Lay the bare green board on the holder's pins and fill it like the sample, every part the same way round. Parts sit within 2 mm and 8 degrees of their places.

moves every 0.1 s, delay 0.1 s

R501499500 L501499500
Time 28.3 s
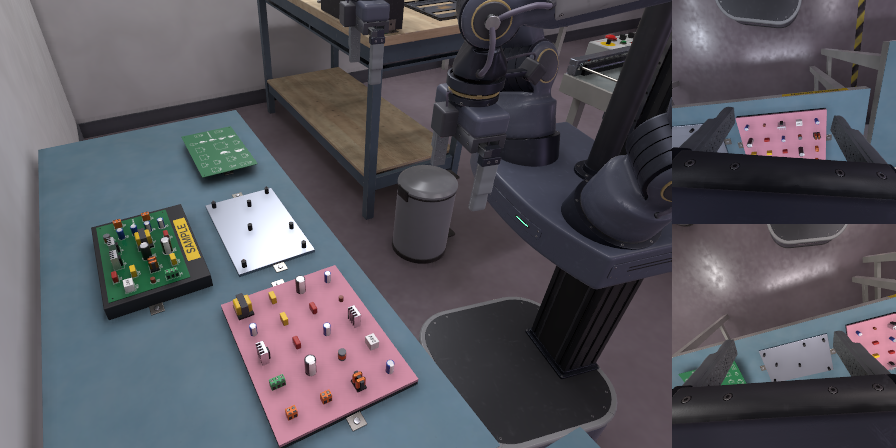C538 R514581472500600500527500404110e575513520 L544593393500600500527500404110e618512382

B502498501
B507491504
B515482508
B522473512
B529465515
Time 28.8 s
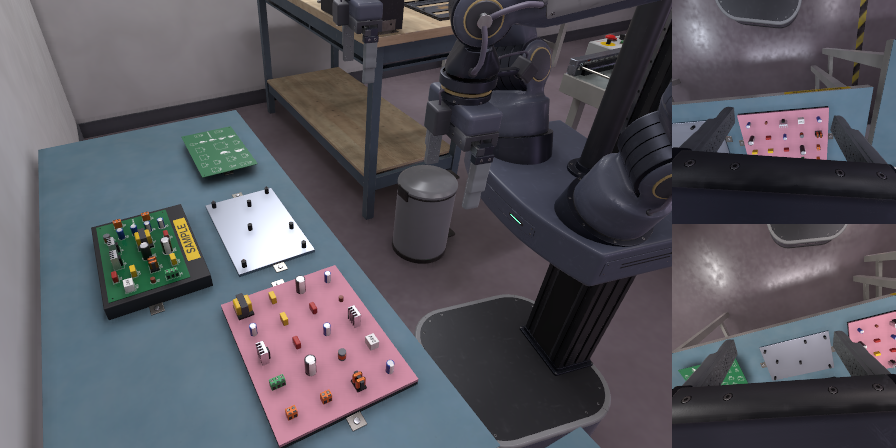C538 R509581473500600500529500404110e570513522 L540593394500600500529500404110e615512384

B534458518
R501500501 B539452521
B543449523
B545447523
B545447523
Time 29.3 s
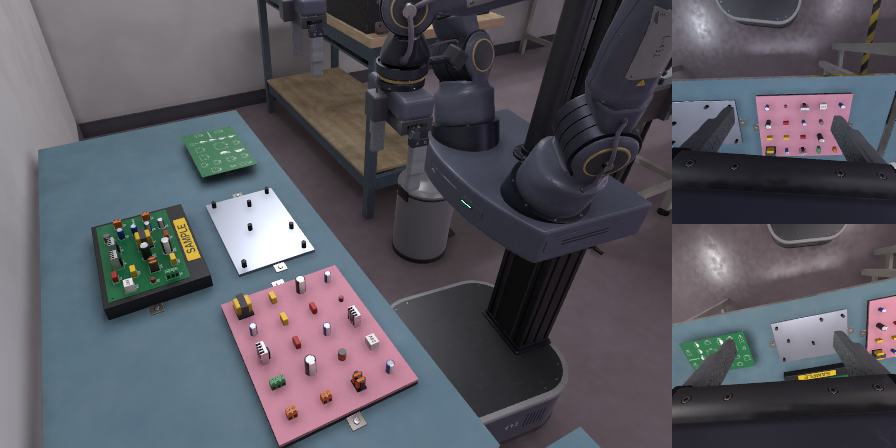C538 R483581481500600500536500407110e543513533 L520593405500600500536500407110e597512399

B544447523
B541450523
B537455520
B533460518
B527467514
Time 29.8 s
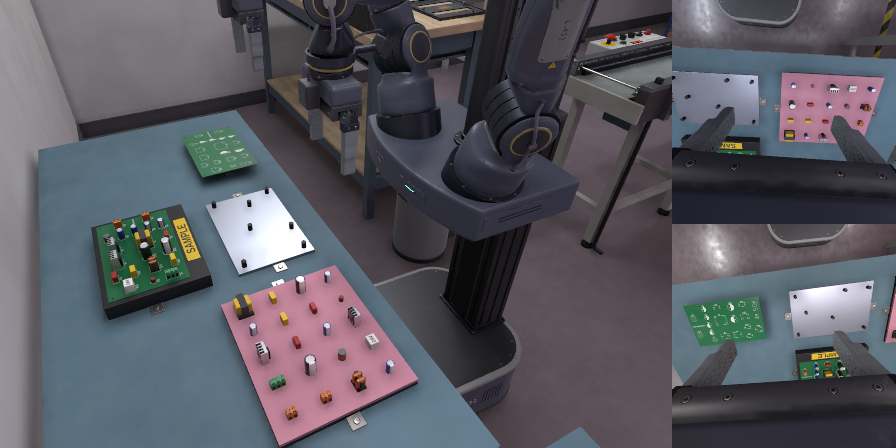C538 R454581488500600500543500410110e509513544 L497593415500600500543500410110e574512415

B520476511
B513484507
hold
hold
hold
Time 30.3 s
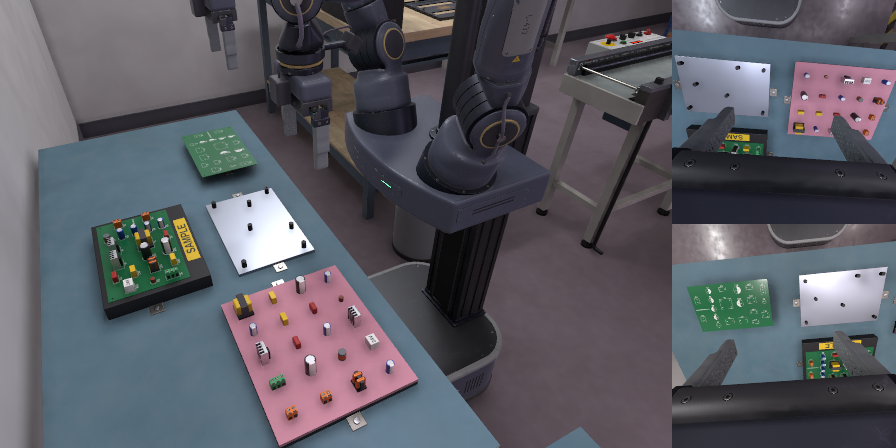C538 R444581489500600500545500411110e495512548 L488593418500600500545500411110e564512421

L501500500
hold
hold
hold
R501500501500500500460 L501500501500500500460
R499503505500500500460 L497503506500500500460
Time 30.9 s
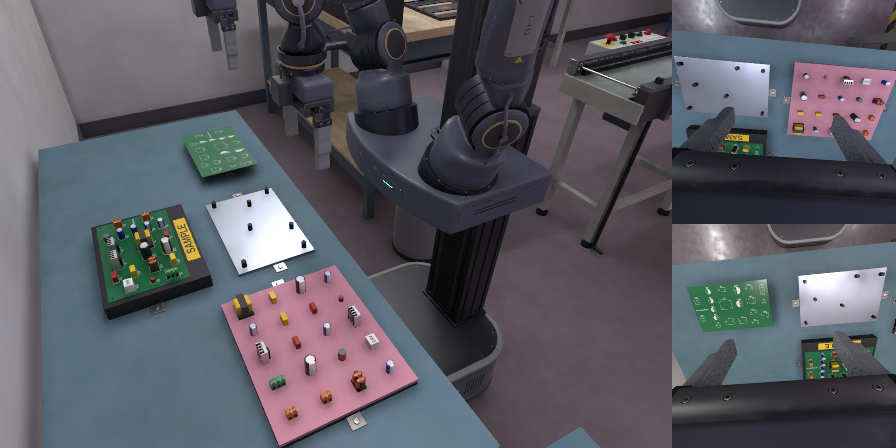C538 R444581489500600500545500411110e495513548 L489593418500600500545500411110e564512421

R495508510500498500460 L493507513500502500460
R489517520500494500500 L485513524500507500500
R484525529500488500460 L478520534500512500460
R481531536500480500460 L472525542500521500460
R479534539500472500460 L471526545500528501460
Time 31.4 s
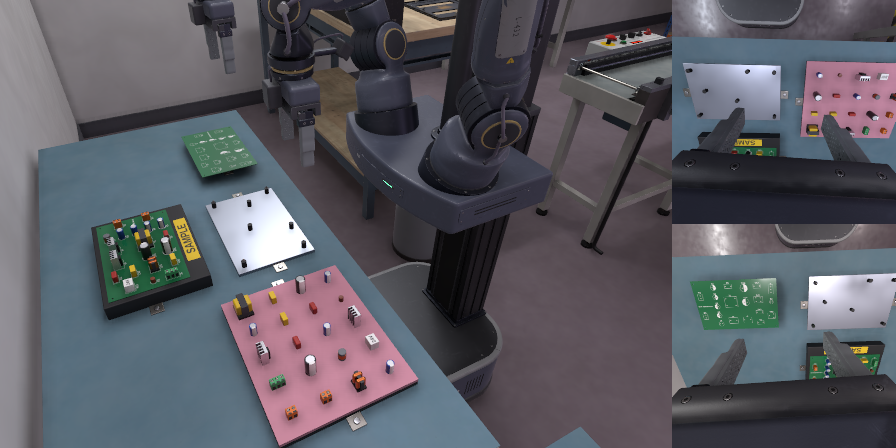C538 R440588496500600500553500415080e494513550 L483598426501600500537500407080e556513422

R478535540500468501500 L471527546500531501500
R478535540500467501500 L470527546500532501500
R479535540500467500500 L470527547500533500500
R478536541500466500500 L470528547500533500500
R478536541500466500500 L469528547501533500500
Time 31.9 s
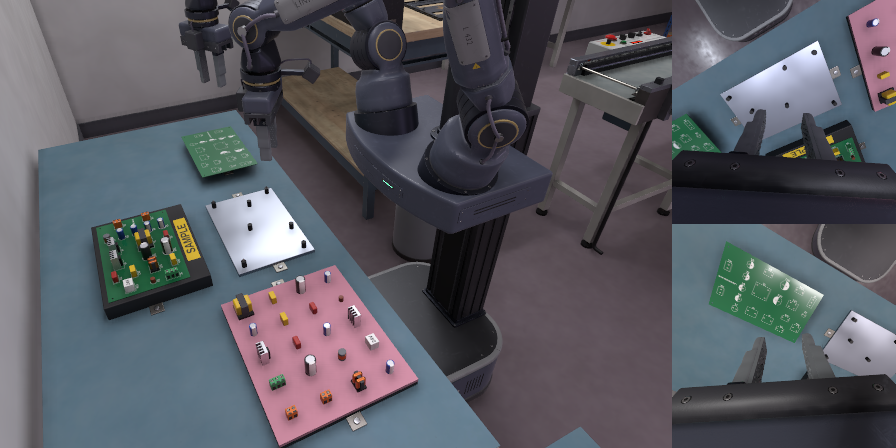C538 R428606516500600500588500453040e489516554 L467612449500600500485500401040e533519426

R478535540500467501500 L470527545501532501500
R478534539500467501500 L471527545500531501500
R478534539500467501500 L471527545500532501500
R478536540500467501500 L470528547500532501500
R479535537500469501500 L470527544501530501500
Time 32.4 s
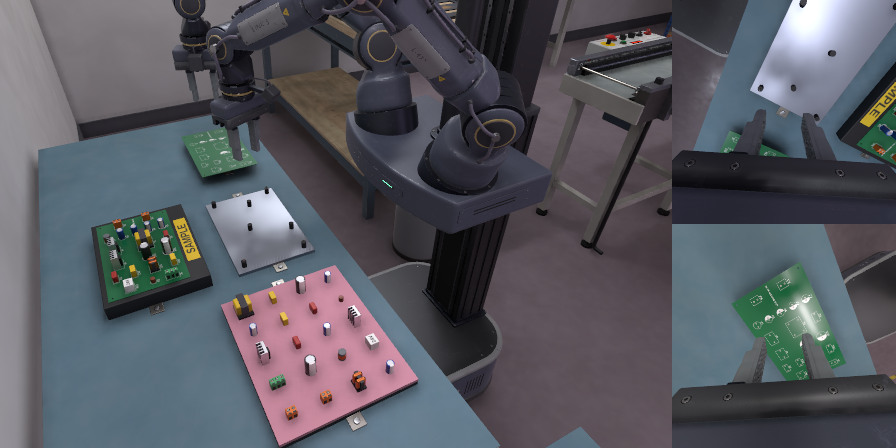C538 R416625537500600500599500511040e479523559 L451627473501600499433500426040e511533437

R483533532500477500500 L474527540501523501500
R486529526500485500500 L479526533500515501500
R492521516500493501500 L487521520500507501500
R497514508501497501500 L494514510
R500506502 L498507503
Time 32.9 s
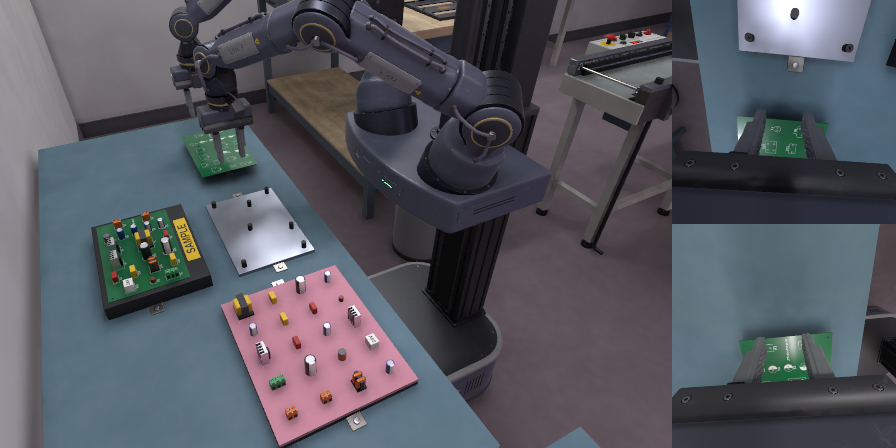C538 R408641552501600499589500545040e469534565 L439641492500600499411500454040e497550450

hold
L501499499500500500500
R501499500
hold
hold
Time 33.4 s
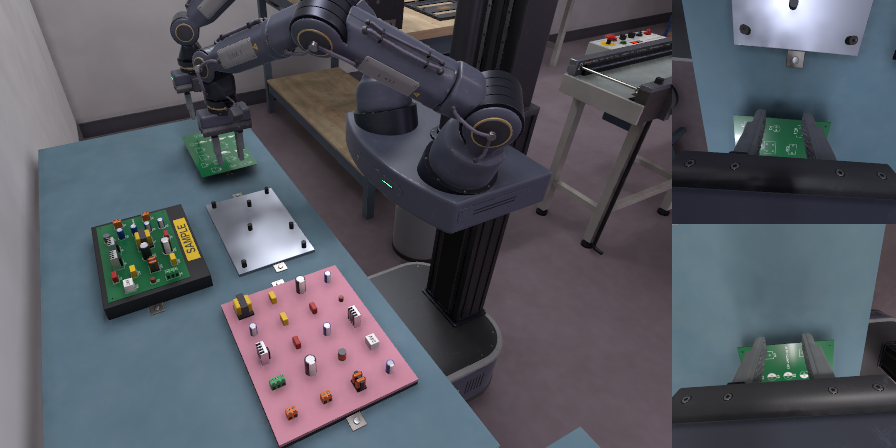C538 R407643553500600500589500545040e468535565 L438643493500600500411500455040e496552451

hold
R502498499 L502499500
L503499499
R502498499
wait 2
R502508498 L500508501
R502517497 L499517502
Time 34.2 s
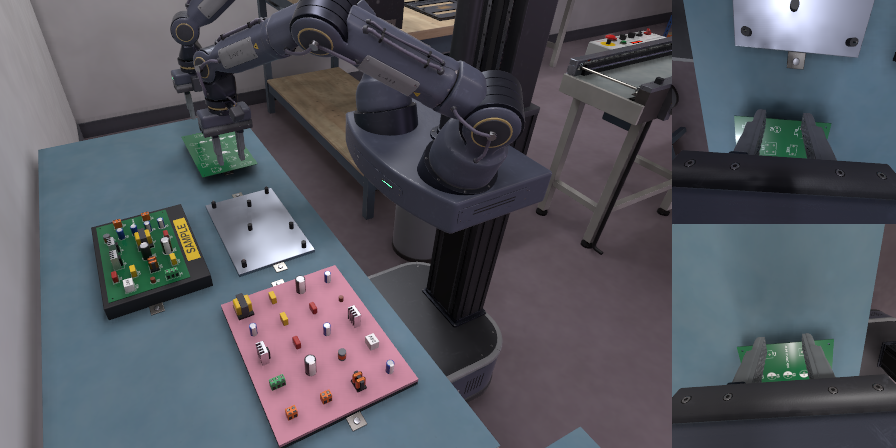C538 R407643553500600500589500545040e468535565 L438643493500600500411500454040e496552451

R502523497 L499522502
R502521498 L499521501
R502516498 L500517500
R502511498 L500511501
R503505496 L500505503
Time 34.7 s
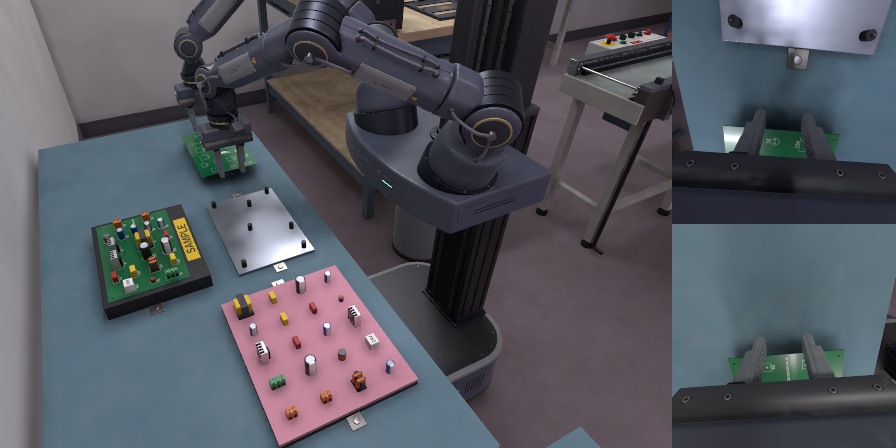C538 R408652552500600500589500545040e463539564 L437652493500600500411500454040e494557452

R504501495 L499501505
R503499496 L499499504
R502498497
R502495497 L500496502
R502492497 L501492502
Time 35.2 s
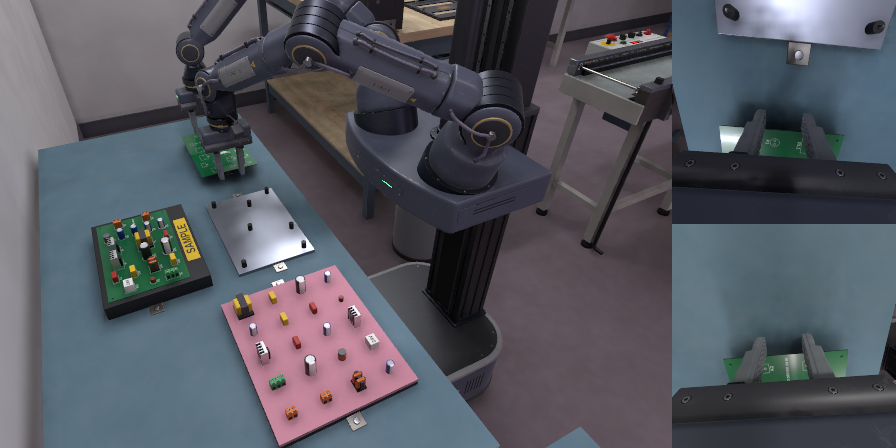C538 R408654551500600501589500545040e463540564 L437654495500600499411500455040e493559454

R502487497 L501486502
R502485497 L501484502
R502488497 L500488502
hold
hold
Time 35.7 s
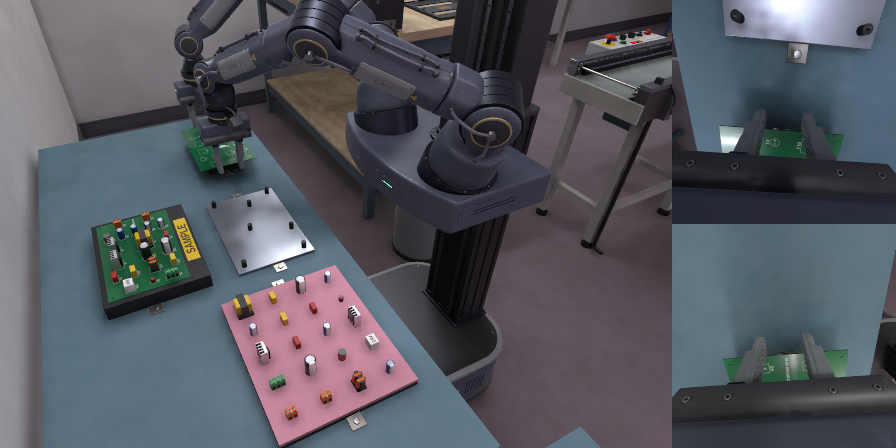C538 R409649551500600501589500545040e465537564 L437649495500600499411500455040e494557454

hold
R503499494 L502498499
R505499491 L504498496
R507499486 L506498491
R510499481 L508498486
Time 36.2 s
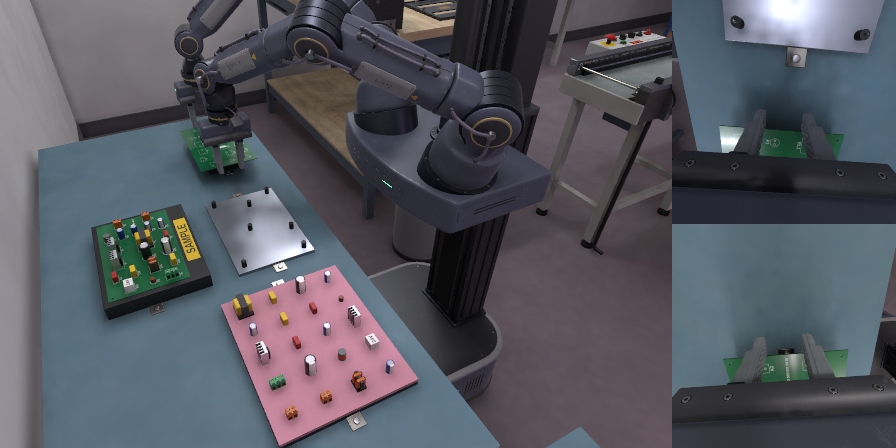C538 R409649549500600501589500545040e465537563 L437649493500600499411500455040e494556453

R513498475 L511498480
R515498470 L514498474
R517499464 L516498469e509487472
R519499460 L518498465e510487469
R522499455 L520498460
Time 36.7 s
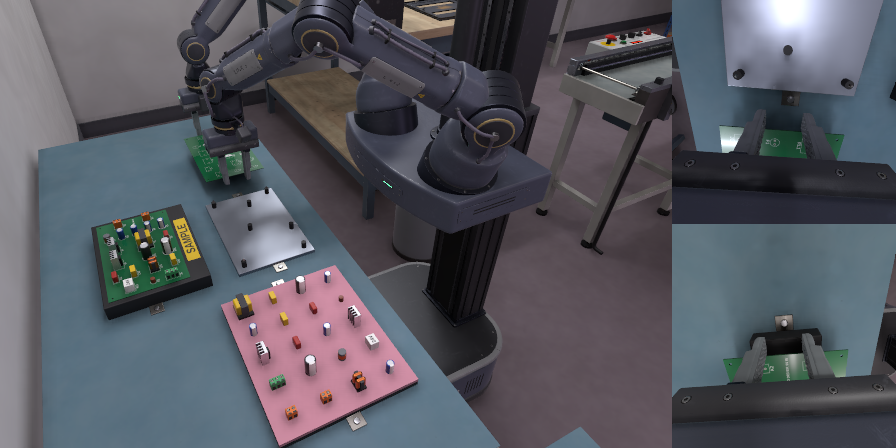C538 R415649536500600501589500545040e466534558 L444649480500600499411500455040e498550443

R523498453 L521498458
R524499451 L522499456
R524499450499499500500 L523498455
R524499449 L523498454
R525499449 L523498454
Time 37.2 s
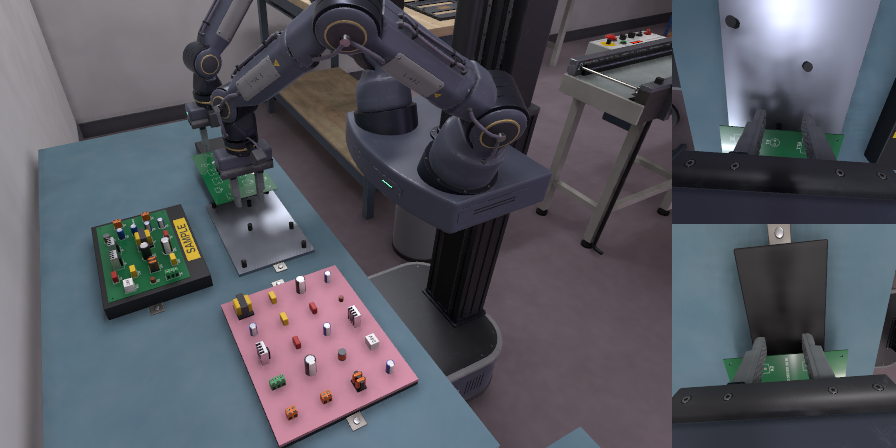C538 R426649513500600501589500546040e466531547 L454649458500600499411500454040e506542427

R525498450 L523499455
R524499453 L522499457
R522499455 L520499460
R521499457 L519499462
R518498462 L517499467
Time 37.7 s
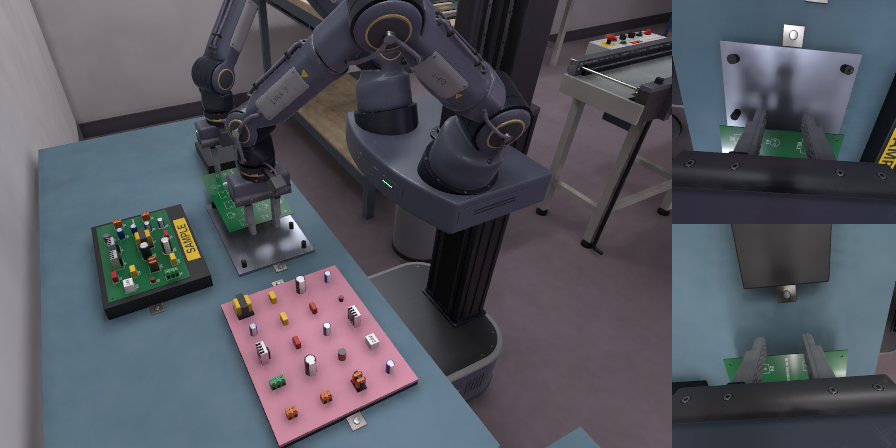C538 R437649491500600501589500546040e466531533 L465649435500600500411500454040e517537413

R517499466 L515498471
R514499472 L512498477
R512499477 L510499482
R508498484 L507499489
R506498489 L504499494
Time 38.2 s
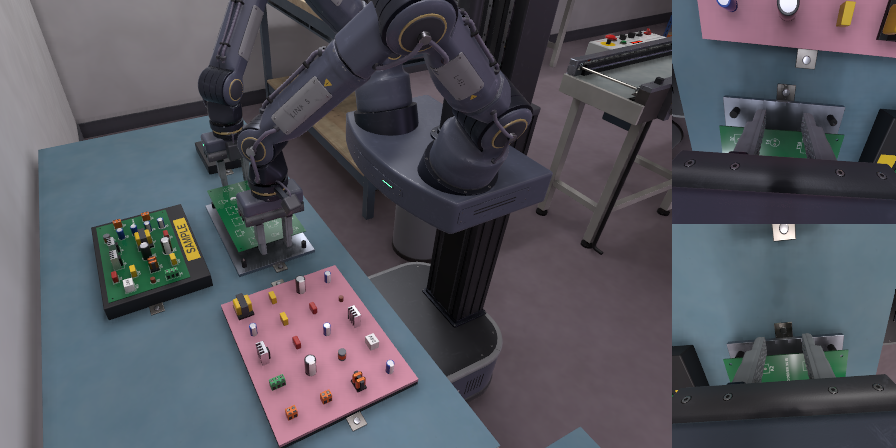C538 R443649477500600501589500546040e467532523 L472649422500600499411500454040e525535406

R504499494 L502499498
L501499501
hold
hold
R502503498 L499503503
R501506498 L499507503
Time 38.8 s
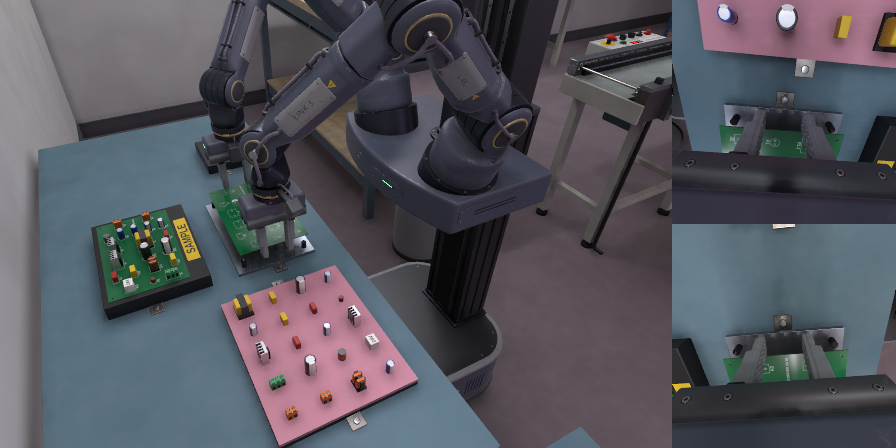C538 R444649476500600501589500546040e468532522 L472649420500600499411500454040e526535405

R501508498 L499508503
R501507498 L499506503
R502505498 L500505503
R502504498 L500504503
R502503498 L500503503
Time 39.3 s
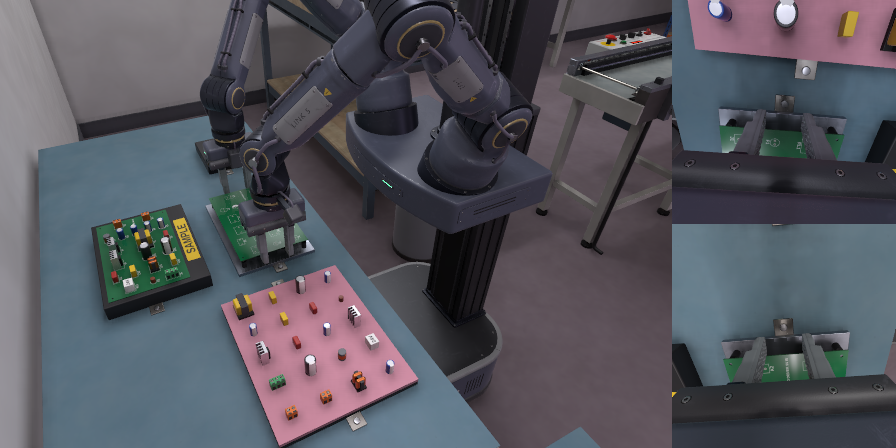C538 R444653476500600501589500546040e466534520 L472653420500600499411500454040e524537405

R502503498 L499502503
R502502498 L500503503
R502502498 L500502503
L500501503
hold
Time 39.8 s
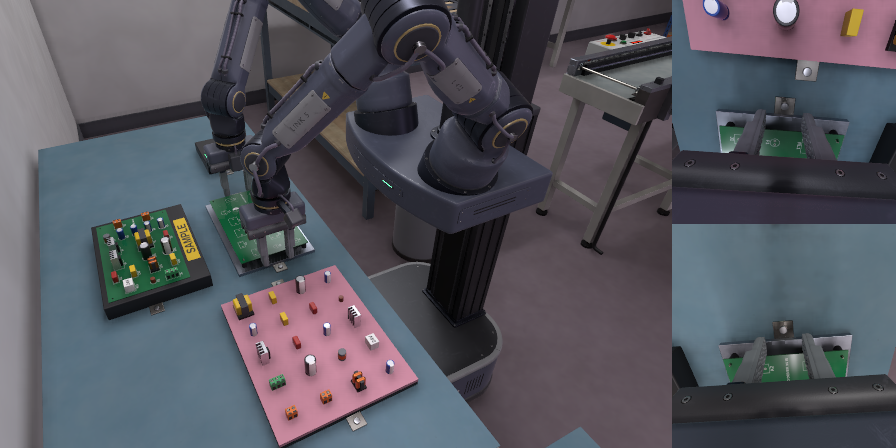C538 R444655476500600501589500546040e466535519 L472655420500600499411500454040e523538405

hold
R500499501 L501500499
R499498504 L503498497
R499494505 L503492496
R500489502 L503486498
R500483502 L505481497500499500500
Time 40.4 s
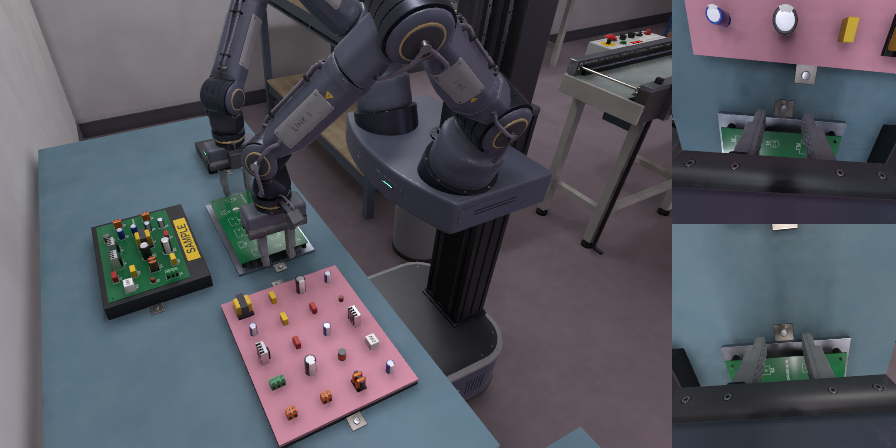C538 R443653477500600500589500546040e466534521 L473653419500600500411500454040e524538404

R500479503 L510480493500496500481
R499477508 L518482486500483500500
R498478513 L526486479500469500500
R497479519 L529491477500459500500
R495479524 L527495477500456500500
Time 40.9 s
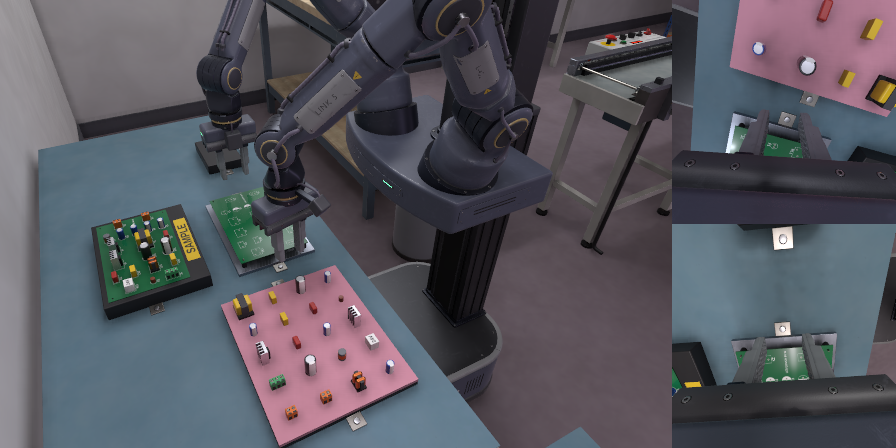C538 R442643481500600500589500546040e469529527 L481645412500600500428500430026e533530404

R494480530 L520496484500463500500
R492481535 L512494490500473500500
R491482540 L509493494500478500500
R490483544 L510494493500478500500
R490484545 L517496487500468500500
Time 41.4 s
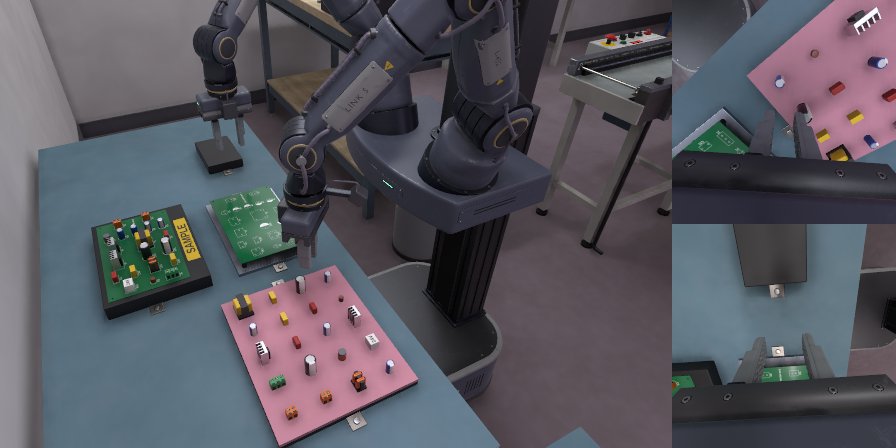C538 R438634498500600500589500546040e475523541 L489642405499600500477500403021e541525406

R491486544 L524500480500459500500e513495501
R492488539 L529503475500455500500e514495499
R493491531 L530505476500460500500
R495494521 L522506483500476500500
R497497514 L513508490500490500500
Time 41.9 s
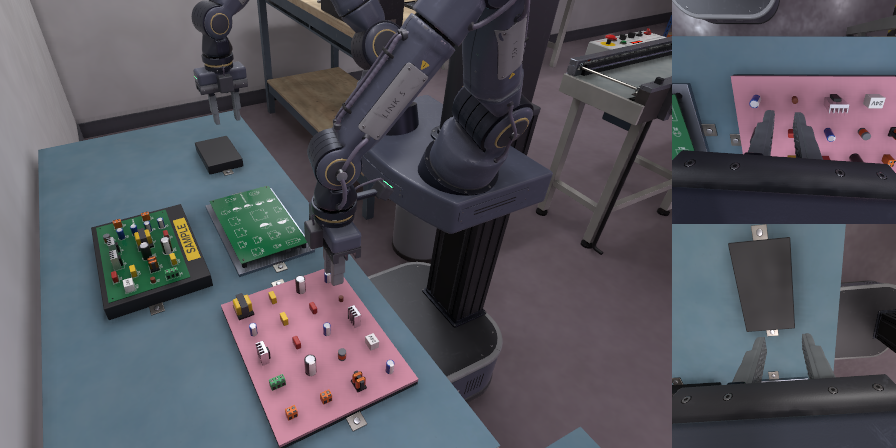C538 R433628517500600500589500546040e482520553 L501643395499600500542500409021e547522407

R499498506 L506505496
R501499502
hold
hold
hold
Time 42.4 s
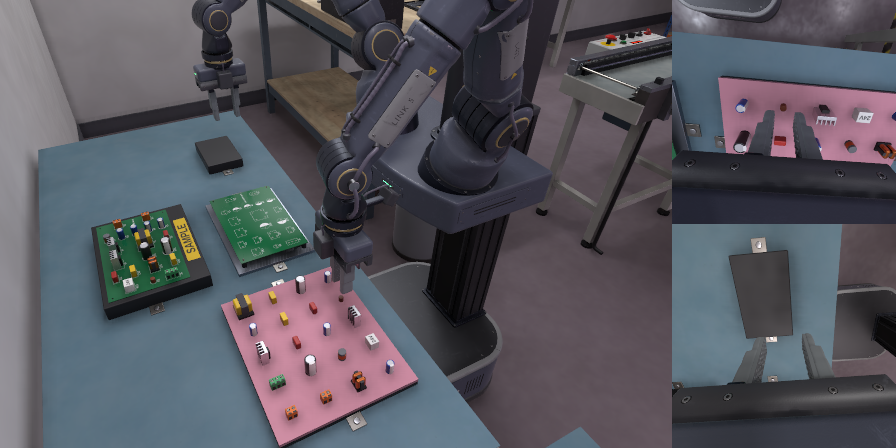C538 R433627519500600500589500546040e483519555 L503645393499600500546500411021e547523406

hold
R500500500 L500500501
L499500501
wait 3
L501508501
L502517501
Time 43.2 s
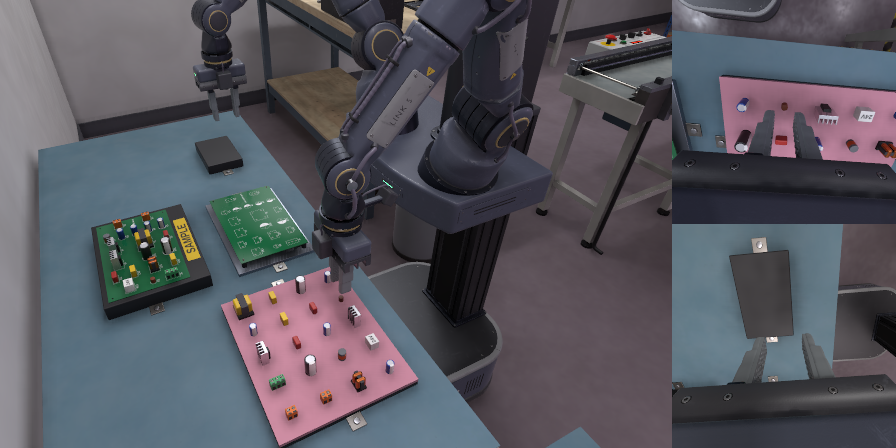C538 R433627519500600500589500546040e483519554 L503645394499600500546500411021e547523406

L502520500500500499500
L501517500
L501511500
L501506501
R501499501
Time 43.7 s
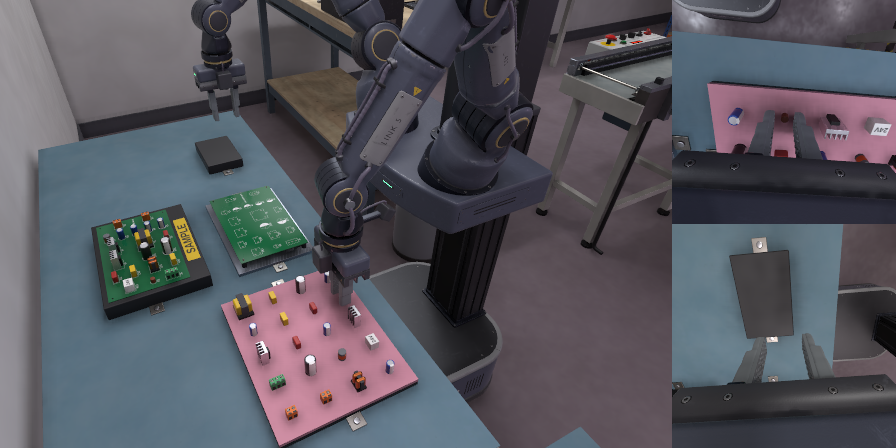C538 R433627519500600500589500546040e483519554 L503653394500600500546500411021e541527404

hold
hold
L501499500500500500479
hold
hold
hold
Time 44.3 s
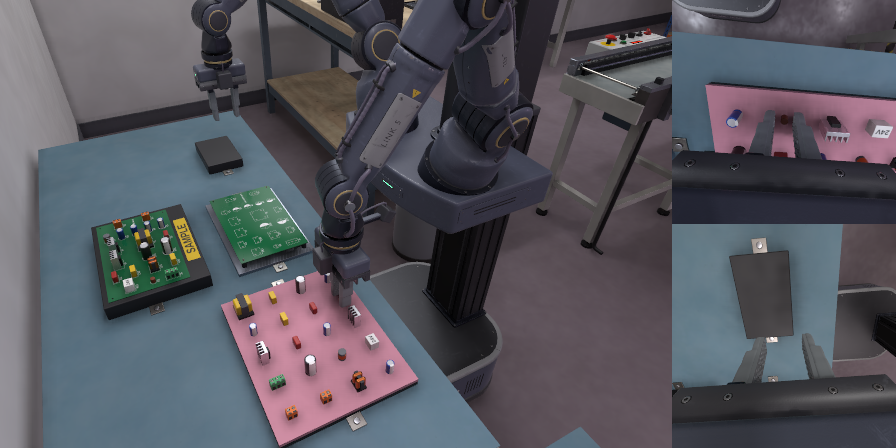C538 R433627519500600500589500546040e483519555 L503654394500600500546500411012e540527403

hold
hold
L501496500
L501490500
L498484504
L492481510
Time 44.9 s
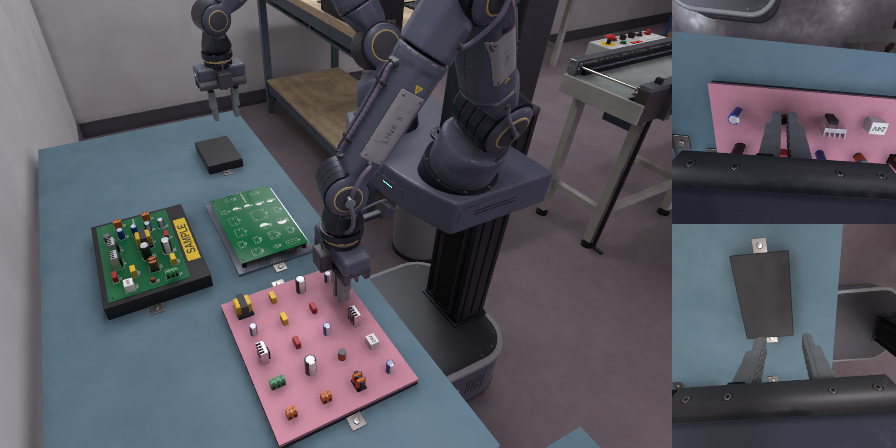C538 R433627519500600500589500546040e483519555 L503652394500600500546500411006e542526404

L483484519
L474488527
L471493532
L474497529
L479500525
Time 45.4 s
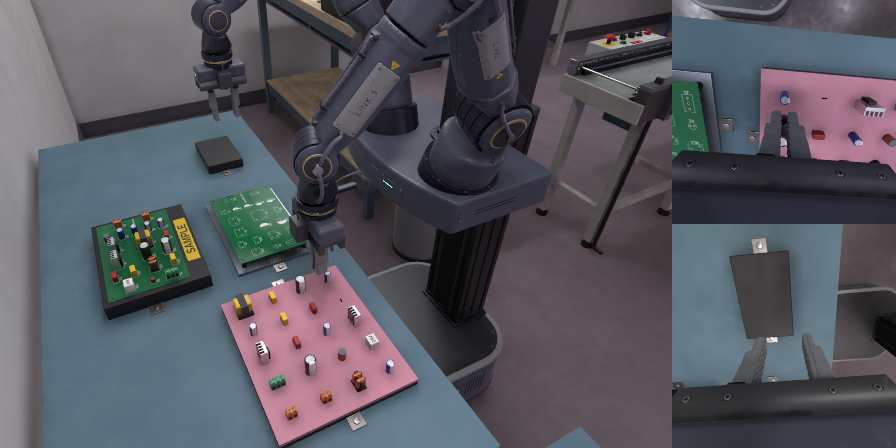C538 R433627519500600500589500546040e483519555 L492645405501600500546499411006e539524410

L480503522
L478504523
L477503525
L473502529
L472503531
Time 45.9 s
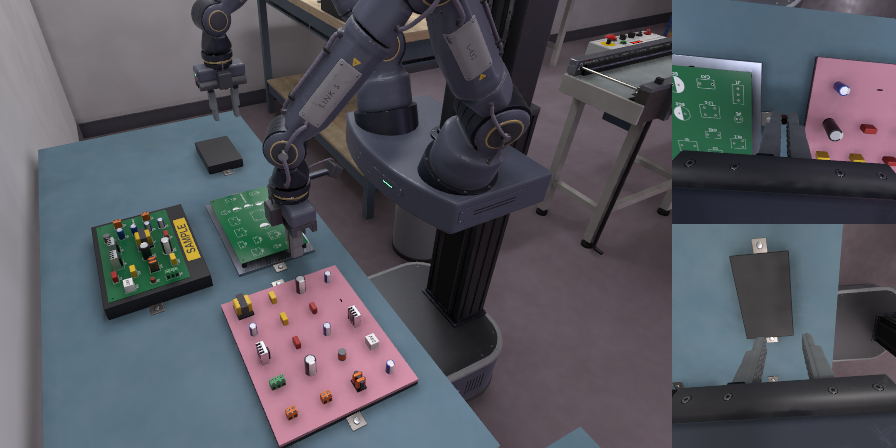C538 R433627519500600500589500546040e483519555 L480647417501600500546500411006e529526416

L475506528
L484508518
L493507508
hold
hold
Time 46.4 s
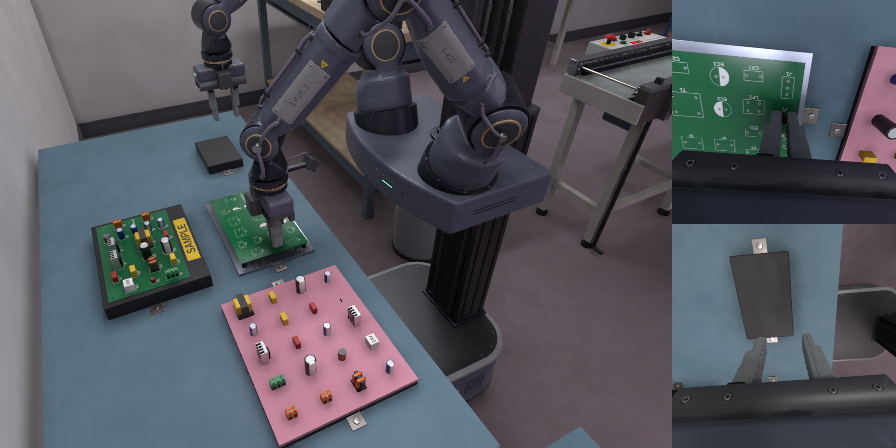C538 R433627519500600500589500546040e483519555 L471650427501600500546500411006e520530422

hold
hold
hold
L502499499
hold
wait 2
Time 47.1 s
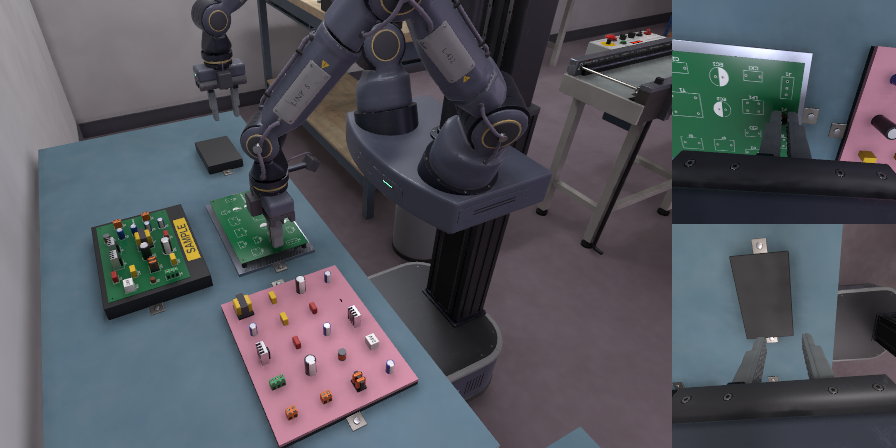C538 R433627519500600500589500546040e483519555 L471650427500600500546500411006e520530422

L501502500
L500503501
L499503501
L498502502
L500501501
L501501500
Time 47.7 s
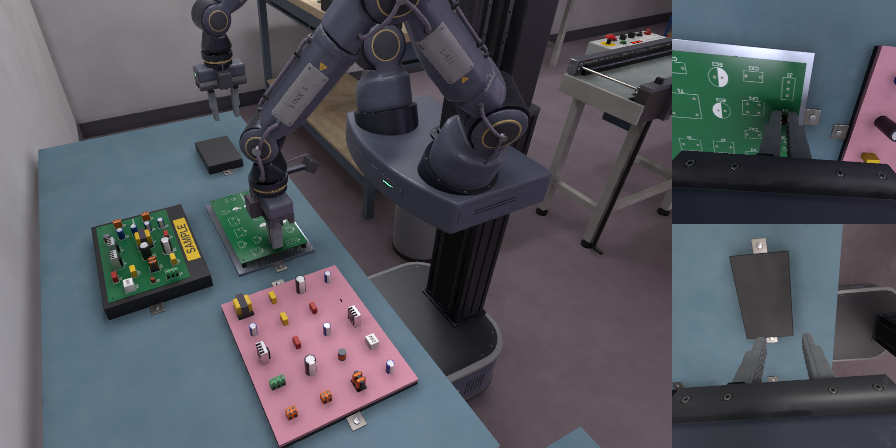C538 R433627519500600500589500546040e483519555 L471651427501600500546499411006e519531422

hold
hold
hold
L501500500500500501510
L501500500500500501506
hold
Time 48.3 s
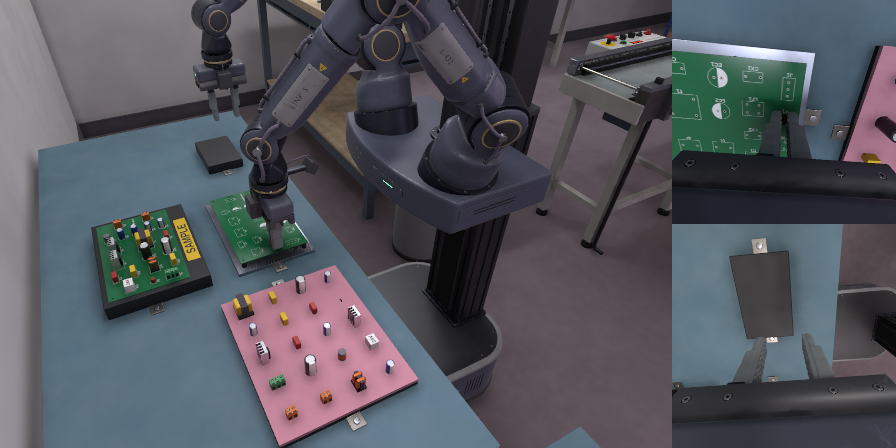C538 R433627519500600500589500546040e483519555 L471652427500600500546500411006e519531422

hold
hold
hold
L502496500
L502489499
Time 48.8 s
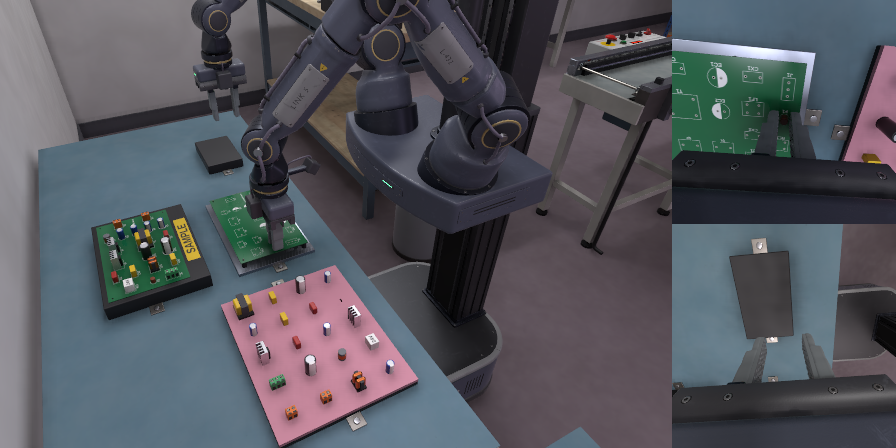C538 R433627519500600500589500546040e483519555 L471652427500600500546500411012e519531422

L505483491500500500513
L512481477
L520485463
L525490453
L527495448
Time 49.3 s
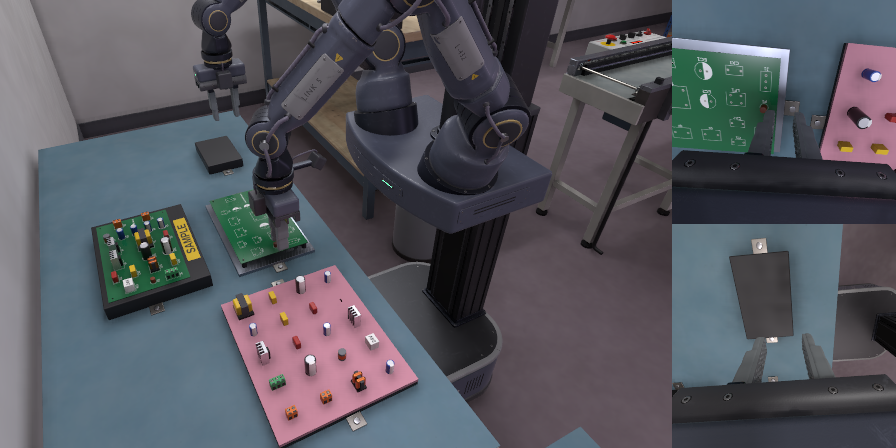C538 R433627519500600500589500546040e483519555 L475645419500600500546500411025e527527418

L529496444
L529496444
L530495442
L529496444
L528497446
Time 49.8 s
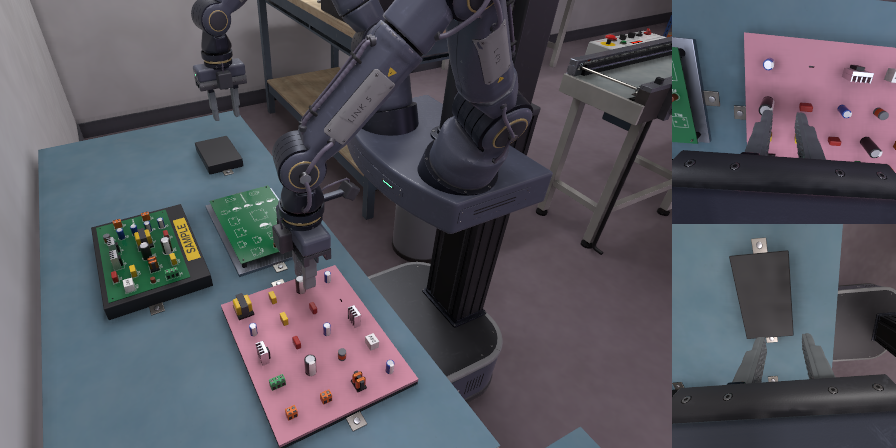C538 R433627519500600500589500546040e483519555 L489643391500600500546500411025e540526406

L526500451
L525503453
L520506463
L513508475
L506507489
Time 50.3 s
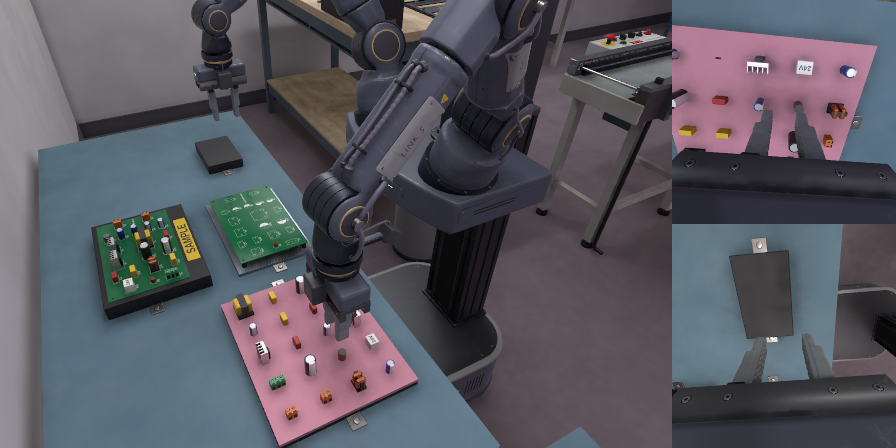C538 R433627519500600500589500546040e483519555 L502643366500600500546500411025e548529397

hold
hold
hold
hold
hold
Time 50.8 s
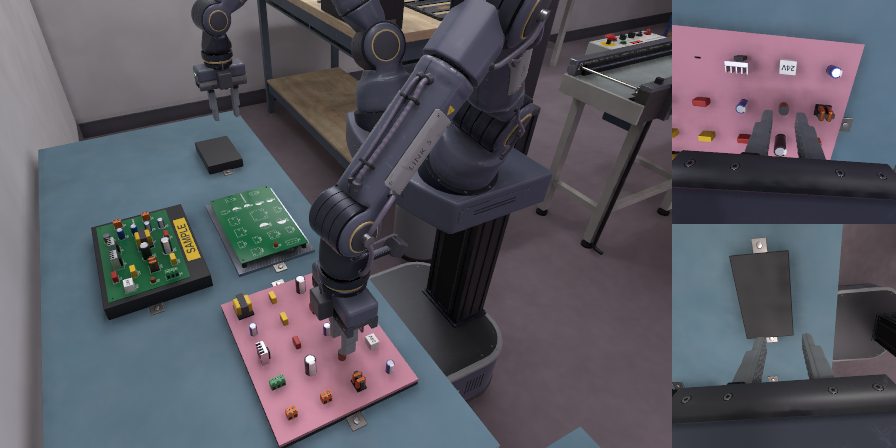C538 R433627519500600500589500546040e483519555 L503645363500600500546500411025e548530395

L500499501
hold
L500499501
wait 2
L501508501
L501516501
L501520501
L501516500
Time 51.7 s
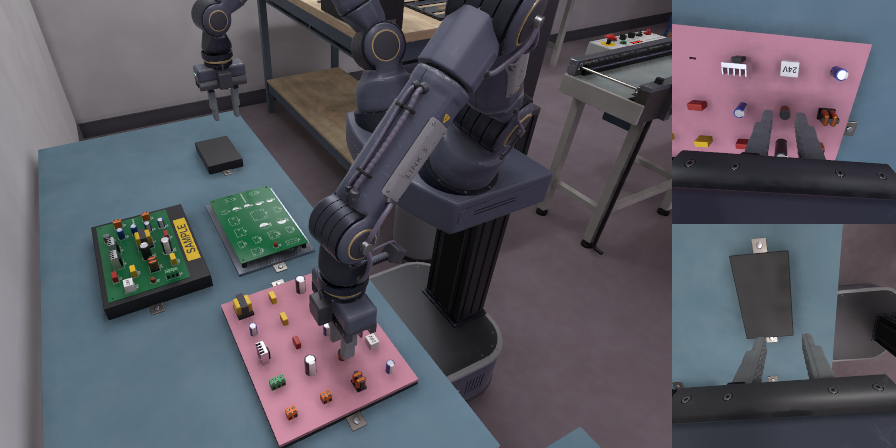C538 R433627519500600500589500546040e483519555 L503650364500600500546500411025e546532394

L501511500
L501505500500500500475
hold
hold
hold
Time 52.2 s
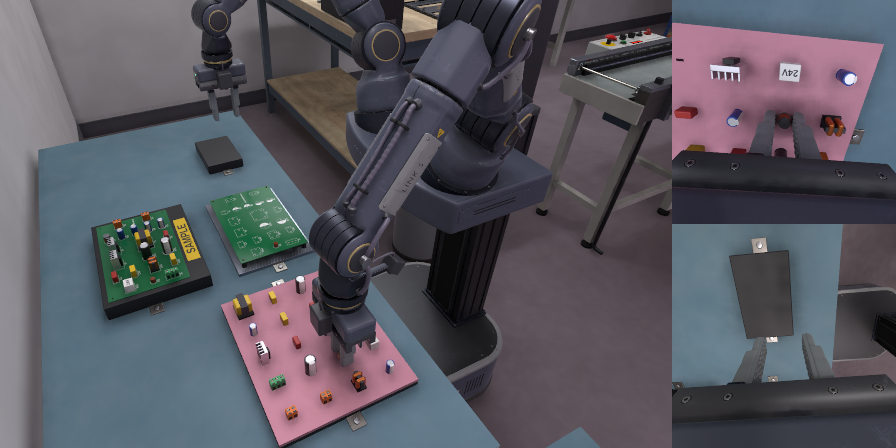C538 R433627519500600500589500546040e483519555 L503654363500600500546500411013e544535393

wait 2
L500498501
L500492501e505498500
L500484502
L496477508
L490475517
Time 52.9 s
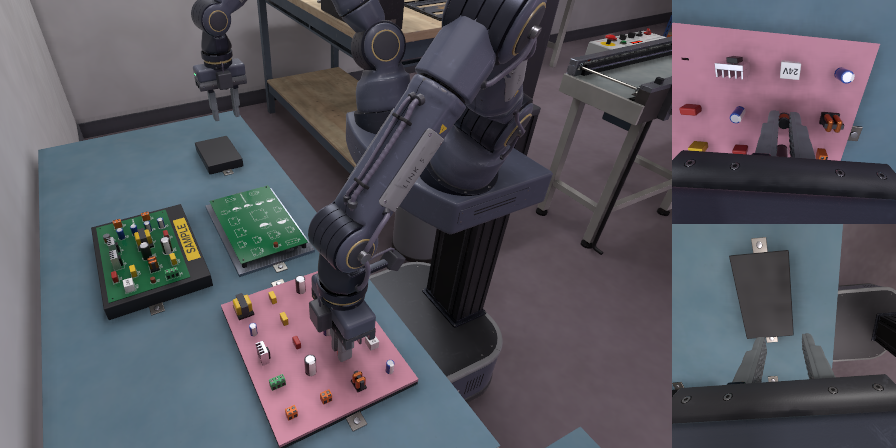C538 R433627519500600500589500546040e483519555 L503651364500600500546500411011e546533393

L479480532
L470488544
L464495552
L464500554
L465502554
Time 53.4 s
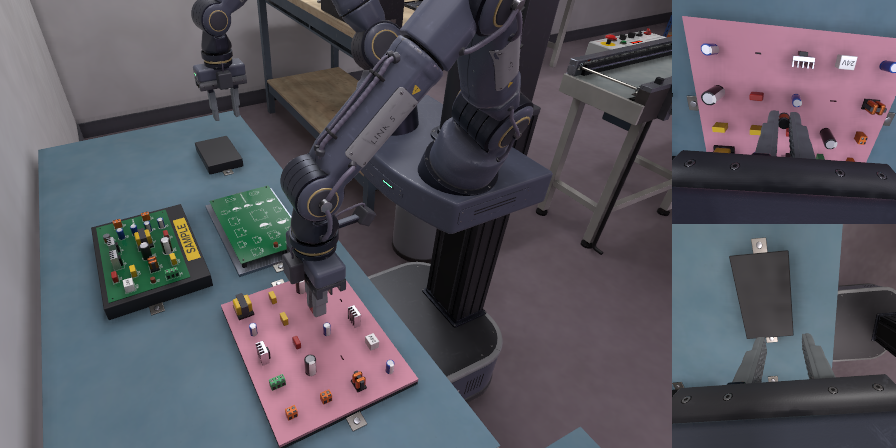C538 R433627519500600500589500546040e483519555 L491643381500600500546500411011e542528402

L464503555
L463503556
L463503554
L464502553
L464502554
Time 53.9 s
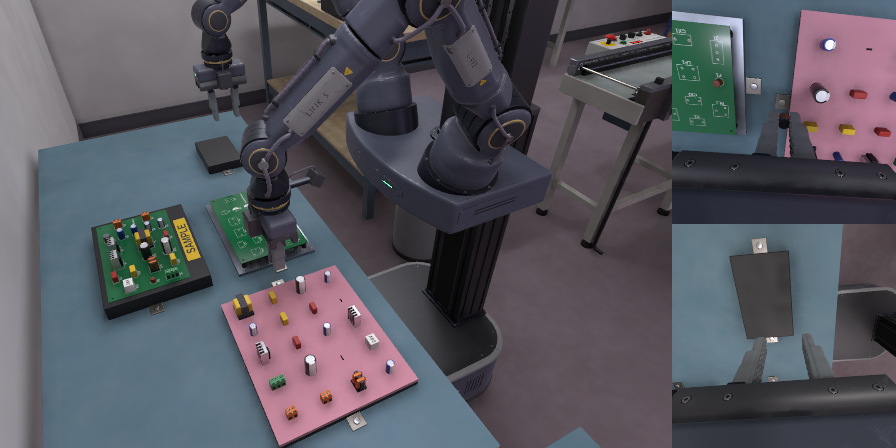C538 R433627519500600500589500546040e483519555 L472644408500600500546500411011e527529413

L464502554
L464503553
L464502554
L465502553
L467503550
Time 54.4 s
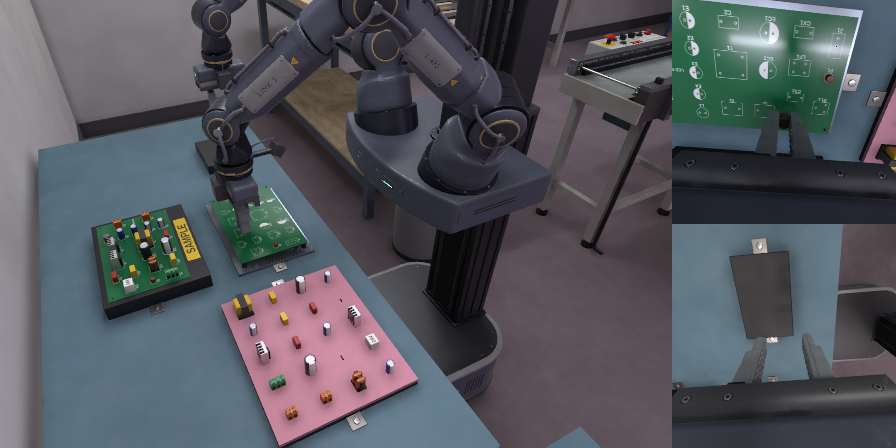C538 R433627519500600500589500546040e483519555 L453646435500600500546500411011e511535428

L471505543
L480507530
L489508517
L497505506
hold
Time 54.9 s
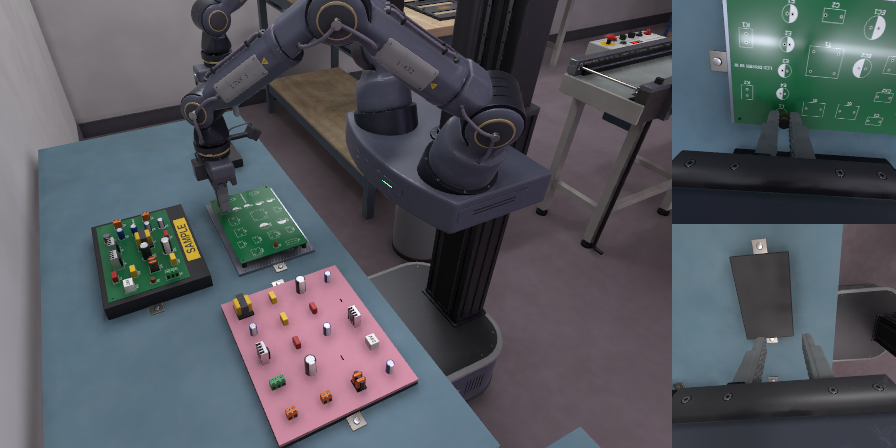C538 R433627520500600500589500546040e483519555 L440649455500600500546500411011e502544440

hold
L501499499
hold
L501501499
L501503499
L500503500
L499501501
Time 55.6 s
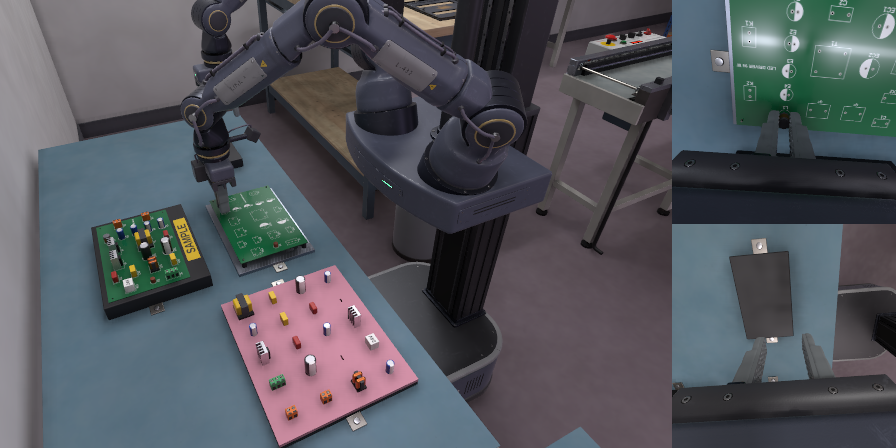C538 R433627519500600500589500546040e483519555 L440650455500600500546500411011e501545440

L499500501
L500501501
L501502500
hold
hold
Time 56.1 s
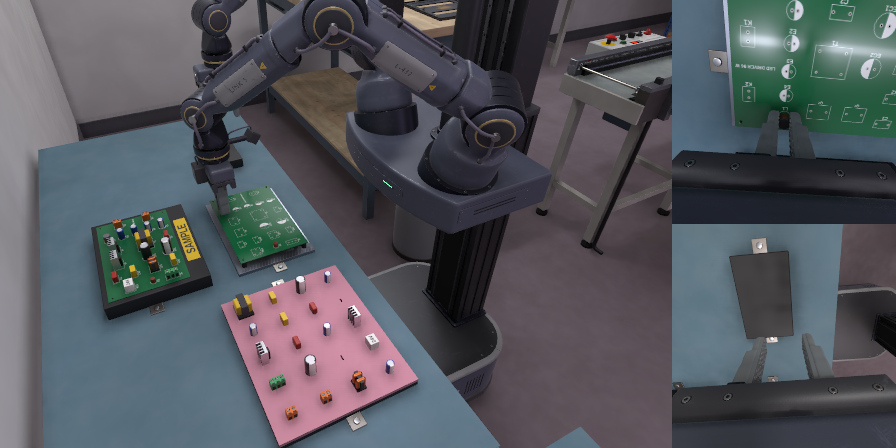C538 R433627519500600500589500546040e483519555 L440651455500600500546500411011e501545440

L501500500500500500510
L501500500500500500506
hold
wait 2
L501499500
L501497500
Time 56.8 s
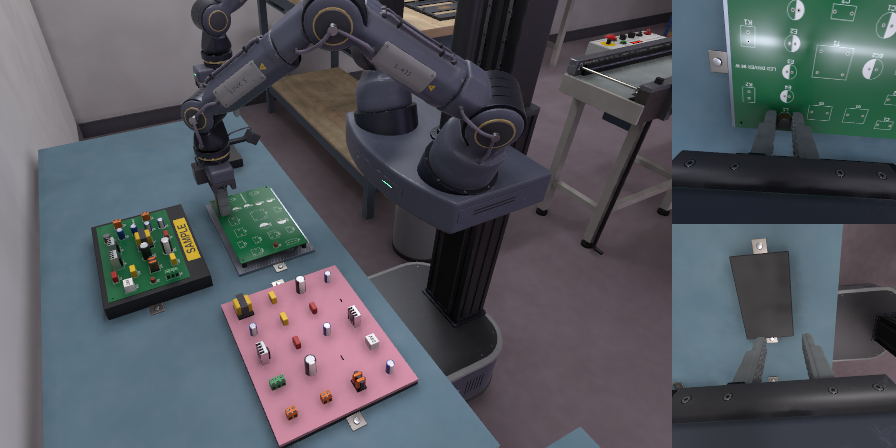C538 R433627519500600500589500546040e483519555 L440652455500600500546500411017e501545440

L501491500
L501484499
L503475498
L506470493500500500513
L516473480e518480483
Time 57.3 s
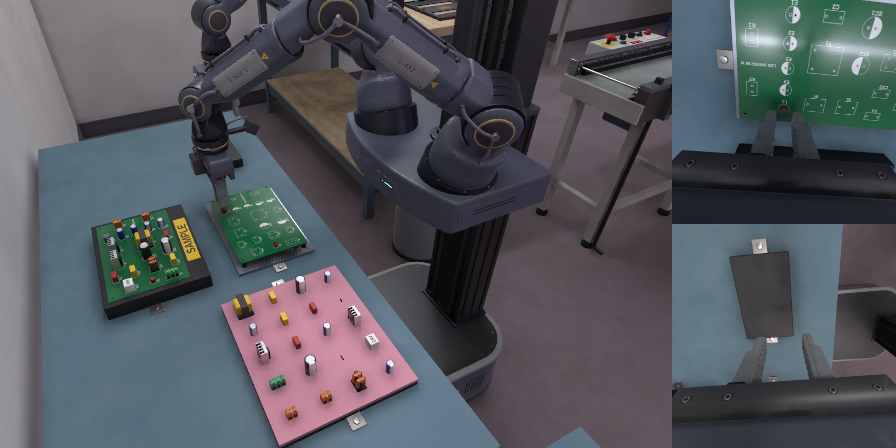C538 R433627519500600500589500546040e483519555 L440644455500600500546500411017e503542440

L526481466e523479474
L533491458
L534497456
L535502454
L538504451
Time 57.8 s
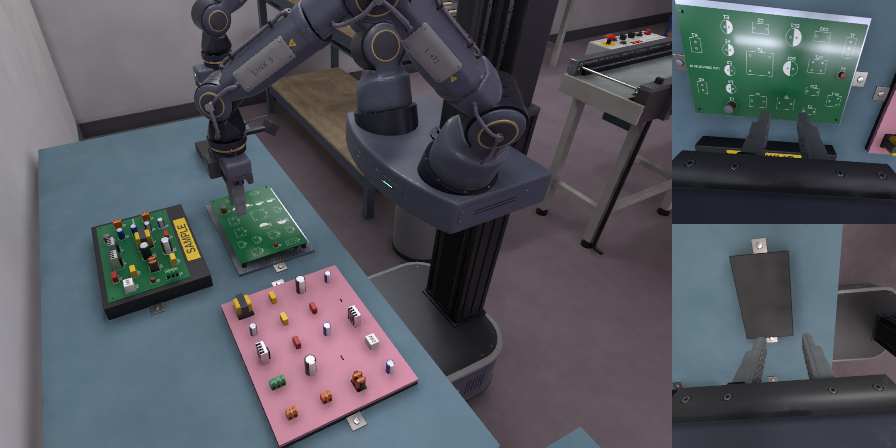C538 R433627519500600500589500546040e483519555 L453638437500600500546500411030e514532429

L540505450500500500500
L539505450
L538506450
L538506451
L536504453
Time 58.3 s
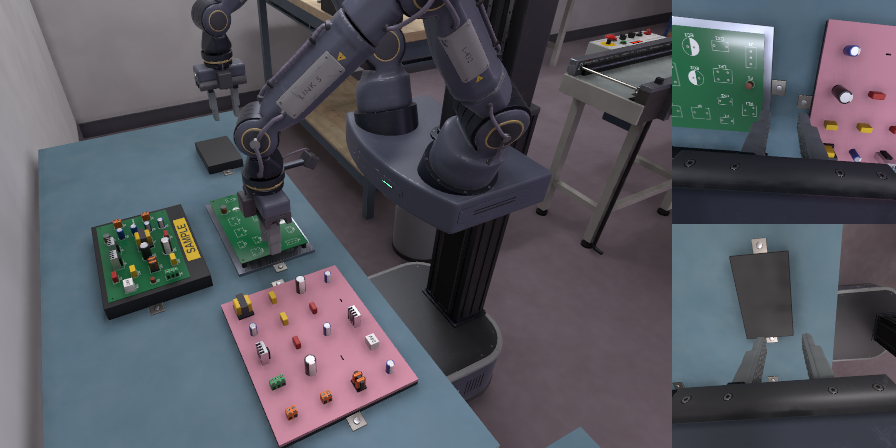C538 R433627519500600500589500546040e483519555 L473641411500600500546500411030e528527416

L533502458
L531503460
L529505463
L522507472
L513508485
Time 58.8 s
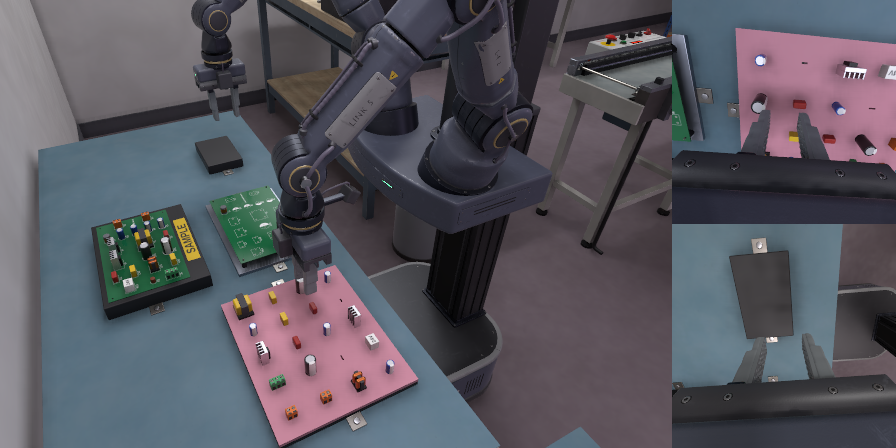C538 R433627519500600500589500546040e483519555 L489643390500600500546500411030e539526406

L505505495
L502502498
hold
hold
L501508501
L501516501
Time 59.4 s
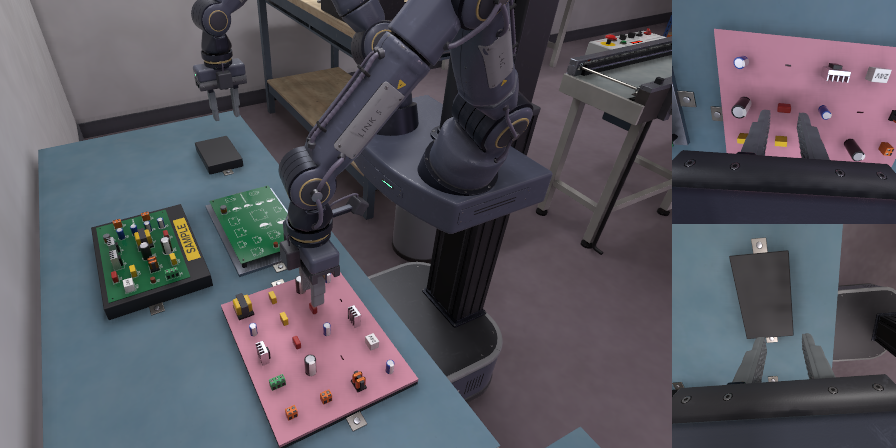C538 R433627519500600500589500546040e483519555 L491645387500600500546500411030e540527404

L501520500
L500516500
L500510500
L501505500
L501502500
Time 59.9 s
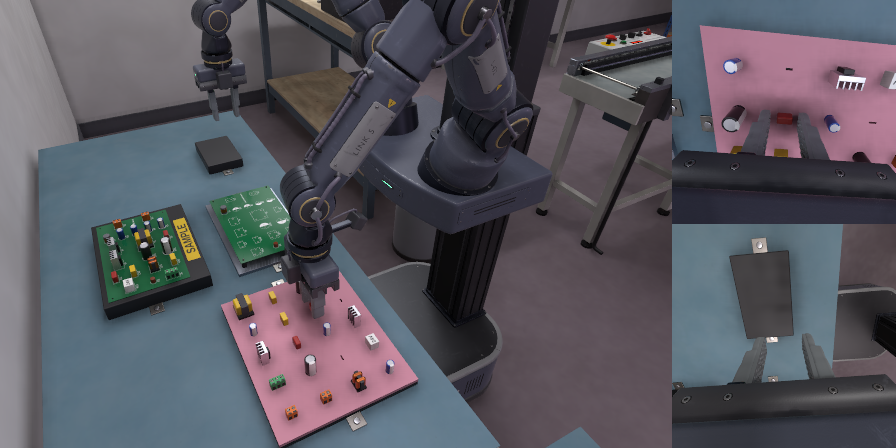C538 R433627519500600500589500546040e483519555 L491653387500600500546500411030e535531402

hold
hold
L501499501500500500470
hold
hold
hold
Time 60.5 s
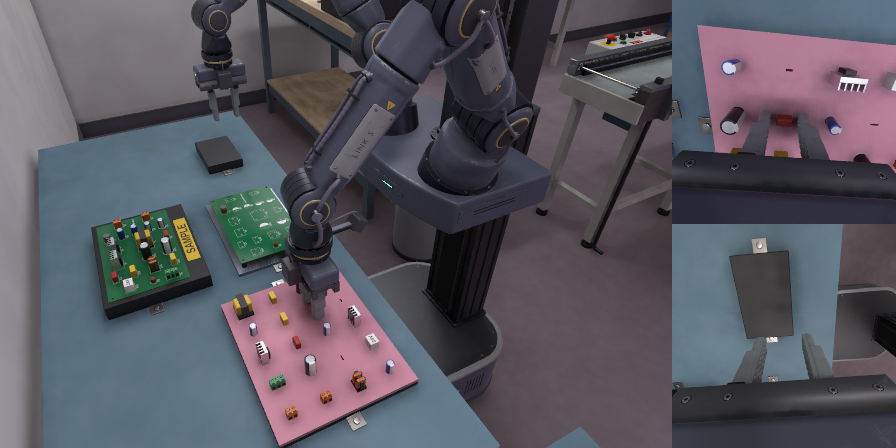C538 R433627519500600500589500546040e483519555 L491654387500600500546500411025e535532402

hold
hold
L501498500
L501492500
L500484501
L498477503
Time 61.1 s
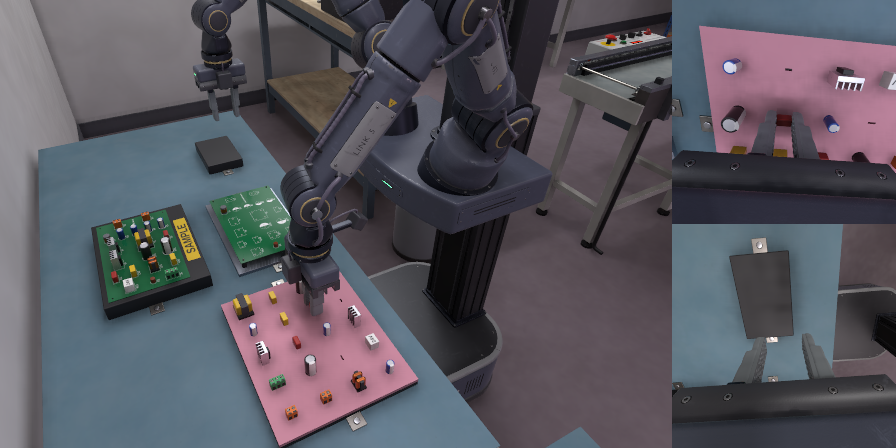C538 R433627519500600500589500546040e483519555 L491652387500600500546500411017e536531402

L494474507
L483477519
L474484530
L471491533
L473496531
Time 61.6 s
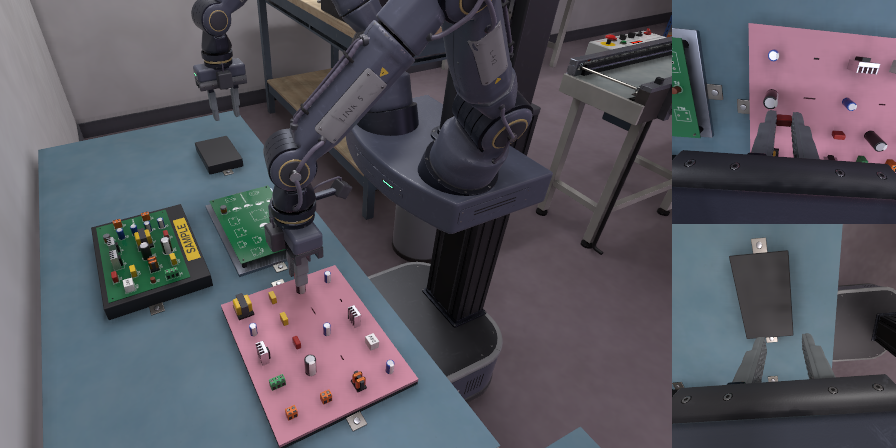C538 R433627519500600500589500546040e483519555 L483642396500600500546500411017e537526407

L475503528
L476508528
L475510529
L475510529
L475506528
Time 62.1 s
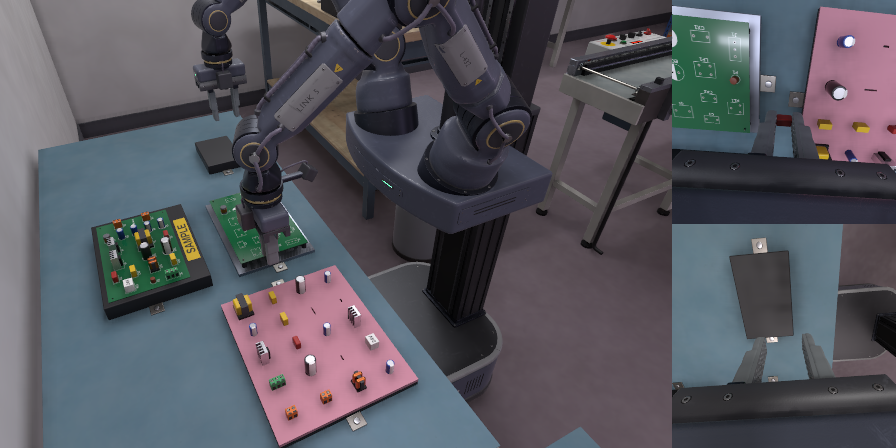C538 R433627519500600500589500546040e483519555 L469644411500600500546500411017e526529414

L474504530
L473503532
L472506532e478514514
L479508524
L488509514
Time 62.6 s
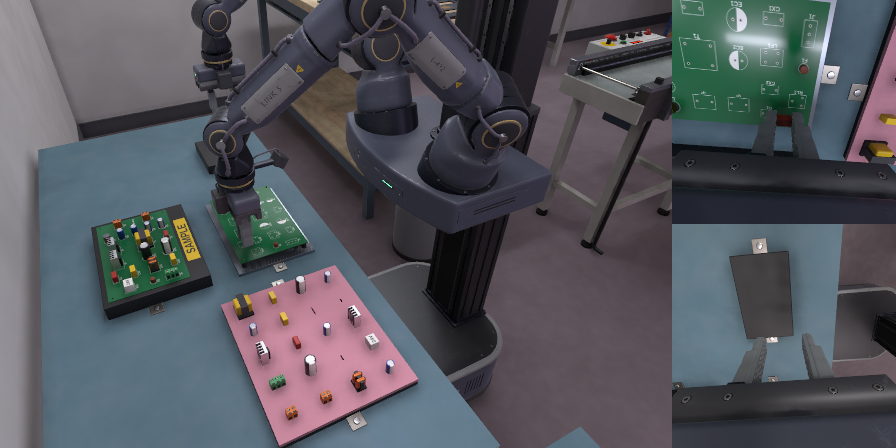C538 R433627519500600500589500546040e483519555 L455648426500600500546500411017e514535422

L496506505
hold
hold
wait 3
L502499499
hold
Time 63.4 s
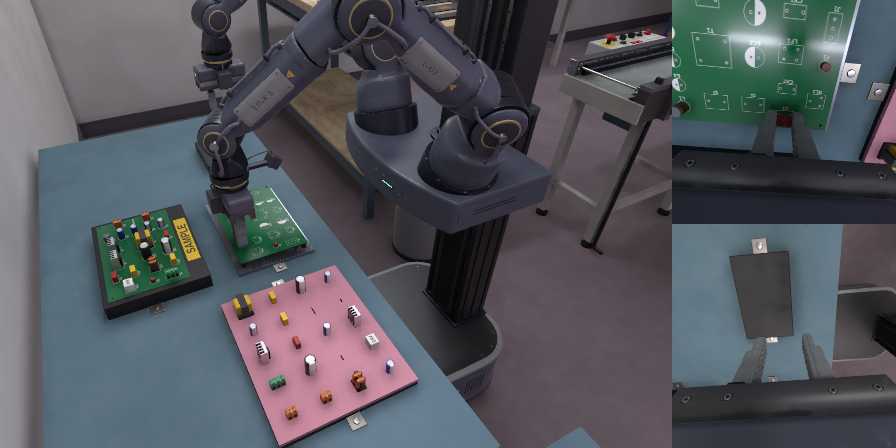C538 R433627519500600500589500546040e483519555 L453650428500600500546500411017e511538423

hold
hold
L501502500
L501504500
L501503501
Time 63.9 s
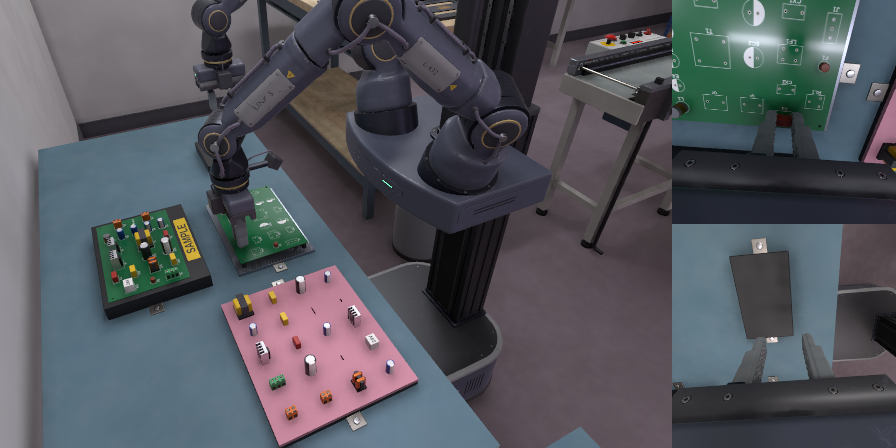C538 R433627519500600500589500546040e483519555 L453650428500600500546500411017e511538423

L500500501
L501500501
L501501500
L502501500
hold
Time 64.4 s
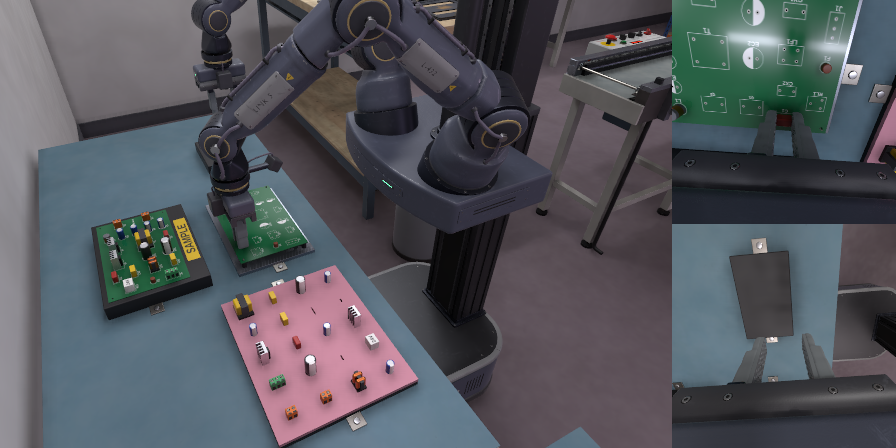C538 R433627519500600500589500546040e483519555 L453651428500600500546500411017e510539424

hold
hold
L501500500500500500510
L501500500500500500506
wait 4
L501495500
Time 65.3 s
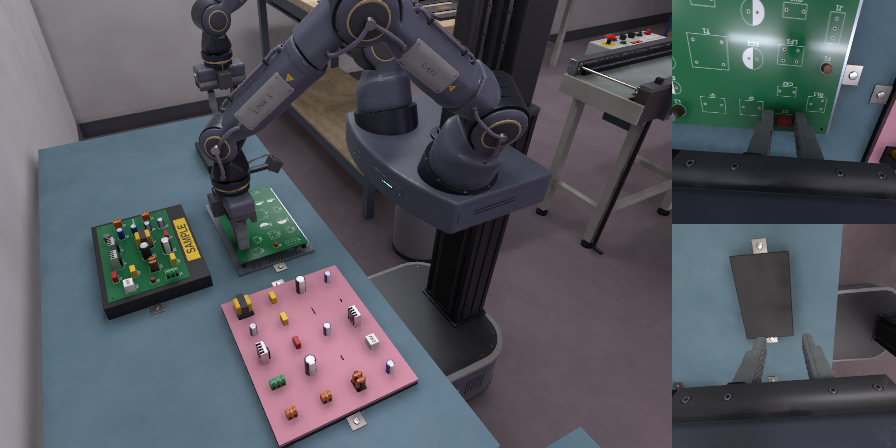C538 R433627519500600500589500546040e483519555 L453652428500600500546500411023e510539423

L501487500
L503480496
L507476490
L513478476500500500507
L521483461
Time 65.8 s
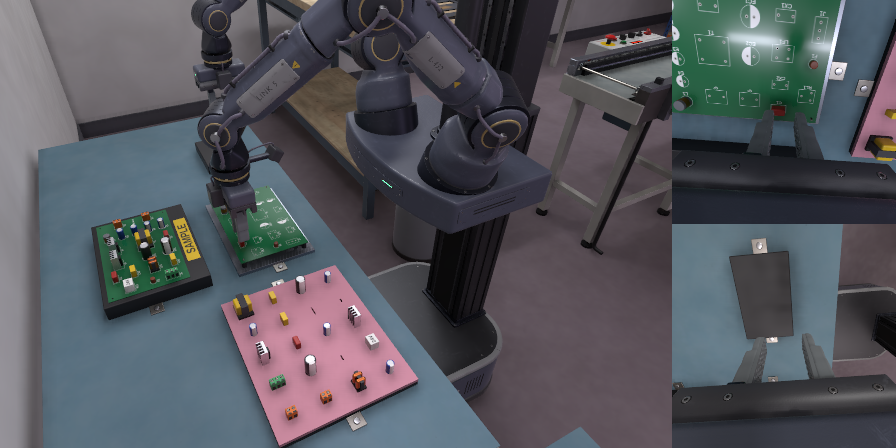C538 R433627519500600500589500546040e483519555 L455644426500600500546500411023e514535423

L527492451
L529498449
L530501446
L530502445
L531502443
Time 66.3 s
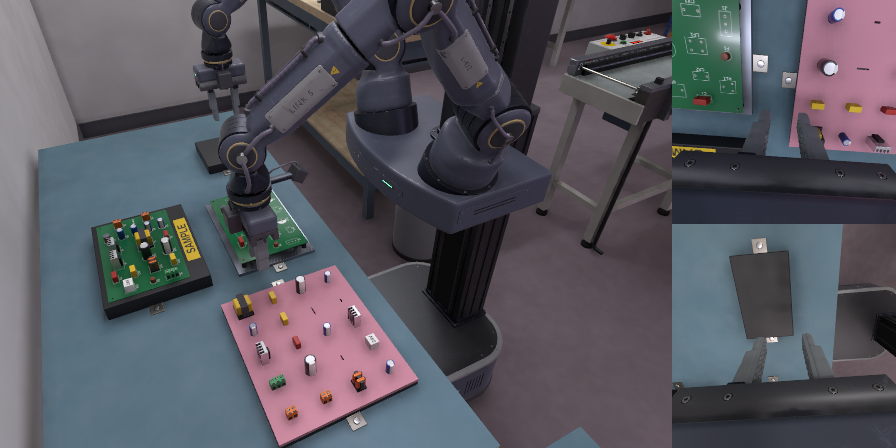C538 R433627519500600500589500546040e483519555 L468641401500600500546500411030e526531411

L531502443
L529502447
L527504451
L522506461
L514508476
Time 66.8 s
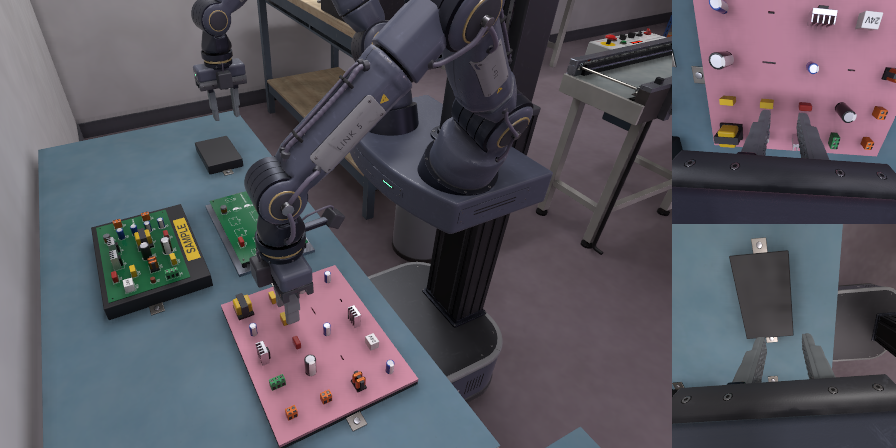C538 R433627519500600500589500546040e483519555 L483643373500600500546500411030e536532400

L506507489
hold
L501500500
L501499501
hold
hold
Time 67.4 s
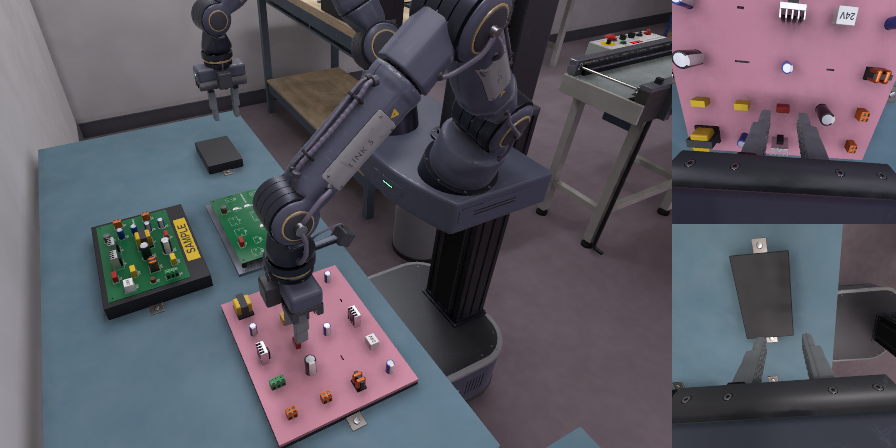C538 R433627519500600500589500546040e483519555 L485645369500600500546500411030e537535397

hold
L500499501
L500499502
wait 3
L501508500
L501516500
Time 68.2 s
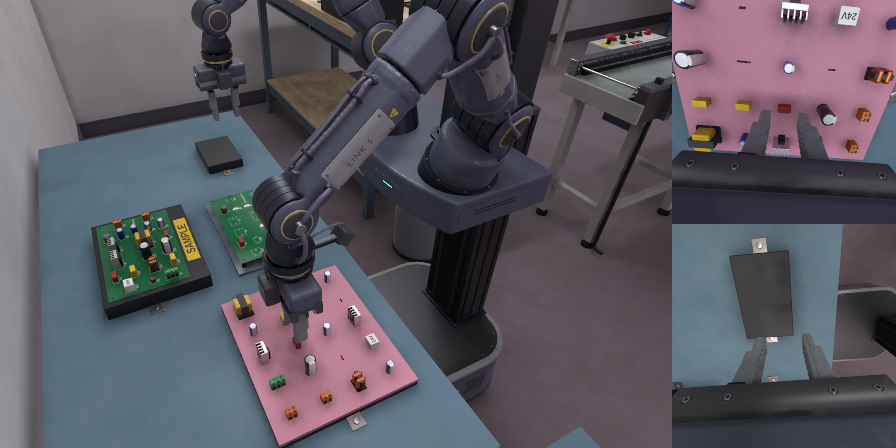C538 R433627519500600500589500546040e483519555 L485645369500600500545500411030e537534397

L501519500
L500516500
L500511500
L501506500500500501470
hold
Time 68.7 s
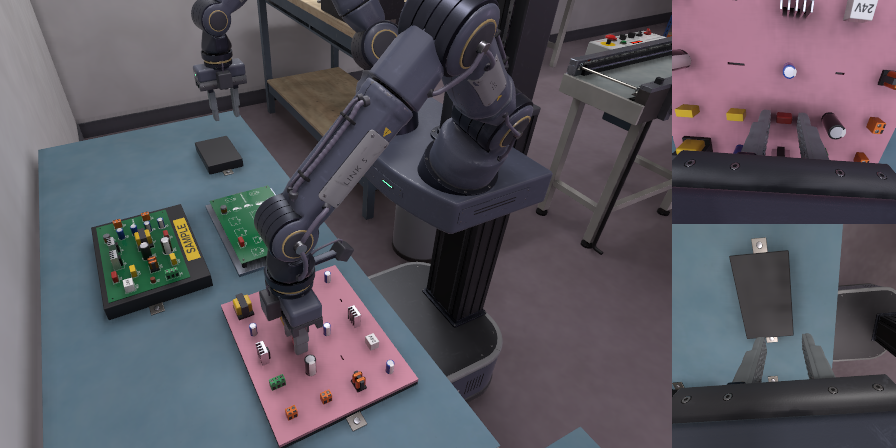C538 R433627519500600500589500546040e483519555 L485653369500600500546500411030e534539395

L501500501
hold
hold
hold
L501498500
L501492500
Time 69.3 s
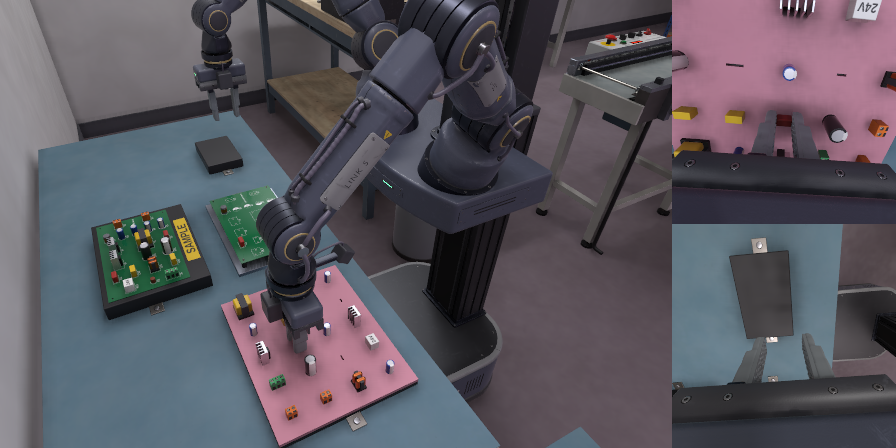C538 R433627519500600500589500546040e483519555 L485654369500600500546500411017e534539395

L500485501
L499478508
L498475517
L495479533
L492487548
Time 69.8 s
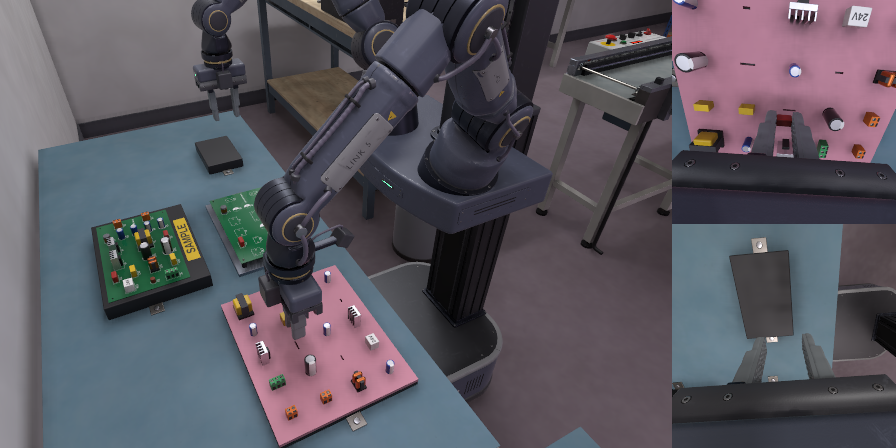C538 R433627519500600500589500546040e483519555 L484646372499600500546500411017e536534398

L489495559
L489499561
L490502561
L490503562e484496522
L490503561e483498523
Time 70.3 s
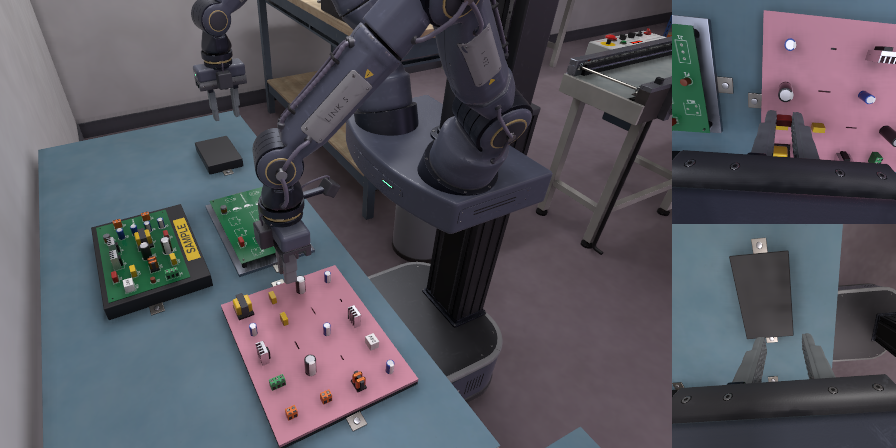C538 R433627519500600500589500546040e483519555 L479643400499600500546500411017e532527410

L489503562e482499526
L489502562
L489502561
L490502560
L490503559
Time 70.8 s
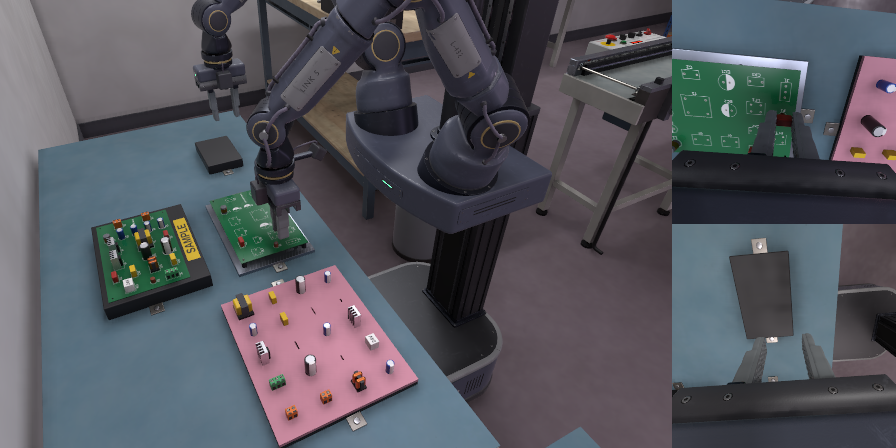C538 R433627519500600500589500546040e483520555 L473645431500600500546500411017e523526424

L491504555
L492506546
L495508531
L498510516
L500506505
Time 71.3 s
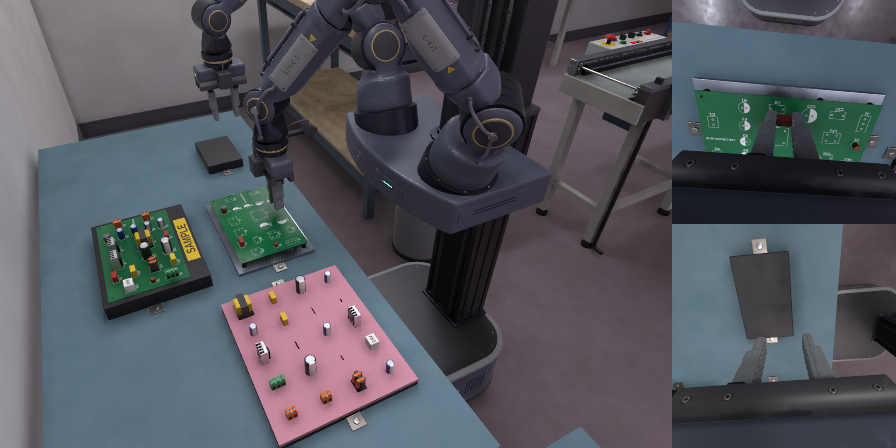C538 R433627520500600500589500546040e483520555 L468648457500600500545500411017e515529439

hold
L501499499500500500500
hold
hold
L501502500
L502503500
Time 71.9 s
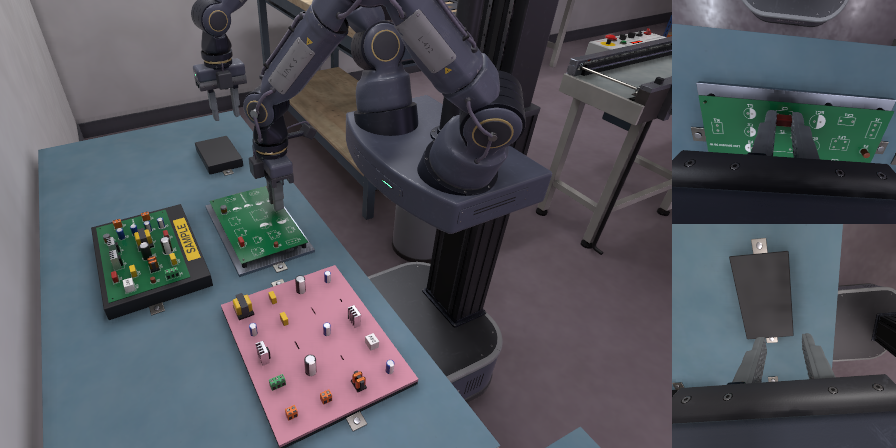C538 R433627519500600500589500546040e483520555 L468650458500600500546500411017e514530440

L501502501
L500501501
L500501501
L501502500
hold
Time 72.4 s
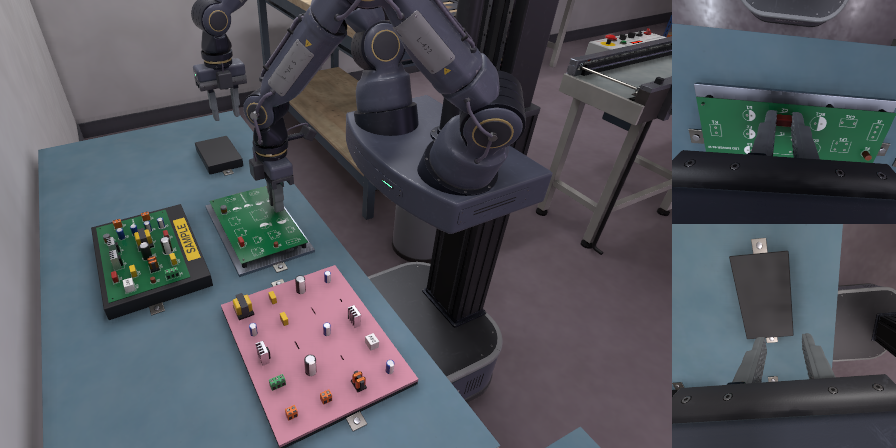C538 R433627519500600500589500546040e483520555 L468651458500600500546499411017e513530441

hold
hold
L501500500500500500510
L501500500500500500506
hold
hold
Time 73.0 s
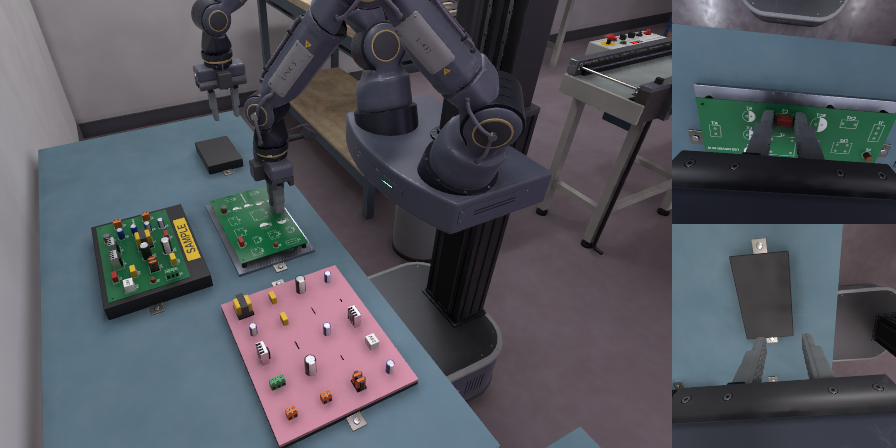C538 R433627519500600500589500546040e483520555 L468652458500600500546500411027e513531440

L501495500
L502487500
L504479496
L507473489
L514475475500500500508
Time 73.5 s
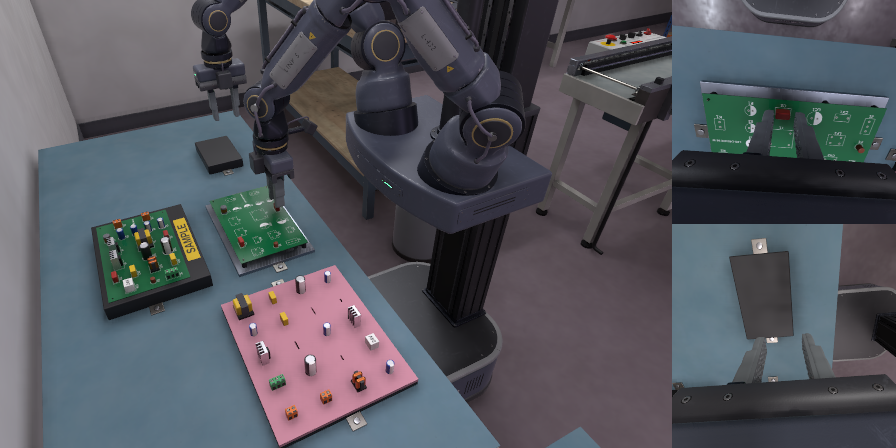C538 R433627519500600500589500546040e483520555 L469646457500600500546500411023e516528440

L522483458
L529493446
L532498441
L532501441
L533501440
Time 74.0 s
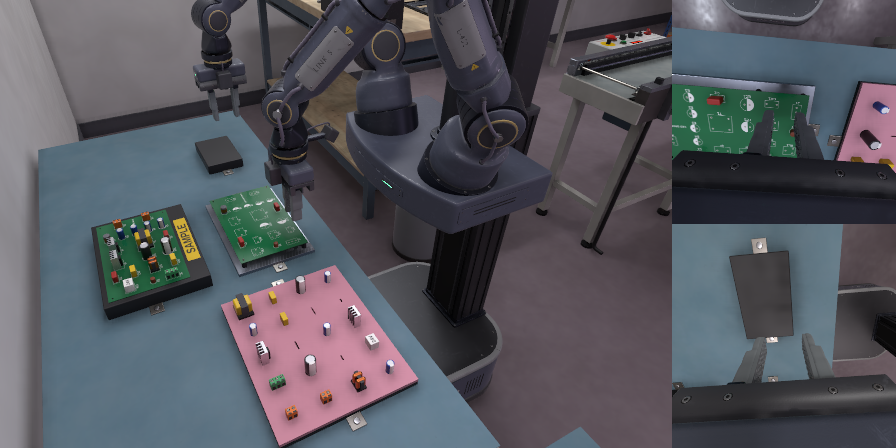C538 R433627519500600500589500546040e483520555 L481640433500600500545500411023e529521427

L533502441
L532502440
L532502441
L532502441
L532501441
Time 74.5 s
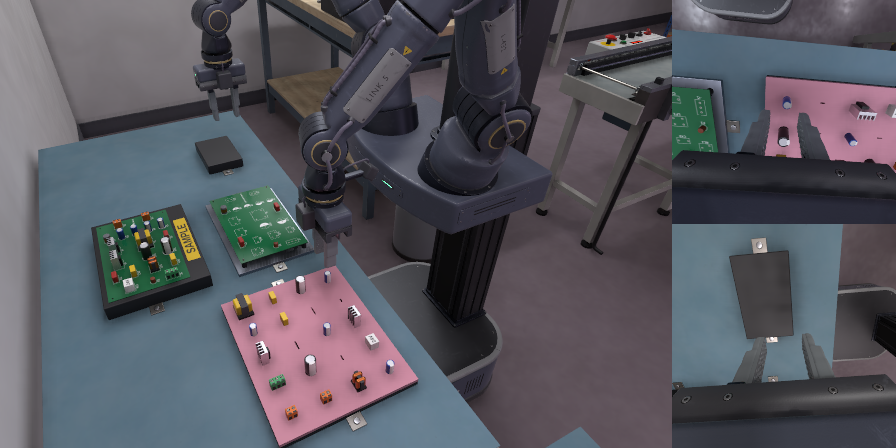C538 R433627519500600500589500546040e483520555 L497641403500600500545500411031e543520413

L531501441
L530502444
L528504448
L522506460500500500500
L515508474
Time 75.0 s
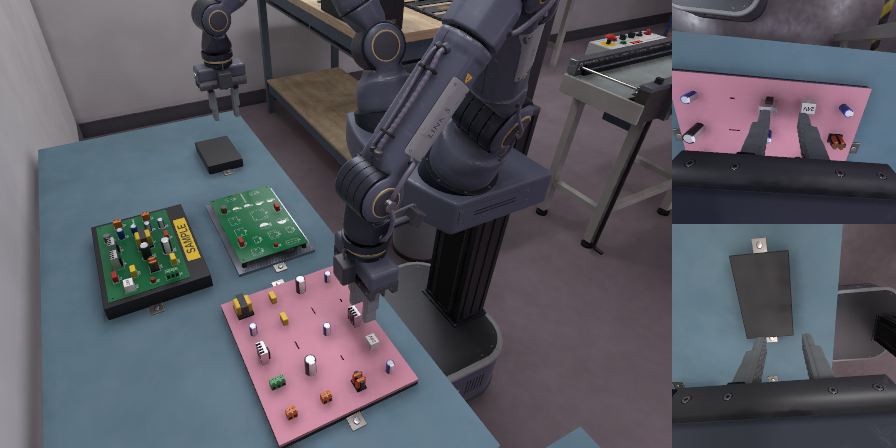C538 R433627519500600500589500546040e483520555 L512643374500600500546500411031e553523403

L508507487
hold
hold
hold
hold
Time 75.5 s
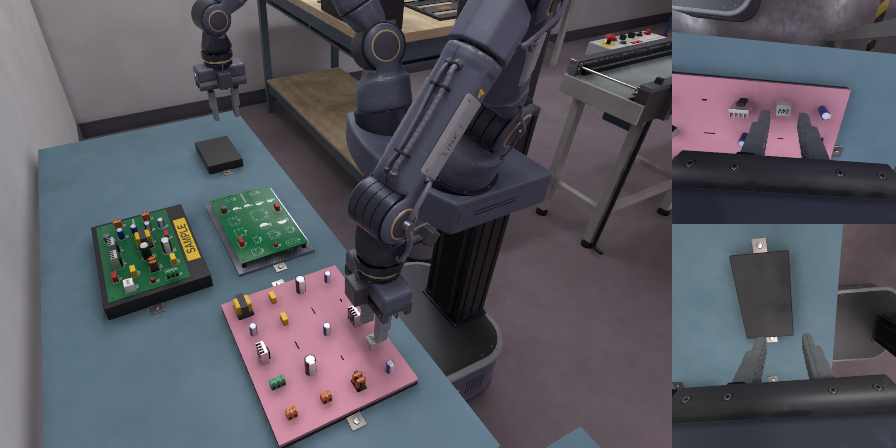C538 R433627519500600500589500546040e483520555 L515645369500600500546500411031e554525399

L500508501
L500517501
L501520500
L501516500
L501510500
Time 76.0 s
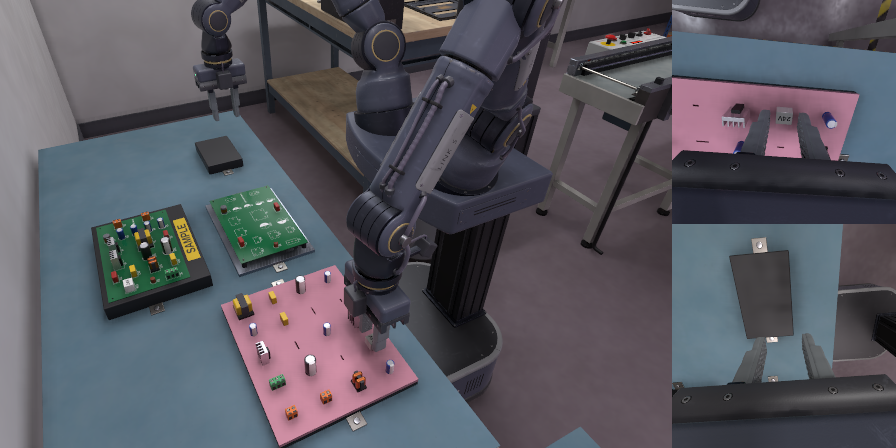C538 R433627519500600500589500546040e483520555 L515651369500600500546500411031e551528397

L501505501
hold
L501500501
L500500500500500500469
hold
hold
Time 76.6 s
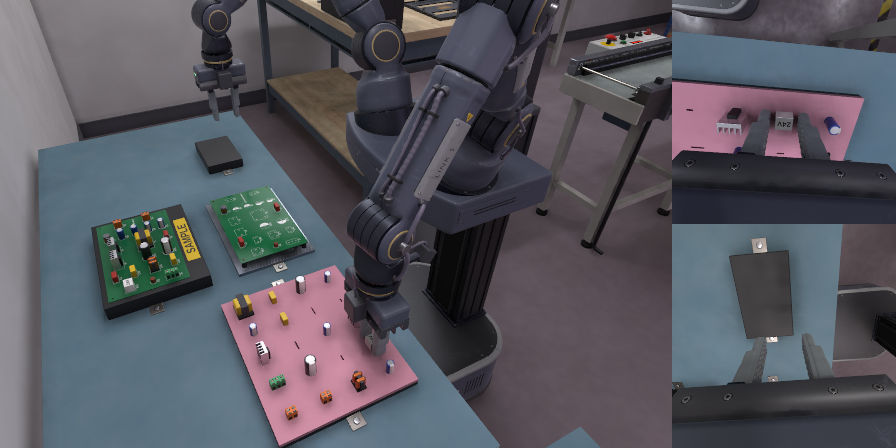C538 R433627519500600500589500546040e483520555 L515654369500600500546500411031e550530396

L501499501
hold
hold
L501498500
L501493500
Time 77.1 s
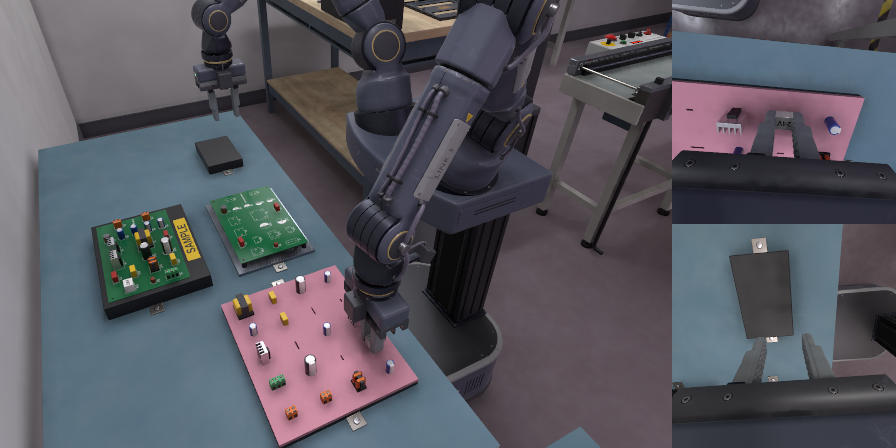C538 R433627519500600500589500546040e483520555 L515654369500600500546500411018e550530396

L500485501
L498477503
L494473507
L483477519
L472483531
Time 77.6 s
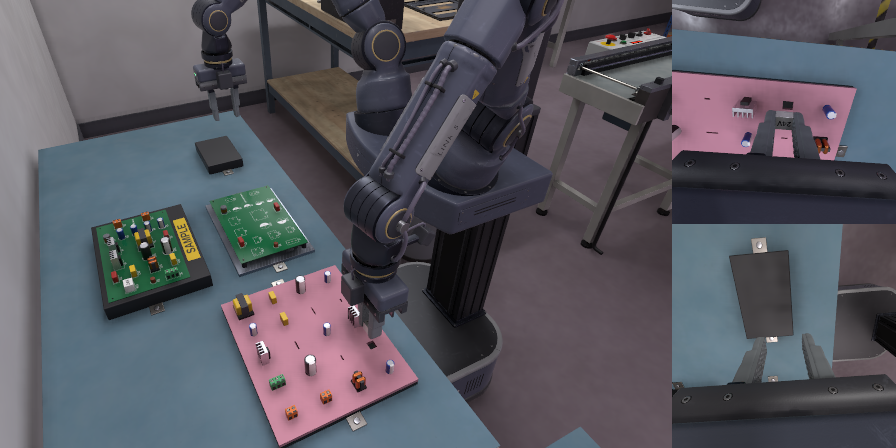C538 R433627519500600500589500546040e483520555 L513645371500600500546500411018e553526399

L463491539
L459496542
L458499543e474503510
L459500543
L458500544
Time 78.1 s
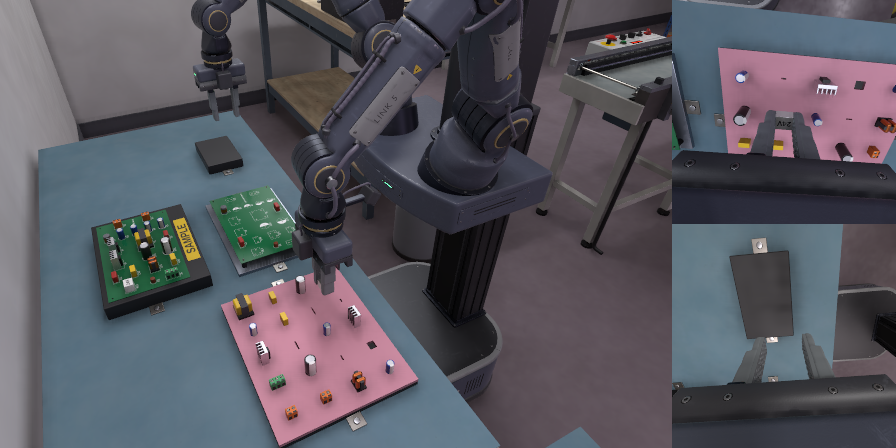C538 R433627519500600500589500546040e483520555 L493641391500600500546500411018e544524406

L458500543
L458500544
L458501544
L461502540
L464505537
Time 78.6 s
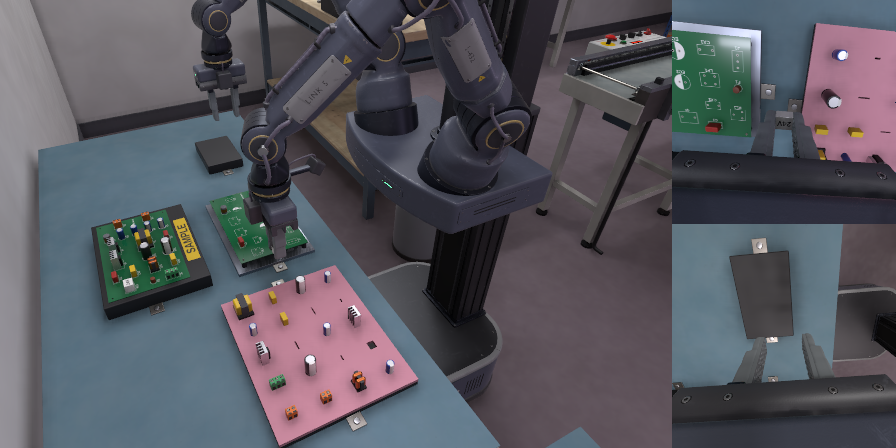C538 R433627519500600500589500546040e483519555 L472642413500600500546500411018e528527415

L474510527
L485514516
L494516507
L499514502
L502509499
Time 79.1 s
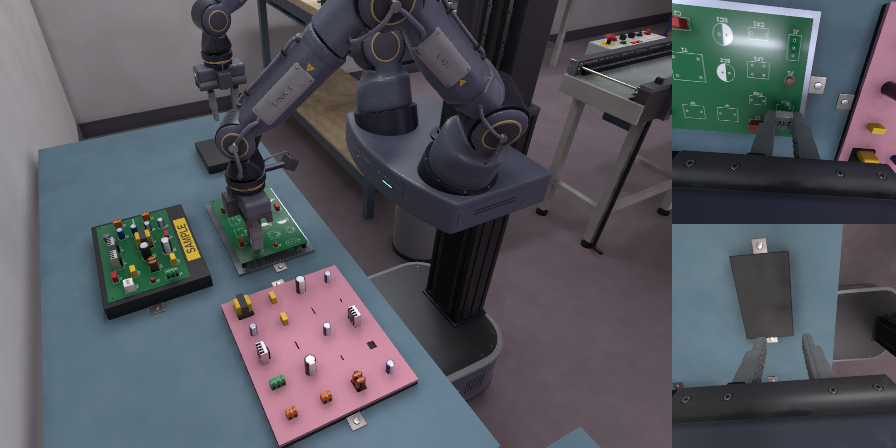C538 R433627519500600500589500546040e483519555 L462648423500600500546500411018e517533421

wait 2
L501499500
hold
L501501500
L500503501
hold
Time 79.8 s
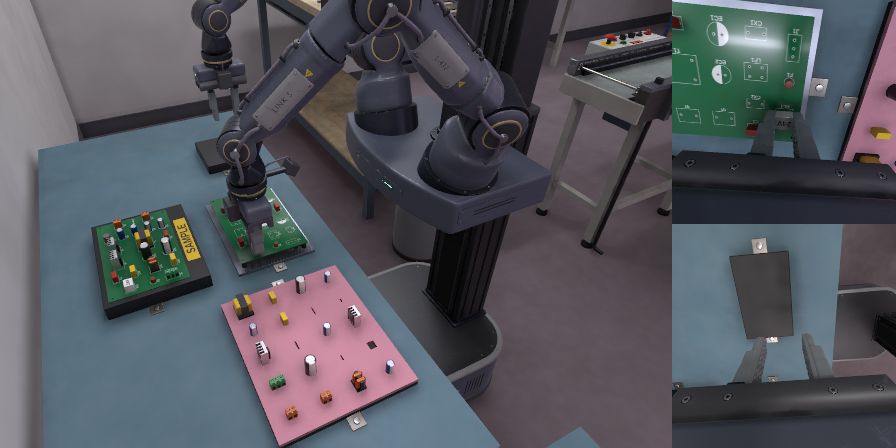C538 R433627519500600500589500546040e483519555 L462650423500600500546500411018e516534421

L499501501
L500502501
L502503500
hold
hold
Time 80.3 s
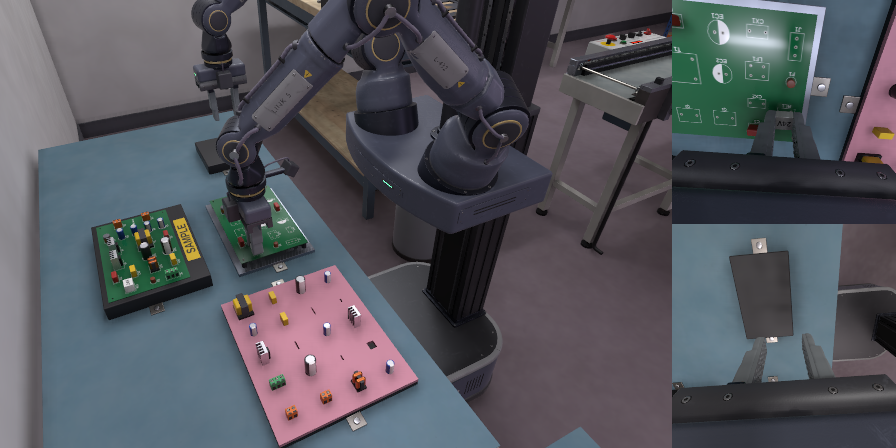C538 R433627519500600500589500546040e483519555 L461650423500600500546500411018e515535421

L503501499
L503499499
hold
L501500501
L500500500
L499500499
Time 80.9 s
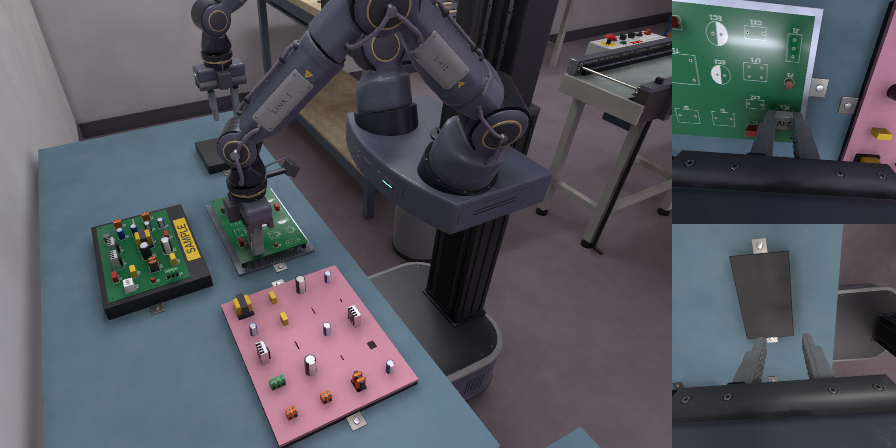C538 R433627519500600500589500546040e483520555 L462650423500600500546500411018e515534421

L501500499
L503500500
L503502501
L501503500
L500503500
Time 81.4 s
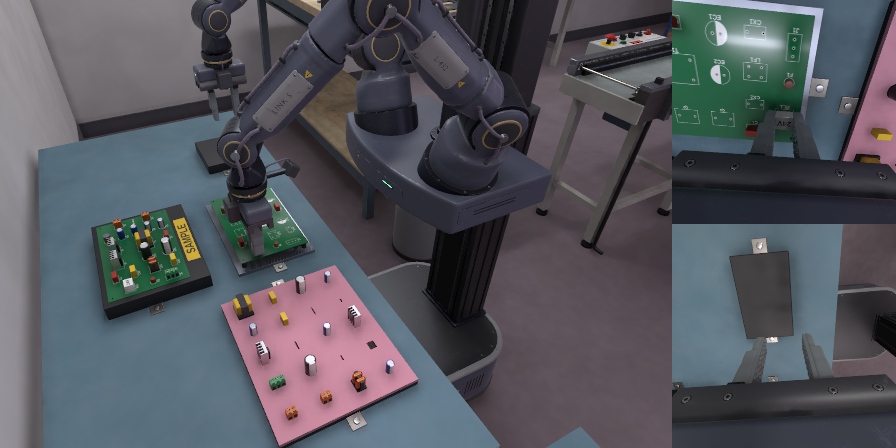C538 R433627519500600500589500546040e483519555 L462651423500600500546500411018e515535421

hold
hold
L501500500500500500510
L501500500500500500506
hold
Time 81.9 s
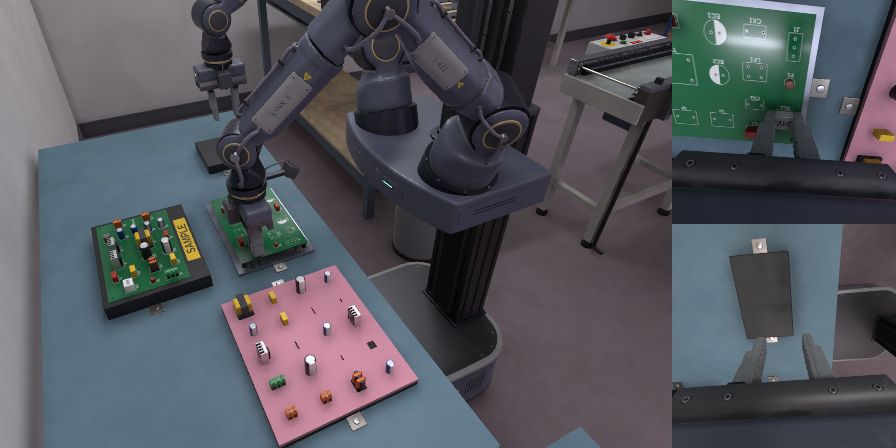C538 R433627519500600500589500546040e483519555 L462651423500600500546500411018e515535421

hold
hold
hold
L501498500
L501492500
L501484500
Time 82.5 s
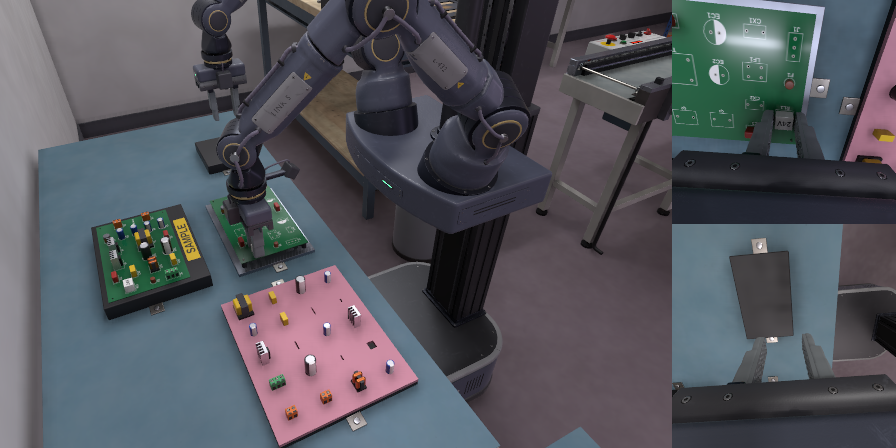C538 R433627519500600500589500546040e483519555 L462651423500600500546500411024e515535421

L502476498
L504471492
L512475477
L519483461
L523492451
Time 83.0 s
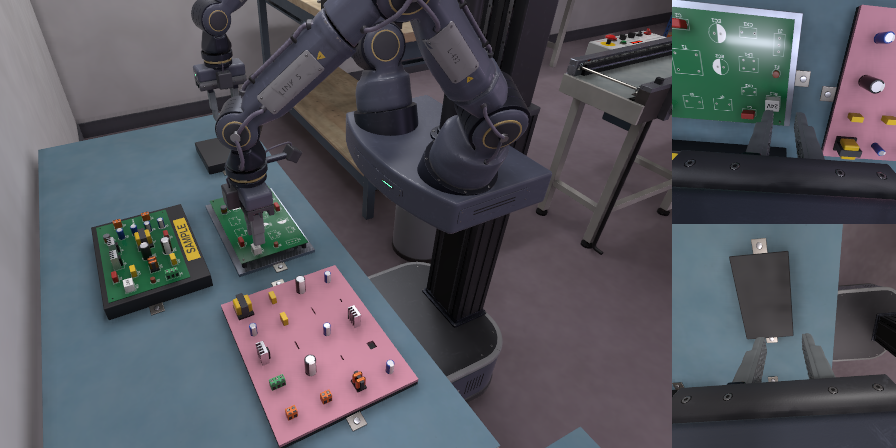C538 R433627520500600500589500546040e483519555 L464640417500600500546500411024e522529419

L523497450
L525501447
L526503446
L527504444
L526504443
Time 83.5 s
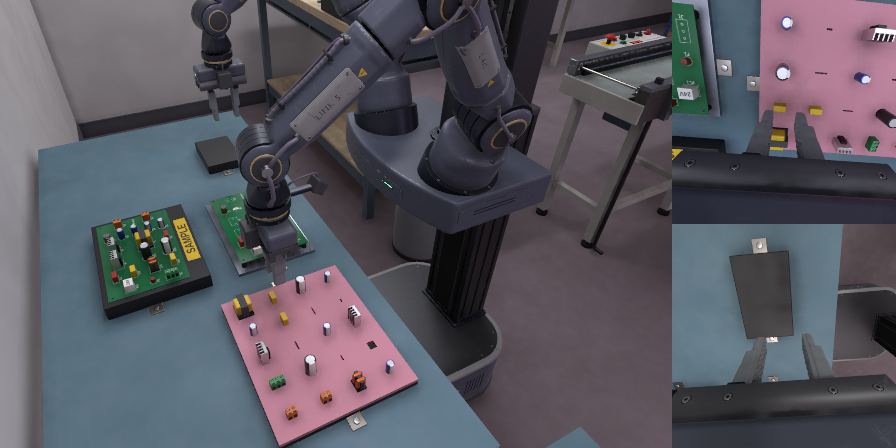C538 R433627519500600500589500546040e483520555 L477640390500600501546500411024e532529408

L527504443
L527504443
L525503446
L524503448
L522504453
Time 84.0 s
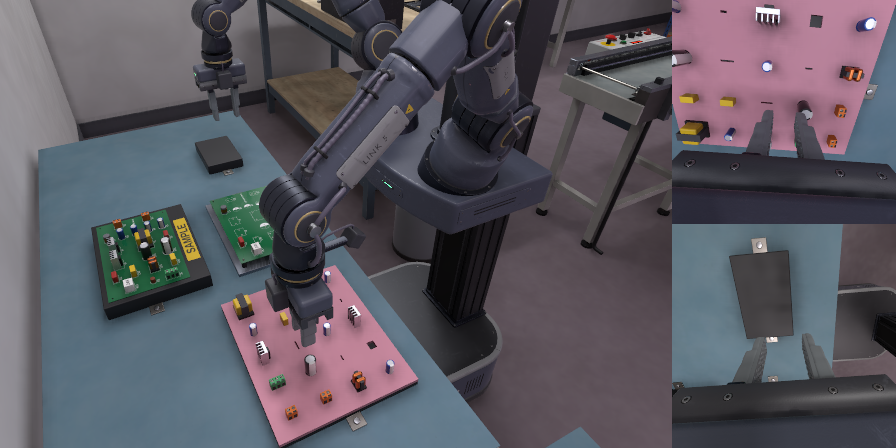C538 R433627519500600500589500546040e483519555 L490642361500600501546500411024e540533397

L520505458
L515507470
L509508483
L504505494
hold
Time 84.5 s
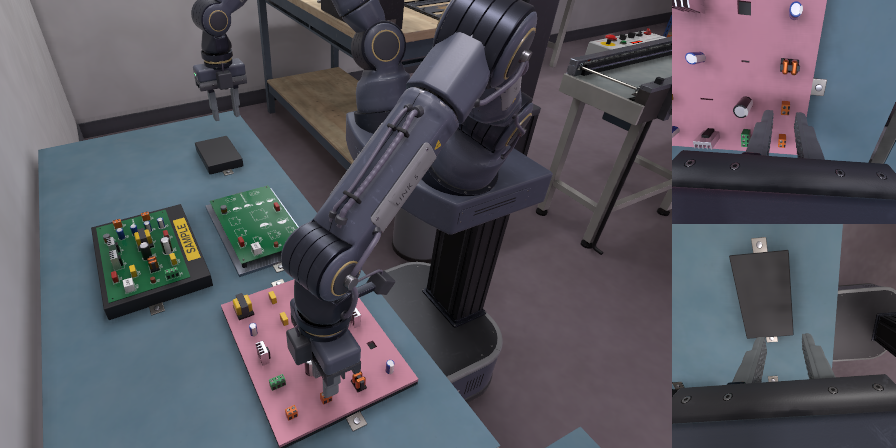C538 R433627519500600500589500546040e483519555 L497645345500600501546500411024e543540389

hold
hold
L500507501
L500515501
L501519501
L501516500
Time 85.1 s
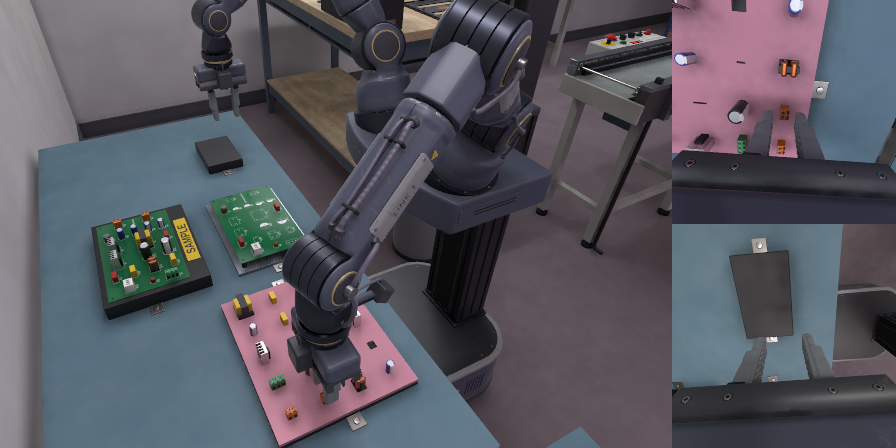C538 R433627519500600500589500546040e483519555 L497650345500600500546500411024e542542388

L501511500
L501506500500500501476
hold
hold
hold
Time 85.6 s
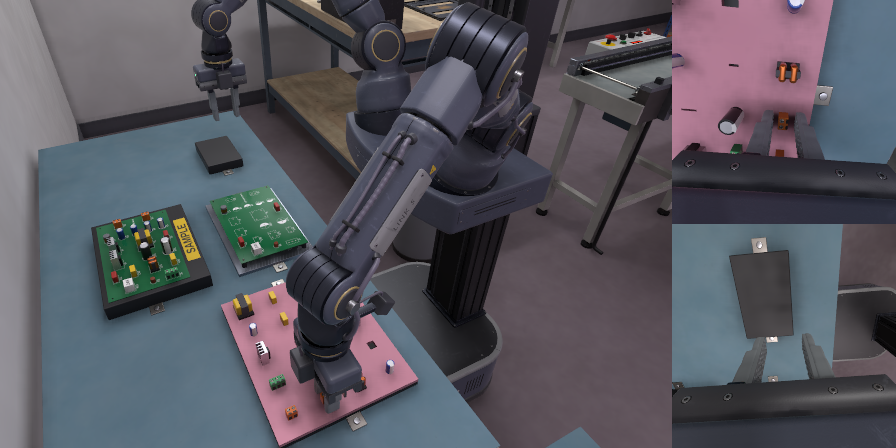C538 R433627519500600500589500546040e483519555 L497654345500600500546501411023e541544386

L500499501
hold
L500498501
L501492501
L501484501
L499476504
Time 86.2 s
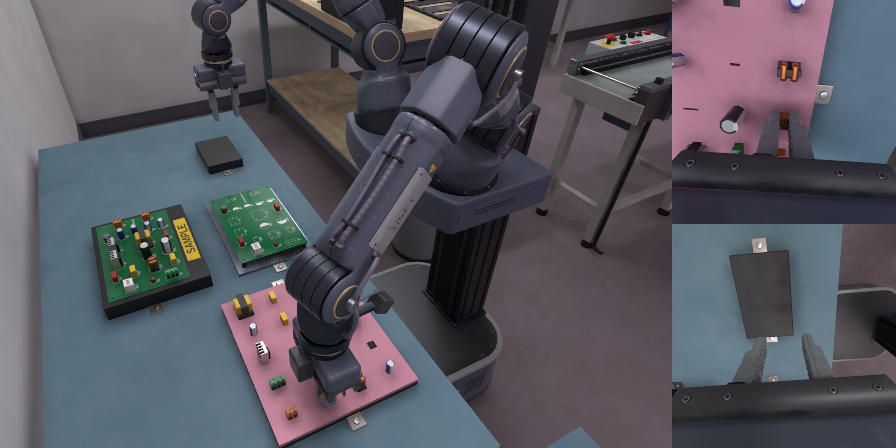C538 R433627519500600500589500546040e483519555 L497653345500600500546501411010e541544387

L496472511500501500500
L489477526500506499500
L482484541500513499500
L476492552500525500500e496488513
L474496557500537500500
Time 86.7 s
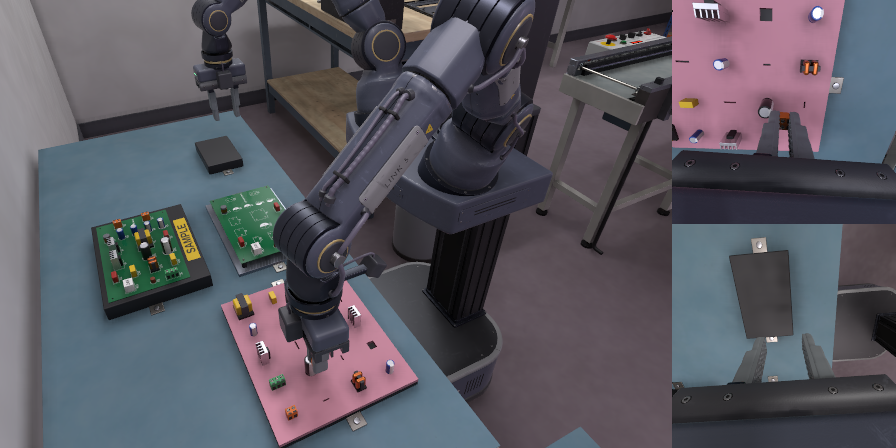C538 R433627519500600500589500546040e483519555 L493642354500600500538500407010e542536393

L474499558500545500500
L474501558500549500500
L475501556500550500500
L475501557501551500500
L475500557501551501500
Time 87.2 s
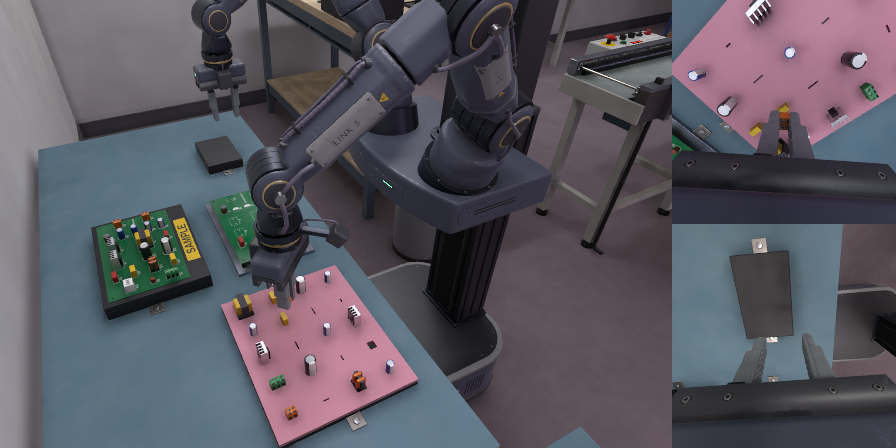C538 R433627519500600500589500546040e483519555 L479642383500600500462500407010e538533398

L475501558501551501500
L475501557500551501500
L475501557500551500500
L474501558500551500500
L474500556500550500500
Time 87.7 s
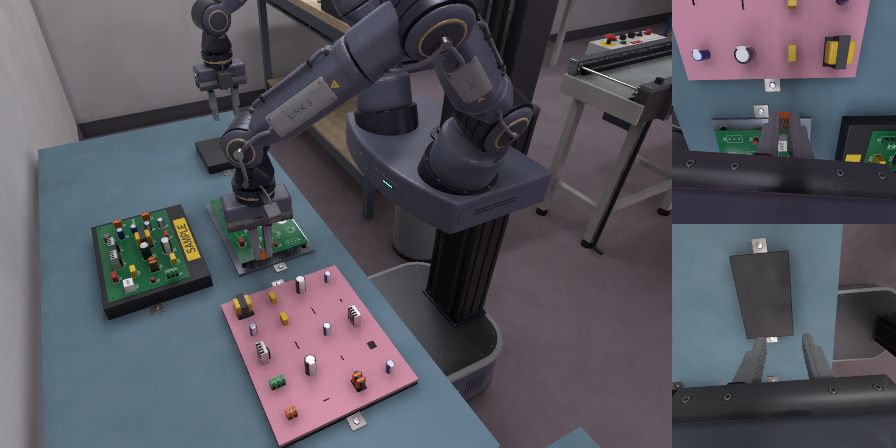C538 R433627519500600500589500546040e483519555 L466642412500600500404500473010e528536402

L475500556500550501500
L474501557500551501500
L474501558500551501500
L475501557500549500500
L476501556500541500500
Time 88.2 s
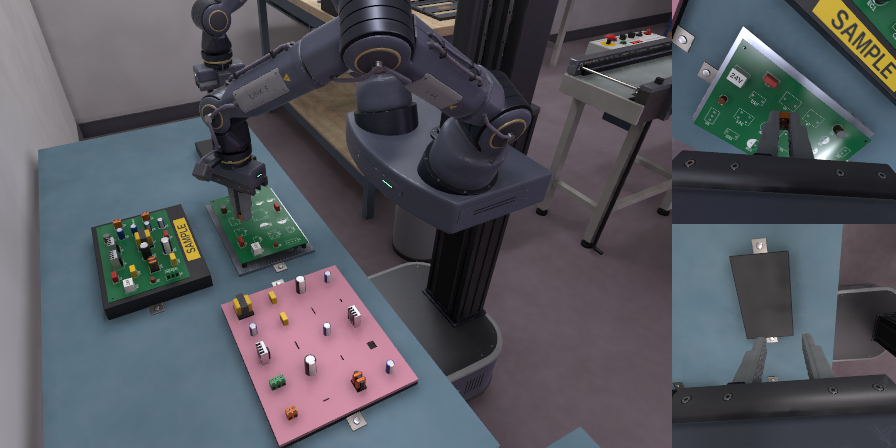C538 R433627519500600500589500546040e483519555 L452643441500600500419500558010e512545410

L477503553500530500500
L481507543501517501500
L486510531501508501500
L493513515
L498513505
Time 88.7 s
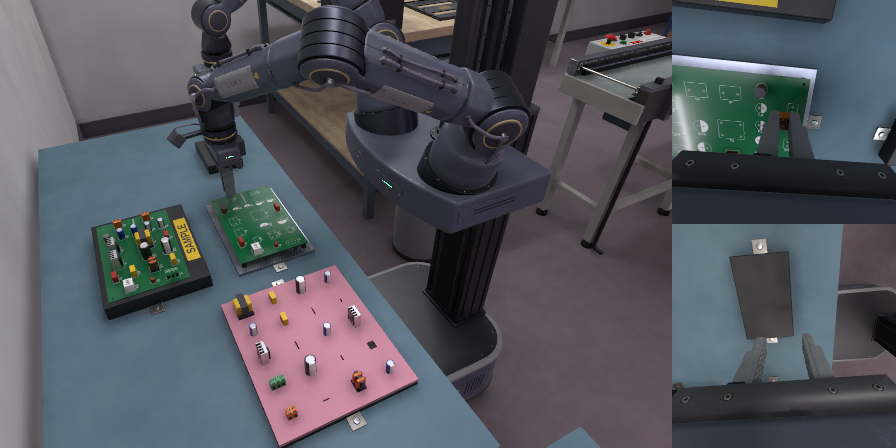C538 R433627520500600500589500546040e483519555 L441646465500600500454500589010e499555424

L501509500
L502502499500500500500
hold
hold
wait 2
L501499499e499504497
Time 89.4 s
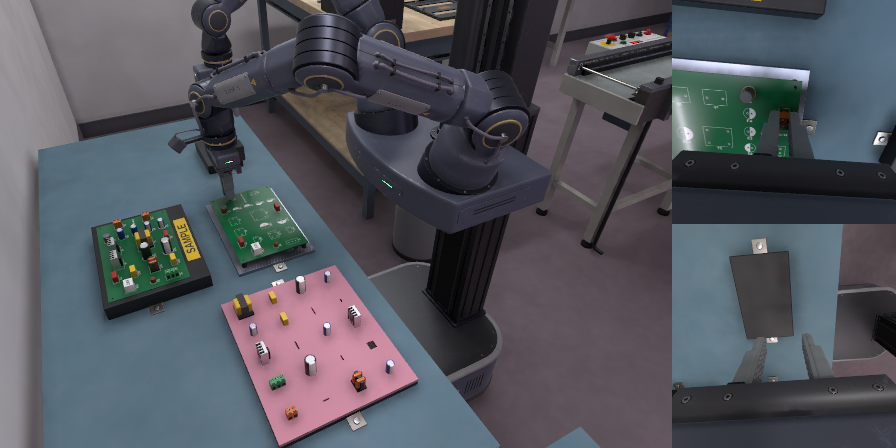C538 R433627519500600500589500546040e483519555 L441650467500600500455500589010e498557425

hold
hold
hold
L501502499
L501503499
L500503500
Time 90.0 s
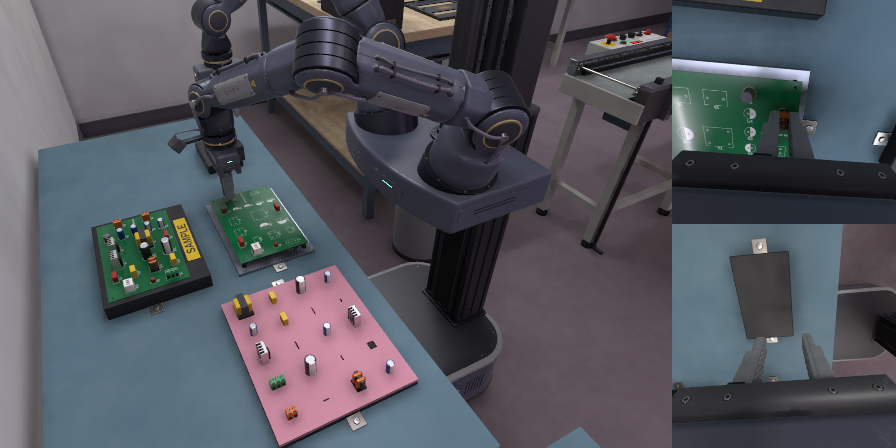C538 R433627519500600500589500546040e483519555 L440650467500600500455500589010e498558424

L499501500
L500501500
L502501499
hold
hold
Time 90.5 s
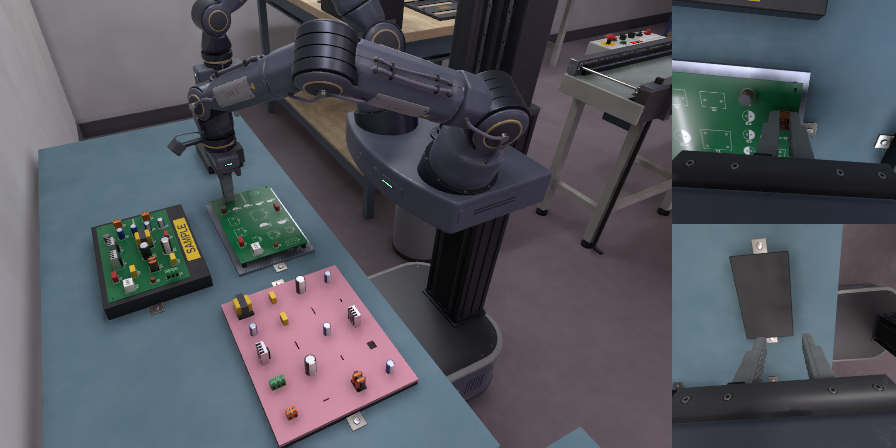C538 R433627519500600500589500546040e483519555 L440651467500600500455500589010e497559425

hold
L501499500500500500510
L501499500500500500506
hold
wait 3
L501495499
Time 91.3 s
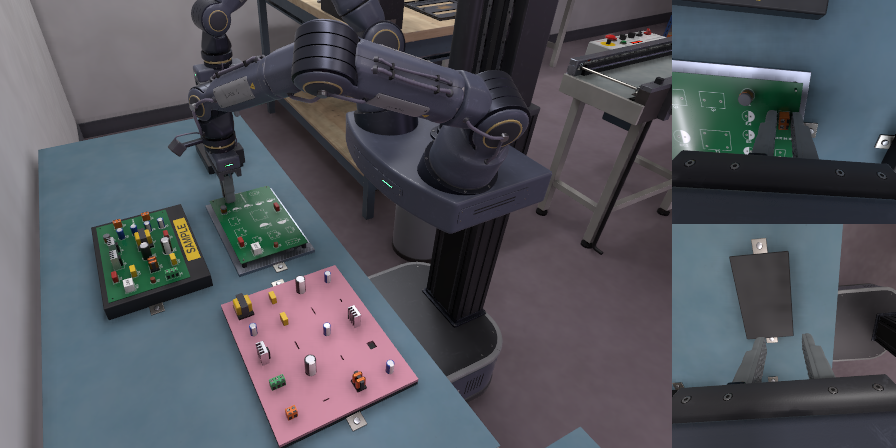C538 R433627519500600500589500546040e483519555 L440651467500600500455500589016e497559425

L501488499
L502478497
L504472494
L508472481500496500507
L515480462500490500500
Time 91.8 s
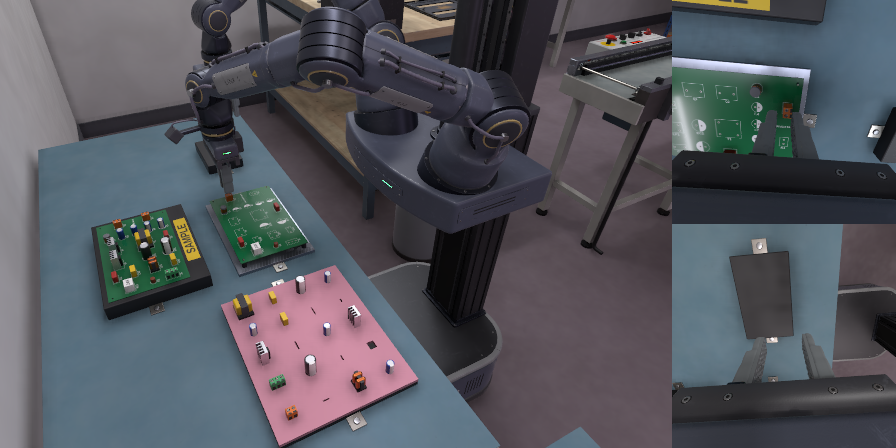C538 R433627519500600500589500546040e483519555 L441642465500600500454500589016e500554423

L519488446500479500500
L522495440500466500500
L523499438500455500500
L523501439500450500500
L522502438500448500500
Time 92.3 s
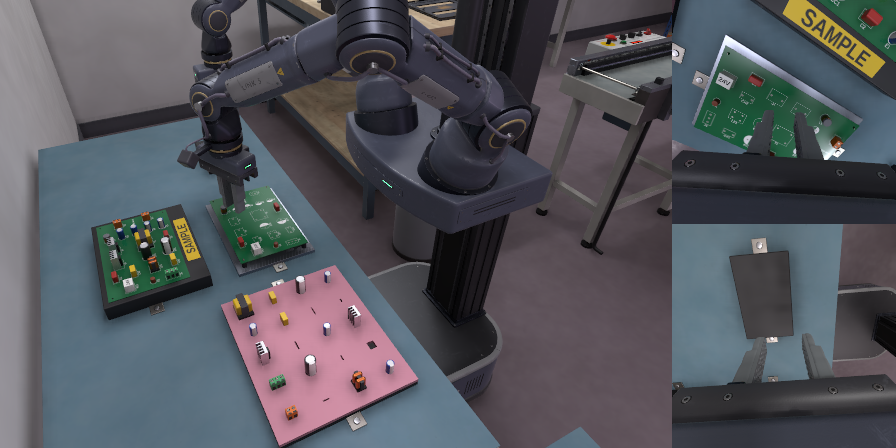C538 R433627519500600500589500546040e483519555 L451639437499600500415499553023e513544410

L523502437500446499500
L522502438500447499500
L523501438500447500500
L523502438499447500500e521496486
L523502437499446500500
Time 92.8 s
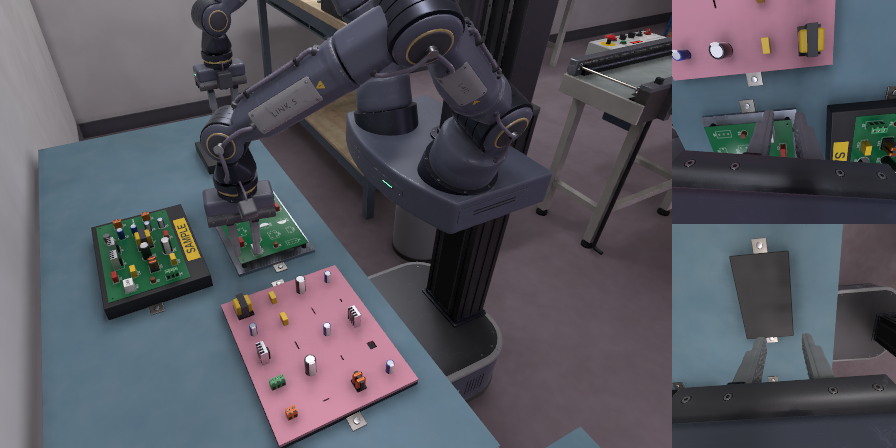C538 R433627519500600500589500546040e483519555 L462640405500600500407500462023e526538402

L522502439500447500500
L522501439500448500500
L522501438500447500500
L522502439500448500500
L522502438500449500500
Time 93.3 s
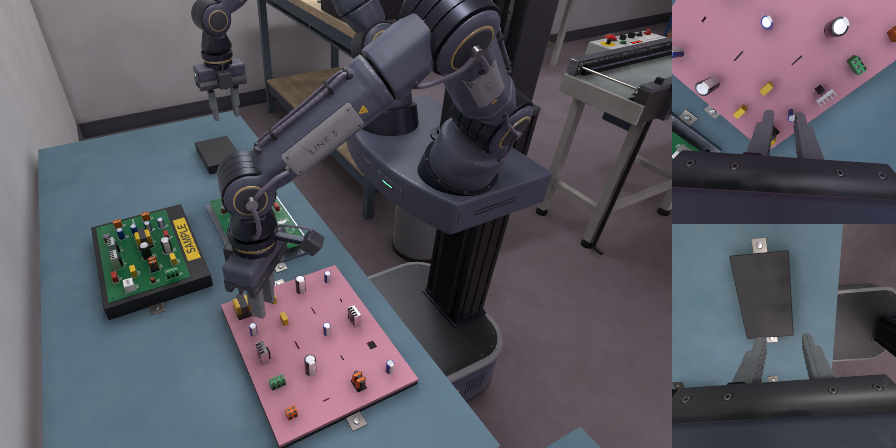C538 R433627519500600500589500546040e483520555 L473641373500600500477500403023e534538396

L522502440500452500500
L521502441499460500500
L520503446499473500500
L515506458499486500500
L510508473500494500500
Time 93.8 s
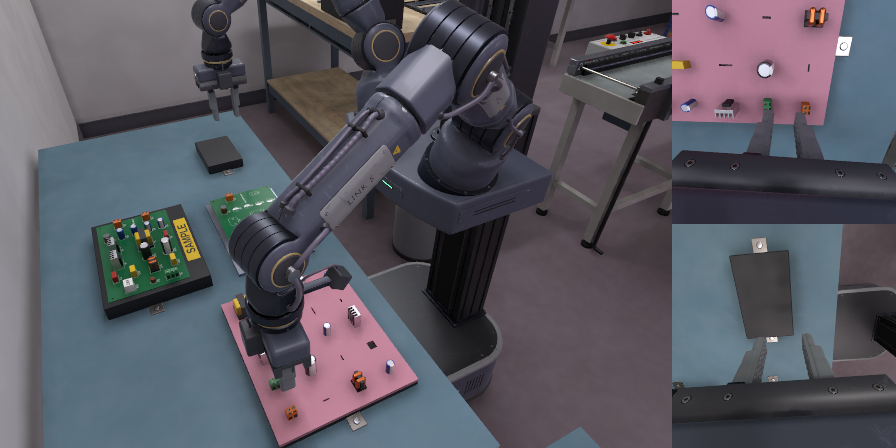C538 R433627519500600500589500546040e483520555 L484643344500600500543500410023e536544389

L505507488
L503503496
hold
hold
hold
L500499501
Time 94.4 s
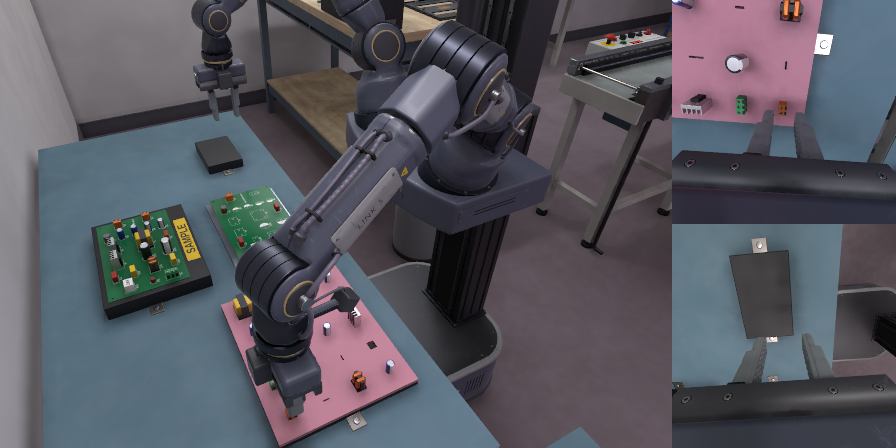C538 R433627519500600500589500546040e483520555 L486645338500600500545500411023e536549386

hold
L499499502
hold
L500499502
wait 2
L501508501
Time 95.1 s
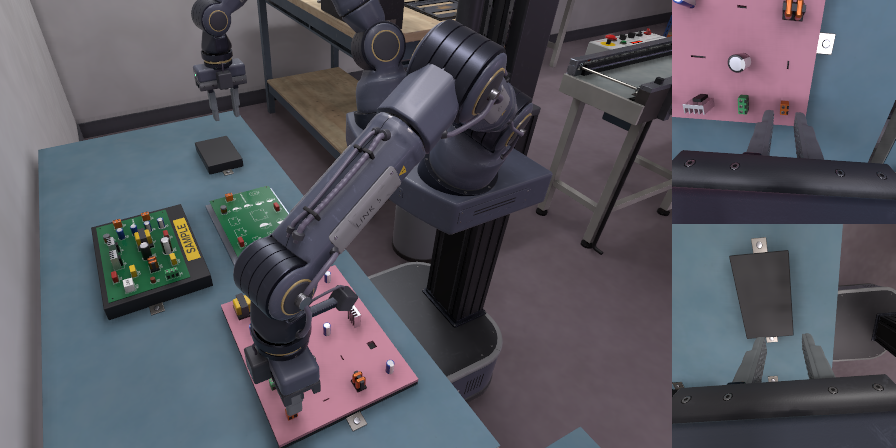C538 R433627519500600500589500546040e483520555 L485645339500600500545500411023e536549386

L501516501
L501519501
L501516500
L501510500
L501506500500500500477
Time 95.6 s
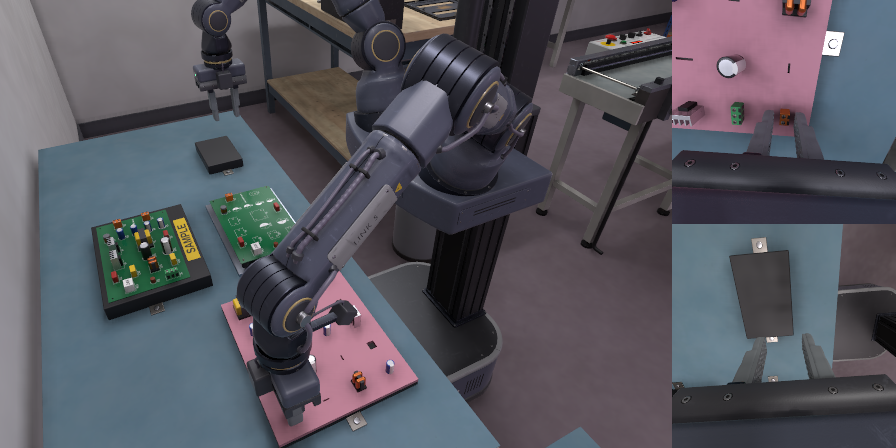C538 R433627519500600500589500546040e483520555 L485653339500600500545500411023e534552384

hold
L501500501
hold
hold
hold
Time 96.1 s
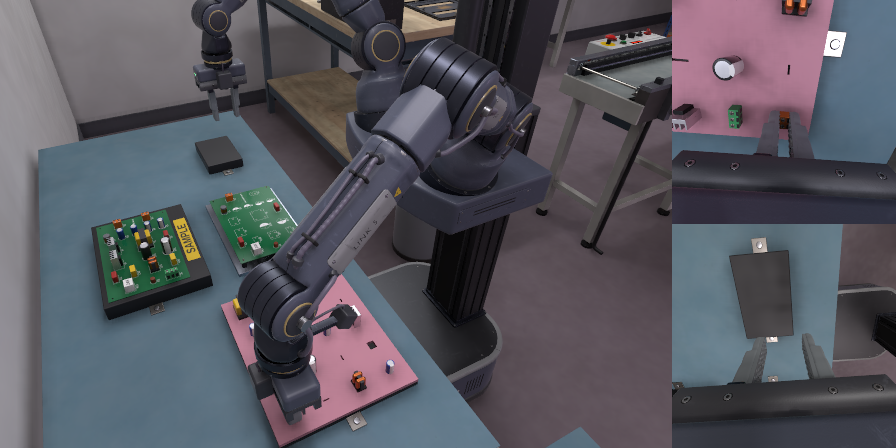C538 R433627519500600500589500546040e483520555 L485654339500600500545500411010e534553384

L501498500
L501491501
L500483503
L497478515499501500500
L494479529500504500500
L489484547500514500500
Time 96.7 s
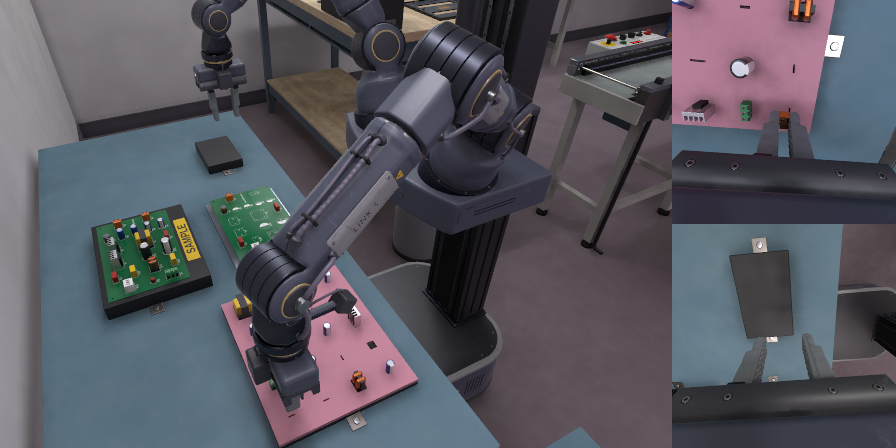C538 R433627519500600500589500546040e483520555 L484647343500600500544500410010e535549386

L487491558500526500500
L485496566500539500500
L486498565500547500500
L485499566501552500500
L485499565500552500500
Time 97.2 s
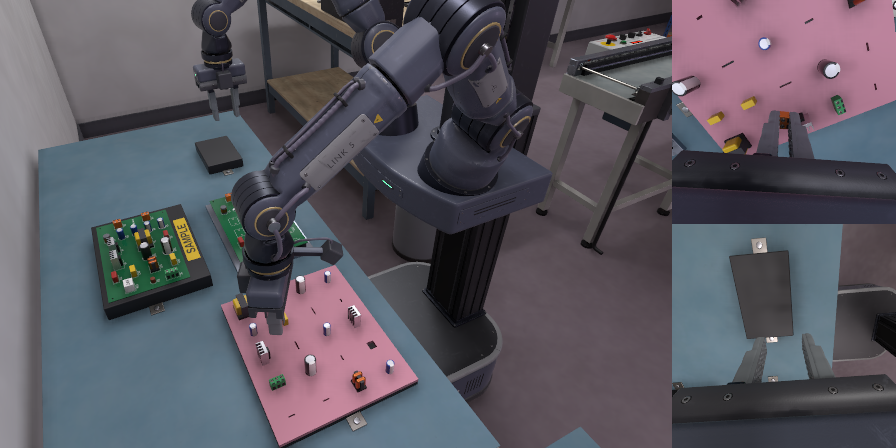C538 R433627519500600500589500546040e483520555 L477644373500600499485499401010e535538395

L485498565500553500500
L486498565500553500500e490500507
L486499566501553500500
L486499564500552500500
L485499564500552500500
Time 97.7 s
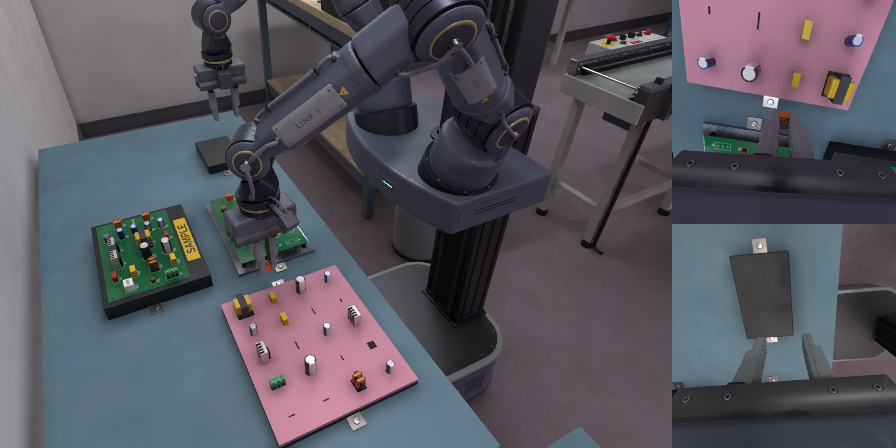C538 R433627519500600500589500546040e483519555 L469644406500600500411500454010e531536400

L485499564500552500500
L486499565500552500500
L486499566500554500500
L486499566501553500500
L485499565501552500500
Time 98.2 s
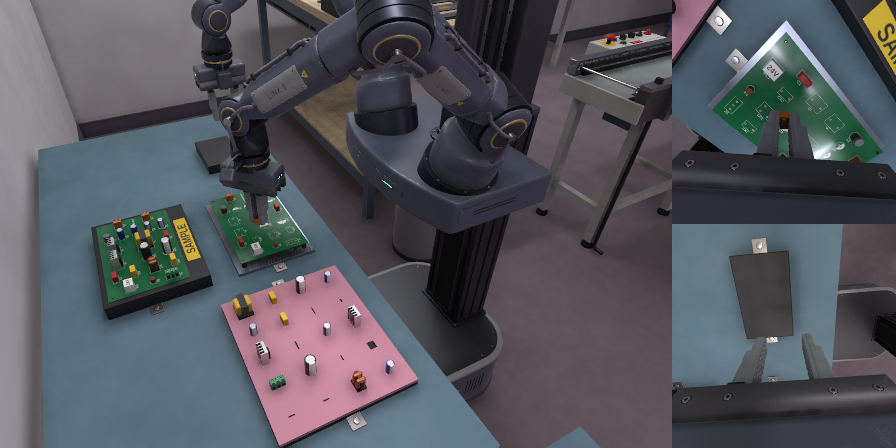C538 R433627519500600500589500546040e483519555 L461643439500600499411500545010e519540407

L485500563500544500500
L486502562500535501500
L489506553500522501500
L492509539501510500500
L496513522
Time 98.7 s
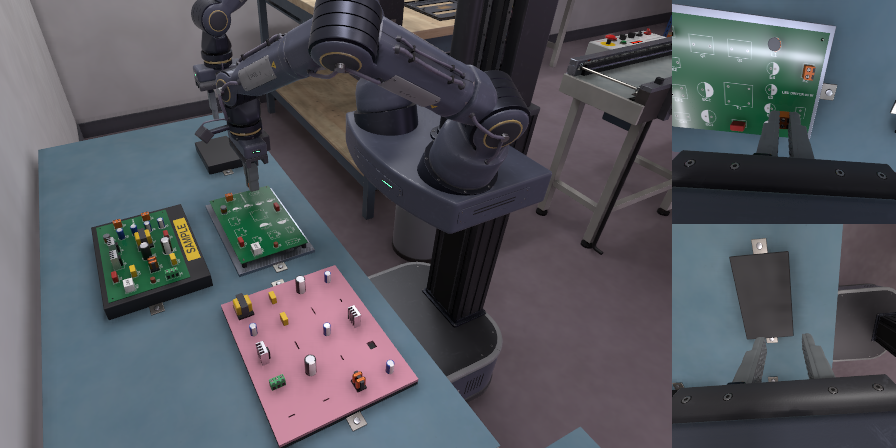C538 R433627520500600500589500546040e483519555 L454645470500600499454500589010e505548421

L499514507
L501509500
L501503499
hold
hold
hold
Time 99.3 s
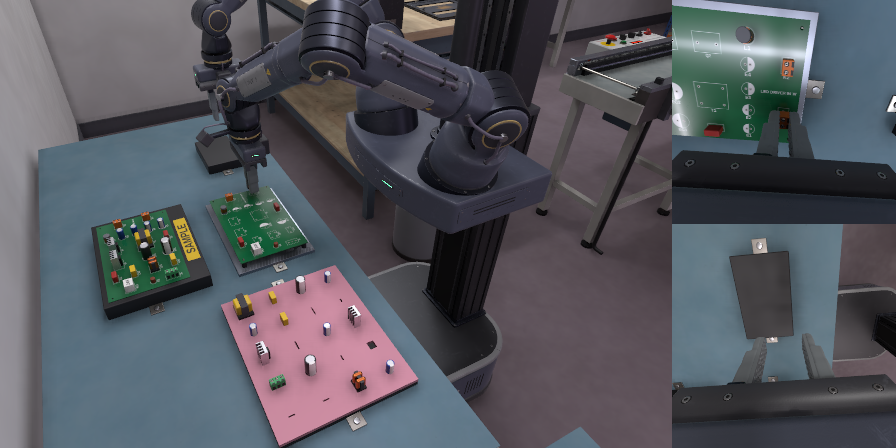C538 R433627519500600500589500546040e483519555 L453650473500600500454500589010e501552425

hold
L502499498
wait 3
L501502500
L501503500
L500503500
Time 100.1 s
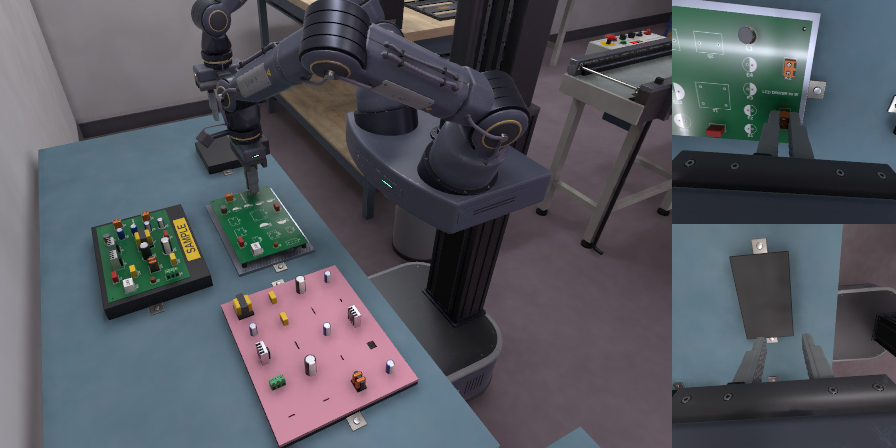C538 R433627519500600500589500546040e483519555 L453650473500600500454500589010e501552425

L499500501
L500500500
L501501500
L502501500500500501500
hold
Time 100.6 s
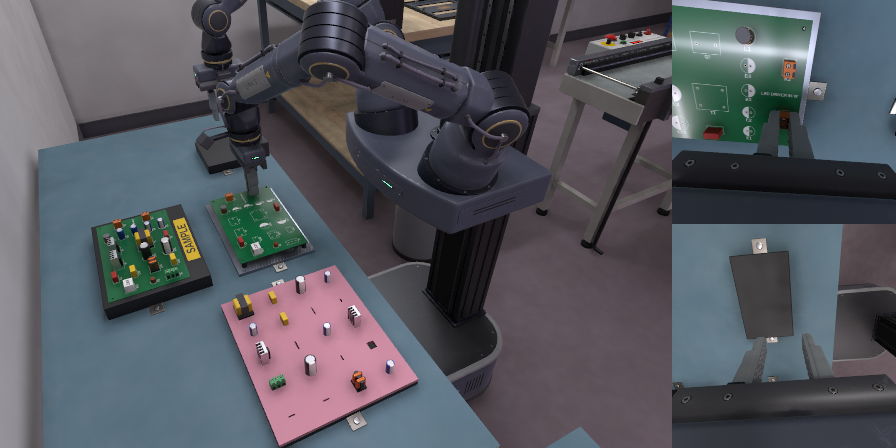C538 R433627519500600500589500546040e483519555 L453651473500600500454500589010e500553425

hold
hold
L501500499500500500510
L501500499500500500506
hold
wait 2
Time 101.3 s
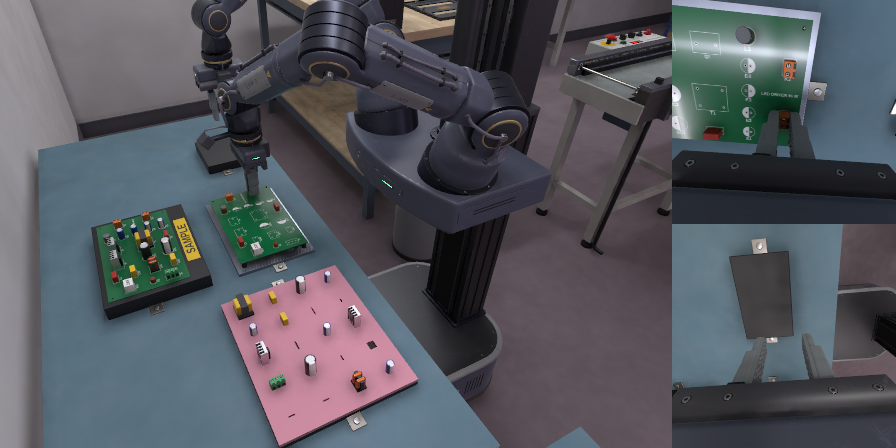C538 R433627519500600500589500546040e483519555 L453651473500600500454500589018e500552425

hold
L501495500
L501487500
L502480496
L504475487500499500500e511489487
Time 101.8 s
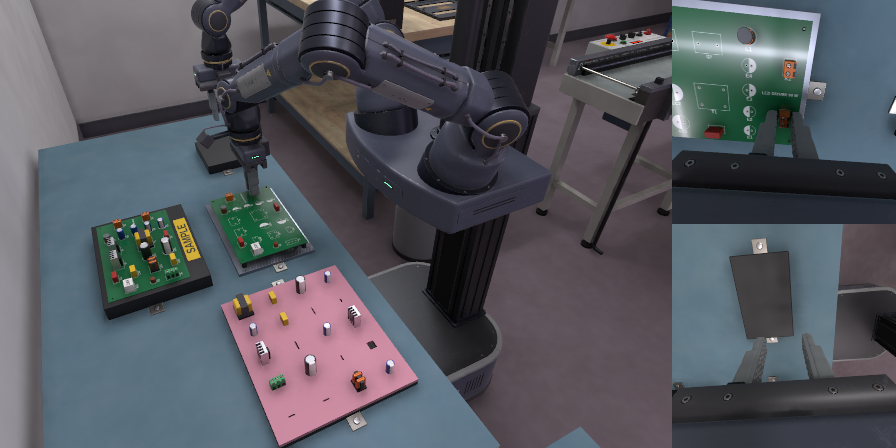C538 R433627519500600500589500546040e483519555 L453650473500600500454500589016e501551425

L508478471500493500507
L511484453500483500500
L513492442500470500500
L514497436500456500500
L515499436500447500500
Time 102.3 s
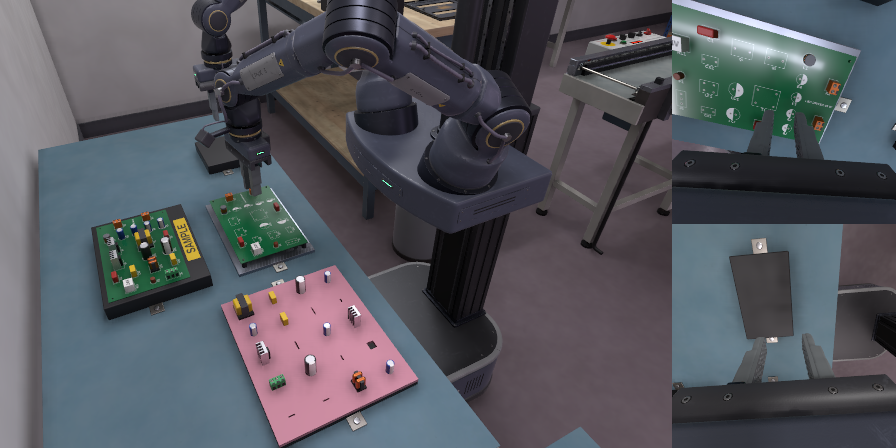C538 R433627519500600500589500546040e483519555 L457641456500600500435500576023e511544414

L515500435500443500500
L515500435500442500500
L514501437500443500500
L515500435500441500500
L515500435500442500500
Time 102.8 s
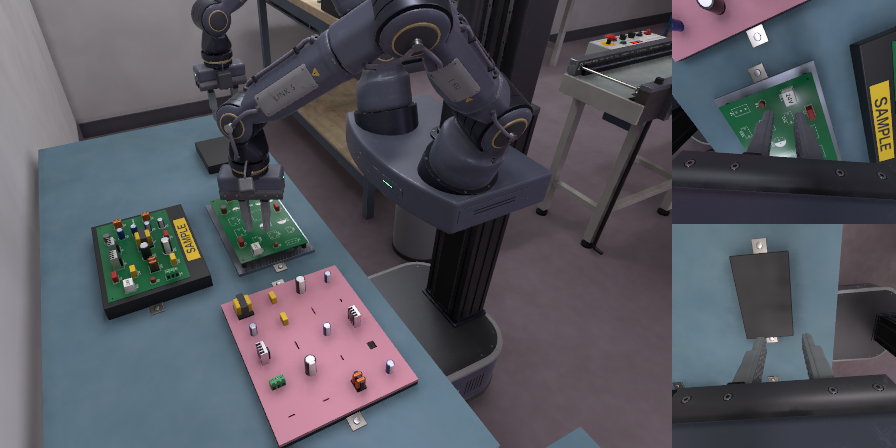C538 R433627519500600500589500546040e483519555 L464641423499600500401500488023e525536405

L515500435500442500500
L514500436500443499500
L514500435500442499500
L514500436499442500500
L514500436499444500500
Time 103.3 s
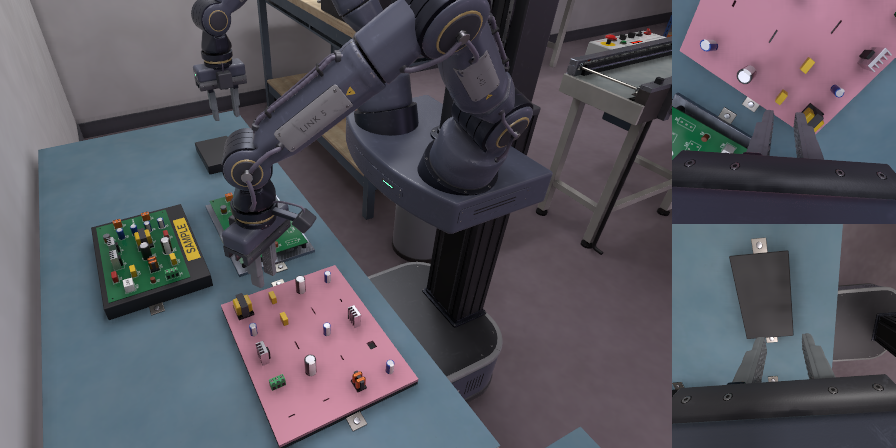C538 R433627519500600500589500546040e483519555 L471641390500600501458501409023e532535400

L514500436500446500500e503512486
L514502439500456500500
L514504443500468500500
L510506457499483500500
L506508474499493500500
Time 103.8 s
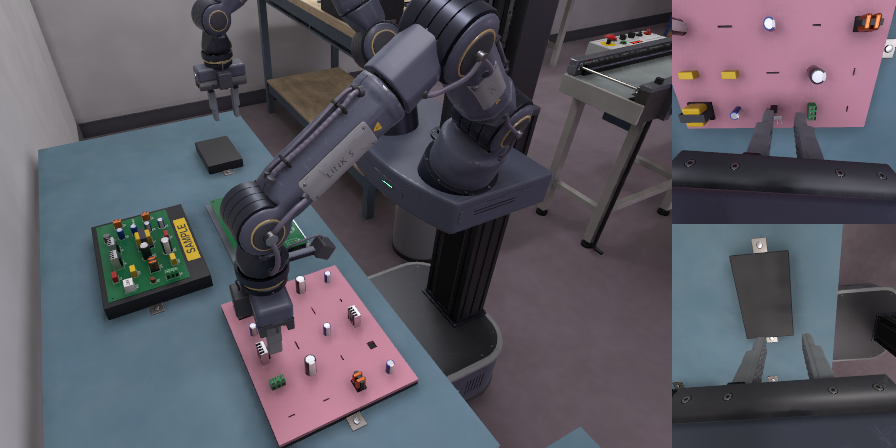C538 R433627519500600500589500546040e483519555 L478642358500600501540500408023e534541393

L503507488
L502504495
hold
hold
hold
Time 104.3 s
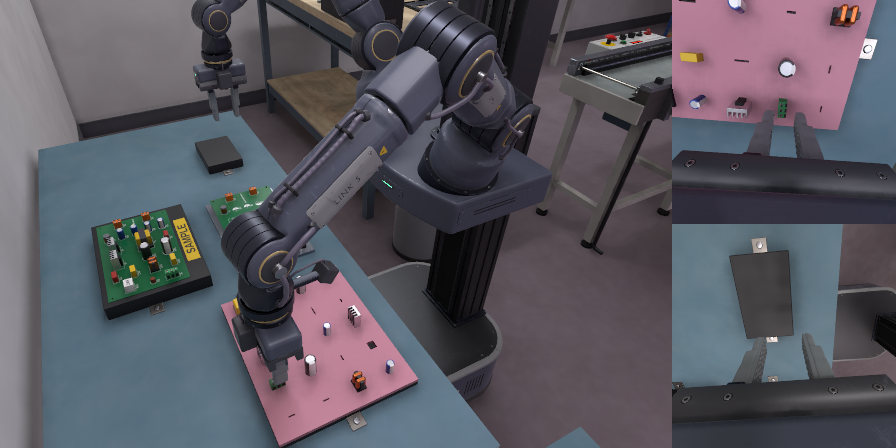C538 R433627519500600500589500546040e483519555 L479645350500600500546500411023e533545390

hold
hold
L500499502
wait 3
L501507501
L501516501
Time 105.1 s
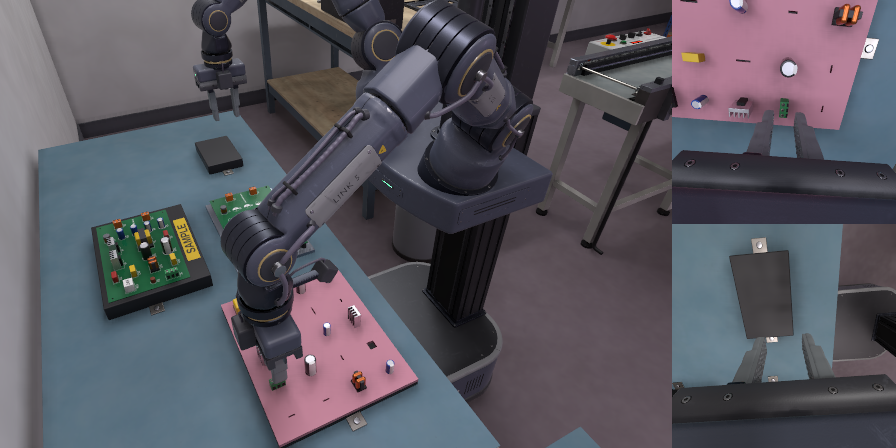C538 R433627519500600500589500546040e483519555 L479645351500600500546500411023e533545390

L501519501
L501516500
L501510500
L501506500500500500477
hold
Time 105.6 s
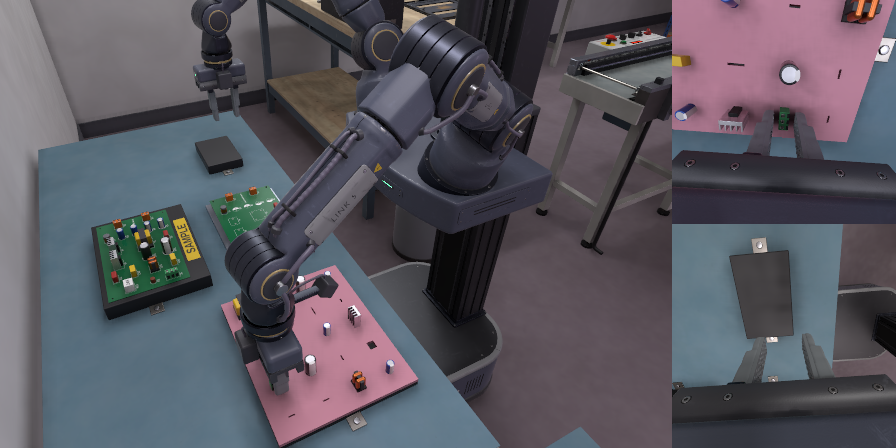C538 R433627519500600500589500546040e483519555 L479653351500600500546500411023e531549389

hold
hold
hold
hold
L500498501
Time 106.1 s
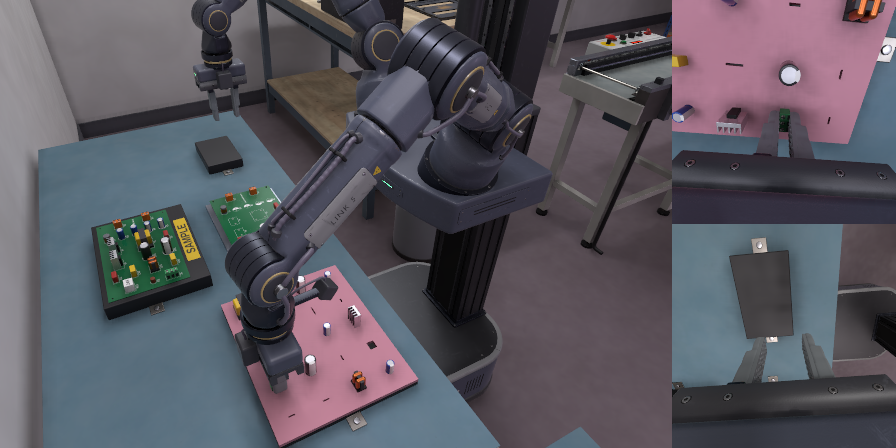C538 R433627519500600500589500546040e483519555 L479654351500600500546500411010e531549388

L501493501
L501485502
L501478507
L500476515
L500480532
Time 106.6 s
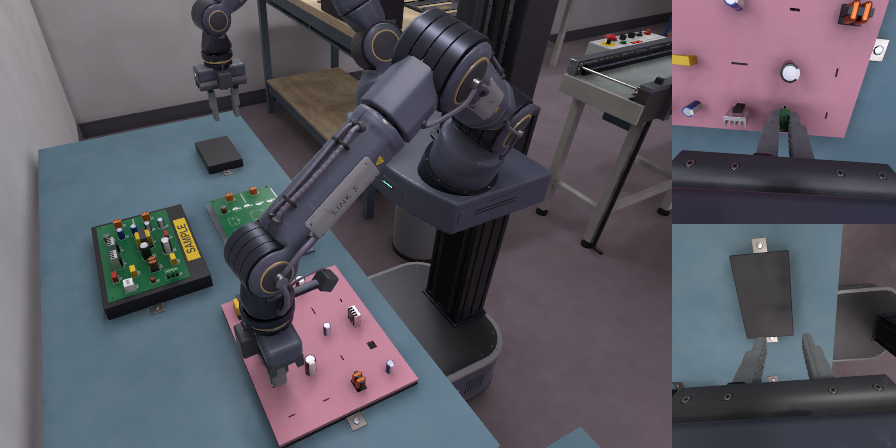C538 R433627519500600500589500546040e483519555 L479649352500600500546500411010e532546390

L501487547
L501493558
L501496560
L500498560
L500499562
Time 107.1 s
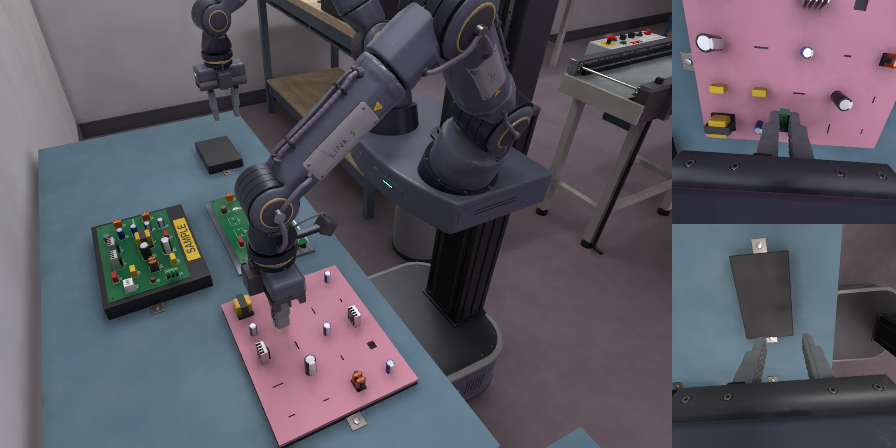C538 R433627519500600500589500546040e483519555 L479643375500600499546499411010e534534400

L501499561
L501499561
L501499561
L501500560
L501502559
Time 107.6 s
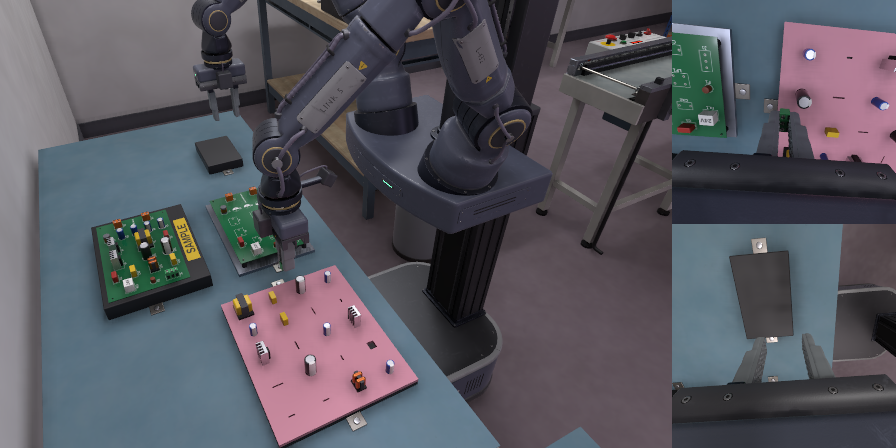C538 R433627519500600500589500546040e483519555 L479642406500600499546499411010e532526413

L500504554
L500509542
L501512528
L501514513
L501513504
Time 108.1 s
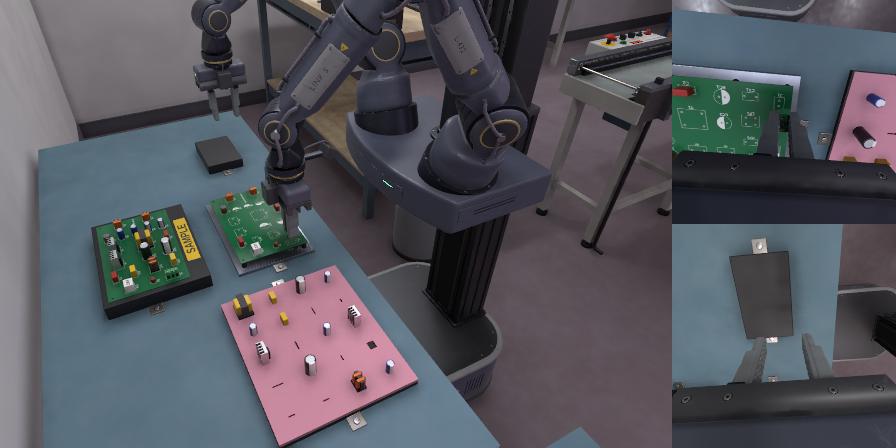C538 R433627519500600500589500546040e483519555 L479646430500600499546499411010e525525424

L501509500
hold
hold
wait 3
L501499499
hold
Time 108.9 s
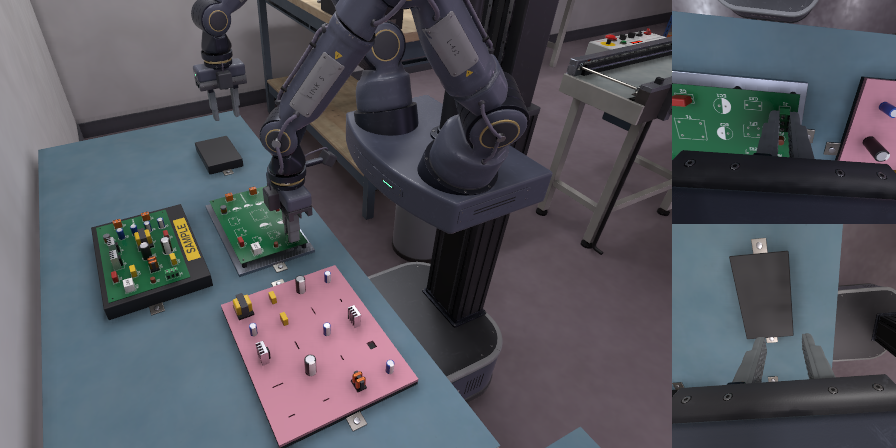C538 R433627519500600500589500546040e483519555 L479650431500600500546500411010e523527424

L501500499
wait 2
L501501500
L500503500
L499503501
hold
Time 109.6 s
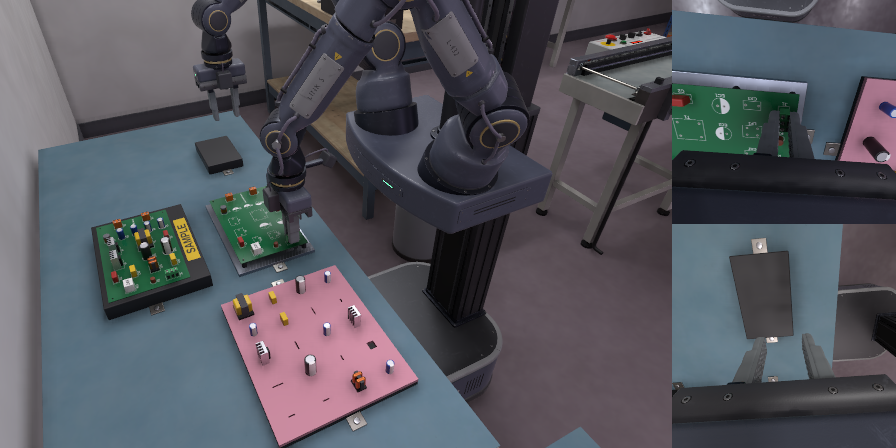C538 R433627519500600500589500546040e483519555 L478650431500600500546500411010e522527424

L500503501
L501501500
L501501500
hold
hold
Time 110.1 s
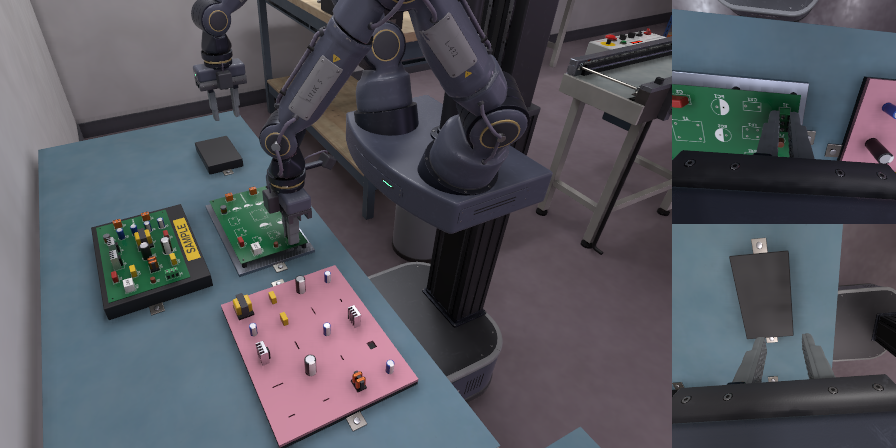C538 R433627519500600500589500546040e483519555 L478651431500600500546500411010e521527424

L501501500500500501510
L501501500500500501506
hold
hold
hold
hold
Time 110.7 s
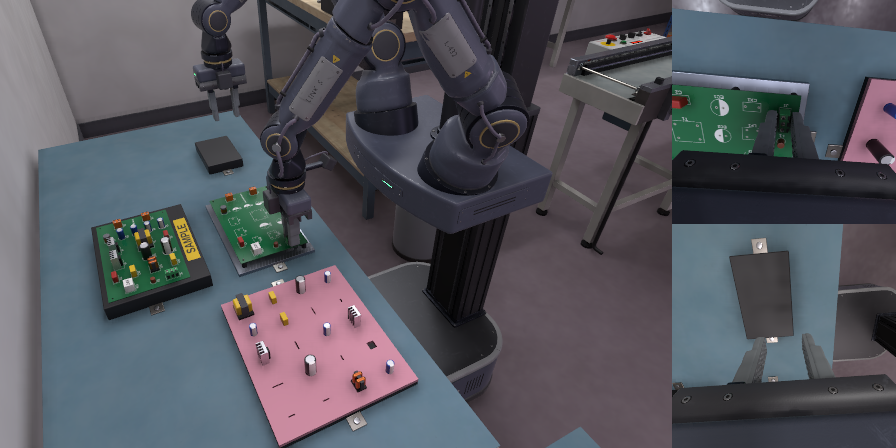C538 R433627519500600500589500546040e483519555 L478652431500600500546500411016e521528425

L501495500
L501489500
L501483498e512494494
L500480494
L498481484500500500514
L497485472
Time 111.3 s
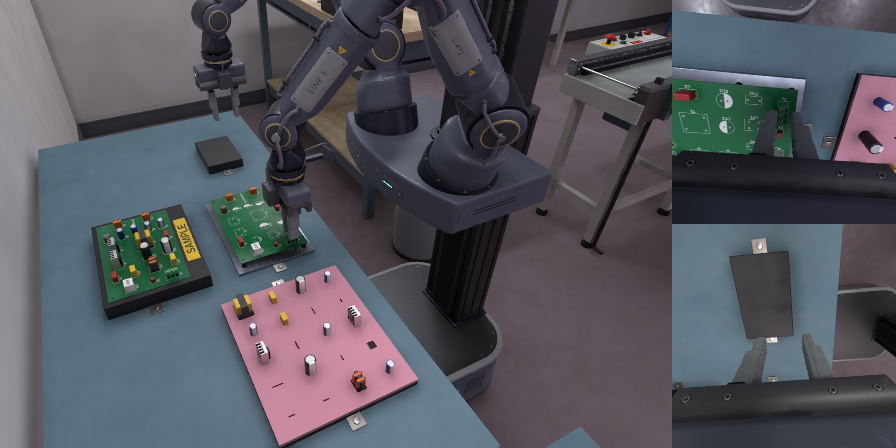C538 R433627519500600500589500546040e483519555 L478646430499600500546500411016e526525423

L496490464
L495494462
L496498469
L498500479
L499501481
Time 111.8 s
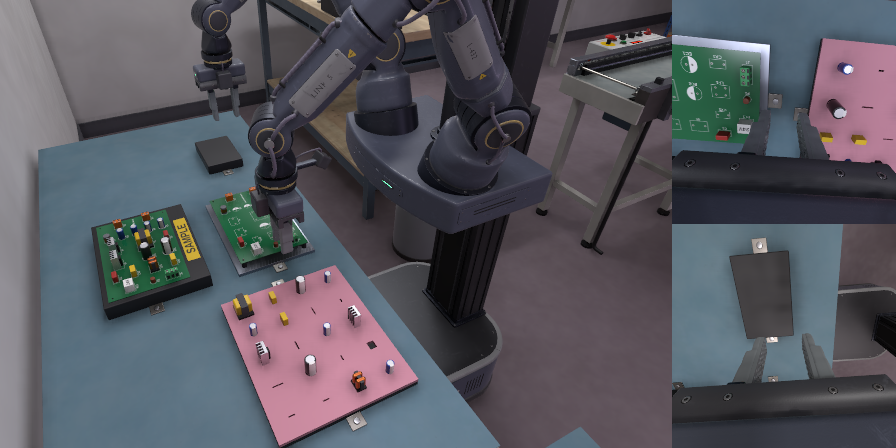C538 R433627519500600500589500546040e483519555 L476641414500600500546500411030e530526415

L497501475500500500500
L496502467
L495504461
L496506465
L497508477
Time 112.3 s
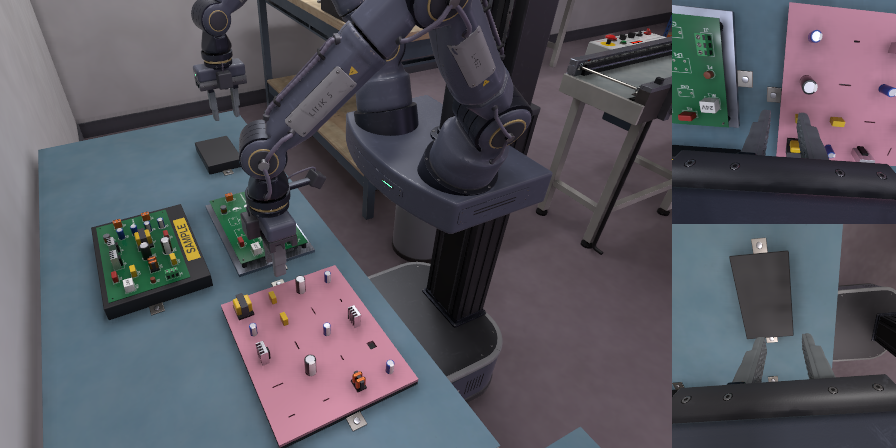C538 R433627519500600500589500546040e483519555 L474643399500600500545500411030e530530409

L499506489
hold
L501500499
hold
hold
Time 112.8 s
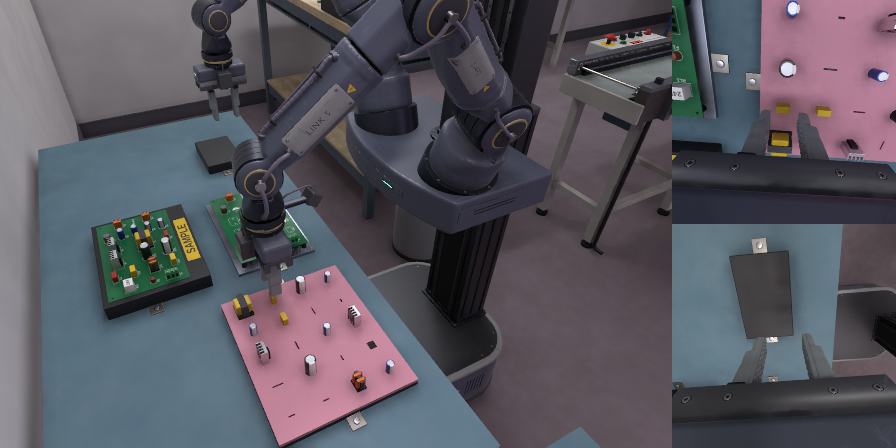C538 R433627519500600500589500546040e483519555 L473645393500600500546500411030e529533406

L500508501
L500516501
L500519500
L501516500
L501511500
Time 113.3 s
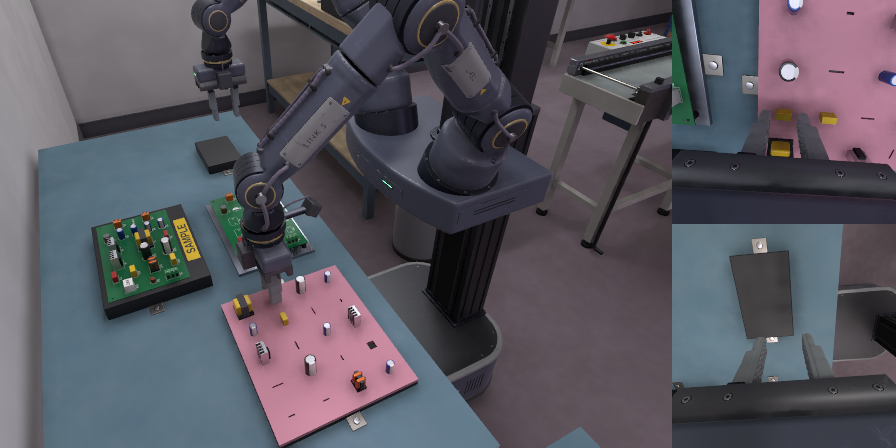C538 R433627519500600500589500546040e483519555 L473651393500600500545500411030e526535405

L502506501
hold
L501500500
hold
L500499500500500500470
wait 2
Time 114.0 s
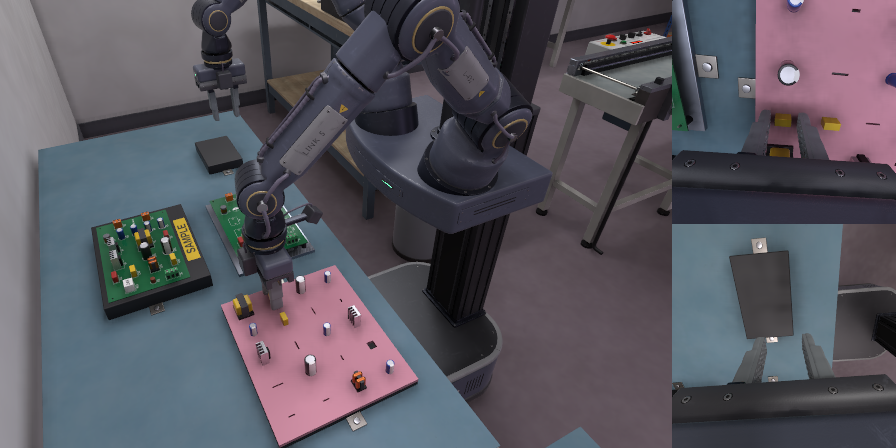C538 R433627519500600500589500546040e483519555 L473654393500600500546500411030e524537405

hold
hold
hold
L501496501
L501488501
L499481506
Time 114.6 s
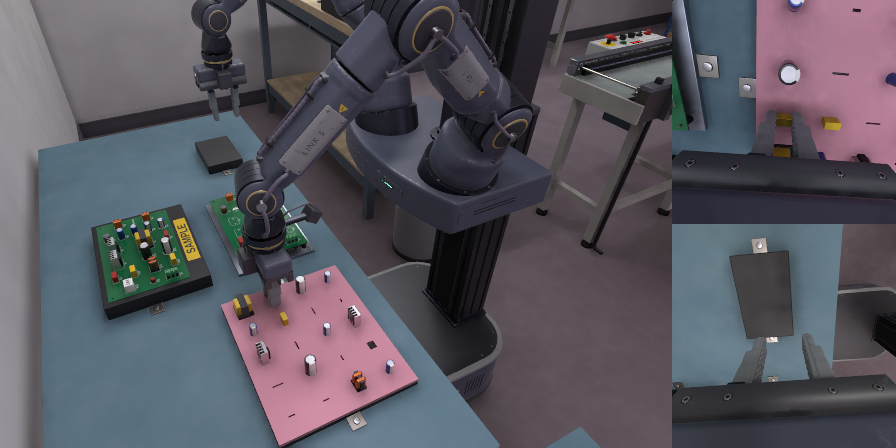C538 R433627519500600500589500546040e483519555 L473653393500600500546500411017e524537405

L497476513
L493477525
L491482535
L489489539
L490494535
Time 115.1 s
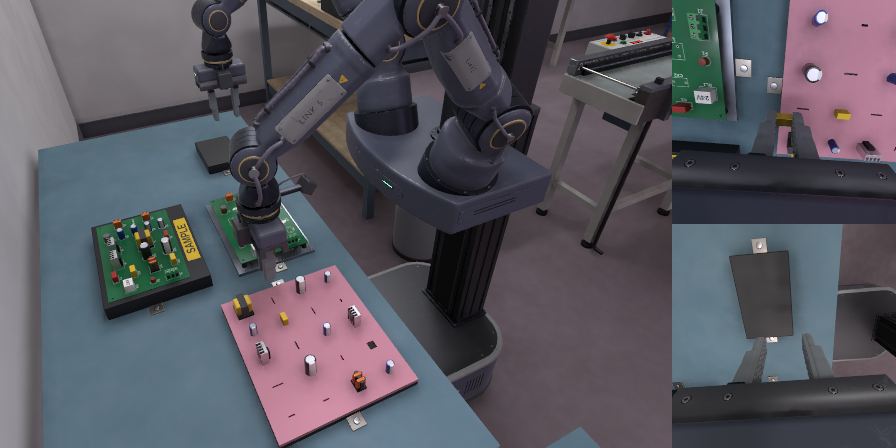C538 R433627519500600500589500546040e483519555 L470643402500600500546500411017e527531411

L494495524
L497492514
L497492513
L493495523
L490500534
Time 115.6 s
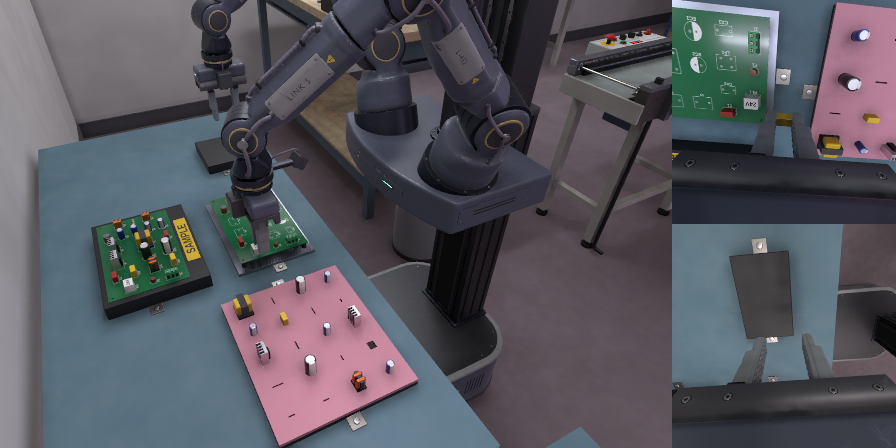C538 R433627519500600500589500546040e483519555 L466640414500600500546500411017e525529416

L488504543
L489510538
L493517526
L497521510
L500520503
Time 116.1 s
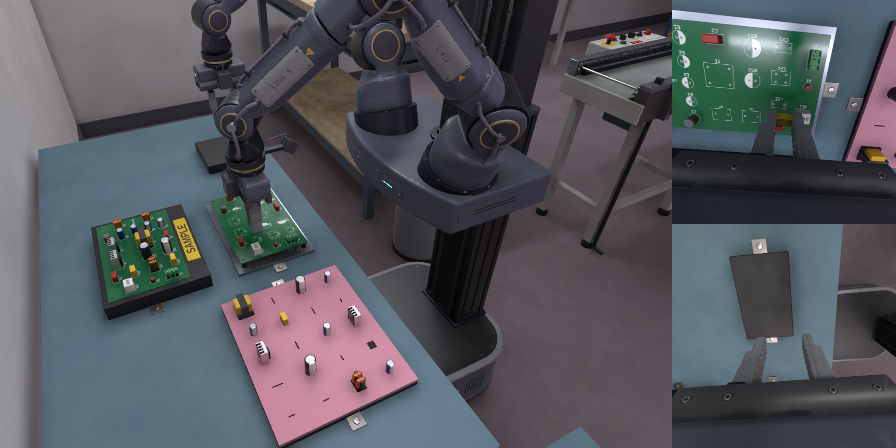C538 R433627519500600500589500546040e483519555 L461644431500600500546500411017e517531425

L501514500
hold
hold
hold
hold
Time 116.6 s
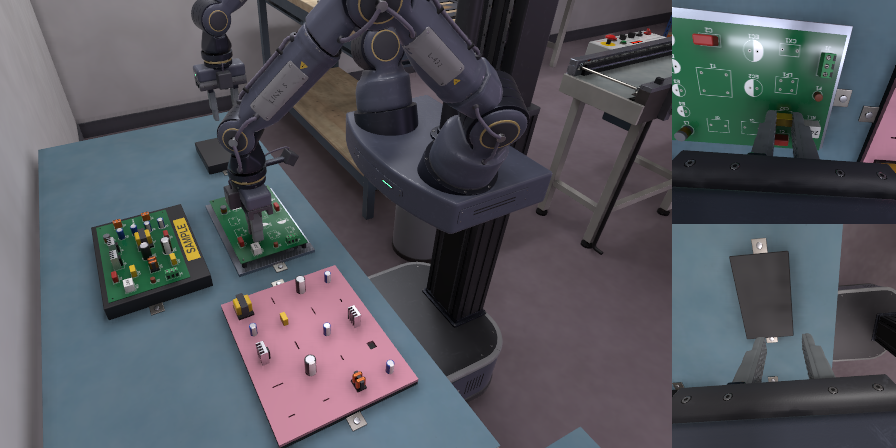C538 R433627519500600500589500546040e483519555 L460650432500600500546500411017e514534425

L501502500
L500503500
L499503500
L498502501
L500502500
L501501500
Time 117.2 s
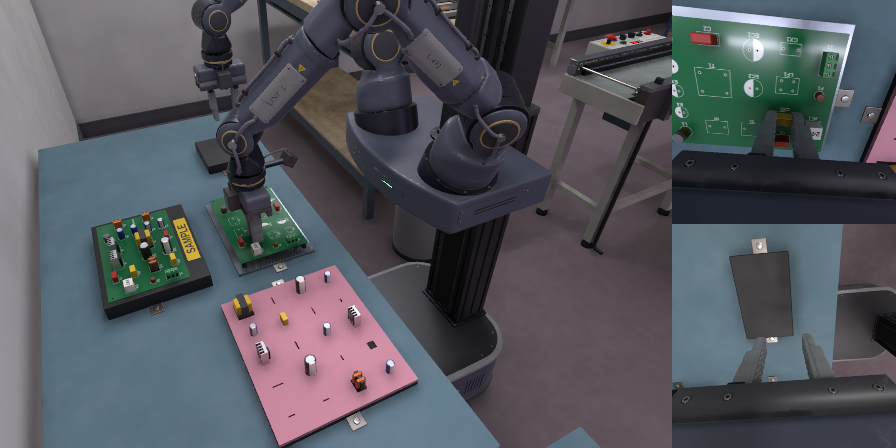C538 R433627519500600500589500546040e483519555 L460651432501600500546500411017e513535426

hold
hold
L501500500500500500510
L501500500500500500506
hold
hold
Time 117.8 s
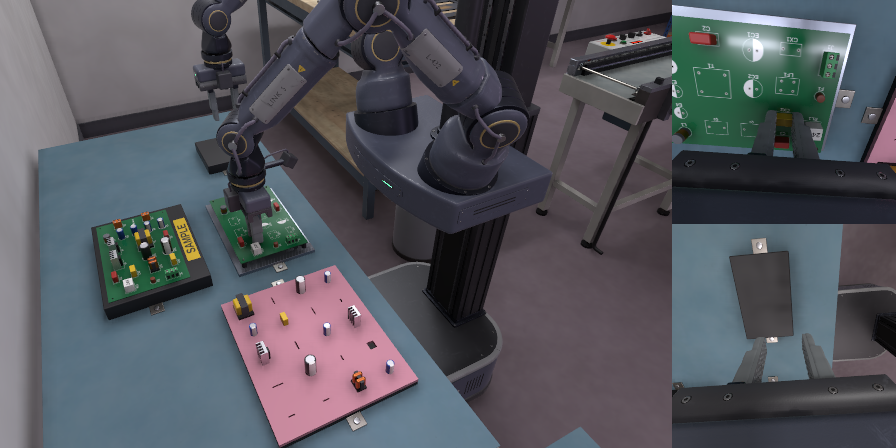C538 R433627519500600500589500546040e483519555 L460651432500600500546500411023e513535425

L501498500
L501492500
L502485499
L503479495
L505477489500500500507
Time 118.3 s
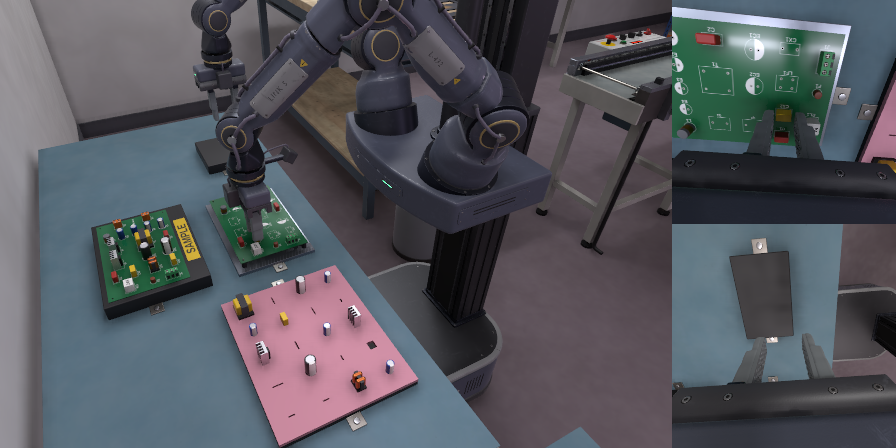C538 R433627519500600500589500546040e483519555 L460648432500600500546500411023e514533425

L510481474
L515487460
L518493454
L517497456
L517501456
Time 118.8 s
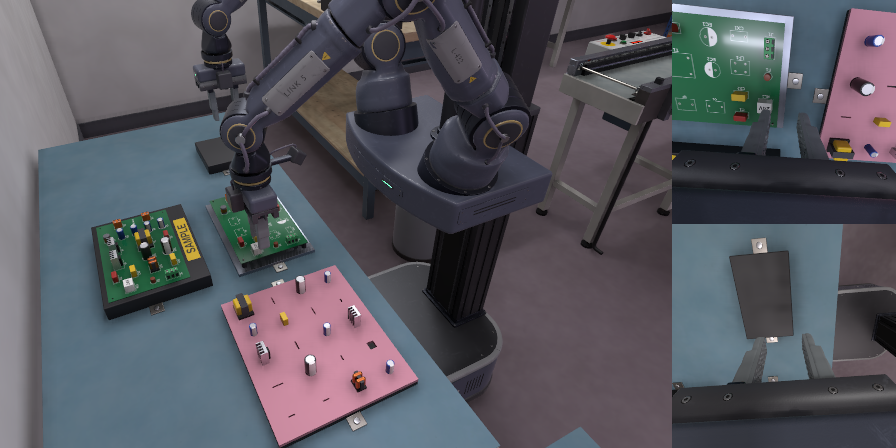C538 R433627519500600500589500546040e483519555 L466641415500600500546500411030e523529418

L518503454
L518503454
L517502456
L517503456
L516505459
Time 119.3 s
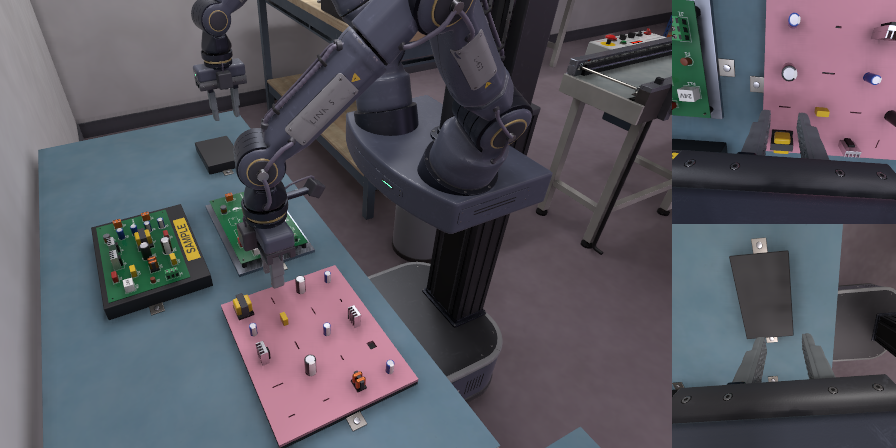C538 R433627519500600500589500546040e483519555 L475642392500600500545500411030e530530408

L512507470
L507508482
L503505493
hold
hold
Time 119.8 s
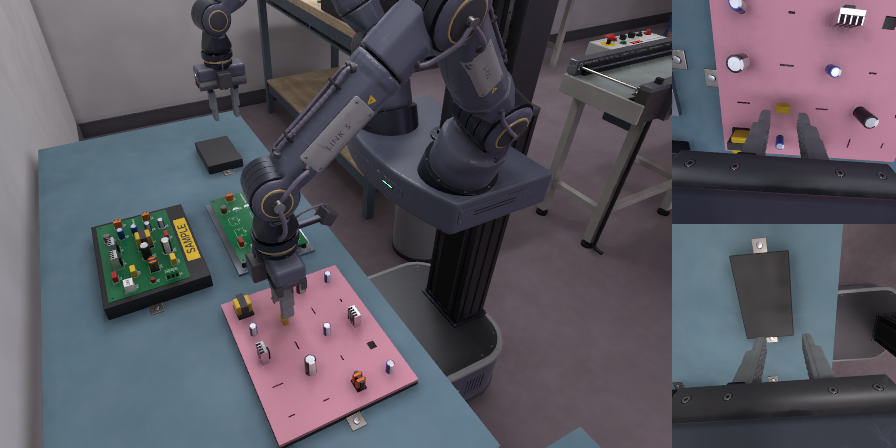C538 R433627519500600500589500546040e483519555 L479645381500600500546500411030e533533402

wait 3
L500500501
hold
hold
L501499501
hold
L501504501
L501512500
L502518500e494511492
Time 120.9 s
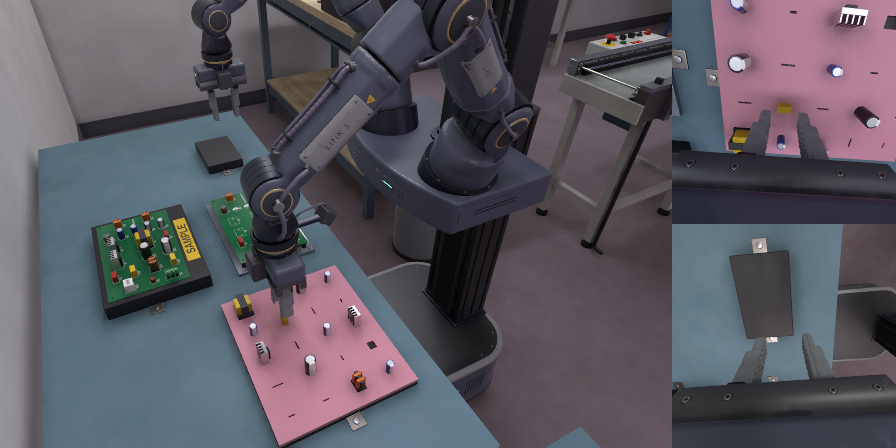C538 R433627519500600500589500546040e483519555 L479646381500600500546500411030e532533402

L501518500
L501513500
L501508500
L501503500
hold
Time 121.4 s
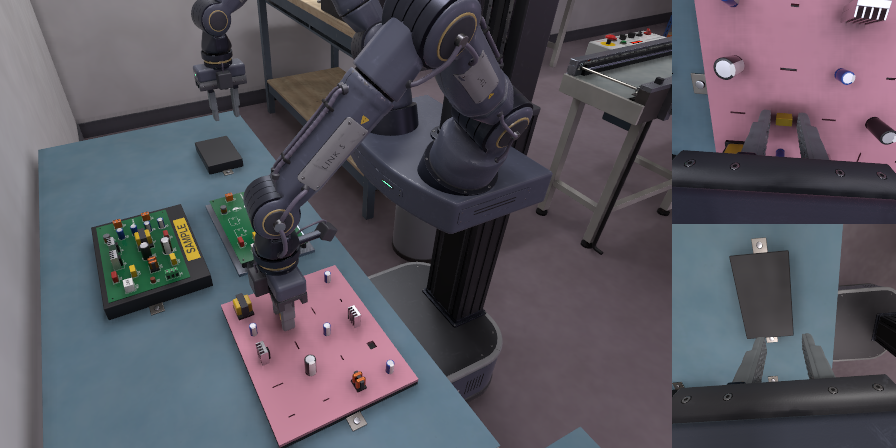C538 R433627519500600500589500546040e483519555 L479653381500600500546500411030e529537399

hold
L501499501500500500470
hold
hold
hold
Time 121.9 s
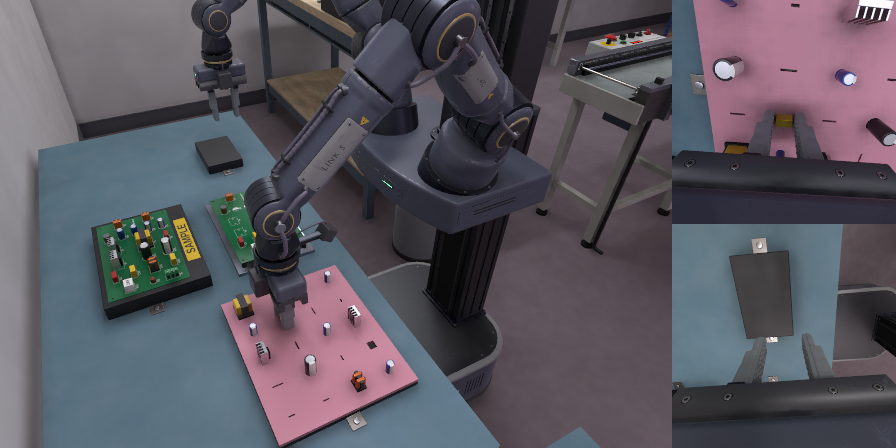C538 R433627519500600500589500546040e483519555 L479654381500600500546500411018e529538399

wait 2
L500498500
L500493500
L500486502
L501481509
L501480518
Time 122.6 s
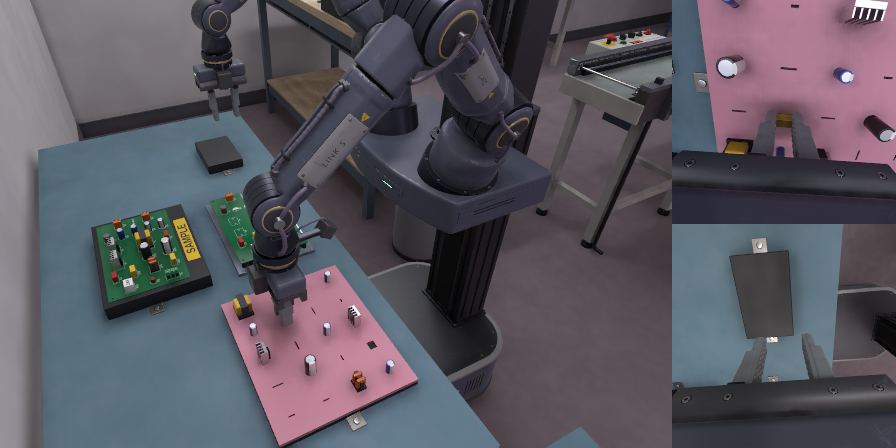C538 R433627519500600500589500546040e483519555 L479651381500600500546500411017e530536400

L500483534
L499489546
L499493549
L499496546
L499496547
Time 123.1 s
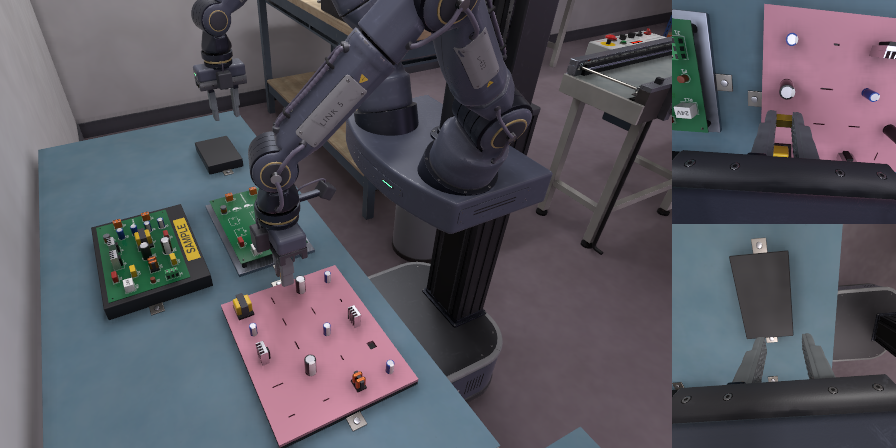C538 R433627519500600500589500546040e483519555 L478644399500600500546499411017e531529409

L499496552
L499496550
L499497548
L499500548
L499504548
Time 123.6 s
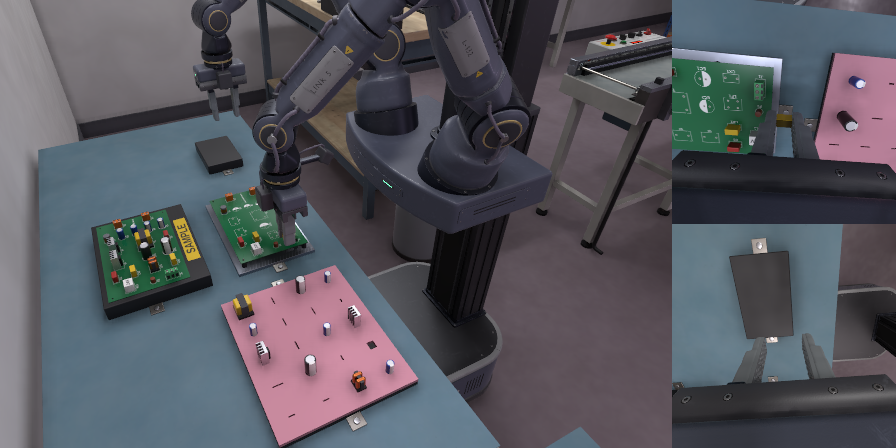C538 R433627519500600500589500546040e483519555 L477643423500600500546499411017e528524420

L500509538
L500512525
L501514512
L501513504
L501509500
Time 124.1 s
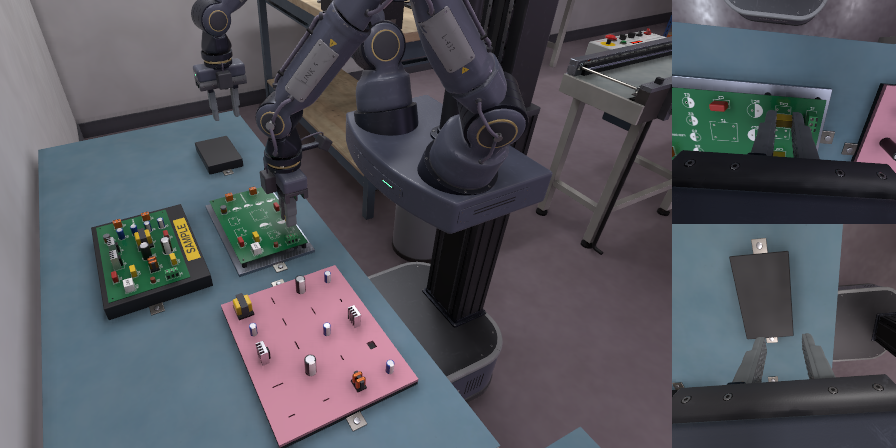C538 R433627519500600500589500546040e483519555 L476647440500600500546500411017e522526429

hold
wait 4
L501499499
hold
hold
hold
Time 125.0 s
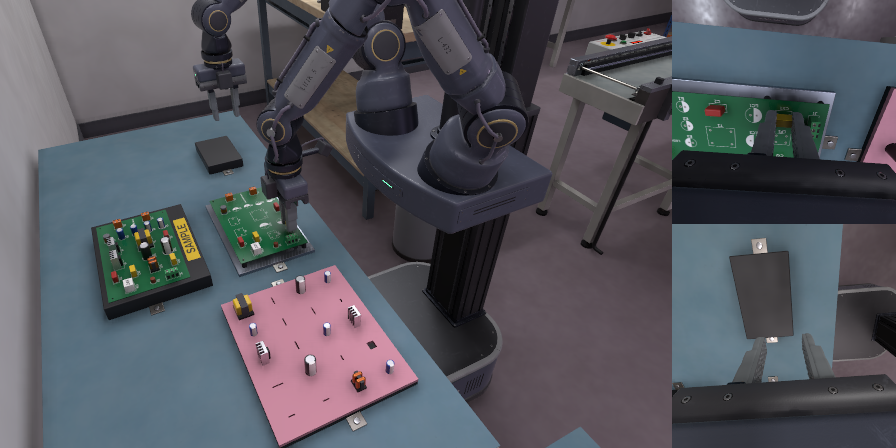C538 R433627519500600500589500546040e483519555 L476650440500600500546500411017e520527429

L502502500
L502504501
L500503501
L499502501
L500503501
L501502500500500501500
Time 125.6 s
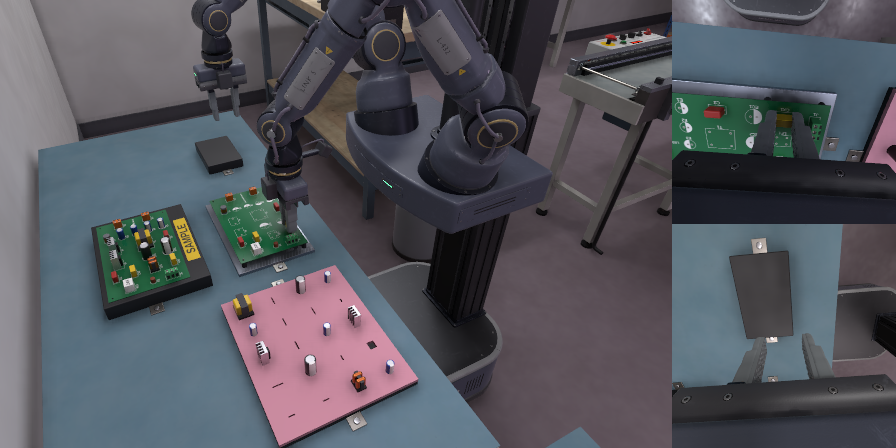C538 R433627519500600500589500546040e483519555 L476651440501600500546500411017e519527429

hold
hold
L501500500500500500510
L501500500500500500506
hold
hold
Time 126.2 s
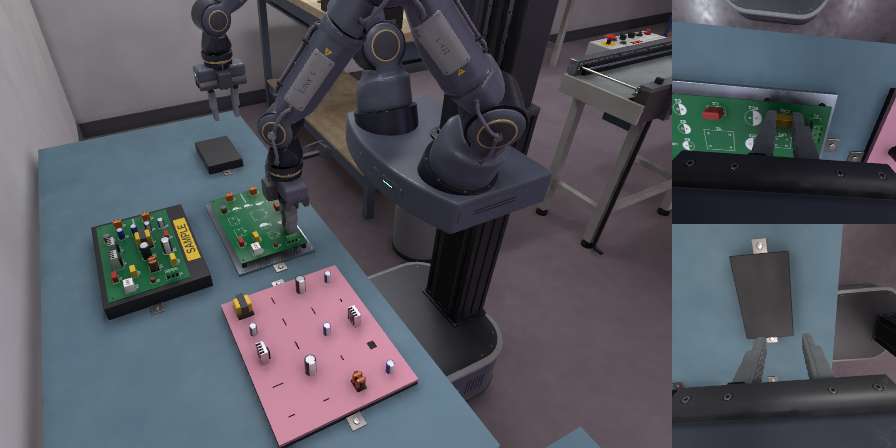C538 R433627519500600500589500546040e483519555 L476651440500600500546500411017e519528430

L501499500
L502493500
L502486499
L503481496
L506480491
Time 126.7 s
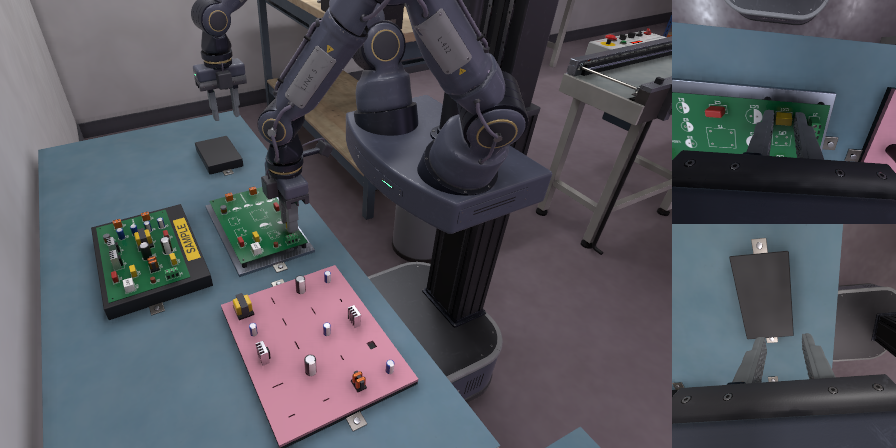C538 R433627519500600500589500546040e483519555 L477649440500600500546500411023e521526429

L513482479500500500503
L519487468
L522493464
L520496467
L514499477
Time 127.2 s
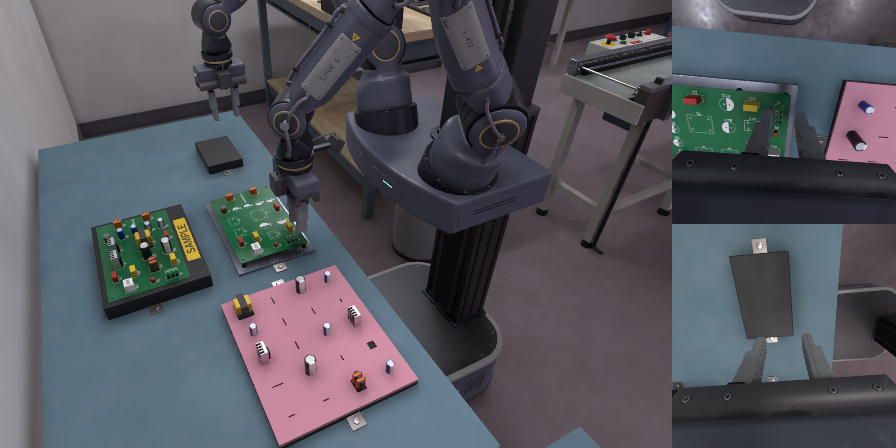C538 R433627519500600500589500546040e483519555 L483642429500600500546500411026e532521423

L510501483
L513502481
L517501473
L521502466
L521505465
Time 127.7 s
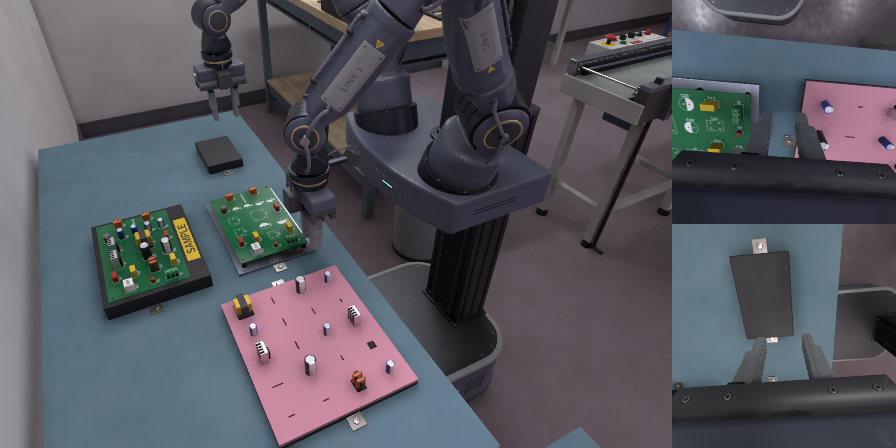C538 R433627519500600500589500546040e483519555 L490642417500600500545500411026e538521417

L516507473
L510508484
L504505494
L502502499
hold
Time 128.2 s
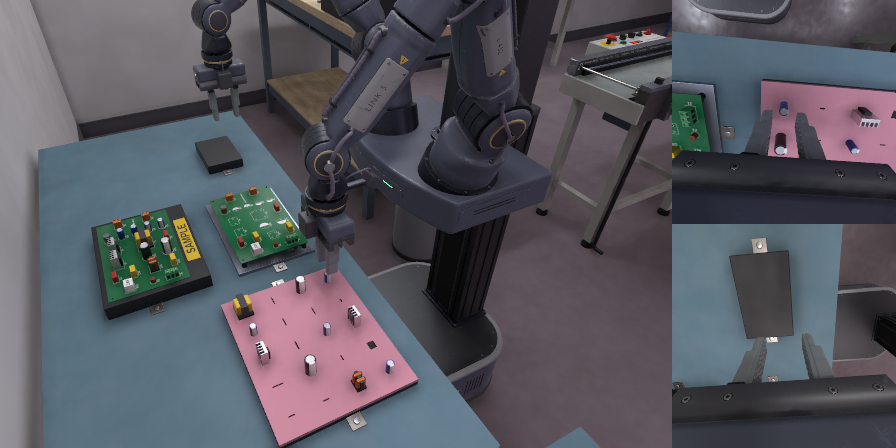C538 R433627519500600500589500546040e483519555 L497645405500600500545500411026e541522412

hold
hold
L501507500
L501515500
L501518500
L501514500
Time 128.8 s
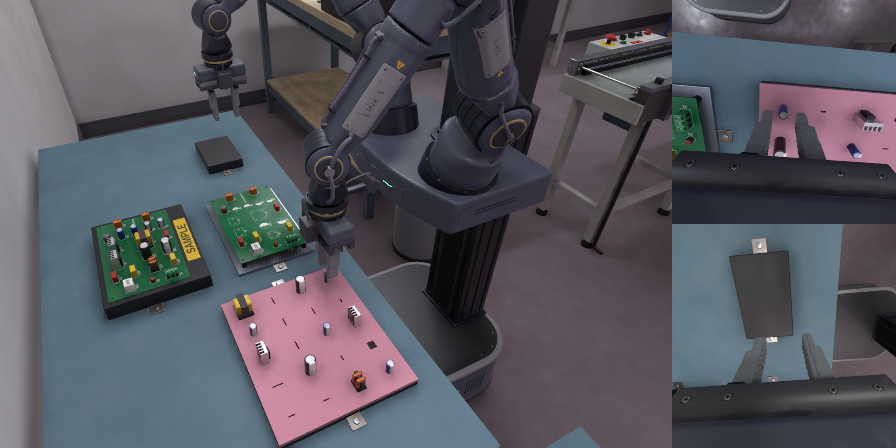C538 R433627519500600500589500546040e483519555 L497648405500600500545500411026e538523411

L501509500
L500505500500500500474
hold
hold
hold
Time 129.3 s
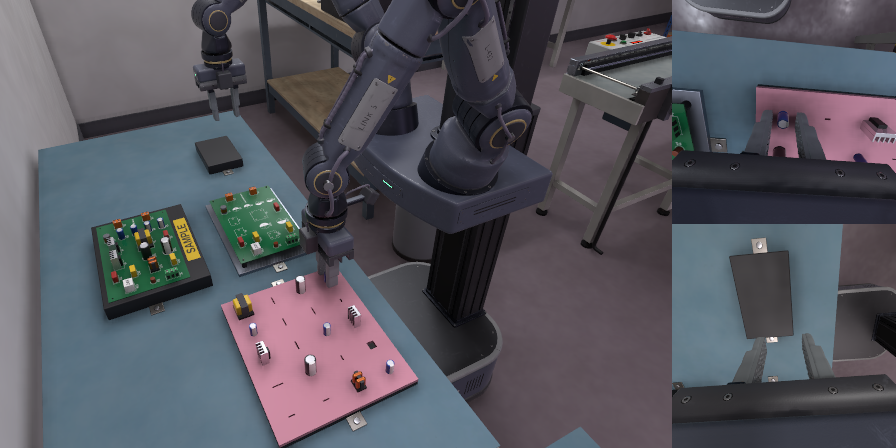C538 R433627519500600500589500546040e483519555 L497653405500600500546500411026e535526410

hold
hold
L501498501
L501492501
L500485502
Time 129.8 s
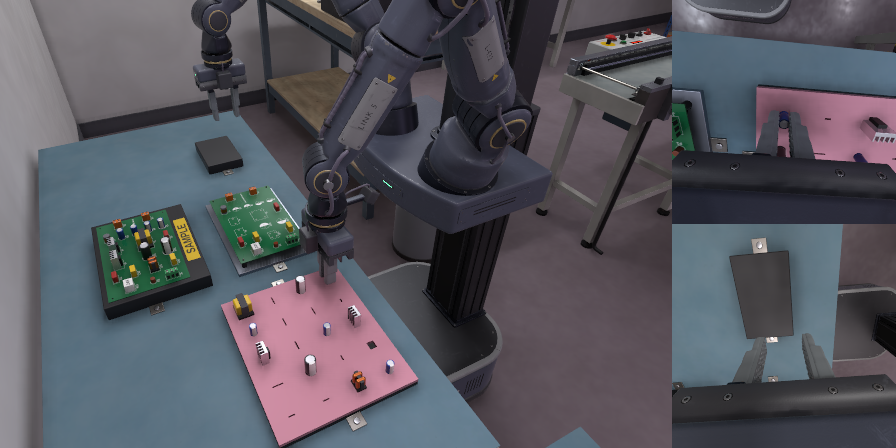C538 R433627519500600500589500546040e483519555 L497653405500600500546500411011e535526410

L494479507500502501500
L487477514500507500500
L478482523500523500500
L472489530500541500500
L471496531500553500500
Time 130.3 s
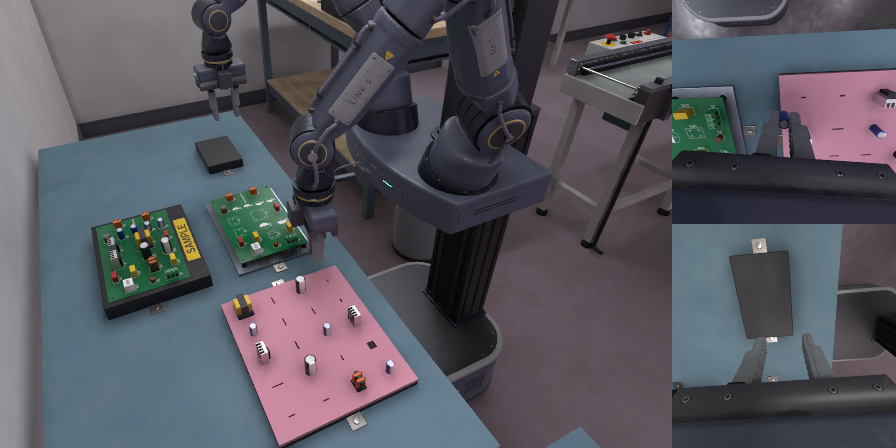C538 R433627519500600500589500546040e483519555 L490643412500600500526500403011e538522413

L473499529500557500500
L475501527500557500500
L474502528500558500500
L474503528500558500500
L474503528501558500500e479521492
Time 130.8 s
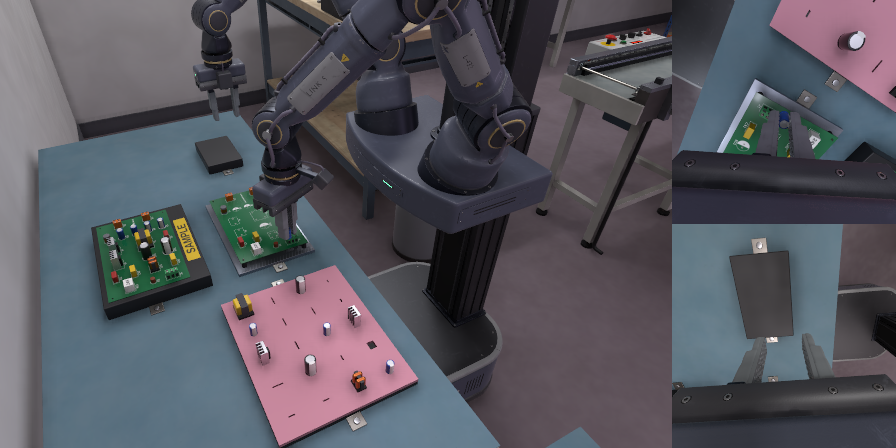C538 R433627519500600500589500546040e483519555 L476644427500600499433500426011e529528412

L474503527501558501500e478523492
L474503527500558501500e477523495
L475502527500558501500
L475502528500558500500
L474502527500558500500
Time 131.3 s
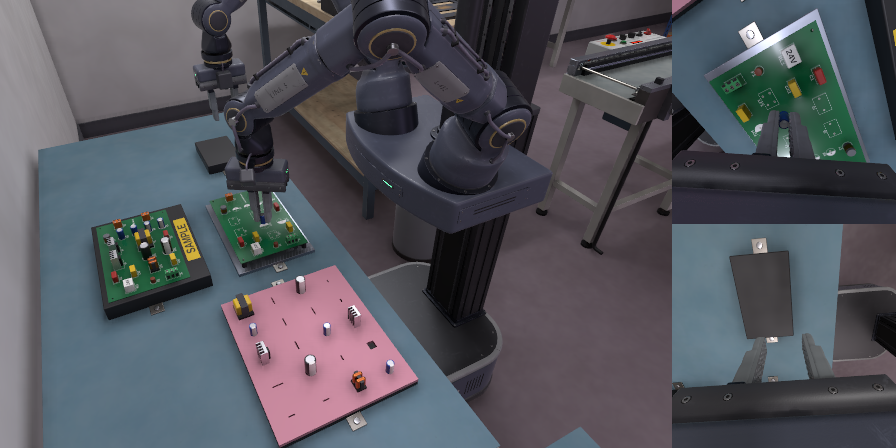C538 R433627519500600500589500546040e483519555 L462645441500600500402500520011e518539409

L474501528500556501500
L472502530500551501500
L473504530500541501500
L479507523500525500500
L488508513500510500500
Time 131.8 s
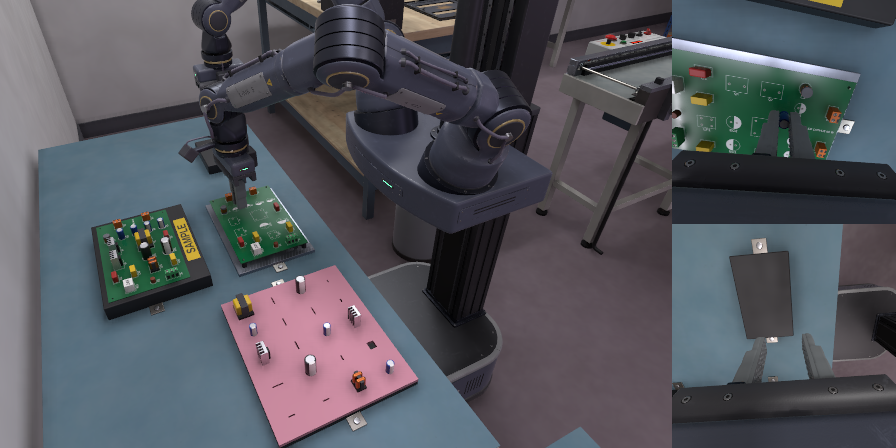C538 R433627519500600500589500546040e483519555 L448647455500600500451500587011e506551414

L495505505
hold
L501499500
hold
L501500500
L501502500
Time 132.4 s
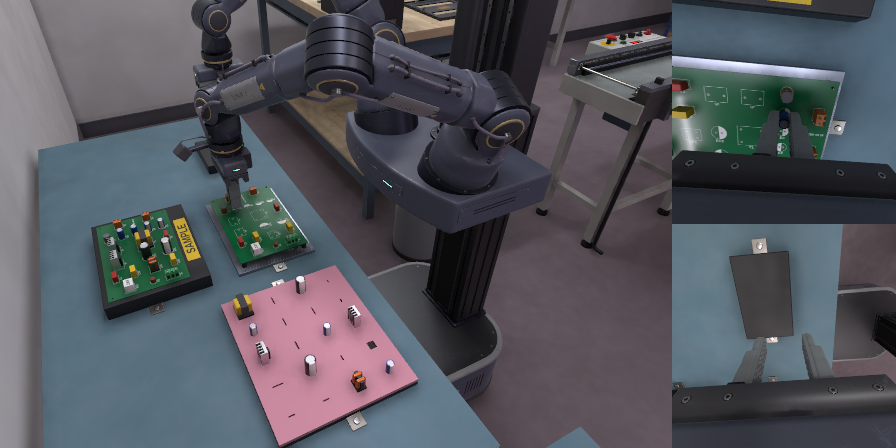C538 R433627519500600500589500546040e483519555 L446649458500600500454500589011e502555417

L501503500
L500502501
L499501501
L500502501
L501502500
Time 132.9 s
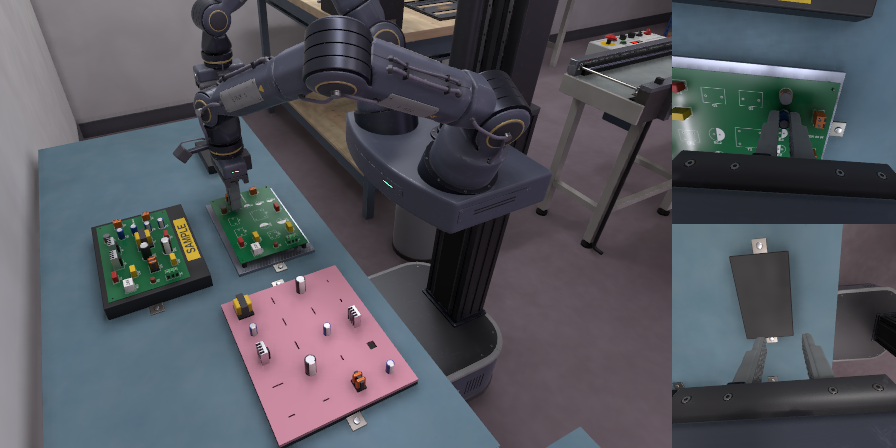C538 R433627519500600500589500546040e483519555 L446650458501600500454501589011e502556417

hold
hold
L501500500500500500510
L501500500500500500506
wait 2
L501498499
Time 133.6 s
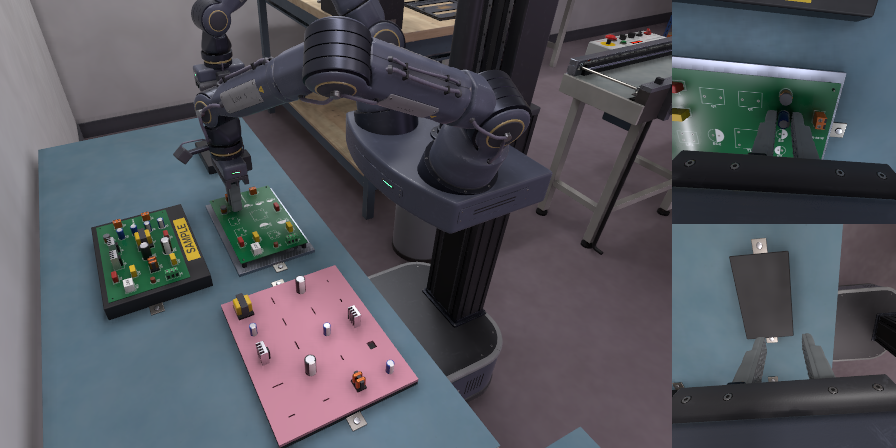C538 R433627519500600500589500546040e483519555 L446651458500600500454500589021e502556417

L502491499
L502482499
L503475494
L504471485500497501508
L509477468500482500500
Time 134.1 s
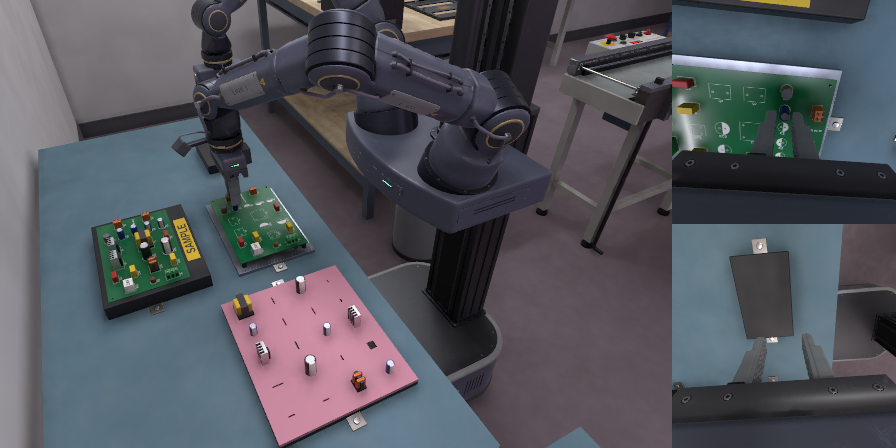C538 R433627519500600500589500546040e483519555 L446645457500600500454500589017e504553416

L513486454501465500500
L514494449501451500500
L514499451500444500500e521488484
L512501455500441500500
L512502455500440500500
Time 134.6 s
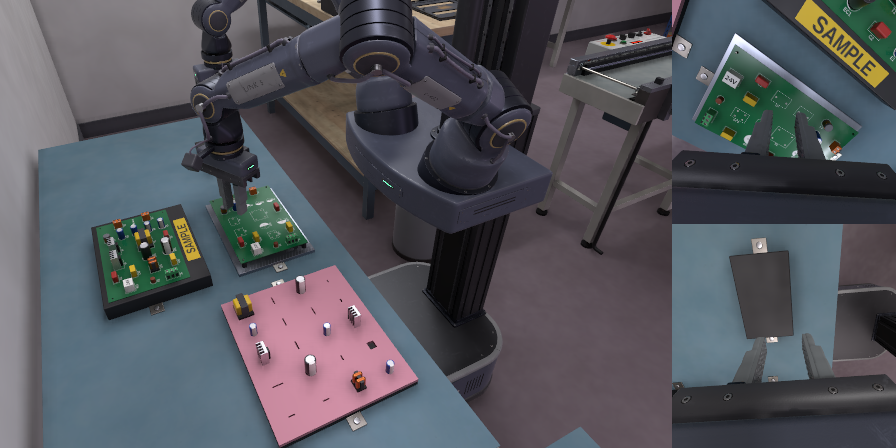C538 R433627519500600500589500546040e483519555 L451639436500600500410500544025e515544408

L512502454500439500500
L513503456500441500500
L513503455500439500500
L512503456500440500500
L512503454500439499500
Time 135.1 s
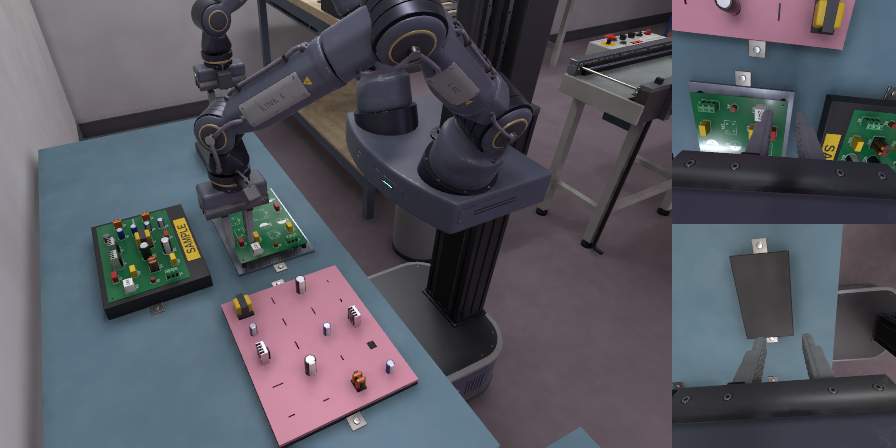C538 R433627519500600500589500546040e483519555 L457640414499600500417500444025e523539405

L512503454500440499500
L512502455500440500500
L513502454500441500500
L513502453500449500500
L513505454499461500500
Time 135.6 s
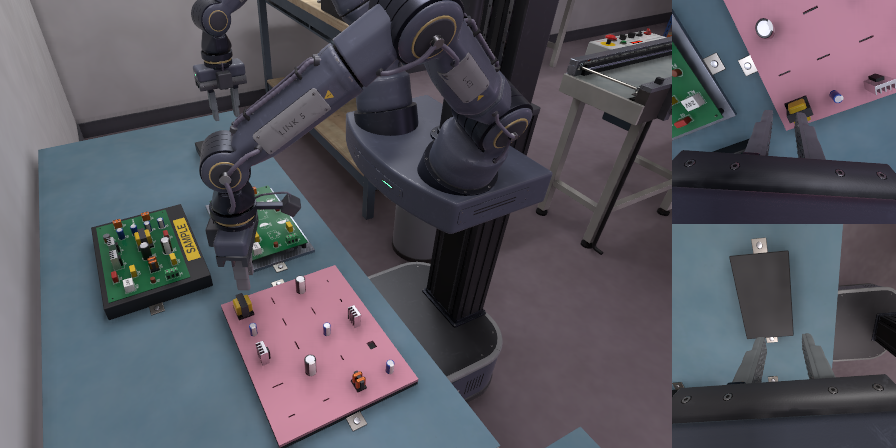C538 R433627519500600500589500546040e483519555 L463642390500600500509500400025e526537403

L510507465499476500500
L506508480
L503505492
L502502497500500500500
hold
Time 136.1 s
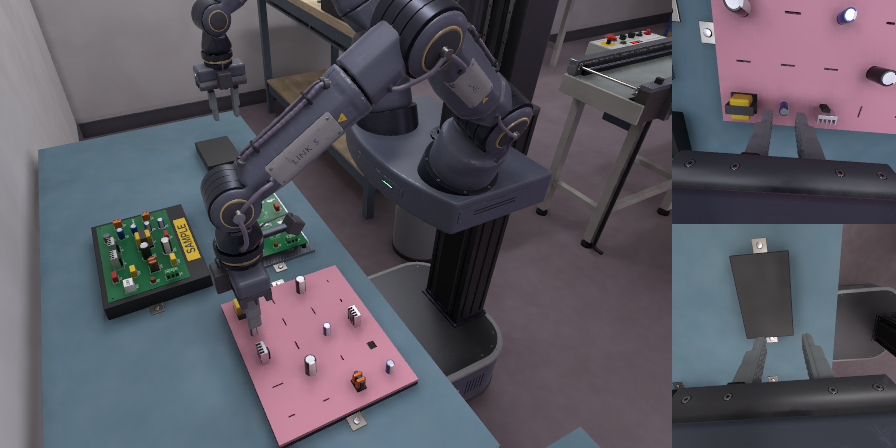C538 R433627519500600500589500546040e483519555 L467645375500600500546500411025e526541399

hold
L500499501
L500500501
L500507501
L501514501
L501517500
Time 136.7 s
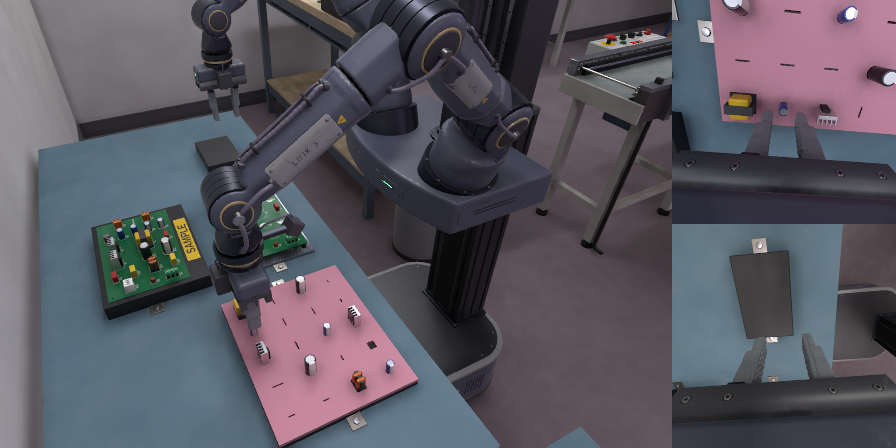C538 R433627519500600500589500546040e483519555 L467646375500600500546500411025e526541399

L501515500
L501510500
L501505501500500500475
hold
hold
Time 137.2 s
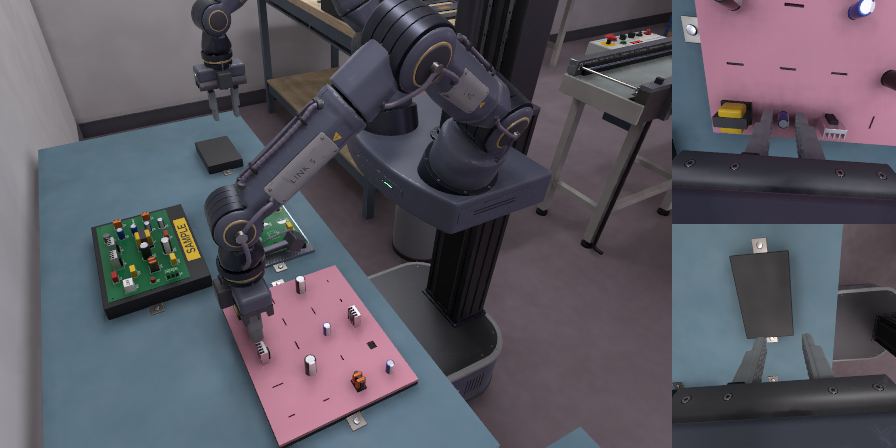C538 R433627519500600500589500546040e483519555 L467653375500600500546500411025e523545398

L501499500
hold
hold
L501498500
L501492500
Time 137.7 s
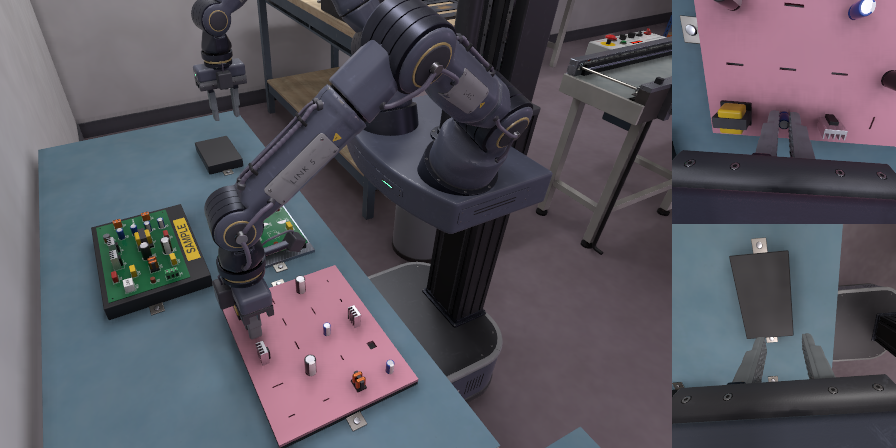C538 R433627519500600500589500546040e483519555 L467653375500600500546500411011e523545398

L501484501
L500477506e508489503
L498474515500503500500
L495478531500516500500
L493486545500531500500
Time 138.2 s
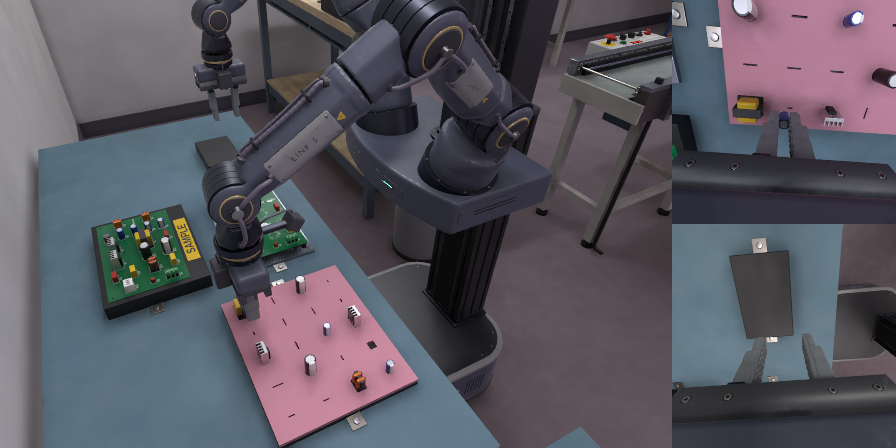C538 R433627519500600500589500546040e483519555 L466644379500600500543500410011e526540399

L492494550500544500500
L493497546500551500500
L493500545500556500500
L494501544500557500500
L493502544500557500500
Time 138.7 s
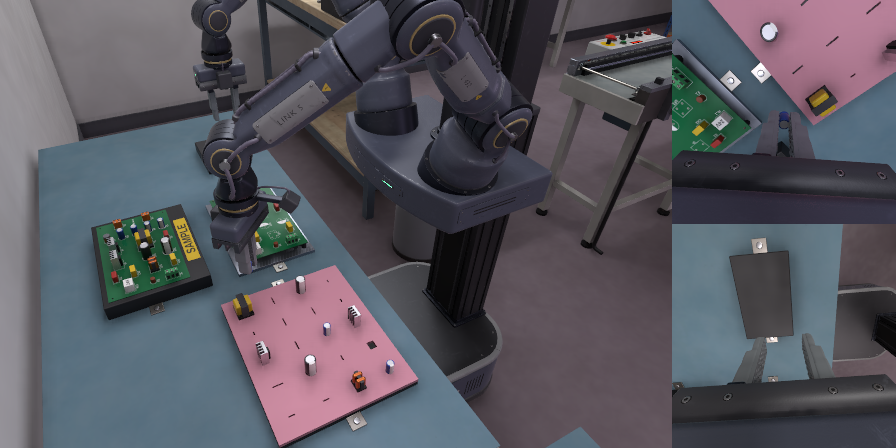C538 R433627519500600500589500546040e483519555 L462642402500600500461500408011e526536404

L493501544501557500500
L493502545501556500500
L493501543500555500500
L493501544500556501500
L494501544500557501500
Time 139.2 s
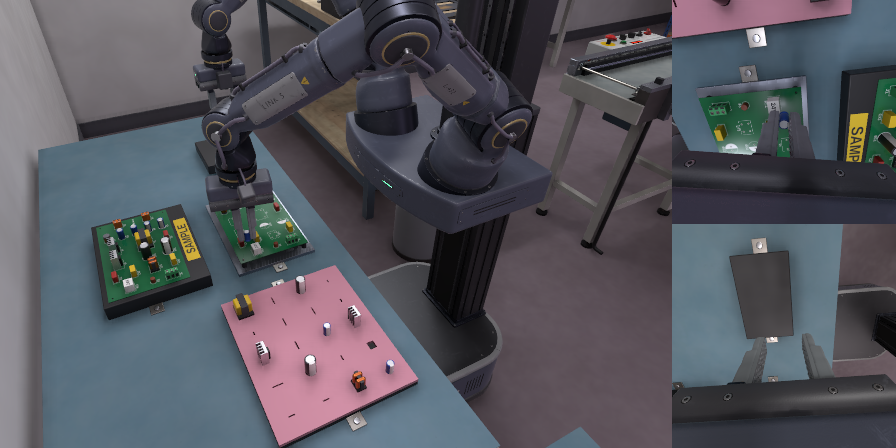C538 R433627519500600500589500546040e483519555 L458643425500600500401500483011e521540406

L494502544500556500500
L493501544500556500500e481517506
L492501546500555500500
L493502547500551500500
L493506545500537500500
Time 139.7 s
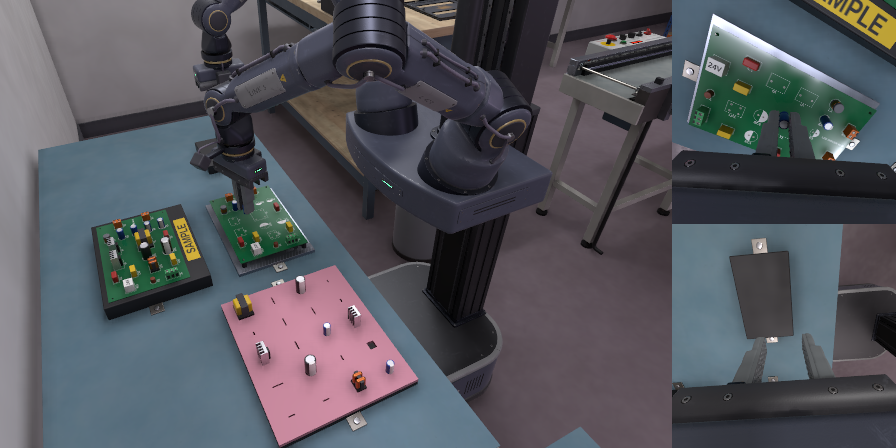C538 R433627519500600500589500546040e483519555 L454644448500600500432500573011e512546409

L495509536501521501500
L497512522501508501500
L499512509
L501508501500500500500
hold
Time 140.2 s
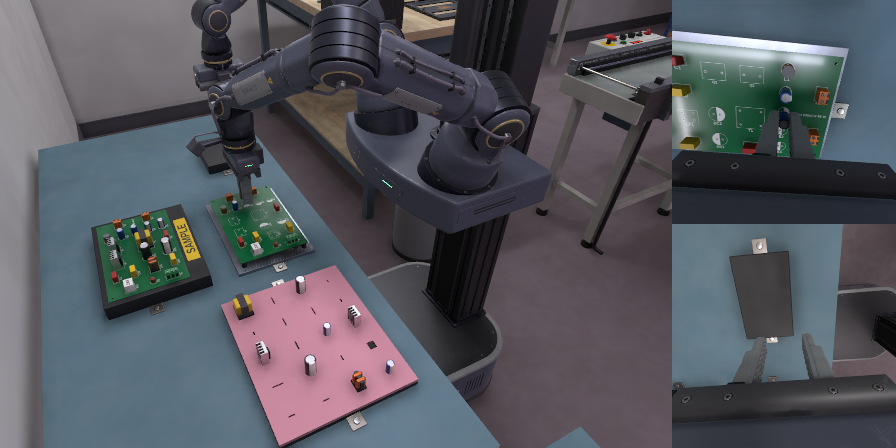C538 R433627519500600500589500546040e483519555 L451649461500600500454500589011e504552416

hold
hold
L501501499
L500503500
hold
L499501501
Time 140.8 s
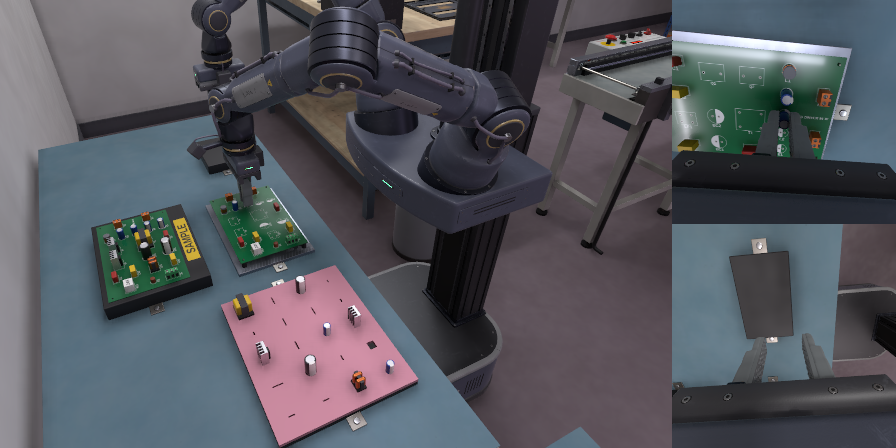C538 R433627519500600500589500546040e483519555 L451650461500600500454500589011e504553416

L500501501
L501501500
hold
L501500500
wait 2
L501500500500500500510
L501500500500500500506
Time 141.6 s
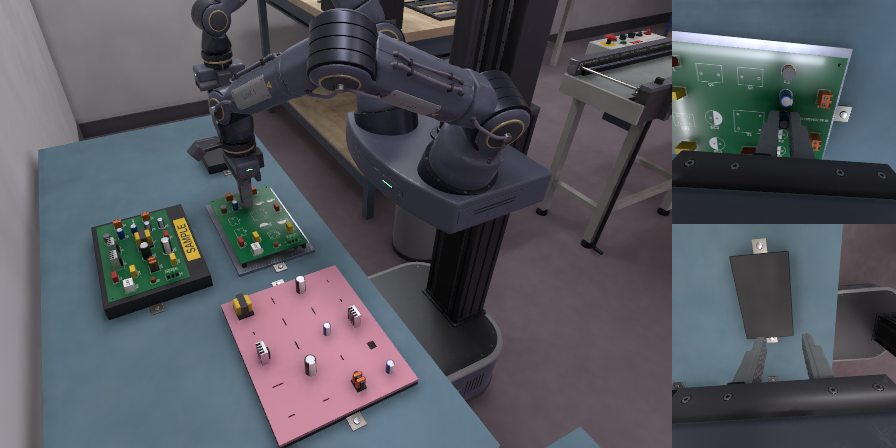C538 R433627519500600500589500546040e483519555 L451651461500600500454500589011e503553416

hold
hold
L502495500
L502488500
L502480498
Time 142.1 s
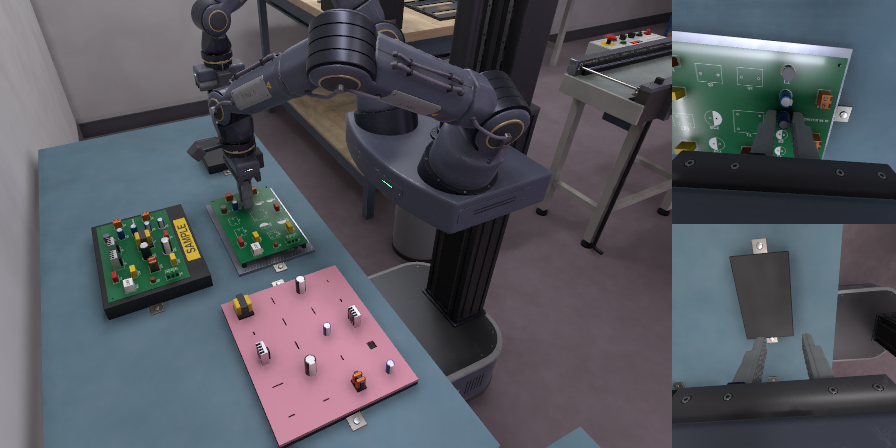C538 R433627519500600500589500546040e483519555 L451650461500600500454500589017e503553417

L504473494
L510474482500494500508
L519480467500484500500
L524489456500470500500
L525495453500456500500
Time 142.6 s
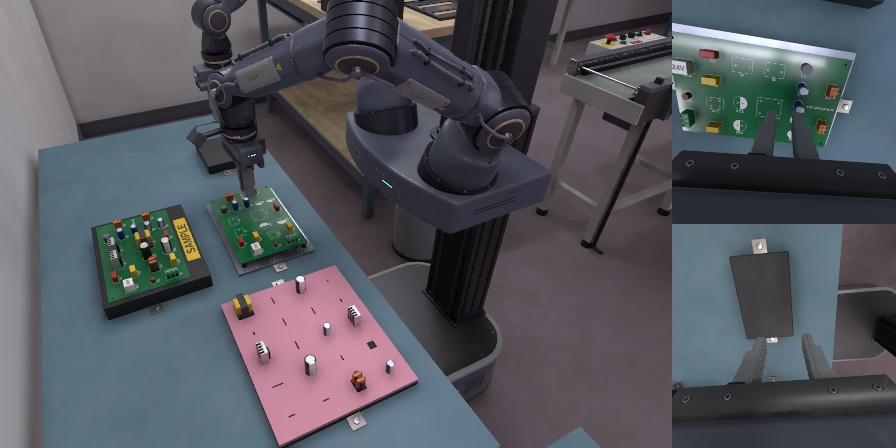C538 R433627520500600500589500546040e483519555 L455640454500600500446500584017e511545412

L525499454500447500500e529483484
L524501456500445500500
L525503455500444500500
L524503456500444500500
L524502458500444500500
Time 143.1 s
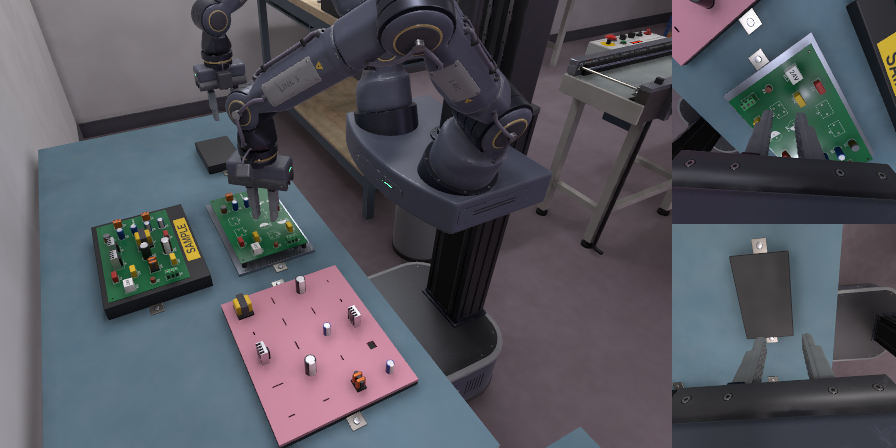C538 R433627519500600500589500546040e483519555 L467639431499600500401499511025e526535405

L523502457500444500500
L524502457500445500500
L524503456500443500500
L524503458500445499500
L524502456500443500500
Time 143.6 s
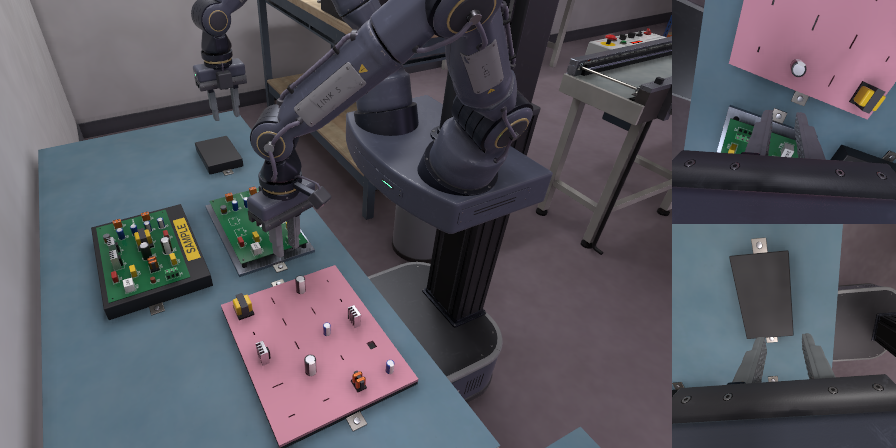C538 R433627519500600500589500546040e483519555 L479641409499600500436500423025e537529403

L524502456500444500500
L524501455500445500500
L524502455500452500500
L523504457500464500500
L519506466500479500500
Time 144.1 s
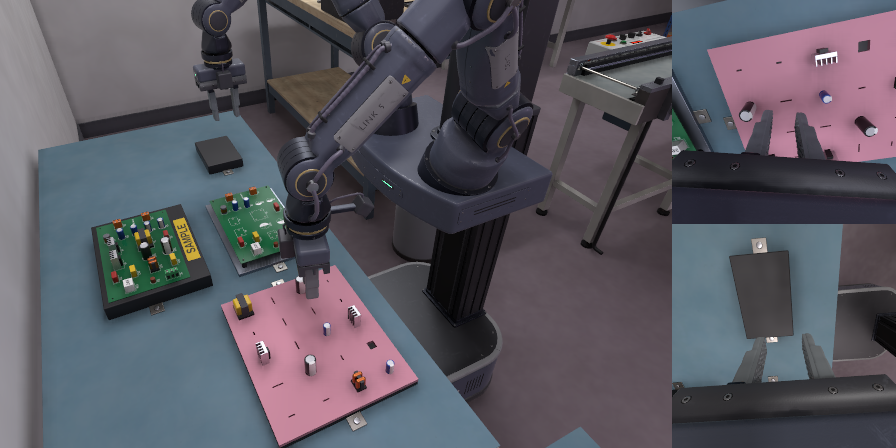C538 R433627519500600500589500546040e483519555 L491642386500600500527500404025e544527402

L514508478500490500500
L507507489
hold
hold
L501499501
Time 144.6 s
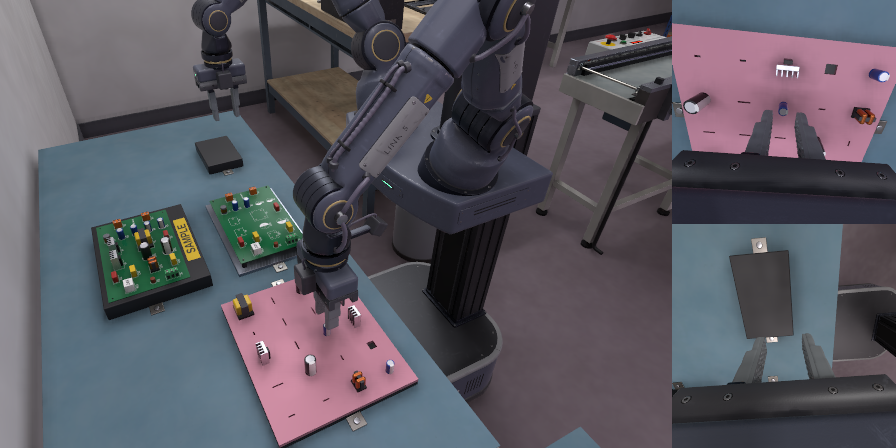C538 R433627519500600500589500546040e483519555 L497645375500600500546501411025e545529399

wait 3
L500499501
hold
L500499501
hold
hold
L501507501
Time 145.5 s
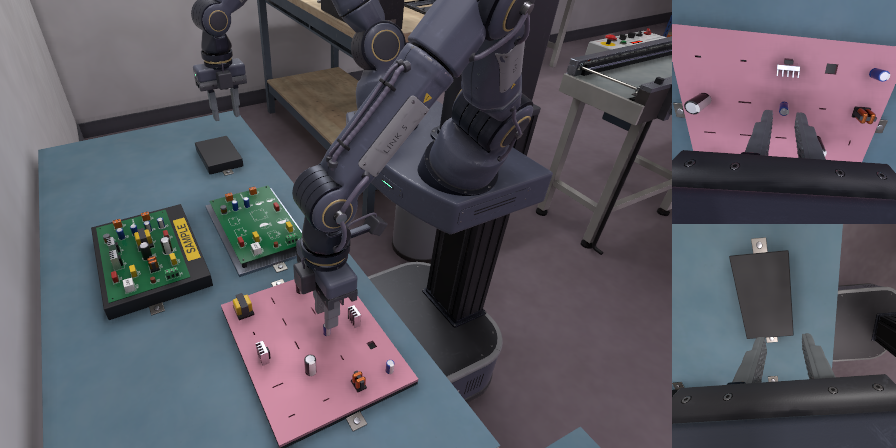C538 R433627519500600500589500546040e483519555 L497645375500600500546500411025e545529399

L501515501
L501518500
L501515500
L501510500
L501505501500500500475
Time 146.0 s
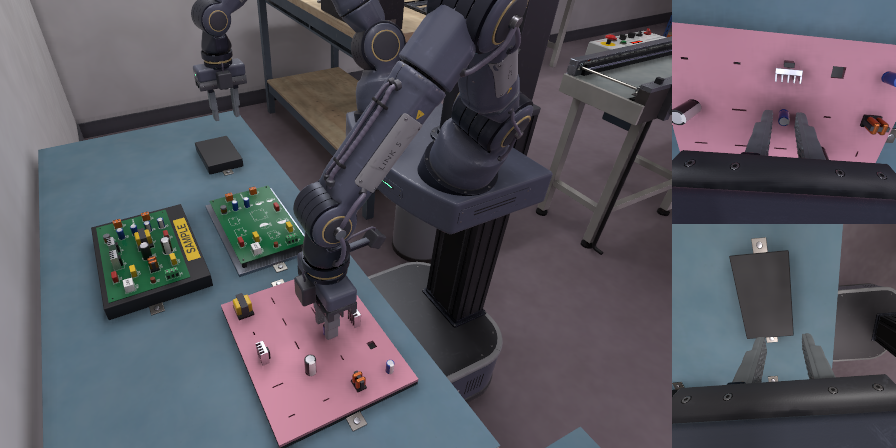C538 R433627519500600500589500546040e483519555 L497652375500600500545500411025e542532397

hold
hold
hold
hold
hold
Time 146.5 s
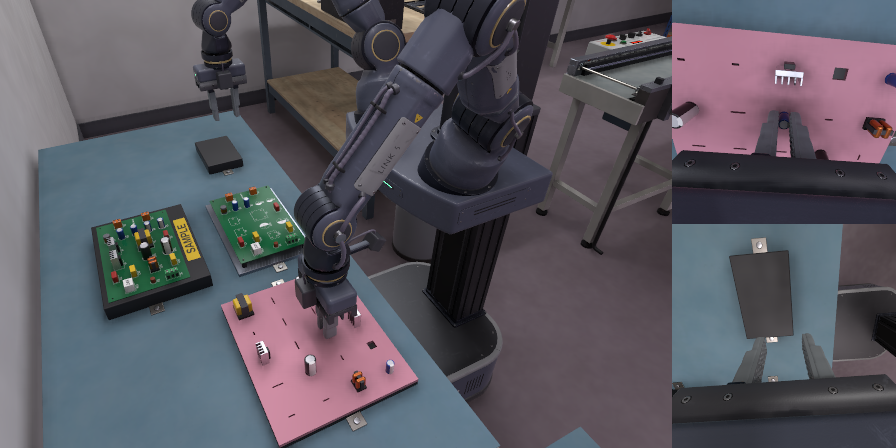C538 R433627519500600500589500546040e483519555 L497653375500600500546500411011e541533396

L500498500
L500492500
L500485501
L500477505
L497473511
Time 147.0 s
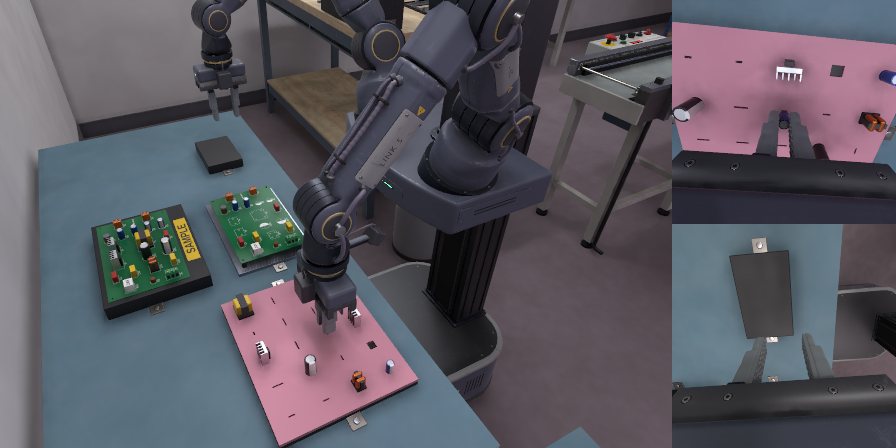C538 R433627519500600500589500546040e483519555 L497649375500600500546500411011e542531397

L490477525
L483484540
L479493550
L477497553
L477501555e479499516
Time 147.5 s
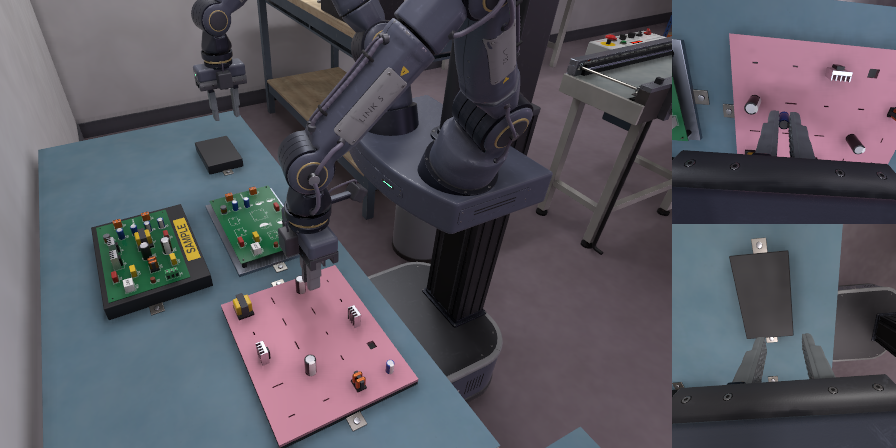C538 R433627519500600500589500546040e483519555 L489641393500600500545500411011e542525405

L476503556500500500500e476501518
L475504557e474503521
L475503557
L475503557
L476503555
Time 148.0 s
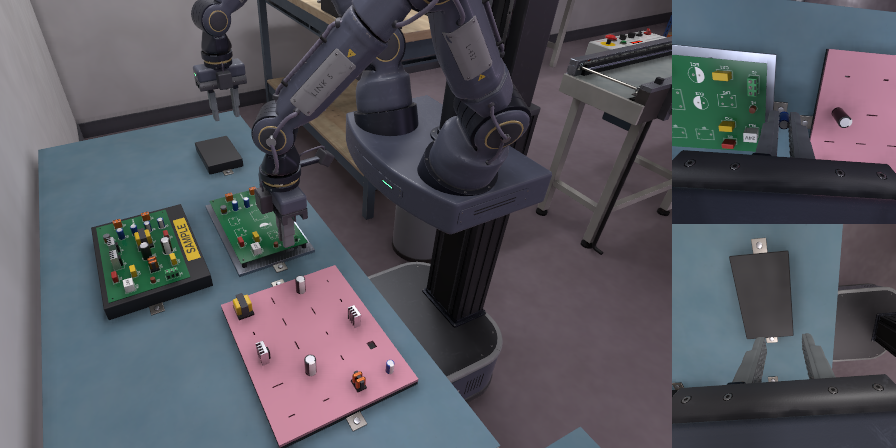C538 R433627519500600500589500546040e483520555 L476642421500600500546500411011e530525416

L477503556
L476503557
L476503556
L477503554
L480504547
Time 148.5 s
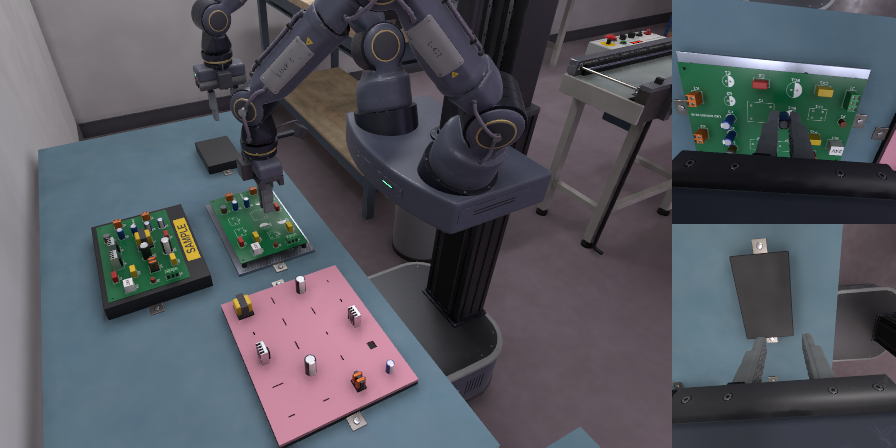C538 R433627519500600500589500546040e483520555 L463644450500600500546499411011e517529432

L484507539
L490510523
L496511510
L500507502
hold
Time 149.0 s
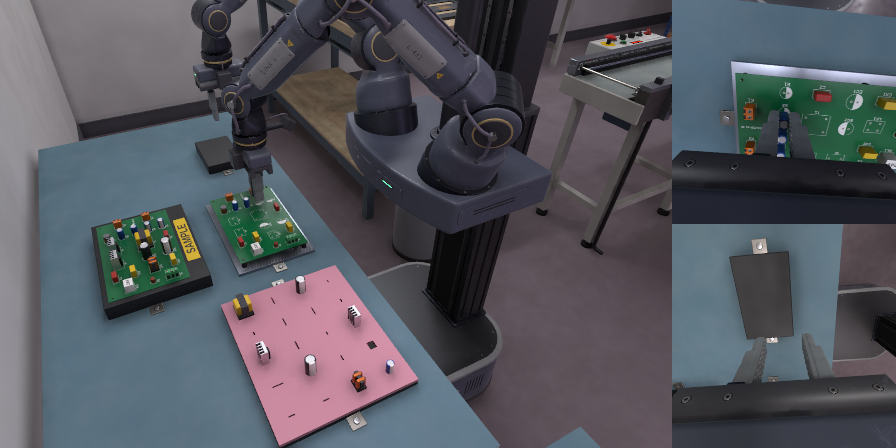C538 R433627519500600500589500546040e483520555 L457649464500600500546500411011e509535442

hold
hold
L501499499
hold
L501499498
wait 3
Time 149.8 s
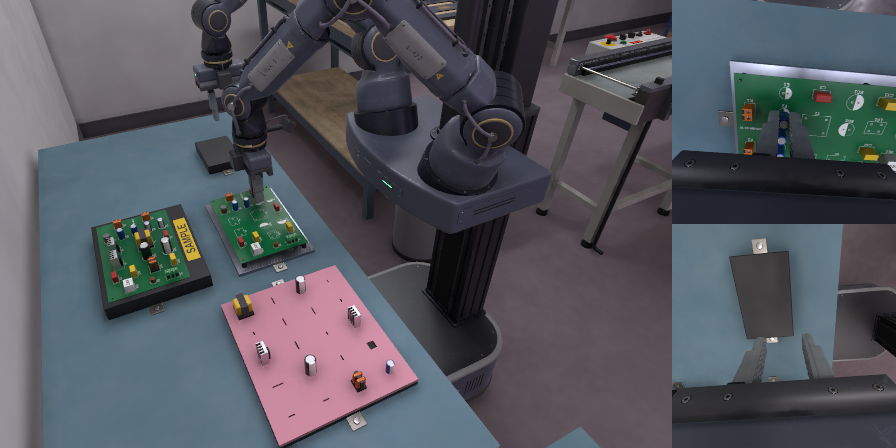C538 R433627519500600500589500546040e483520555 L457649464500600500546500411011e509535442

L501501500
L501503500
L500503500
L499501501
L500501500
L501501500
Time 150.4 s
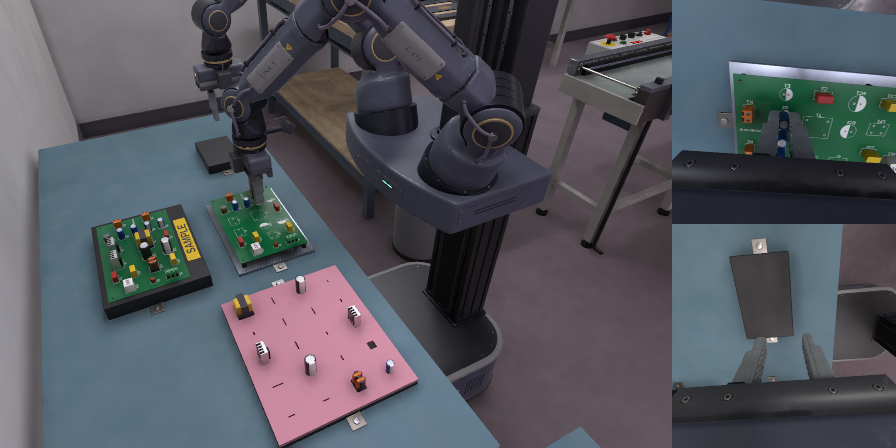C538 R433627519500600500589500546040e483520555 L457650464501600500546500411011e508536442

hold
hold
L502500500
hold
L501500500500500500510
L501500499500500500506
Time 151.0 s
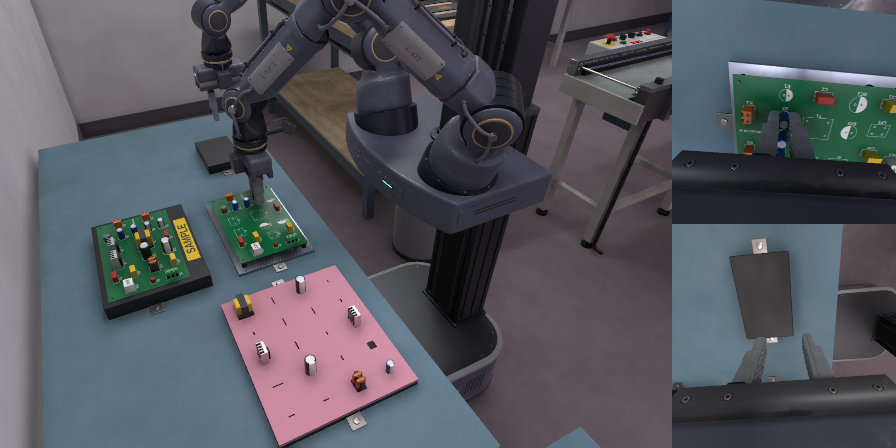C538 R433627519500600500589500546040e483520555 L457651464500600500546500411011e508536442

hold
hold
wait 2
L501498500
L501491500
L502483499
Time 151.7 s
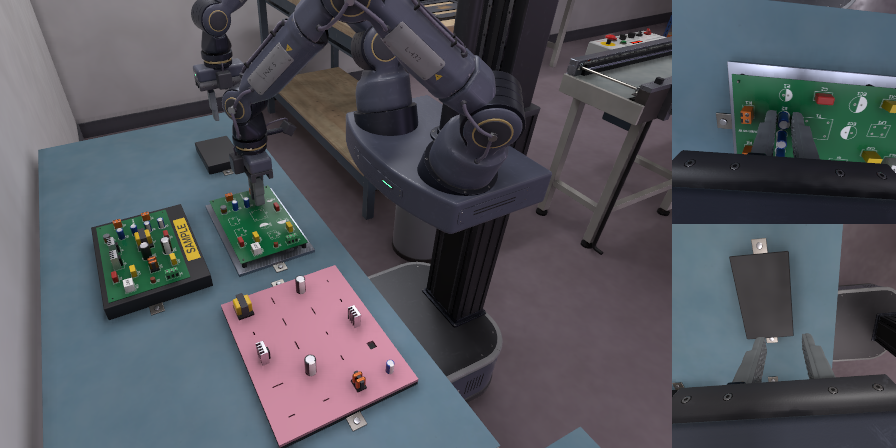C538 R433627519500600500589500546040e483520555 L457651464500600500546500411017e508536442

L505476494
L510474485500500500508
L519479469
L528486454
L534495445
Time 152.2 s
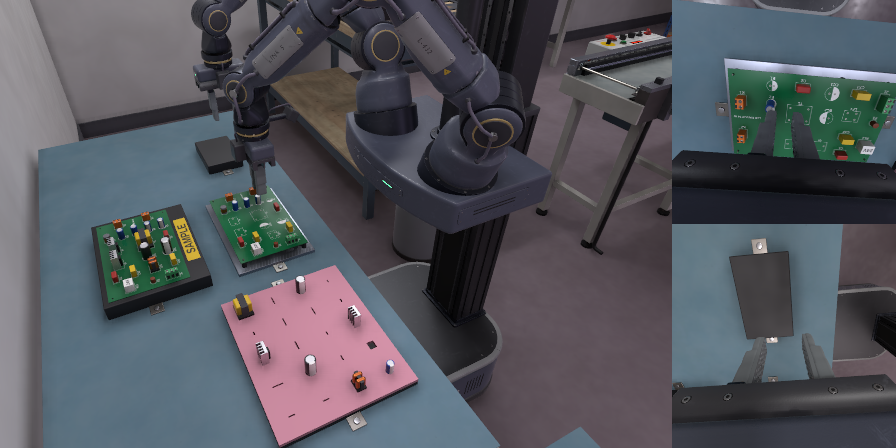C538 R433627520500600500589500546040e483520555 L461640458500600500545500411017e515529438

L535499444
L535501443
L535501443e528494467
L535502443
L535502443
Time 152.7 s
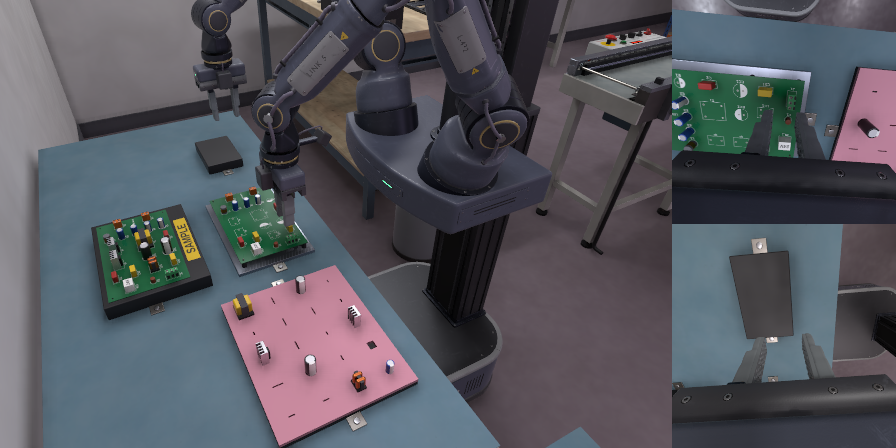C538 R433627519500600500589500546040e483520555 L478640429500600500546500411025e530523422

L535502444
L534501444
L535501443
L534502445
L534502445
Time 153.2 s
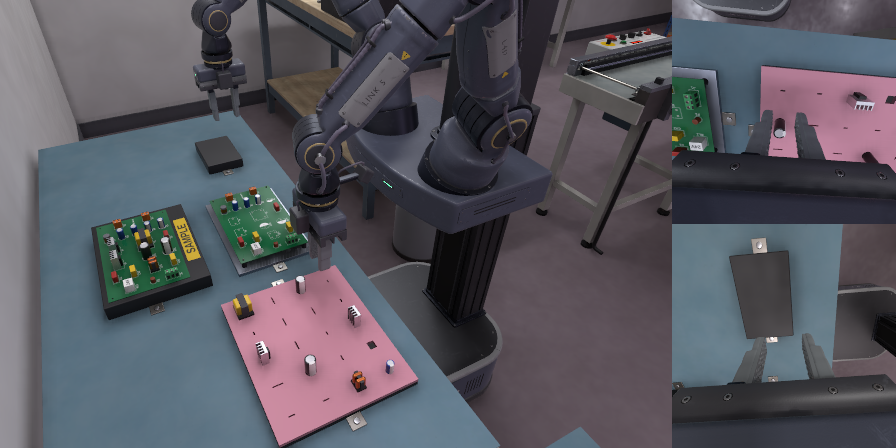C538 R433627519500600500589500546040e483519555 L495641400500600500545500411025e545522409

L534501444
L535501443
L534501444
L532503448
L528505454
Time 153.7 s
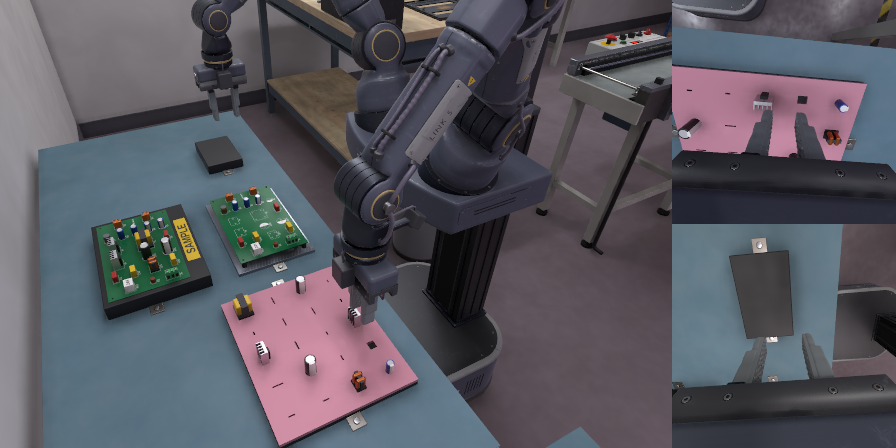C538 R433627519500600500589500546040e483519555 L512642372500600500546500411025e556524400

L520508468
L511508483
L505505494
hold
hold
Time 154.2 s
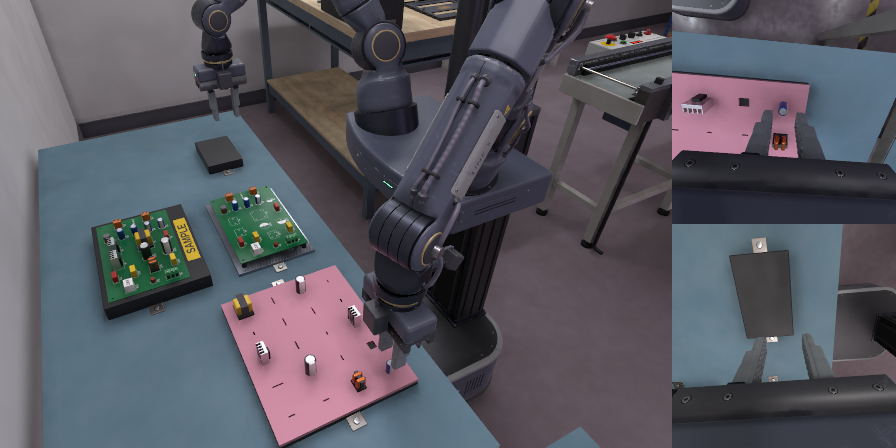C538 R433627519500600500589500546040e483519555 L521645357500600500546500411025e558528395

hold
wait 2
L500499502
L500499503
hold
hold
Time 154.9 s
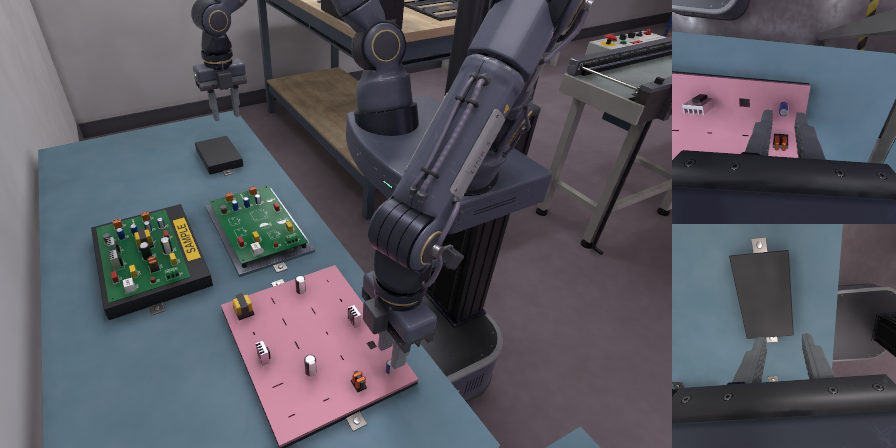C538 R433627519500600500589500546040e483519555 L521645358500600500546500411025e558528395

hold
L500507500
L500515500
L501518500
L501514500
L501510501
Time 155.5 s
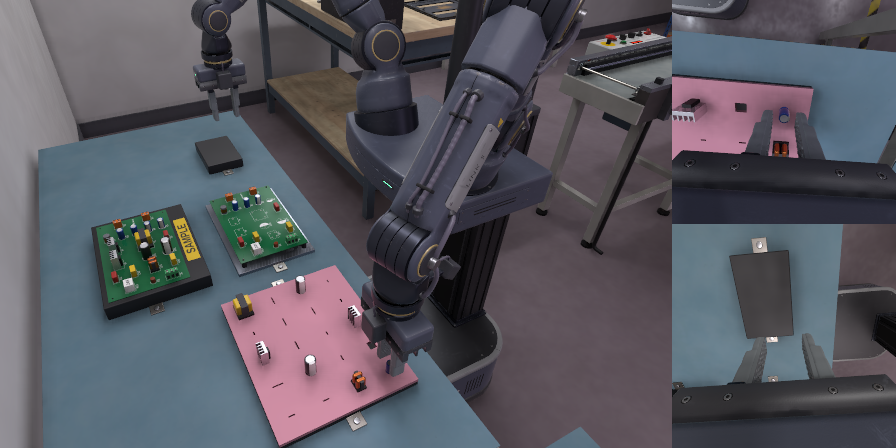C538 R433627519500600500589500546040e483519555 L521651357500600500546500411025e556531393

L501505501500500500475
hold
hold
hold
hold
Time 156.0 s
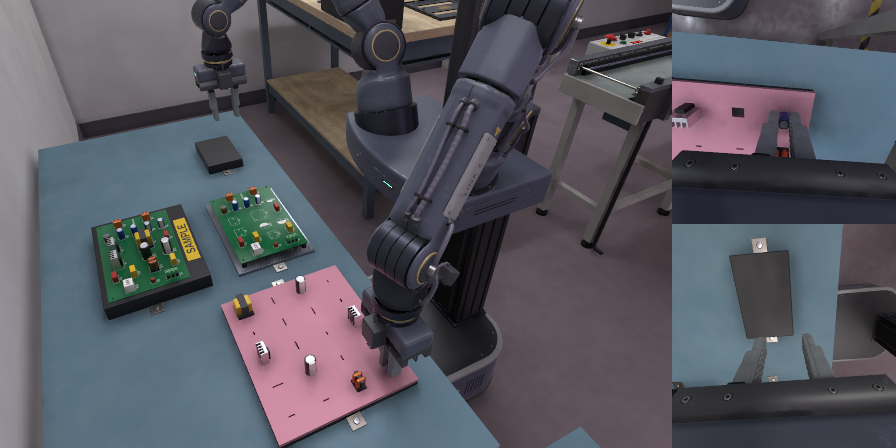C538 R433627519500600500589500546040e483519555 L521653357500600500545500411011e555532391

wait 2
L500493501
L500485502
L497477507
L493475515
L484479531
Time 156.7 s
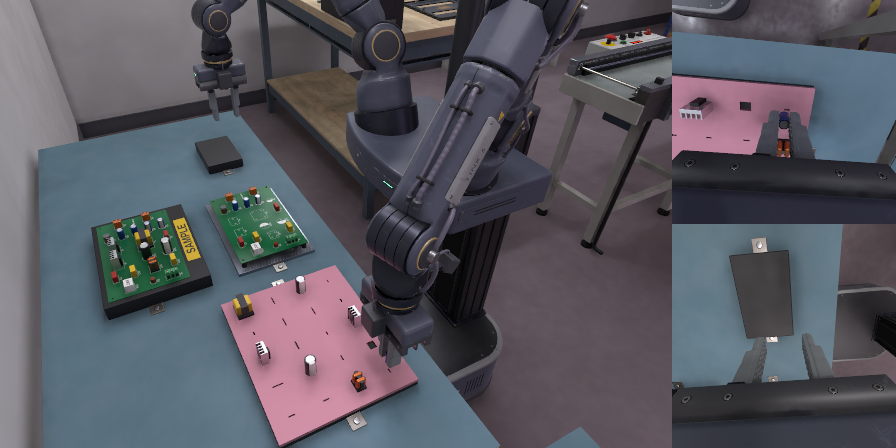C538 R433627519500600500589500546040e483519555 L520647359500600500546500411011e557529394

L477487545
L473494553
L472497555
L471499556
L472500555
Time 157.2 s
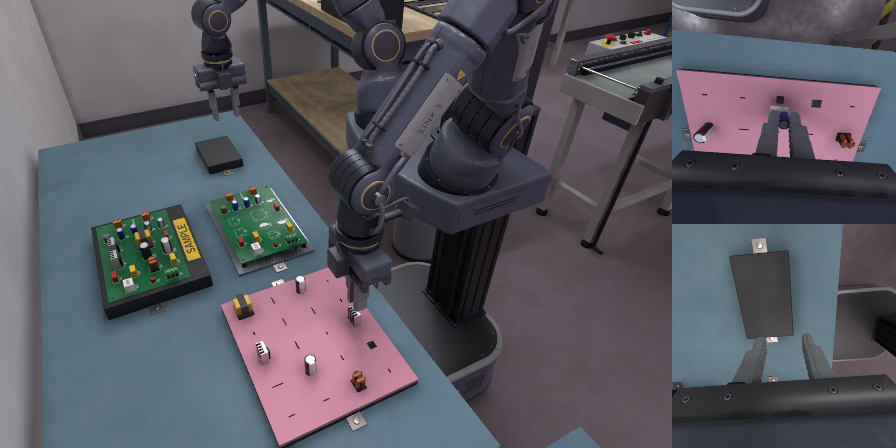C538 R433627519500600500589500546040e483519555 L508642382500600499546499411011e553523403

L471500556
L472500555
L471500557
L472500555e475502517
L472500555
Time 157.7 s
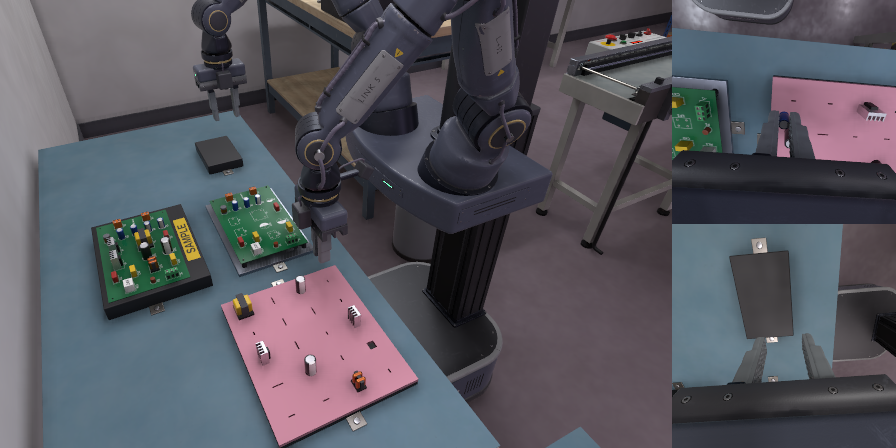C538 R433627519500600500589500546040e483519555 L493642411500600500546499411011e541521413

L472500555
L472500555
L471500556
L471500556
L472500554
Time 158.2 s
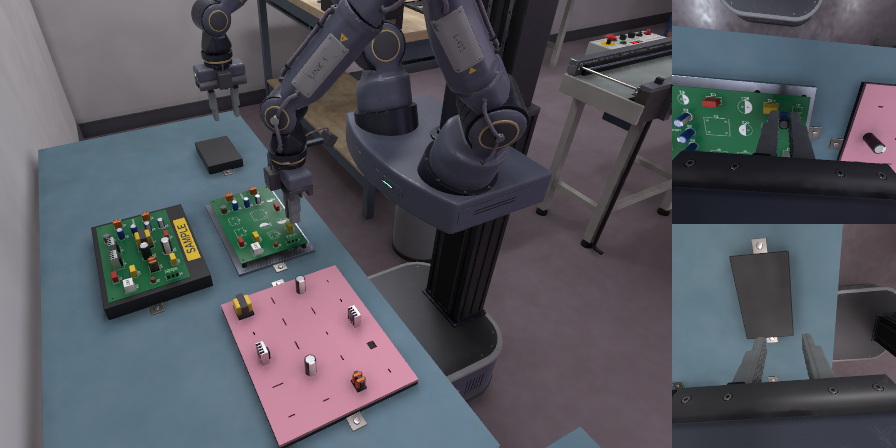C538 R433627519500600500589500546040e483520555 L477643439501600500546499411011e527523425

L473501554
L474502551
L479506542
L485510530
L492513516
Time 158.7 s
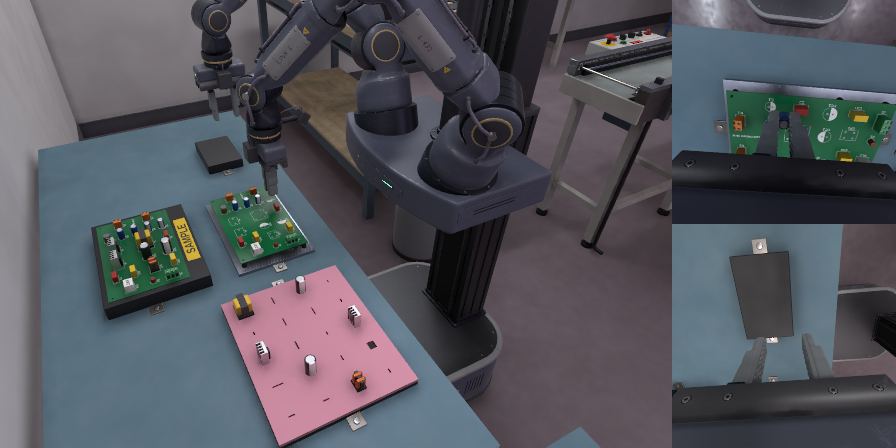C538 R433627520500600500589500546040e483519555 L464645464501600500545499411011e515529441

L497513505
L501509499
hold
hold
hold
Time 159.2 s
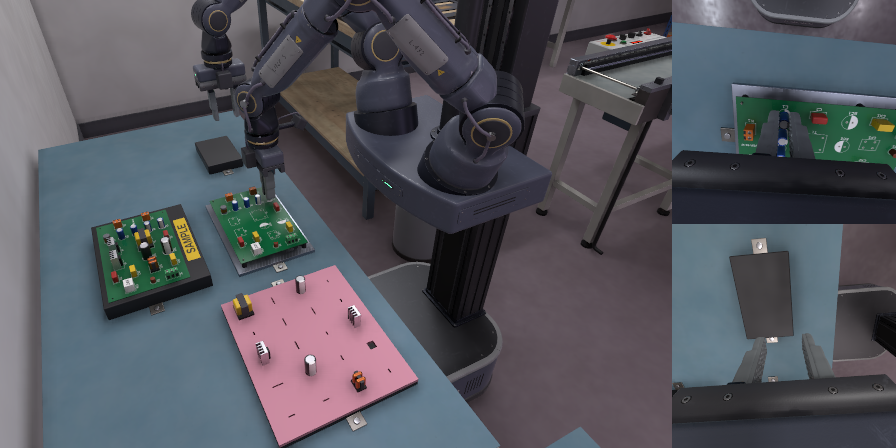C538 R433627519500600500589500546040e483519555 L463649467500600500546500411011e510532444

L501499500
hold
hold
L502499499
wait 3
L501502499
L501503500
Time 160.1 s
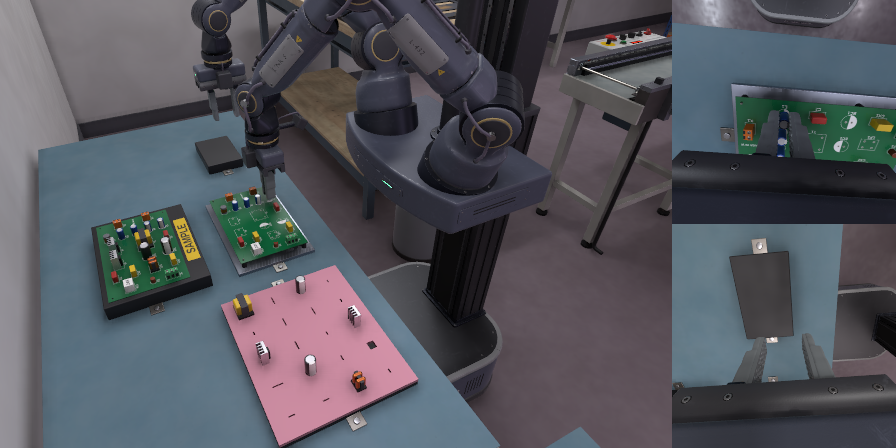C538 R433627519500600500589500546040e483520555 L463649467500600500546500411011e511532444

L500503500
L499502501
L500503501
L501501500
L502501500
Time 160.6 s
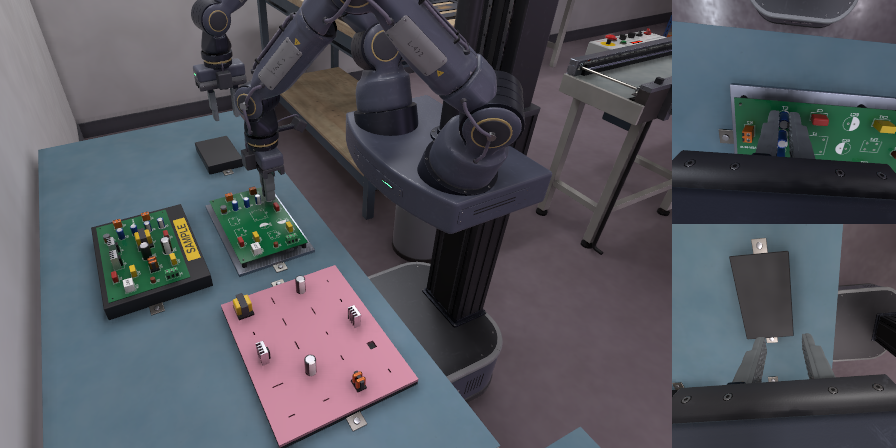C538 R433627519500600500589500546040e483520555 L463651467500600500546500411011e510533444

hold
hold
L502500500500500500510
L502500500500500500506
hold
hold
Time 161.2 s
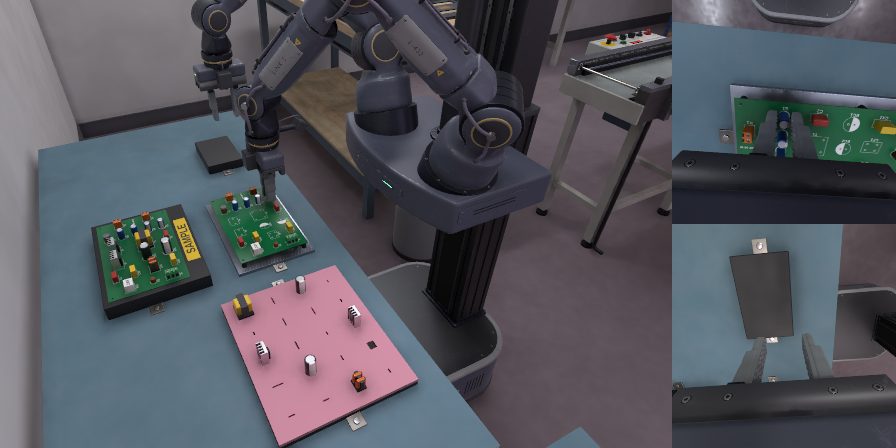C538 R433627519500600500589500546040e483520555 L463651467500600500546500411021e510533444

L501495500
L501487500
L502478497
L504471492
L509472479500500500517
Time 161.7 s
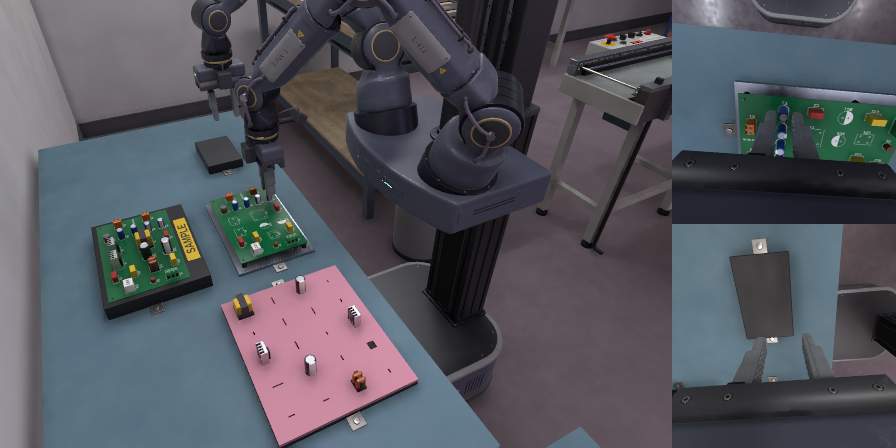C538 R433627520500600500589500546040e483520555 L463645466500600500545500411017e512531443

L516480462
L522489446
L525496439
L526500438
L526502439
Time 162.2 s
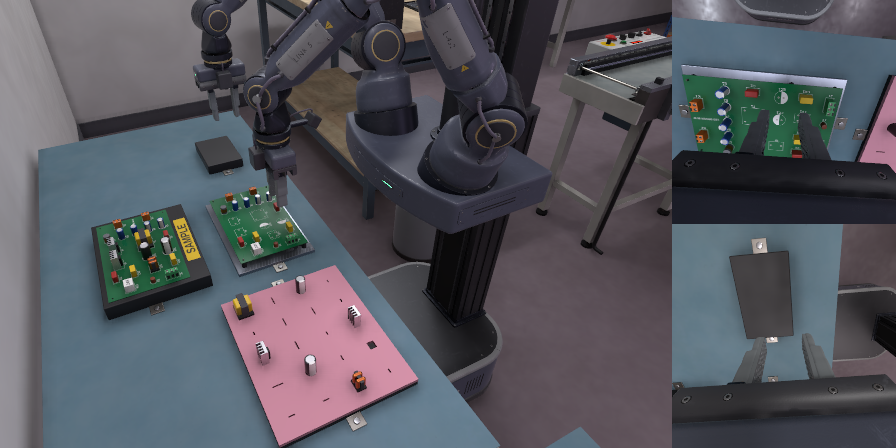C538 R433627519500600500589500546040e483520555 L472638443500600500545500411034e524523431

L526503437
L526503438
L526503437
L525503438
L525503437e522505472
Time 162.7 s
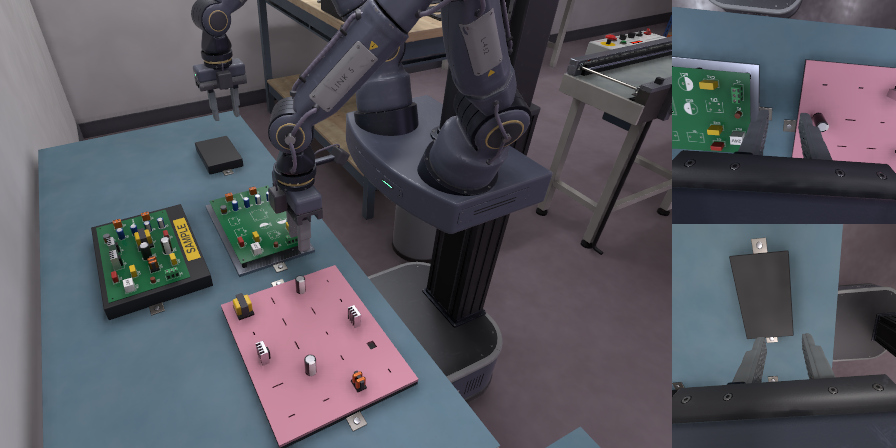C538 R433627519500600500589500546040e483520555 L485639412500600500545500411034e536522416

L525503437
L526503438
L525503439
L525502439
L526502438
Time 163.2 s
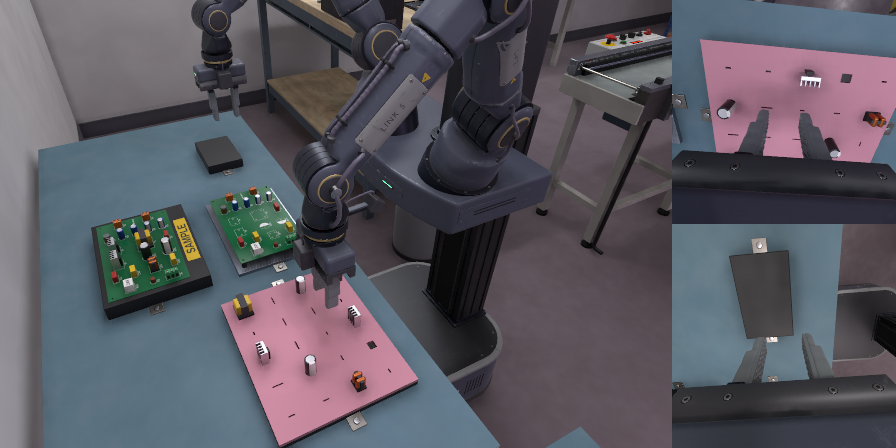C538 R433627519500600500589500546040e483520555 L498641380500600500545500411034e547525403

L525503440
L523504446
L518506456
L512508472
L505507488
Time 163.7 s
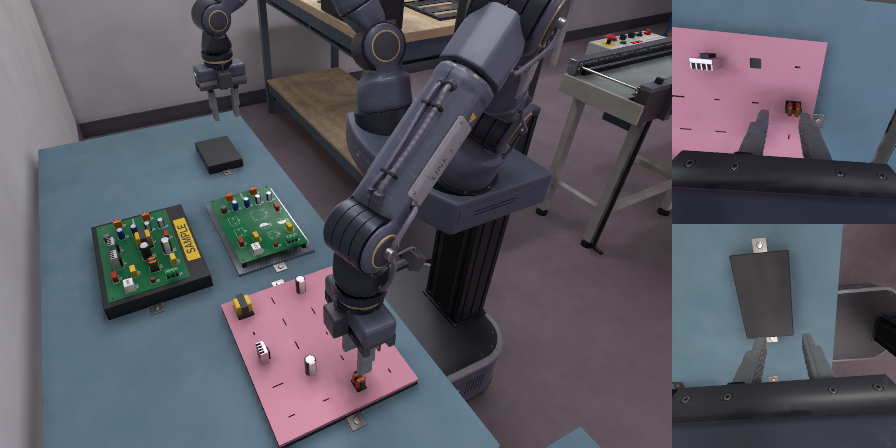C538 R433627519500600500589500546040e483520555 L509644353500600500546500411034e552532393

hold
L500500500
hold
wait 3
L500499502
hold
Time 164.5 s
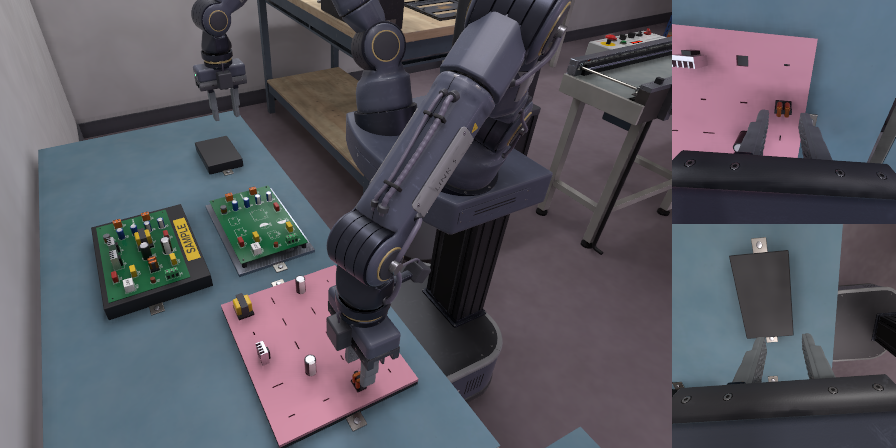C538 R433627519500600500589500546040e483520555 L509645351500600500546500411034e552534391

hold
hold
L501507501
L501515501
L501518501
L501515500
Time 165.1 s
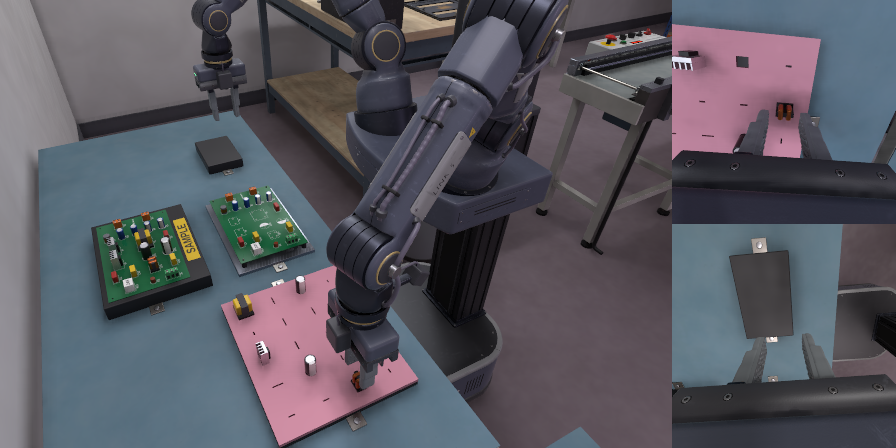C538 R433627519500600500589500546040e483520555 L509648351500600500545500411034e550535390

L501509500
L501505500500500500466
hold
hold
hold
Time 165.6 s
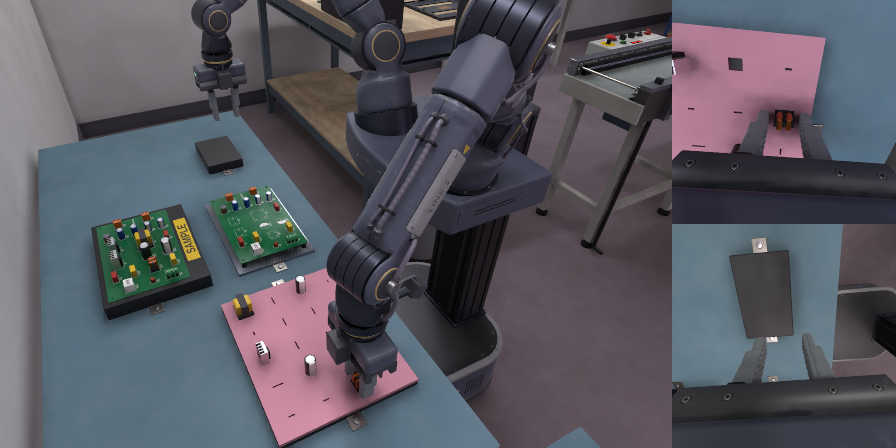C538 R433627519500600500589500546040e483520555 L509653351500600500545500411034e549538388

hold
hold
L500498501
L500492501
L500485503
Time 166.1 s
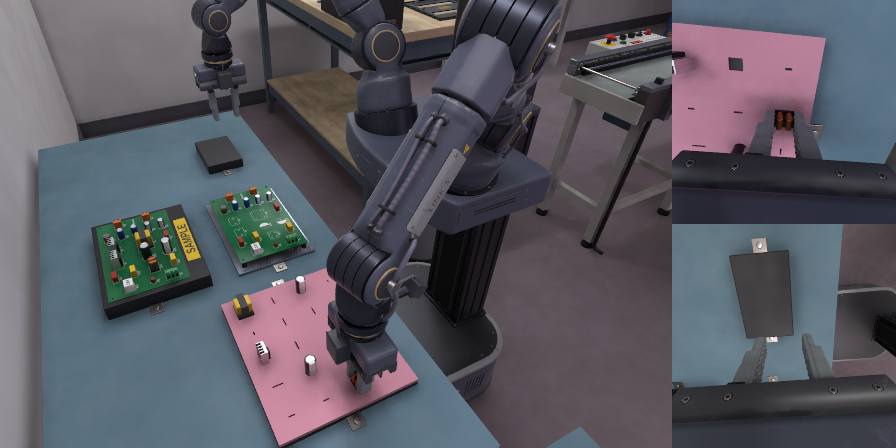C538 R433627519500600500589500546040e483520555 L509653351500600500545500411021e549538388

L496479512
L490476524
L482481538
L477488548
L474494555
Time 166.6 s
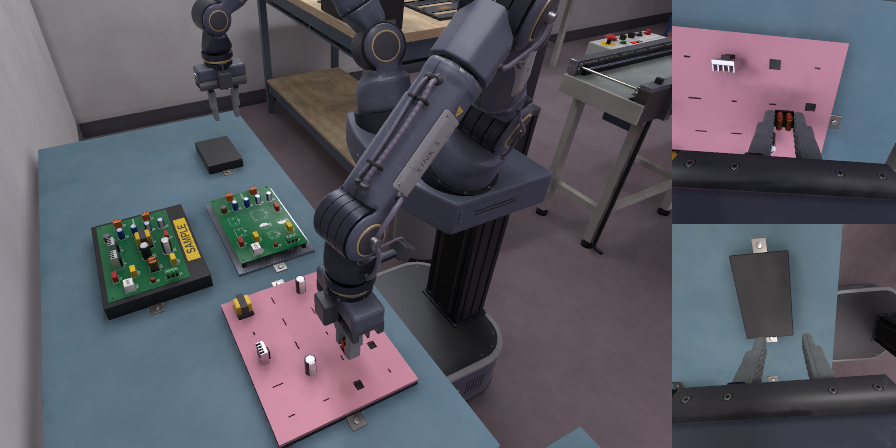C538 R433627519500600500589500546040e483520555 L504644362500600500545500411021e550531395

L474496557
L475497556
L474496556
L474496557
L475497555
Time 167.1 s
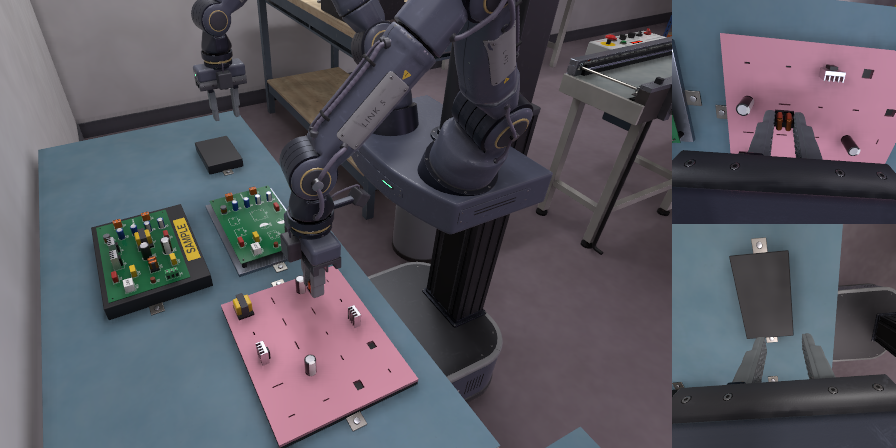C538 R433627519500600500589500546040e483520555 L490642391500600500546500411021e542526405

L475497555
L474497556
L474497556
L475499554
L477502552e477505520
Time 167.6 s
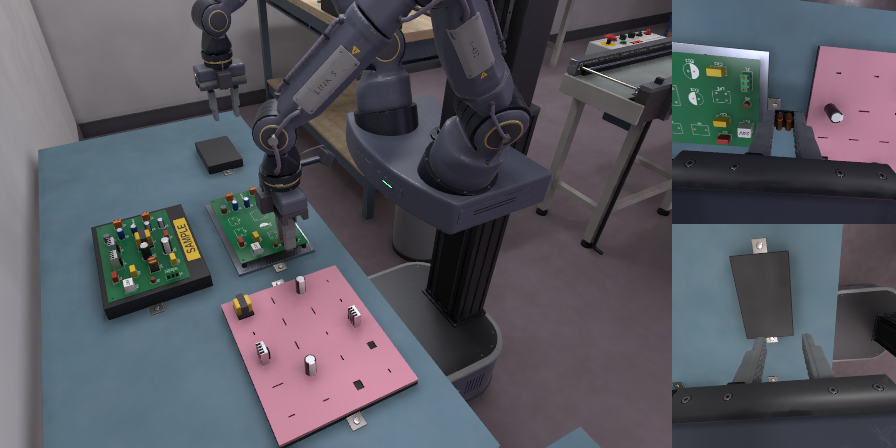C538 R433627519500600500589500546040e483520555 L477640419500600500546500411021e531524417

L480505545
L486511531
L492516519
L497517507
L500515501
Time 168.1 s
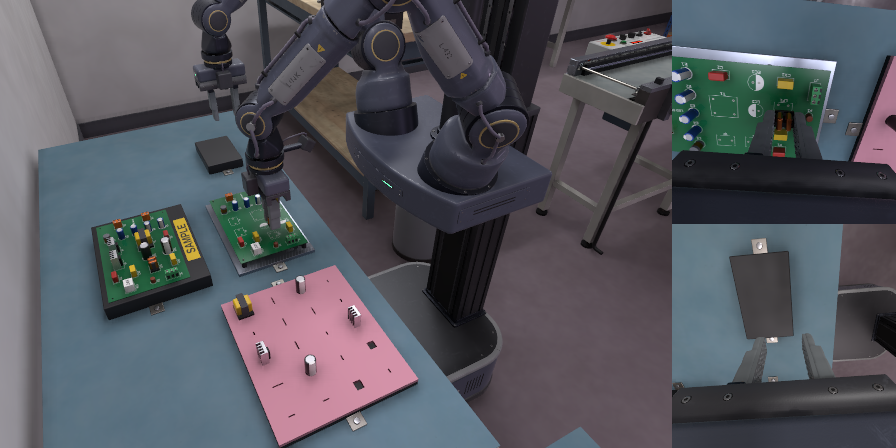C538 R433627519500600500589500546040e483519555 L469646436501600500545500411021e520528425

L501509499
hold
hold
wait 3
L502499499
hold
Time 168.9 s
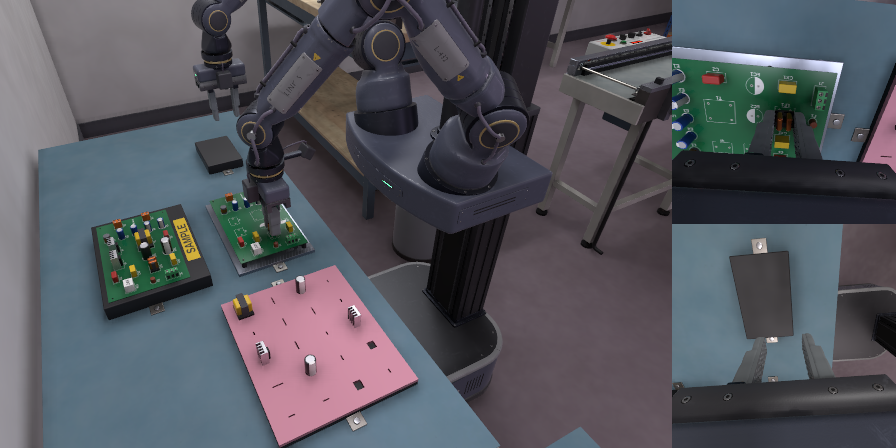C538 R433627519500600500589500546040e483519555 L468649436500600500545500411021e518530426

hold
hold
L501502500
L501504501
L500503501
L499501501
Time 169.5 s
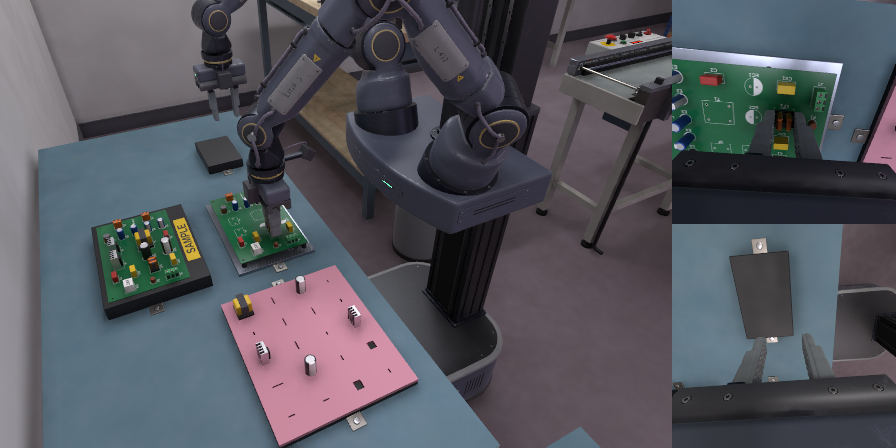C538 R433627519500600500589500546040e483519555 L469650436500600500545500411021e517530426

L500502501
L501503500
hold
hold
hold
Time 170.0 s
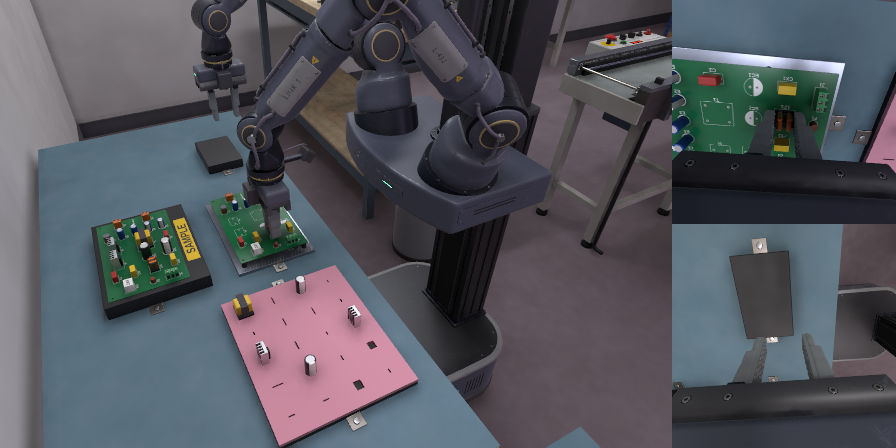C538 R433627519500600500589500546040e483519555 L468651436500600500545500411021e517531426

L501500500500500500510
L501500500500500500506
hold
hold
L501495500
L501487500
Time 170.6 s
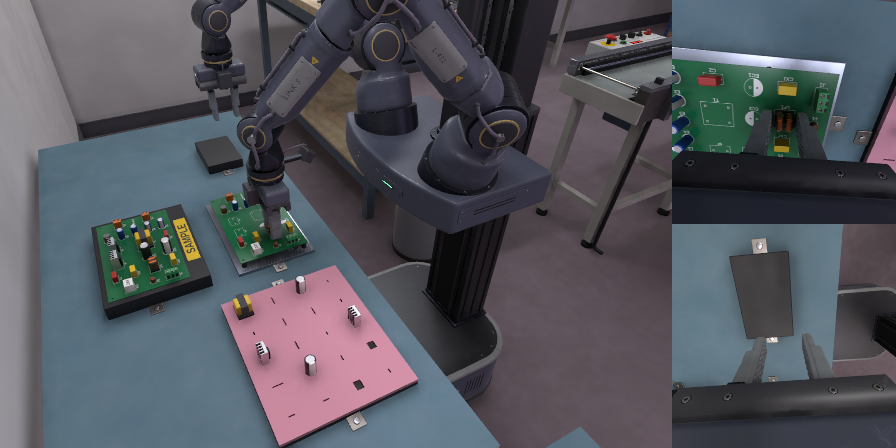C538 R433627519500600500589500546040e483519555 L468651436500600500545500411027e516531426

L502477498
L502471493
L502472479500500501509
L503480460
L504490449500500500500
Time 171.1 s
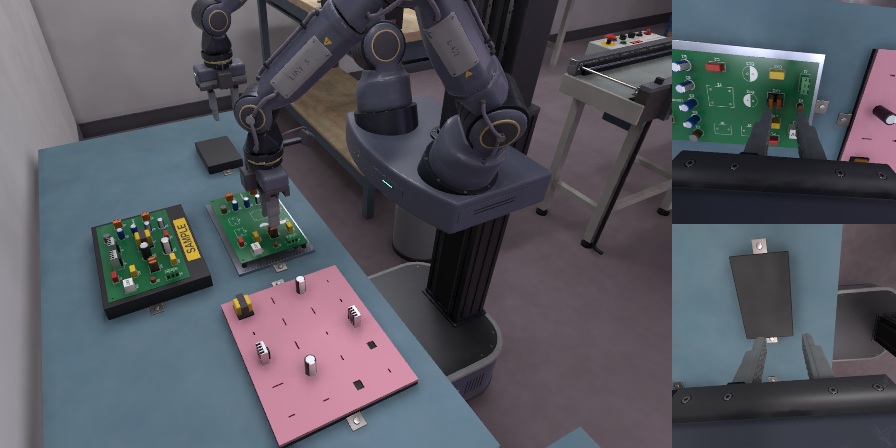C538 R433627519500600500589500546040e483519555 L469639431499600500545500411027e524526424

L504497449
L504502449
L504505444
L505507437
L505508436
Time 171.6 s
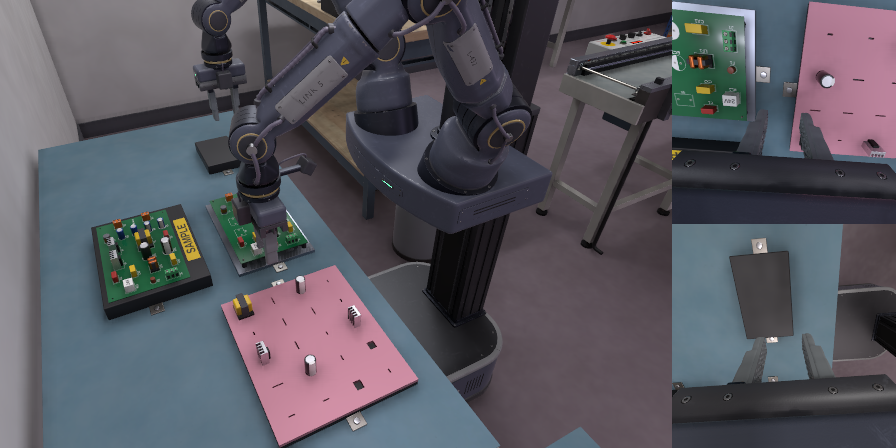C538 R433627519500600500589500546040e483519555 L470639403500600500545500411036e529528412

L505506439
L504504446
L504503449
L503504450
L503506456
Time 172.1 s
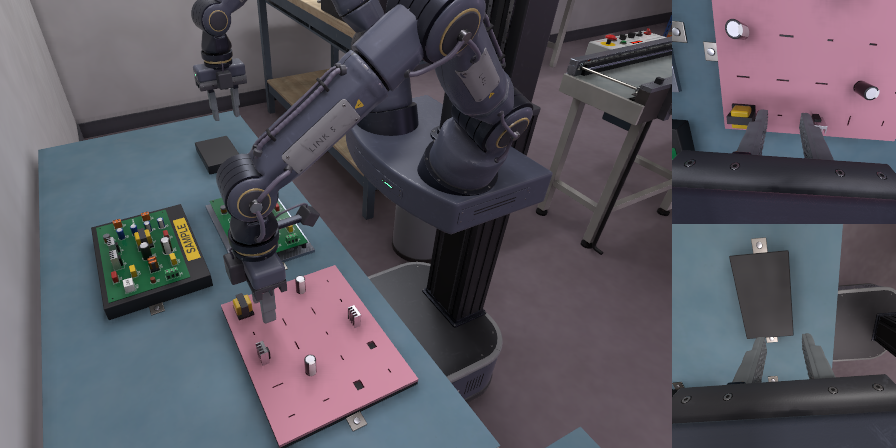C538 R433627519500600500589500546040e483519555 L472642374500600500545500411036e531536400

L503508470
L502507486
hold
hold
hold
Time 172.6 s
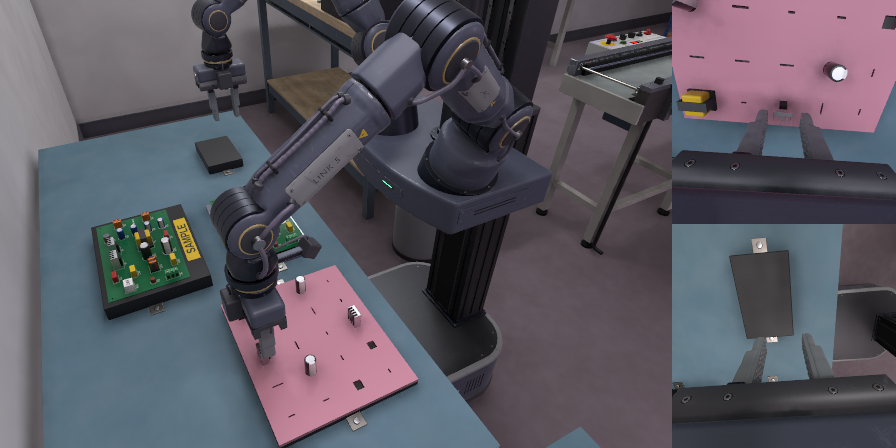C538 R433627519500600500589500546040e483519555 L473645363500600500545500411036e530542394

hold
hold
L500500501
hold
L500499501
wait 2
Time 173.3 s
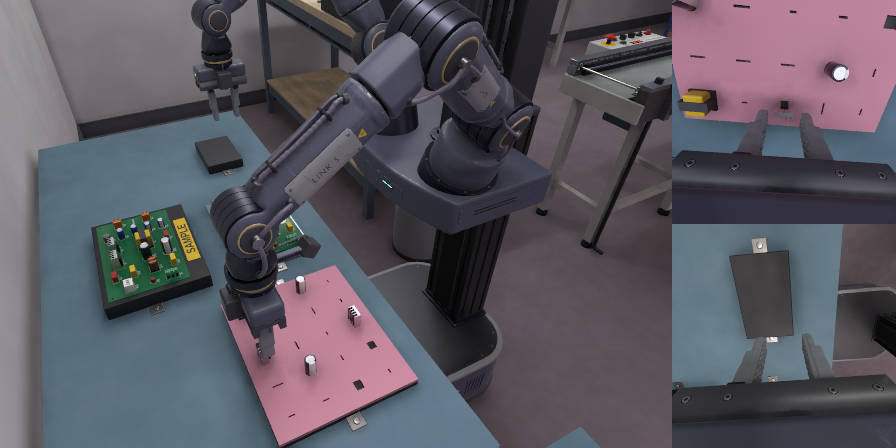C538 R433627519500600500589500546040e483519555 L473645363500600500545500411036e530542394

L501510501
L501519500
L501518500
L501509500500500500464
hold
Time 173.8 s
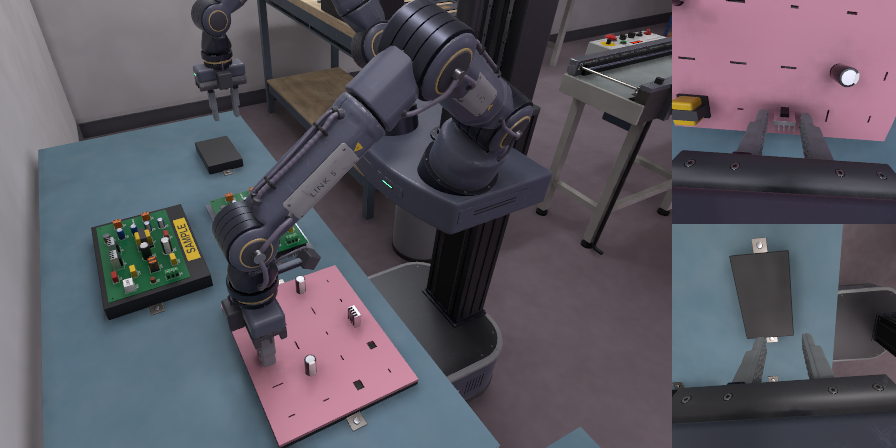C538 R433627519500600500589500546040e483519555 L473651363500600500545500411036e528545393

hold
hold
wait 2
L500498500
L500491500
L500483502
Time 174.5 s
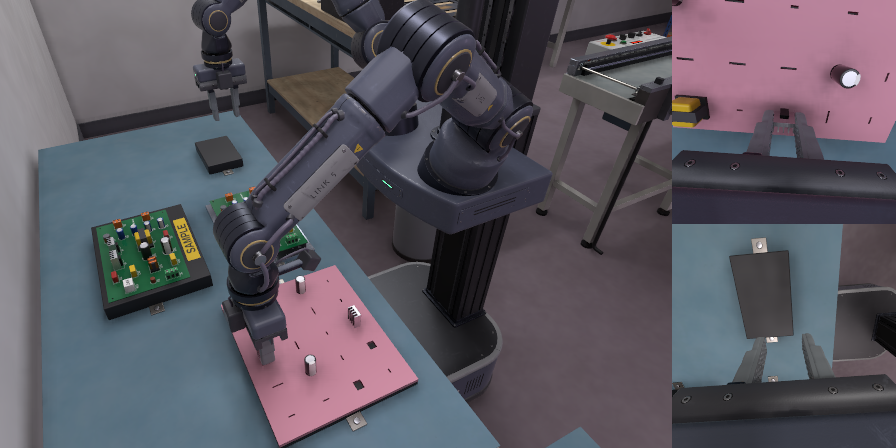C538 R433627519500600500589500546040e483519555 L473651363500600500545500411023e528545393

L498476510
L496476521
L490481538
L486489554
L483494563
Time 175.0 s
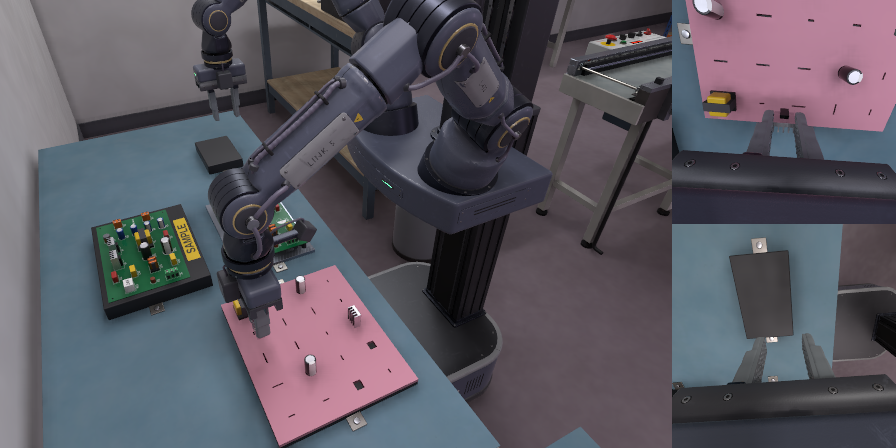C538 R433627519500600500589500546040e483519555 L471642371500600500546500411023e530538398

L482497564
L483499564e486494523
L482499566e484496524
L483499564
L483499564
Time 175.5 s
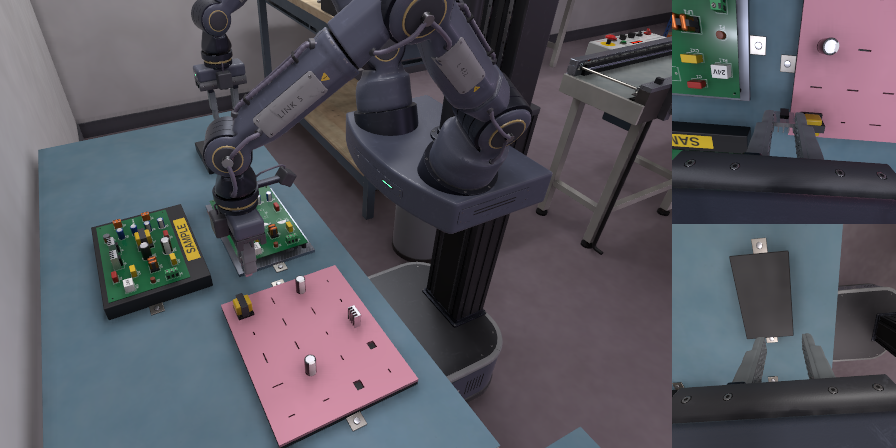C538 R433627519500600500589500546040e483519555 L461640403500600500546500411023e523533411

L483501564
L484503560
L487507547
L491511534
L496515517
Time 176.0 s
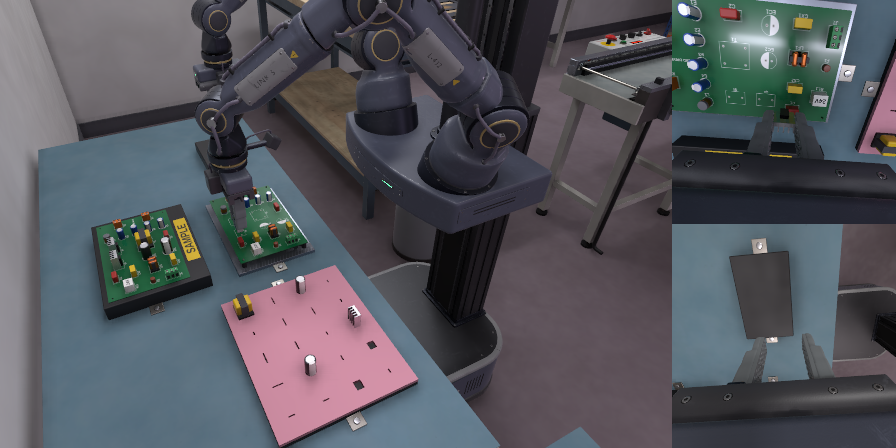C538 R433627519500600500589500546040e483519555 L452642434500600500545500411023e513534426

L499515506
L501509499
hold
hold
L501499500
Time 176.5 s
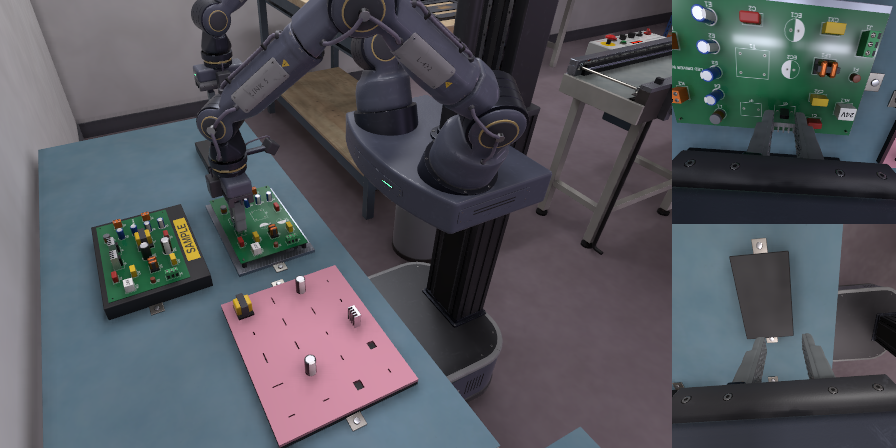C538 R433627519500600500589500546040e483519555 L451648438500600500545500411023e510537428

L501500500
L501502500
L501503500
L500502500
L500501501
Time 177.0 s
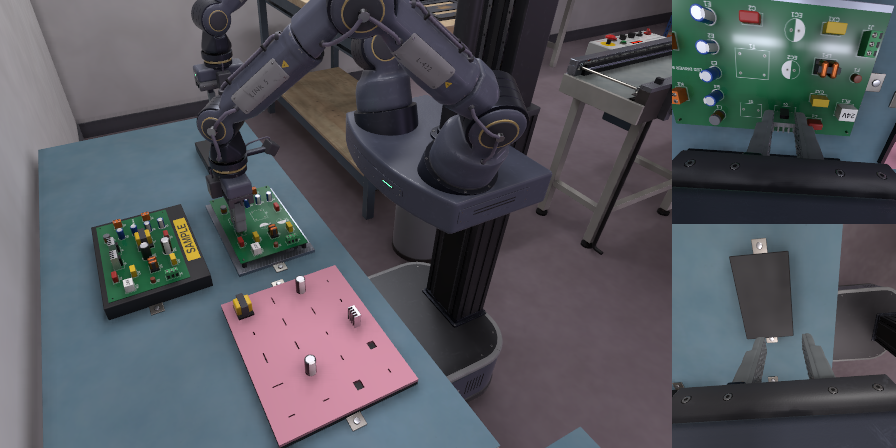C538 R433627519500600500589500546040e483519555 L451648438500600500545500411023e509537429

L500502500
L502503500
hold
hold
L503501499
L503499499
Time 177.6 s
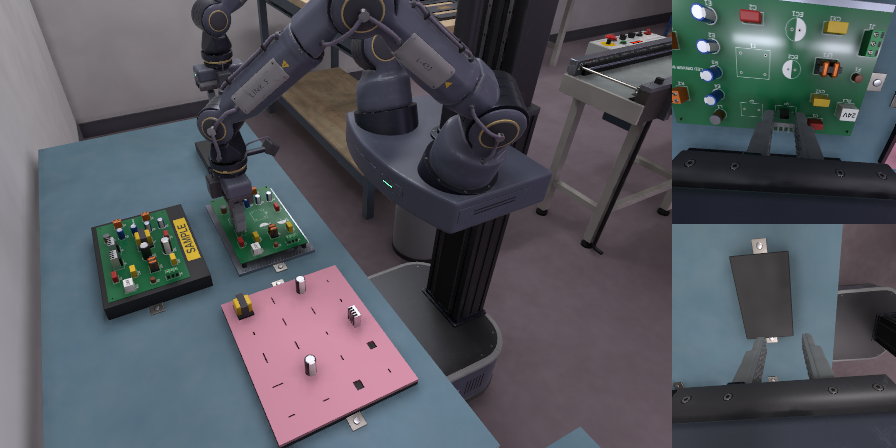C538 R433627519500600500589500546040e483519555 L451648438500600500545500411023e509537429

L502499500
L501500501
L500500500
L500500498
L501500498
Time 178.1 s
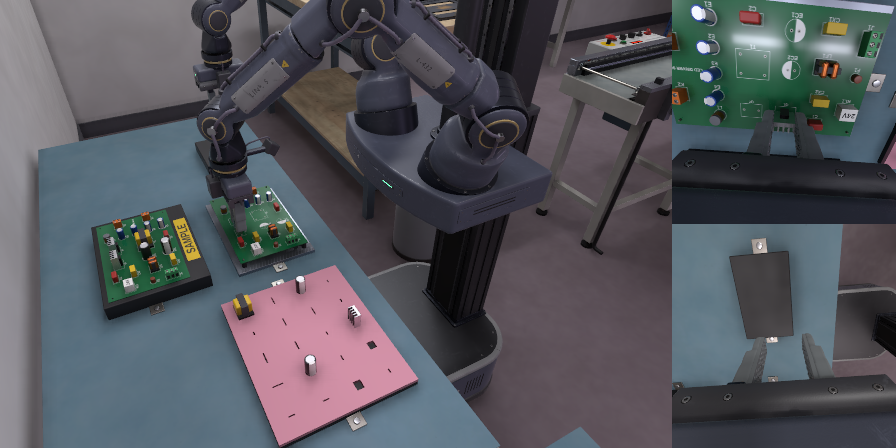C538 R433627519500600500589500546040e483519555 L451648438500600500545500411023e509537429

L503500500
L503502500
L501503500
L500502500
hold
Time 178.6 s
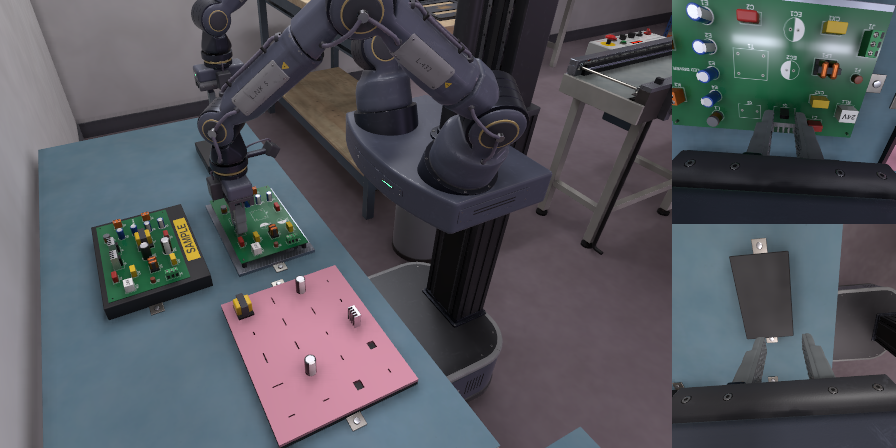C538 R433627519500600500589500546040e483519555 L451649438500600500545500411023e509538429

hold
L501500500500500500510
L501500500500500500506
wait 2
L501495500
L501488500
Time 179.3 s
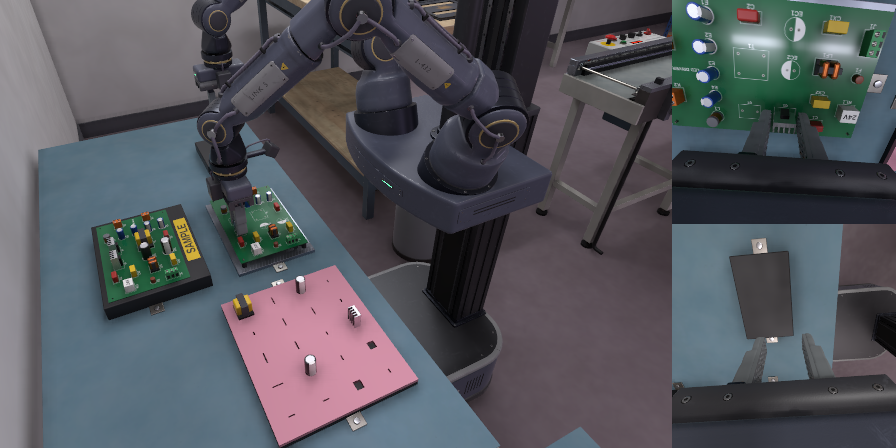C538 R433627519500600500589500546040e483519555 L451649438500600500545500411029e509538429

L501478500
L502468499
L510467491500500501507
L523473479
L533485468
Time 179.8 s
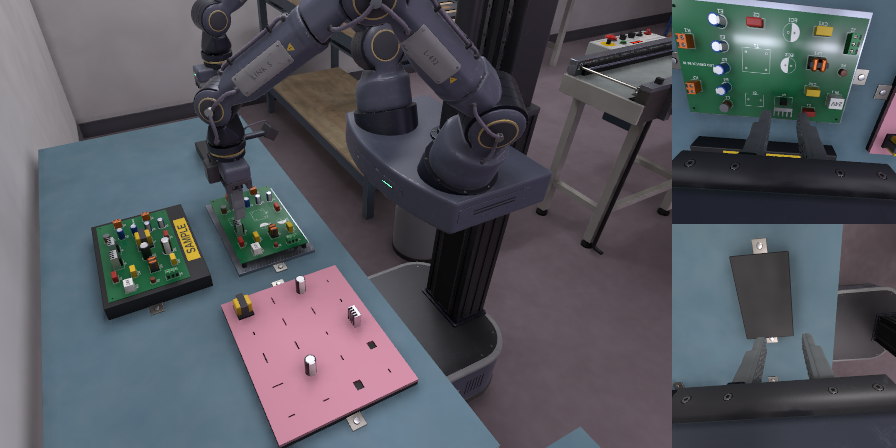C538 R433627519500600500589500546040e483519555 L452638437500600500545500411029e515532428

L537492464
L539499462500500499500
L541503460
L543505458
L545506457
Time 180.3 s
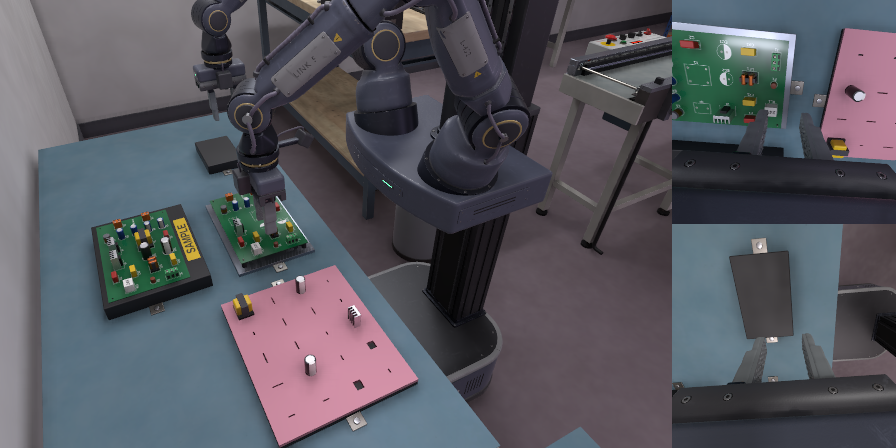C538 R433627519500600500589500546040e483519555 L470635419500600500545500411036e530524418

L546507456
L546507456
L543505459
L541504461
L539506463
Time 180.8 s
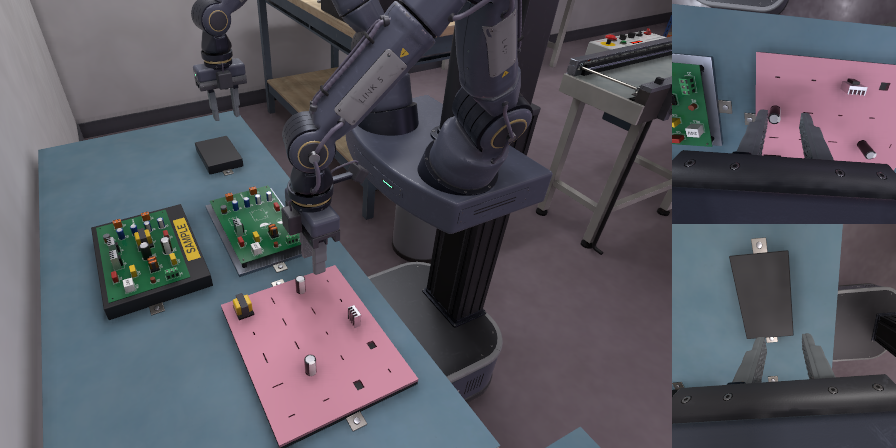C538 R433627519500600500589500546040e483519555 L493638397500600500545500411036e545521410

L536510466
L529515472
L516515484
L507512494
hold
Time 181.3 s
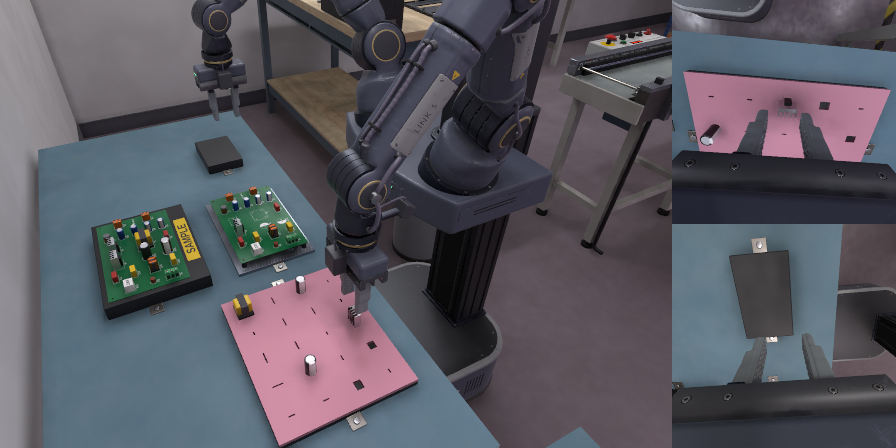C538 R433627519500600500589500546040e483519555 L508644382500600500545500411036e551523403

hold
hold
hold
L500509500
L500518500
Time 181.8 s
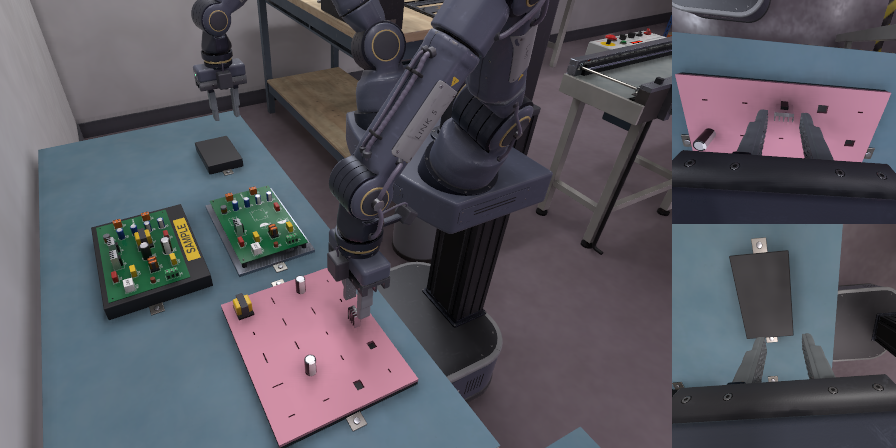C538 R433627519500600500589500546040e483519555 L509645382500600500545500411036e551524403

L501518500
L501509500500500500464
hold
hold
hold
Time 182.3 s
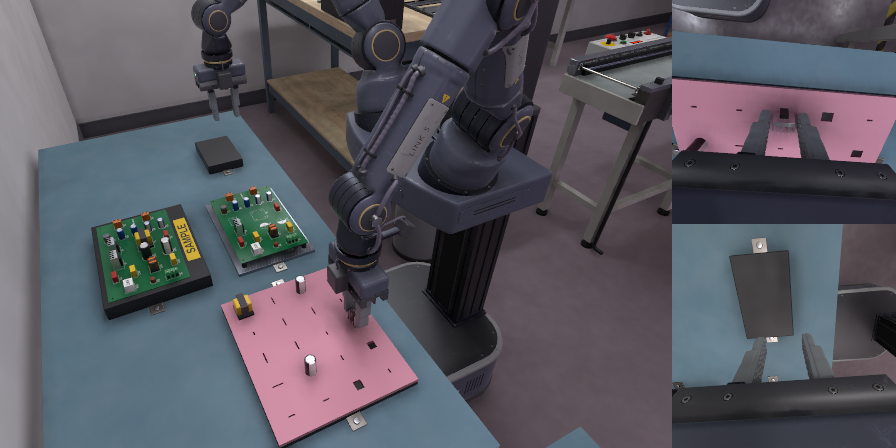C538 R433627519500600500589500546040e483519555 L509652381500600500545500411024e547527400

hold
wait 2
L501493501
L500485502
L494476507
L487473514
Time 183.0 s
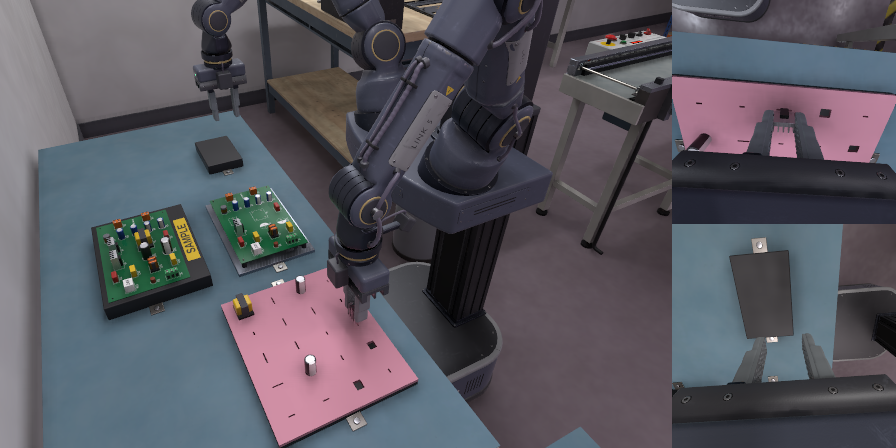C538 R433627519500600500589500546040e483519555 L509648382500600500545500411023e548525402

L476478526
L466486538e487497512
L460493544
L459496545
L459497545
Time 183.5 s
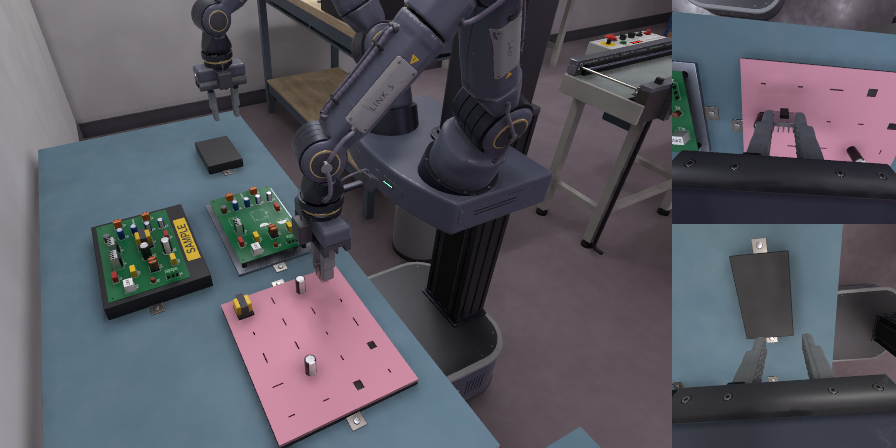C538 R433627519500600500589500546040e483520555 L493640398501600500545500411023e545522408

L458497546
L458496546
L458496546
L459496545
L458496545
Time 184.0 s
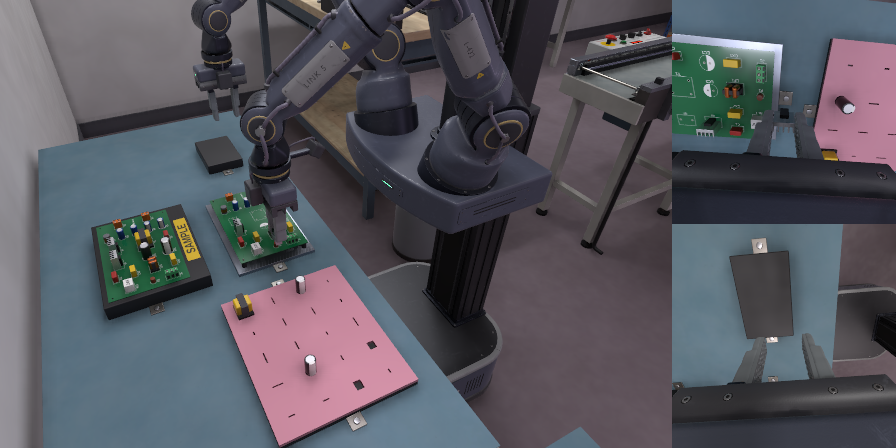C538 R433627519500600500589500546040e483519555 L471638421501600500545500411023e530525418

L459498544
L459500544
L463503541500500501500
L469506534
L480514522
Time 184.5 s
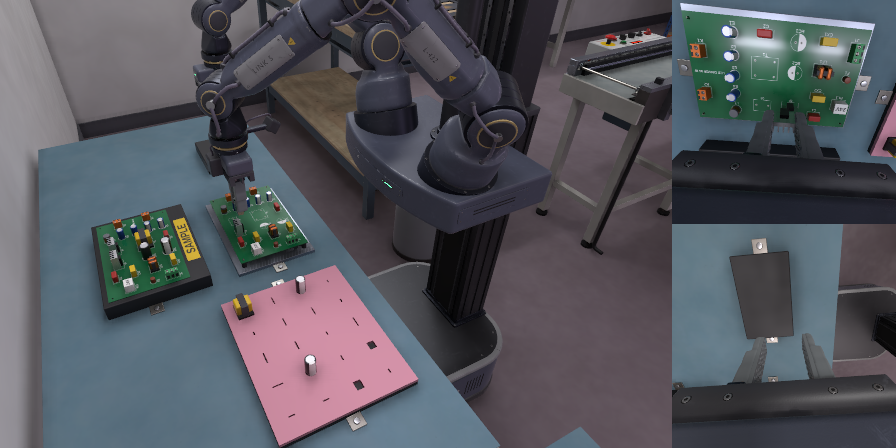C538 R433627519500600500589500546040e483519555 L451638443500600500546500411023e514532430

L491520511
L498520502
L500516499
L501509499
hold
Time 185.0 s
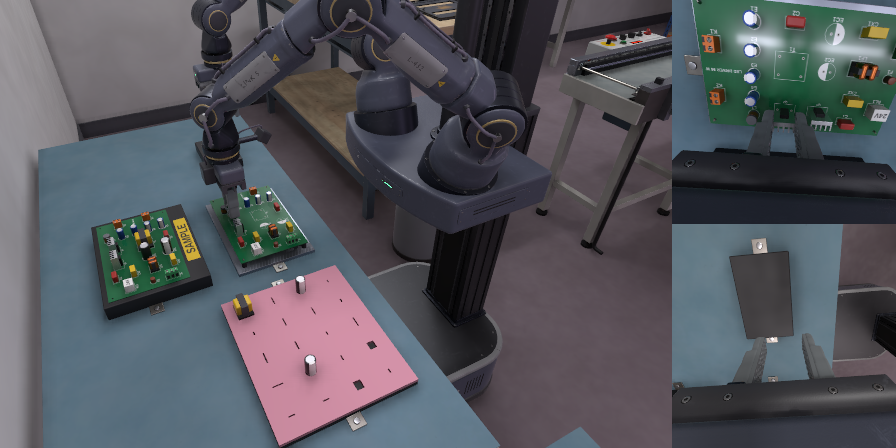C538 R433627519500600500589500546040e483519555 L446647447500600500546500411023e506539434

hold
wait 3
L502499499
L502499498
hold
hold
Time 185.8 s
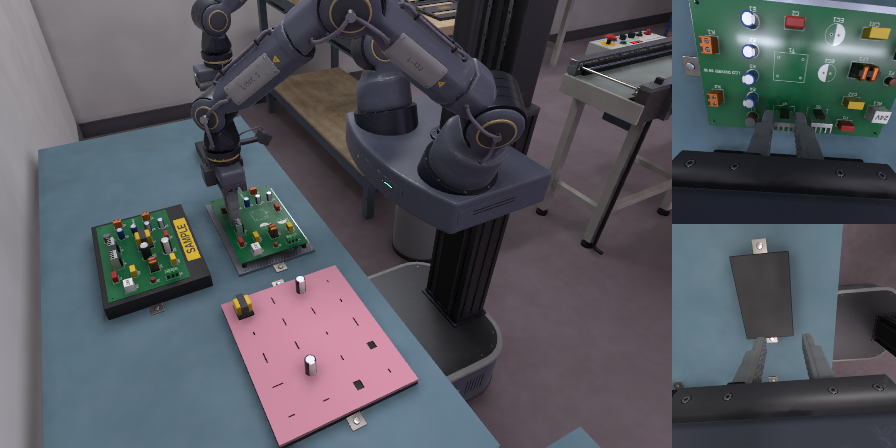C538 R433627519500600500589500546040e483519555 L447648447500600500545500411023e506539434

hold
L501501501
L501503501
L500503502
L499501501
L500500501
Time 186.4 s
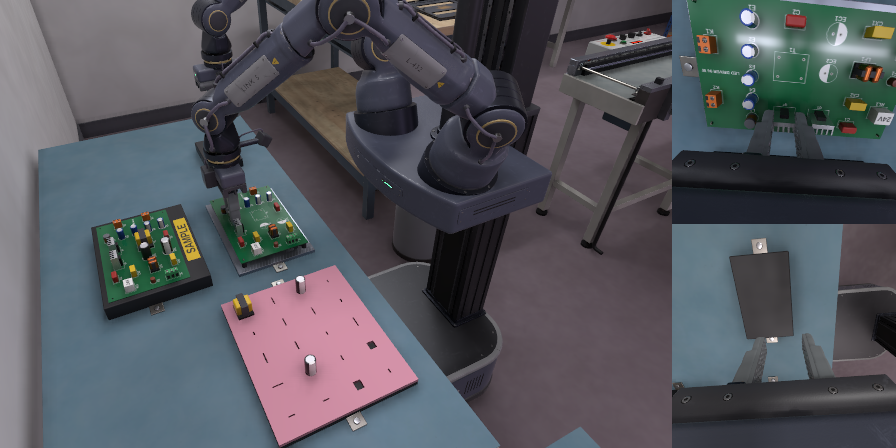C538 R433627519500600500589500546040e483519555 L446649447500600500546500411023e506540435

L501501501
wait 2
L501500500
hold
L501500500501500500510
L501500501500500500506
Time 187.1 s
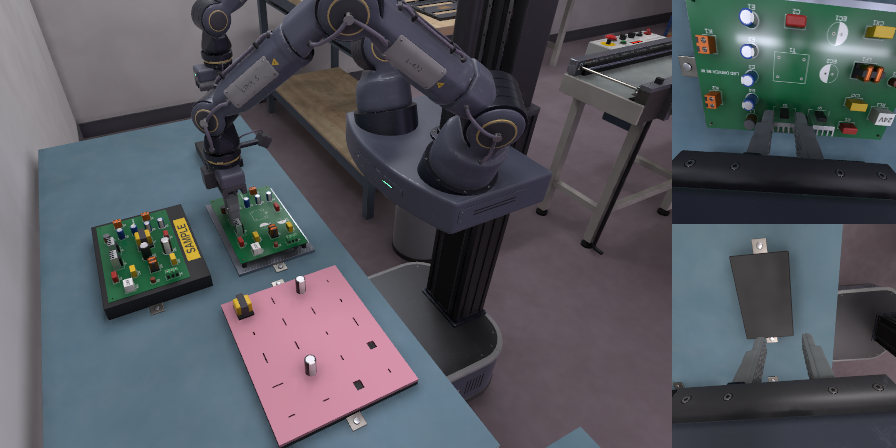C538 R433627519500600500589500546040e483519555 L446649447500600500545500411023e505540435

hold
hold
hold
hold
L502498499
L502492499
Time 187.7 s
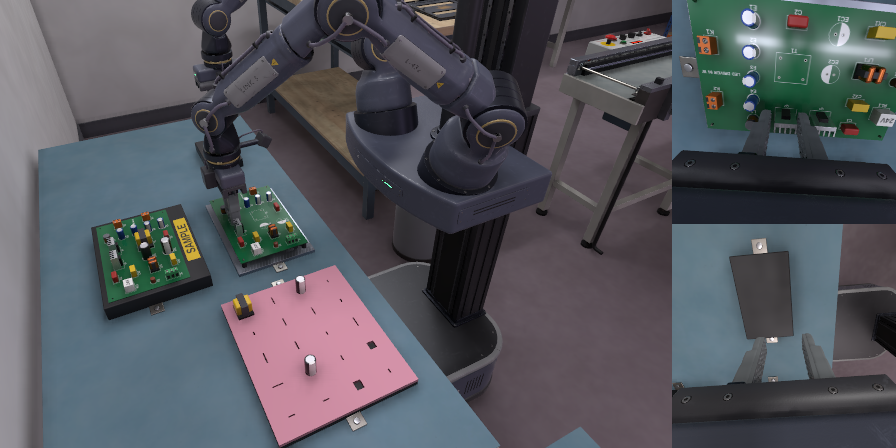C538 R433627519500600500589500546040e483519555 L446649448500600500545500411029e505540435

L502485498
L502478494
L504476486500500500517
L508480470
L511487457
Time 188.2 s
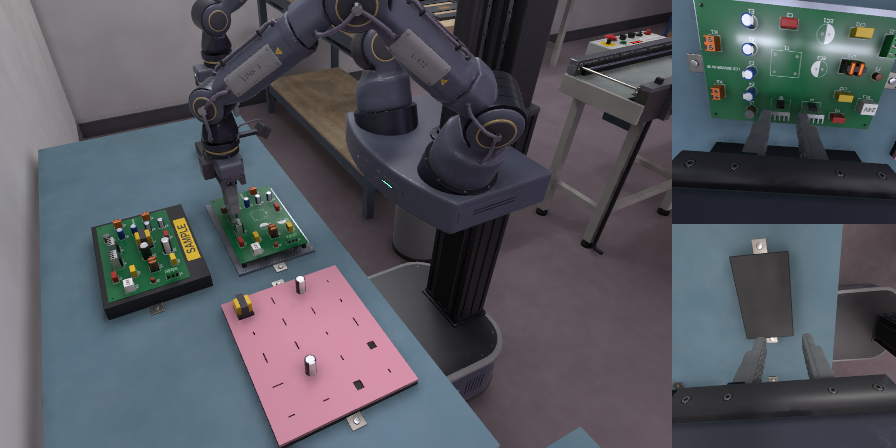C538 R433627519500600500589500546040e483519555 L447642445500600500545500411029e509536433

L512494454
L511499459
L511502457
L512506452
L512507451
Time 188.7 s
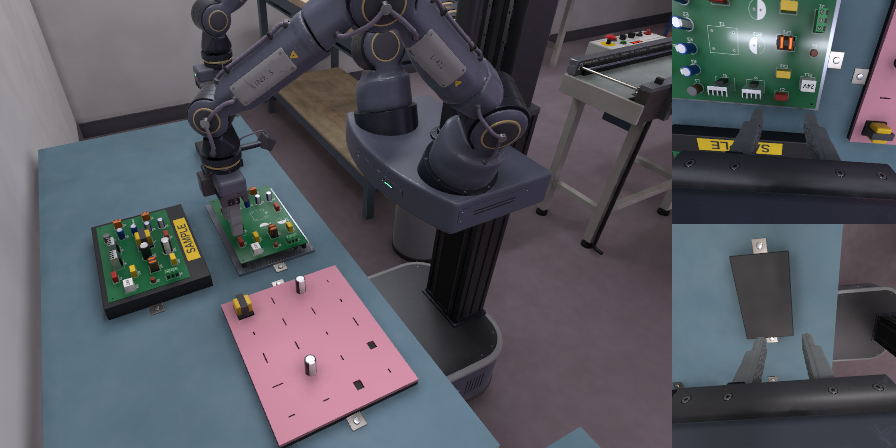C538 R433627519500600500589500546040e483519555 L452639424500600500545500411046e515534422

L511506454
L511504456
L511503458
L511503457
L510504459
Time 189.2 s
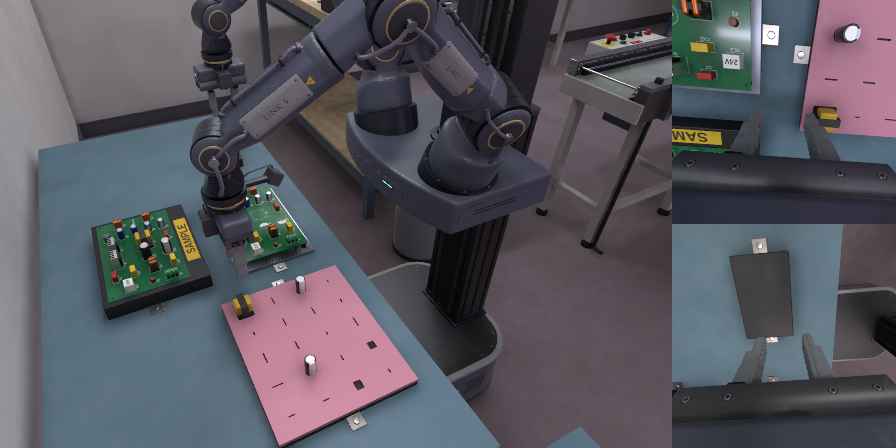C538 R433627519500600500589500546040e483519555 L458642400500600500545500411046e520536411

L508507469
L505508482
L503505494
hold
L501499500
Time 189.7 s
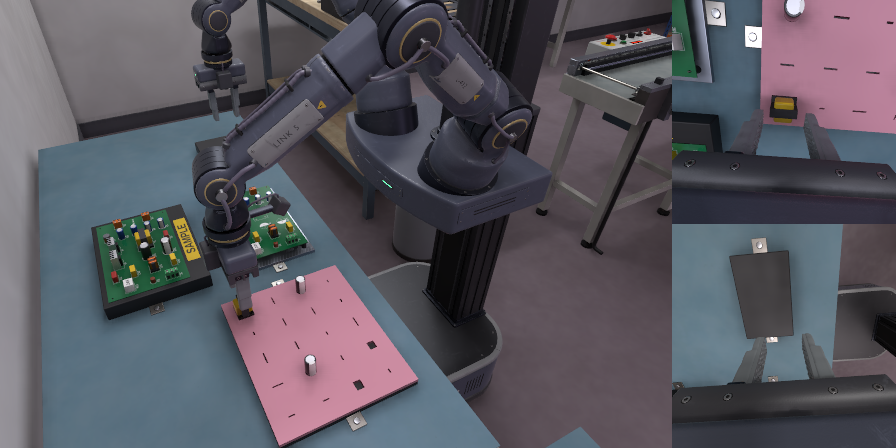C538 R433627519500600500589500546040e483519555 L461645387500600500545500411046e521540405

hold
L501501500
L501510501
L501519501e494512493
L501517500e495511493
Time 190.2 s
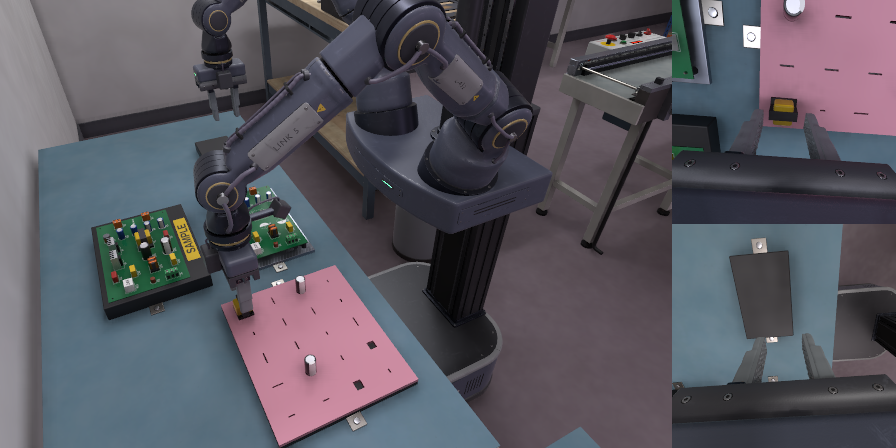C538 R433627519500600500589500546040e483519555 L461648387500600500545499411046e521540405

L501510500500500501460e497507496
L500502500500500501460
L501500501500500500460
L501499500500500500460
L501500500500500500490
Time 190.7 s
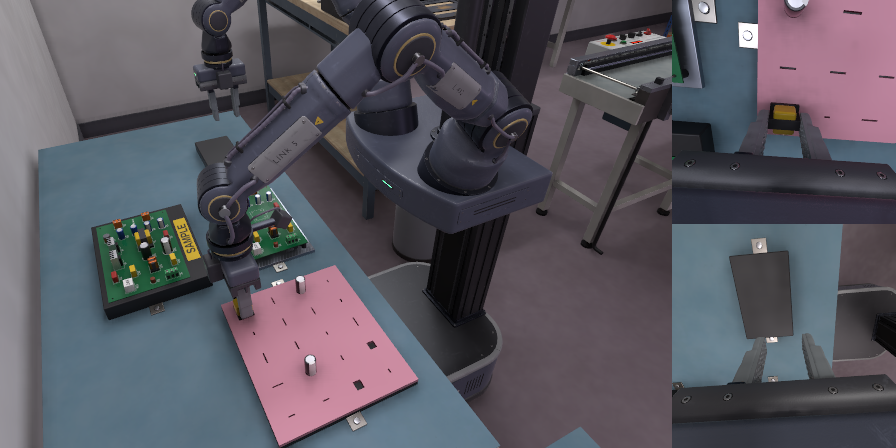C538 R433627519500600500589500546040e483519555 L461652387500600500545500411033e520543403

L501500500500500500490
L501498500500500500490
L501492500
L501484502
L501478510
L500477522
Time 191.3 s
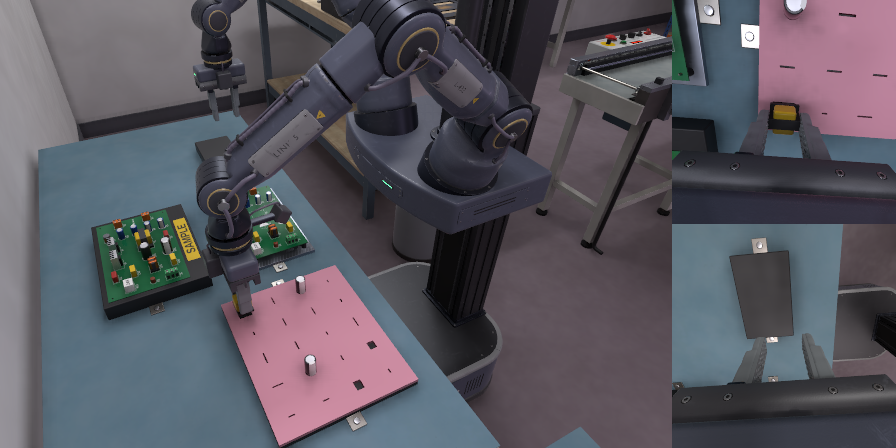C538 R433627519500600500589500546040e483519555 L461648387500600500545500411033e521542403

L499481539
L499488552
L500493555
L500495555
L500495557
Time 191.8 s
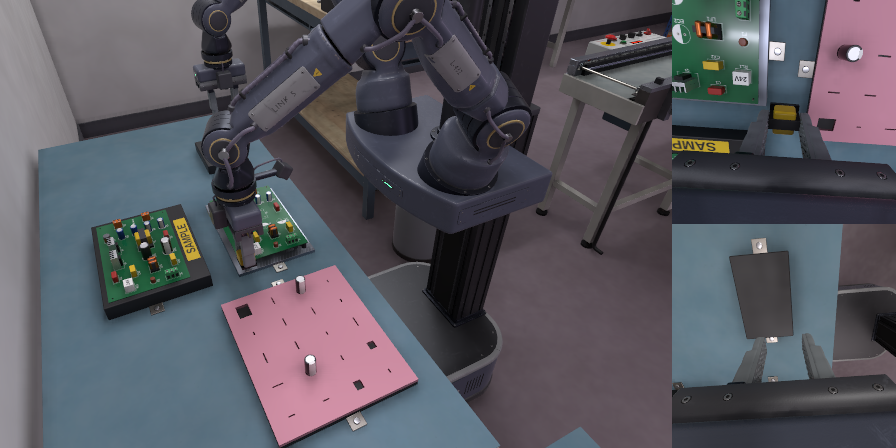C538 R433627519500600500589500546040e483519555 L460641409500600499545499411033e521533413

L499494561
L500495558
L500497552
L500501552
L500504552
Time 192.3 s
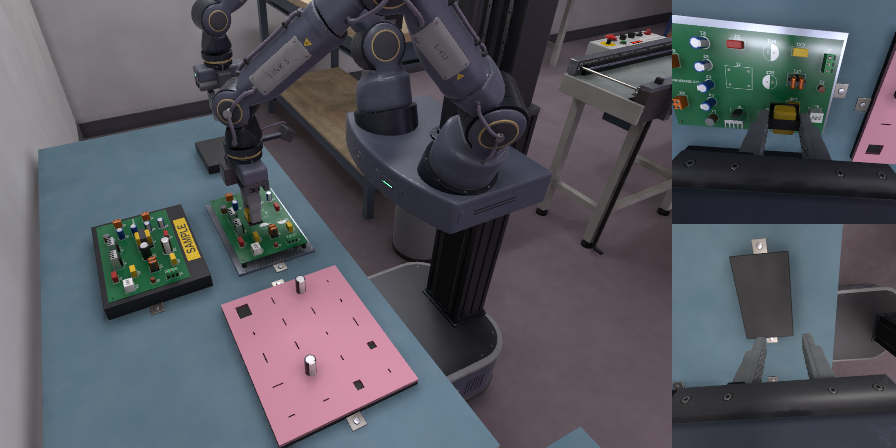C538 R433627519500600500589500546040e483519555 L459639438500600499545500411033e518529427

L500510540
L500515524
L500518510
L501516503
L501509500
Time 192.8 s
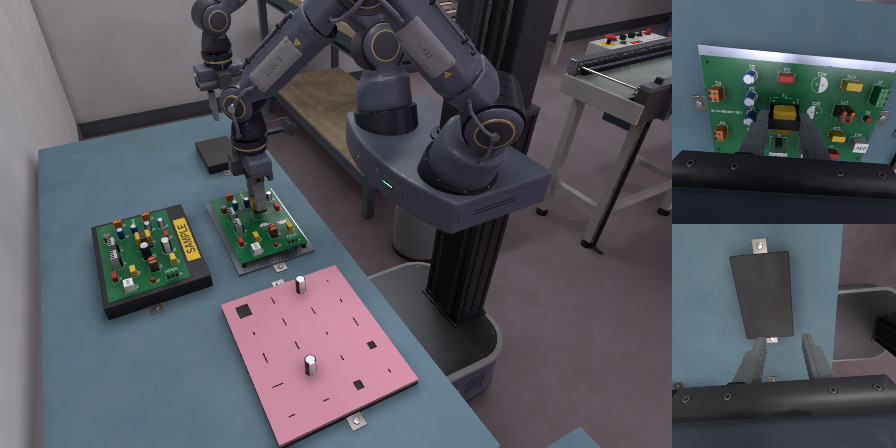C538 R433627519500600500589500546040e483519555 L459646453500600500545500411033e512532436

L502503499
hold
hold
L500501499
L500503500
L499502500
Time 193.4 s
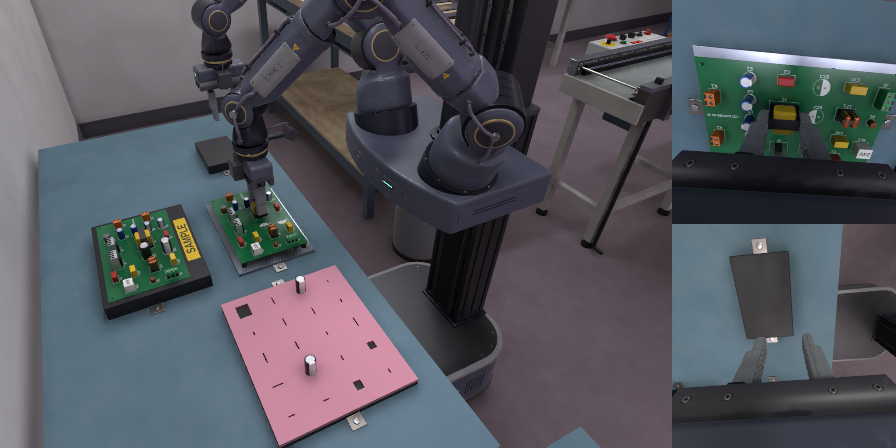C538 R433627519500600500589500546040e483519555 L459648453500600500545500411033e511533437

L499502501
L500503501
L502502500
hold
hold
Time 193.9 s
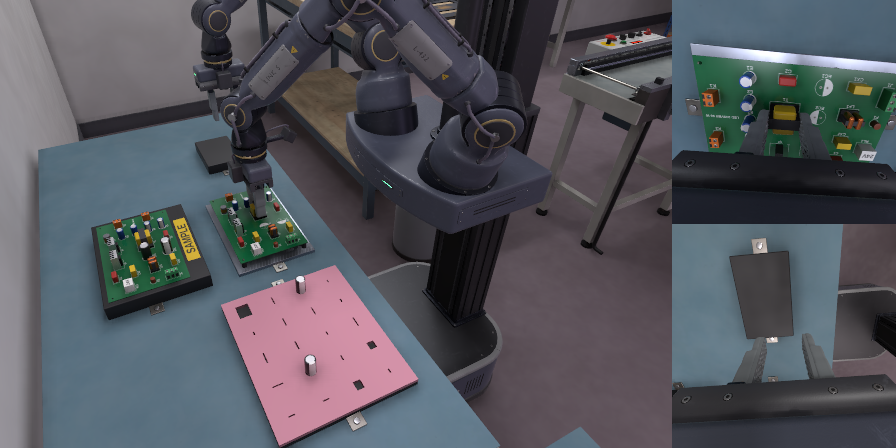C538 R433627519500600500589500546040e483519555 L458649453500600499545499411033e510534437

hold
L501500500500500500510
L501500500500500500506
hold
hold
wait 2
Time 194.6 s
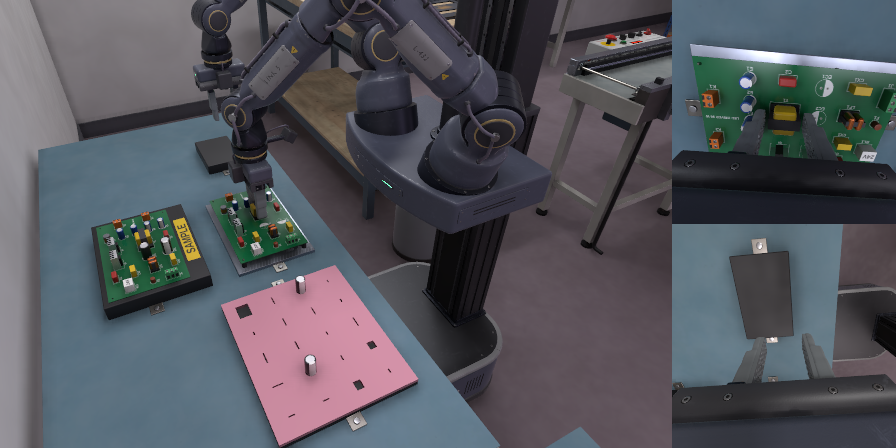C538 R433627519500600500589500546040e483519555 L458650453500600499545499411039e510534437

L501495499
L501488499
L502478499
L503471497
L508471486500500500491
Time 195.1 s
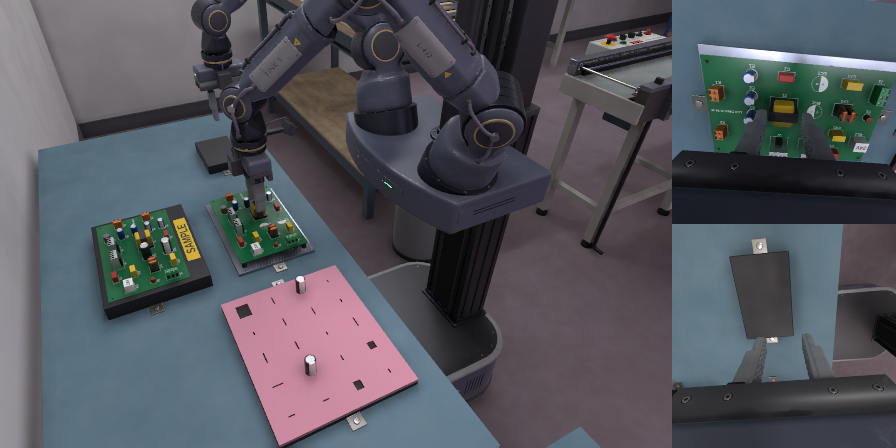C538 R433627519500600500589500546040e483519555 L459644453500600499545500411039e512532437

L515478470
L520487460
L521493458
L521500460
L520505461500500500500
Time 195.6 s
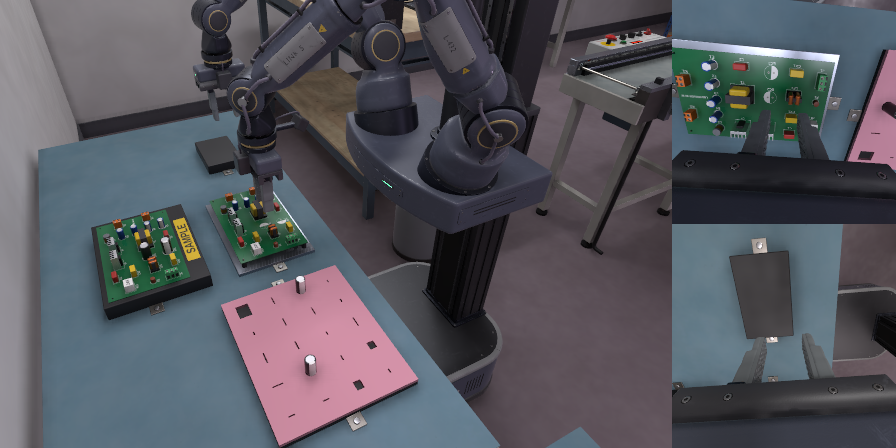C538 R433627519500600500589500546040e483519555 L466635437500600500545500411030e523525428

L521509459
L521510459
L521509459
L520505460
L519504461
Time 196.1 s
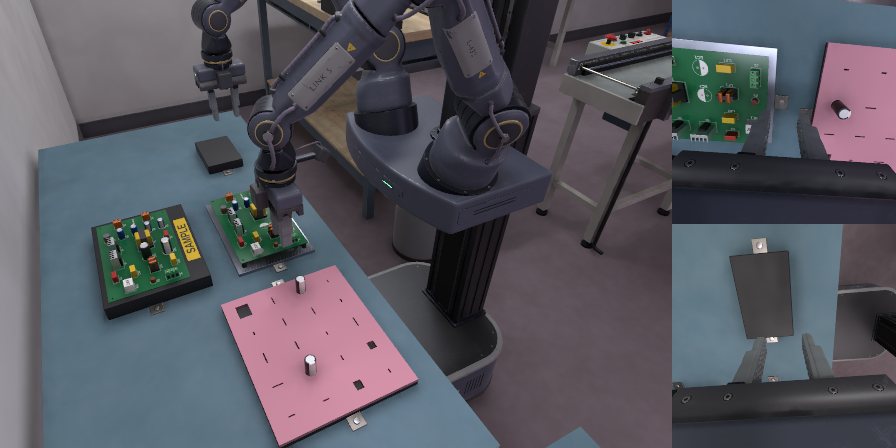C538 R433627519500600500589500546040e483519555 L477640416500600500545500411030e530524418

L521506458
L519510464
L512512477
L506510489
hold
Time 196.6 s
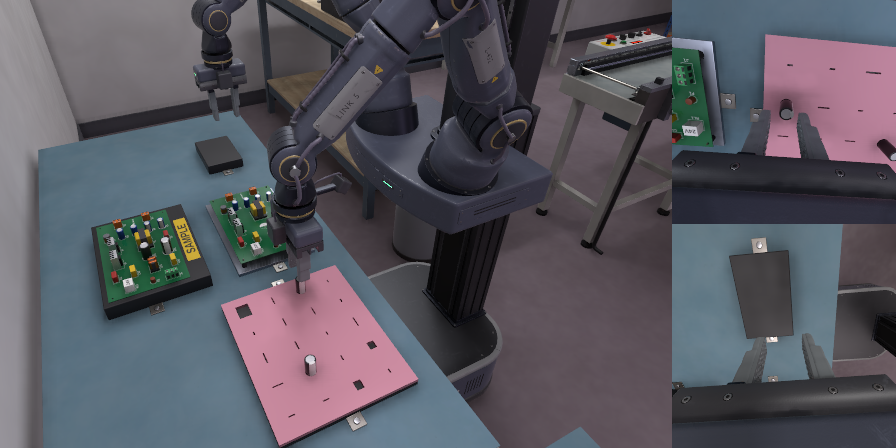C538 R433627519500600500589500546040e483519555 L485645400500600500545500411030e535526409

hold
hold
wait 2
L500500501
hold
hold
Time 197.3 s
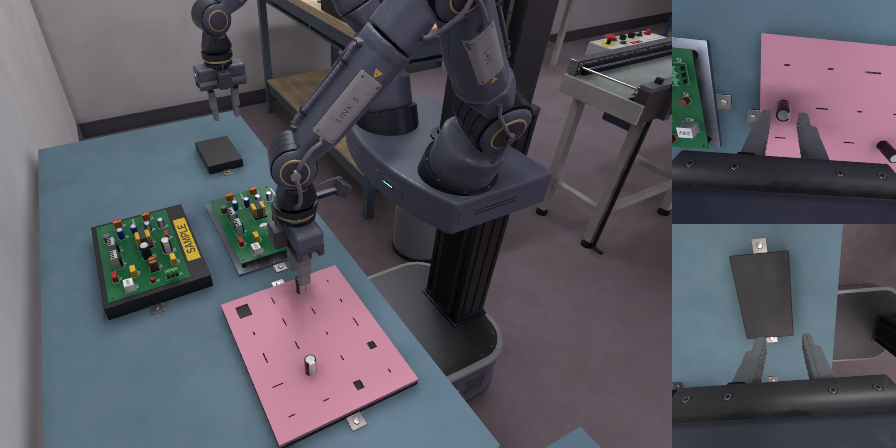C538 R433627519500600500589500546040e483519555 L485645399500600500545500411030e535527409

hold
L501509500
L501518500
L501517500
L501508501500500500470
L501502501
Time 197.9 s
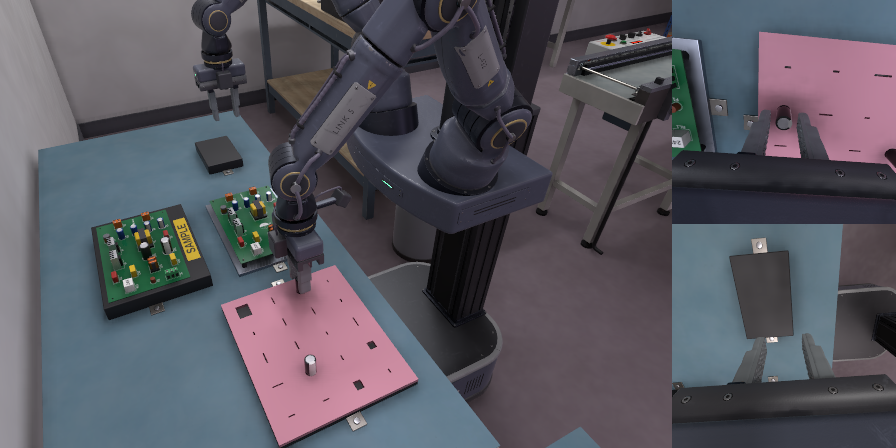C538 R433627519500600500589500546040e483519555 L485651399500600500545500411030e531529408

hold
hold
hold
hold
L501498500
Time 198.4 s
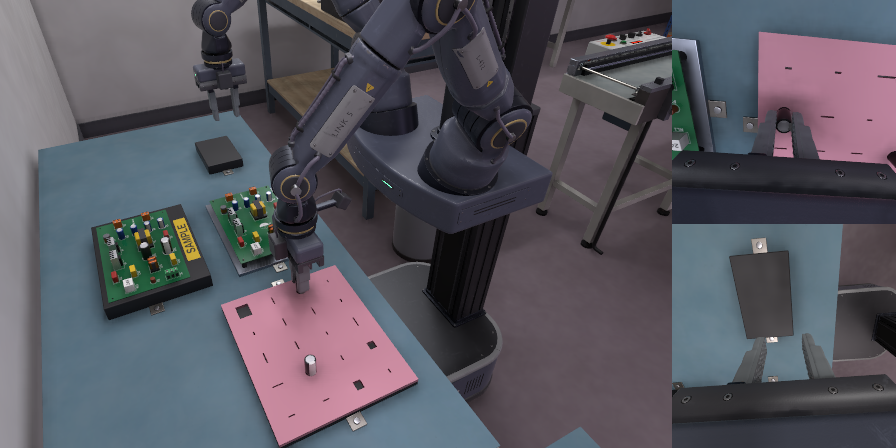C538 R433627519500600500589500546040e483519555 L485651399500600500545500411016e531530408

L500491501e506498497
L499484503500501500500e510494499
L495479511500509500500e509492504
L491479520500520500500
L489484525500536500500
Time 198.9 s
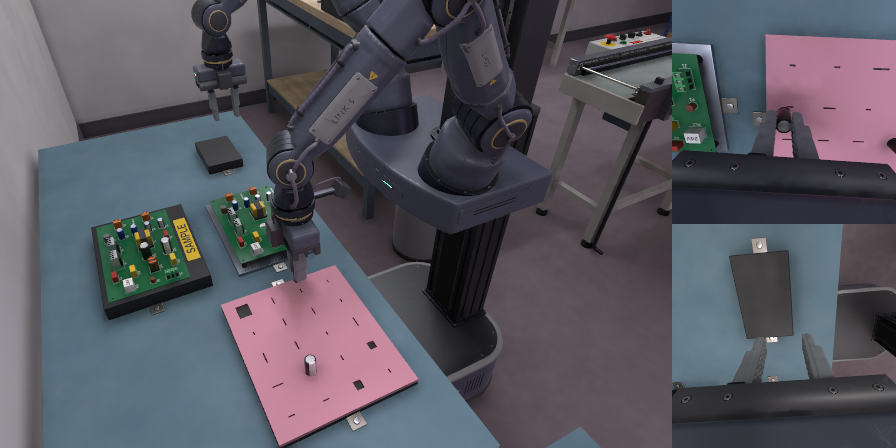C538 R433627519500600500589500546040e483519555 L483645402500600500538500407016e534527408

L489489526500551500500
L489495525500559500500
L489497524501560500500
L490497523501558500500
L490496523500558500500
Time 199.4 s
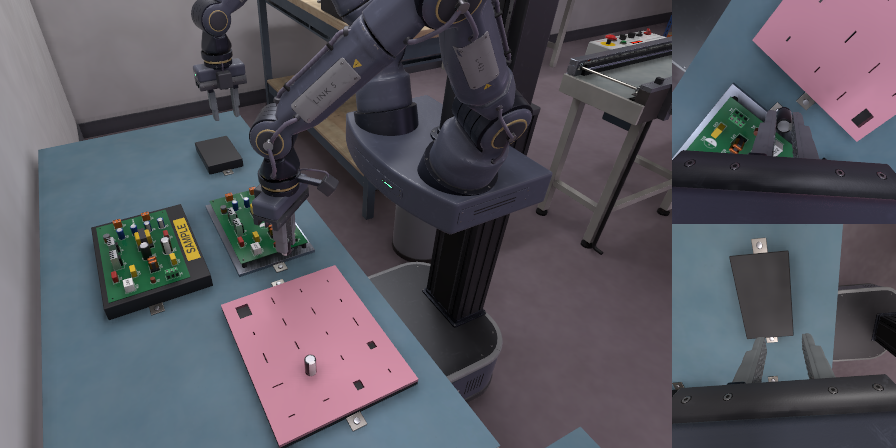C538 R433627519500600500589500546040e483520555 L477641415500600500449500414016e534528408

L490495523500558501500
L490493523500558501500
L490495523500559500500
L490497524500558500500
L489499524500559500500
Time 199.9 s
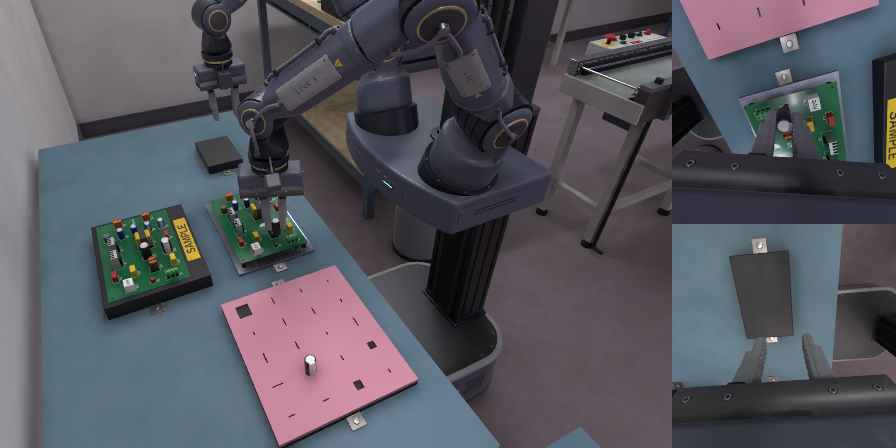C538 R433627519500600500589500546040e483520555 L471639427500600500400500500016e531532405

L489500524500560500500
L488502527500560500500
L487504528500556501500
L490509524500537501500
L492515518500519500500
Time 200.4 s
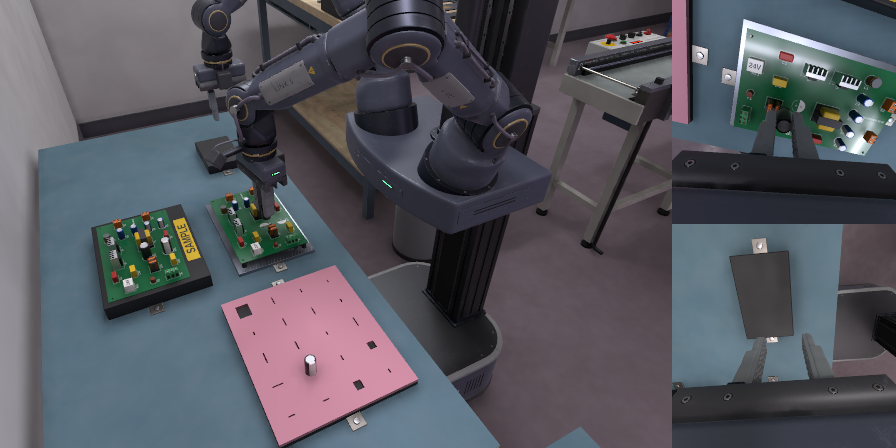C538 R433627519500600500589500546040e483520555 L465640440500600500446500584016e522540403

L496518510500507500500
L499517503
L501510500
hold
hold
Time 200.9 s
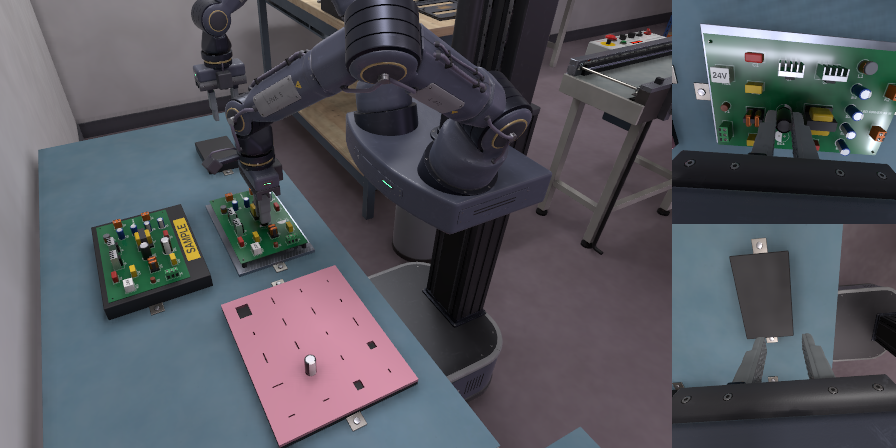C538 R433627519500600500589500546040e483520555 L463647443500600500455500589016e516545405

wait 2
L501502500
L500503500
L499503501
L499500501
L500500501
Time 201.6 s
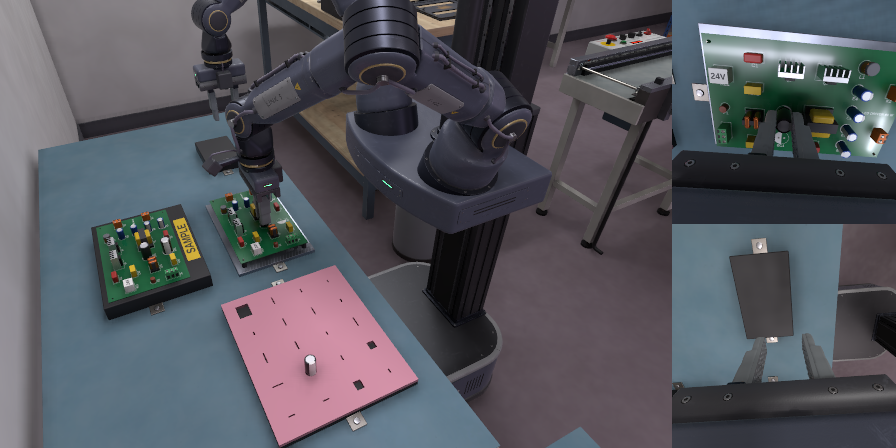C538 R433627519500600500589500546040e483520555 L463648443500600500455500589016e515546405

L501501500
hold
hold
hold
L501500500500500500510
L501500500500500500506
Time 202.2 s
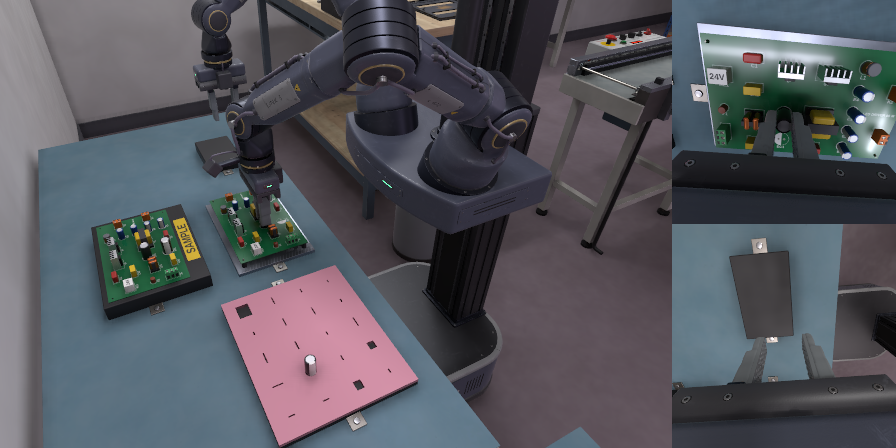C538 R433627519500600500589500546040e483520555 L463649443500600500455500589016e515546405

hold
hold
L501498500
L501491500
L501483500
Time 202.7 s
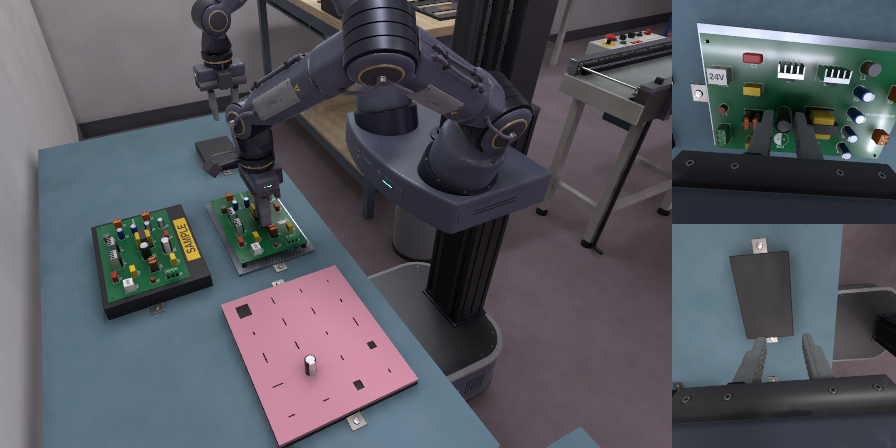C538 R433627519500600500589500546040e483520555 L463649443500600500455500589022e515546405

L501474499e510491496
L503469495500499500508
L508472479500492500500
L513480463500482500500
L516490453500467500500
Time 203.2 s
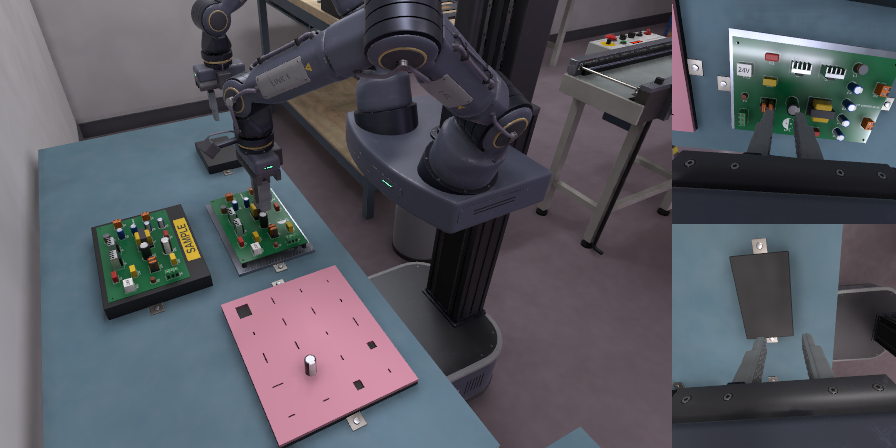C538 R433627519500600500589500546040e483519555 L465636438500600500448500586022e522541403

L517496452500453500500
L516500454500446500500
L515502455500444500500
L515503454500442500500
L515503456500443500500
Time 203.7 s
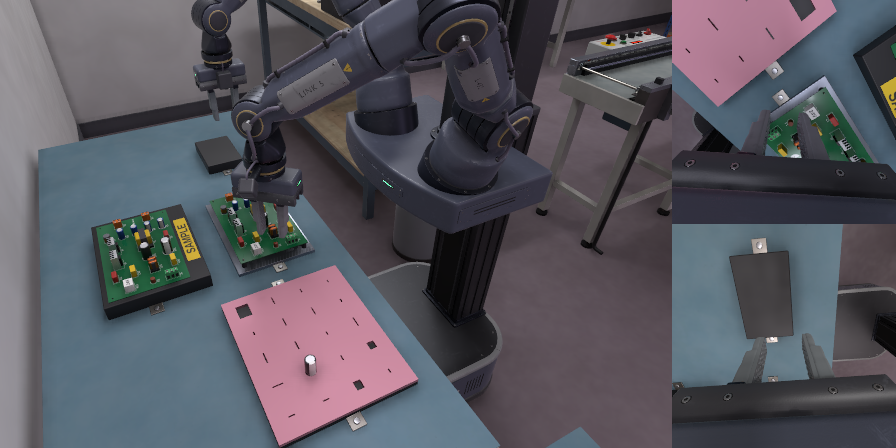C538 R433627519500600500589500546040e483519555 L472635414500600500401500517030e535533399

L516504454500442500500
L515504456500444500500
L516504455500443500500
L515503456500444500500
L515503455500443500500
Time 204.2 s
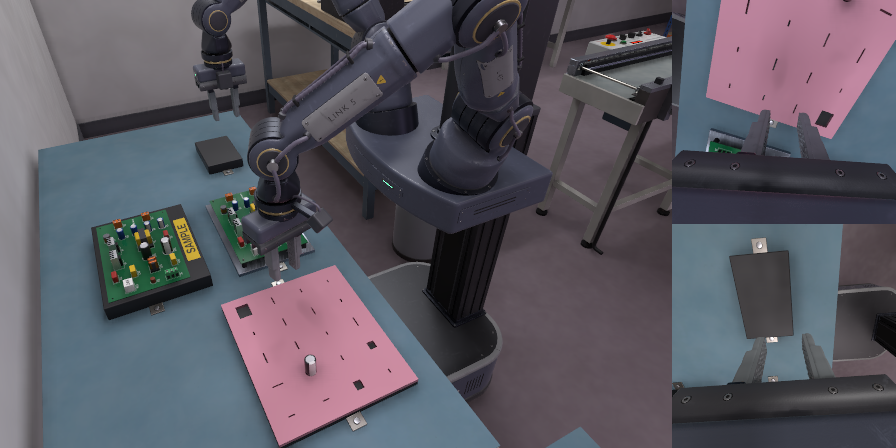C538 R433627519500600500589500546040e483519555 L480637391500600500434500425030e541531398

L515503455500443500500
L516503455499444500500
L516504454499445500500
L515507455500456500500e499512488
L514511459500470500500
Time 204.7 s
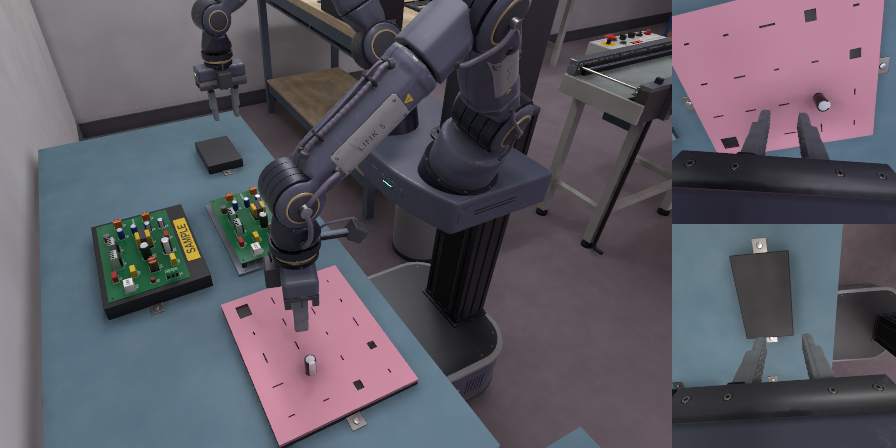C538 R433627519500600500589500546040e483519555 L488640367500600500527500404030e543532397

L511514471500484500500
L506513486
L502508496
hold
hold
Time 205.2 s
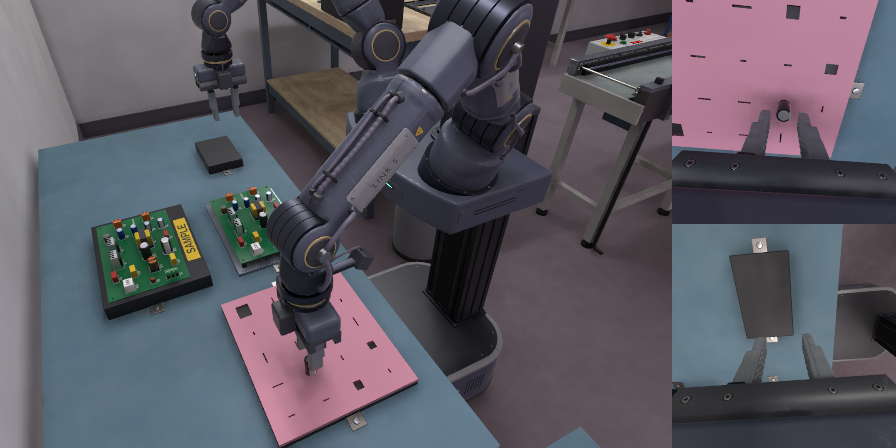C538 R433627519500600500589500546040e483519555 L491645357500600500546500411030e542537391

hold
L501509501
L501517501
L501517501
L500509500500500500470
hold
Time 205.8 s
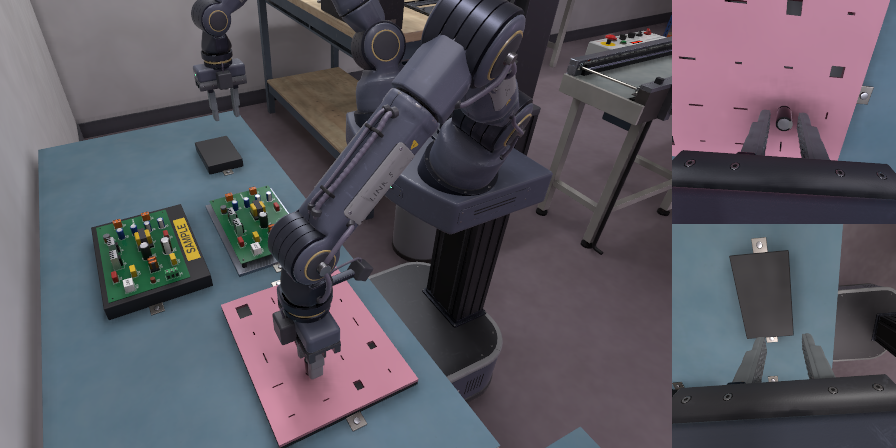C538 R433627519500600500589500546040e483519555 L491651357500600500546500411030e540540390

hold
L501499501
hold
hold
L501498501
L500492502
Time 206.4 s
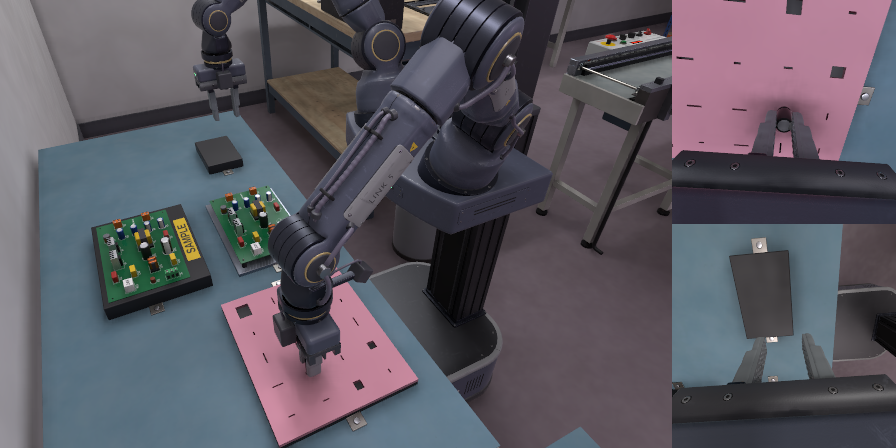C538 R433627519500600500589500546040e483519555 L491651357500600500546500411016e540540390

L500485505
L497479519
L493479536
L489485551
L488492559
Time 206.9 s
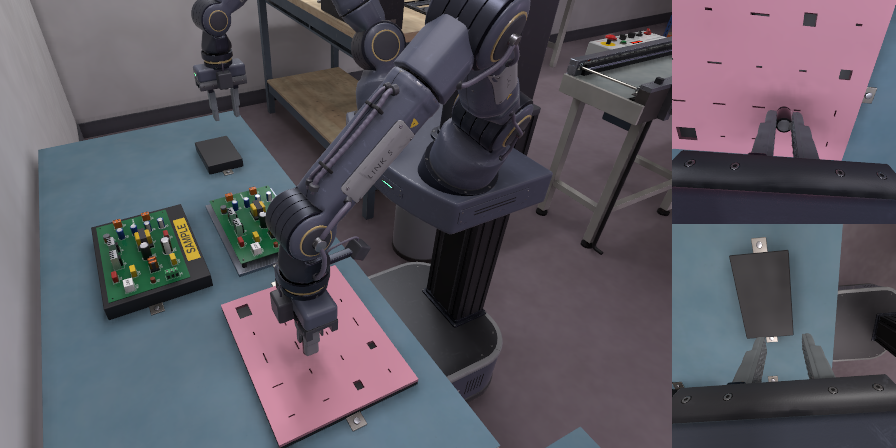C538 R433627519500600500589500546040e483519555 L489644364500600500546500411016e541534395

L488496563
L488496563
L488496563
L487496563
L487496564
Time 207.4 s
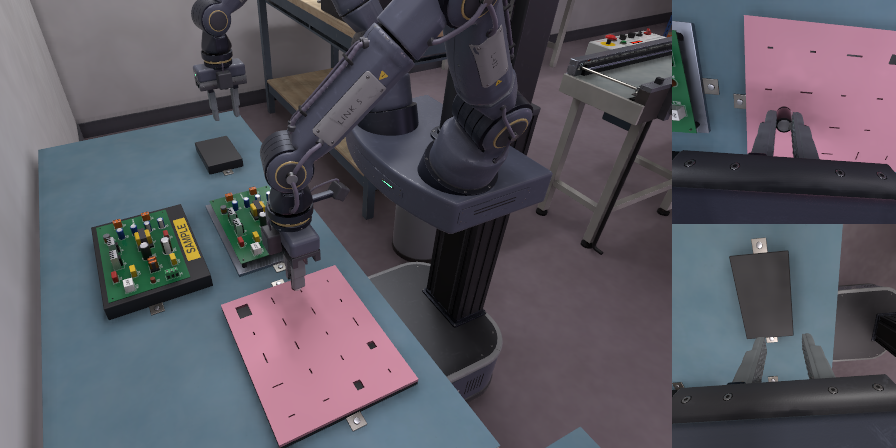C538 R433627519500600500589500546040e483519555 L483642395500600500546500411016e537527407

L488497562
L488497563
L488498563
L488500561
L489503557
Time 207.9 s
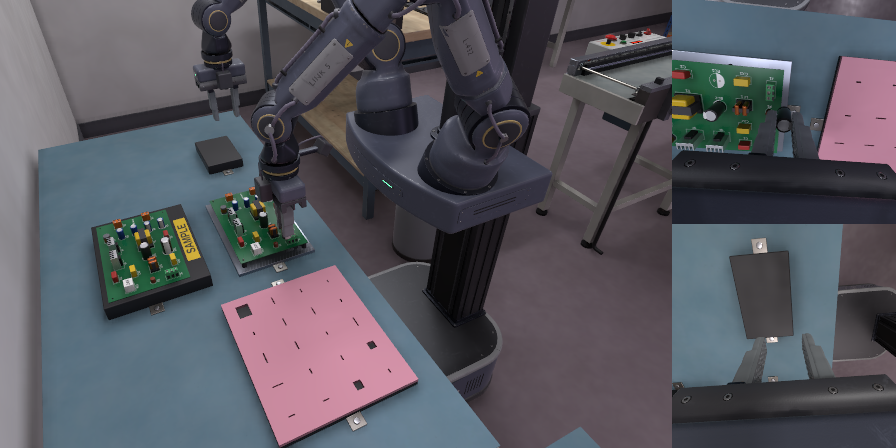C538 R433627519500600500589500546040e483519555 L476640427500600500546500411016e529524421

L491507545
L494511530e483508513
L497514515
L500514504
L501510500
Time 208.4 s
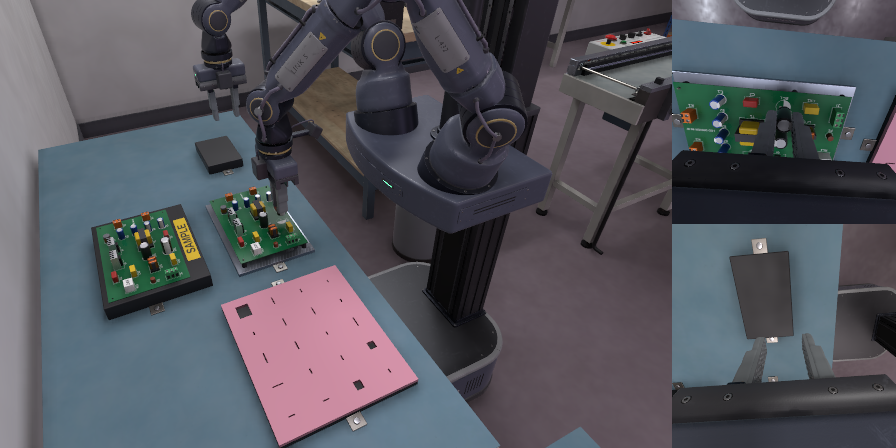C538 R433627519500600500589500546040e483519555 L471645448500600500545500411016e520526431

hold
hold
hold
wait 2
L502499499
hold
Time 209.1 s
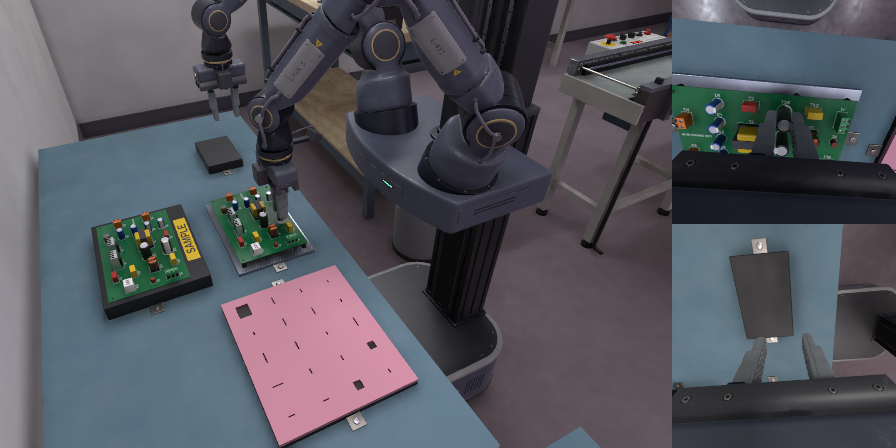C538 R433627519500600500589500546040e483519555 L471647448500600500546500411016e518528431

hold
hold
L500502500
L500504500
L499503500
L499501501
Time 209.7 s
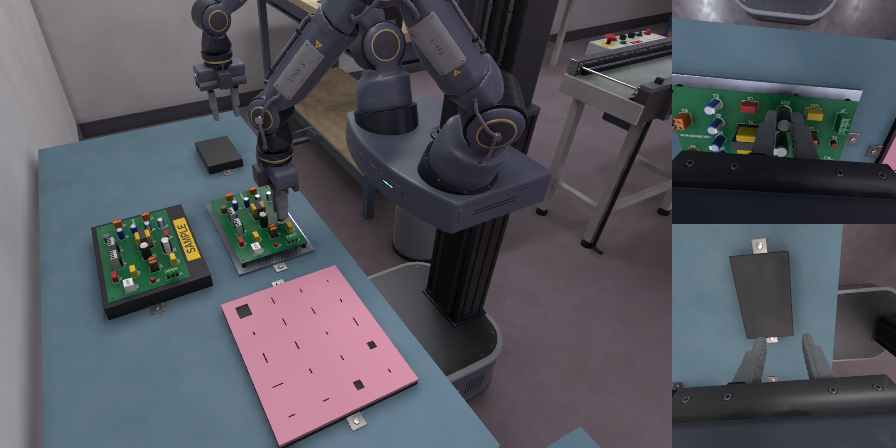C538 R433627519500600500589500546040e483519555 L471648448500600500546500411016e518528431

L500502500
L501502500
hold
hold
hold
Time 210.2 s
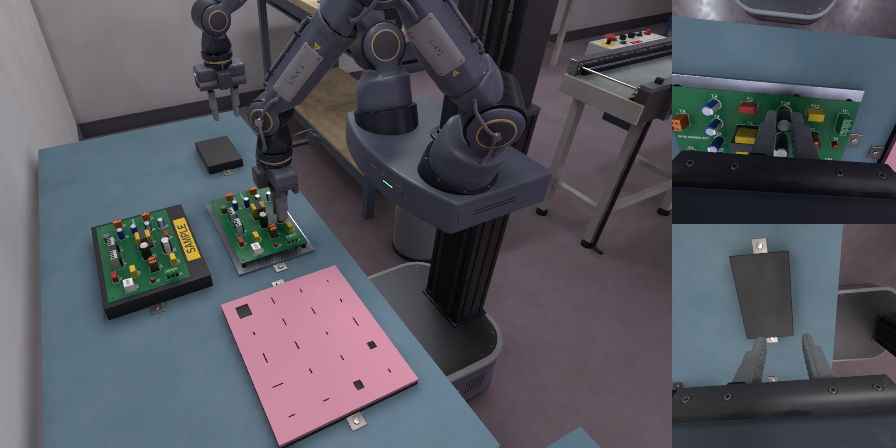C538 R433627519500600500589500546040e483519555 L471649448500600500546500411016e517528432

L501500500500500500510
L501500500500500500506
hold
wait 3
L502495500
L502488500
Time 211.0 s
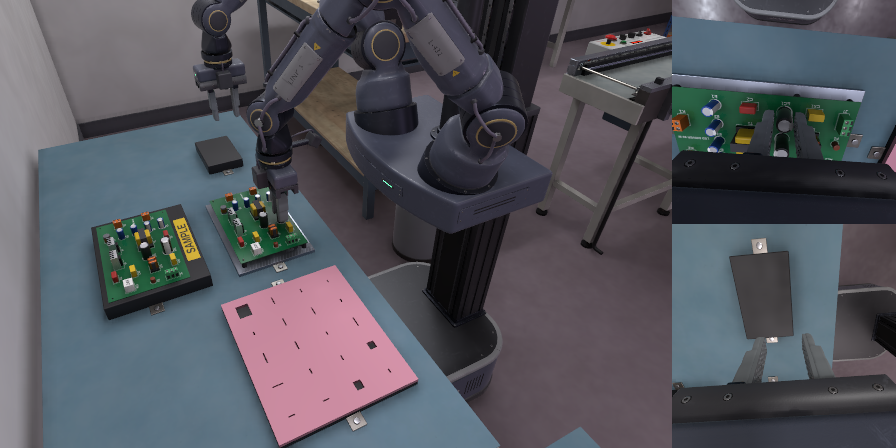C538 R433627519500600500589500546040e483519555 L471649448500600500546500411022e517529432

L501475500500500500540
L499461500500500500540
L496451500500500500540
L492448499500500500540
L487451499500500500540
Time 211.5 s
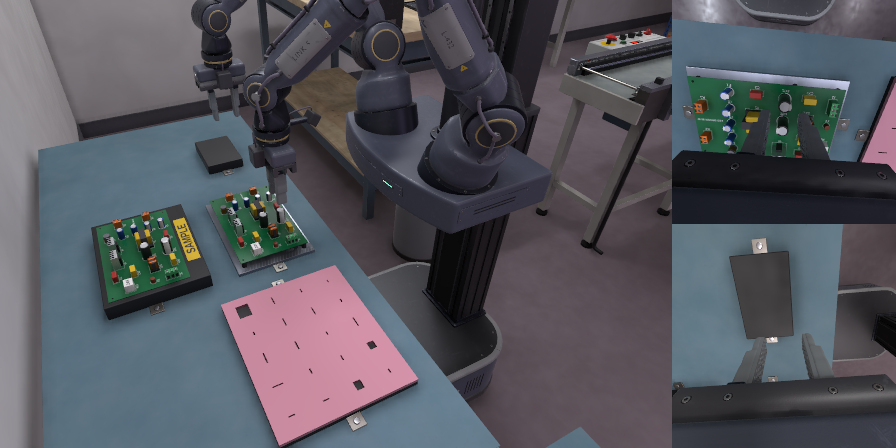C538 R433627519500600500589500546040e483519555 L470635448500600500546500411038e525522431

L483456499500500500540
L483463499500500500540
L486474499500500500529
L492486499
L497495500
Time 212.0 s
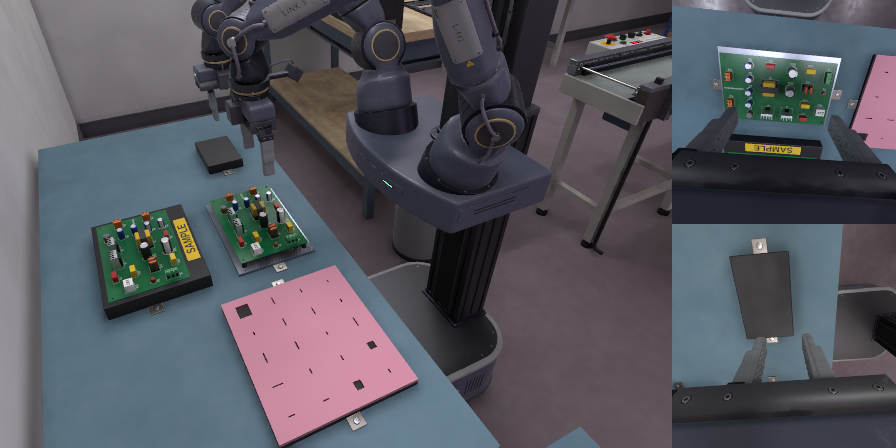C538 R433627519500600500589500546040e483519555 L463614447500600500546500411110e530519430

hold
hold
hold
hold
hold
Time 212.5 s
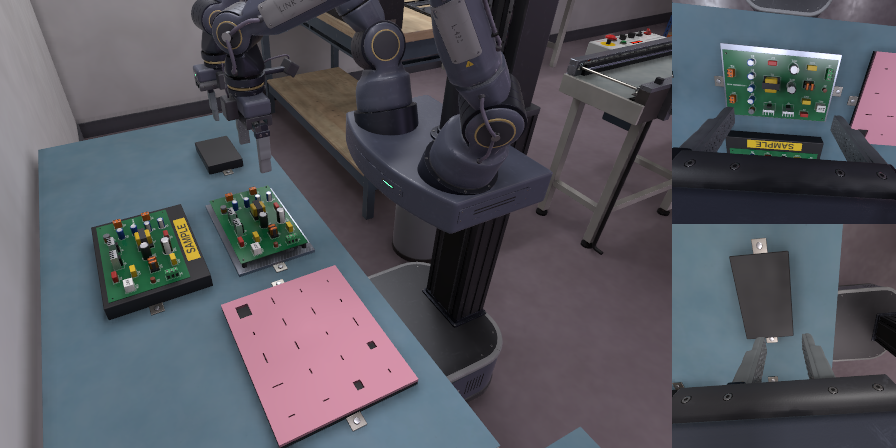C538 R433627519500600500589500546040e483519555 L462613447500600500546500411110e530519431

hold
hold
hold
hold
hold
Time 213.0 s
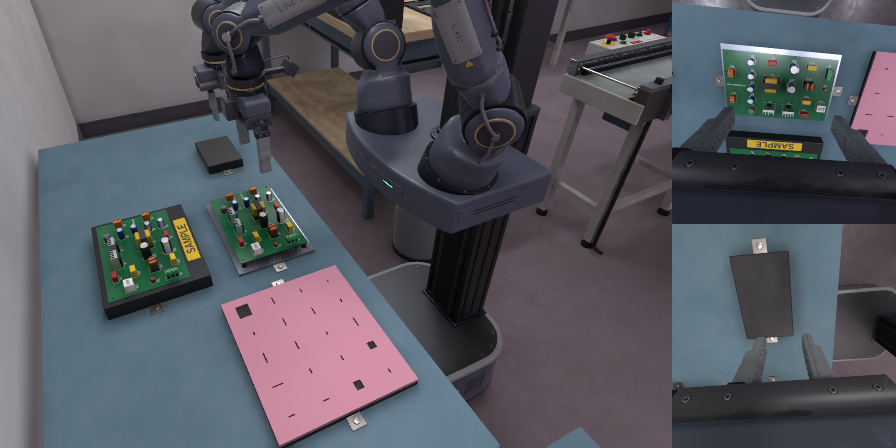C538 R433627519500600500589500546040e483519555 L462613447500600500546500411110e530519431

done
